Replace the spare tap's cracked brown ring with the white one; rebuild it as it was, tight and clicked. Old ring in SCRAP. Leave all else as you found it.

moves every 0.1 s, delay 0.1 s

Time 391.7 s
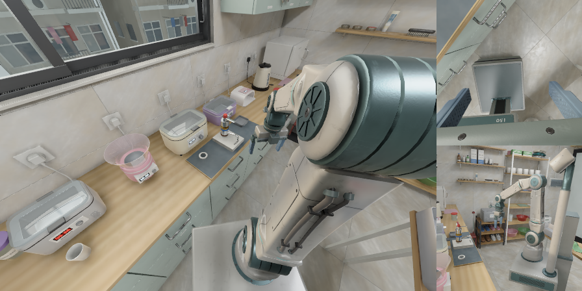C547 R551619354500600500599500513110e534519277

hold
B500500497
B500500490
B500500480
B500500469
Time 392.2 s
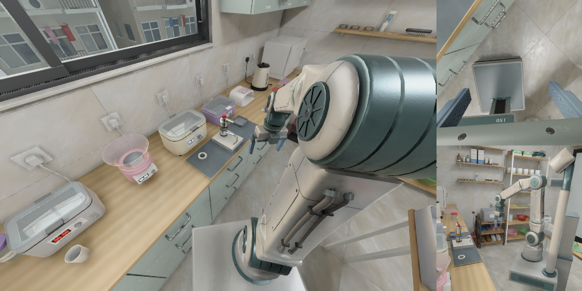C547 R551619354500600500599500513110e534519277

R501500500 B500500459
B499500450
B499500443
B499500436
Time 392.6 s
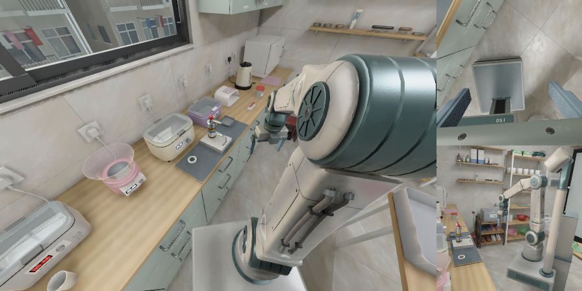C547 R551619354500600500599500513110e534519277

B500500430
R501500500 B500500424
B499500421
B499500418
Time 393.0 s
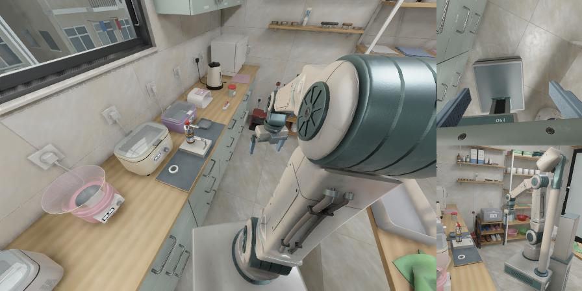C547 R551619354500600500599500513110e534519277

B499500416
B499500415
B499500416
B500500418
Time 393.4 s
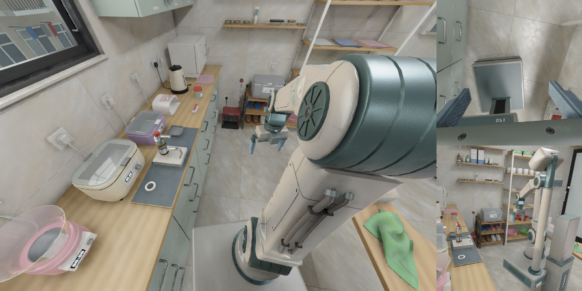C547 R551619354500600500599500513110e534519277

B500500422
B499500427
B499500433
B499500440
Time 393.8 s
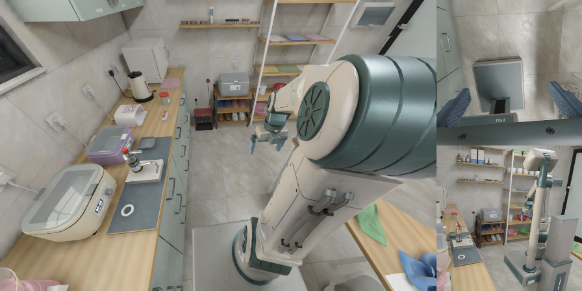C547 R551619354500600500599500513110e534519277

B500500448
R499500500 B500500457
B500500466
B499500476
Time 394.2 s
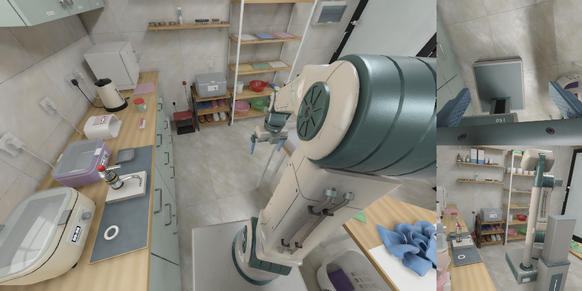C547 R551619354500600500599500513110e534519277

B500500486
R499500500
B506500500
B515500501
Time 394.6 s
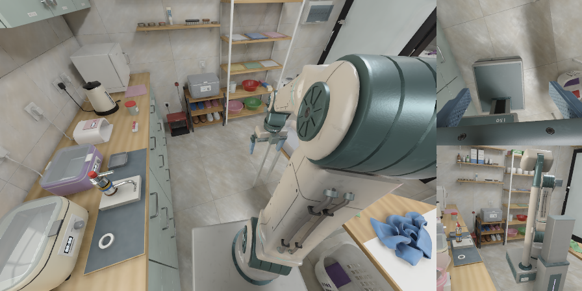C547 R551619354500600500599500513110e534519277

B525500501
B534500501
B542500502
B549500502
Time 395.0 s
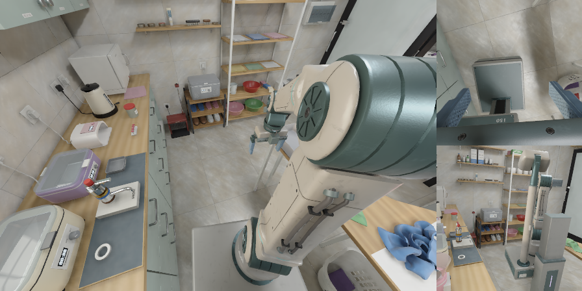C547 R551619354500600501599500513110e534519278

B556500502
B562500502
B566500502
B569500502
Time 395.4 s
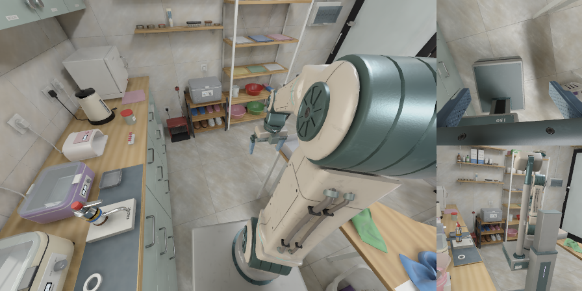C547 R551619354500600500599500513110e535519274

B571500502
B572500503
B571500503
B570500503
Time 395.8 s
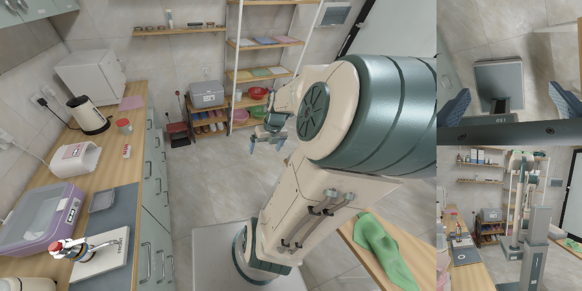C547 R551619354500600500599500513110e535519273

B566500502
B562500502
B556500501
B550500501
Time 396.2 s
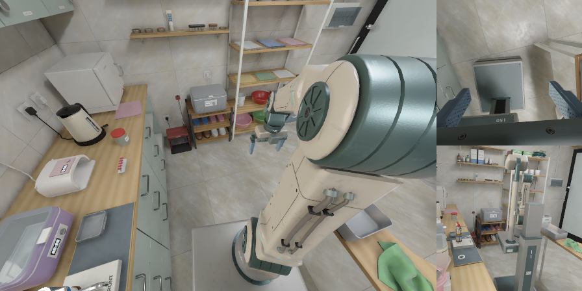C547 R551619354500600500599500513110e535519274

B542500501
B534500501
B525500501
B516500501
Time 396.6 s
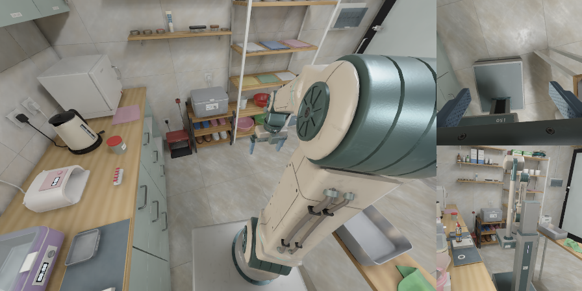C547 R551619354500600500599500513110e534519276

hold
B501500503
B499500509
B499500518
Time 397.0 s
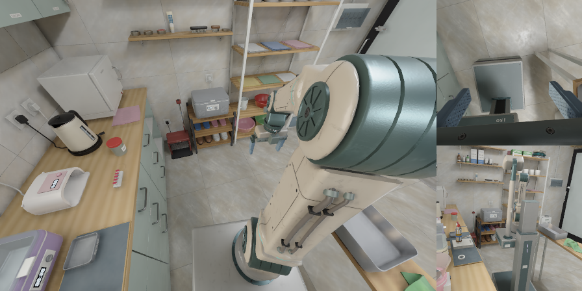C547 R551619354500600500599500513110e534519277

B500500527
B500500535
B500500541
R499500500 B500500548
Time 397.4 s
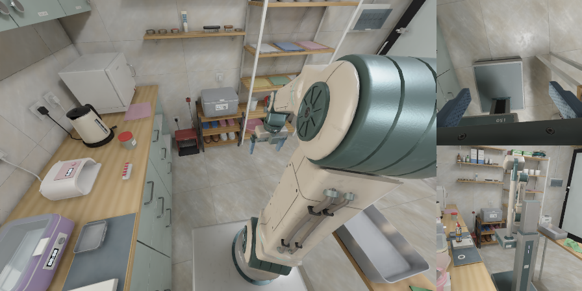C547 R551619354500600500599500513110e535519277

B501500554
B501500560
B500500565
B500500570
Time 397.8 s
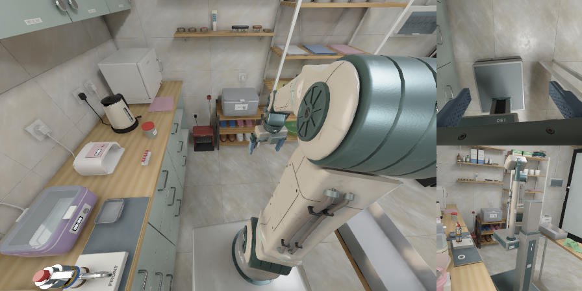C547 R550619354500600500599500513110e535519277

B500500575
B500500579
B500500582
R499499500 B500500585
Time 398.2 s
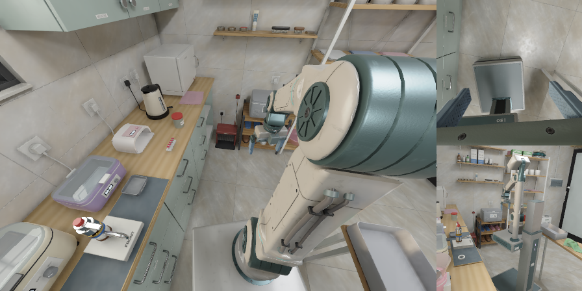C547 R550619354500600500599500513110e535519277

B500500587
B500500588
B500500587
B500500587
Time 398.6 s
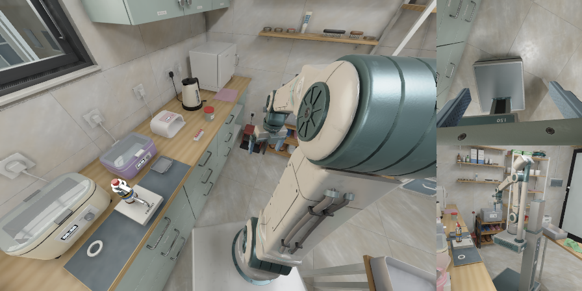C547 R550619354500600500599500513110e535519277

B500500586
B500500585
B500500582
B500500579
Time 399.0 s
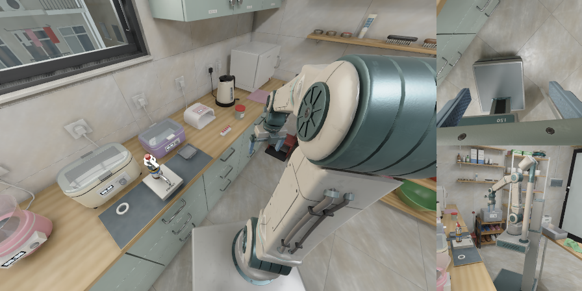C547 R550619354500600500599500513110e535519277

B500500574
B500500570
R501500500 B500500565
B500500559
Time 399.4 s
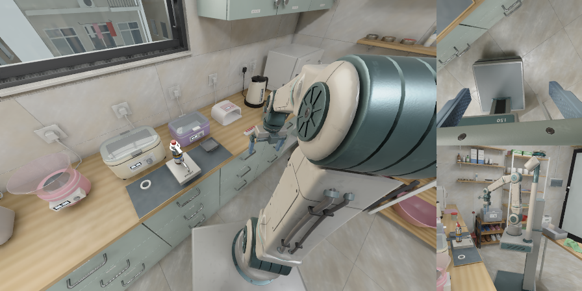C547 R550619354500600500599500513110e535519277

B500500553
B500500546
B500500540
B500500532
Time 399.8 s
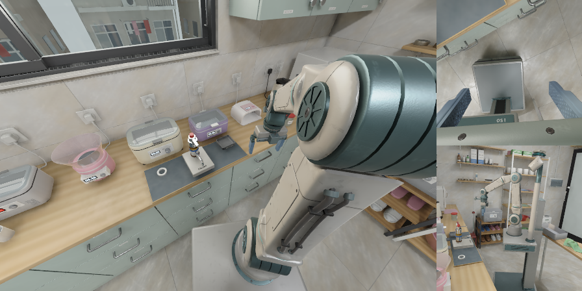C547 R550619354500600500599500513110e535519277

B501500525
R501500500 B501500517
B500500509
hold
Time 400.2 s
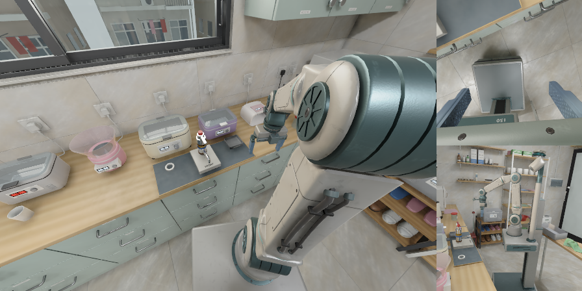C547 R551619354500600500599500513110e534519277

hold
hold
R490499505500498500500 B500500500
R478497511500496500500
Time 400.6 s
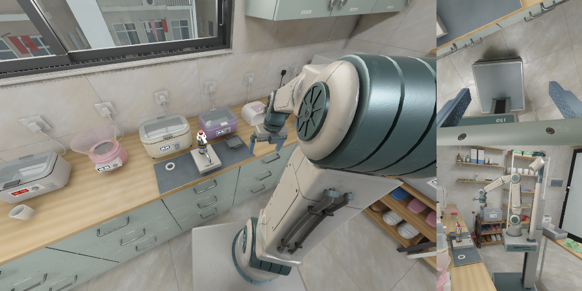C547 R550619354500600500599500513110e534519277

R464495518500495500500
R455494523500494500500
R450494525500494500500
R449494526500495500500
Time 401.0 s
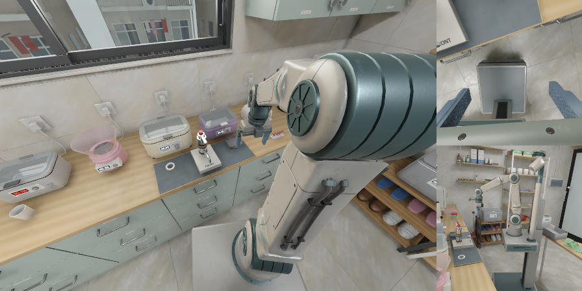C547 R534617363500600500598500521110e533520281

R449494526500495500500
R449494526500495501460
R449494526500494501460
R449494526500494500461
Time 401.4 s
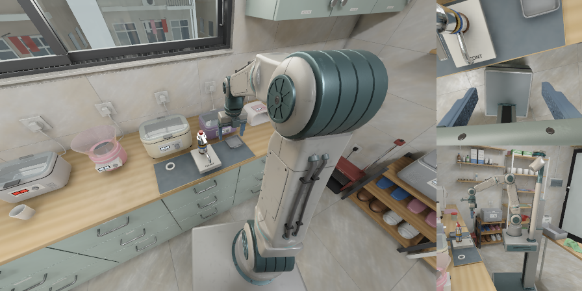C547 R513614374500600500596500528074e530522292

R449494526500495500500
R450495526500495500500
R453496525500495501500
R457497522501494501500
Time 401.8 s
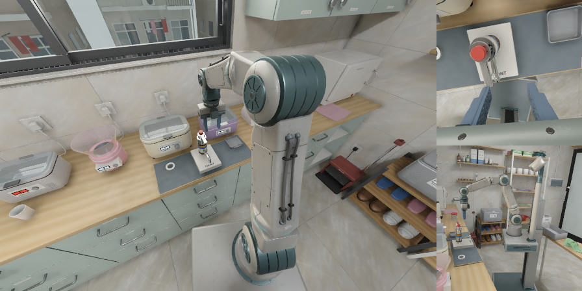C547 R492612385500600499593500536051e525527305

R467498517501495500500
R477500511500496500500
R488500506500497500500
hold
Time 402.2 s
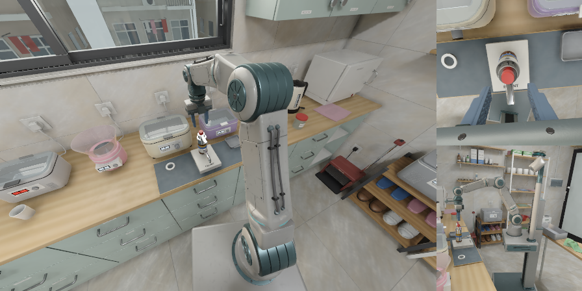C547 R479611391500600499591500542051e519532315

hold
R501500500
hold
hold
R501511499500509501500
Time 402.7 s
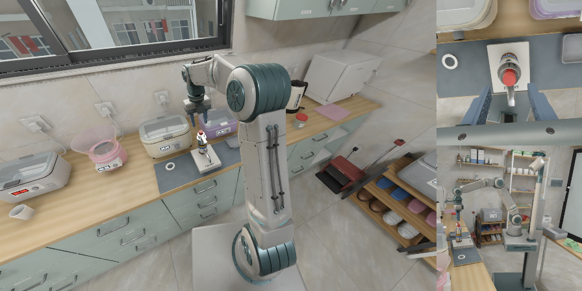C547 R478611392500600500590500543051e519533316

R501523499500517501487
R501529499500518500500
R500527499500515500500
R500520499500510500500
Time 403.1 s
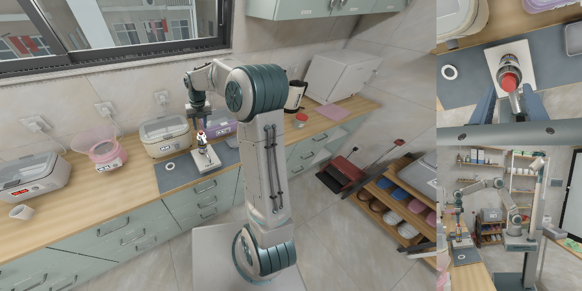C547 R479620391500600500597500523038e517534317

R500513499
R500506500
R500502500500499500463
hold
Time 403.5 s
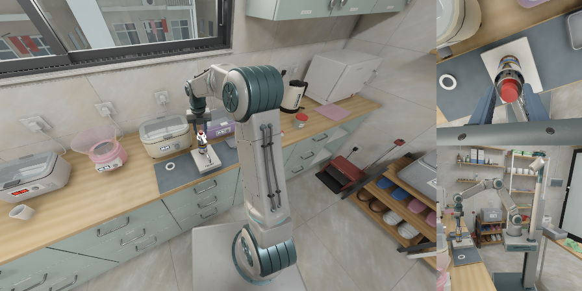C547 R479625391500600500599500517038e517534318

R500500500500500500500
hold
R501499500
R501494500
R500488499
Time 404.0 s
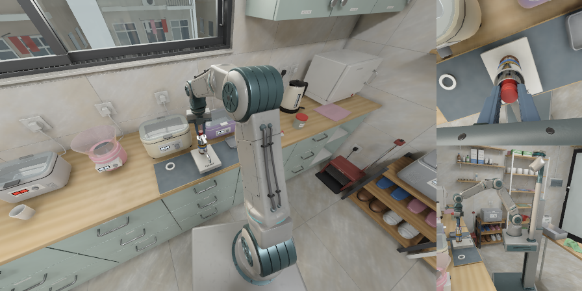C547 R479625391500600500599500517023e517534318

R500481499
R501480500
R508483502
R517490504
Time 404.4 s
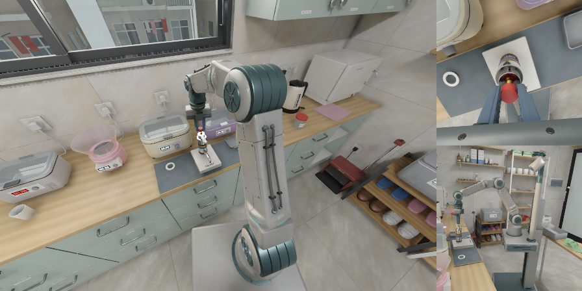C547 R479619391500600500598500517023e517533316

R530500507
R539511509
R541527509
R536540508
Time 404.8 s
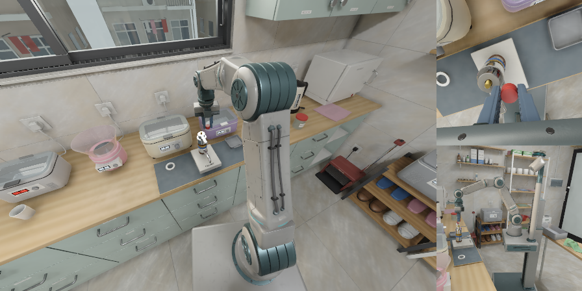C547 R490618393500600500599500517023e521532315

R527548506
R520552505
R515555504
R511556503
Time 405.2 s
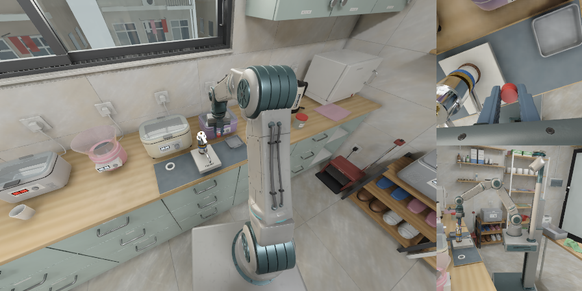C547 R502637396500600500599500517023e525536322

R507554501
R504550501
R502542500
R501532500
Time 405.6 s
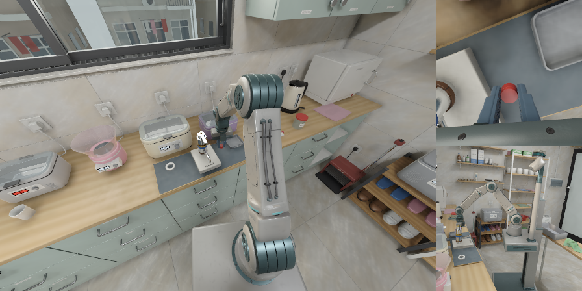C547 R506660397500600500598500517023e524544332

R501521500
R501513500
R500507500
hold
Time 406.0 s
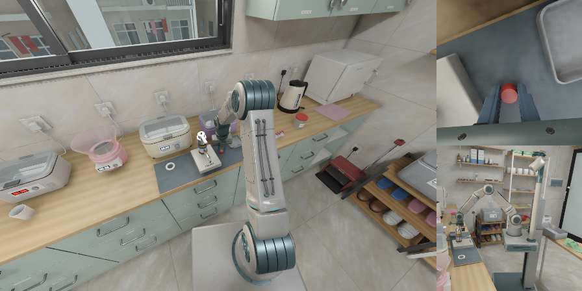C547 R506671397500600500599500517023e523549337

hold
R500501500500500500514
hold
hold
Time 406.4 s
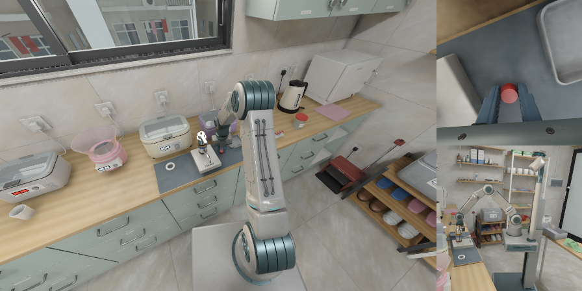C547 R506671397500600500598500517037e523549338

hold
R500495500
R500486500
R499473500
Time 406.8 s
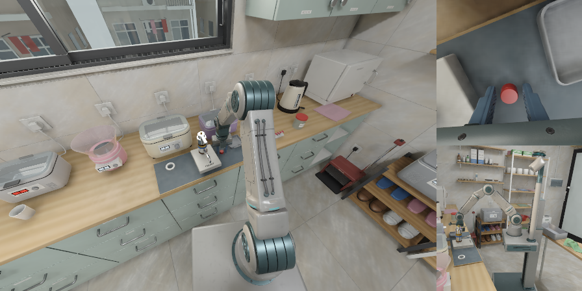C547 R506671397500600500598500517037e523549337

R499461499
R498453499
R497450499
R494449499
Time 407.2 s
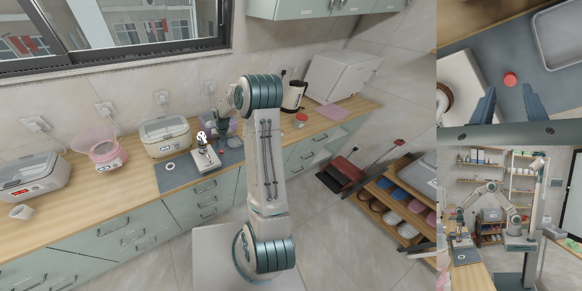C547 R506656397500600500598500517037e524542330

R491450498
R486451497500500500514
R481453496
R475458494
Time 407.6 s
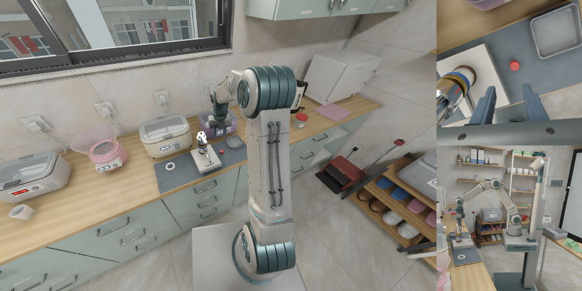C547 R502634396500600500599500517048e524535321

R469466493
R465477492
R463489492
R468499493
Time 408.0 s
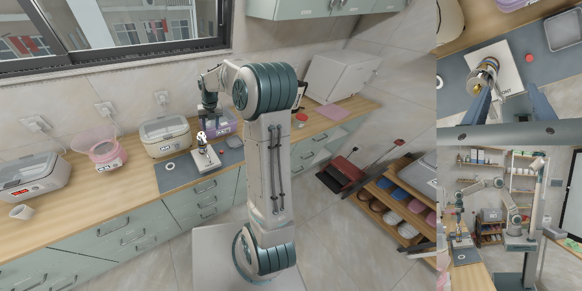C547 R490620393500600500599500517051e521532315

R476505495
R486506497
hold
hold
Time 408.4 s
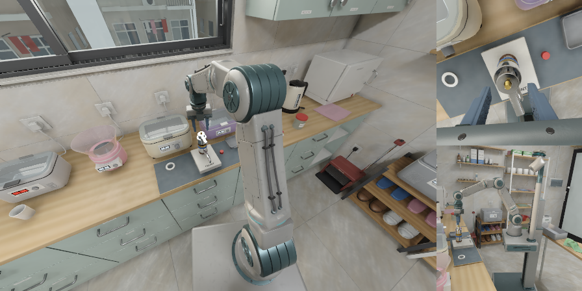C547 R479620391500600500599500517051e517533316

hold
hold
R500508500
R500516500
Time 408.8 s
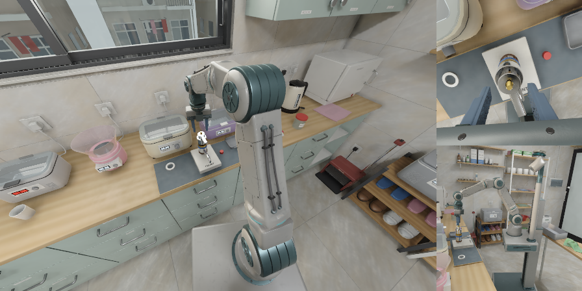C547 R479621391500600500599500517051e517533316

R501519500
R501517500
R500513499
R500509500
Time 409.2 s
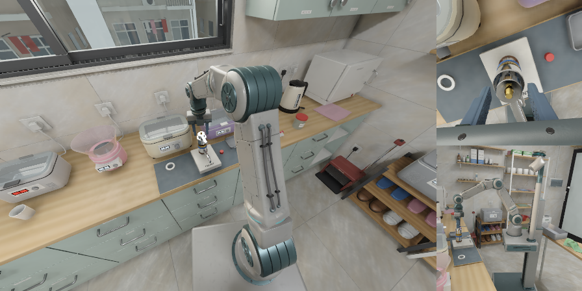C547 R479627391500600500599500517051e516535318

R500505500
hold
hold
R500500500500500500460
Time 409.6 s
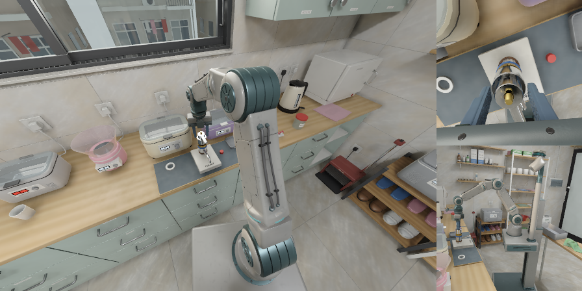C547 R479630391500600500599500517051e516535319

R500500500500500500460
R500500500500500500460
R500500500500500500490
R500499500500500500490
R500494500500500500490
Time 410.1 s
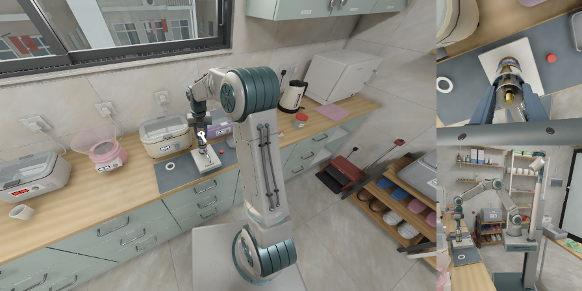C547 R479630391500600500599500517036e516535319

R500488500
R500479500
R500473499
R500469500
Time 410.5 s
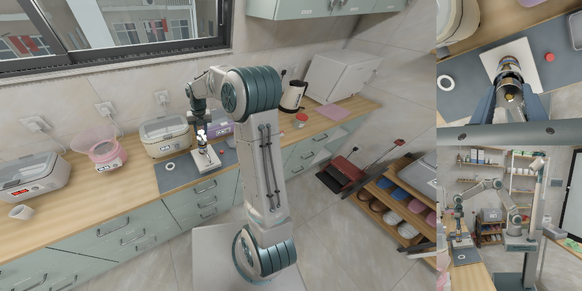C547 R479625391500600500599500517036e516534317

R501465500
R507476500
R514496502
R526514505
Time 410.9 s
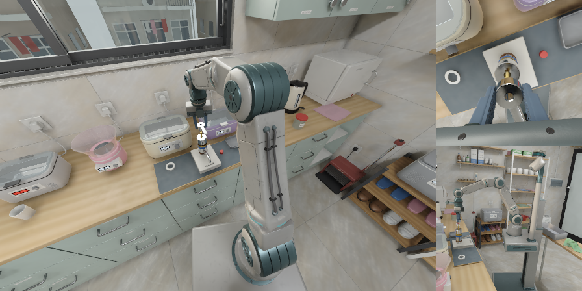C547 R481615391500600500599500517036e517532315

R536523506
R542528507
R543531508
R543533507e517505512
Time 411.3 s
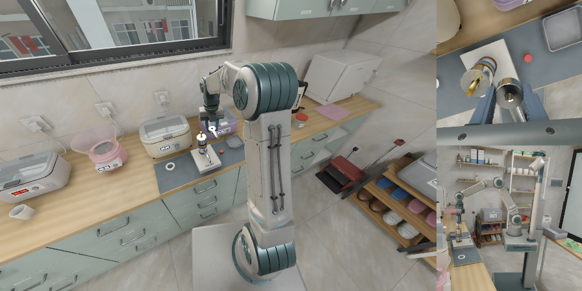C547 R496625394500600500599500517036e522532316

R542535507
R540537507
R538539507
R535541506
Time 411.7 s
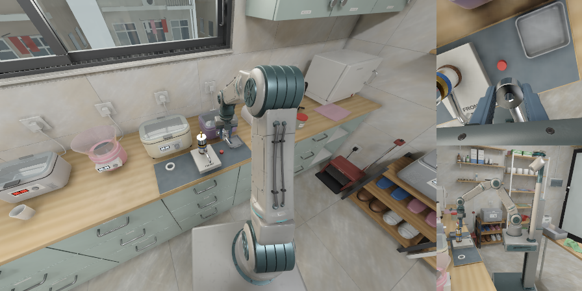C547 R513640397500600500598500517036e528535322

R532542505
R527543504
R521542504
R514536503
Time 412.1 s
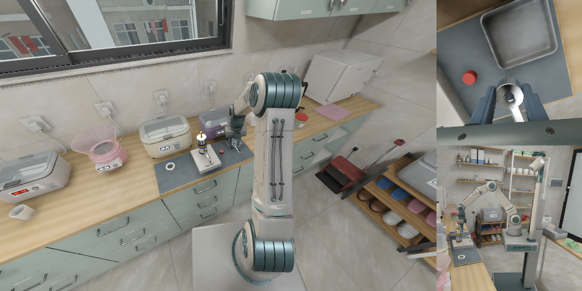C547 R526658399500600500598500517036e533542330

R508528501
R503519500
R501512500
R500505500
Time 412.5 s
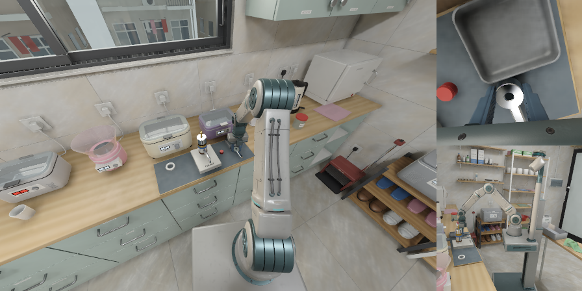C547 R529670399500600500599500517036e535548337

hold
hold
R500501500500500500515
hold
hold
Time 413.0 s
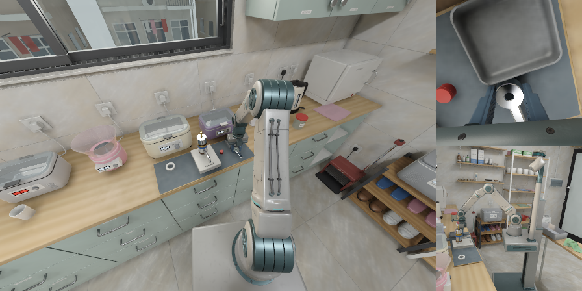C547 R529670399500600500599500517051e535549338

hold
R499495500500499500500
R499485500500497500500
R497472499500496500500
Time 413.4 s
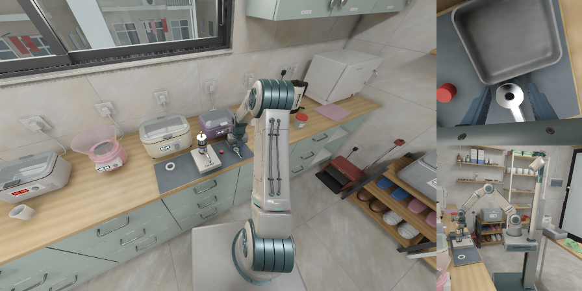C547 R528669399500600500598500518051e535548337

R495461498500496500500
R490454498500496500500
R485452498500496500500
R479453496500496500500
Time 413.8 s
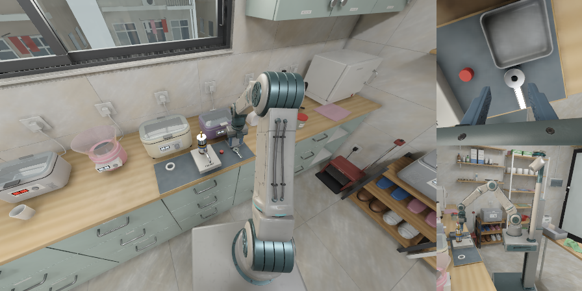C547 R526652399500600500597500524051e535541330

R474456495500496500500
R470459495499496500513
R466462494499496500500
R463466494500496500500
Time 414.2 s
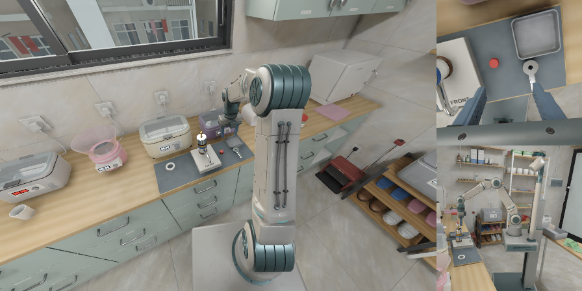C547 R514634397500600500595500530064e531535321

R460469493500496500500
R456474492500496500500
R454478492500496500500
R455485491500496500500
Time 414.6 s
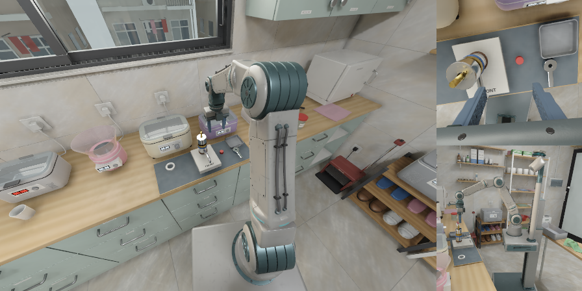C547 R496621394500600500594500535064e526532316

R459492493500496500500
R467500495500496500500
R478506496500496500500
R489508498
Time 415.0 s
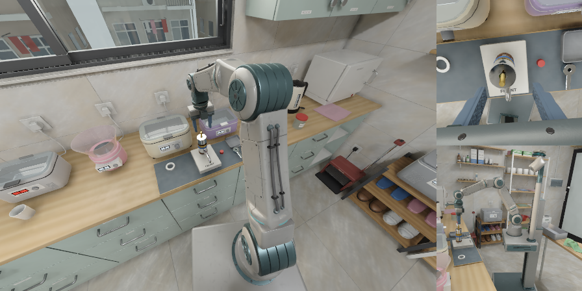C547 R481619391500600500591499541064e520533316

R496505499
hold
hold
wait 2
R500508500499499500500
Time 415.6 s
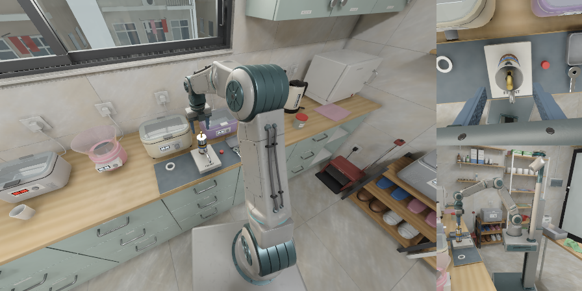C547 R479621391500600500591500542064e518534317

R500516500
R500525501
R500528500
R500526499
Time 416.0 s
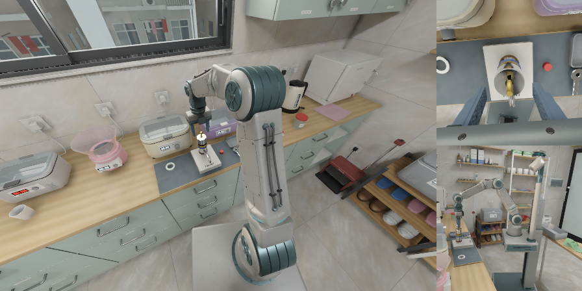C547 R479627391500600500590500543064e518535319

R500520500
R501514500
R500510500
hold
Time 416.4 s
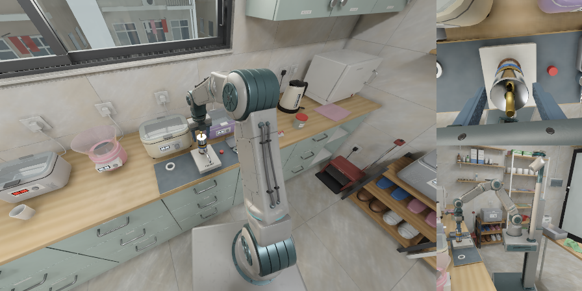C547 R479636391500600499590500543064e517537322

R500501500
hold
R500500500500500501460
R500500500500500501460
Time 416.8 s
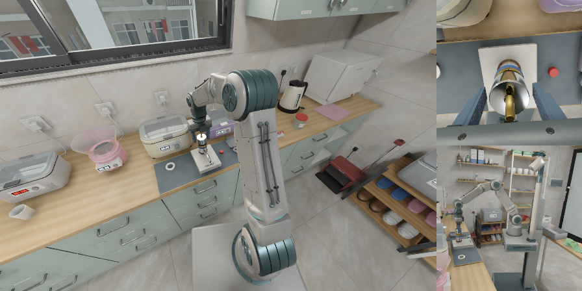C547 R479637391500600500590500543064e517538323

R500500500500500500460
R500499500500500500490
R500496500500500500490
R500491500500500500490
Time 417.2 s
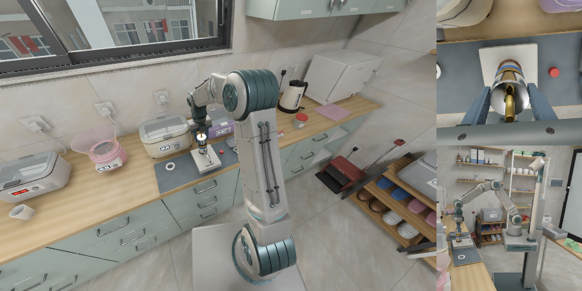C547 R479637391499600499590501543050e517538323

R500483500
R500477500
R500472500
R500466500
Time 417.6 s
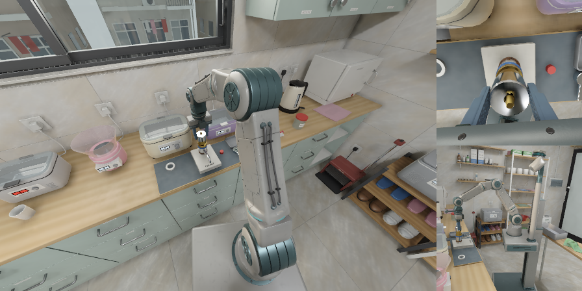C547 R479630391500600499590500543050e518536321

R501464500
R501468499
R504474500
R510482499
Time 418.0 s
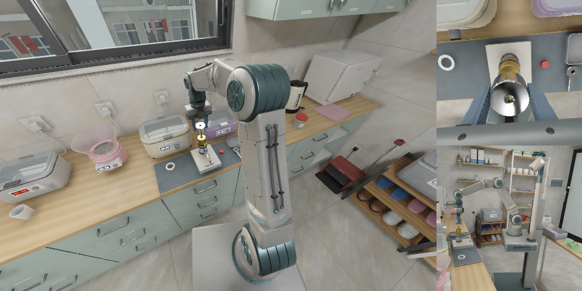C547 R479616391499600500590501543050e519533316

R519496499
R528514498
R534529498
R536539497
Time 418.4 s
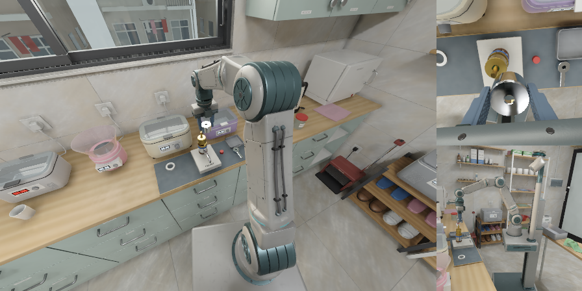C547 R488617390500600500590501543050e522531314

R534545497
R532548497
R529549497
R527550498
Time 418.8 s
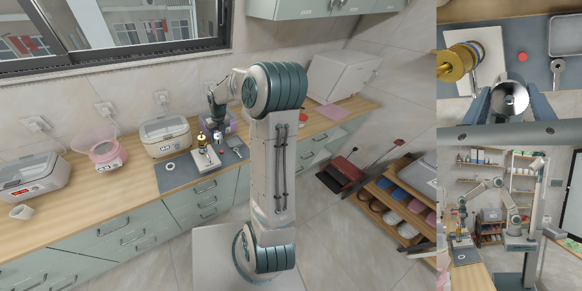C547 R502637389500600499590501543050e526532316

R524551498
R520550498
R514545499
R509536499e504515519
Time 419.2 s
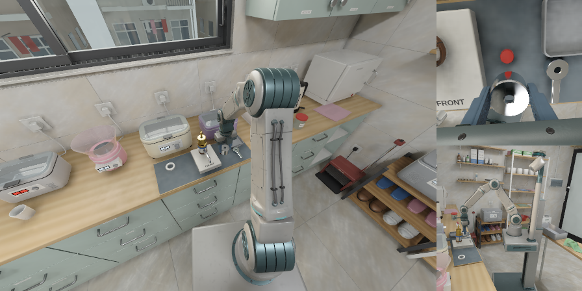C547 R511658388500600499590501543050e529538325

R504526499e503512514
R502517500
R501509500
hold
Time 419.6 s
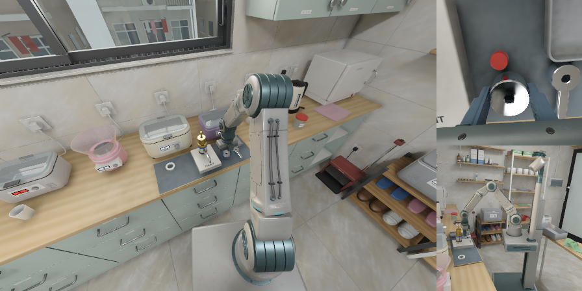C547 R513668388500600500590501543050e530543332

R500501500
hold
hold
R500501500500500500514
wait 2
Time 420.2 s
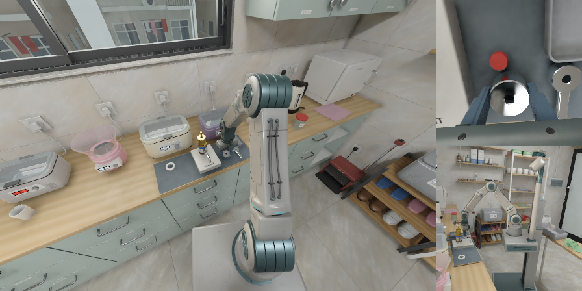C547 R513668388500600500590501543052e530543332

hold
R500494500500511500500
R500483500500530500500
R499468500500544500500
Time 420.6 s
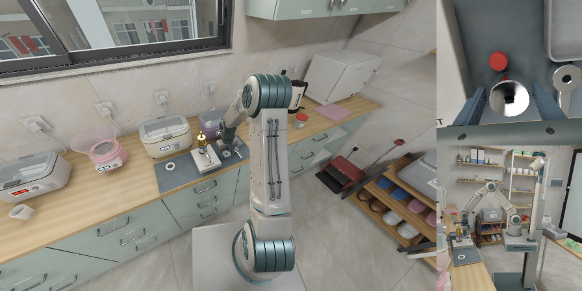C547 R513668388500600499593501538064e529543332

R499455500500549499500
R497447501500550499500
R495445500500550500500
R493445500500549500500
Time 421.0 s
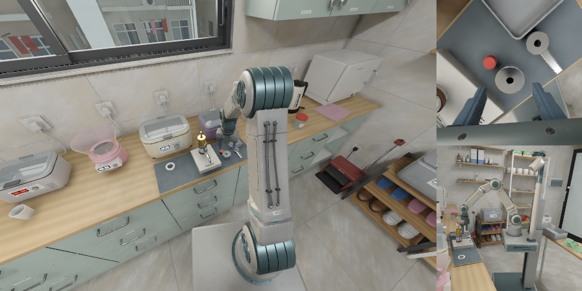C547 R513651388500600500596500471064e524535321

R490445501499549500500
R485446502499549500492
R480448502500550499500
R474452502500550499500
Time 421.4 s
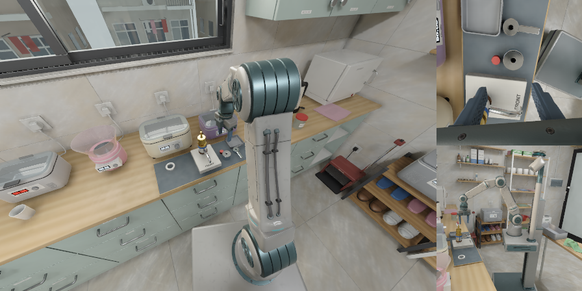C547 R508627389499600500553500415056e520530310

R466459503500549500500
R460472504500549500500
R457488503499550500500
R459505503499550500500
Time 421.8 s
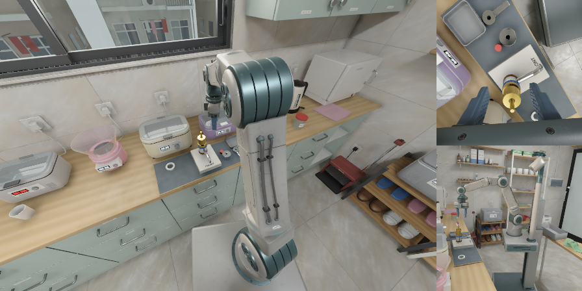C547 R495610390500600500484500401056e514529306

R465520503500550499500
R475526502500548499500
R486525501500545500500
R495517501500534500500
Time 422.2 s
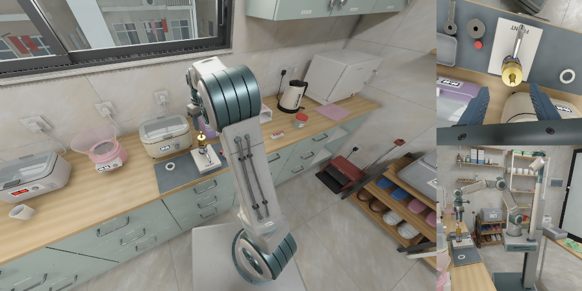C547 R480616391500600499423500436056e504533310

R499508500500517500500
hold
hold
hold
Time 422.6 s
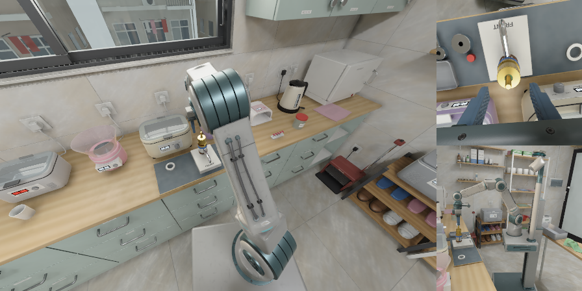C547 R479620391500600499407500463056e501535310

R501508500501500500500
R501517500
R500526500e491506504
R500531500e488508506
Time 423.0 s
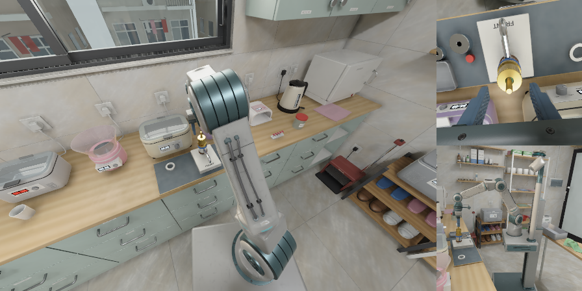C547 R479625391500600500407500463056e500535311

R500528500e490507506
R501521500e491506504
R501514500e491506502
R500510500e492505500
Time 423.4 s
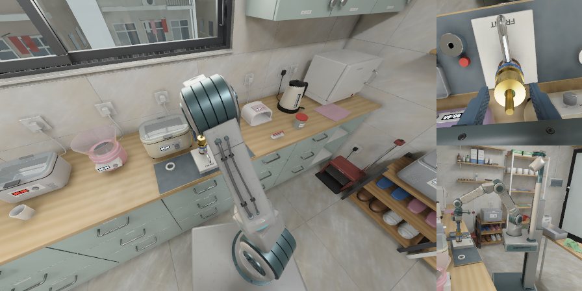C547 R479636391500600500407500463056e496538313

R500505500
hold
hold
R500500500500500500460
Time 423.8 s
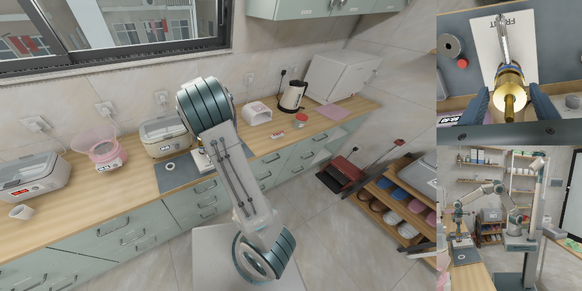C547 R479638391500600500407500463056e494540313

R500500500500500500460
R500500500500500500460
R501500500500500500490
R501500500500496500490
R501500500500477500490
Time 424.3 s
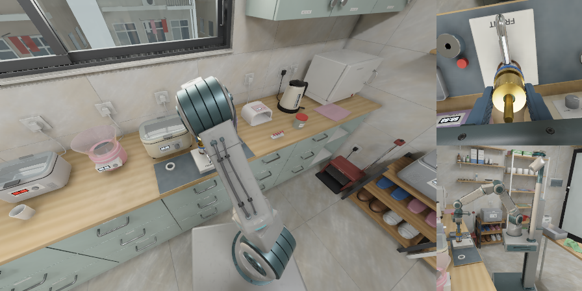C547 R479638391500600500407500463043e494539313

R501500500500456500500
R501500500500445500500
R501500500500443500500
R501500500500443500500
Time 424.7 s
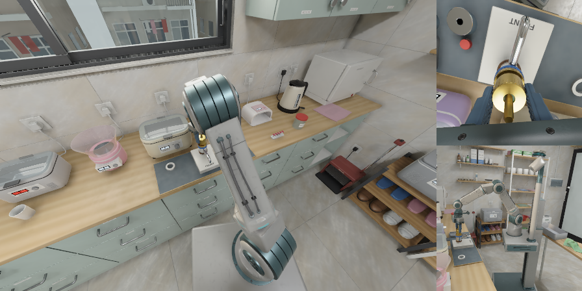C547 R479638391500600500438500422043e498539315

R501500500500443500500
R501500501500444500500
R501500501500444501500
R501500501500444501500
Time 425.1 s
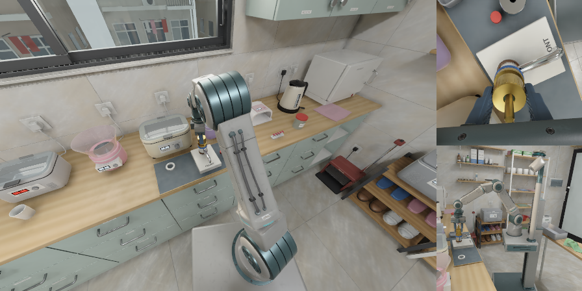C547 R479638391500600500515500401043e503538317

R501500501500443500500
R501500501500443500500
R501500501500444500500
R501500501500444500500
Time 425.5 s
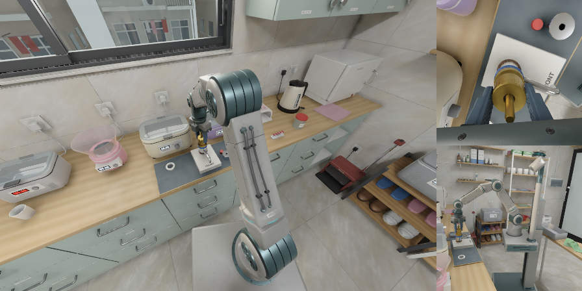C547 R479638391500600500588500453043e510537320

R501500501500444500500
R501500501500444500500
R501500501500444500500
R500500501500444500500
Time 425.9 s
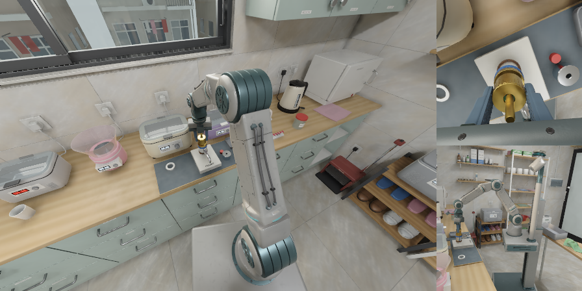C547 R479638391500600500598500522043e514537321

R500500501500443500500
R500500501500443500500
R501500501500444500500
R501500501500444500500
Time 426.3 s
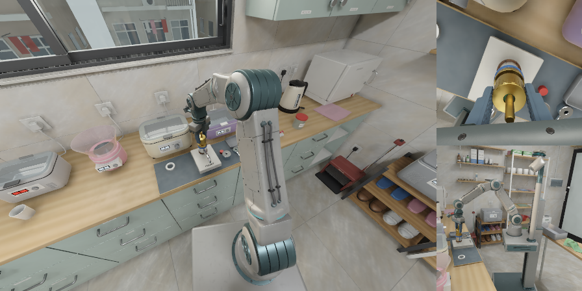C547 R479638391500600501550500587043e519538324

R501500501500444500500
R500500500500444500500
R500500500500444500500
R500500500500443500500
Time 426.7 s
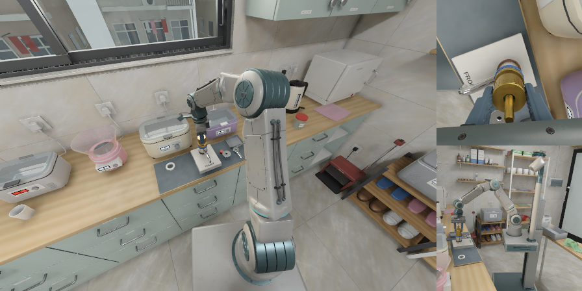C547 R479637391500600501471499596043e525539326

R501500500500443500500
R501500500500444500500
R501500500500444499500e517509512
R501500500500444499500
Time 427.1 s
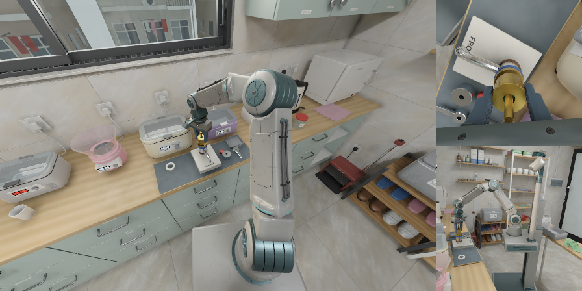C547 R479637391499600501410499544043e531541329

R501500500500444499500
R501500500500443499500
R501500500500447499500
R501500500500467499500
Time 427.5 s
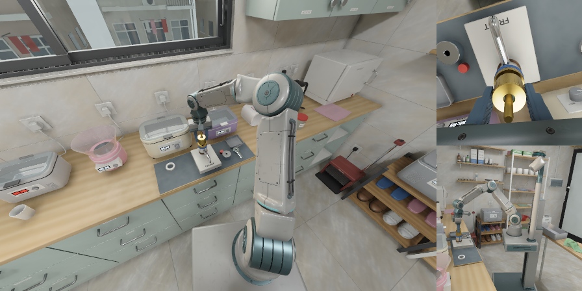C547 R479637391499600501407499464043e538545334

R501500500500487499500
hold
hold
R501501500500501499514
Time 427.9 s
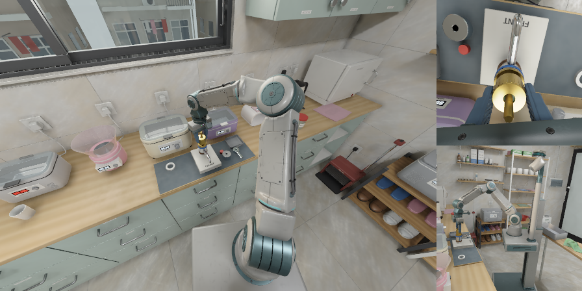C547 R479637391499600500422500438043e541547335

hold
R500500500
hold
R500499500500504500500
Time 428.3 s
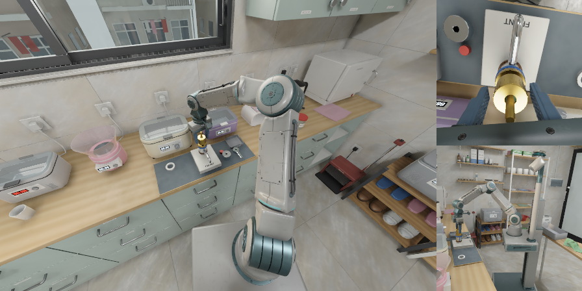C547 R479638391500600500421500439057e540547336

R500500500500523500500
R500500500500544500500
R499500500500555500500
R500500500500557500500
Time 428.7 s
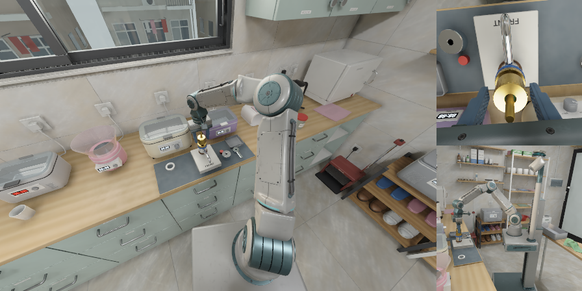C547 R479638391500600500406500467057e537545334

R500500500500557500500
R500499499500558500500
R500500500501558500500
R500500500501557500500
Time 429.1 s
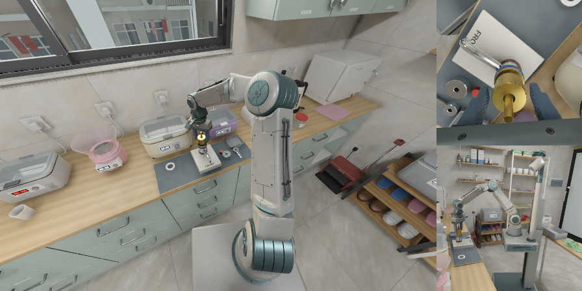C547 R479638391500600500412500548057e531542330

R500500500500557500500
R500499500500557500500
R501500500500557500500
R500500500500558500500
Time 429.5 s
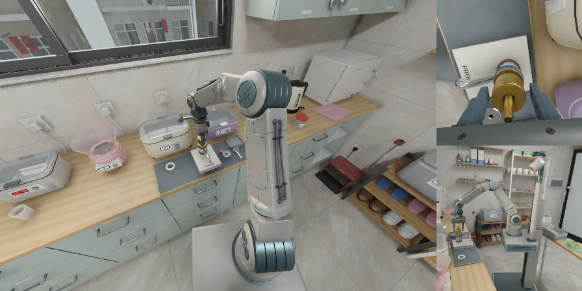C547 R479638391500600501476499597057e525539326

R500499500500558500500
R500499500500557500500
R500500500500557500500
R500500500500557500500
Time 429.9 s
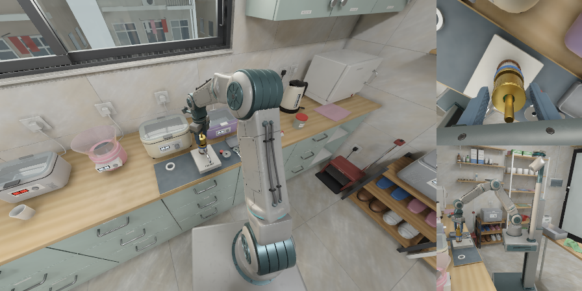C547 R479637391500600501556500583057e519538323

R500500500500557500500
R500500500500558500500
R500500500500558500500
R500500500500557500500
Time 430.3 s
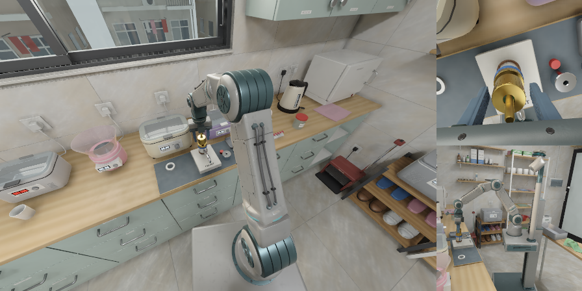C547 R479638391500600500599500513057e513537321

R501500499500557500500
R501500500500557500500
R500500500500557500500
R500500500500557500500
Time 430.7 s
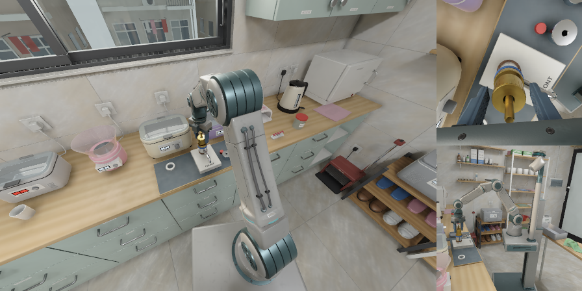C547 R479638391500600500576500435057e508537319

R500500500500558500500
R500500500500558500500
R500500500500557500500
R500500500500557500500
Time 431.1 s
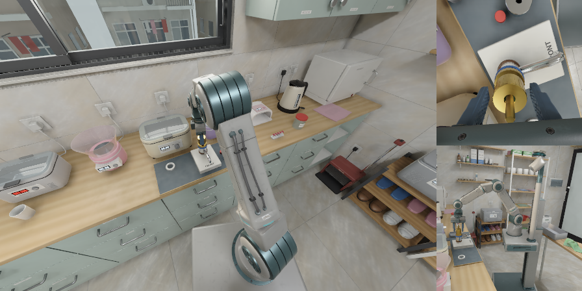C547 R479638391500600500503500400057e502538316

R500500500500557500500
R500500500500554500500
R500500500500534500500
R500499500500513500500
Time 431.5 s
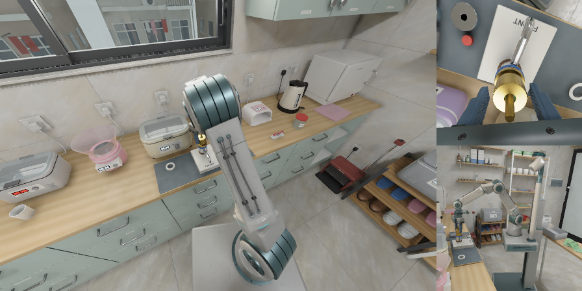C547 R479638391499600500429500430057e497539314

hold
hold
R500500499500499500460
R500500500500500500460
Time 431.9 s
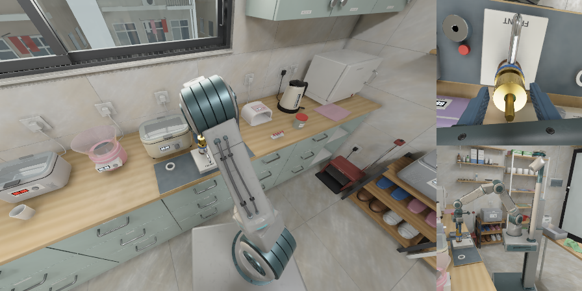C547 R479637391499600500421500438057e496539314

R500500500500500500460
R501500501500500500490
R501500501500496500490
R501500500500477500490
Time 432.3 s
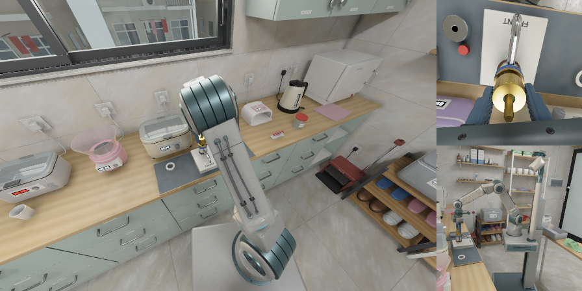C547 R479637391499600500421500438043e496539314

R501500500500455500500
R501500500500444500500
R501500500501443500500
R501500501501443500500
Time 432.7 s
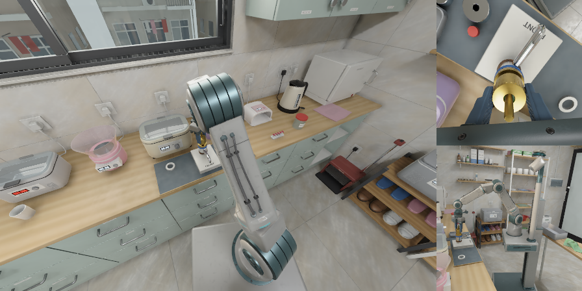C547 R479637391500600500474500403043e501538316

R501500501501443500500
R501500501501442500500
R500500501501442500500
R500500501501443500500
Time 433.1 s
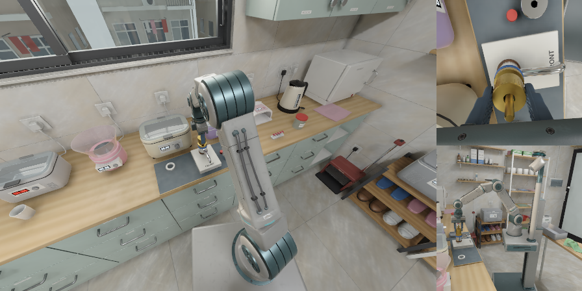C547 R479637391500600500545500411043e505537317

R500500501501443500500
R501500501500442501500
R501500501500442501500
R501500501500443501500
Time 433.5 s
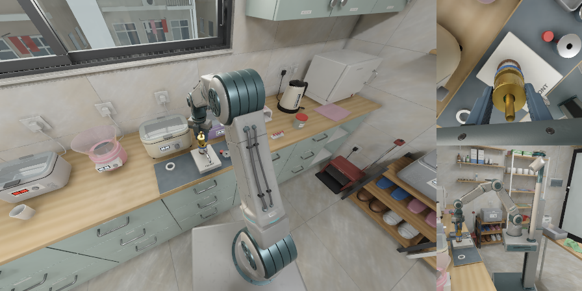C547 R479637391500600500599500484043e512537320

R500500501500443500500
R500500501500443500500
R500500501500442501500e517502508
R501500501500442500500
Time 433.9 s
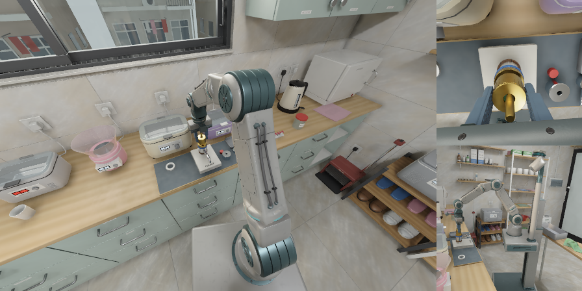C547 R479637391500600500584500554043e515537322

R501500501500443500500
R501500500500443500500
R500500500500442500500
R500501500499442500500
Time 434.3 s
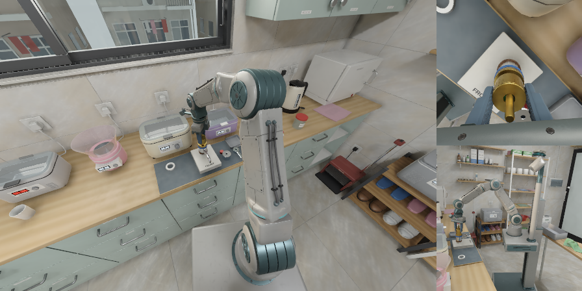C547 R479637391500600501517499599043e522538325

R501501500499443500500
R501501500499443500500
R501501500500443500500
R501501500500442499500
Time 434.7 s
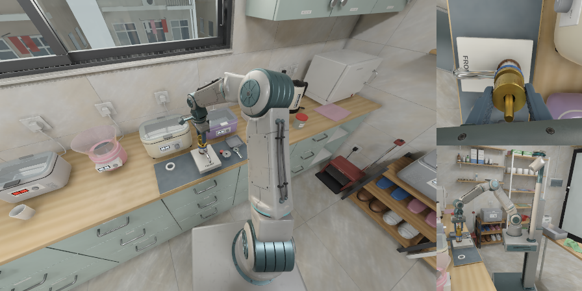C547 R479637391499600501438499578043e528540328

R501501500500442499500
R501501500499443499500
R501501500499443499500
R501501500500442499500
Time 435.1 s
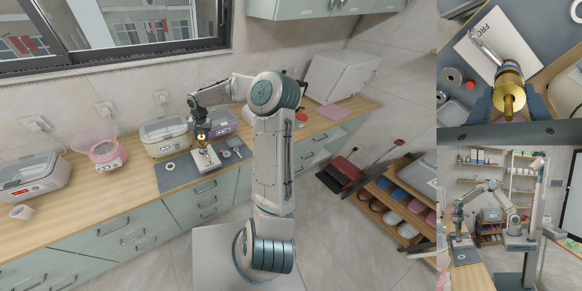C547 R479637391499600501400499506043e534543331

R501501500500446499500
R501501500500466499500
R501501500500487499500
hold
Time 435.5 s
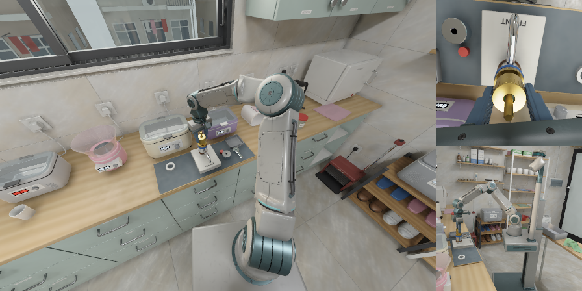C547 R479637391499600500420500440043e540546335

hold
R501501500500500499514
hold
hold
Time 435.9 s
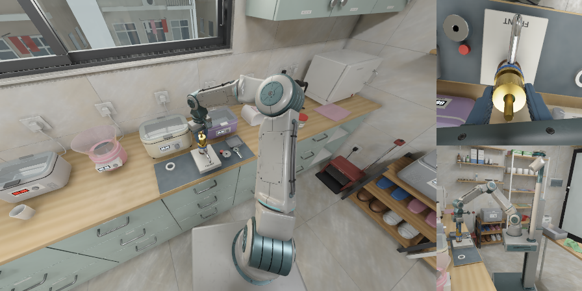C547 R479637391499600500421500438051e540546335

R499500500
R499500500500504500500
R500500500500523500500
R500499500500544500500
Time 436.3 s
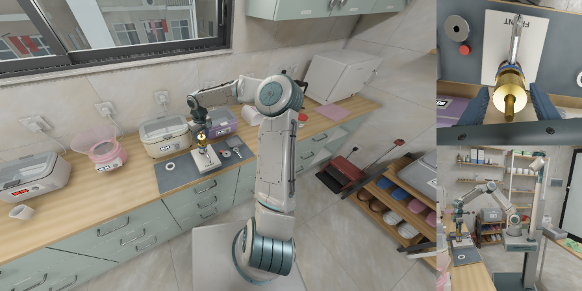C547 R479637391500600500420500440057e539546335

R500499500500554500500
R500500500500556500500
R500500500500556500500
R500499499500556500500
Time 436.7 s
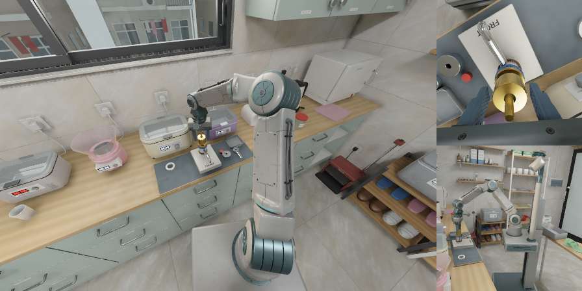C547 R479637391500600500400500506057e534543331

R500499500501557500500
R500500500500557500500
R500500500500556500500
R500500500500556500500
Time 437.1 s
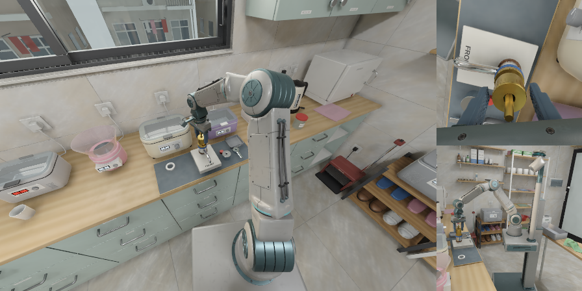C547 R479637391499600500437499578057e527540328

R500500500500556500500
R500500500500556500500
R500500500500556500500
R500500500500556500500
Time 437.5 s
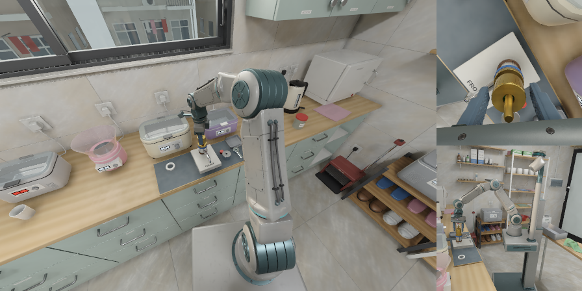C547 R479637391499600501513500599057e521538324

R500499500500556500500
R500499500500556500500
R500500500500556500500
R500500500500556500500
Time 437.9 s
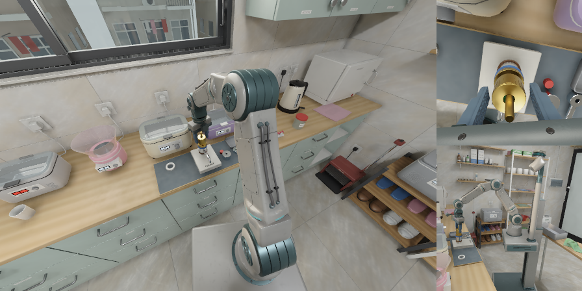C547 R479637391500600501581500558057e516537322

R500500500499557500500
R501500500500557500500e492500496
R501500500500556500500
R500500499500556500500
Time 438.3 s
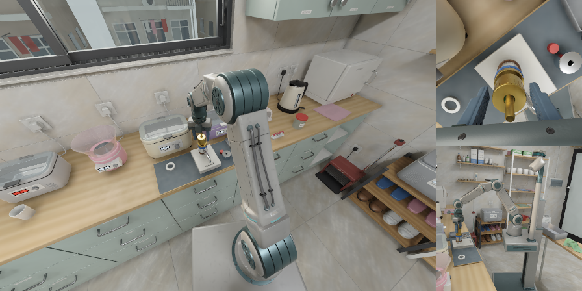C547 R479637391500600500598500479057e511537320

R499500500500556500500
R500500500500556500500
R501500500500556500500
R500500500500556500500
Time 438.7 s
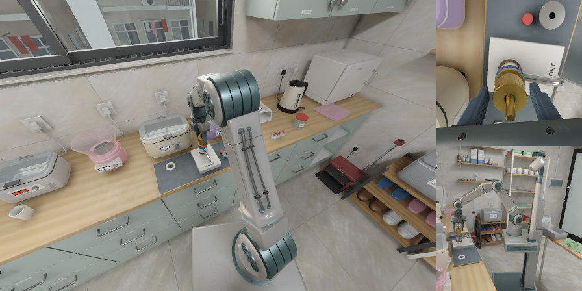C547 R479637391500600500552500415057e506537318

R500500500500556500500
R500500500500556500500
R500500500500556500500
R500500500500556500500
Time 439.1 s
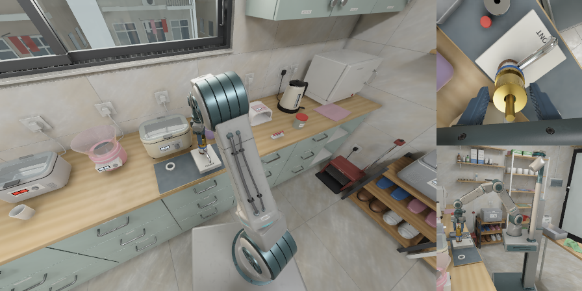C547 R479637391500600500473500404057e501538316

R500500500500556500500
R500500499500553500500
R500500500500534500500
R500500500
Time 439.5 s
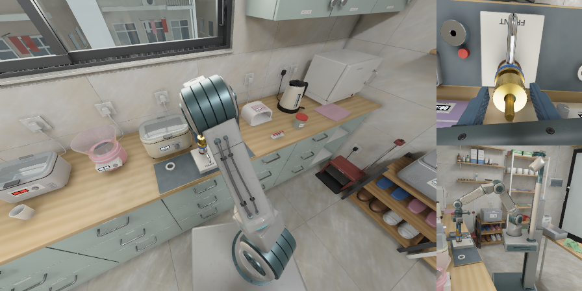C547 R479637391500600500412500452057e495539313

hold
R500500500500500500500
hold
R500500500500500500460
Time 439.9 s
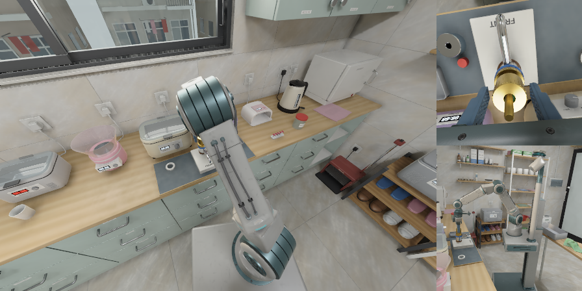C547 R479637391500600500407500463057e494539313

R500500500500500500460
R501500500500500500460
R501500500500500500490
R501499500500496500490
R501499500500477500490
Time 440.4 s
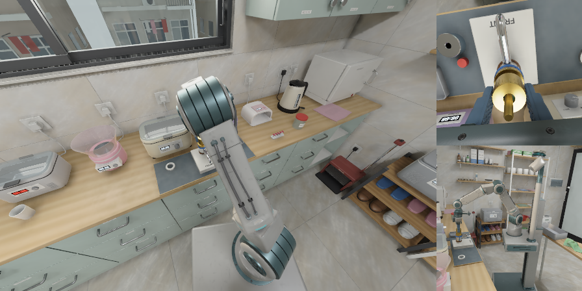C547 R479637391500600500407500463043e494539313

R501499500500456500500
R501499500500446500500
R501499500500444500500
R501499500501444500500
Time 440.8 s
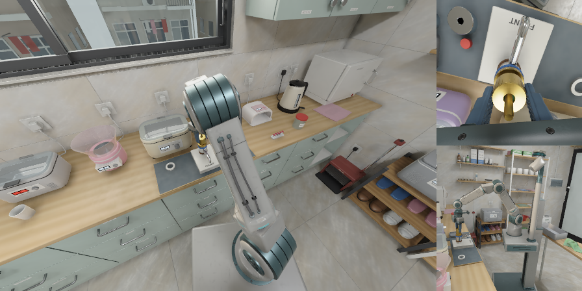C547 R479637391500600500438500421043e498538315

R501499500501443500500
R501498500500443500500
R501498500500444500500
R501498501501444500500
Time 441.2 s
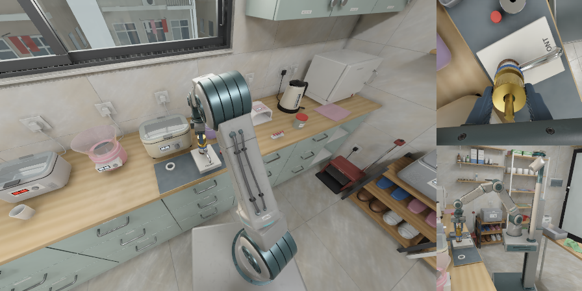C547 R479637391500600500516500401043e504537317

R501498501501444500500
R501498501500444500500
R501498501500444500500
R501498501500443501500
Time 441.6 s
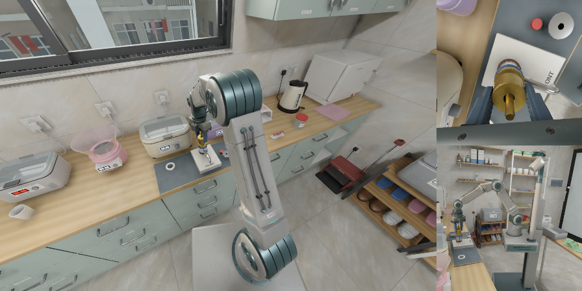C547 R479637391500600500583500444043e509537319

R501498501500443501500
R501497501500444500500
R500497501500444500500
R500497501500444500500
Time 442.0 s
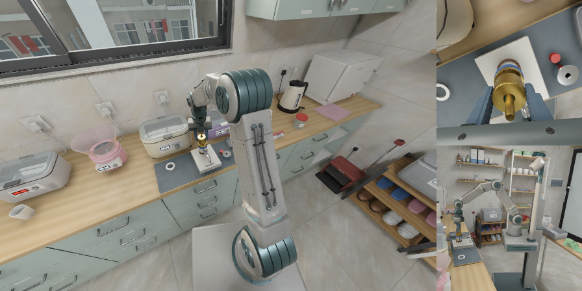C547 R479637391500600500598500522043e514537321

R500497501500444500500
R500497501500444500500
R500497501500443500500
R500497501500443500500
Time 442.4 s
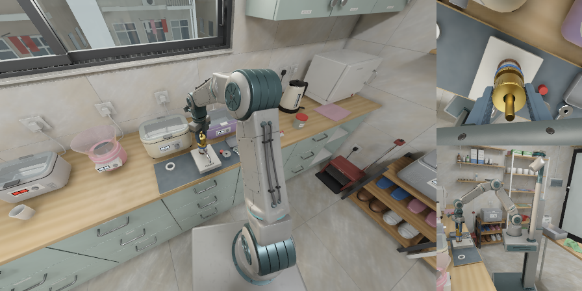C547 R479637391500600500551500586043e519537323

R500497501500444500500
R500496500500444500500
R500496500500443500500
R500496500500443500500
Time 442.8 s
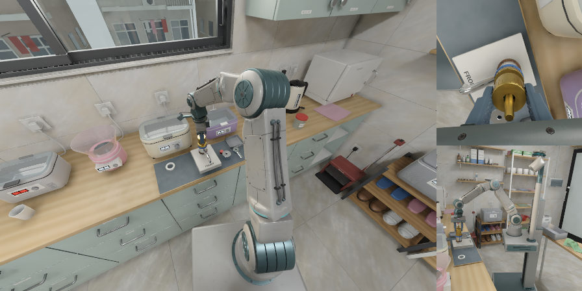C547 R479637391500600501471499596043e525538325

R500496500500444500500e517506510
R500496500500444500500
R500496500500444500500
R500496500500444499500
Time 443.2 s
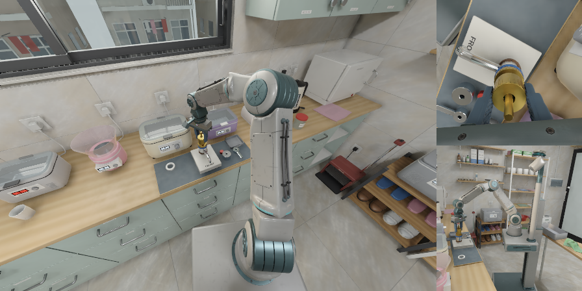C547 R479637391499600501410499544043e531541329

R500496500500444499500
R501496500500443499500
R501496499499447500500
R500500499499467500500
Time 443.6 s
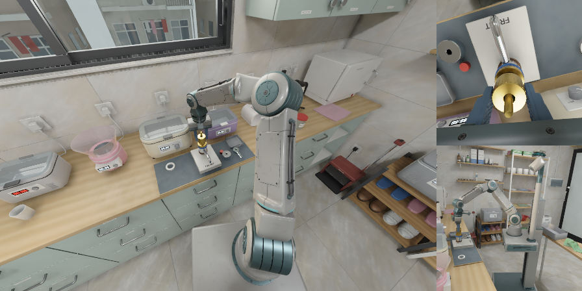C547 R479636391500600501407500464043e537544333

R500501500500487500500
hold
R500500499
R500498499500504500500
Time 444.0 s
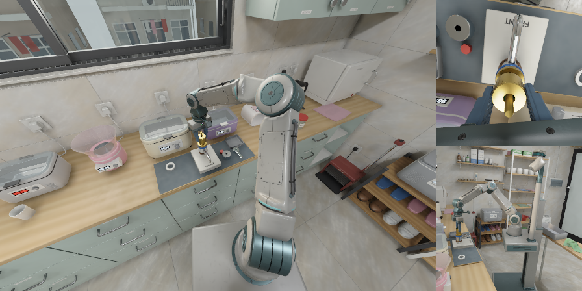C547 R479636391500600501422500438043e540546335

R500490499499522500500
R500482500499541500500
R500475500500550500500
R500471500500552499500
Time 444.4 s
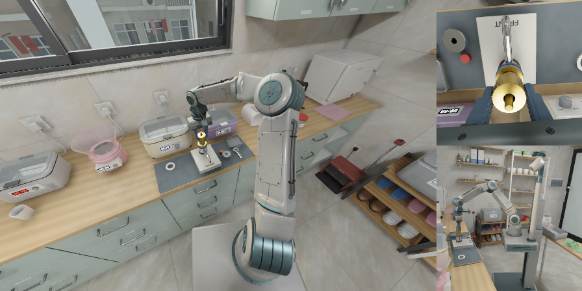C547 R479632391500600500407500464043e537543332

R500470500500552499500
R500471501500552500500
R501474501500552500500
R504479502500552499500
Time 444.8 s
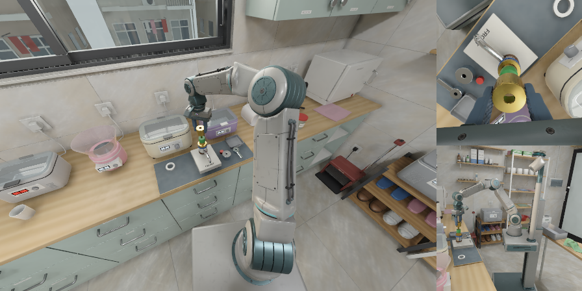C547 R479620391500600500408500538043e532537325

R510489508500551499500
R518500516500551500500
R526513522500552500500
R529524525500552500500
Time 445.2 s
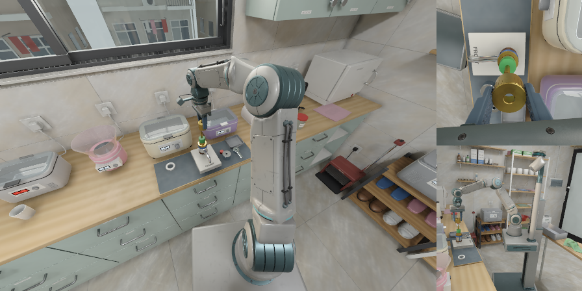C547 R483615395500600500459500591043e529536322

R528532523500552499500
R525537520500552499500
R520542516501552499500
R516545513501551499500
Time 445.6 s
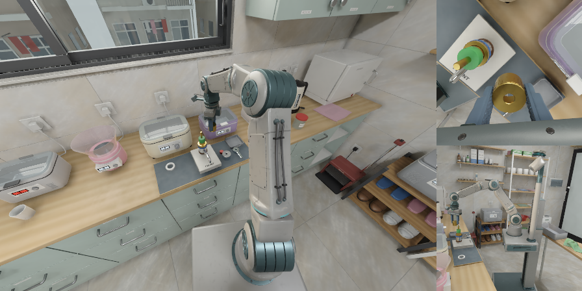C547 R495628404500600499533501594043e528540328

R512547510500549500500
R510548508500544500500
R507548506500527500500
R504546503501510500500
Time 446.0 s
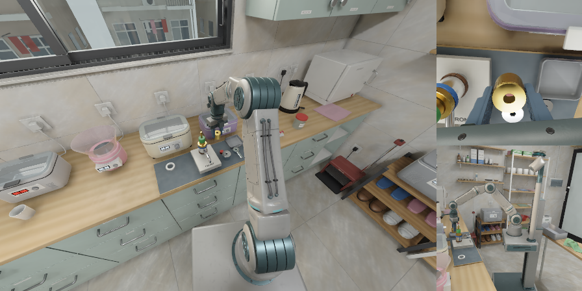C547 R500648409500600499587501550043e524547335

R503539502
R502529501
R501518500
R500511499
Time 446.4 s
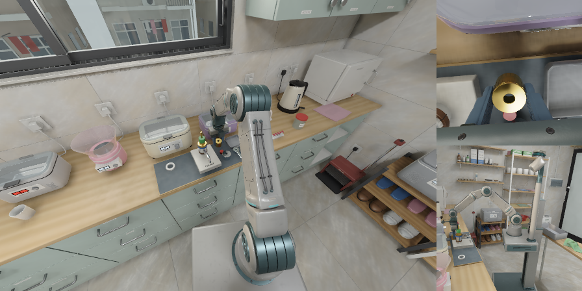C547 R502665410500600500591500542043e523554342

R500505500
hold
hold
R500501500499500500514
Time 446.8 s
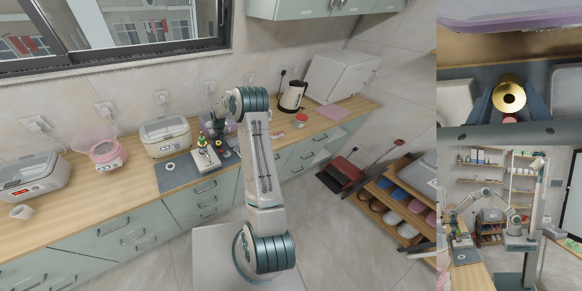C547 R502668410500600500591500542043e522555343

hold
hold
hold
R500494500
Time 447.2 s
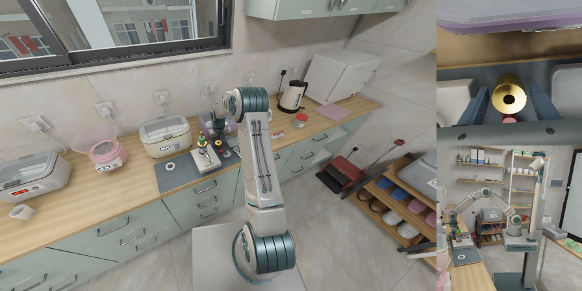C547 R502668410500600499591501542057e522556343

R500483500
R499469499
R498455498
R496447496
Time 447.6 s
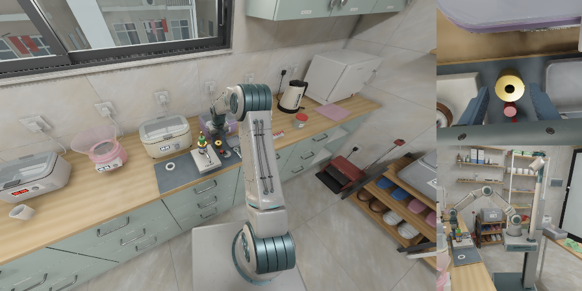C547 R501659409500600499591500542057e523553340

R493445494
R489446491500500500492
R485447488
R480451483
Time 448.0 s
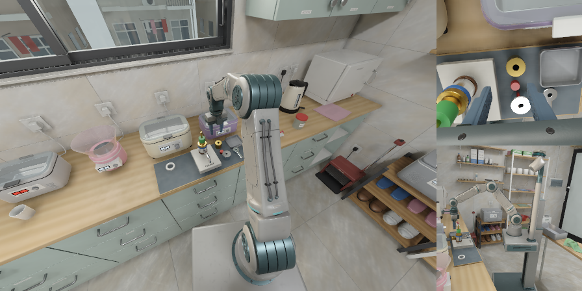C547 R498636407500600500591500542049e523543331

R475456478
R470467475
R467479473
R471493476
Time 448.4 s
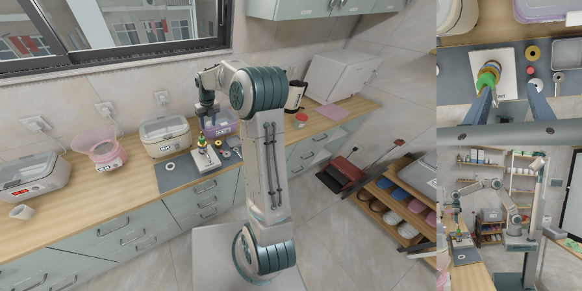C547 R487619397500600500591500542049e520536321

R480504483
R489508490
R495505496
R499502499
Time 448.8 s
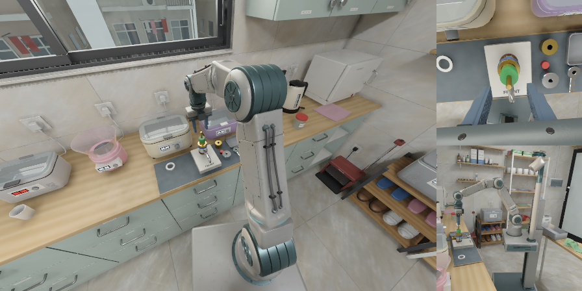C547 R479620391500600500591500542049e518534317

hold
hold
hold
R500508500
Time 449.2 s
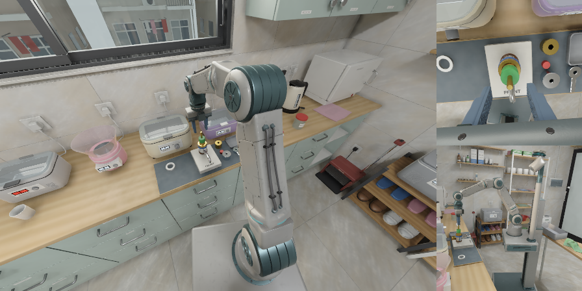C547 R479621391500600500591500542049e517534317

R501517500
R501526500
R501530500e500507510
R500528500e500507510
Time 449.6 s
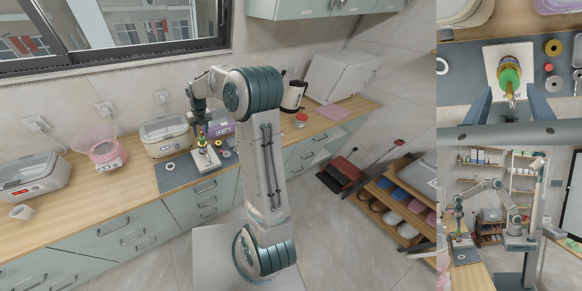C547 R479629391500600500591500542049e517535319

R501522501e499505508
R500515500501500500500e499503505
R500510500
R500505500
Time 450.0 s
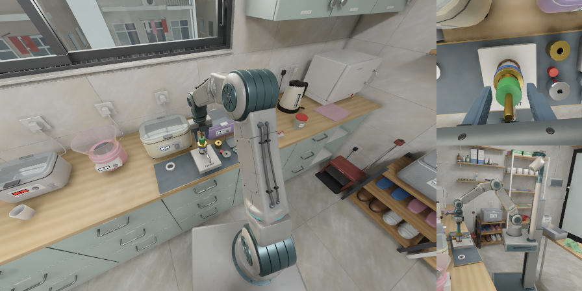C547 R479637391500600500591500542049e517537322

hold
hold
R500500499500500500460
R500500500500500500460
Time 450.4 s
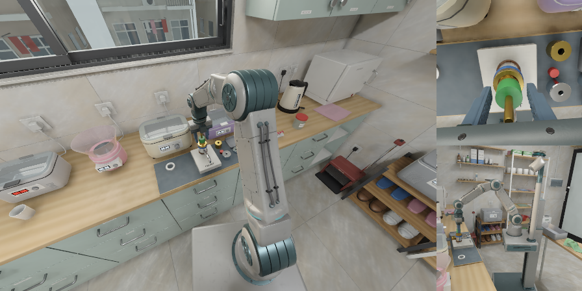C547 R479638391500600500591500542049e517538323

R500499500500500500460
R500499500500500500490
R500498500500500500490
R500490500500500500490
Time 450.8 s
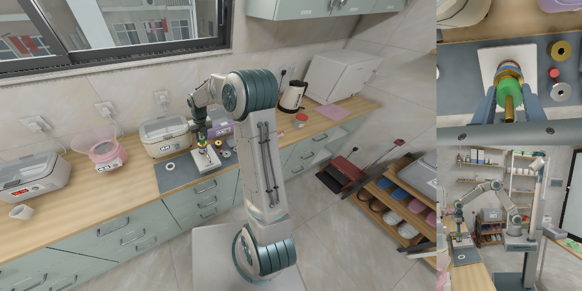C547 R479638391500600500591500542034e517537323

R499482499
R493481494
R485488487
R473500479
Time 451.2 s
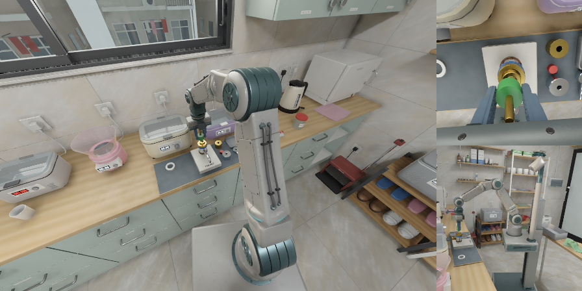C547 R477632389500600500591500542034e517536320

R465511472
R462522470
R464530471
R468536474
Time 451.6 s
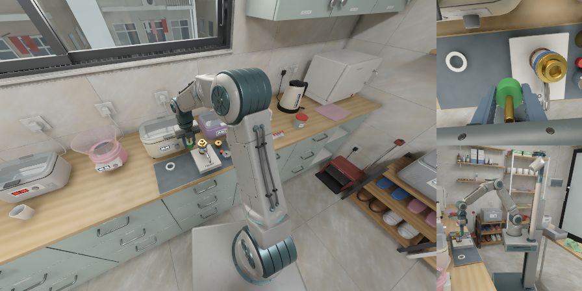C547 R463638378500600500591500542034e511535318

R471540477
R476543481
R482544486
R489538491
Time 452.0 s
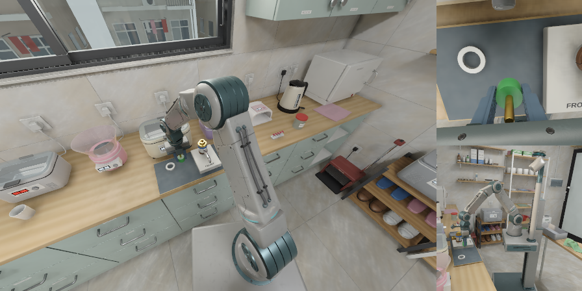C547 R451655369500600500591500542034e502540320

R494530495
R498520498
R500513500
R500506500
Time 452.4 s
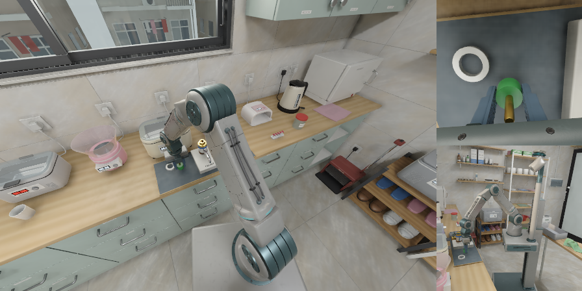C547 R449667367500600500591500542034e496546324

hold
hold
R500501500500500500514
hold
hold
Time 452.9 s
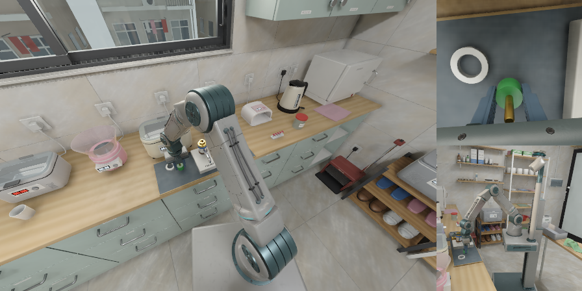C547 R448668367500600500591500542045e495547325

hold
R500495500500511500500
R500488500500530500500
R500479500500544500500
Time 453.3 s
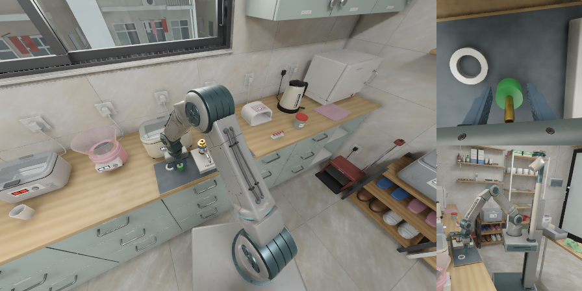C547 R448667367500600500595500531048e495546323

R500471500500550500500
R500468500500550500500
R501470501500550500500
R506474504500550500500
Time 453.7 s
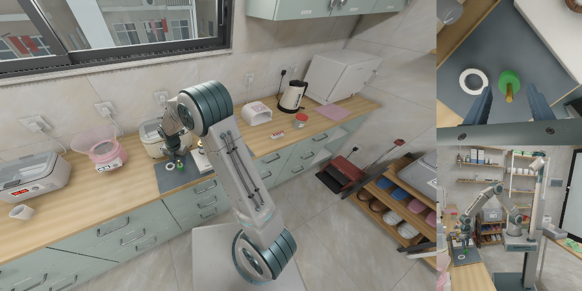C547 R448656367500600500595500470048e493541316

R513477510500550500500
R521477516500550500515
R527477521500550500500
R530478524500550500500
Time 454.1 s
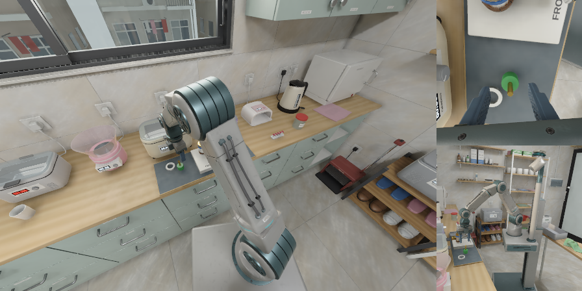C547 R454646371500600500551500414063e494538310

R531481525500549500500
R531484525500549499500
R531486525500550499500
R529490523500550500500
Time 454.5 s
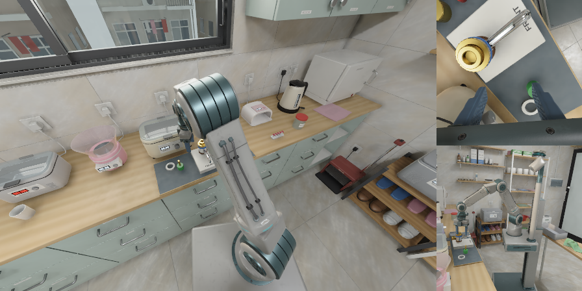C547 R466638381500600500481500402063e496536309

R526495520500550500500
R520501515500548500500
R512506510500544499500
R506507505500533499500
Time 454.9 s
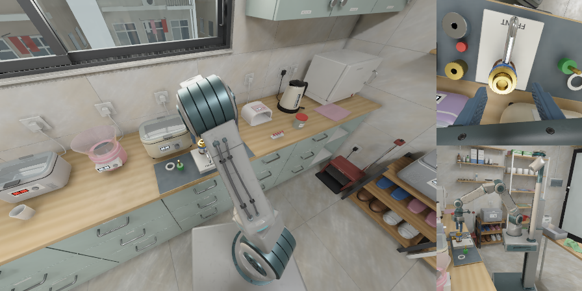C547 R477635390500600500420500439063e494538312

R502504502500516500500
R501501500
hold
hold
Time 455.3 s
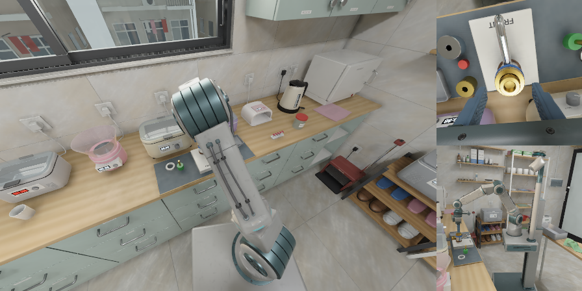C547 R479637391500600500406500466063e492540313

R500507500
R500514500
R500517500
R500515500501500500500
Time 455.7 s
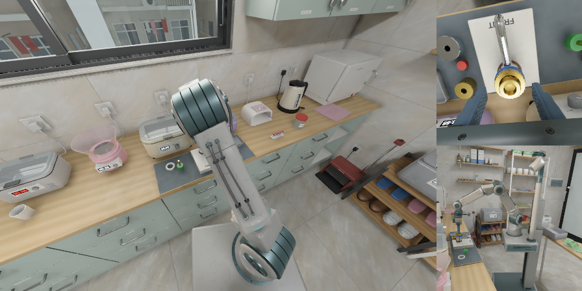C547 R479640391500600500406500465063e491541313

R501512499
R500509499
hold
hold
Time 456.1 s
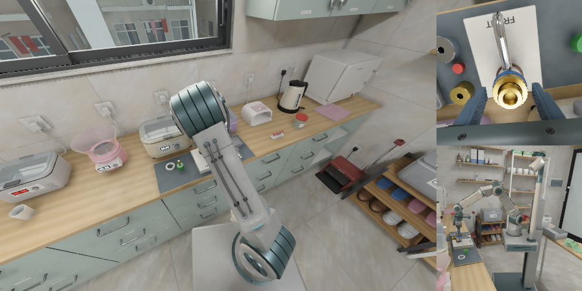C547 R479645391500600500406500465063e490542315

R500500500500500500460
R500500500500500500460
R501500501500500500460
R501500501500500500490
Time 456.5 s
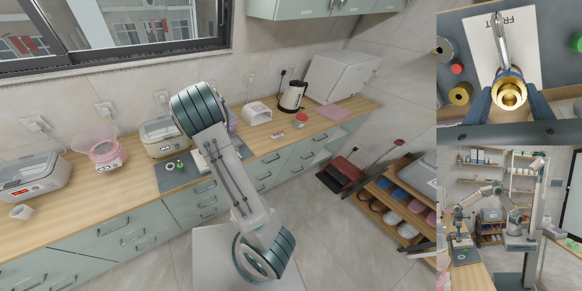C547 R479646391500600500406500465048e490543315

R501500501500496500490
R501500501500477500490
R501500501500457500500
R501500500500446500500
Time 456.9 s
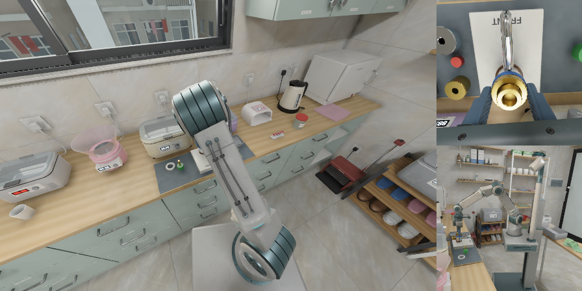C547 R479646391500600500416500446048e491542315

R501500500500444500500
R501500500500443500500
R501500500500443500500
R501500500500443500500
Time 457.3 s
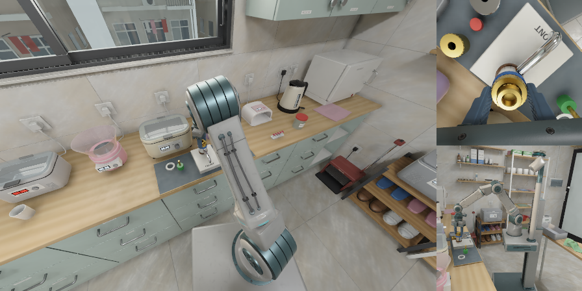C547 R479645391500600500481500402048e498540318

R501500500500444500500
R501500500500444500500
R501500500500444500500e518499507
R501500500500444500500
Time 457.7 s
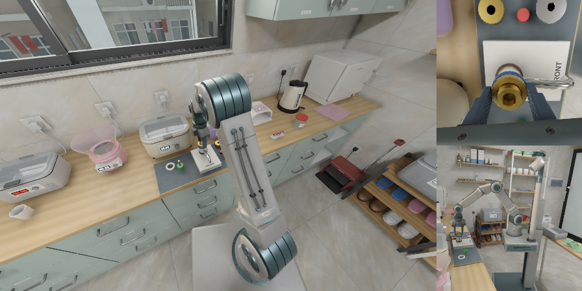C547 R479645391500600500559500419048e504540320

R501500500500443500500
R501500500500443500500
R501500500500444500500
R501500499500444500500
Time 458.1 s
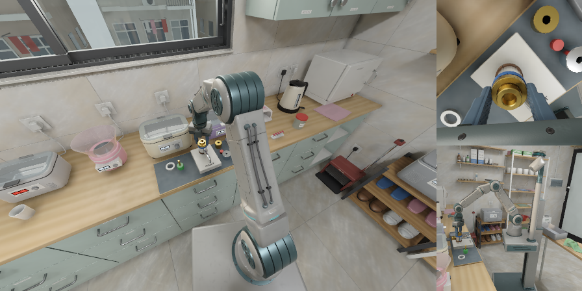C547 R479645391500600501599500489048e511539323

R501500499500444500500
R501500499499444500500
R502500500499444500500
R502500500499443499500
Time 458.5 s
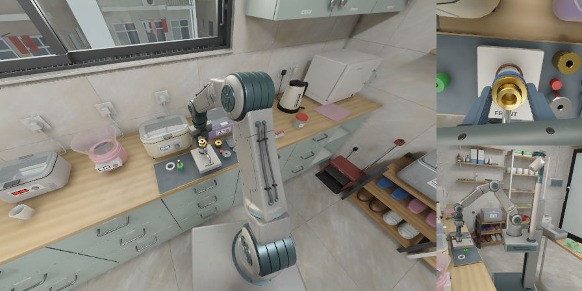C547 R479645391500600501576500565048e516540325

R502500500500443499500
R502500500500444500500
R502500500500444500500
R502500500500444500500
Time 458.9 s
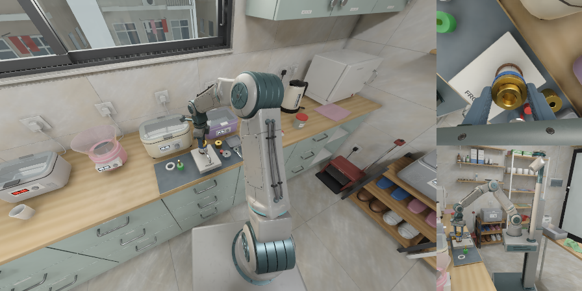C547 R479645391500600501504499600048e522541328

R502500500500444499500
R502500500500444499500
R502500500499443499500
R502500500499443499500e518509512
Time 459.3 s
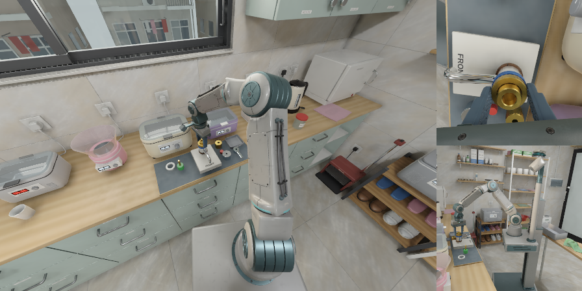C547 R479645391500600501430499571048e529543331

R502500500499444499500
R501500500499444499500
R501500500499444499500
R501501501499444499500
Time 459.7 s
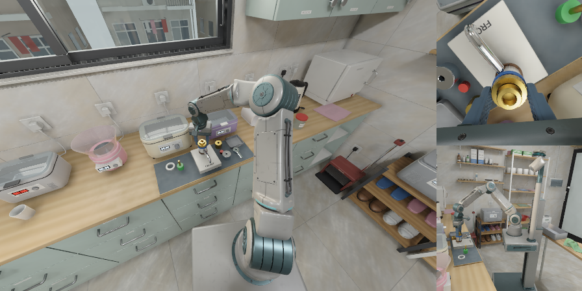C547 R479645391499600501400499497048e536547336

R501501501500447499500
R501501501500466500500
hold
hold
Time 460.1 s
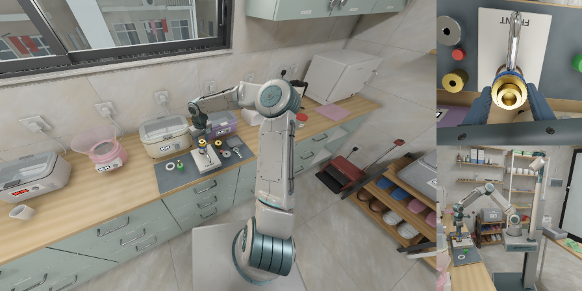C547 R479645391500600500420500441048e541551339

hold
R501501501500500500514
hold
hold
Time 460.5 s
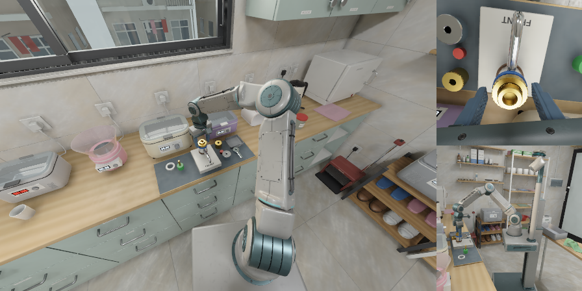C547 R479645391500600500420500440062e542551339

R500500499
R500500499500513500500
R500500500500535500500
R499499500500551500500
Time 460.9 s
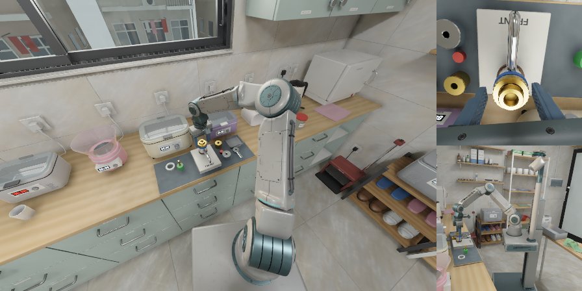C547 R479645391500600500413500452062e541551339

R499499499500557500500
R500500500501558500500
R501500500500558499500
R500500500500557500500
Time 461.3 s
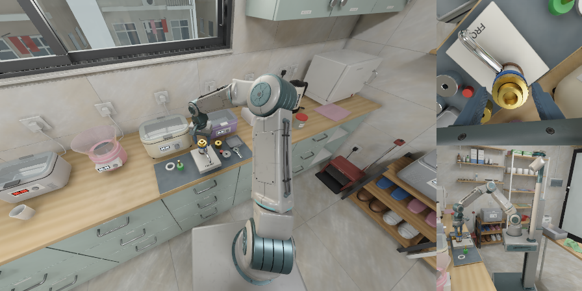C547 R479645391500600500409500541062e532545334

R500499500500557500500
R500500499500557500500
R500500500500557500500
R500500500500557500500
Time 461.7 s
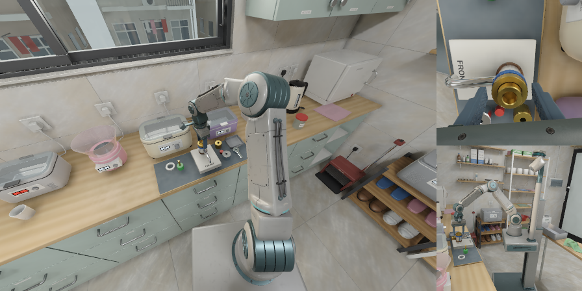C547 R479645391500600500459500591062e527543331

R500499500500558499500
R500499500500558499500
R500500500501557500500
R500500500501557500500
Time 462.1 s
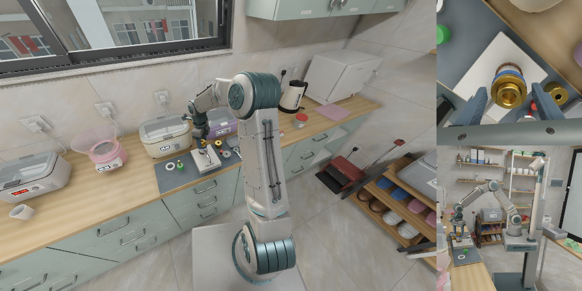C547 R479645391500600500541500591062e521541328

R500500500500557500500
R500500500500557500500
R501500500500557500500
R500500499500557500500
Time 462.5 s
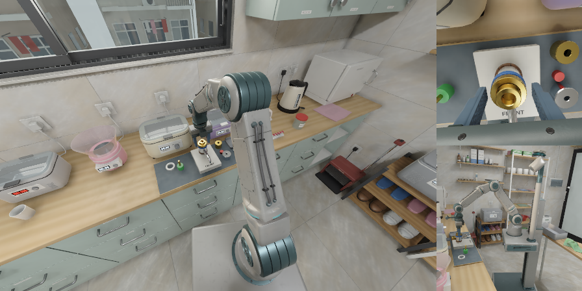C547 R479645391500600500595500531062e514540325

R500500500500558500500
R500500500500558500500
R500499500500557500500
R500499500500557500500e490500495
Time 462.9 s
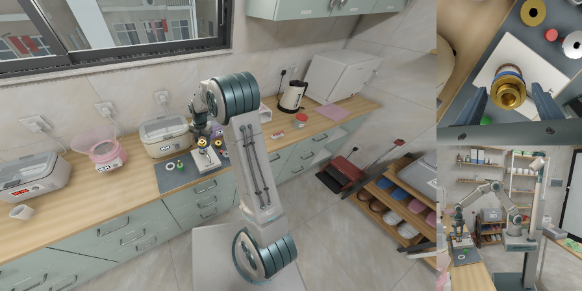C547 R479645391500600500587500450062e508539322

R500500500500557500500
R501500500500557500500
R500500500500557500500
R500500500500558500500
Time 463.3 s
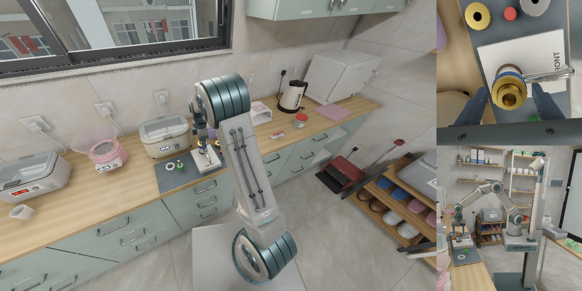C547 R479645391500600500521500402062e503540320

R500500500500558500500
R500500500500557500500
R500500500500557499500
R500500500500545499500
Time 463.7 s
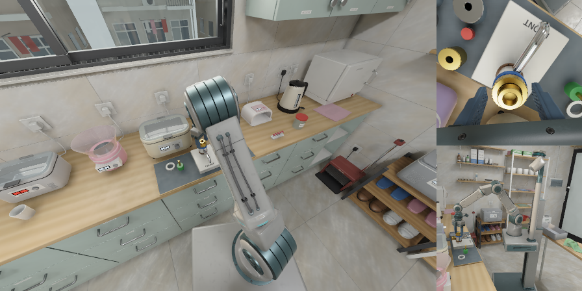C547 R479645391500600500442500419062e497541317

R500500500500523500500
hold
hold
hold
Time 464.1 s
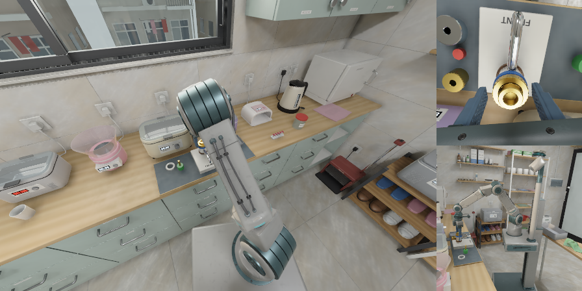C547 R479645391500600500419500441062e493542316

R499500500500499500460
R500500500500499500460
R501500500501500500460
R501500500501500500490
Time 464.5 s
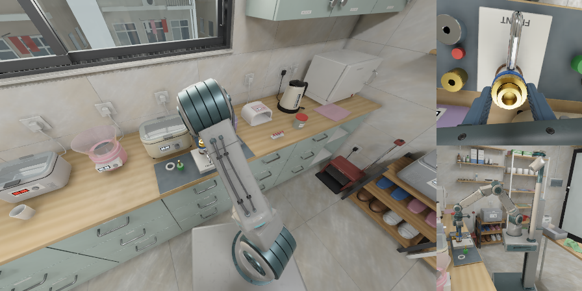C547 R479645391500600500420500440048e494542316

R501500500500488499490
R501500500500465499490
R501500500500449500500
R501500500501443500500
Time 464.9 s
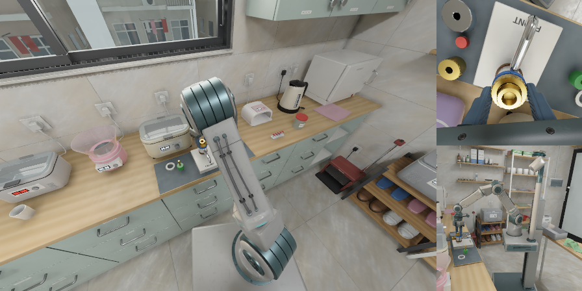C547 R479645391500600500443500418048e495541317

R501500500501443500500
R501500500500443500500
R501500500500442500500
R501500500500442500500
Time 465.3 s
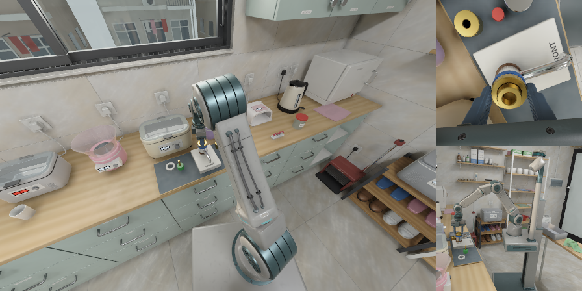C547 R479645391500600500522500403048e501540319

R501500500500442500500
R501500500500443500500
R501500500500443500500
R501500500500443500500
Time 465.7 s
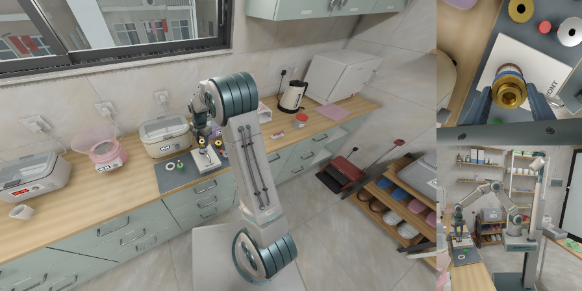C547 R479645391500600500587500451048e507539322

R501500500500442500500
R501500500499442500500
R501500500499443500500
R501500500499443500500
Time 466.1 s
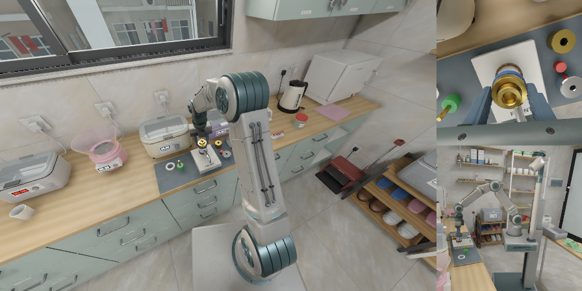C547 R479645391500600500594500533048e513539324

R501500500500442500500
R501500500499442500500
R501500500499443500500
R501500500499443500500
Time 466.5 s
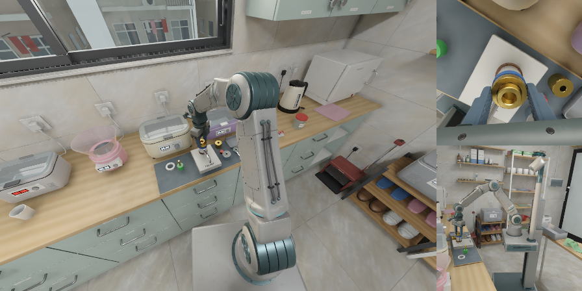C547 R479645391500600501529499596048e521540328

R501500500499443500500e519506510
R501500500499442500500
R501500500499442500500
R501501500499443499500
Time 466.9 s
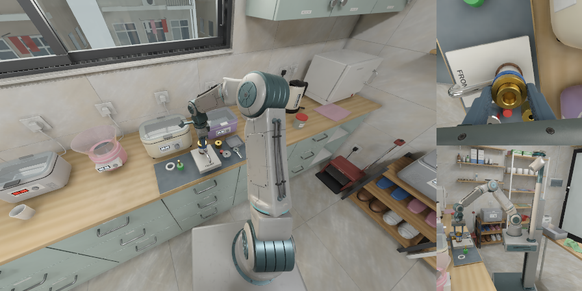C547 R479645391500600501457499590048e526542330

R501501500499443499500
R501501500499443499500
R501501500499442499500
R501501500499442499500
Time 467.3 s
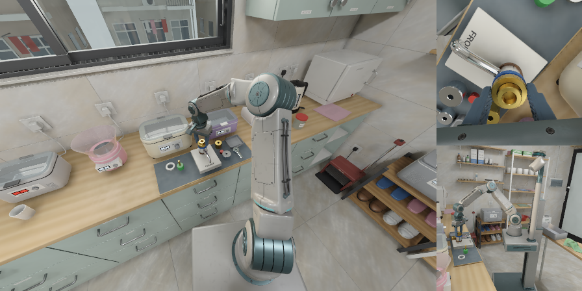C547 R479645391499600501404499530048e533545334

R501501500499443499500
R501501500500443499500
R501501500500455499500
R501501500500477499500
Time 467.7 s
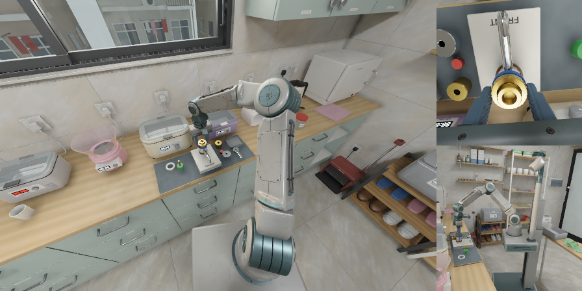C547 R479645391499600500413499450048e540549338

hold
hold
R501501500500500499515
hold
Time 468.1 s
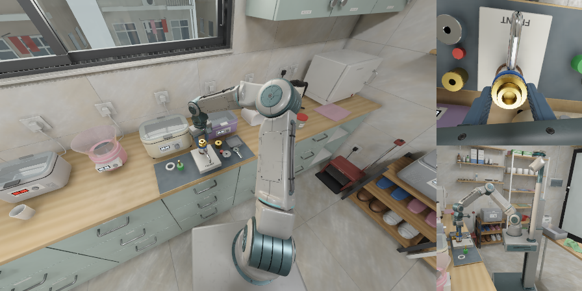C547 R479645391499600500420499440048e542551339

hold
hold
R500499500500504500500
R500499500500523500500
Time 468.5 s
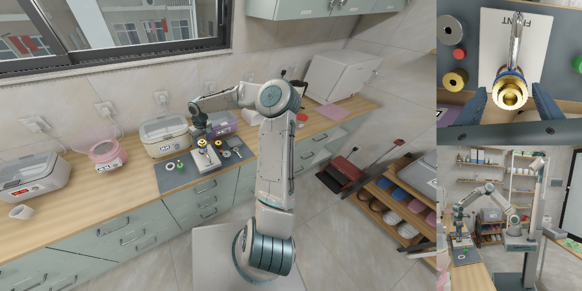C547 R479645391500600500419500441063e541551339

R500500500501544500500
R499500500501554500500
R500500500500556500500
R500499500500556500500
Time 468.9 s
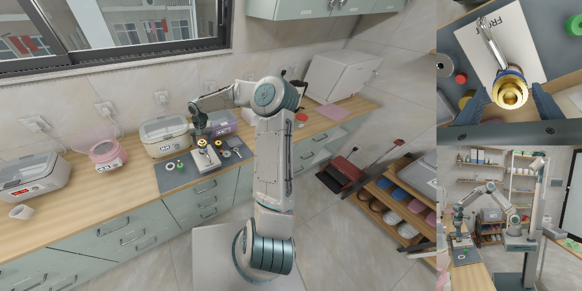C547 R479645391500600500400500499063e537547336

R500499500500556500500
R500499499500556500500
R500500500500556500500
R500500500501556500500
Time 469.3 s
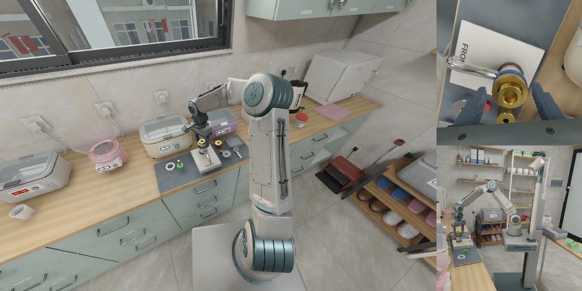C547 R479645391500600500431500572063e530544332

R500500500500556500500
R500500500500556500500
R500500500500557500500
R500500499500556500500
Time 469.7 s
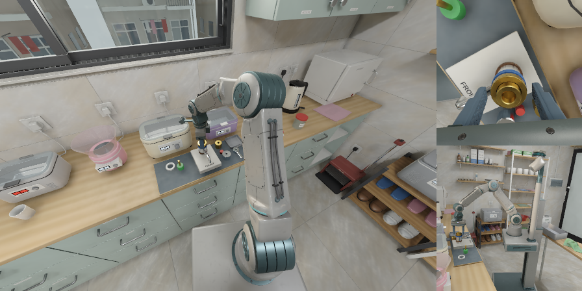C547 R479645391500600500506500600063e524541329

R500499500500556500500
R500500500500556500500
R500500500500556500500
R500500500500556500500
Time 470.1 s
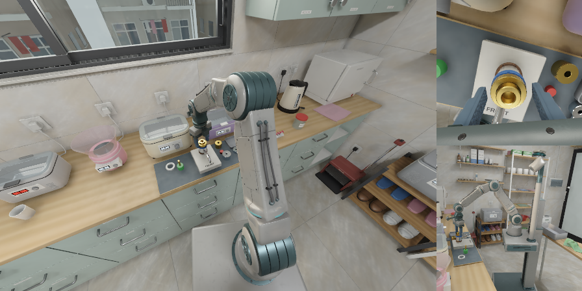C547 R479645391500600500577500564063e517540326

R500500500500556500500e489499495
R500500500500556500500
R500500500500557500500
R500499500500557500500
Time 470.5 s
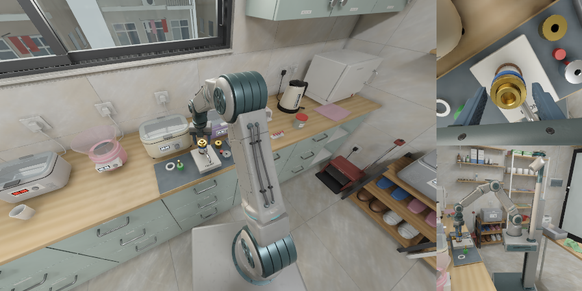C547 R479645391500600500599500487063e512539323

R500499500500556500500
R501500500500556500500
R500500500500556500500
R500500500500556500500
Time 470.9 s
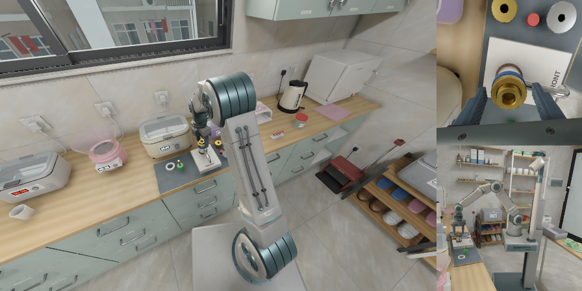C547 R479645391500600500558500419063e506539321

R500500500500556500500
R500500500500556500500
R500500500500556500500
R500500500500556500500
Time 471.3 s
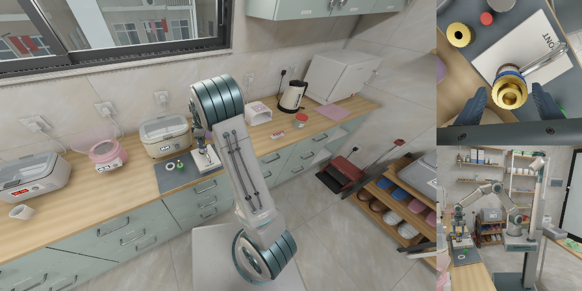C547 R479645391500600500480500402063e500540318

R500500500500556500500
R500500500500556500500
R500500499500553500500
R500500499500534500500
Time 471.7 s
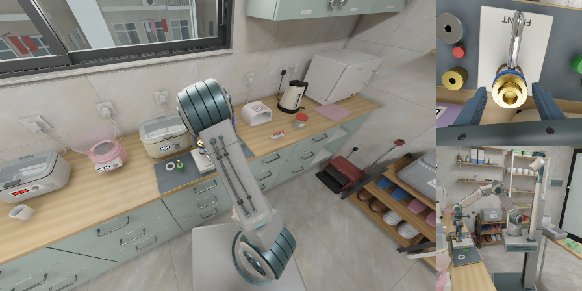C547 R479645391500600500415500447063e494541316

R500500500
hold
hold
R500500500500500500460
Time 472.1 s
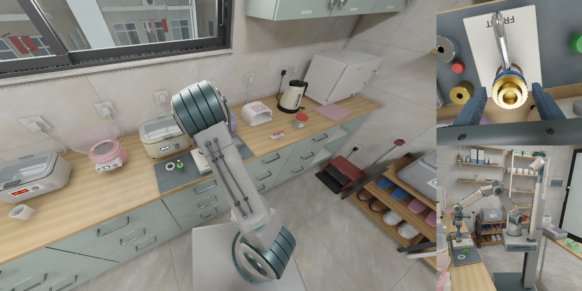C547 R479645391500600500406500465063e491542315

R500500500500500500460
R500500500500500500460
R501500500500500499490
R501500500500496499490
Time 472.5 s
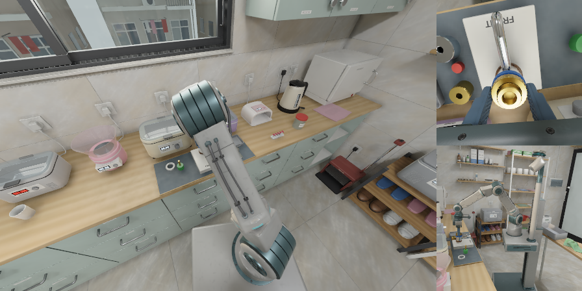C547 R479645391500600500406500465048e491542315

R501500500500477500490
R501500500500456500500
R501500500500446500500
R501499500500444500500
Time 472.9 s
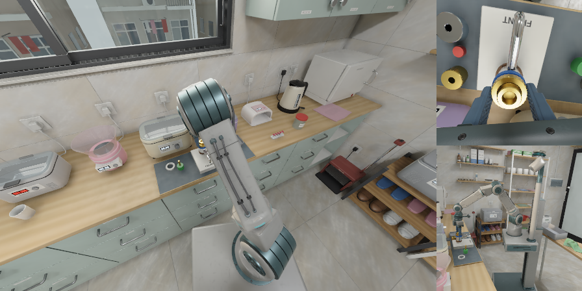C547 R479645391500600500429500430048e494541316

R501499500500444500500
R501499500500444500500
R501499500500444500500
R501499500500444500500
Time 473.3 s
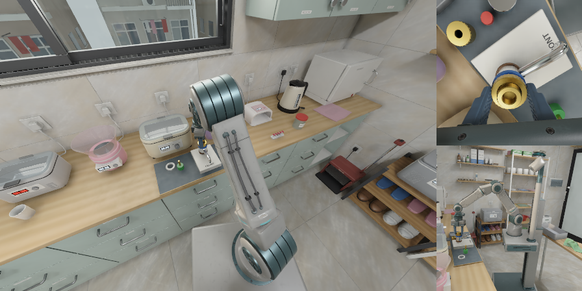C547 R479645391500600500502500400048e500540318

R501499500500444500500
R501499500500443500500
R501498500500443500500
R501498500500444500500
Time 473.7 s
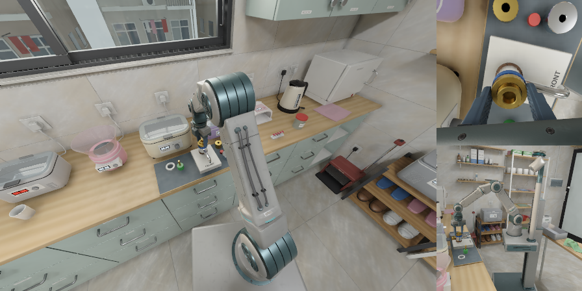C547 R479645391500600500575500434048e506539321

R501498500500444500500
R501498500500444500500
R501498500500444500500
R501498500500443500500e518501507
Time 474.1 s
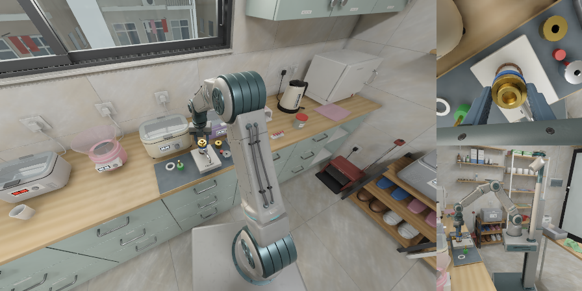C547 R479644391500600500600500509048e511539323

R501498500500443500500
R501498500499444500500
R501497500499444500500
R501497500500444500500
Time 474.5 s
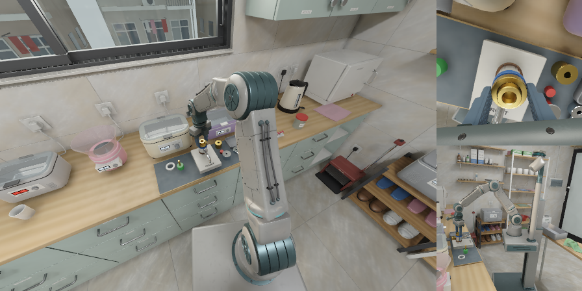C547 R479644391500600500561500579048e518540326

R501497500500444500500
R501497500500444500500
R501497500499444500500
R501497500499443500500
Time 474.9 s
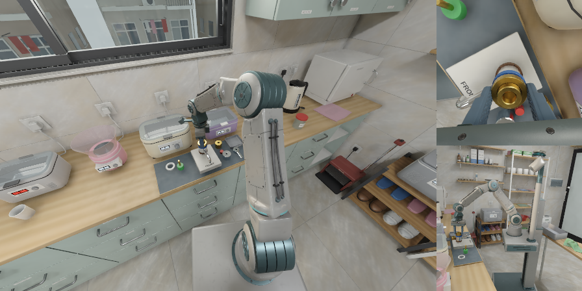C547 R479644391500600501484499599048e524541329

R501497500499443500500
R501497500499444500500
R501497500499444500500
R501497500500444500500
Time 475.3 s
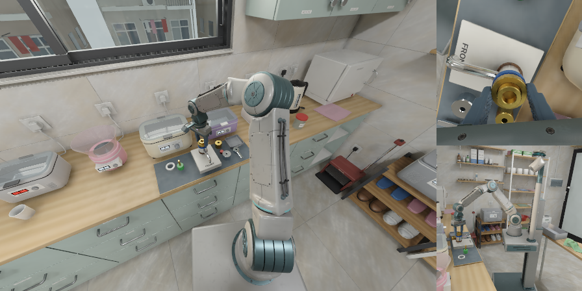C547 R479644391500600500417499555048e530543332

R501496500500444499500
R501496500500444499500
R501496500500444500500
R501497500499447500500
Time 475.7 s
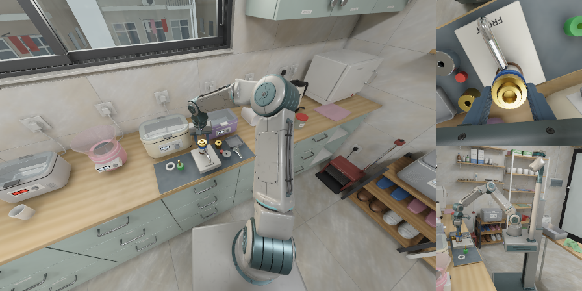C547 R479643391500600501403500477048e537547336

R501500500499466500500
hold
hold
hold
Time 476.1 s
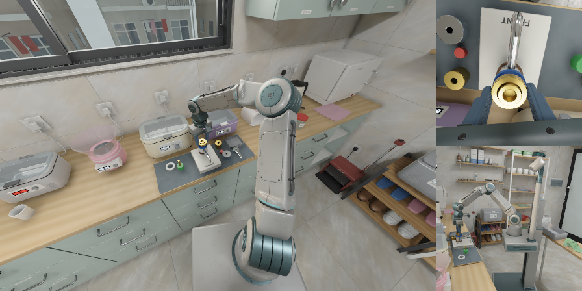C547 R479643391500600500420500441048e541550338

R500490500500521499500e496494495
R500480500500542499500
R498475498501552499500
R493478494501553500500
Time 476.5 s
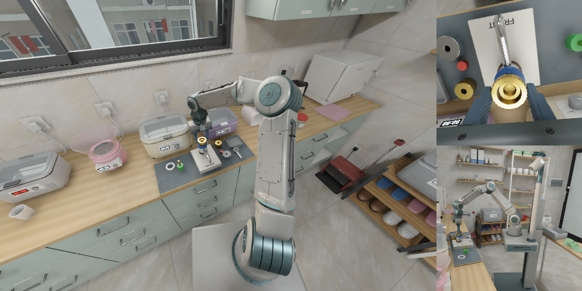C547 R479638391500600500403500475048e539547336

R481485485501553500500
R470492477500552500500
R461500470500552499500
R458507467500552500500
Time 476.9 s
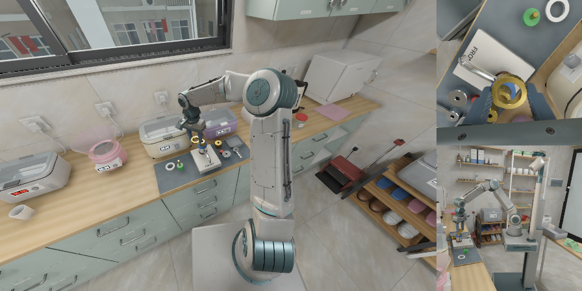C547 R470633384500600500413500549048e530540328

R457513466501552500500
R458517467501553500500
R460522468500553500500
R462527470500552500500
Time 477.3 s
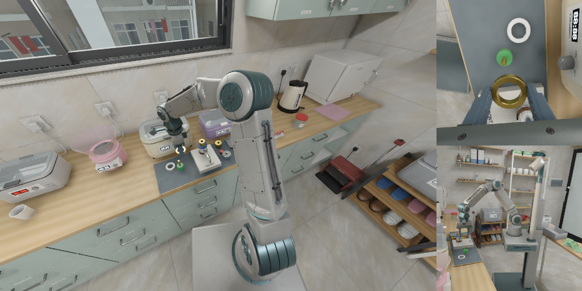C547 R451639370501600500471500596048e515538323

R466533473501552500500
R469539476501553500500
R476543481500553501500
R483544486500552501500
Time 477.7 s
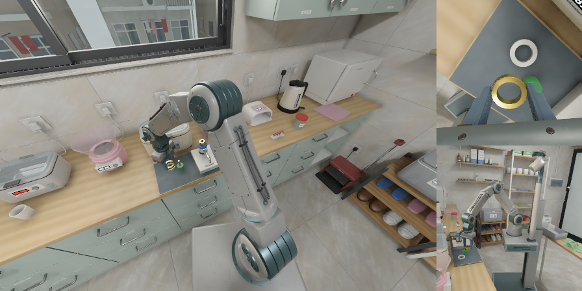C547 R437654359501600500545499589048e499542321

R490538492501547500500
R495529496501539500500
R498519499500524500500
R500513499
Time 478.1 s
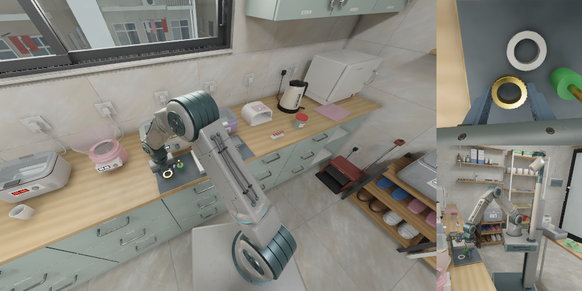C547 R433669356501600500589499546048e486549320

hold
R500503499
hold
hold
R500503500500500500515
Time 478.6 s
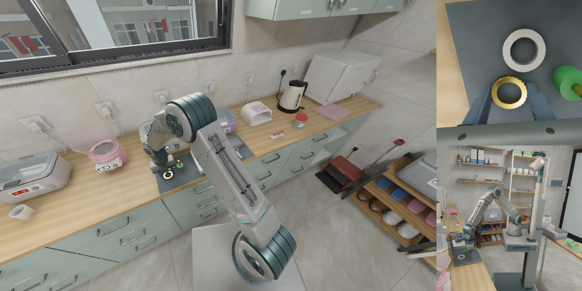C547 R433671356500600500591500542048e485550320

hold
hold
hold
R500494499
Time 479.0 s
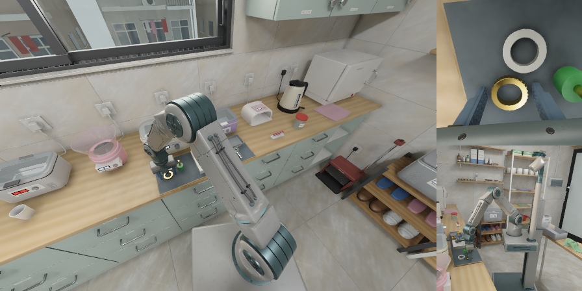C547 R433671356500600500591500542063e485550320

R500483499
R502468501
R505454504
R511449509
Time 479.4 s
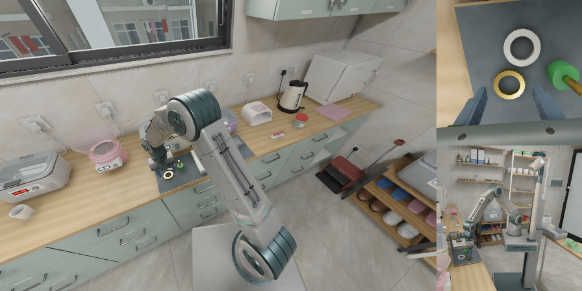C547 R434659356500600500591500542063e489544317

R519450515
R527456521
R534464526
R539473530500500500503
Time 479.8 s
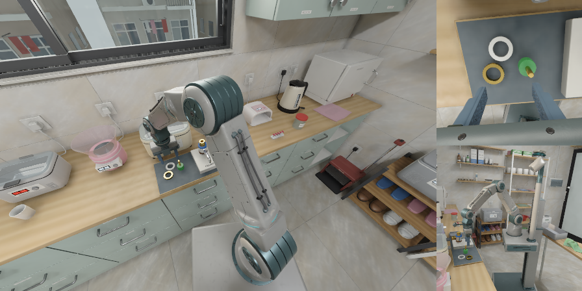C547 R443642363500600500591500542063e498538313

R542481533
R544488535
R545494535
R543499534
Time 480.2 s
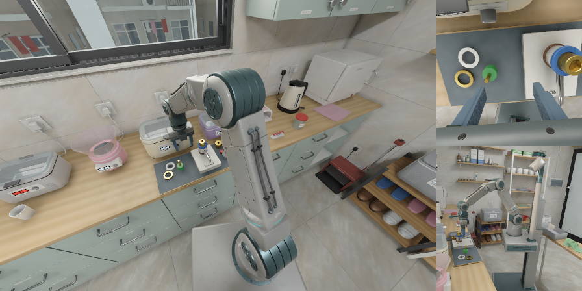C547 R461635377500600500591500542066e507535314

R540503532
R533506526
R525507519
R514505511
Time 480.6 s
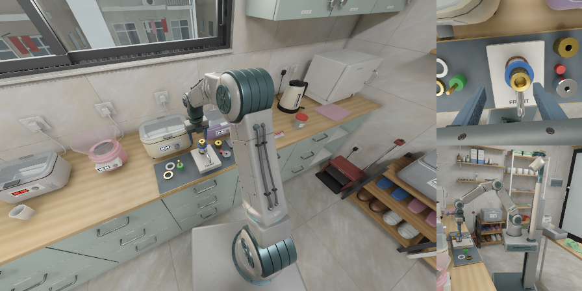C547 R476636389500600500591500542066e513536320

R506503505
hold
hold
hold
R500508499
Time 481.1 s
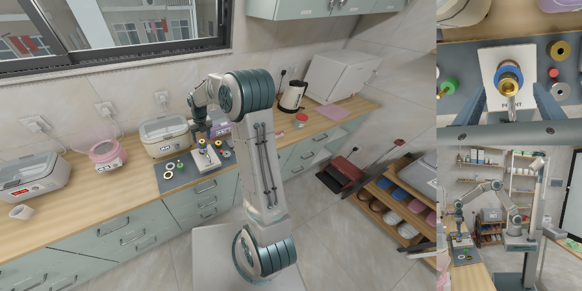C547 R479637391500600500591500542066e515537322

R500517499
R500521500
R499519500
R500515499
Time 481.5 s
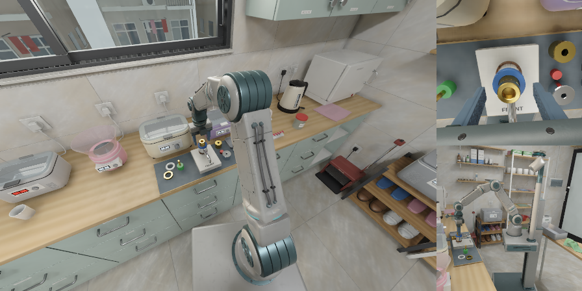C547 R479643391500600500591500542066e514539323

R500511500
hold
R500502500
hold
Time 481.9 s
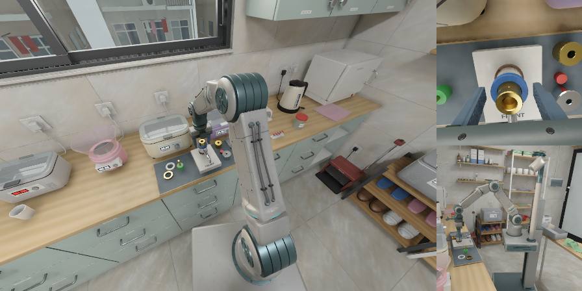C547 R479648391500600500591500542066e513540325

R500500500500500500460
R500499500500500500460
R500500500500500500460
R500500500500500500490
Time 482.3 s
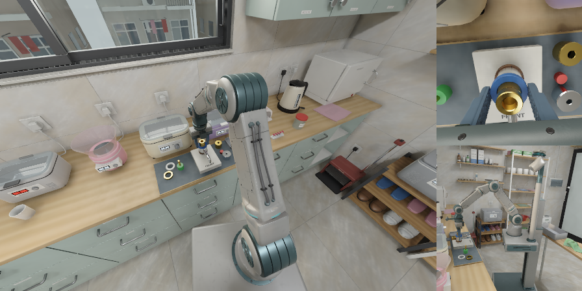C547 R479648391500600500591500542051e513540325

R500495500500500500490
R500485500500500500490
R500475500
R500469499
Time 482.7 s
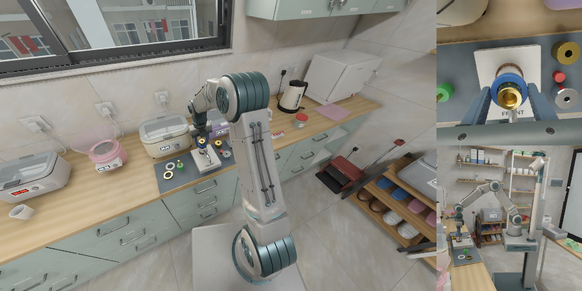C547 R479644391500600500591500542051e513540324

R498469496
R493472489
R485481479
R477492468
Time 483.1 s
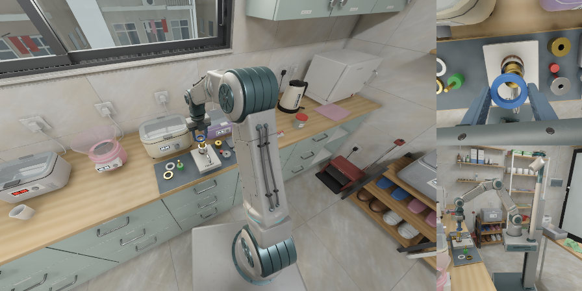C547 R477632388500600500591500542051e515535319

R472505461
R471516459
R472525461
R474531463
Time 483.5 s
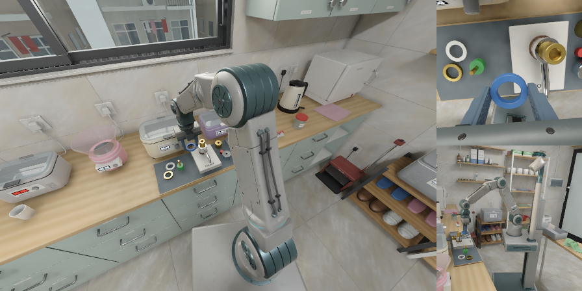C547 R465635372500600500591500542051e512532311

R477537466
R480542470
R483545476
R487546482500500500500
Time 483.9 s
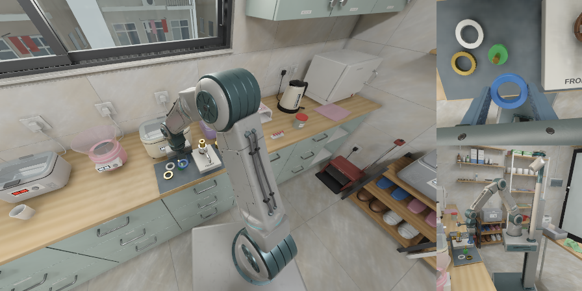C547 R455651358500600500591500542051e504534311

R492542488
R496534494
R499524497
R500516499
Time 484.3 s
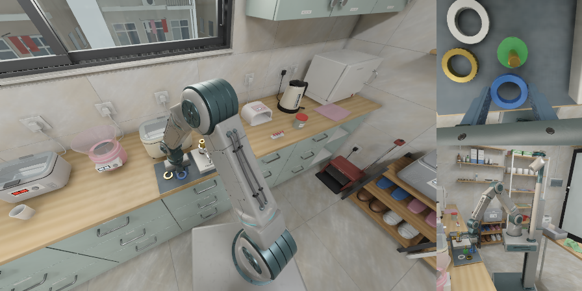C547 R452668354500600500591500542051e496541317

R500509500
hold
hold
R500502500500500500514
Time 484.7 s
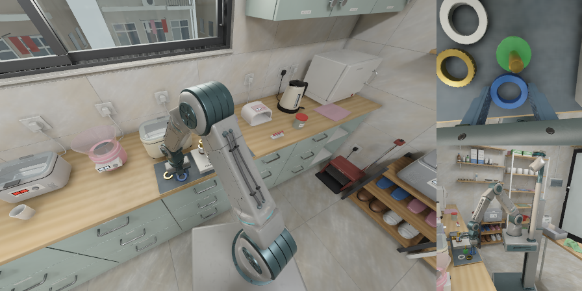C547 R452671354500600500591500542051e494543319

hold
hold
hold
R500493501500501500500
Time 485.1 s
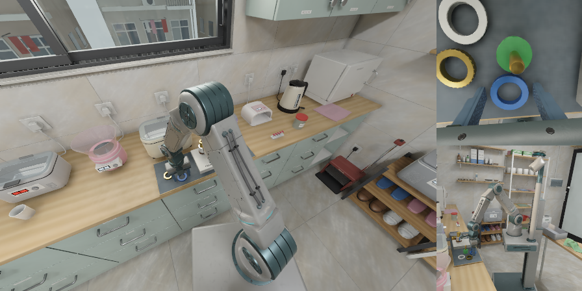C547 R452671354500600500591500542065e494543319

R501483502500503500500
R503471505500505500500
R507460510500505500500
R512455517500505500500
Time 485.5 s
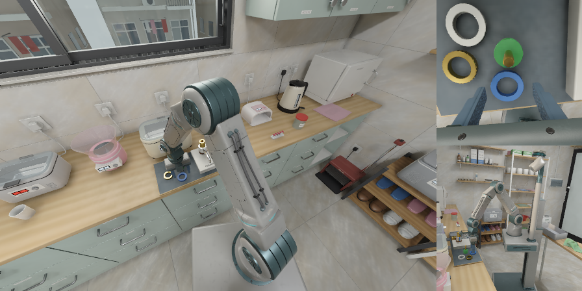C547 R453663355500600500593500538065e497540316

R518456524500505500500
R521461530500505500494
R524467535500505500500
R527473538500506500500
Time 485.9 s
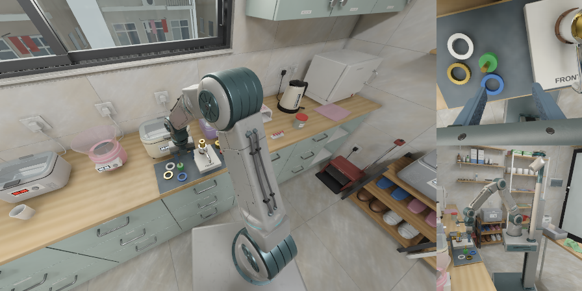C547 R461645366500600500595500531059e506534312

R529478540500506500500
R529483540500505500500
R527489538500505500500
R522497532500505499500
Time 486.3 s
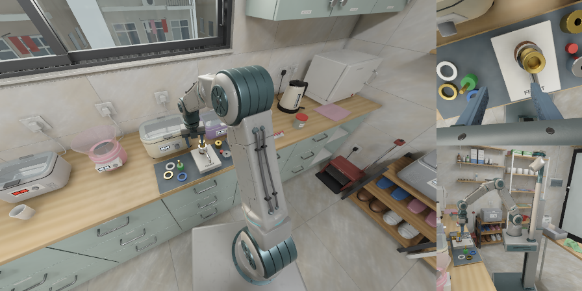C547 R473636382500600500597500523059e511534315

R515503523500505499500
R508505513500503500500
R504502505
hold
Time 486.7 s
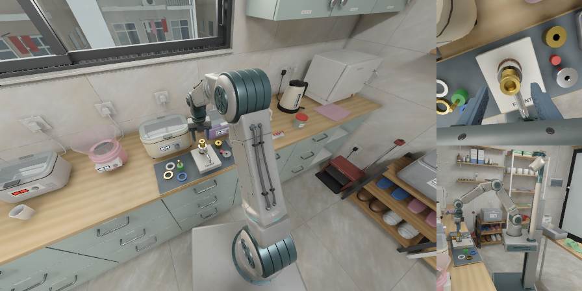C547 R479637391500600500598500518059e513537321

hold
hold
R500510500
R500520500
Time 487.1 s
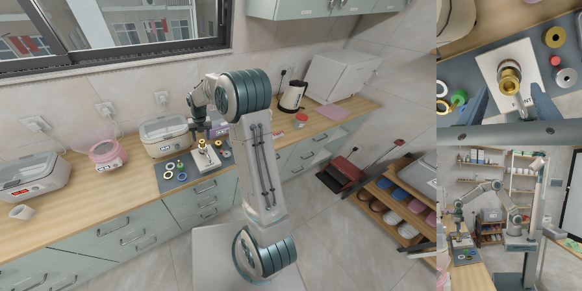C547 R479637391500600500598500518059e513537320

R500530501
R500533501
R500531500
R500525500
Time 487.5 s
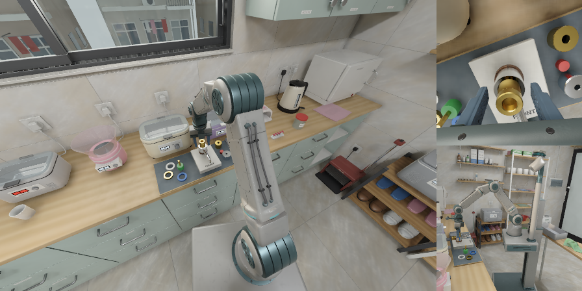C547 R479650391500600500598500518059e511541325

R500517500
R500511500
R500505500
hold
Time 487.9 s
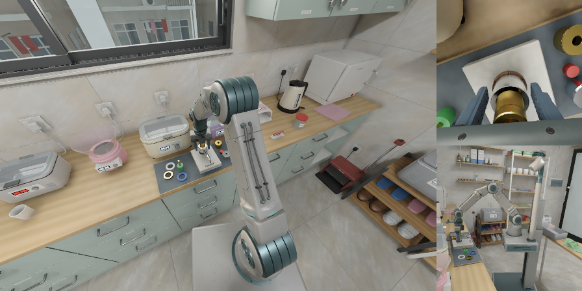C547 R479656391500600500598500518059e510544328

hold
R500500500500501500460
R500500500500501500460
R500500500500500500460
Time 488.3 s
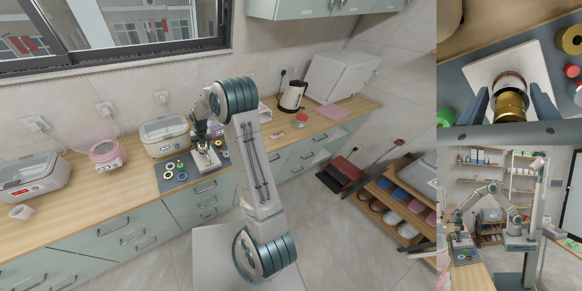C547 R479657391500600500599500517045e509544328

R500500500500500500490
R500498500500500500490
R500492500500500500490
R500484500
R500476500
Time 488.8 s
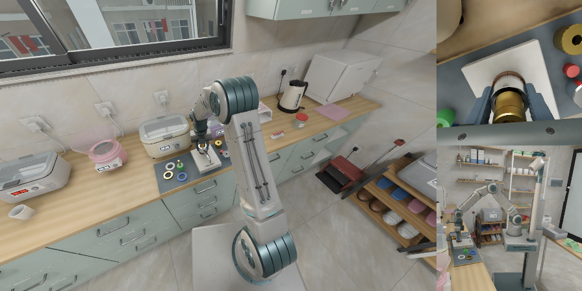C547 R479656390501600500599500517044e510543327

R499470500
R499470500
R499464500
R500464500
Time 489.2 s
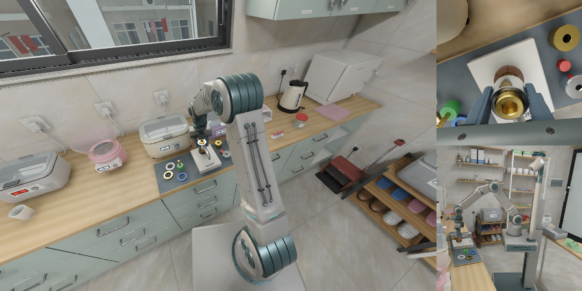C547 R479648390501600500599499517044e511541324

R500468500
R501479499
R500484500
R501490499
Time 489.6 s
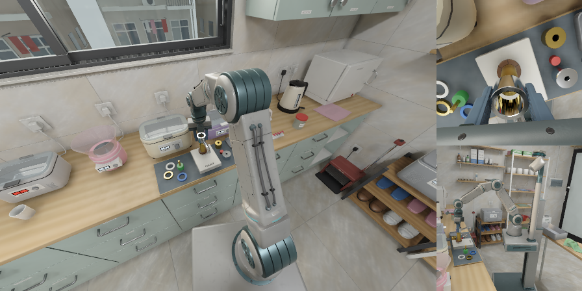C547 R479636391500600500599500517044e513537320

R500503500
R500506500
hold
R499498499
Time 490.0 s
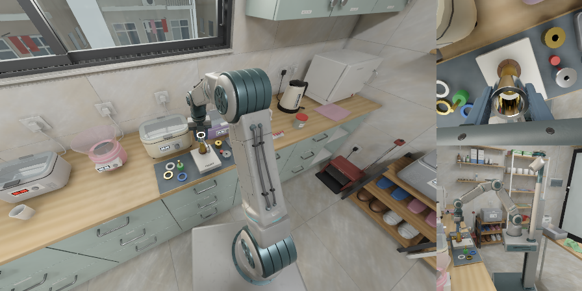C547 R479636391500600500599500517044e513537320

R491495497
R481492495501500500500
R468493490
R458499488501500500500
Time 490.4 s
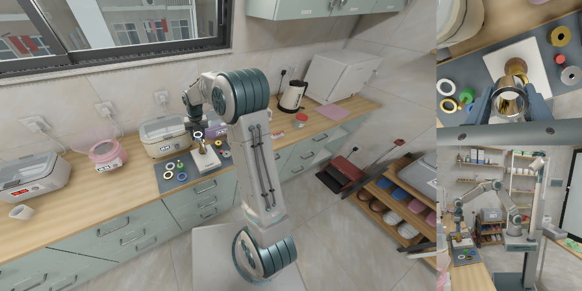C547 R473634390500600501599500517044e511536319

R457514488501500500500
R462528490
R472540492501499501500e483516513
R479547494
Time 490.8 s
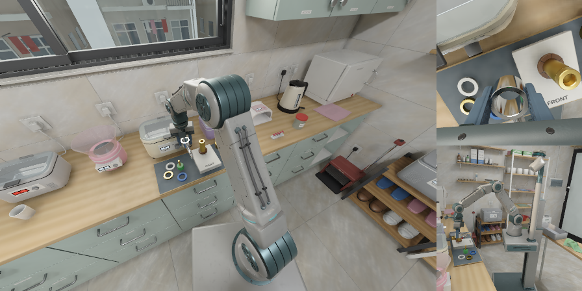C547 R456641385500600503599499517044e503540320

R487550496501500501500
R492548498
R496540498501500500500
R499530499501500500500
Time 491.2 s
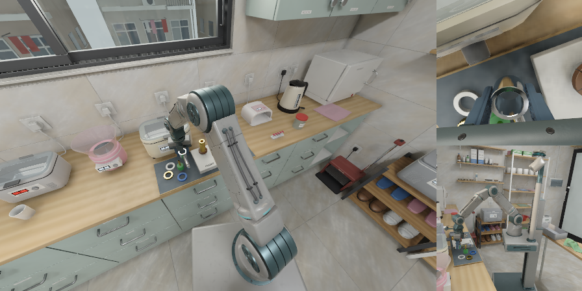C547 R451662384499600504598500517044e496548327

R500519499
R500512500
R500505500
hold
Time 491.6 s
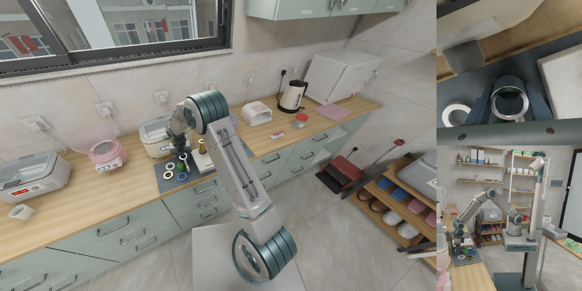C547 R450670383499600505598500517045e493553330

hold
R500501500501500500515
hold
R500502500500500500500
hold
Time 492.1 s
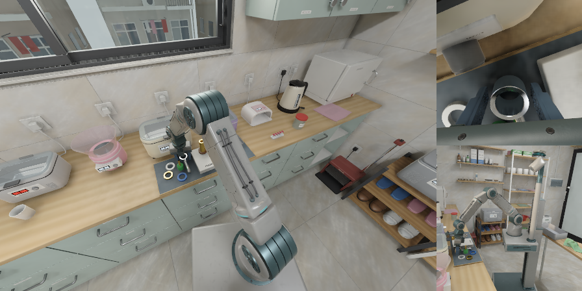C547 R450670383499600506598500517059e493553329

R501493500500499500500
R501482500499496500500
R502467500499494500500
R503454501499494500500
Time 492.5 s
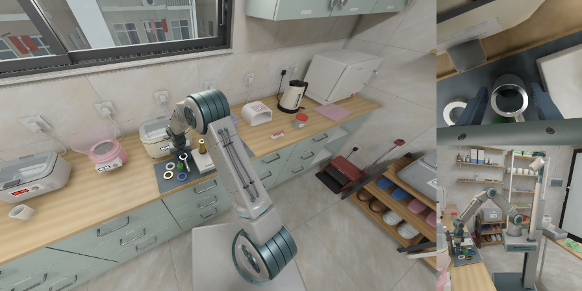C547 R451667383499600505598500520060e494551329

R509447502499494499500
R516446504499494499500
R526451507498494500506
R536459510498494500500
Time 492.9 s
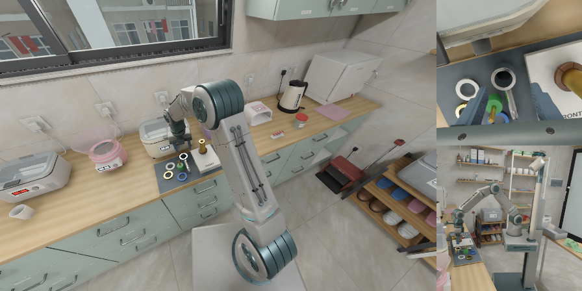C547 R454647384499600504596499528060e502542323

R543473512498494499500
R544487512499494499500
R538500511499494499500
R527508508499495500500
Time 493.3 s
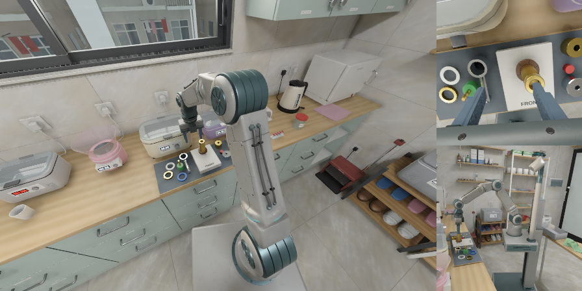C547 R471634389500600501593500537066e512537320

R515511504499496500500
hold
R501501500
hold
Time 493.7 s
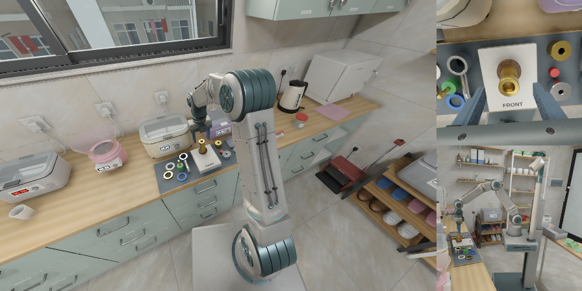C547 R479637391500600500591500542066e515537322

hold
R500510500
R500521500500500499500
R500534500
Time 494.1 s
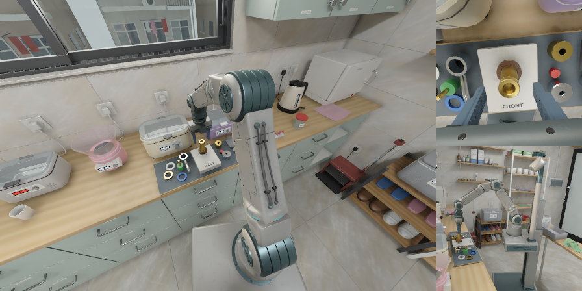C547 R479640391500600500591500542066e515537322

R499539501
R500536500
R500528500
R500519500
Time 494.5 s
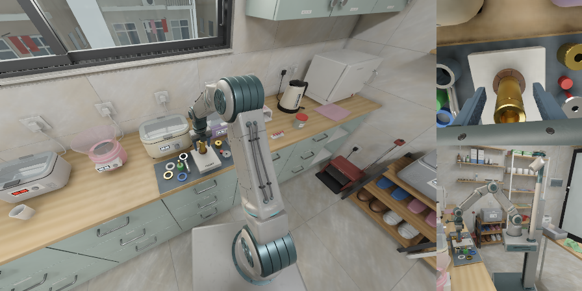C547 R479655391501600500591499542066e512543328

R500512500
R501506500
hold
R500500500
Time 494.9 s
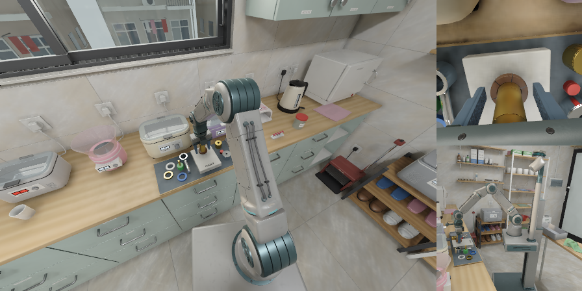C547 R479659391501600500591499542066e511545331

R500500500500500500460
R500500500500500500460
R500500500500500500460
R500500500500500500490
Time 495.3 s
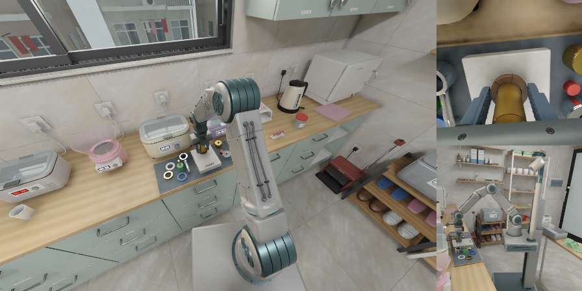C547 R478659391501600500591499542051e511545331

R500498500500500500490
R500490500500500500490
R500480500
R500473500
R500470499
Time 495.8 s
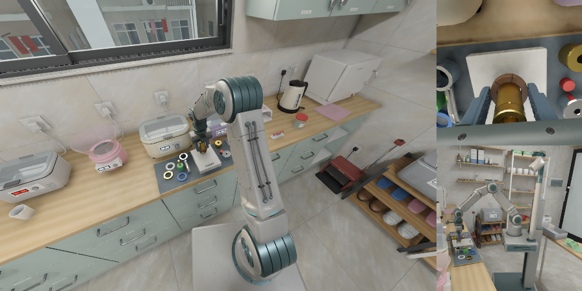C547 R478654391501600500591499542051e512543329

R500469500
R500468500
R501468500
R503469501
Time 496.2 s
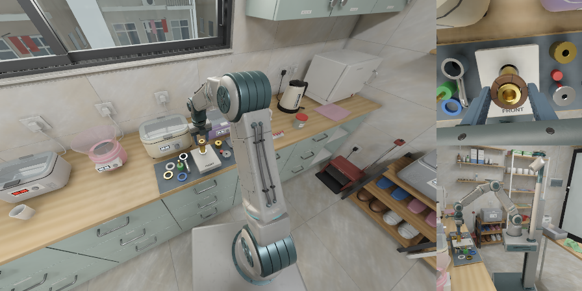C547 R478641391501600500591499542051e514539324

R510475506
R518484511
R529496518
R538507522
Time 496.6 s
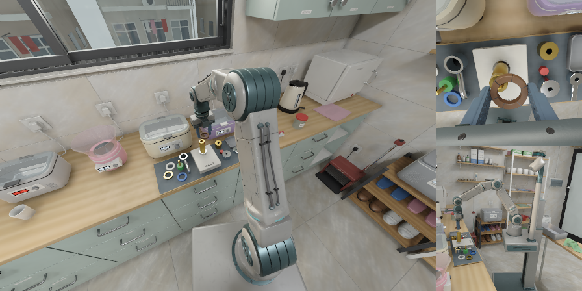C547 R484632394501600500591499542051e517536321

R543517525
R543523525
R542526524
R540528523
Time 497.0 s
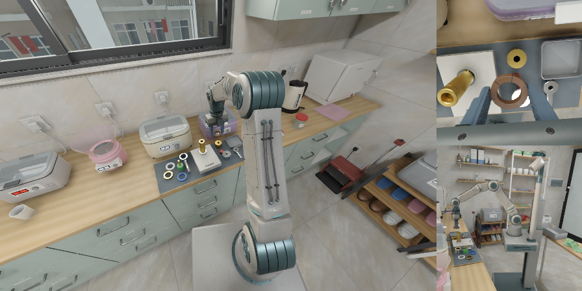C547 R502639404501600500591500542051e523540327

R539530522
R538531522
R534530520
R529529517
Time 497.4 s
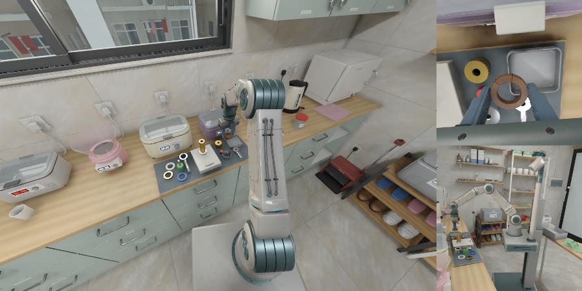C547 R518652413501600500591499542051e529548337

R521524512
R513518508
R506509503
hold
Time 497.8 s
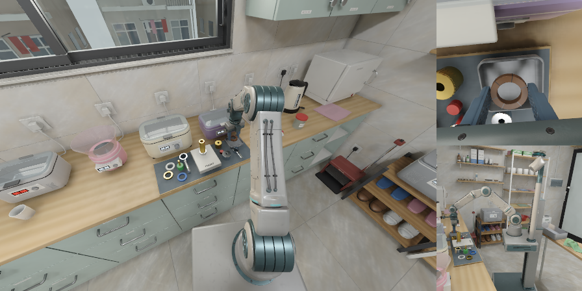C547 R526661418501600500591499542051e533555343

hold
R500500500
R500501500
R501507500500500501500
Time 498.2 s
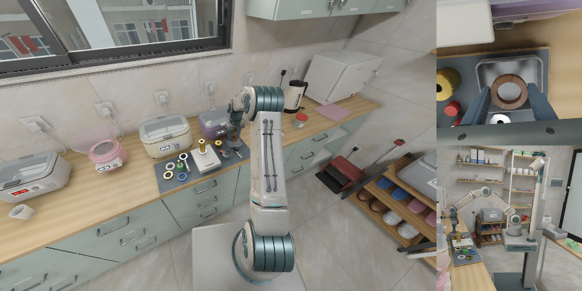C547 R526661418501600500591499542051e533555343

R502514500
R503517500
R502515500
R501512499
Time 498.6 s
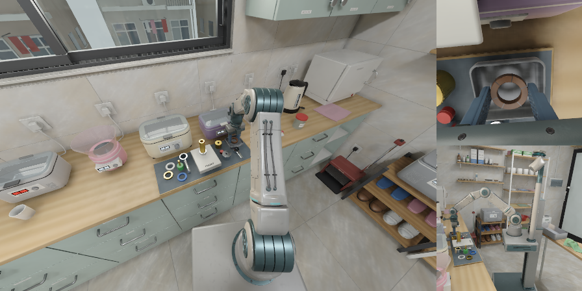C547 R527667418500600500591500542051e534558345

R501509500
R500505500
hold
hold
R500502500499500501510
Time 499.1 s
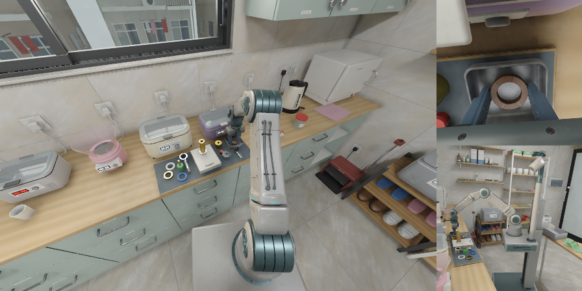C547 R527670418500600501591500542051e534559347

R500502500499500501509
R500501500
hold
R499493499
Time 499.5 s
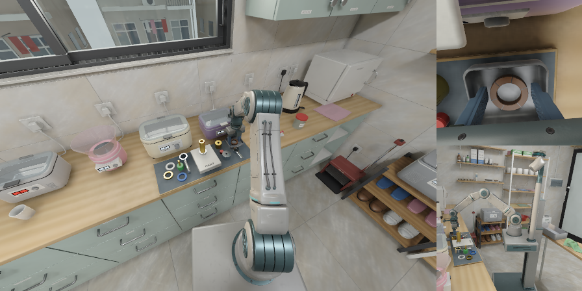C547 R527670418500600500591501542060e534560347

R499483499
R495469497
R489457495
R481453490
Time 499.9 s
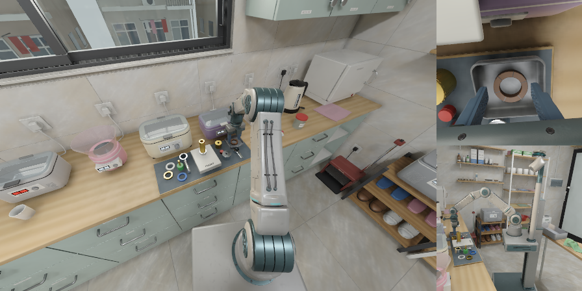C547 R526663417499600500591501542060e534556344

R473454486
R466460482
R460466480
R456473477
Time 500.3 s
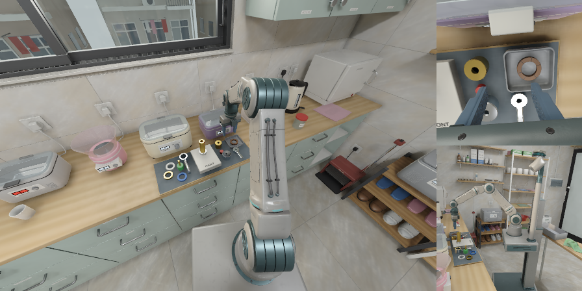C547 R516645412499600500591500542060e529546335

R453478476
R452484475
R451489475
R451494475500500500505
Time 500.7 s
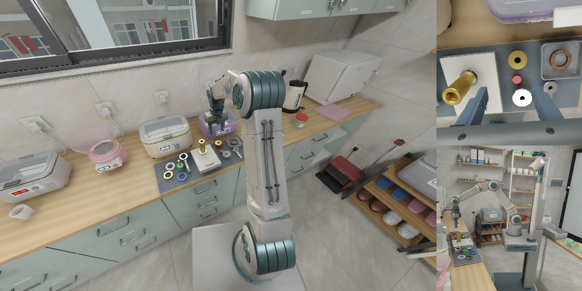C547 R496635403499600500591500542060e522539326

R450497475
R450501474
R450505474
R450509474
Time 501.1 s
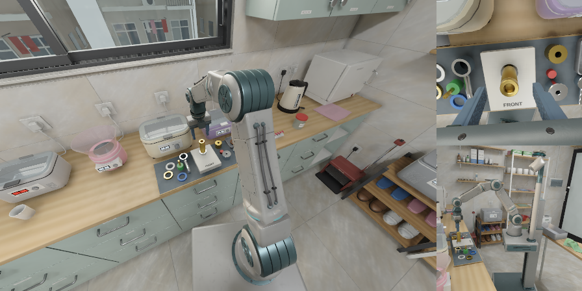C547 R475633392500600500591500542065e514537321

R451513475e480506500
R452517476
R454522477
R456528478
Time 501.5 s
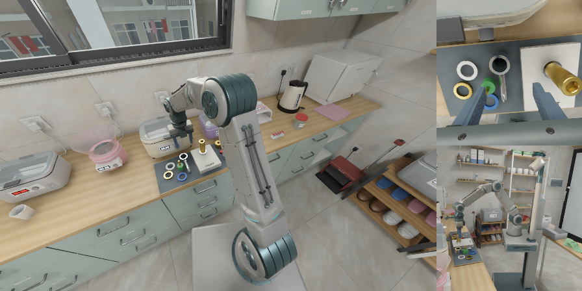C547 R454639381500600500591500542065e505540321

R460534480
R468538484
R476541487
R485537492
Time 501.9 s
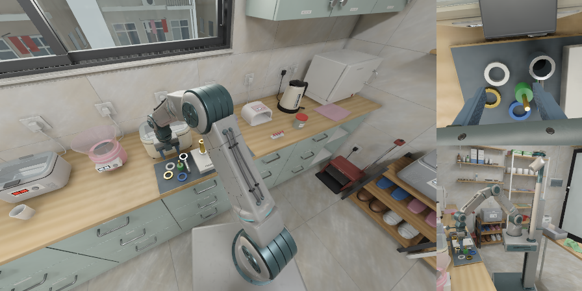C547 R437652373500600500591500542065e493547323

R493529496
R497518499
R500508500
hold
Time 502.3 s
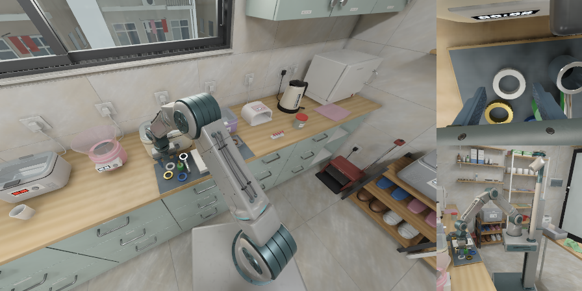C547 R433665371499600500591501542065e487553326

hold
hold
hold
R500506500500499499500
R500512500
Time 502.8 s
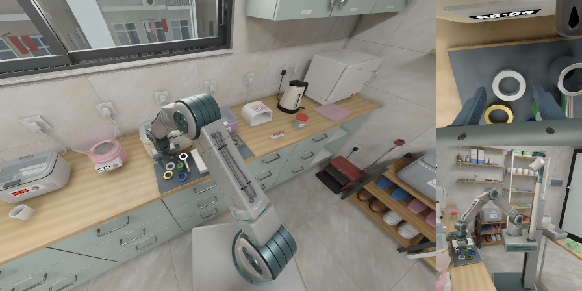C547 R433666371499600500591501542065e487554326

R500514500
R500510500
hold
hold
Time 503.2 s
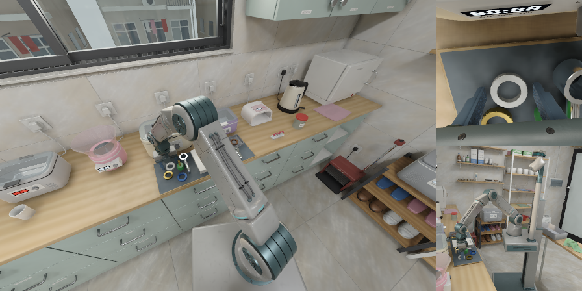C547 R433670371500600500590500543065e486556327

R500500500
R500500500500500500460
R500500500500500500460
R500500500500500500460
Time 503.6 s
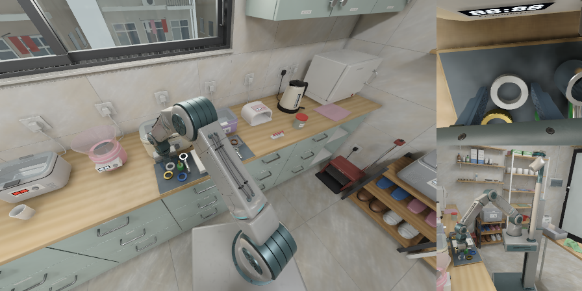C547 R433671371500600500590500543051e485556327

R500500500500500500490
R501495500500500500490
R501486500500500500490
R503473501
R508463503
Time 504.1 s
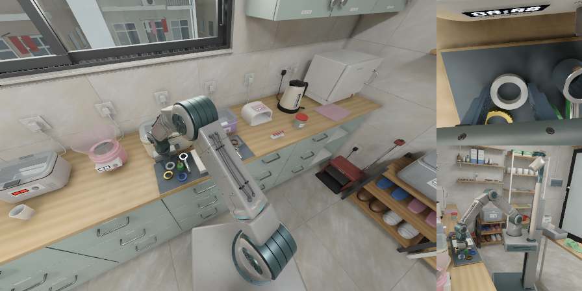C547 R433668371500600500590500543051e486555327

R515457507
R522457510
R528461513
R534467515
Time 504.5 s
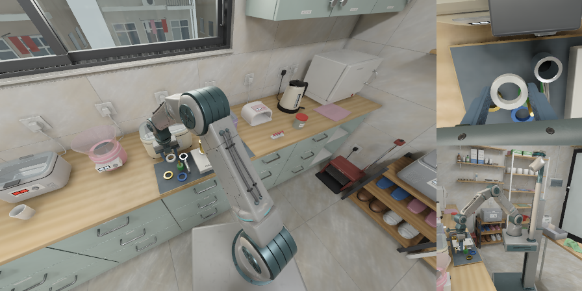C547 R439652374500600500590500543051e494546323

R538472517
R541477519
R543482520
R544488520
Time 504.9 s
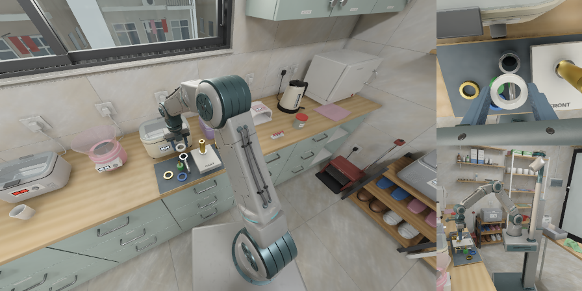C547 R454639380500600500590500543051e504539320

R543492519
R539497518
R531501515
R521506510
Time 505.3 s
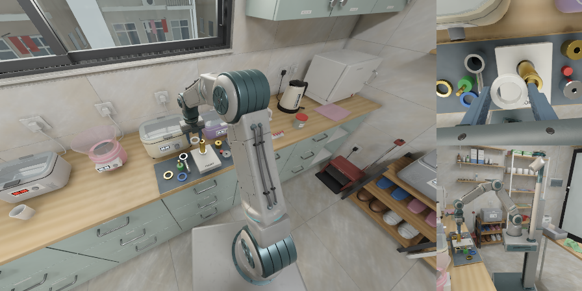C547 R474636389500600500590500543051e514537321

R512506505
R505503502
hold
R500500500
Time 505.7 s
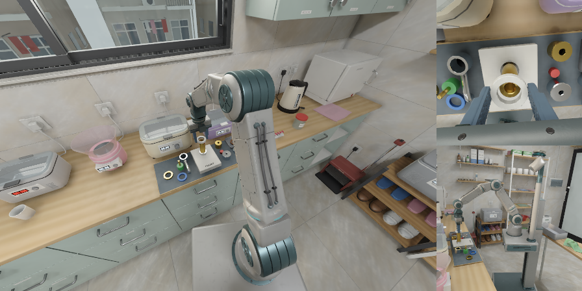C547 R478637391500600500590500543051e515538322

hold
R500501500
R501502500
R501504500500497500500
R501505500500490500500
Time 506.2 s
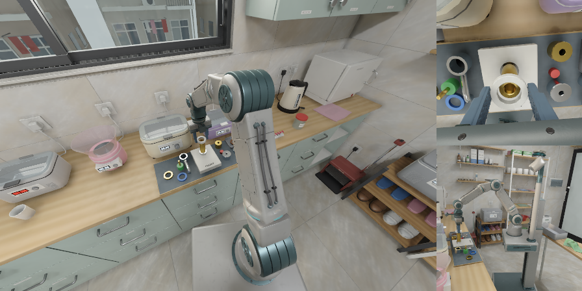C547 R478638391500600500590500543051e515538322

R500505499500485501500
R499503499500483501500
R500502499500483500500
R501502500500484500500
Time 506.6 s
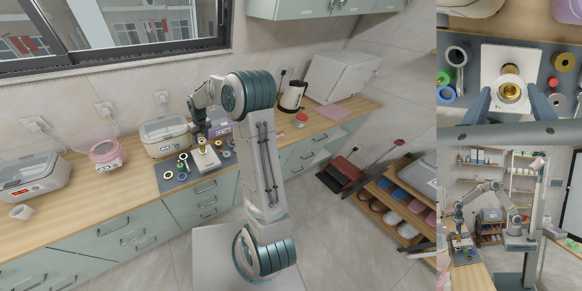C547 R478640391500600500577500564051e516538324

R501502501500484500500
R500501501500484500500
R499501501500483500500
R499502500500483500500
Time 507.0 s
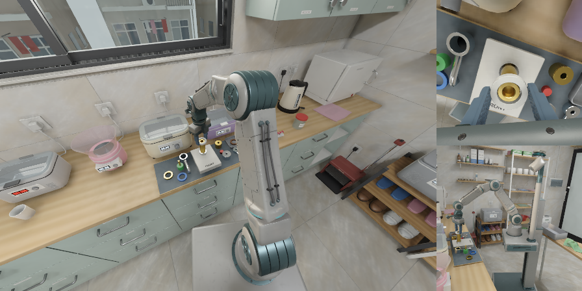C547 R478641391500600500559500581051e518539325

R500501499500487500500
hold
hold
R500500500
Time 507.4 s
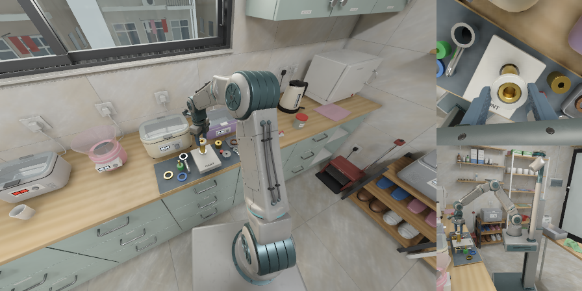C547 R478641391500600500550500587051e519539325

hold
R500504500
R500511500
R501518500
R501521500
R500523500
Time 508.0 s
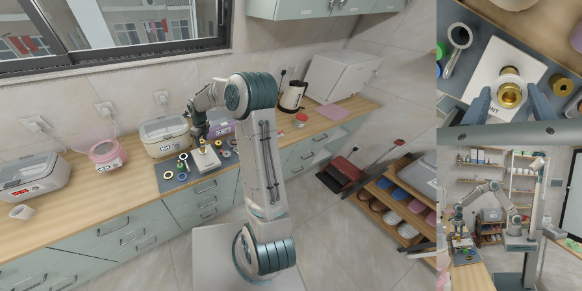C547 R478645391500600500550500587051e518540327

R500523500
R500521500
R500518500
R500515500
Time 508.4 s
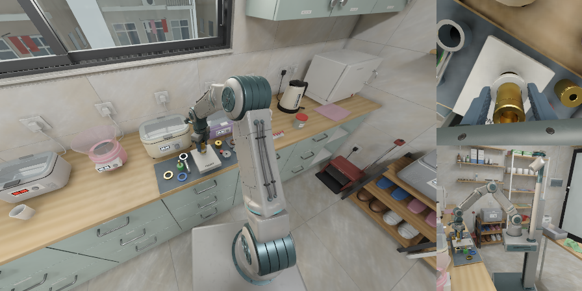C547 R478655391500600500550500587051e517544331

R500512500
R500507500
hold
hold
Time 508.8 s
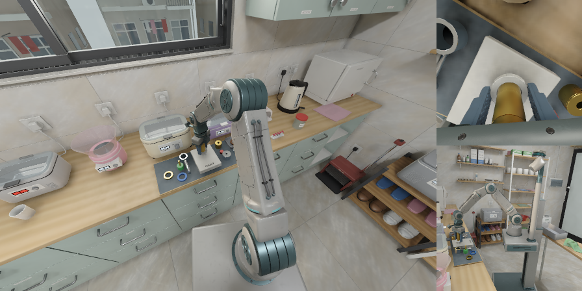C547 R478660391500600500550500587051e516546333

R500501500500499500514
hold
R500501500500500500500
hold
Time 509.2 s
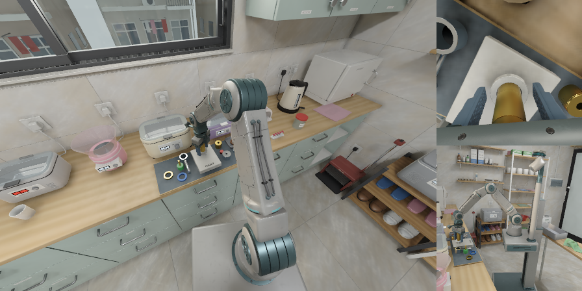C547 R478660391500600500549500587065e516546333

R500494500500504500500
R500485500500509501500
R500471500501513501500
R500459499501515501500
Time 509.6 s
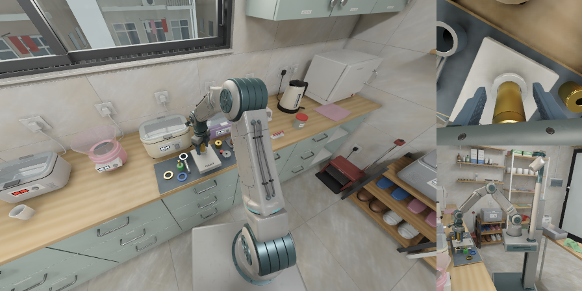C547 R478657391500600500555500584065e516545331

R495454498500516501500
R489455496500516500500
R481464495500515500500
R474478493501515500500
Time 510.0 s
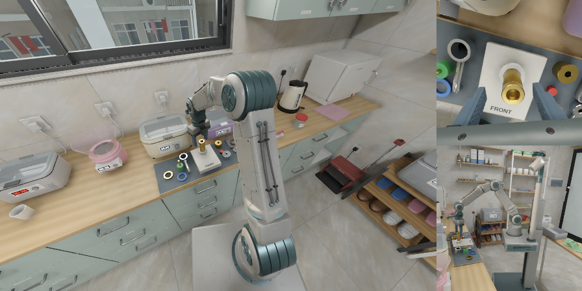C547 R476639390499600502572500569065e516538323

R469495492501515501494
R463511490501515501500
R463524490500515500500
R466535491500515500500
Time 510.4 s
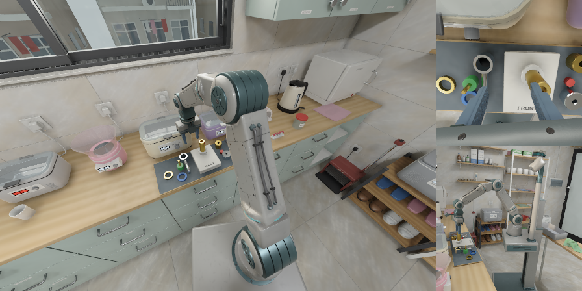C547 R461637386498600503587500549059e507539321

R473541493501515501500
R482541495501515501500
R490535497501515500500
R495527499501514500500
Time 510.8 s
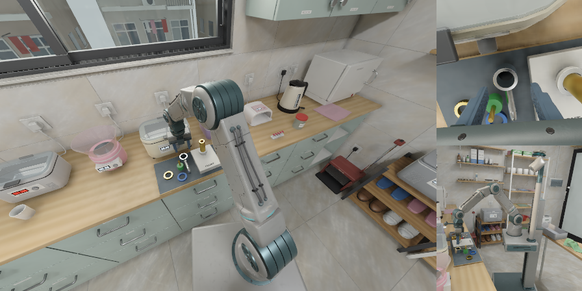C547 R452652384499600504595500532059e499545324

R498516500501510501500
R500507500
hold
hold
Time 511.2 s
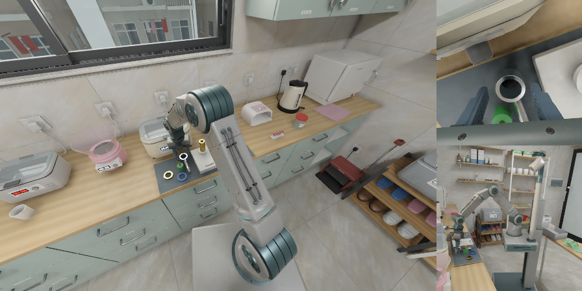C547 R450660384499600505599500517059e495548326

hold
R501506499
R501513499500499499500
R501517500500498499500
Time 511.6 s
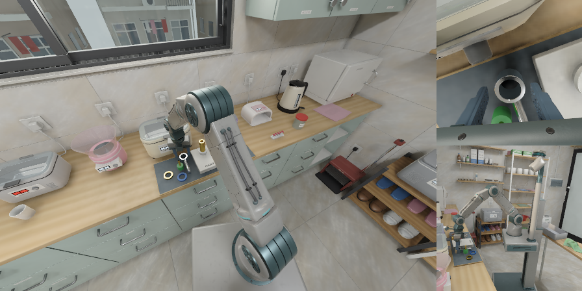C547 R450661384499600505598500518059e495548326

R500516500
R500512500
R500509499
R500505500
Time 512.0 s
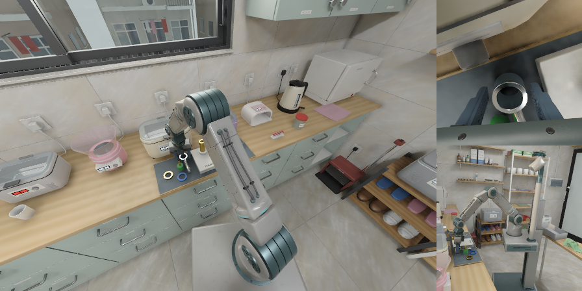C547 R450668383500600505598499519059e493552328

hold
hold
R500500500500500500460
R500500500500500500460
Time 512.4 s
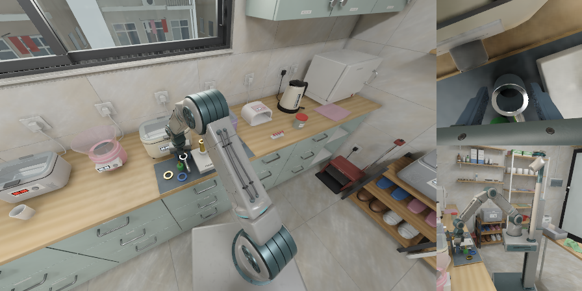C547 R450668384500600505598499519059e493552329

R500500500500500500460
R501500499500500500490
R501498500500500500490
R501488500500500500490
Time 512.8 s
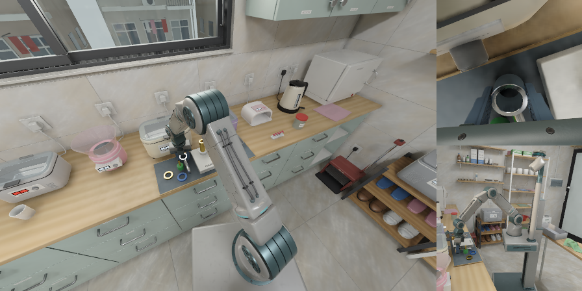C547 R451668383499600505598500519044e493552328

R500476500499500500500
R503461500
R507450502
R513445503499499500500
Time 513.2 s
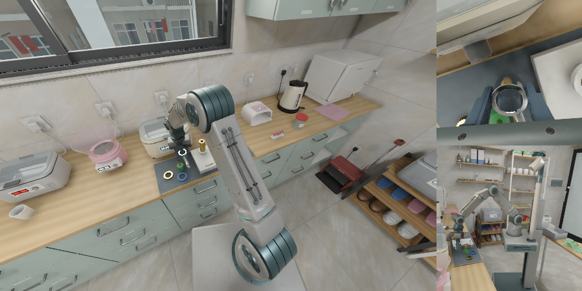C547 R452657384499600504598500519044e496548326

R520447505498499499500
R529456508
R537466510498500500500
R542480511
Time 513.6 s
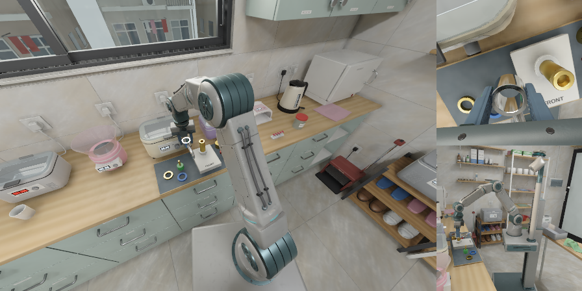C547 R461636386500600503598499520044e504539319

R542493512
R533504509498499499500
R522507506
R511505503
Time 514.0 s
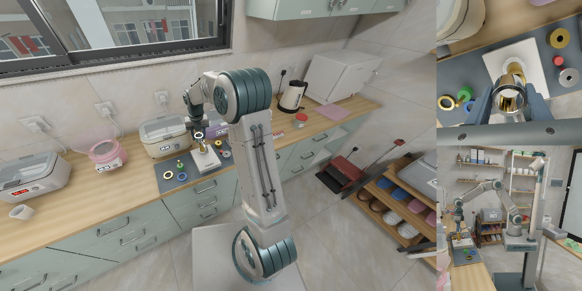C547 R477634390500600500598500521044e512536319

hold
hold
hold
R500502500
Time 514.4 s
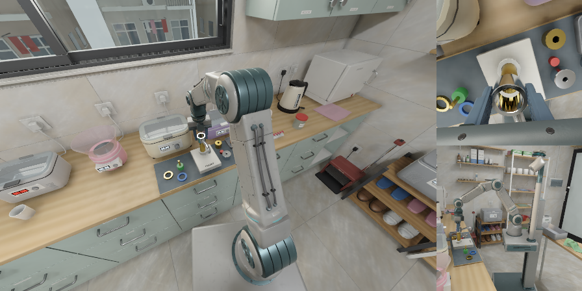C547 R478635391500600500598500521044e513536320

R500504501499500500500
R500506501
R500507501
R500507500
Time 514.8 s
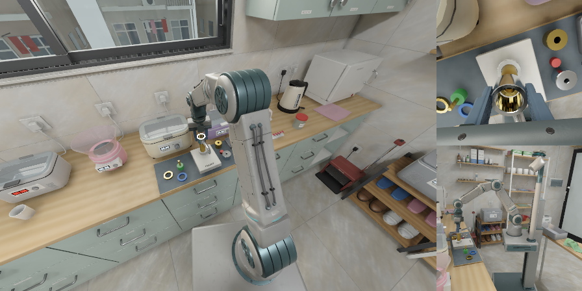C547 R478637391500600500598500521044e513537321

R500509500
R500509500
hold
hold
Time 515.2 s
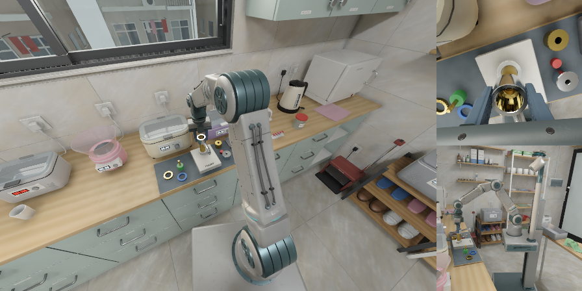C547 R478638392500600500598500521044e512538322

R500512499
R500519499e501506508
R500524500
R500524500
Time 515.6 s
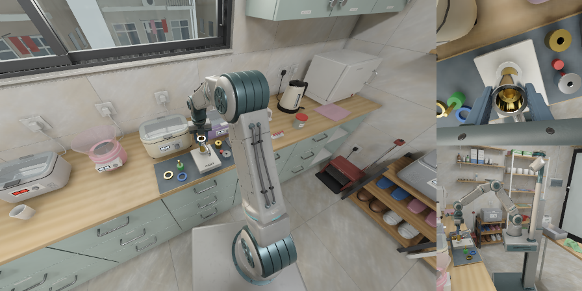C547 R478642391500600500598500521044e512538323

R501525499
R501525499
R501524499
R501522499
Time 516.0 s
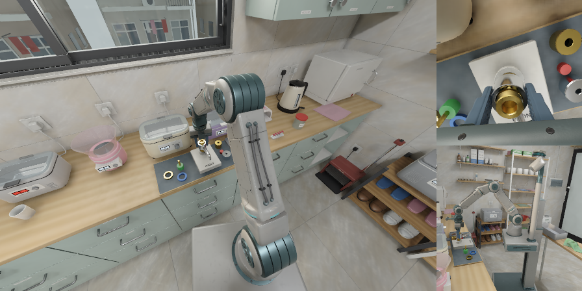C547 R478650392500600500598500521044e512541326

R500519499
R500516499
R501513500
R501513500
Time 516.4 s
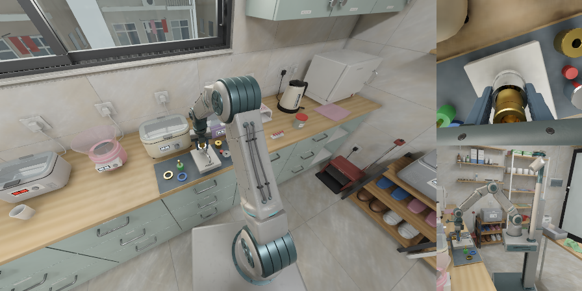C547 R478655392500600500598500521044e511543329

hold
hold
R500510499
R500506499
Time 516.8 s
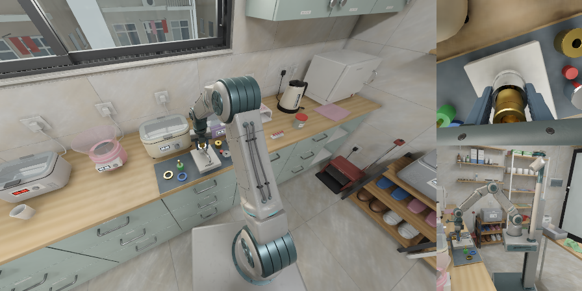C547 R478655392500600500598500521044e511544329

R500503499
R500500499
R501499500
hold
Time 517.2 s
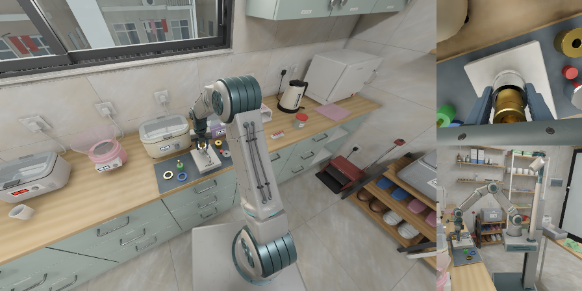C547 R478655391500600500598500521044e511543328

hold
hold
R500500499500500499515
hold
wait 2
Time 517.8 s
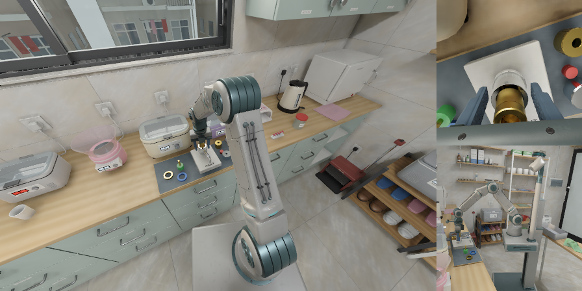C547 R478655391500600500598500521059e511543328

R500498500
R500489500500499500500
R500479500500497500500
R501467500500497500500
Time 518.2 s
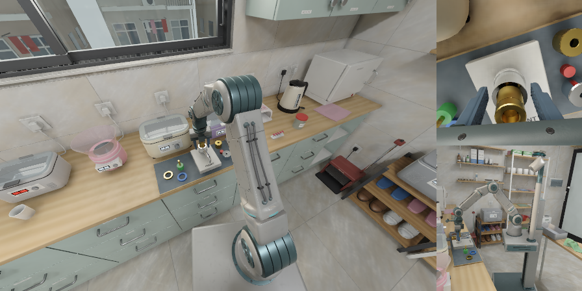C547 R478652391501600500597499522059e511542327

R500461500500497500500
R497464496500496500500
R493474490499496500500
R486488480499497500500
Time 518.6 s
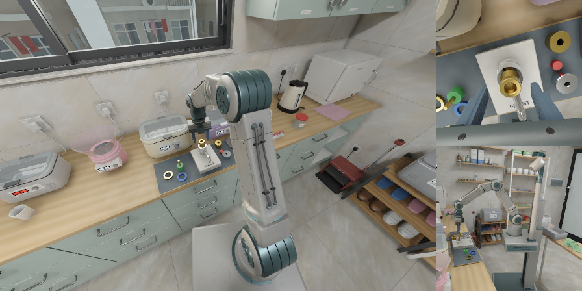C547 R478637390501600500596499527059e513537321

R480500471500497500506
R476512464500496500500
R474520461500496500500
R474526462500497500500
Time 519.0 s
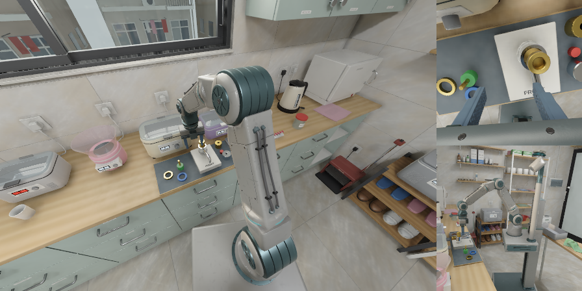C547 R469638378500600500595500532065e512534316

R475529463500497500500
R476533465500496500500
R478535467500496500500
R481535472500497501500
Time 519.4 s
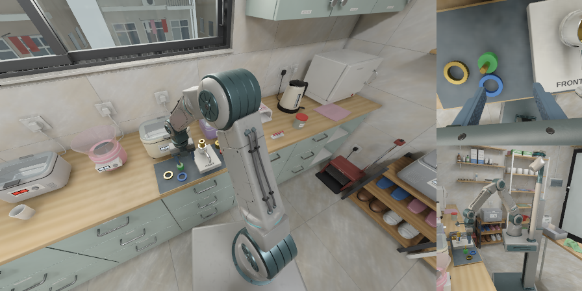C547 R458651362501600500593499537065e505535313

R485533478500497501500
R491527486500497500500
R495520492500497500500
R498511497
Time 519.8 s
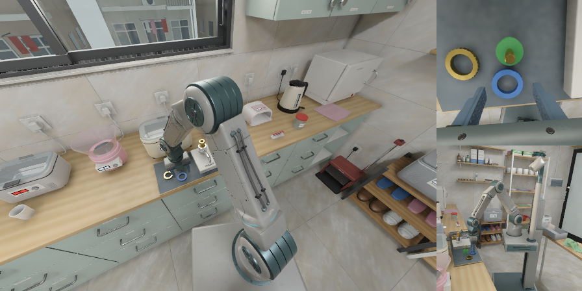C547 R453664354501600500591499541065e498539315

hold
hold
hold
R500506500
R500511500
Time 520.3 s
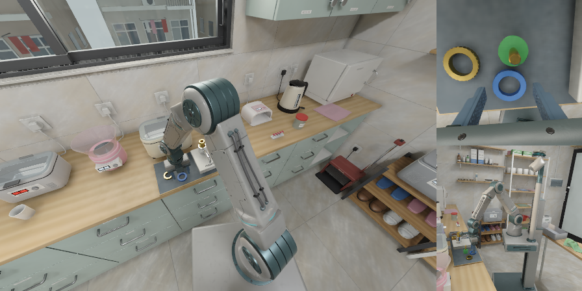C547 R452666354500600500591500542065e497540316

R500512500
R500509500
hold
hold
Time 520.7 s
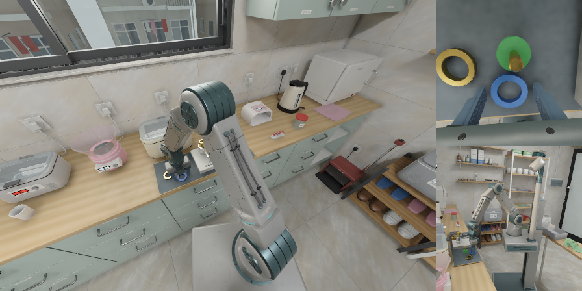C547 R452671354500600500591500542065e495542318

hold
R500500500500499500460
R500500500500499500460
R500500500500500500460
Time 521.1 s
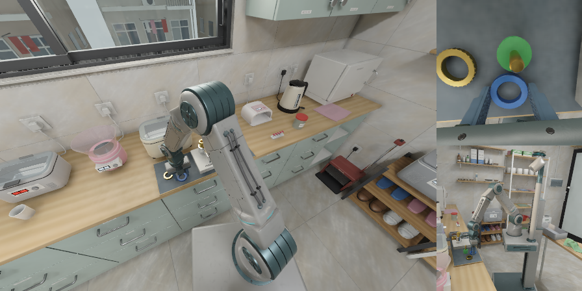C547 R452671354500600500590500543051e494543319

R500500500500500500490
R501494500500500500490
R501483501500500500490
R502469504
R505457508
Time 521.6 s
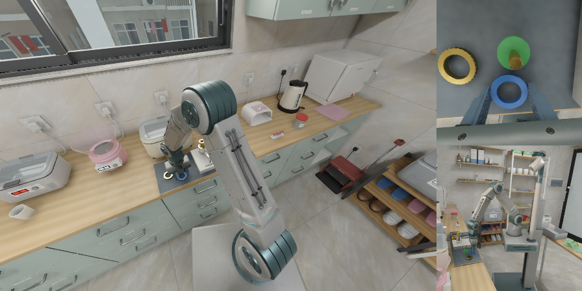C547 R452666354500600500590500543051e498539316

R511452515
R516452521
R520458529499500500500
R524465535
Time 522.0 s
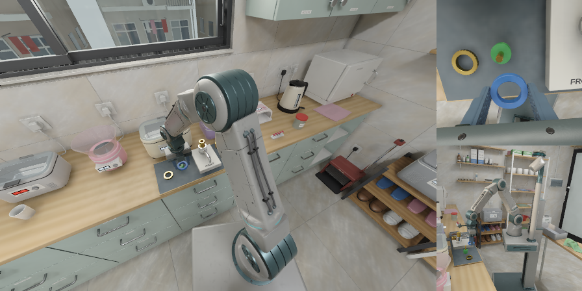C547 R456649360500600500590500543051e505534311

R527474540
R529481543
R530489543
R528496541
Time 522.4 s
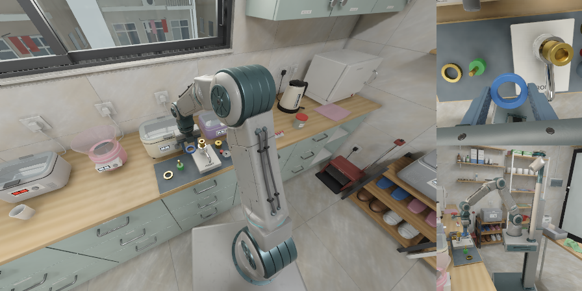C547 R467636376500600499590500543051e512533314

R523502533
R516507523
R509507513
R504504505
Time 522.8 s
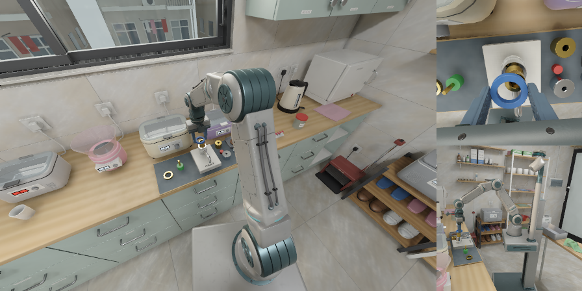C547 R477637389500600499590500543051e515537321

R501501501
hold
hold
R500501500
R500502499501499500500
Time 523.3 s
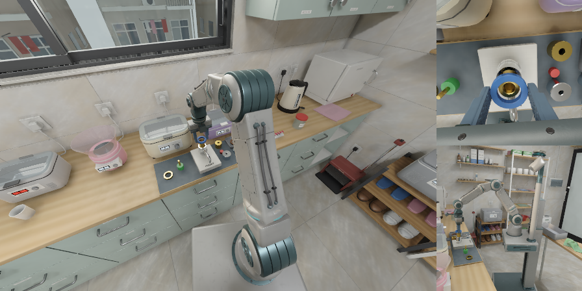C547 R479638391500600500590500543051e515538322

R500503499501493500500
R500504500500487500500
R500504500500484500500
R500503499500484500500
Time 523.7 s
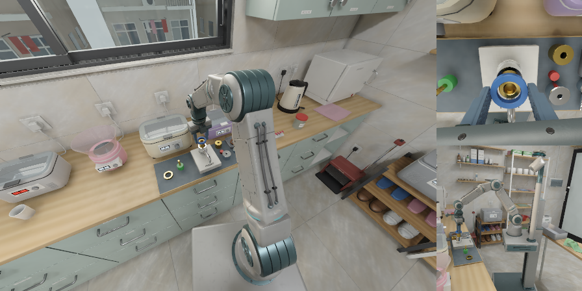C547 R479639391500600500586500551051e515538323

R500501499500484500500
R501501500500483500500
R500502501499483500500
R499502501500484500500
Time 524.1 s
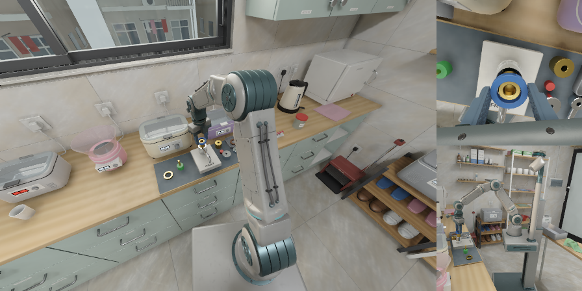C547 R479640391500600501571499570051e517538323

R500502501500484500500
R500502499500484500500
R501501500500490500500
R500500500
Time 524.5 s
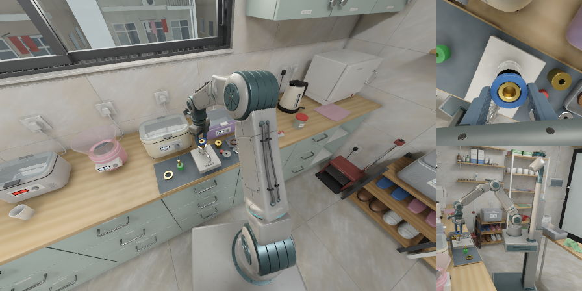C547 R478641391500600500552500585051e518539325

hold
hold
R501506500
R501512500
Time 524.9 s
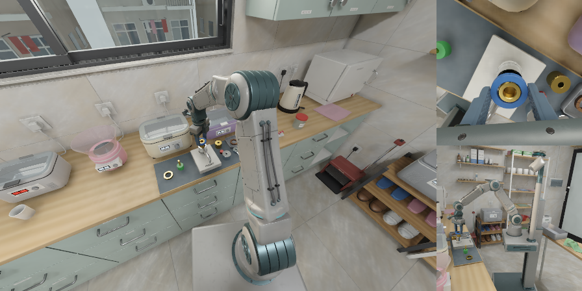C547 R478641391500600500550500587051e518539325

R500515500
R500513500
R500510500
R500508500
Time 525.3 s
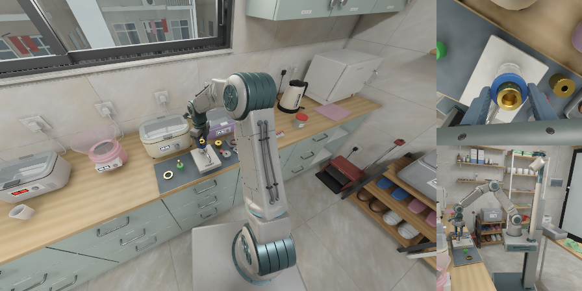C547 R479646391500600500550499587051e518540327

hold
hold
R500502500500500501514
hold
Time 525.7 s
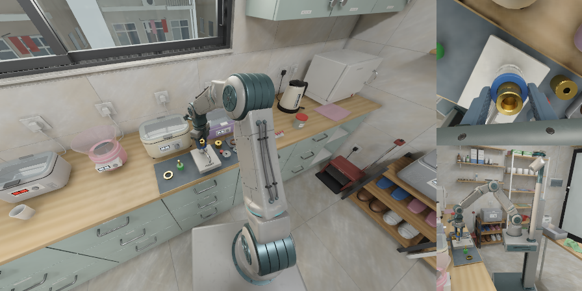C547 R478648391500600500550499587051e517541328

R500501500500500500500
hold
R500498500
R500490500500503500500
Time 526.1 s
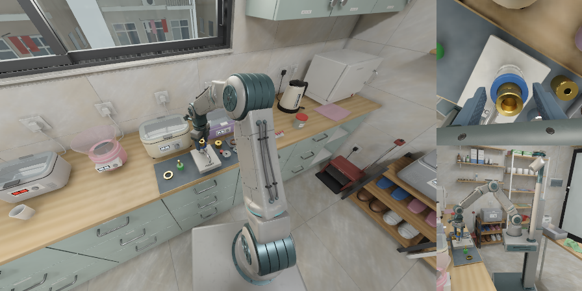C547 R479648391500600500550500587065e517541328

R500480500500507500500
R499473499500509500500
R498472497500509500500
R489476491500508500500
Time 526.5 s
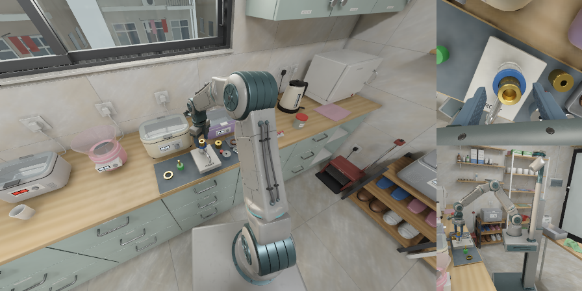C547 R478640391500600500558500581065e518538323

R480481484500508500500
R469488476500508500500
R463495471500509500500
R459501468500509500500
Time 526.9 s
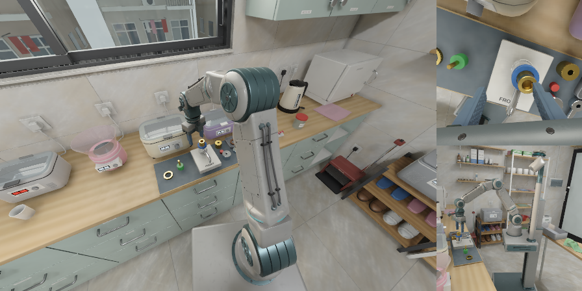C547 R470633385500600501566500575065e515535319

R459506468499508500497
R460511469499508500500
R462517470500508500500
R464523471500508500500
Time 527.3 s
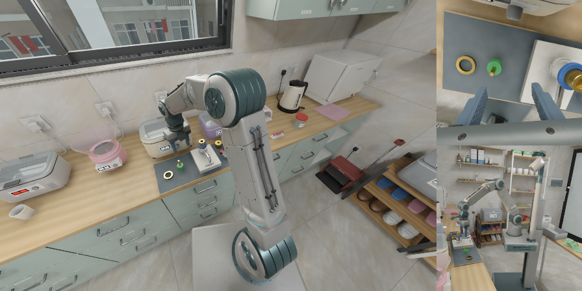C547 R453635372500600500575500566062e507535315

R466528473500509500500
R470534477500509501500
R475539481500508501500
R483540487500508500500
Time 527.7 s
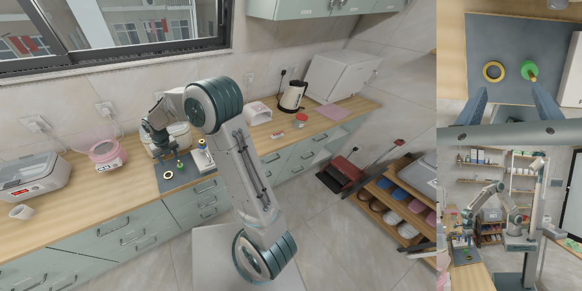C547 R439647360500600500583500556062e497539315

R489538492500508500500
R495531496500508500500
R499522498500507501500
R500511500
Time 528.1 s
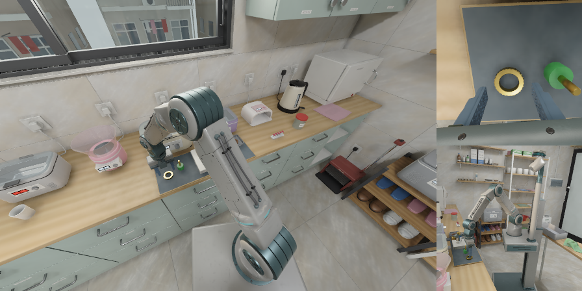C547 R433662356500600500589500546062e488546318

hold
hold
hold
hold
R501502500500483499500
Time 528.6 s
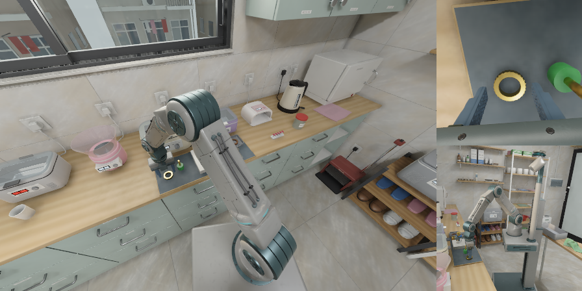C547 R433665356500600500591500543062e487547318

R501505500500466499500
R501508500500463500500
R500509500500470500500
R500509500500483500500
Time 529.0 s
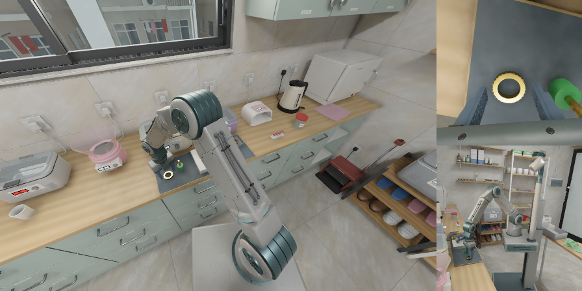C547 R433667356500600500569500572062e488549321

R500508500
R501505500
R501502499500500500460
R500500500500500500460
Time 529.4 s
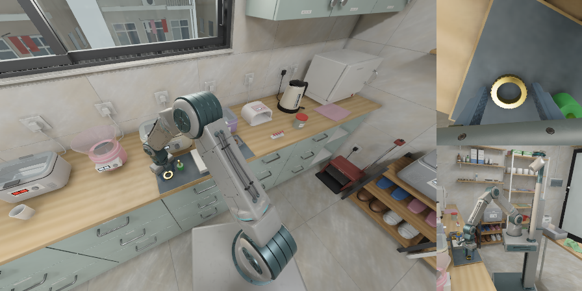C547 R433670356500600500557500582062e488550324

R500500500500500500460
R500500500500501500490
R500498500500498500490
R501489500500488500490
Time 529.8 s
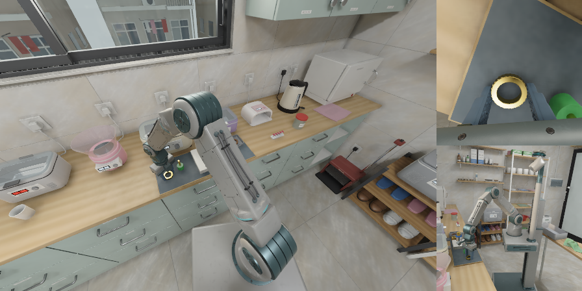C547 R433671356500600500558500582048e488551324

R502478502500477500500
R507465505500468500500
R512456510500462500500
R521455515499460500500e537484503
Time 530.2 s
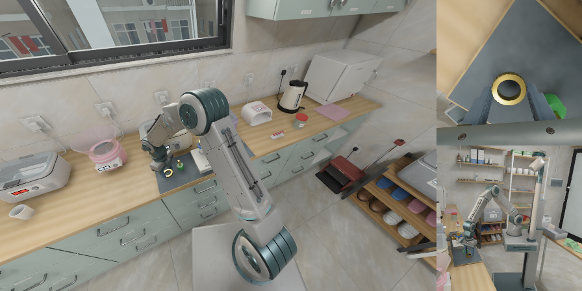C547 R434662357500600501531499595049e494547324

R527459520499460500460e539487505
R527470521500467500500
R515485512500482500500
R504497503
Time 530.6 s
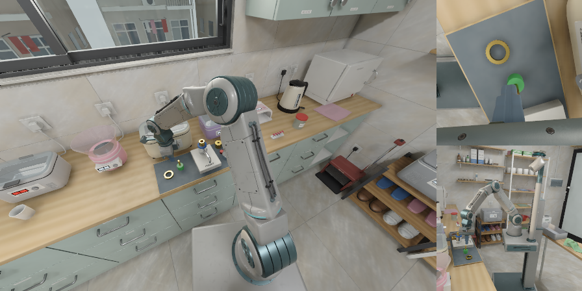C547 R444645364500600501477499597000e508541324

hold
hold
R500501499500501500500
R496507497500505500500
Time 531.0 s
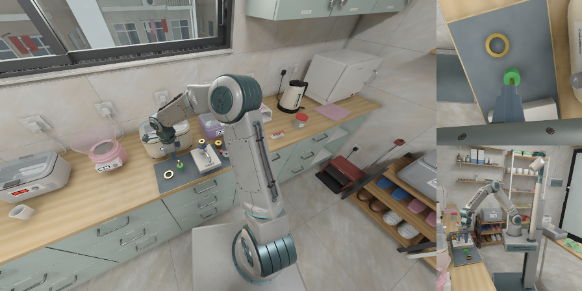C547 R445644365500600500472500596000e510541325

R491515493500510500500
R485525489500513500500
R480532486500513500540
R480533486500513500540
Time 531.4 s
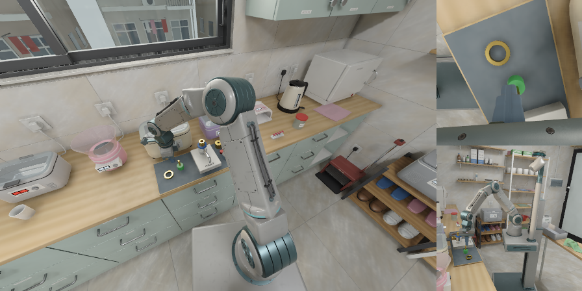C547 R442650363500600500484500599000e505543325

R483530487500513500540
R488523490500512500526
R492516494500511500500
R496509498
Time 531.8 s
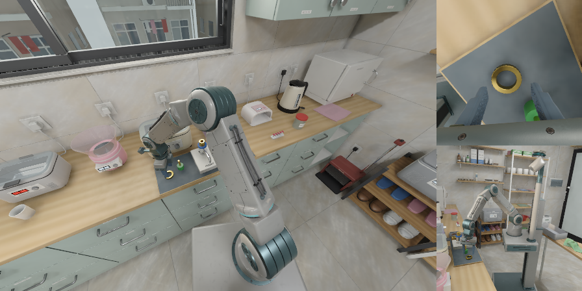C547 R435663357500600500503500600063e496548327

R499503499500502501500
hold
hold
R500506501501500500500
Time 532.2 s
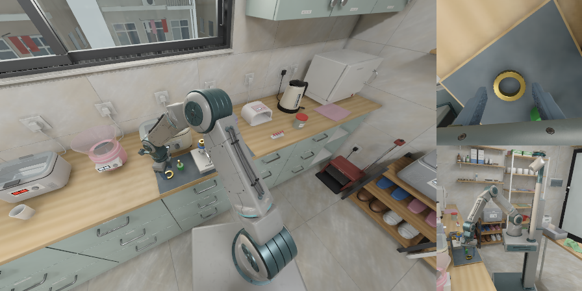C547 R434665357500600500509500600063e494549327

R501512501
R501513500
R500509500
R500505500
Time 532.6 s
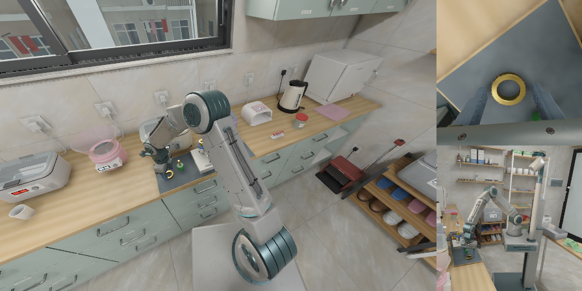C547 R434669357500600501509499600063e493551328

R500502500500500500460
R500500500500500499460
R500499500500500500460
R500499500500500500490
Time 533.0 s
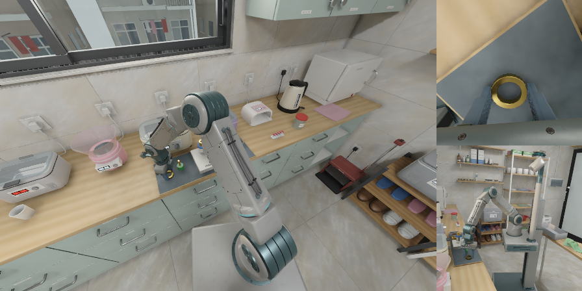C547 R434671357500600501509499600048e492552328

R501498500500498500490
R500489500500491500490
R501478501500482500500
R506464504500475500500
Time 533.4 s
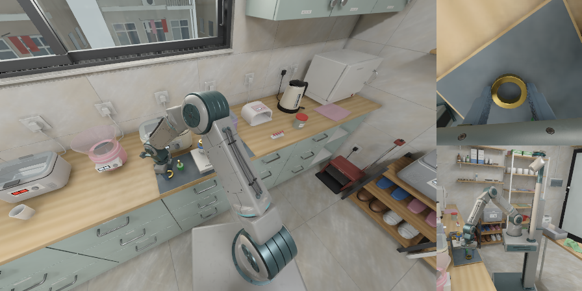C547 R434669357500600500503500600048e493551328

R512455508500471500500
R519453514500470500500
R525456519499470500500
R531463524499470499500
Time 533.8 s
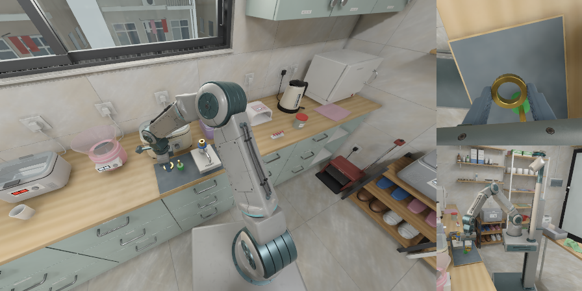C547 R438652360500600501464499593048e504544327

R536470528500470499500
R538477530500470500500
R540482531499469500500
R542487533499469500500
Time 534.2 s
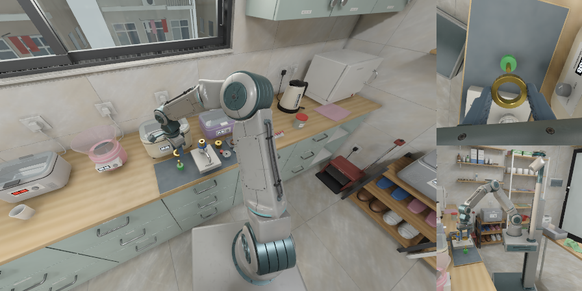C547 R453638371500600501428500569048e518540327

R542492533500469500500
R539497531500470500500
R534501527500470500500
R526505520500471500500
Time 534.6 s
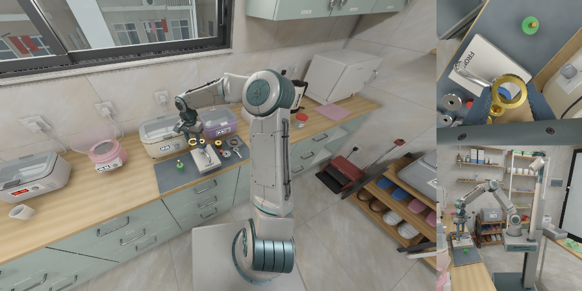C547 R470635385500600500405500531048e531542330

R517508513500475500500
R508506506500485500500
hold
hold
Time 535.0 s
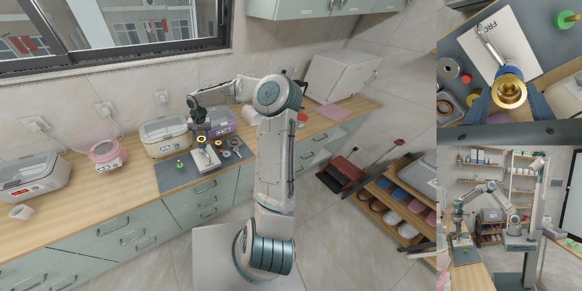C547 R479637391500600500400500498048e538545334

hold
hold
R500500500
R500501501500499499500
R500504501500493499500e503505505
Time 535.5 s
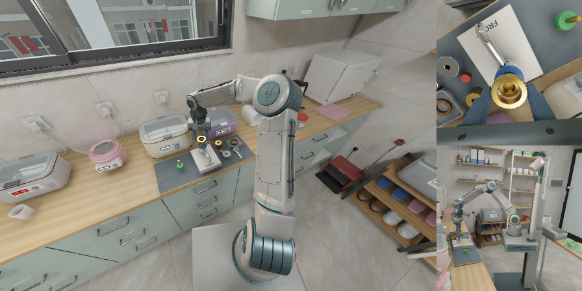C547 R478637391500600500400500497048e538545334

R500505501500487500500
R501504501500484500500
R501502501500483500500
R500502500500483500500
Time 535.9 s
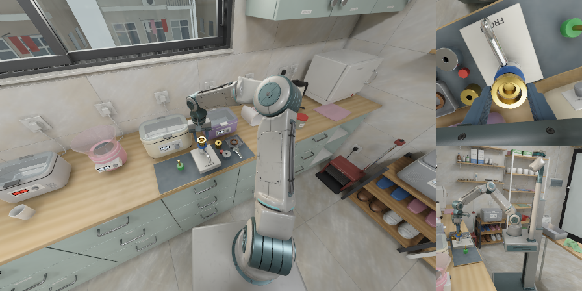C547 R478639391500600500402500481048e539548336

R499502500500483500500
R499501499500484500500
R500501498500484500500
R501501499500483500500
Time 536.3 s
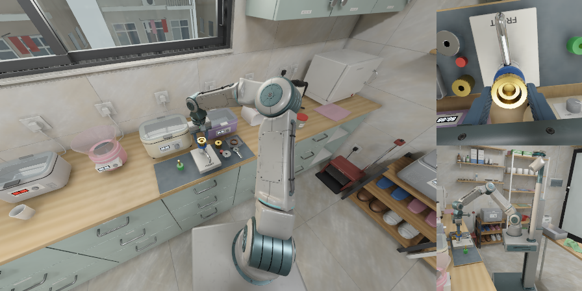C547 R478640391501600500409501458048e541549338

R501501501500484500500
R500501501499491500500
R500500500500497500500
hold
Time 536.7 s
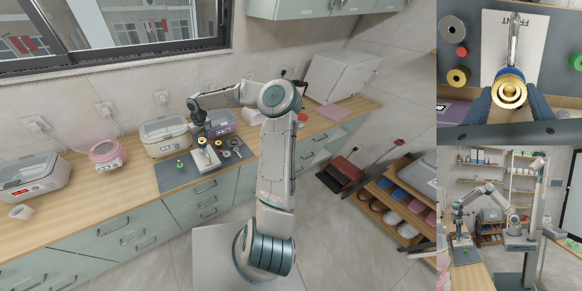C547 R479640391501600500420501440048e542551339

R500499500
R500500500
R500504500
R500508500
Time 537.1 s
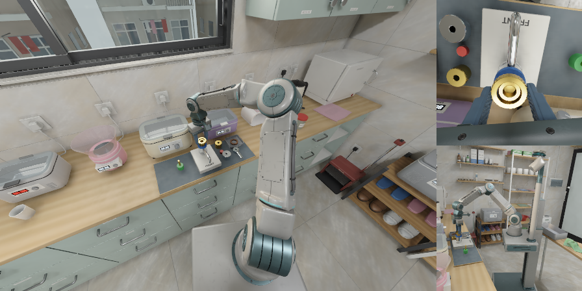C547 R479640391501600501420501440048e542551339

R500509500
R500507500
R500504500
R500501500500503500500
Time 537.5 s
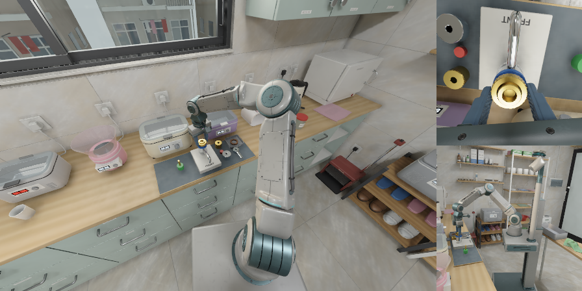C547 R478644391501600501420501440048e542552340

R500500501500522500500
R500500501500544500500
R501500501501555500500
R501500500501556500500
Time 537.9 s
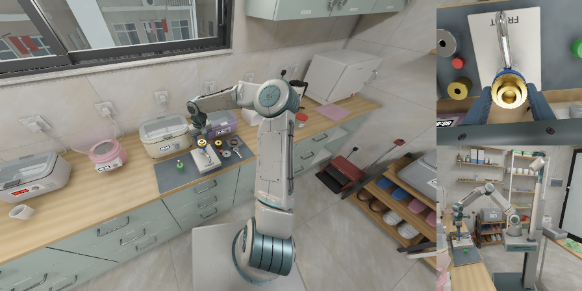C547 R478644391501600500405501468048e540550339

R501500500501556500500
R501500500501556500500
R501500500501557500500
R500499500501557500500
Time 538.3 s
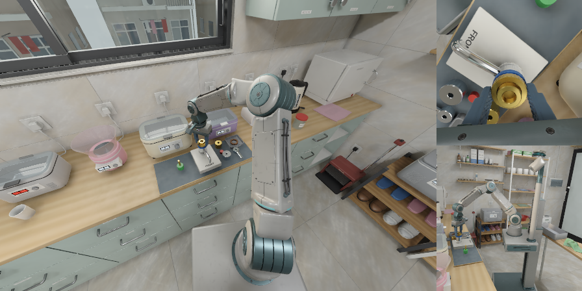C547 R479644391500600500412500547048e533546334

R500499500501556500500
R500499500501556500500
R500499500501556500500
R500499500502556500500
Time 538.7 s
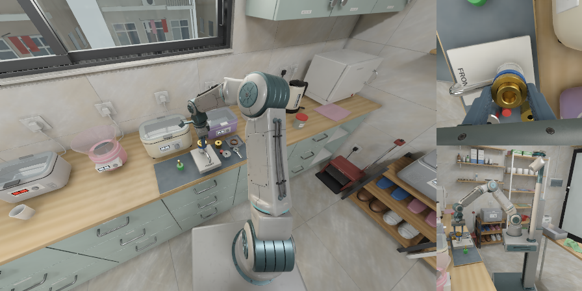C547 R479644391500600500475500597048e526542331

R500499500502556500500e488495492
R500499500502556500500
R500499500502556500500
R500499500501556499500
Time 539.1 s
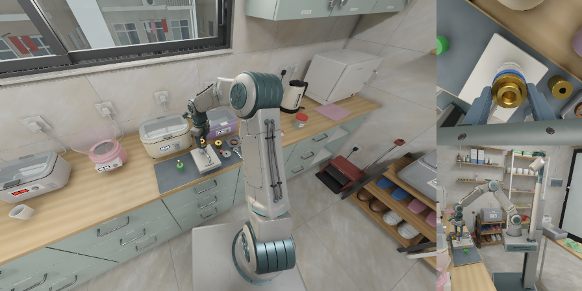C547 R479644391500600499553501585048e521541328

R500499500501556499500
R500499500501556499500
R500499501501556499500
R500499501501557499500
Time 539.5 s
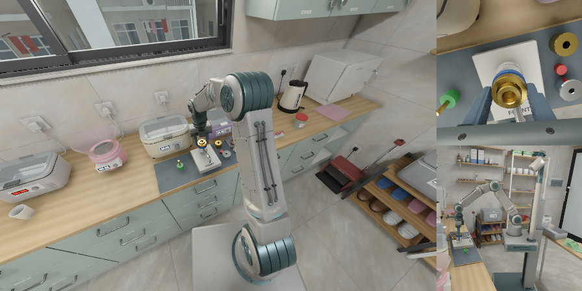C547 R479644391500600500598500519048e515539325

R500499501501557499500
R500498501501556499500
R500498501500556499500
R500498501500556499500
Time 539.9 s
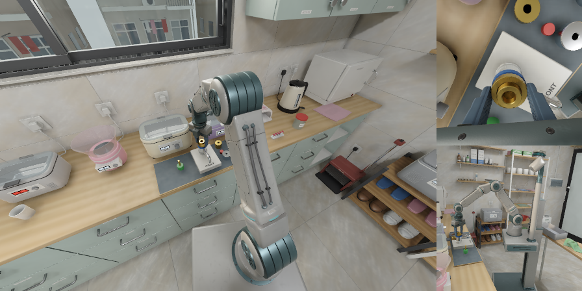C547 R478644391500600500581501441048e509539322

R500498501500556499500
R500498501500556500500
R500498501500556500500
R500498501500557500500
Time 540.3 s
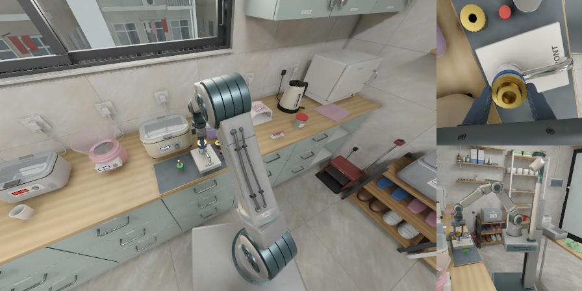C547 R478645391500600501512501401048e503539319

R500498501500557500500
R500498501500556500500
R500498501500556500500
R500498501500552500500
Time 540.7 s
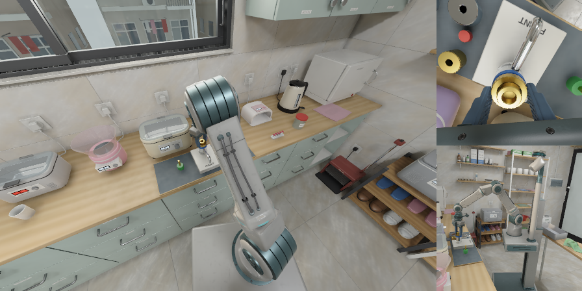C547 R478645391500600501436501423048e496541317

R500498501500533500500
R500498501500513500500
hold
hold
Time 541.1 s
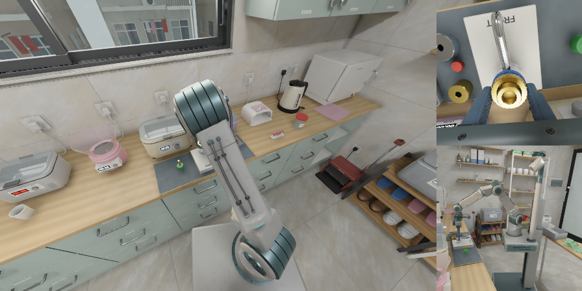C547 R479645391500600500407500464048e492542315

R500498501500500500515
hold
hold
hold
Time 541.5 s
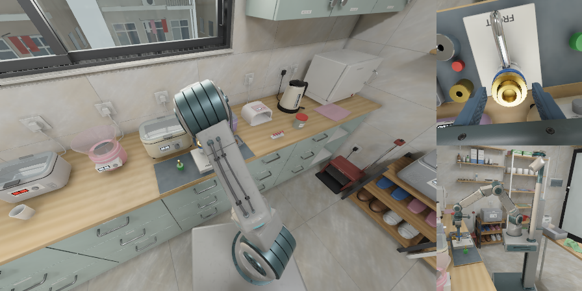C547 R478644391500600501406500465063e492542315

R500501499500495500500
R501501499500476500500
R501500499500456500500
R501499500499445500500
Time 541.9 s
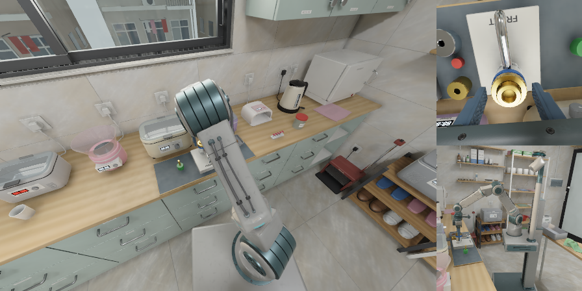C547 R478644391500600501412501452063e493541316

R500499500499443500500
R500500500500442500500
R500500500500442500500
R500500500500443500500
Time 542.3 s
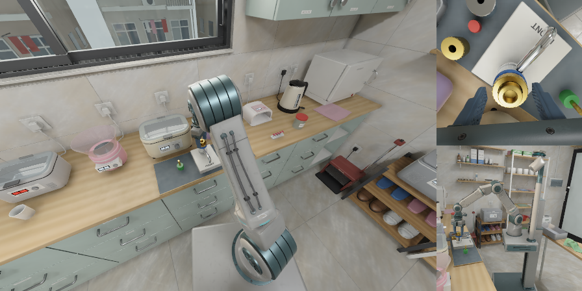C547 R479644391500600500475500403063e500540318

R500499500500443500500
R501499500500443500500
R501499500499443500500
R500500500499443500500
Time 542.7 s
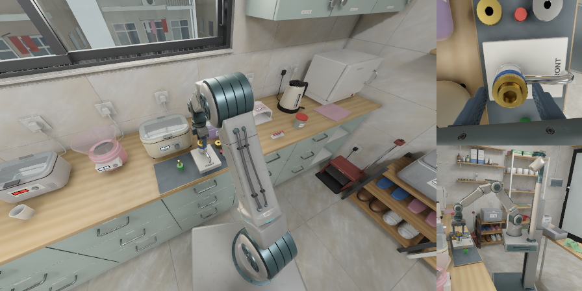C547 R479644391500600501555501416063e505539320

R500500500499442500500
R500500500500442500500
R500500500500443500500
R500500499500443500500
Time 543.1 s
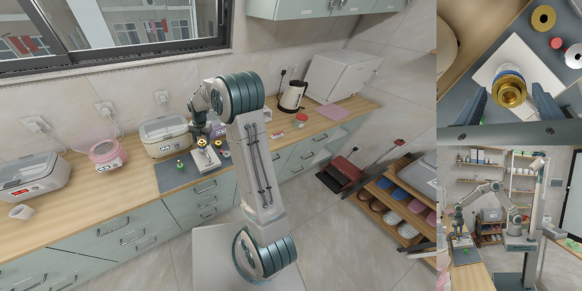C547 R479644391500600500599500485063e511539323

R500500499499443500500
R500499500499443500500
R500499501500443500500
R501500500500442500500
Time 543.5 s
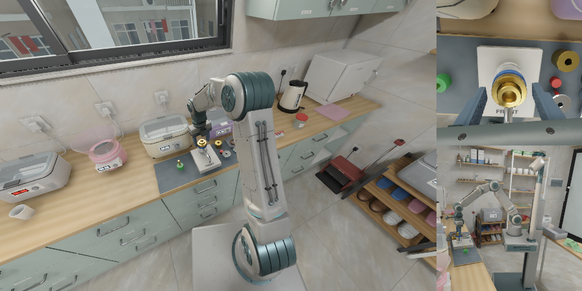C547 R478644391500600500577500563063e517540326

R501500499499442500500
R500500500499443500500
R500500500500443500500
R500500500500443500500
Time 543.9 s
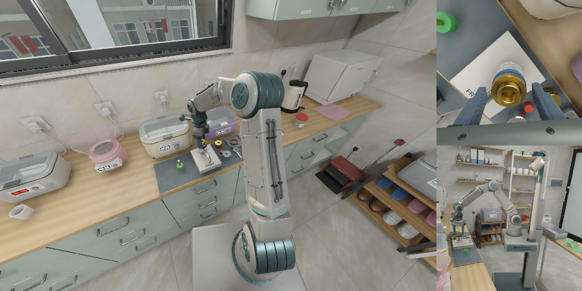C547 R479644391500600500505500600063e523541329

R500500499500443500500
R500500500499443500500e518508510
R500500500499442500500
R500500500500442500500
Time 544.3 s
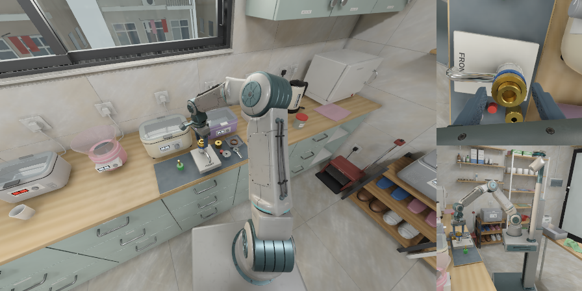C547 R479643391500600500422500563063e532545334

R500500500500443500500
R500500499500443500500
R500500500499447500500
R500500500499466500500
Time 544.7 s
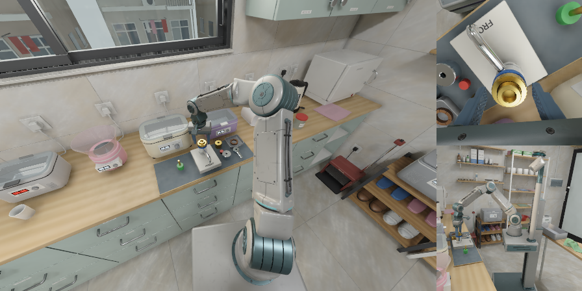C547 R479643391500600501400500494063e537547336

R500500500500487500500
hold
R500499500
hold
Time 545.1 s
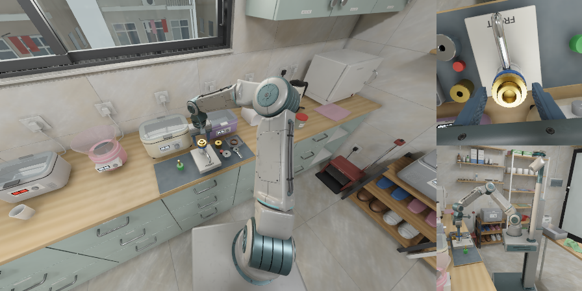C547 R479643391500600501407501464063e539549337

hold
R500500500500500500460
R500500500500500500460
R500500500500500500460
R500500500500500500490
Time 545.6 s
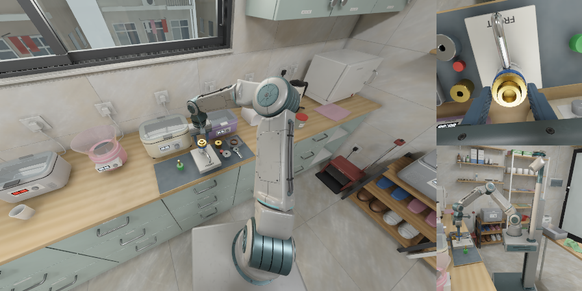C547 R478643391500600500406500465048e539549337

R500500500500512500490
R500500500500535500490
R500500500500551500500
R500500500501557500500
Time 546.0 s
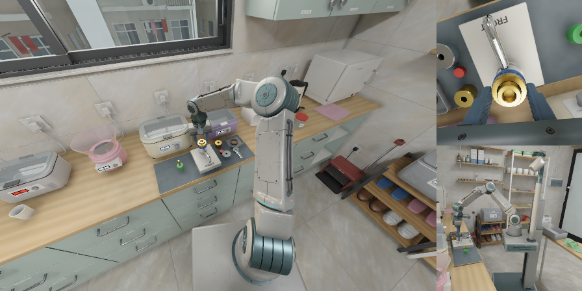C547 R478643391500600500401500486048e537548336

R500500500501557500500
R500500500501557500500
R500500500500558500500
R500500500501558500500
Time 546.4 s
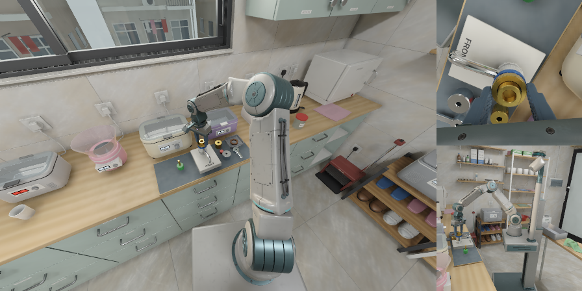C547 R479643391500600500423500564048e530544332

R500500500501557500500
R500500500501557500500
R500500500501558500500
R500500500501558500500
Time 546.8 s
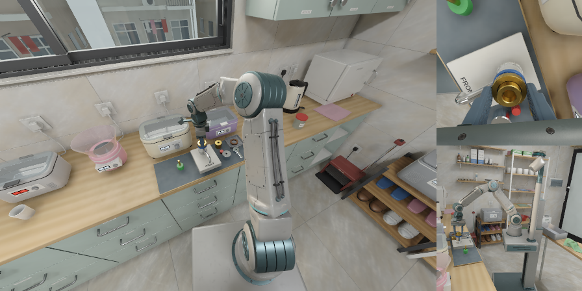C547 R479644391500600500506500600048e522541328

R500500500501557500500
R500500500501557500500
R500500501501557499500
R500500501501557499500e488498494
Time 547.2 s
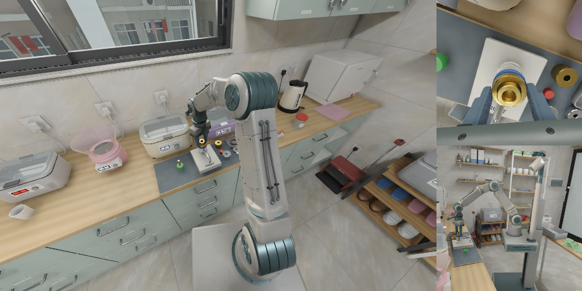C547 R479644391500600499572501570048e518540326

R500500501501558499500
R500500501501558499500
R500500501501557499500
R500499501501557498500
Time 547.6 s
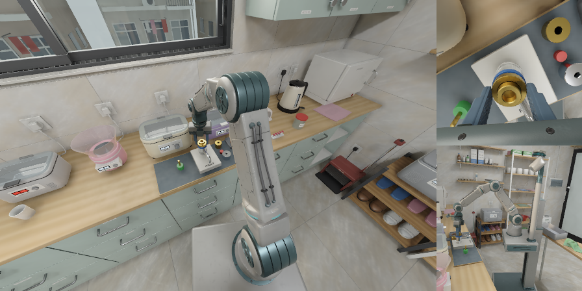C547 R478644391499600499599501483048e511539323

R500499501501557498500
R500499501500558499500
R501499501500558499500
R501499500500557499500
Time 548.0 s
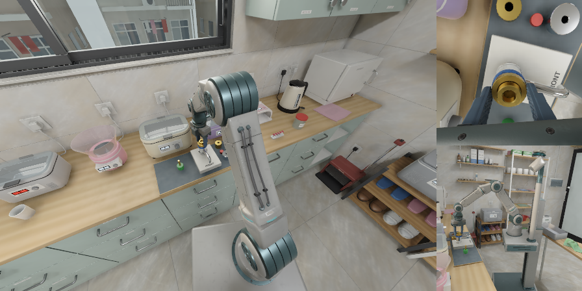C547 R478644391499600501553501415048e505539320

R501499500500557499500
R500499500499557500500
R500499500499558500500
R500499500499558500500
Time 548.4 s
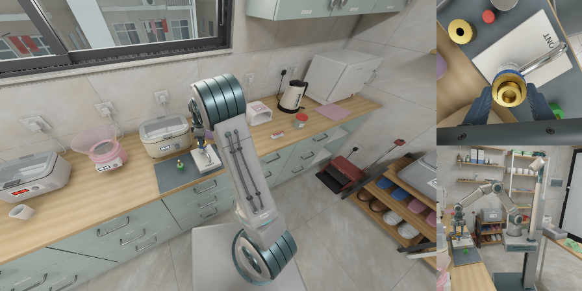C547 R479644391500600501484501401048e500539318

R500499500499557500500
R500499500500557500500
R500499500500545500500
R500499500500523500500
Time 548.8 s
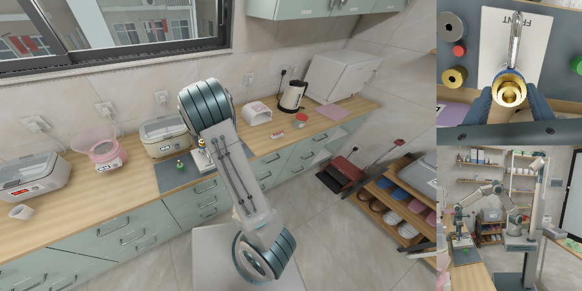C547 R479644391500600501416501446048e493541315

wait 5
R501498500
hold
hold
R500498500500500500515
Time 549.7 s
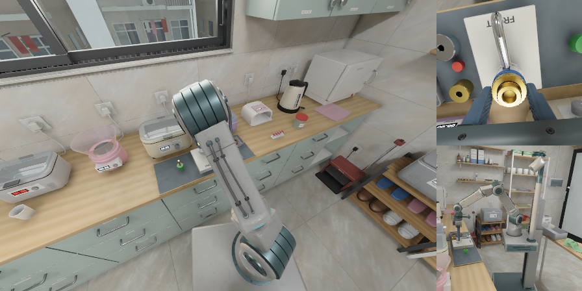C547 R479644391500600501407501464048e492542315

hold
hold
hold
R501501500500488500500
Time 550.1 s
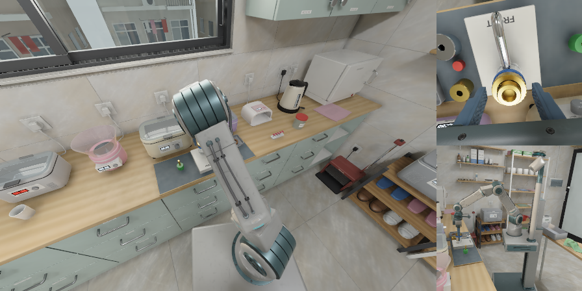C547 R478643391500600501407501464063e492542315

R501501500500465500500
R501500500500449500500
R500500500499443500500
R500499499499443500500
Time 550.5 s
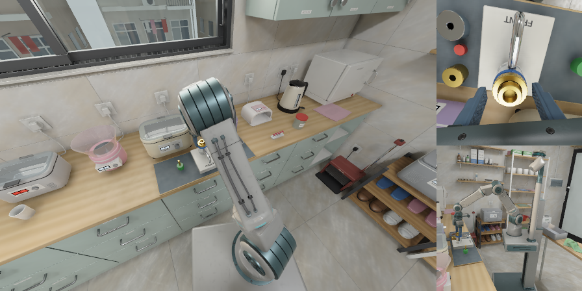C547 R479644391500600501430501429063e495541316

R500500500500443500500
R500500500500442500500
R500500500500442500500
R500499500500443500500
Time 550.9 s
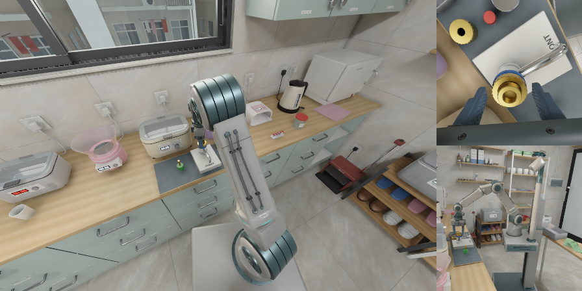C547 R479644391500600500506500400063e501539319

R500499500500443500500
R500500500499443500500
R500501500499443500500
R501500500500443500500
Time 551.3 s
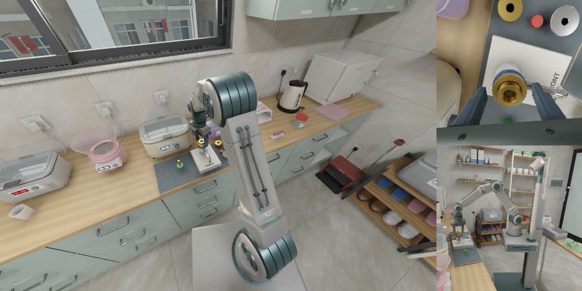C547 R479643391500600500578500438063e507539321

R500500500500442500500
R500500500499442500500
R500500500499443500500
R500500500500443500500
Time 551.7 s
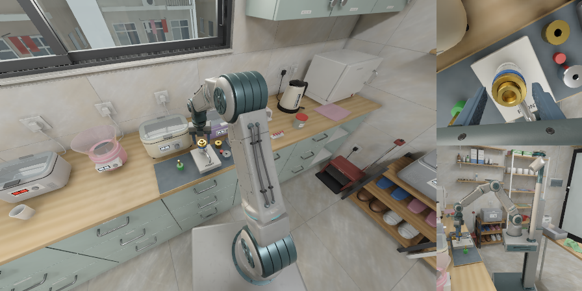C547 R479644391500600500599500517063e513539324

R500500499500443500500
R500500500500443500500
R501500500499443500500
R501500500499442500500
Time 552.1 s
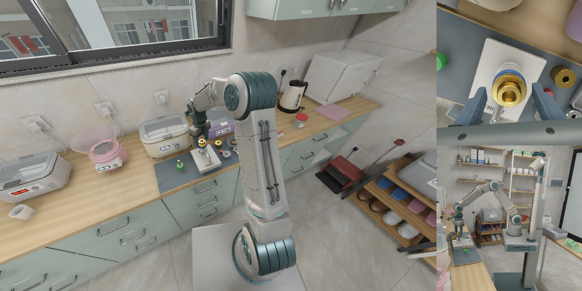C547 R478644391500600501554499584063e519540326

R500500500500442500500
R500500500500443500500
R500500499500443500500
R500500500499443500500
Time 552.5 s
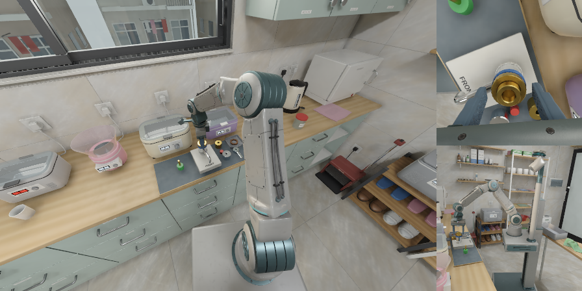C547 R479643391500600500473500596063e525541329

R500500500499443500500
R500500500500443500500
R500500500500442500500
R500500500500442500500
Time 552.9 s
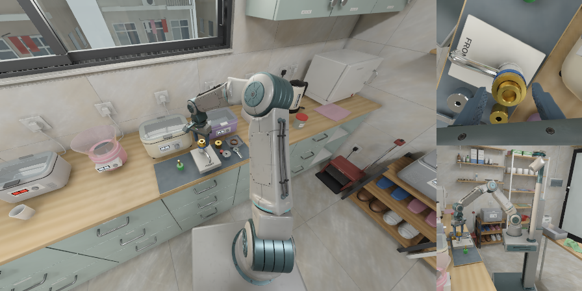C547 R479644391500600500411500545063e531544333

R500501500499443500500
R500500500499456500500
R500500500500477500500
hold
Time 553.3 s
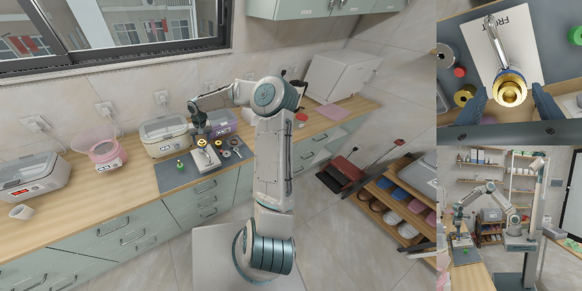C547 R479644391500600500405500470063e537548337

hold
hold
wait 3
R500501500
hold
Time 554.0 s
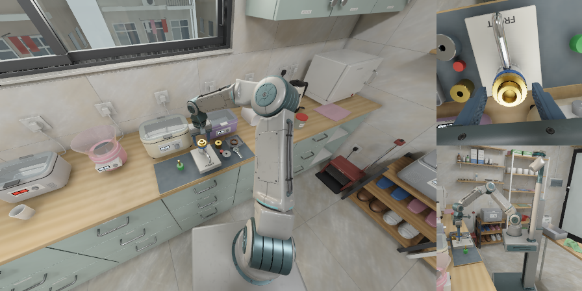C547 R479644391500600501407501464063e538548337

hold
hold
R500500500500500500460
R500500500500500500460
R500500500500500500460
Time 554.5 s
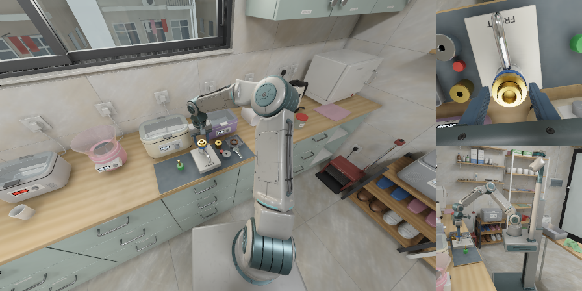C547 R478644391500600500407501464048e537548337

R501500500500500500490
R501500500500513500490
R501500500500535500490
R501500500500551500500
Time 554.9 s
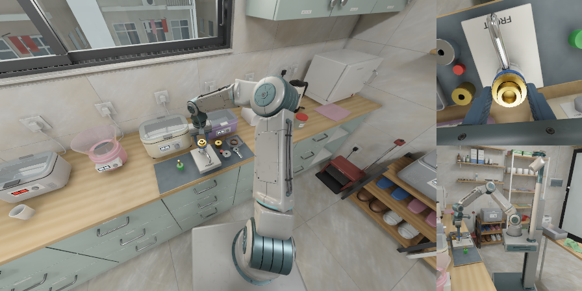C547 R479644391500600500401500486048e536547336

R500500500501557500500
R500500500501558500500
R500500500501558500500
R500500500500557500500
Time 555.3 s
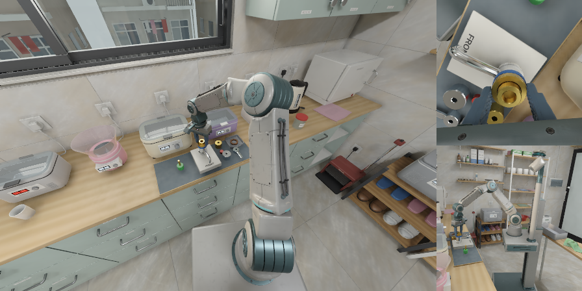C547 R479644391500600500417500556048e531544333

R500499500501557500500
R500499500501557500500
R500499500501557500500
R500499500501558500500
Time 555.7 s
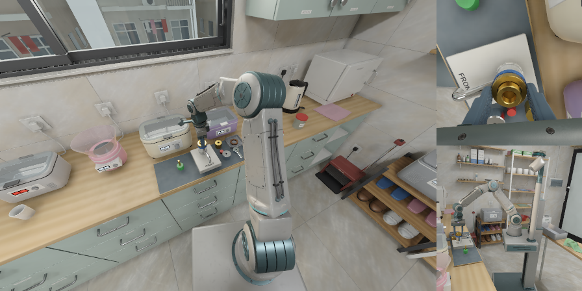C547 R479644391500600500485500599048e524541329

R500499500501558500500
R500499500501557500500e489497493
R500499500501557500500
R500499500501557499500
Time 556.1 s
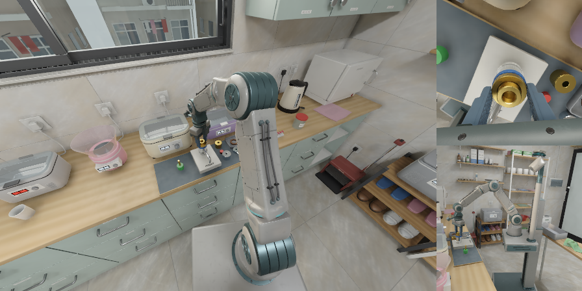C547 R479644391500600499564501577048e518540326

R501499500501558499500
R501499501501558499500
R501499501501557499500
R501499501501557499500
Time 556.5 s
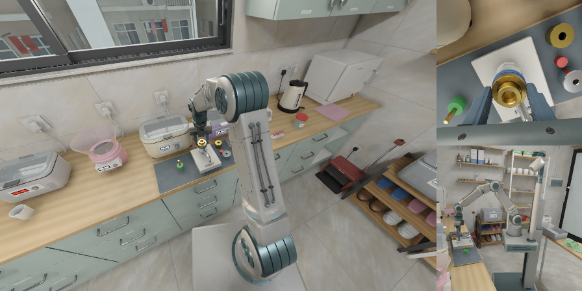C547 R479644391499600500600501504048e513539324

R500499500501557498500
R500499500500557498500
R500499500500558499500
R501499500500558499500
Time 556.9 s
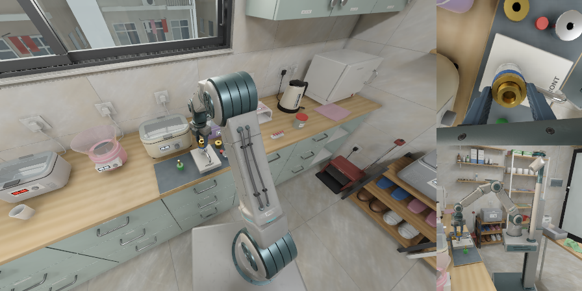C547 R479644391499600501570501429048e507539321

R501499500500557499500
R501499500499557499500
R501499500499557500500
R501499500499558500500
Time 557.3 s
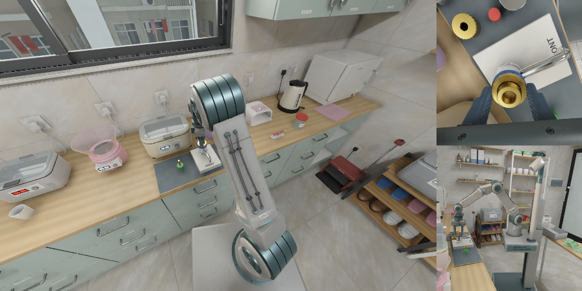C547 R479644391500600501494501400048e500539318

R501499500499558500500
R501499500499557500500
R500499500499557500500
R500499500500545500500
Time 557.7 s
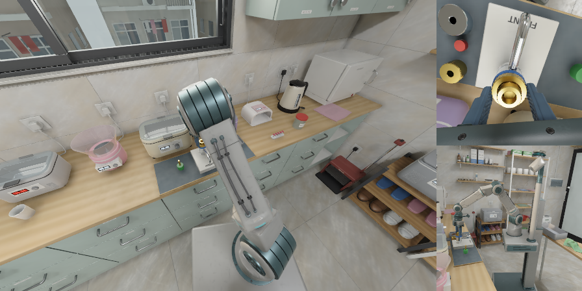C547 R479644391500600501422501437048e494541316

R500499500500523500500
hold
hold
R501499500500501500515
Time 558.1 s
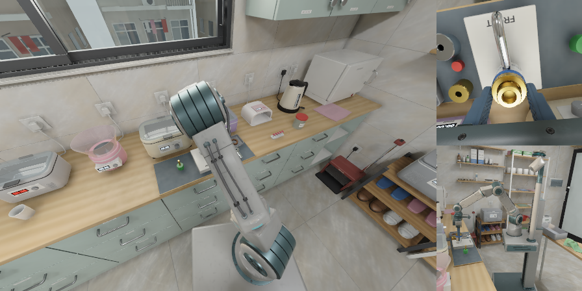C547 R479644391500600500407500464047e490542315

hold
hold
hold
R500500499500496500500
R500500499500477500500
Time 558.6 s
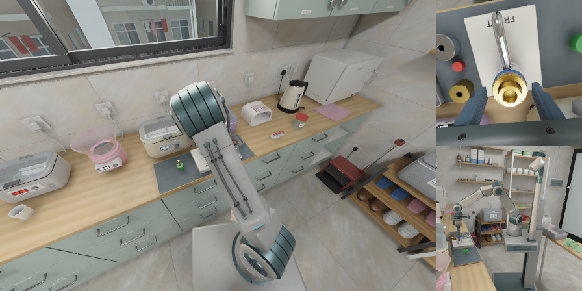C547 R479644391500600500407500464063e490542315

R500500500500456500500
R500500500500445500500
R500500500500442500500
R500500500500442500500
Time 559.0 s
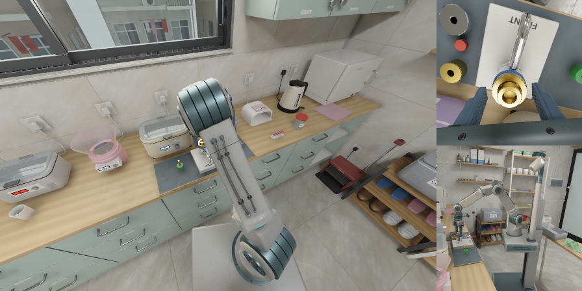C547 R479644391500600501437501422063e495541316

R500500500500443500500
R500500500499443500500
R500500500499446500500
R500500500500466500500
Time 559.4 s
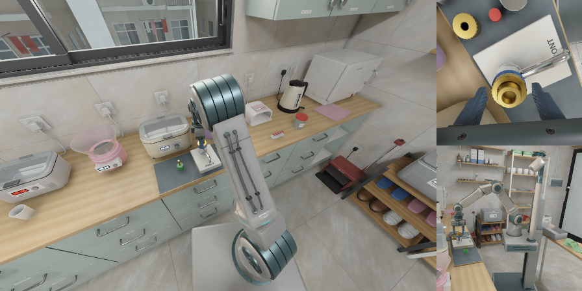C547 R479644391500600500516500401063e501540319

R501500500500487500500
hold
hold
R500500500500501500460
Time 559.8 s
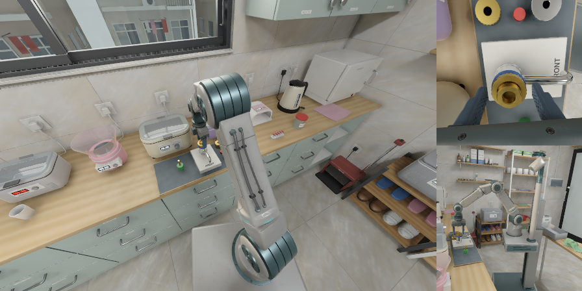C547 R479644391500600500546500411063e503539320

R500499500500500500460
R500500500500500500460
R500500500500500500490
R500500500500503500490
R500500500500521500490
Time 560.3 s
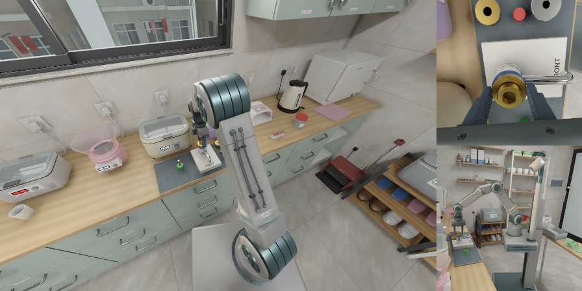C547 R479644391500600500545500411048e503539320

R500500500500540500500
R499500500500550500500
R499500500500552500500
R500500500501554500500
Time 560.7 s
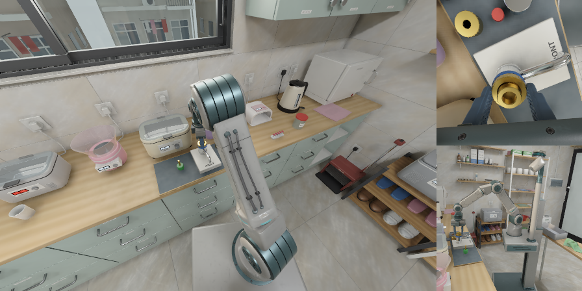C547 R479644391500600500503500400048e500540318

R500500500500554500500
R500500500500553500500
R500500500500550500500
R501500500500533500500
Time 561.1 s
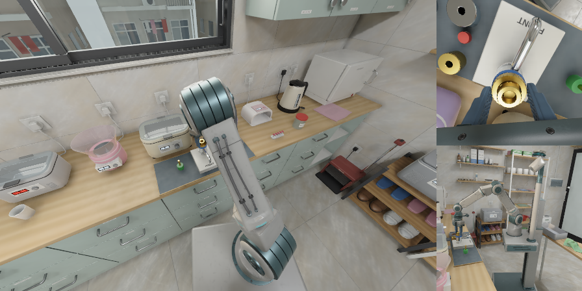C547 R478644391500600500434500425049e494541316

R501500500500513500490
R500500500500504500490
R500500500500503500490
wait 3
R500500500500503500515
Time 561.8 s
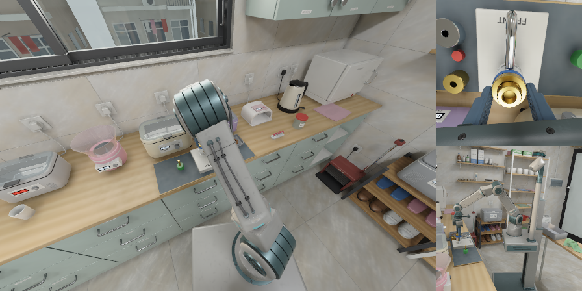C547 R479644391500600500416500445047e492542315

hold
hold
hold
R501496500500489500500
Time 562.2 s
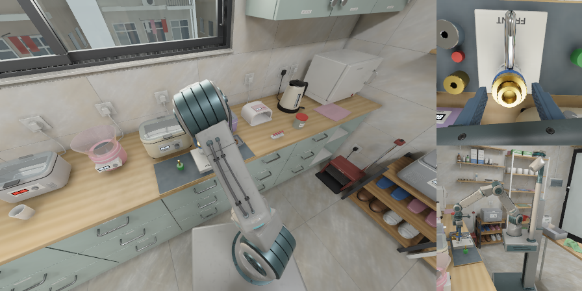C547 R479644391500600500415500447062e492542315

R501489500500468500500
R500484499500453500500
R498482498500448500500
R492484494500447500500
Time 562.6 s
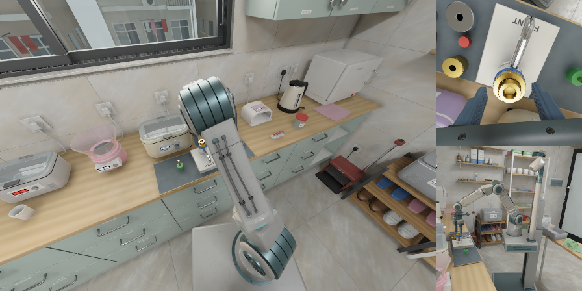C547 R479640391500600500442500419062e496540315

R486489489500447500500
R479496483500447500500
R473502478500447500500
R469508475500447500486
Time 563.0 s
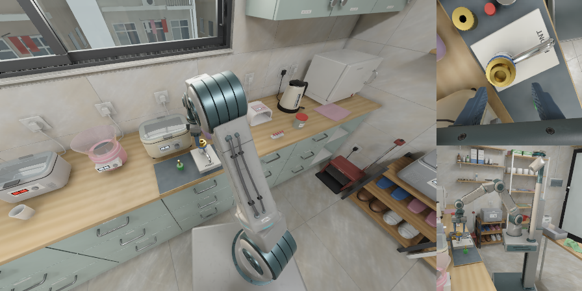C547 R473636387500600501515501401062e500536313

R469511475500448500500
R470513476499448500500
R471515476499447499500
R473516479500447500500
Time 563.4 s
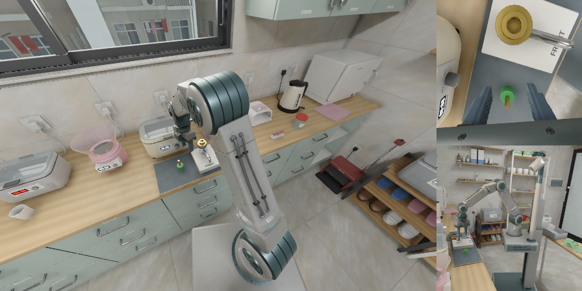C547 R460640376500600500580500440048e500536312

R477516482500448500500
R484515486499450500500
R490514491499452500500e504505513
R494510495500464500500e505504511
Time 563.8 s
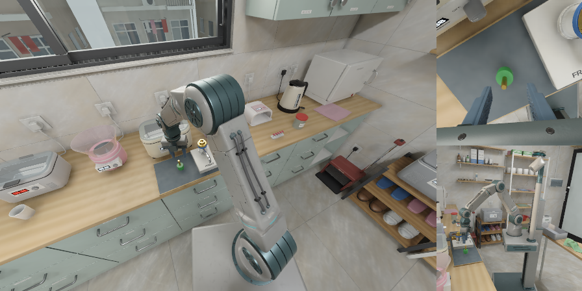C547 R450647369501600500599499511048e498538314

R498504499500483501500
hold
R500499500500500500500
hold
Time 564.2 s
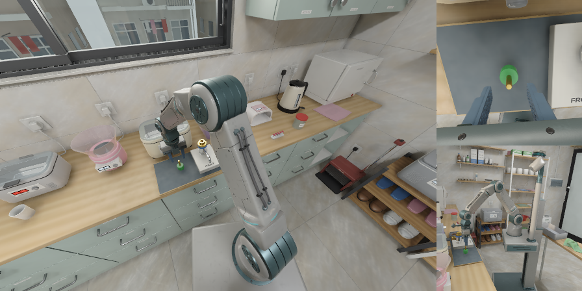C547 R449649368500600500590500543048e500539317

hold
R500509500
R500518500
R500528500499500500500
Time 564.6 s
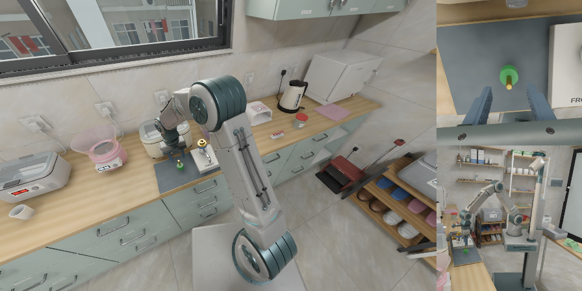C547 R448650368500600501590500543048e499539318

R500532500
R500529500
R500523500
R501516500
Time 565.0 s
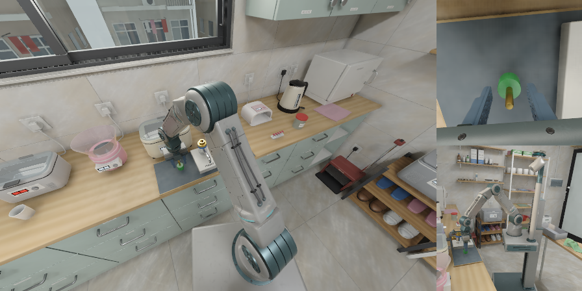C547 R448664367500600499590500543048e495546323

R501510500
R500505500
hold
hold
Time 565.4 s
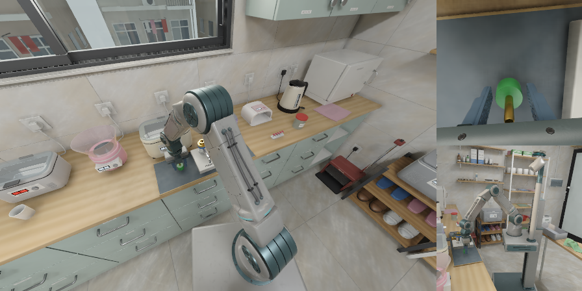C547 R449668367500600500590500543048e494547324

R500499500500501500460
R500499500500501500460
R500500500500500500460
hold
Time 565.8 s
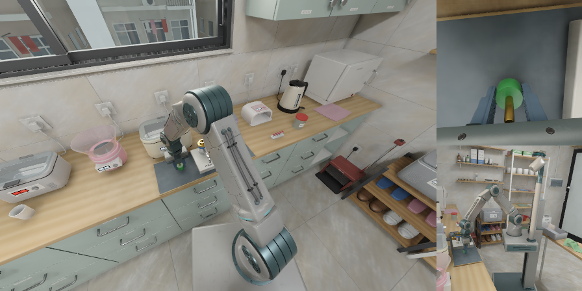C547 R448668367500600500591500542034e494547324

R500498500
R501490500
R502479501
R505466503
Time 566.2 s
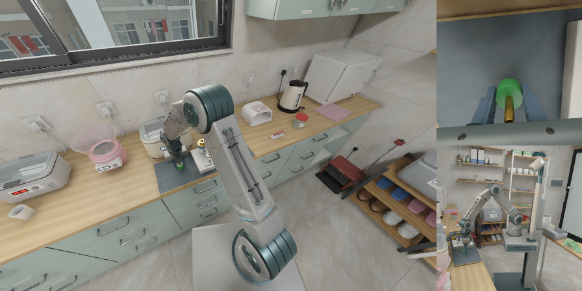C547 R449665367500600500591500542034e495546323

R509457507
R515454512
R521456516
R526461521
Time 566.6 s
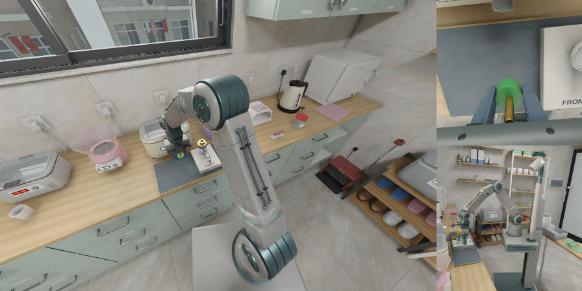C547 R455645372500600500591500542034e504538317

R530466524
R534472527
R536478528
R534487527
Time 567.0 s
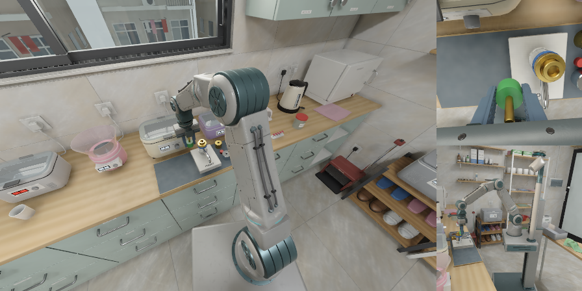C547 R467634382500600500591500542034e510535316

R530496524
R521505517
R513510510
R505507504
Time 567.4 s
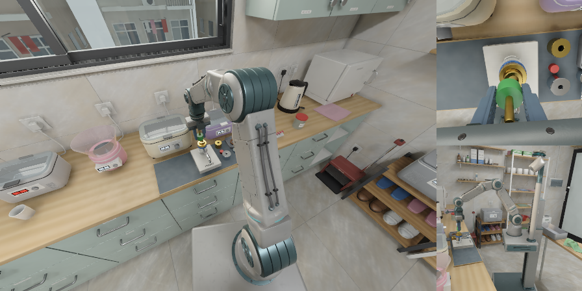C547 R478633390500600499591500542034e515536319

R502503501
hold
R500500500
hold
R500501500
R500502500501500501500
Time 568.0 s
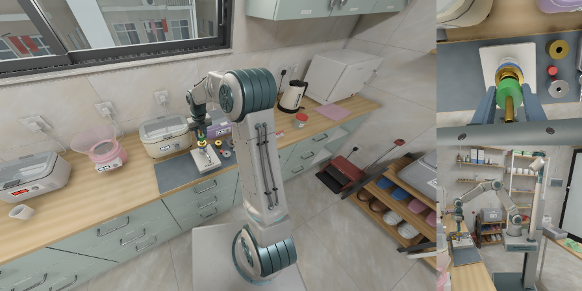C547 R479634391500600500591500542034e515537321

R500505500
R500506499
R500508500
R500508500
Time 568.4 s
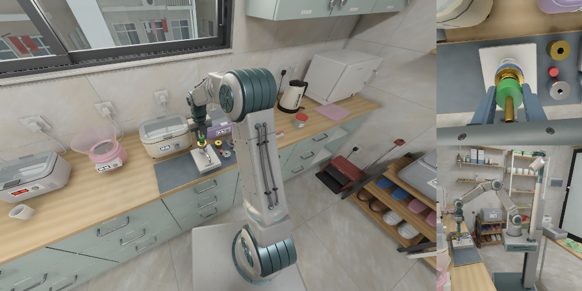C547 R479636391500600501591500542034e515537321

R501505500
hold
hold
R500501500500500500514
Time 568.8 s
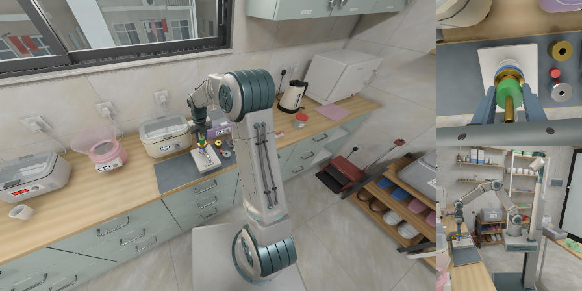C547 R479638391500600501591500542034e515537322

hold
R500500500
hold
R500494500
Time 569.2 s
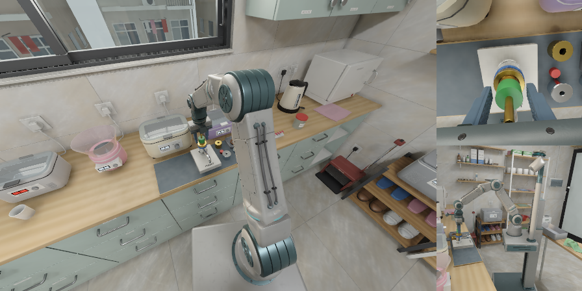C547 R479639391500600500591500542048e515537322

R500485500
R500472500
R501461501
R505459504
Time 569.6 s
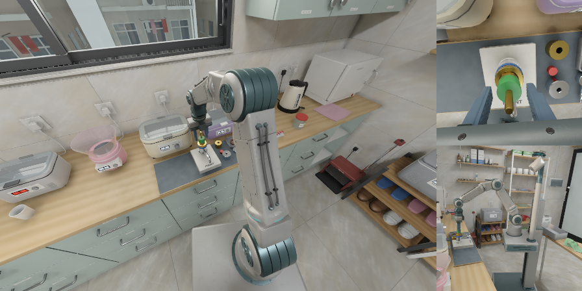C547 R479632391500600501591500542048e516536320

R510466508
R517479514
R522493519
R526510522499500500509
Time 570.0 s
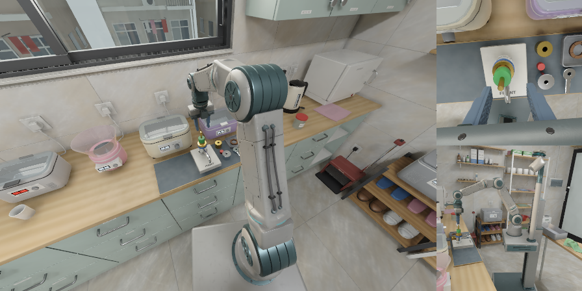C547 R483618394500600501591500542048e518534317

R528524524
R527536523
R524542520
R518546516
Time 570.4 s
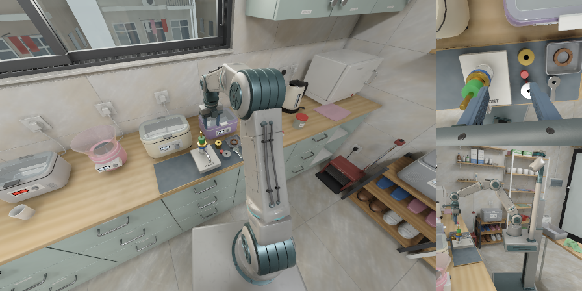C547 R494627403499600500591501542057e521538325

R514548513
R510548509
R507544506
R504536503501500500500
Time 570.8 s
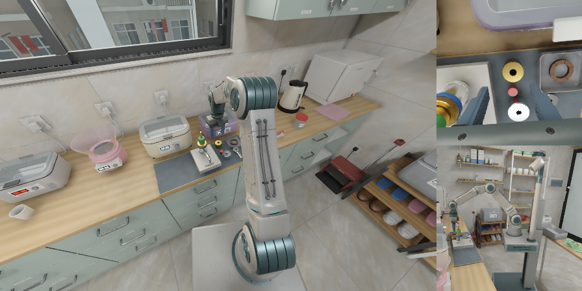C547 R500647409500600499591501542057e522546334

R501526501
R500516500
R500507500
hold
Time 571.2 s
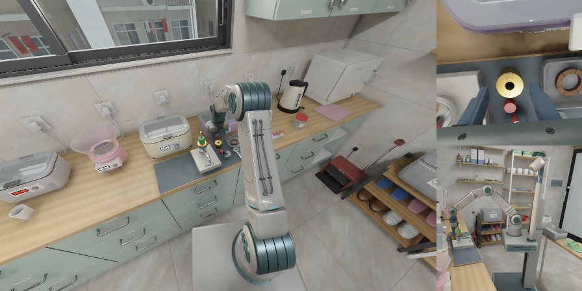C547 R501659410500600500591500542057e522551339

hold
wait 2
R500507500
R500514500
R500517500
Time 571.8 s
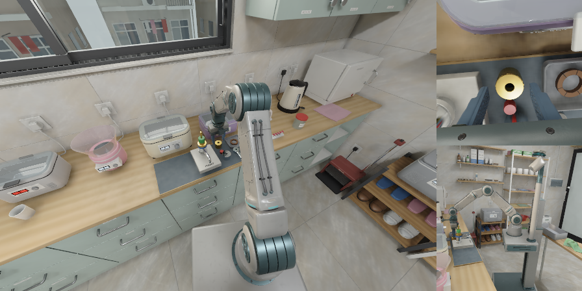C547 R501660410500600500591500542057e522552340

R500515501
R501512500
R500508500
R500504500
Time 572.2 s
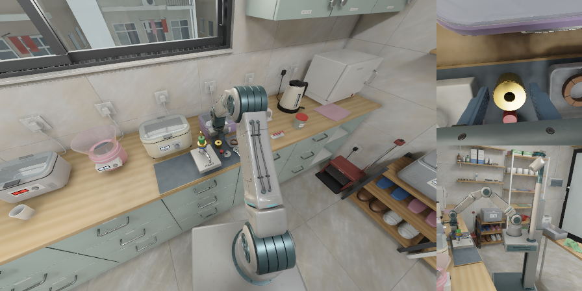C547 R501667410500600500591500542057e521555342

R500502500500500499460
R500500500500500499460
R500500500500500500460
R500499500500500500490
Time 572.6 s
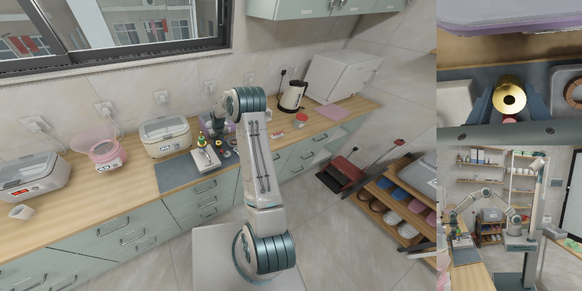C547 R501668410500600500591499542042e521555342

R500498500500500500490
R500489500500500500490
R500477499
R499463499
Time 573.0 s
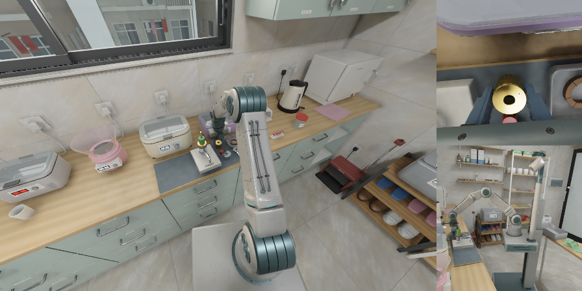C547 R501666410500600500591500542043e521555342

R497454498500497500500
R496454497500483500500
R496461496499467500500
R496467496499456500500
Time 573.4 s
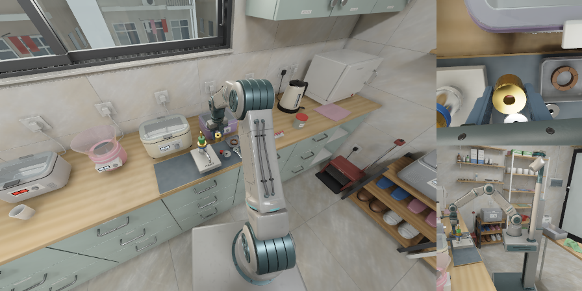C547 R500649409500600501586500551043e522547335

R495470495499451500500
R493470494500449500500
R492471493500449501500
R491472492500449501500
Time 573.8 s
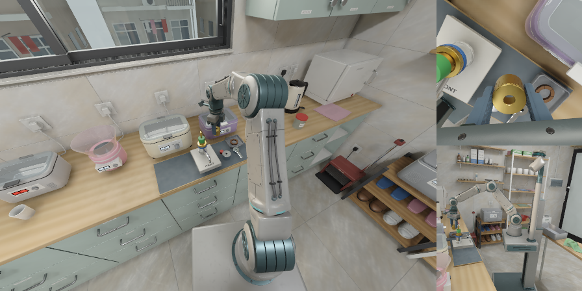C547 R498634407500600500525500597043e529542330

R489473491500449500500
R487474489500449500500
R485476488500448500500
R484479486499448500500
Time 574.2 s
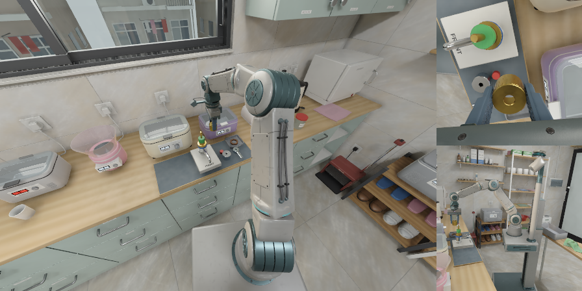C547 R493624403500600500461500592043e531540328

R482482485499449500500
R481486484500449500500
R481491483500449500500
R483496485500449500500
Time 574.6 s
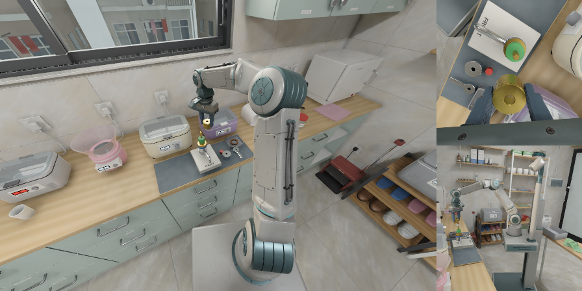C547 R486617397500600500409500541043e533538325

R486501487499449501500e509504505
R489504490499448501500e511507508
R493507493499451500500e510507509
R495515496500467500500
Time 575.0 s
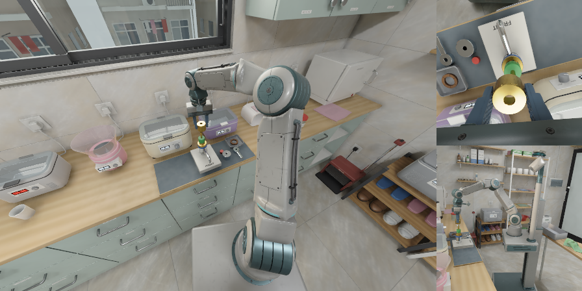C547 R480616392500600500405500467043e536539326

R498521499500485500500
R501522500
R500518500
R500511500
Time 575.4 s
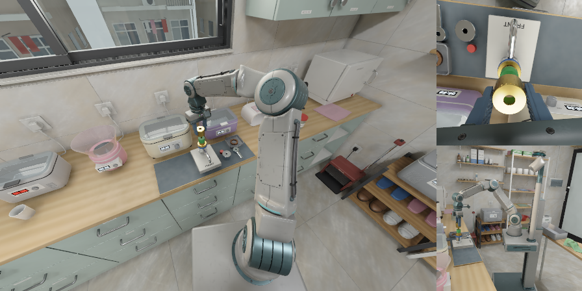C547 R479624391500600500420500440043e537542330

R500504500
hold
hold
hold
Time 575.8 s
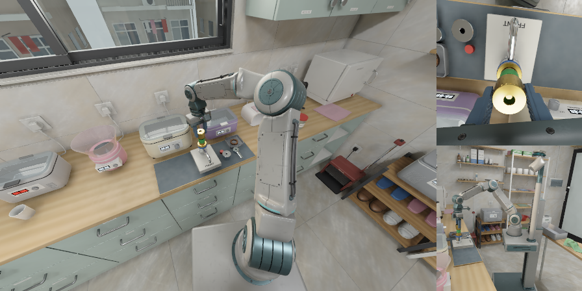C547 R478627391500600500420500440043e537543331

hold
R501502499
R502504499500499501500
R502505499
R501505500
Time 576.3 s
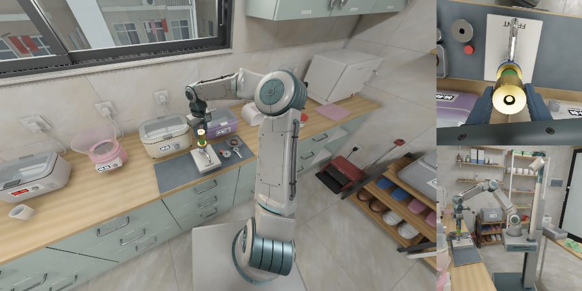C547 R479629391499600500420499440043e538543331

R500506500
R500506500
R500505500
hold
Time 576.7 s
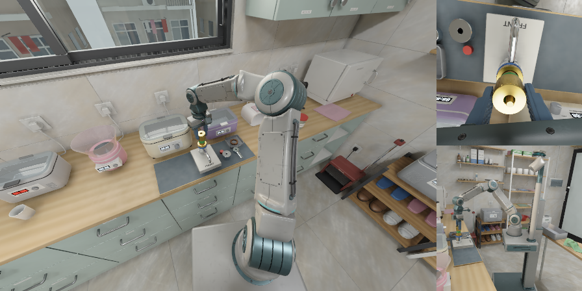C547 R479631391500600500420499440043e538543332

hold
hold
R500506500
R500512500
R500514500
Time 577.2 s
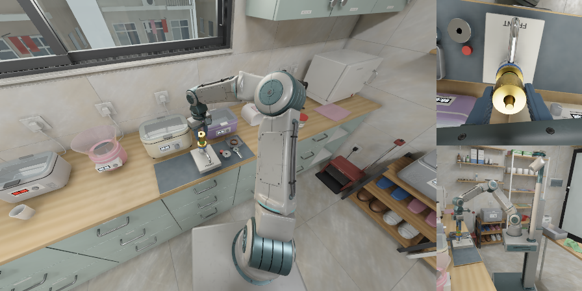C547 R479633391499600500420499440043e538544332

R500511500
R500506499
R501501500500504500500
R501500499500523500500
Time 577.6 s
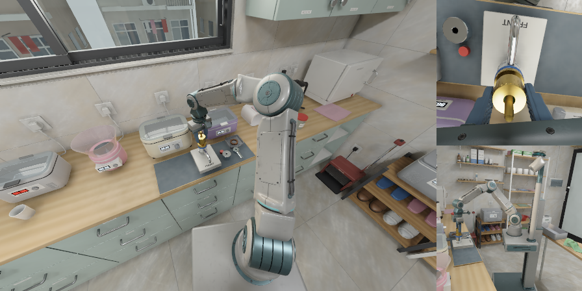C547 R479637391500600500420500440043e538545334

R500500499500544500500
R500500499500555500500
R500500499500557500500
R500500500500557500500
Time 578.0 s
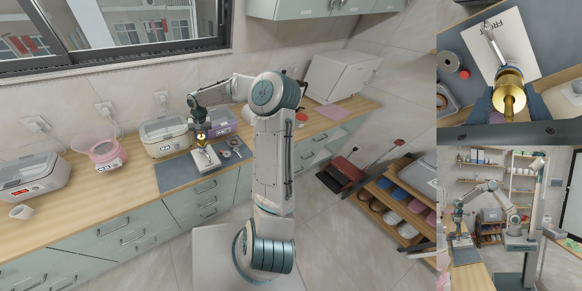C547 R479637391499600500400499498043e534543331

R500500500500556499500
R500500500500556499500
R500500500500557499500
R500500500500557499500
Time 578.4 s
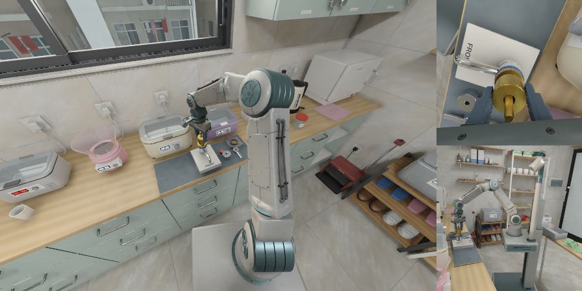C547 R478637391499600500430499572043e528540328

R501500500500556499500
R501500500500556499500
R501500500500556500500
R501499500499556500500
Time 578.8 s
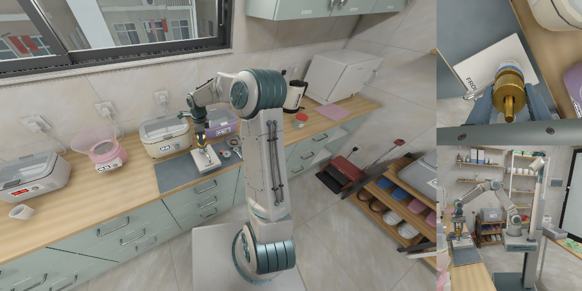C547 R478637391499600501505499600043e522538324

R501499500499556500500
R501499500499557500500
R501499500499557500500
R501499500499556500500
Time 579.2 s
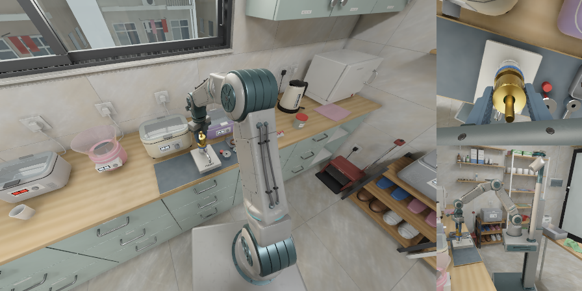C547 R479637391500600501577500564043e516537322

R501499500499556500500
R501499500499556500500
R501499500499556500500
R501499500499556500500
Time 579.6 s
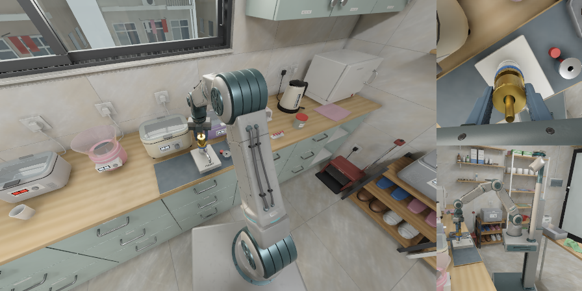C547 R479637391500600501599500488043e511537320

R501499499499556500500
R501499499500557500500
R501499499500557500500
R501499499500556500500
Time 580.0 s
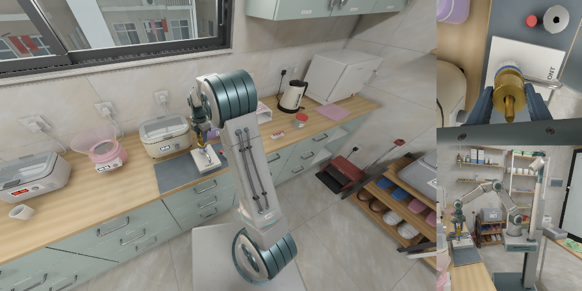C547 R479637391500600500559500419043e506537317

R501499499500556500500
R501499499500556500500
R501498499500556500500
R501498499500556500500
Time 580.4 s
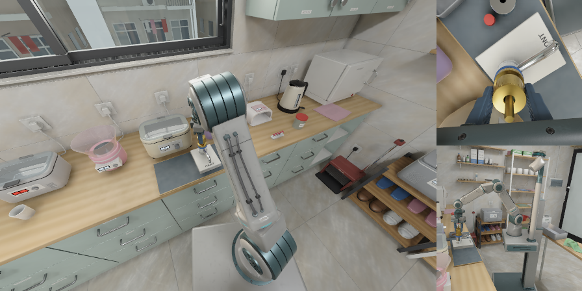C547 R479637391500600500482500402043e500538315

R500498499499556500500
R500498499499556500500
R500498499500553500500
R500498500500534500500
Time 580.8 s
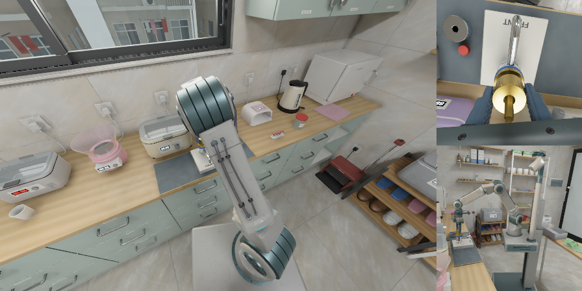C547 R479637390500600500416500446043e494539313

hold
hold
hold
R501499500500500500514
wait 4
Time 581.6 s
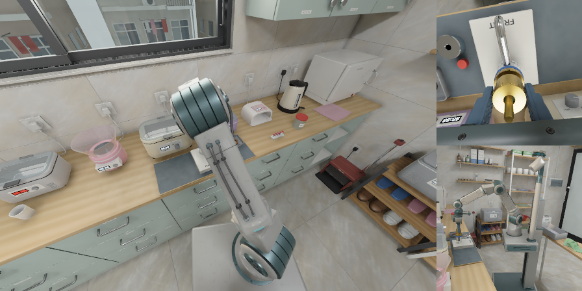C547 R479637391500600500407500464043e492540312

hold
hold
hold
R500500499500488500500
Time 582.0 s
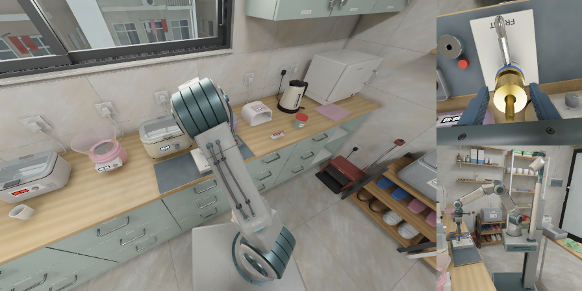C547 R479637391500600500407500464057e492540312

R500500499500465500500
R500499500500449501500
R500499500500443501500
R500499500500443500500
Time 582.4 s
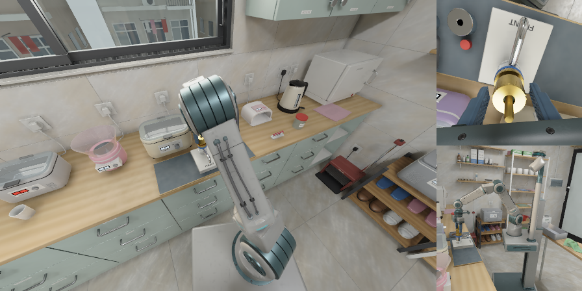C547 R479637391499600500438500422057e495539313

R500500500500443500500
R500500501500443500500
R500500500500442500500
R500499500500442500500
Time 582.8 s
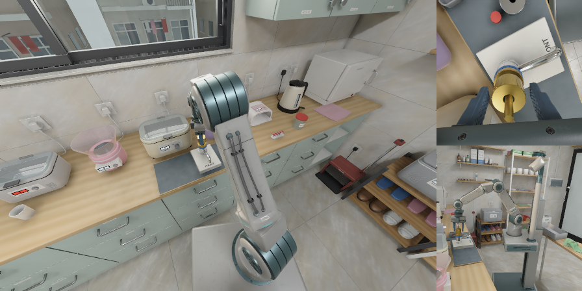C547 R479637391500600500516500401057e501537315

R500499500500443500500
R500500500500443500500
R500500500500443501500
R500500500500442501500
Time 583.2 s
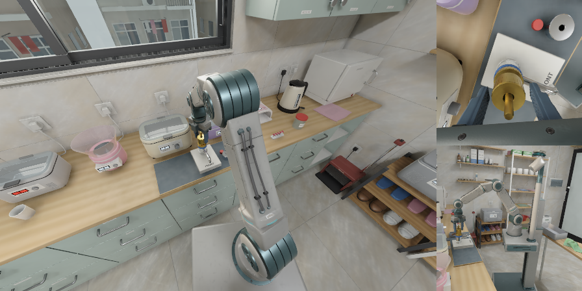C547 R479637391500600500584500446057e507537318

R501500500500442500500
R500500500500443500500
R500500500500443500500
R500500500500443500500
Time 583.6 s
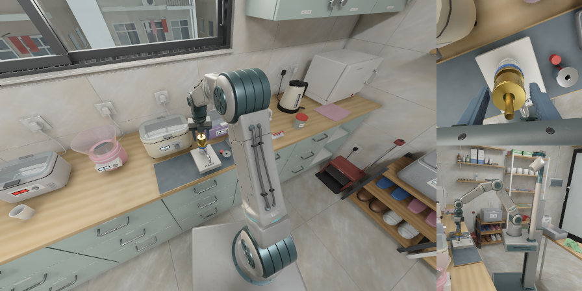C547 R479637391499600500596501526057e512537320

R500500500500443500500
R500499500500443500500
R501499500500442500500
R500500500500442500500
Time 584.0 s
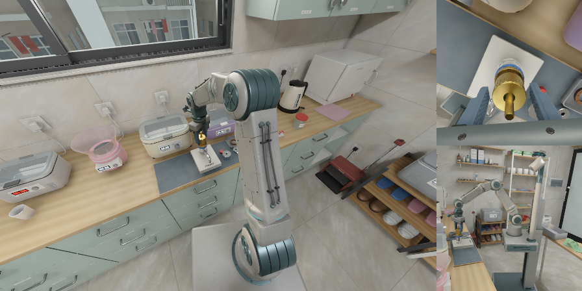C547 R479636391500600500545500589057e517537322

R500500500500443500500
R500500500500443500500
R501500500500443500500
R500500500500442501500
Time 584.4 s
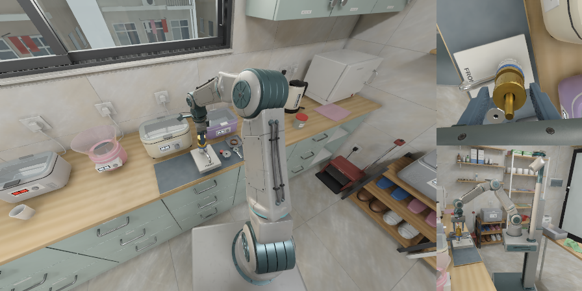C547 R479636391500600500464500593057e523538325

R500500500500442501500
R500499500500443500500
R500500500500443500500
R500500500500443500500
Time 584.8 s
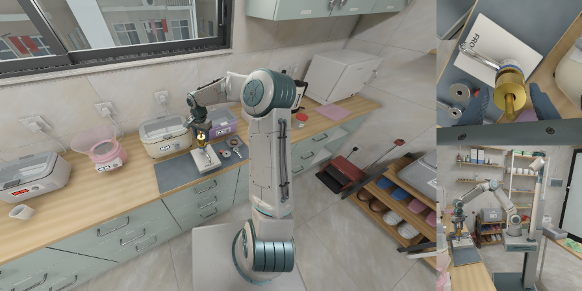C547 R479636391500600500403500525057e530541329

R500500500500443500500
R500500500500455500500
R500500500500477500500
R500500500
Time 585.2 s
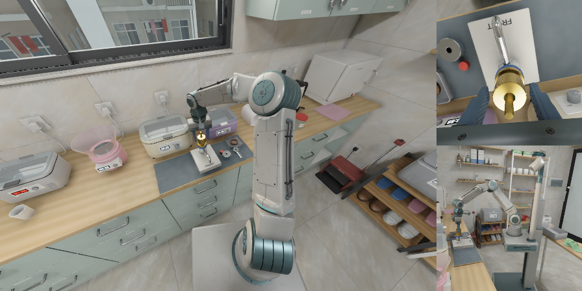C547 R479636391500600500406500466057e534543331

hold
hold
R500500500500500500460
R500500500500500500460
R501500500500500500460
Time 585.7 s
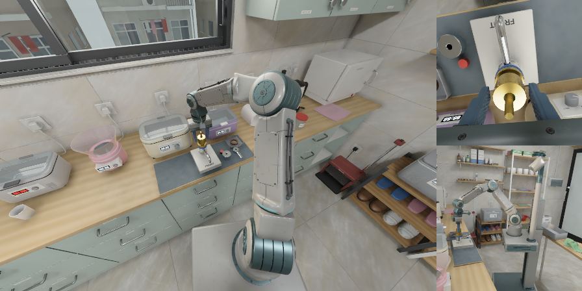C547 R479636391500600500407500464042e535543332

R501500500500500500490
R500500500500513500490
R500500500500535500490
R500500500500551500500
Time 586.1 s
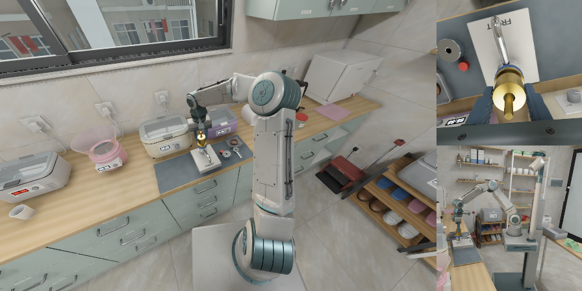C547 R479636391500600500403500477043e534543331

R500500500500557500500
R500500500500558500500
R500500500500557500500
R501500500500557500500
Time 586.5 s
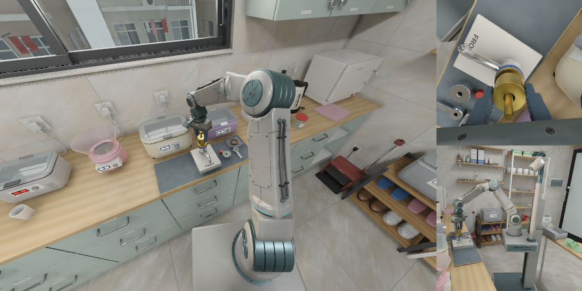C547 R479636391499600500417500556043e528540328

R501500500500557500500
R501500500500558500500
R501499500500558500500
R501499500500557500500
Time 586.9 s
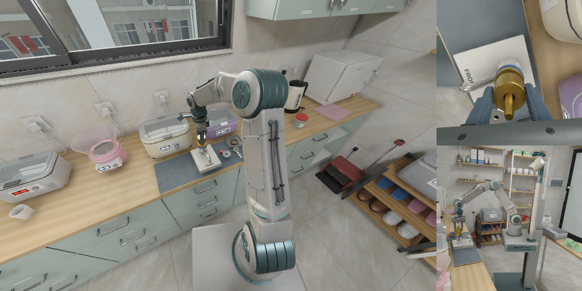C547 R479636391499600500486500599043e523538325

R501499500500557500500
R501499500500557500500
R501499500499558500500
R501499500499558500500
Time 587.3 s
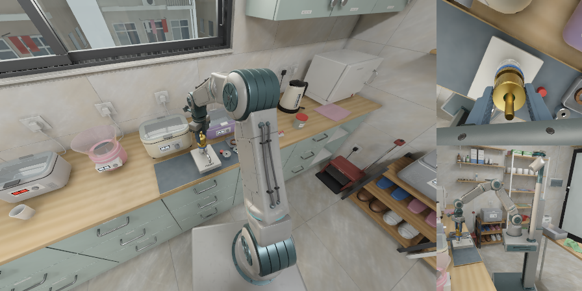C547 R479636391499600500572500570043e516537321

R500499500499557500500
R500499500499557500500
R500499500499557500500
R501499500499558500500
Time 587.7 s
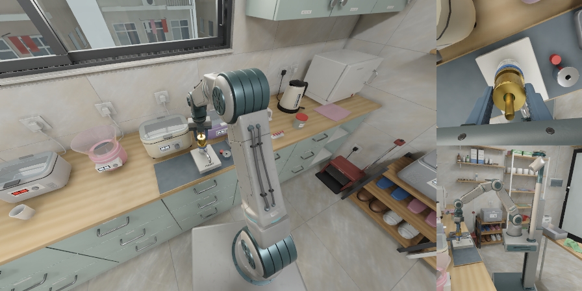C547 R479637391500600500600500504043e512537320

R501499500499558500500
R501499500500557500500
R501499500500557500500
R500499500500558500500
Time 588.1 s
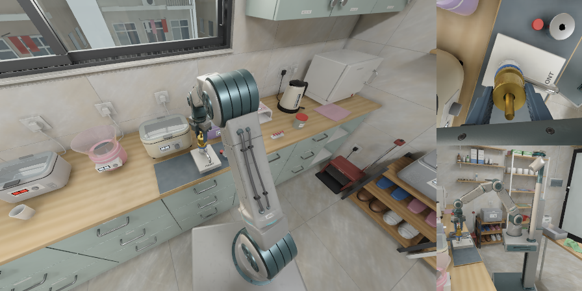C547 R479637391499600500570501429043e506537317

R500499500499558500500
R500499500499557500500
R500499500499557500500
R500499500499557500500
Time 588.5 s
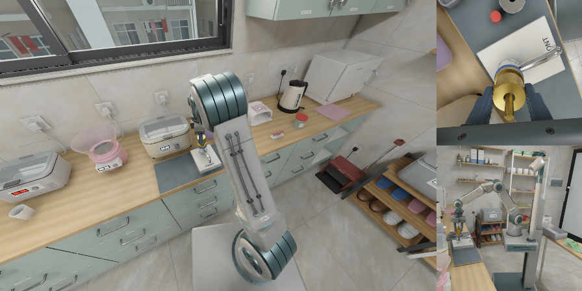C547 R479637391499600501494501400043e501537315

R500499500499557500500
R500499500499558500500
R500499500499558500500
R500499500499545500500
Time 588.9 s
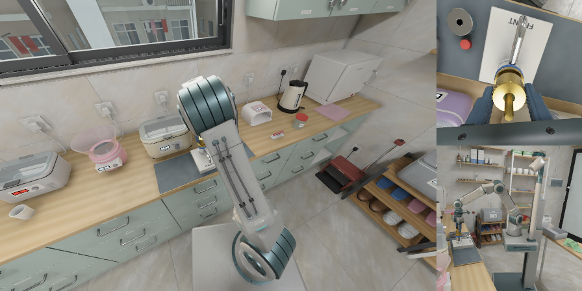C547 R479637391500600501422500438043e495539313

R500499500499522500500
R500499500499506500500
hold
hold
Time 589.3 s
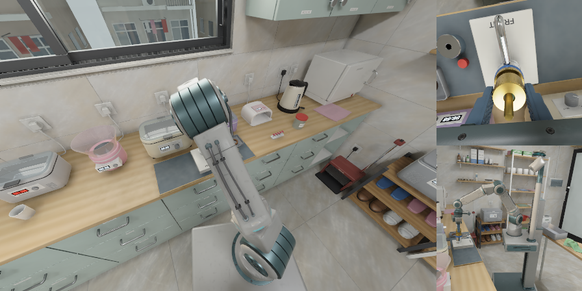C547 R479637391500600500407500464043e492540312

R500499500500500501514
hold
hold
hold
R500500500499487500500
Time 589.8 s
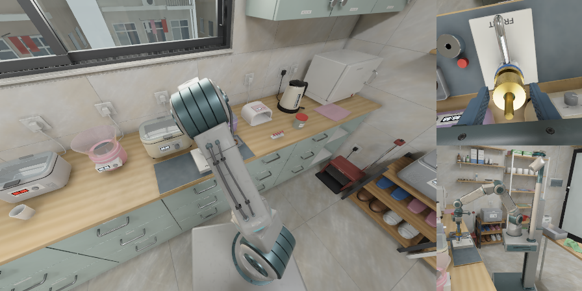C547 R479636391499600501407500464057e492540312

R501500500500465500500
R501500500500449500500
R501500499500443500500
R500500500500443500500
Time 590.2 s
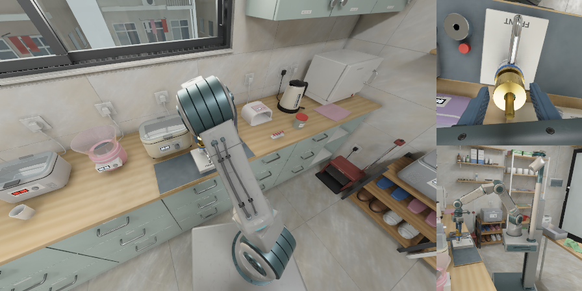C547 R479637391499600500430500429057e495539313

R500500500500443500500
R500500500500442500500
R500500500500442500500
R500500500500443501500
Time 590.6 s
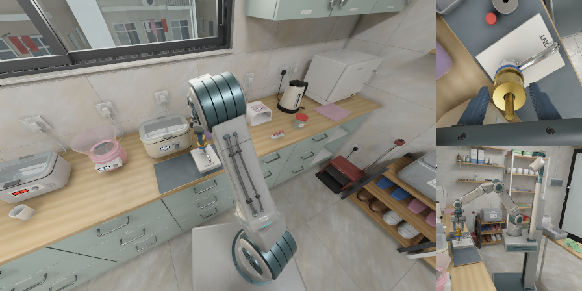C547 R479637391500600500506500400057e501538316

R500500500500443501500
R501500500500443500500
R501500500500443500500
R500500500500442501500
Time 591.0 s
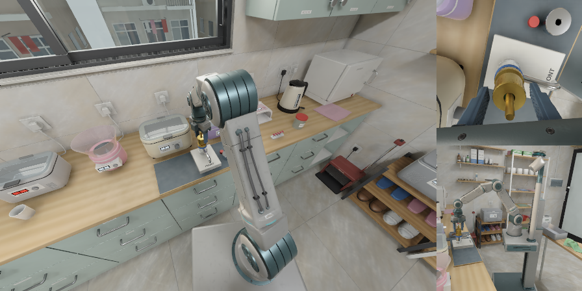C547 R479637391500600500578500438057e506537318

R500500500500442501500
R500500500500443500500
R500500500500443500500
R500500500500443500500
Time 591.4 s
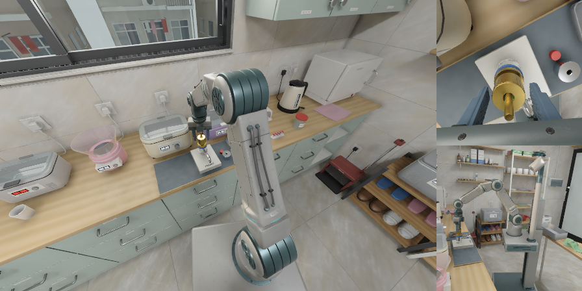C547 R479637391500600500599500516057e512537320

R501500500500443500500
R500500499500442500500
R500500500500442500500
R500500500500443501500
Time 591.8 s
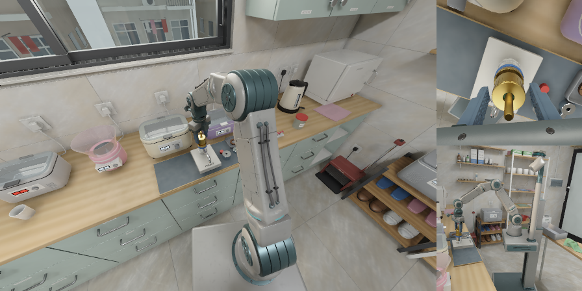C547 R479637391500600500554500584057e517537322

R500500500500443501500
R500500499500443500500
R500500500500443500500
R500500500500442500500
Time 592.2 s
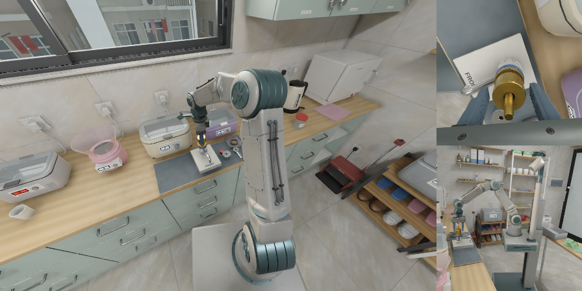C547 R479637391500600500474500596057e522538325

R501500500500442500500
R500500500500443500500
R500500500500443501500e518507510
R500500500500443501500
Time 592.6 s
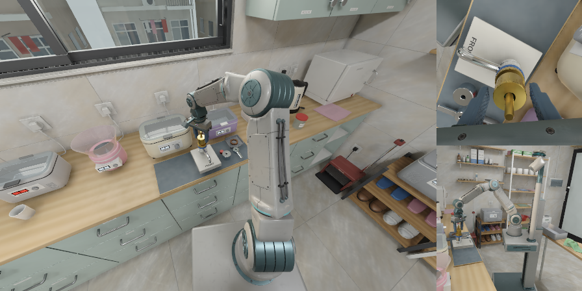C547 R479637391500600500411500545057e528540328

R501500500500443500500
R500500500500455500500
R500500500500477500500
R500500500
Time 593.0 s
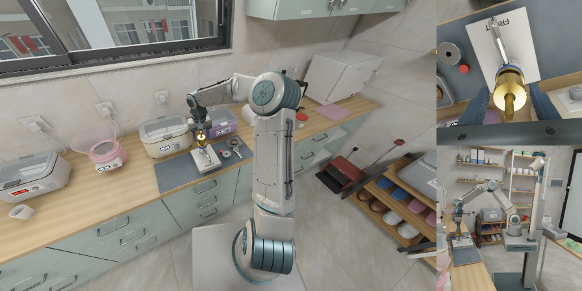C547 R479637391500600500405500470057e535543332

hold
hold
R500500500500500500460
R500500500500500500460
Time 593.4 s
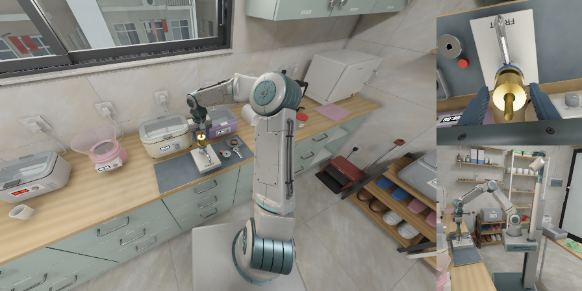C547 R479637391500600500407500464057e535544332

R500500500500500500460
R500500500500501500490
R500500500500513500490
R500500500500535500490
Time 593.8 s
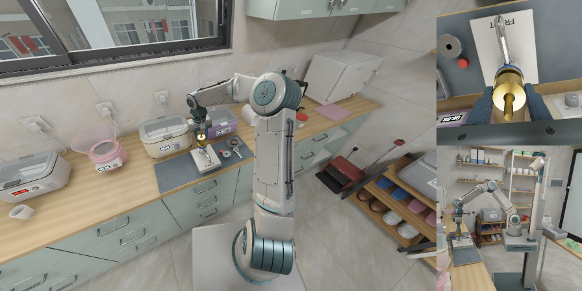C547 R479637391500600500406500465043e535544332

R500500500500551500500
R500500500500557500500
R501500500500557500500
R501500500500557500500
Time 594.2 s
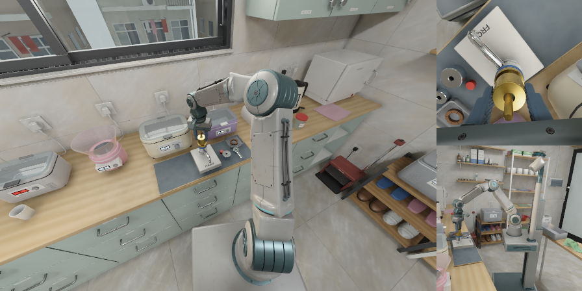C547 R479637391500600500404500527043e530541329

R501500500500557500500
R501500500500558500500
R501500500500558500500
R501500500500557500500
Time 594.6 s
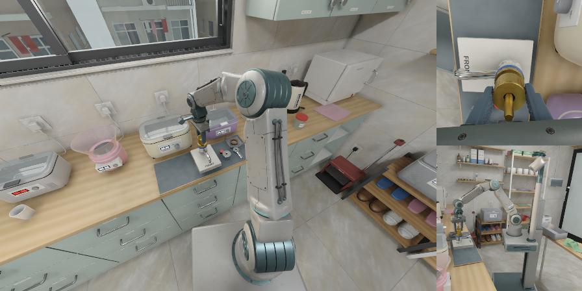C547 R479637391499600500456500590043e524539326

R501500500500557499500
R501500500500558499500
R501499500500558499500
R501499500500557500500
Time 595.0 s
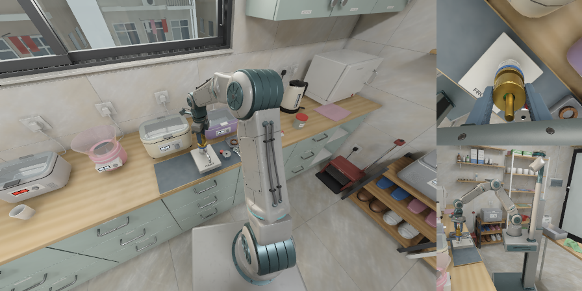C547 R479637391499600500537500593043e519537323

R501499500499557500500
R500499500499557500500
R500499500499557500500
R500499500499558500500
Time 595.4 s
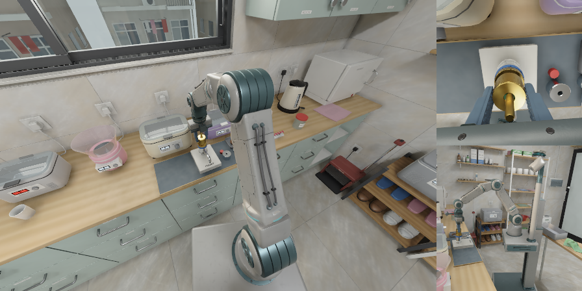C547 R479637391499600500594500535043e513537320

R500499500499558500500
R501499500500557500500
R501499500500557500500
R501499500500558500500
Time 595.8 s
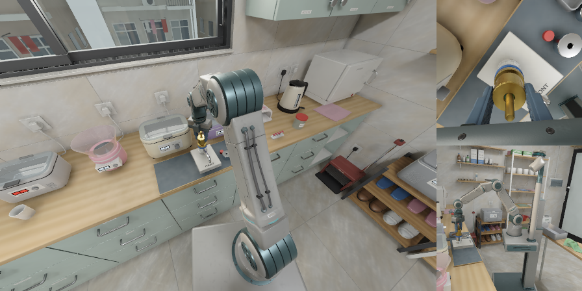C547 R479637391499600500589501454043e508537318

R500499500499558500500
R500499500499557500500
R500499500499557500500
R500499500499557500500
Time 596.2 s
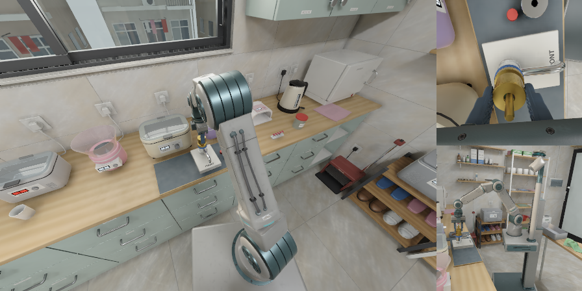C547 R479637391499600500525501403043e503537316

R500499500499557500500
R500499500499558500500
R500499500499558500500
R500499500499558500500
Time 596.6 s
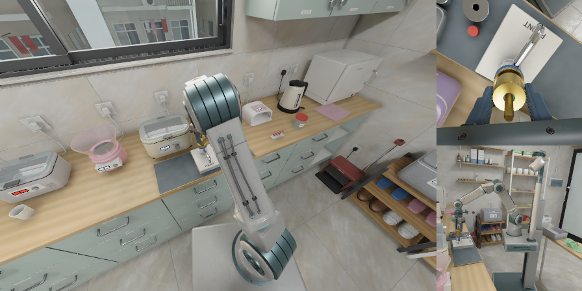C547 R479637391499600501445500417042e497538314

R500499500499545500500
R500499500499524500500
hold
hold
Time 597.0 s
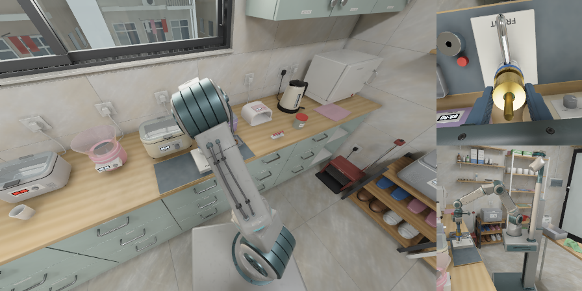C547 R479637391500600500407500462043e492540312

R501500499500501500514
hold
hold
hold
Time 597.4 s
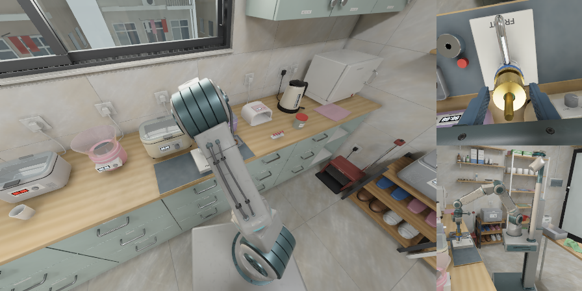C547 R479637391500600500407500463057e492540312

R500499500500497500500
R500491500500480500500
R500483500500462500500
R501475500500452500500
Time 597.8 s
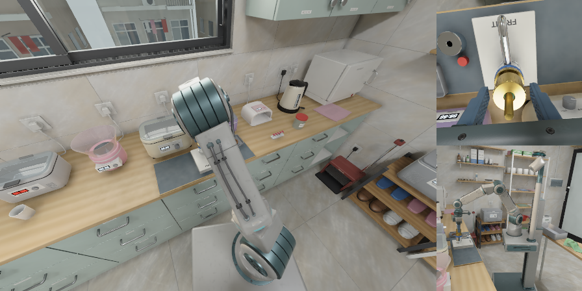C547 R479636391500600500411500454057e493539312

R501473500500450501500
R505478500500450501500
R511488499500450500500
R519501499500450500500
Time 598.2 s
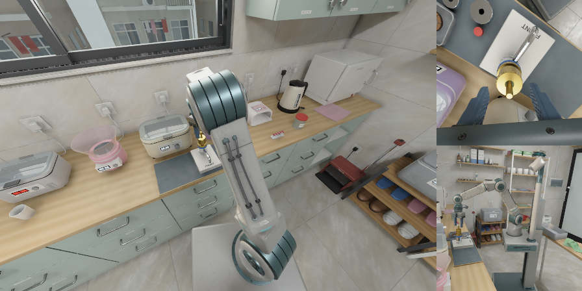C547 R480626391499600500463500407057e501535311

R526513498500450500508
R532524498500450500500
R534530497500450500500
R533534497500450500500
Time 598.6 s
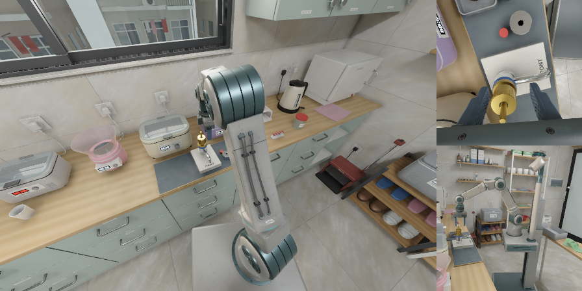C547 R490630390500600500535500406057e508533312

R532535498500450500500
R531536498500450500500
R530536498500450500500
R525534498500450501500
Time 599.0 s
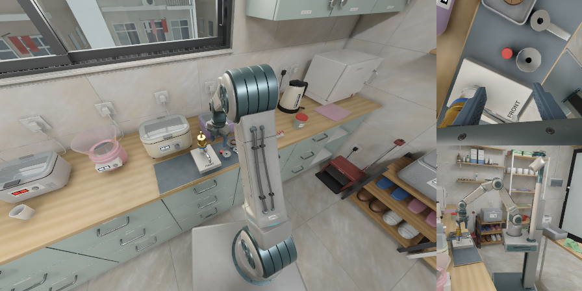C547 R503645389500600500588500453065e516535318

R520530498500451501500
R514523499500454500500
R509517499501459500500
R504509499501475500500
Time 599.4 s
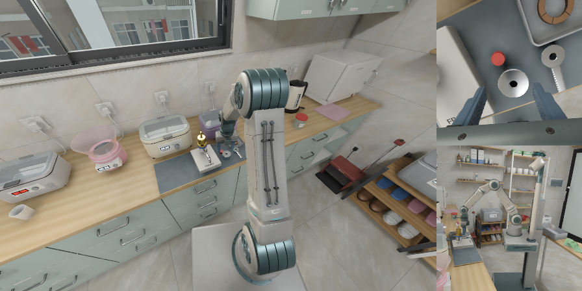C547 R512657388499600500598501521065e524538325

R501503500500491500500
hold
hold
R501506500
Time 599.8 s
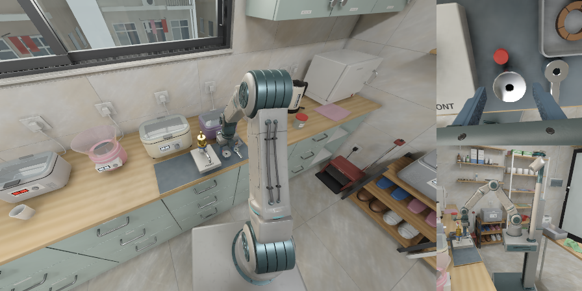C547 R513660388499600500590501543065e526539327

R501513500500501499500
R500516500
R499515500
R500512500
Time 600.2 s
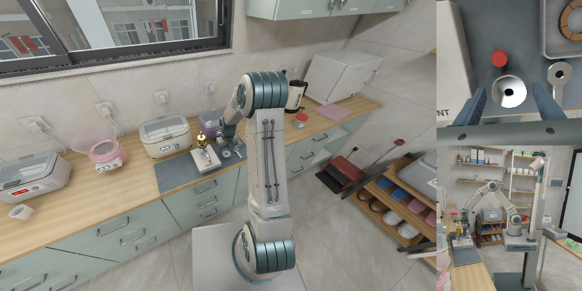C547 R513664388500600500591500542065e525541329

R501508500
R500504500
hold
R500500500
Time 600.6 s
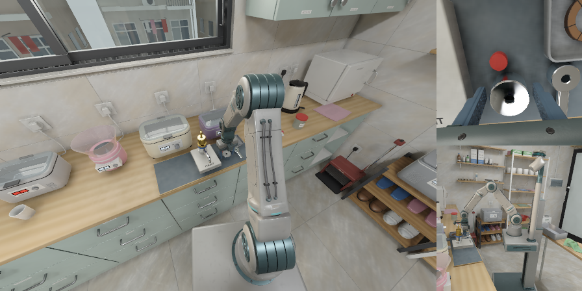C547 R513668388500600500591500542065e525543331

R501500500500500500460
R501500500500500500460
R500500500500500500460
R500500500500500500490
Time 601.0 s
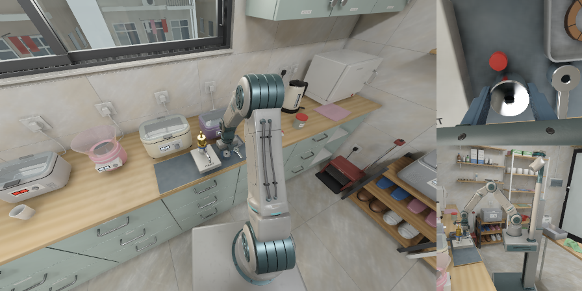C547 R513668388500600500591500542050e525543331

R500498500500500500490
R500488500500500500490
R499476500
R497461500
R495450500
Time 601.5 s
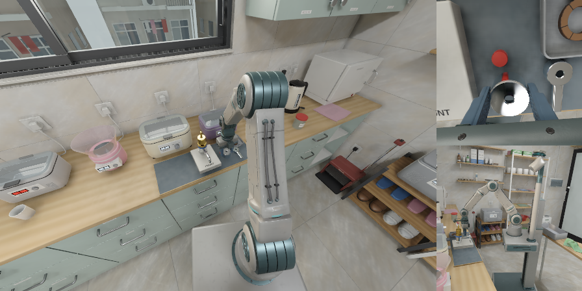C547 R513661388500600500591500542050e525541328

R491445500
R488445500
R483446502
R478448502
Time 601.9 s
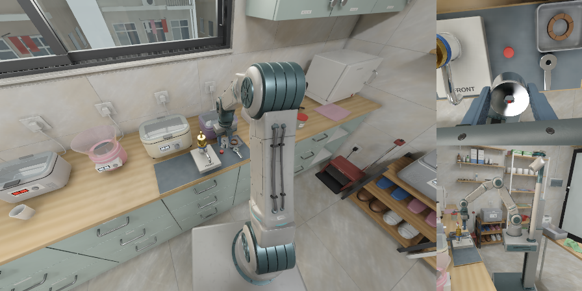C547 R509638388500600500591500542050e526533317

R470453502
R464458503
R457467504
R454477504
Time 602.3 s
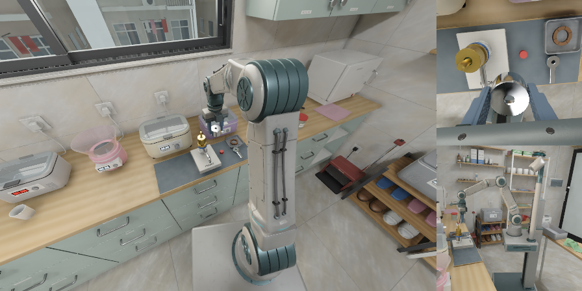C547 R496619390500600500591500542050e523530311

R458493503
R467507502
R480518502
R492523501
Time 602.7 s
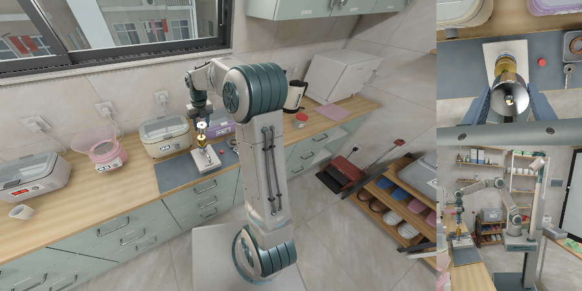C547 R480617391501600500591500542050e517532314

R499524500
R501521500
R500512500
hold
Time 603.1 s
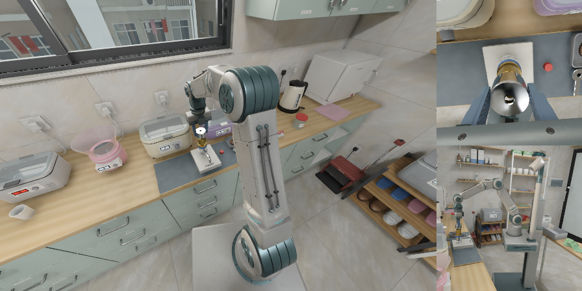C547 R479627391500600500591500542050e515535318

R500500500
hold
hold
R500502500
R500504500
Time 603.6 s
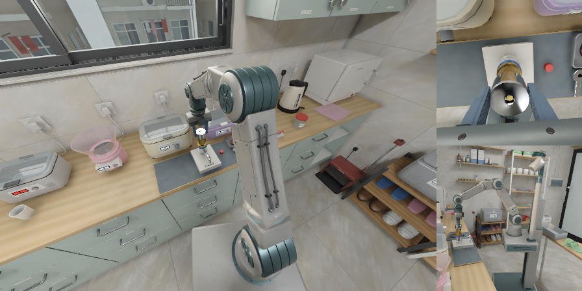C547 R478627391500600500591500542050e515535318

R500506500
R501507500
R501508500
R501507500
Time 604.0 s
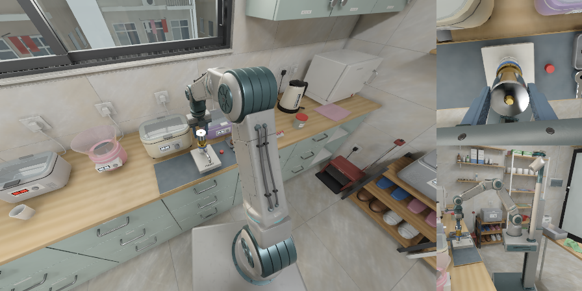C547 R478630391500600500591500542050e514536319

R500506500
R500503500501500500500
hold
hold
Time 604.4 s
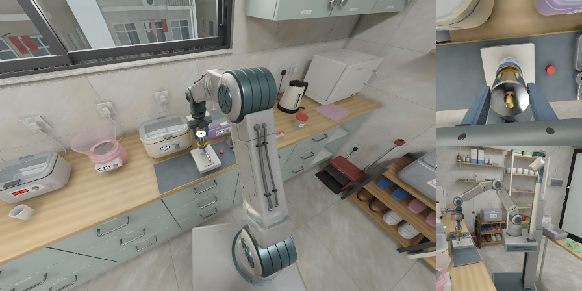C547 R478631391500600501591500542050e514536319

R501506500
R501511500
R500514500
R500514500
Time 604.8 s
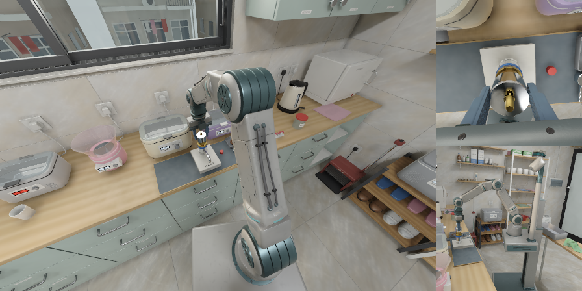C547 R479634391500600501591500542050e514536320

R500512500
R501511500
hold
hold
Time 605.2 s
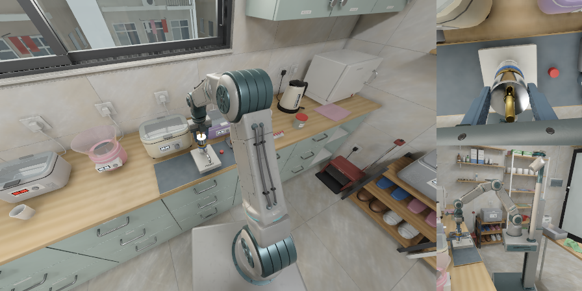C547 R478637391500600501591500542050e514537321

R501503500
R501501500500500500514
hold
R500500500
R500499500
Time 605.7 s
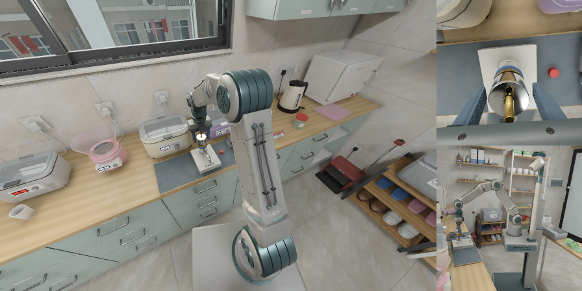C547 R479637391500600501591500542064e514537321

R500498500
R500490500500501500500
R501479500500503500500
R503467501500504500500
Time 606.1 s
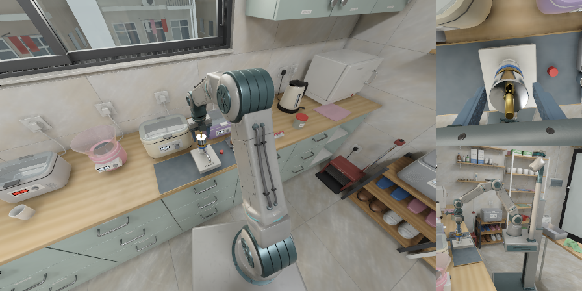C547 R479634391500600501591500541064e514537320

R508461501500504500500
R515466502500503500500
R523476504500503500500
R532491506499504500500
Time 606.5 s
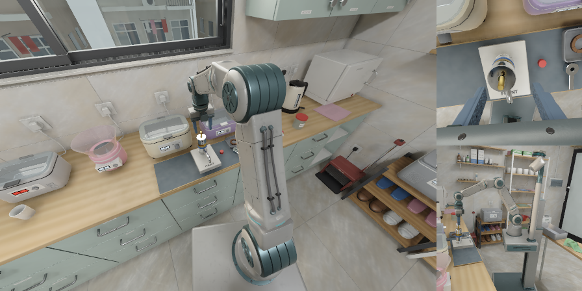C547 R483620392500600501593500536064e516533316

R540504507499504500500
R543517507500503500500
R543525508500503500487
R541531507500504500500
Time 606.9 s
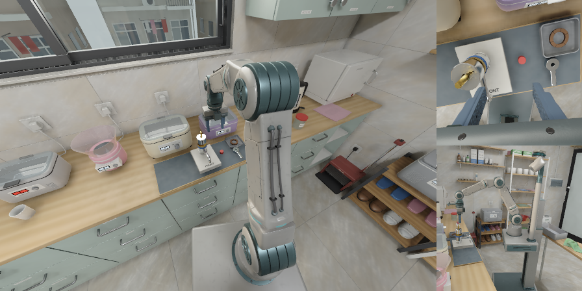C547 R500623395500600500595500531064e522532315

R538534507500504500500
R536537506500504500500
R534539506500504500500
R532541506500504500500
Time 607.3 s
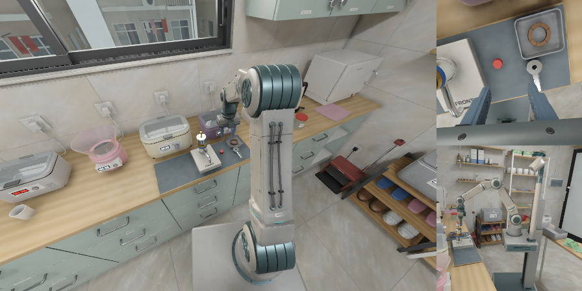C547 R516638397500600500597500526051e527535321

R528542505501503500500
R523541504501503500500
R517537503500503500500
R510529502500503500500
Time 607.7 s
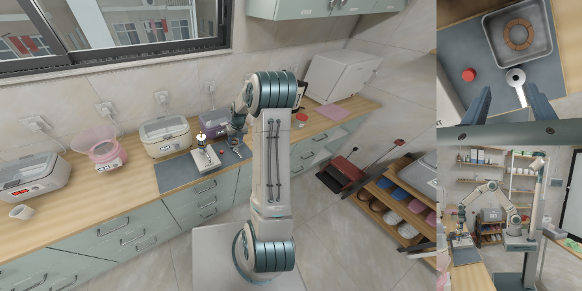C547 R527655399499600500598501521051e530541329

R505521501500503499500
R502511500
R500504500500501500500
hold
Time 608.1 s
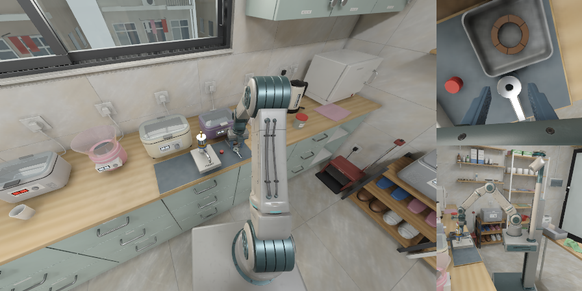C547 R529663399500600500598500518051e531545334

hold
R499508500
R500516500
R500517500
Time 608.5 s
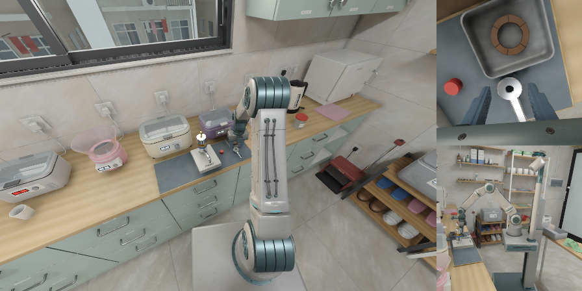C547 R529665400500600500598500517051e531546335

R500512500
R500506499
hold
hold
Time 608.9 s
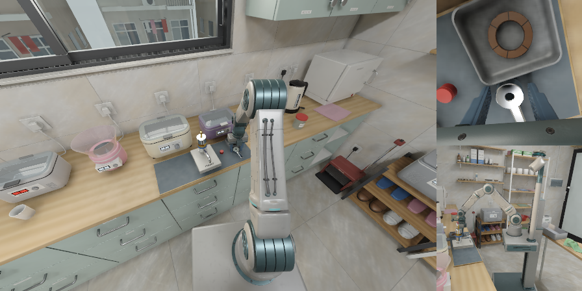C547 R529670399500600500598500518051e531548337

R500500500500500500460
R500500500500500500460
R500500500500500500460
hold
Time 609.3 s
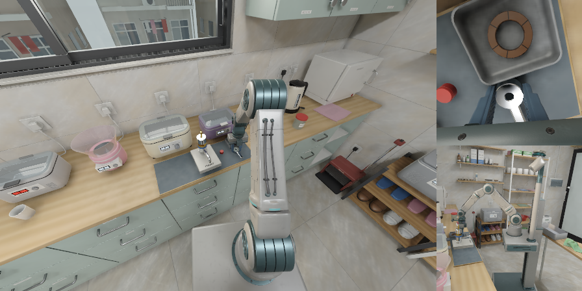C547 R529670399500600500598500518036e531548337

R500498500
R499489500
R498476500
R494461498
R488451497
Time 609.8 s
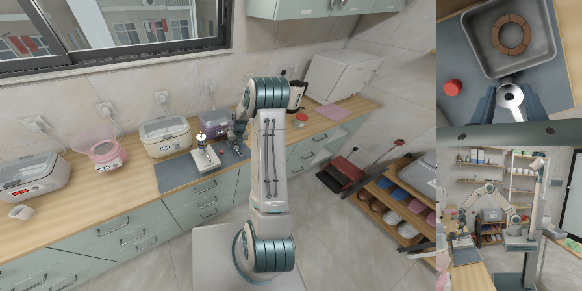C547 R528663399500600500598500517036e531546335

R480447496
R474449495
R468453495
R463457493
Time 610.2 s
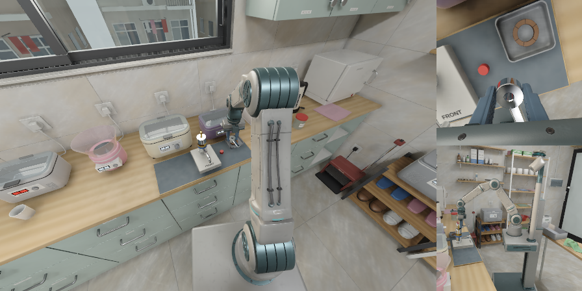C547 R519642398500600500598500517036e528537324

R459460493
R457464492
R454469492
R451474491
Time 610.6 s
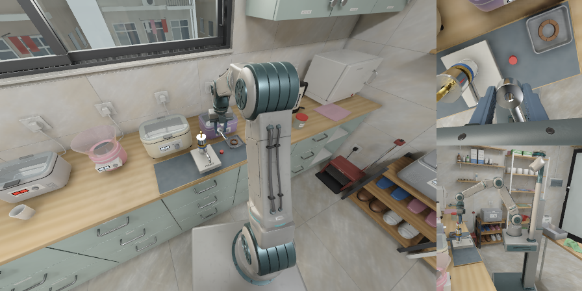C547 R502625395500600500598500517036e523532316

R452481491
R457488492
R468498495
R480506497
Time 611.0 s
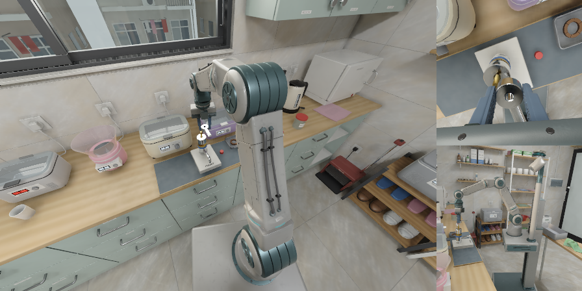C547 R482618391500600500598500518036e516532314

R491506498
R497502499
hold
hold
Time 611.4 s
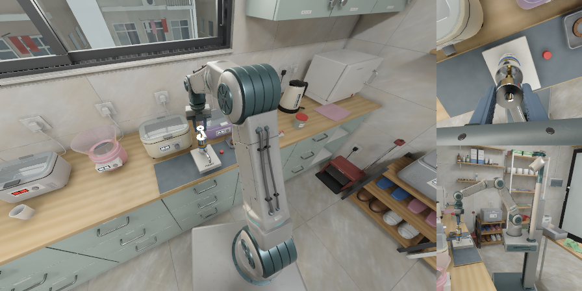C547 R479620391500600500598500517036e514533315

R501501501
R501503501
R501505501
R500506500
R500506500
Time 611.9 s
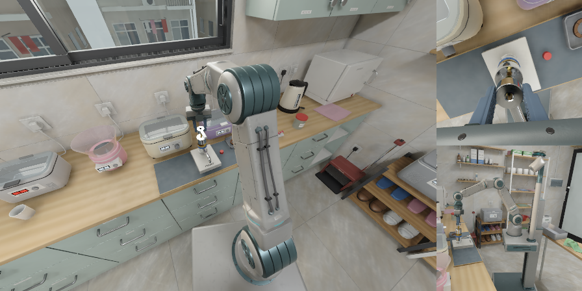C547 R479621391500600500598500517036e514533315

R500506500
hold
hold
hold
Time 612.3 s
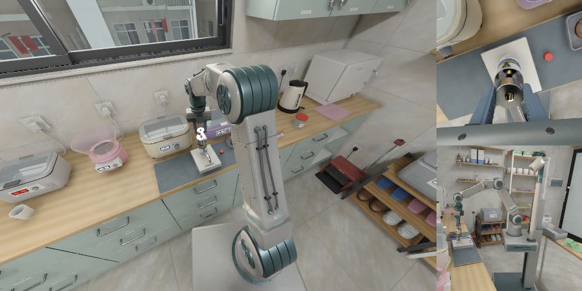C547 R479624391500600500598500517036e514534316

R500506500
R500513500
R500518500
R500521500
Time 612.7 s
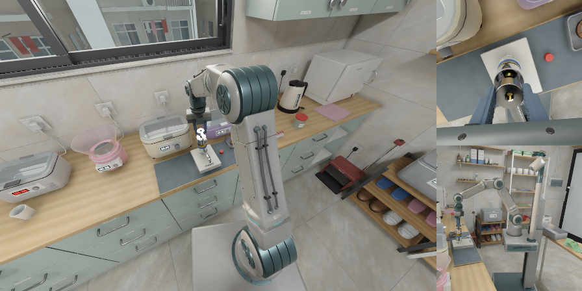C547 R479625392499600501598500517036e513534317

R500518500
R500516500
R500515500
R500514500
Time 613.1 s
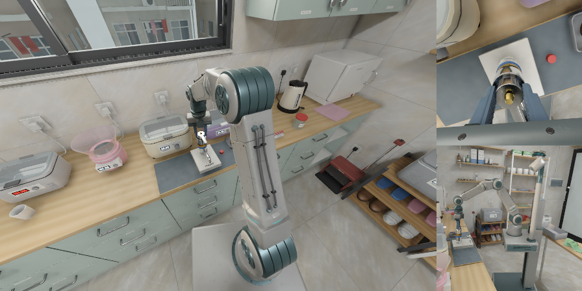C547 R479630392500600501598500517036e513535318

R500514500
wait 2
R500510500
R500506500
R500503500
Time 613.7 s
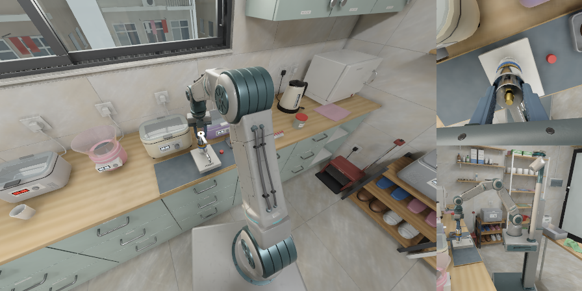C547 R478630392500600500598500517036e513535319

R500500500
R500499500
hold
hold
R500499500500500500515
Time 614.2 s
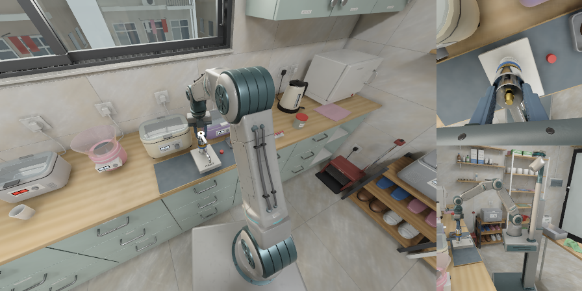C547 R479630391500600500598500518036e513535318

hold
hold
hold
R501495500
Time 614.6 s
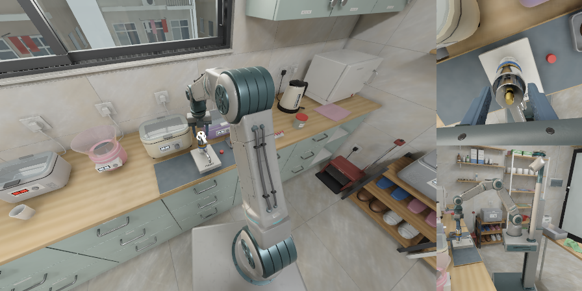C547 R479630391500600500598500518051e513535318

R501484500
R504475500
R510472502
R521479504
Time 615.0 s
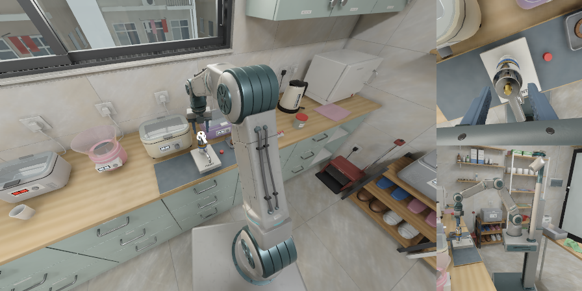C547 R480622391500600500598500518051e514534316

R531492506
R536509508
R538526509
R535540508500500499486
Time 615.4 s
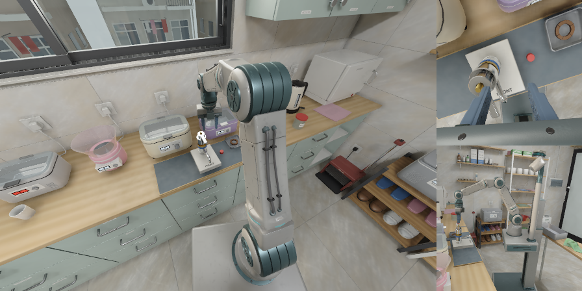C547 R493621394500600500598500518051e519532315

R528547506
R521551504
R515554503
R511553503
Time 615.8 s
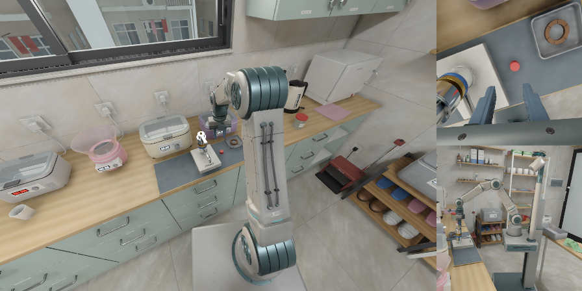C547 R504642396500600500598500518037e521536322

R506550502
R503541501
R502531500
R501518500
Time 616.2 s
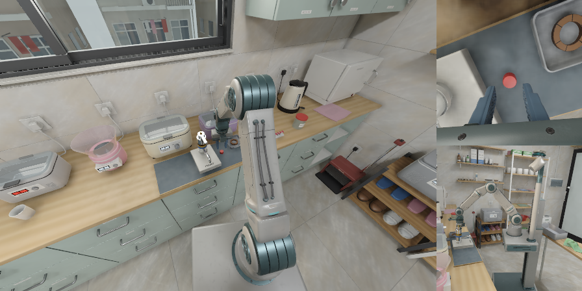C547 R506661397501600500598500518037e521544331

R500508499
hold
hold
hold
R500507500500500501500
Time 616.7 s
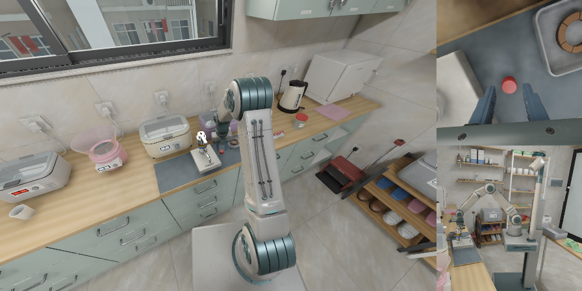C547 R506665397500600500598499518037e520546333

R500514500
R500516500
R500512500
R500506500
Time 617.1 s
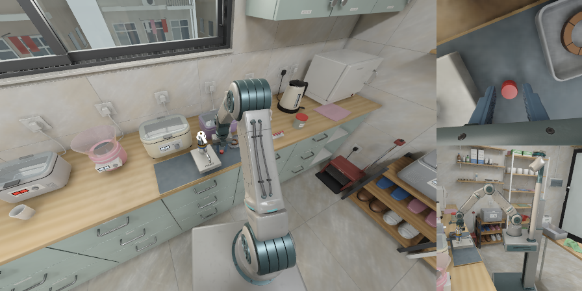C547 R506669397500600500598500518037e520548335

hold
hold
R500500500500500500463
hold
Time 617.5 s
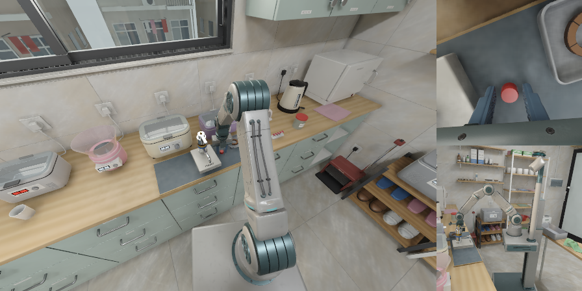C547 R506671397500600500598500518037e520549336

hold
hold
R500498500
R500490500
R500480500
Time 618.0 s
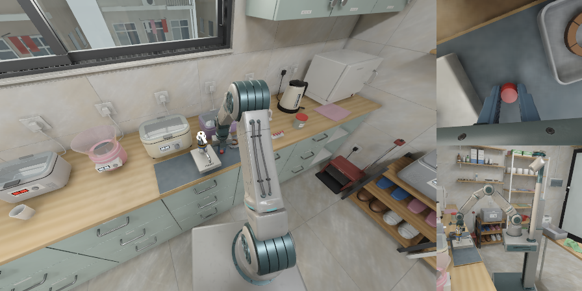C547 R506670397500600500598500518023e520549336

R499466499
R498456499
R496450499
R495449499
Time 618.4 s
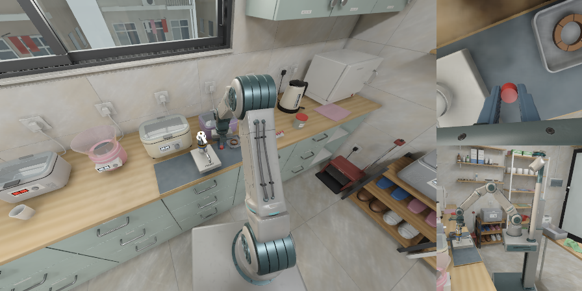C547 R506658397500600500598500518023e521542330

R492449498
R489450497
R483452497
R479455496
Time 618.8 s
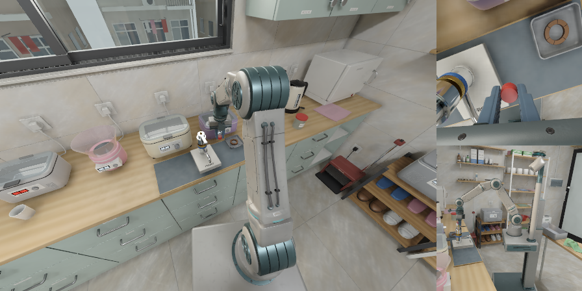C547 R502633396500600500598500517023e521534318

R472462494
R467471492
R464485492
R465497493
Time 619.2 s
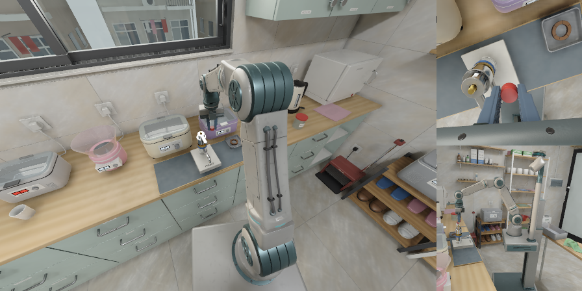C547 R491620394500600500598500518023e519532315

R473506494
R481508496
R491506498
hold
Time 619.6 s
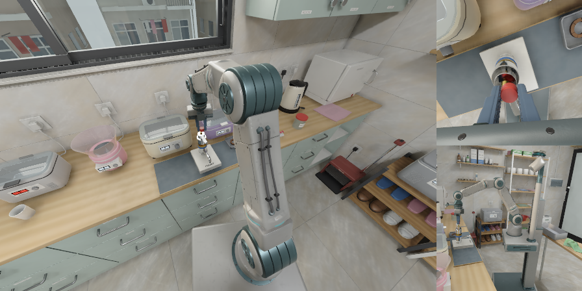C547 R480620391500600500598500517023e515533315

hold
hold
hold
R500501500
R500503500
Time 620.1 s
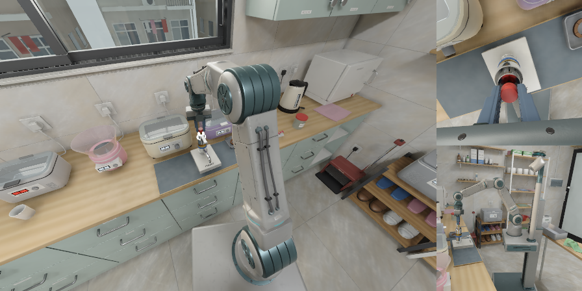C547 R479621391500600500598500518023e514533315

R500505500
R500506500
R500506500
R500506500
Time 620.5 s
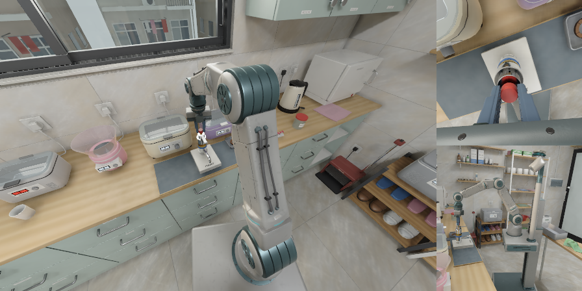C547 R479623391500600500598500518023e514534316

hold
hold
hold
R500503500
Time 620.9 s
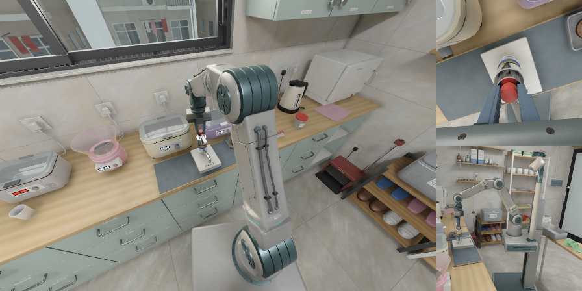C547 R479624391500600500598500518023e514534316

R500506500
R500508500
R500510500
R500513500
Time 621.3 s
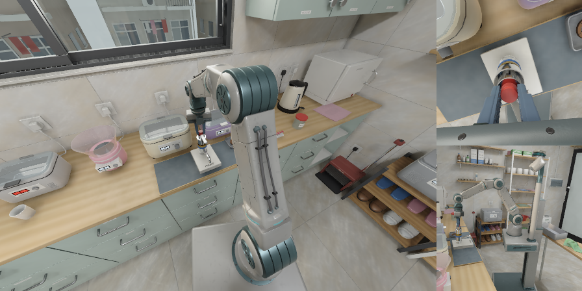C547 R478625392499600501598500518023e513534317

R500516500
R500516500499500499500
hold
hold
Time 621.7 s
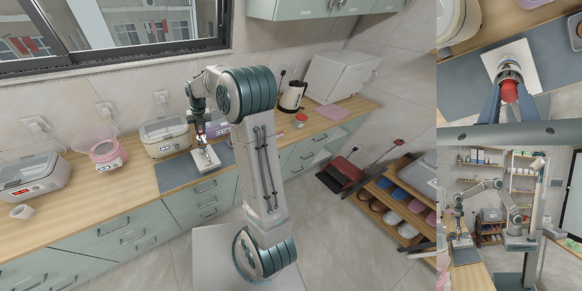C547 R478625392500600501598500518023e513534317

R500511500
R500507500
R500503500
R500499500
hold
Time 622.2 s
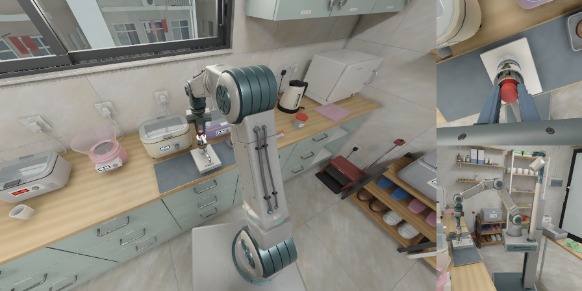C547 R479625391500600501598500518023e513534317

hold
hold
hold
R500499500500500500514
hold
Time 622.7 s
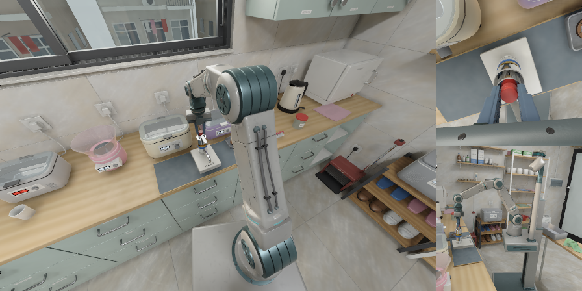C547 R479625391500600500598500518023e514534316

hold
hold
R501494500
R501483499
R502470495
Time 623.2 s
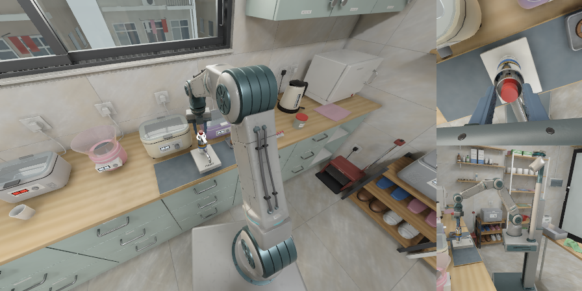C547 R479624391500600500598500518037e514534316

R505459488
R509455481500500500540
R512457476500500500540
R511465478499500500539
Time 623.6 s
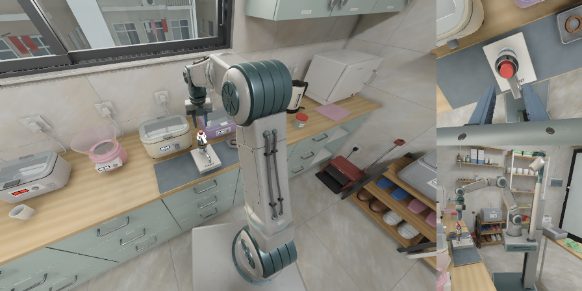C547 R481609387500600501598500518051e517529308

R507473485
R504484492
R501493497
hold
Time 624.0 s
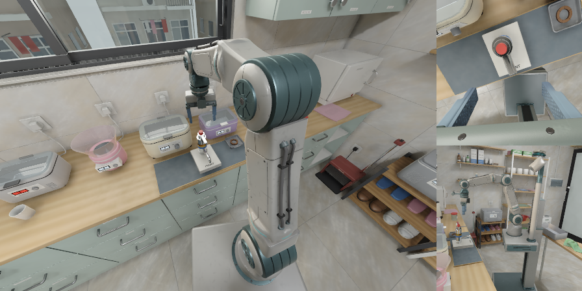C547 R484597380500600500598500518090e520525300

hold
hold
hold
hold
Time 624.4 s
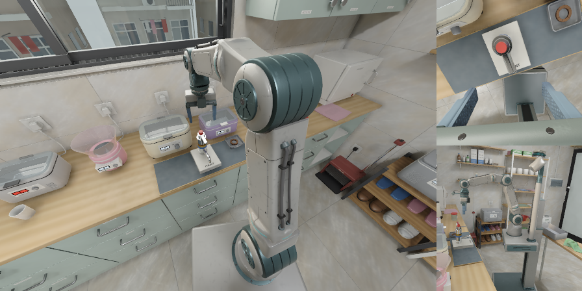C547 R484596380500600500598500518090e520525300

hold
hold
hold
hold
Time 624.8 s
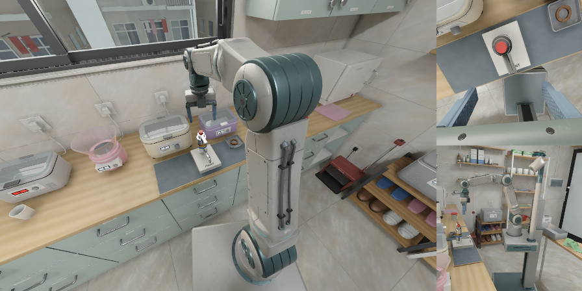C547 R484596380500600500598500518090e520525300

hold
hold
hold
hold
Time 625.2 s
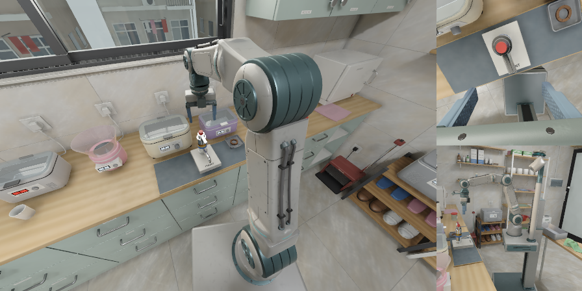C547 R484596380500600500598500518090e520525300

done
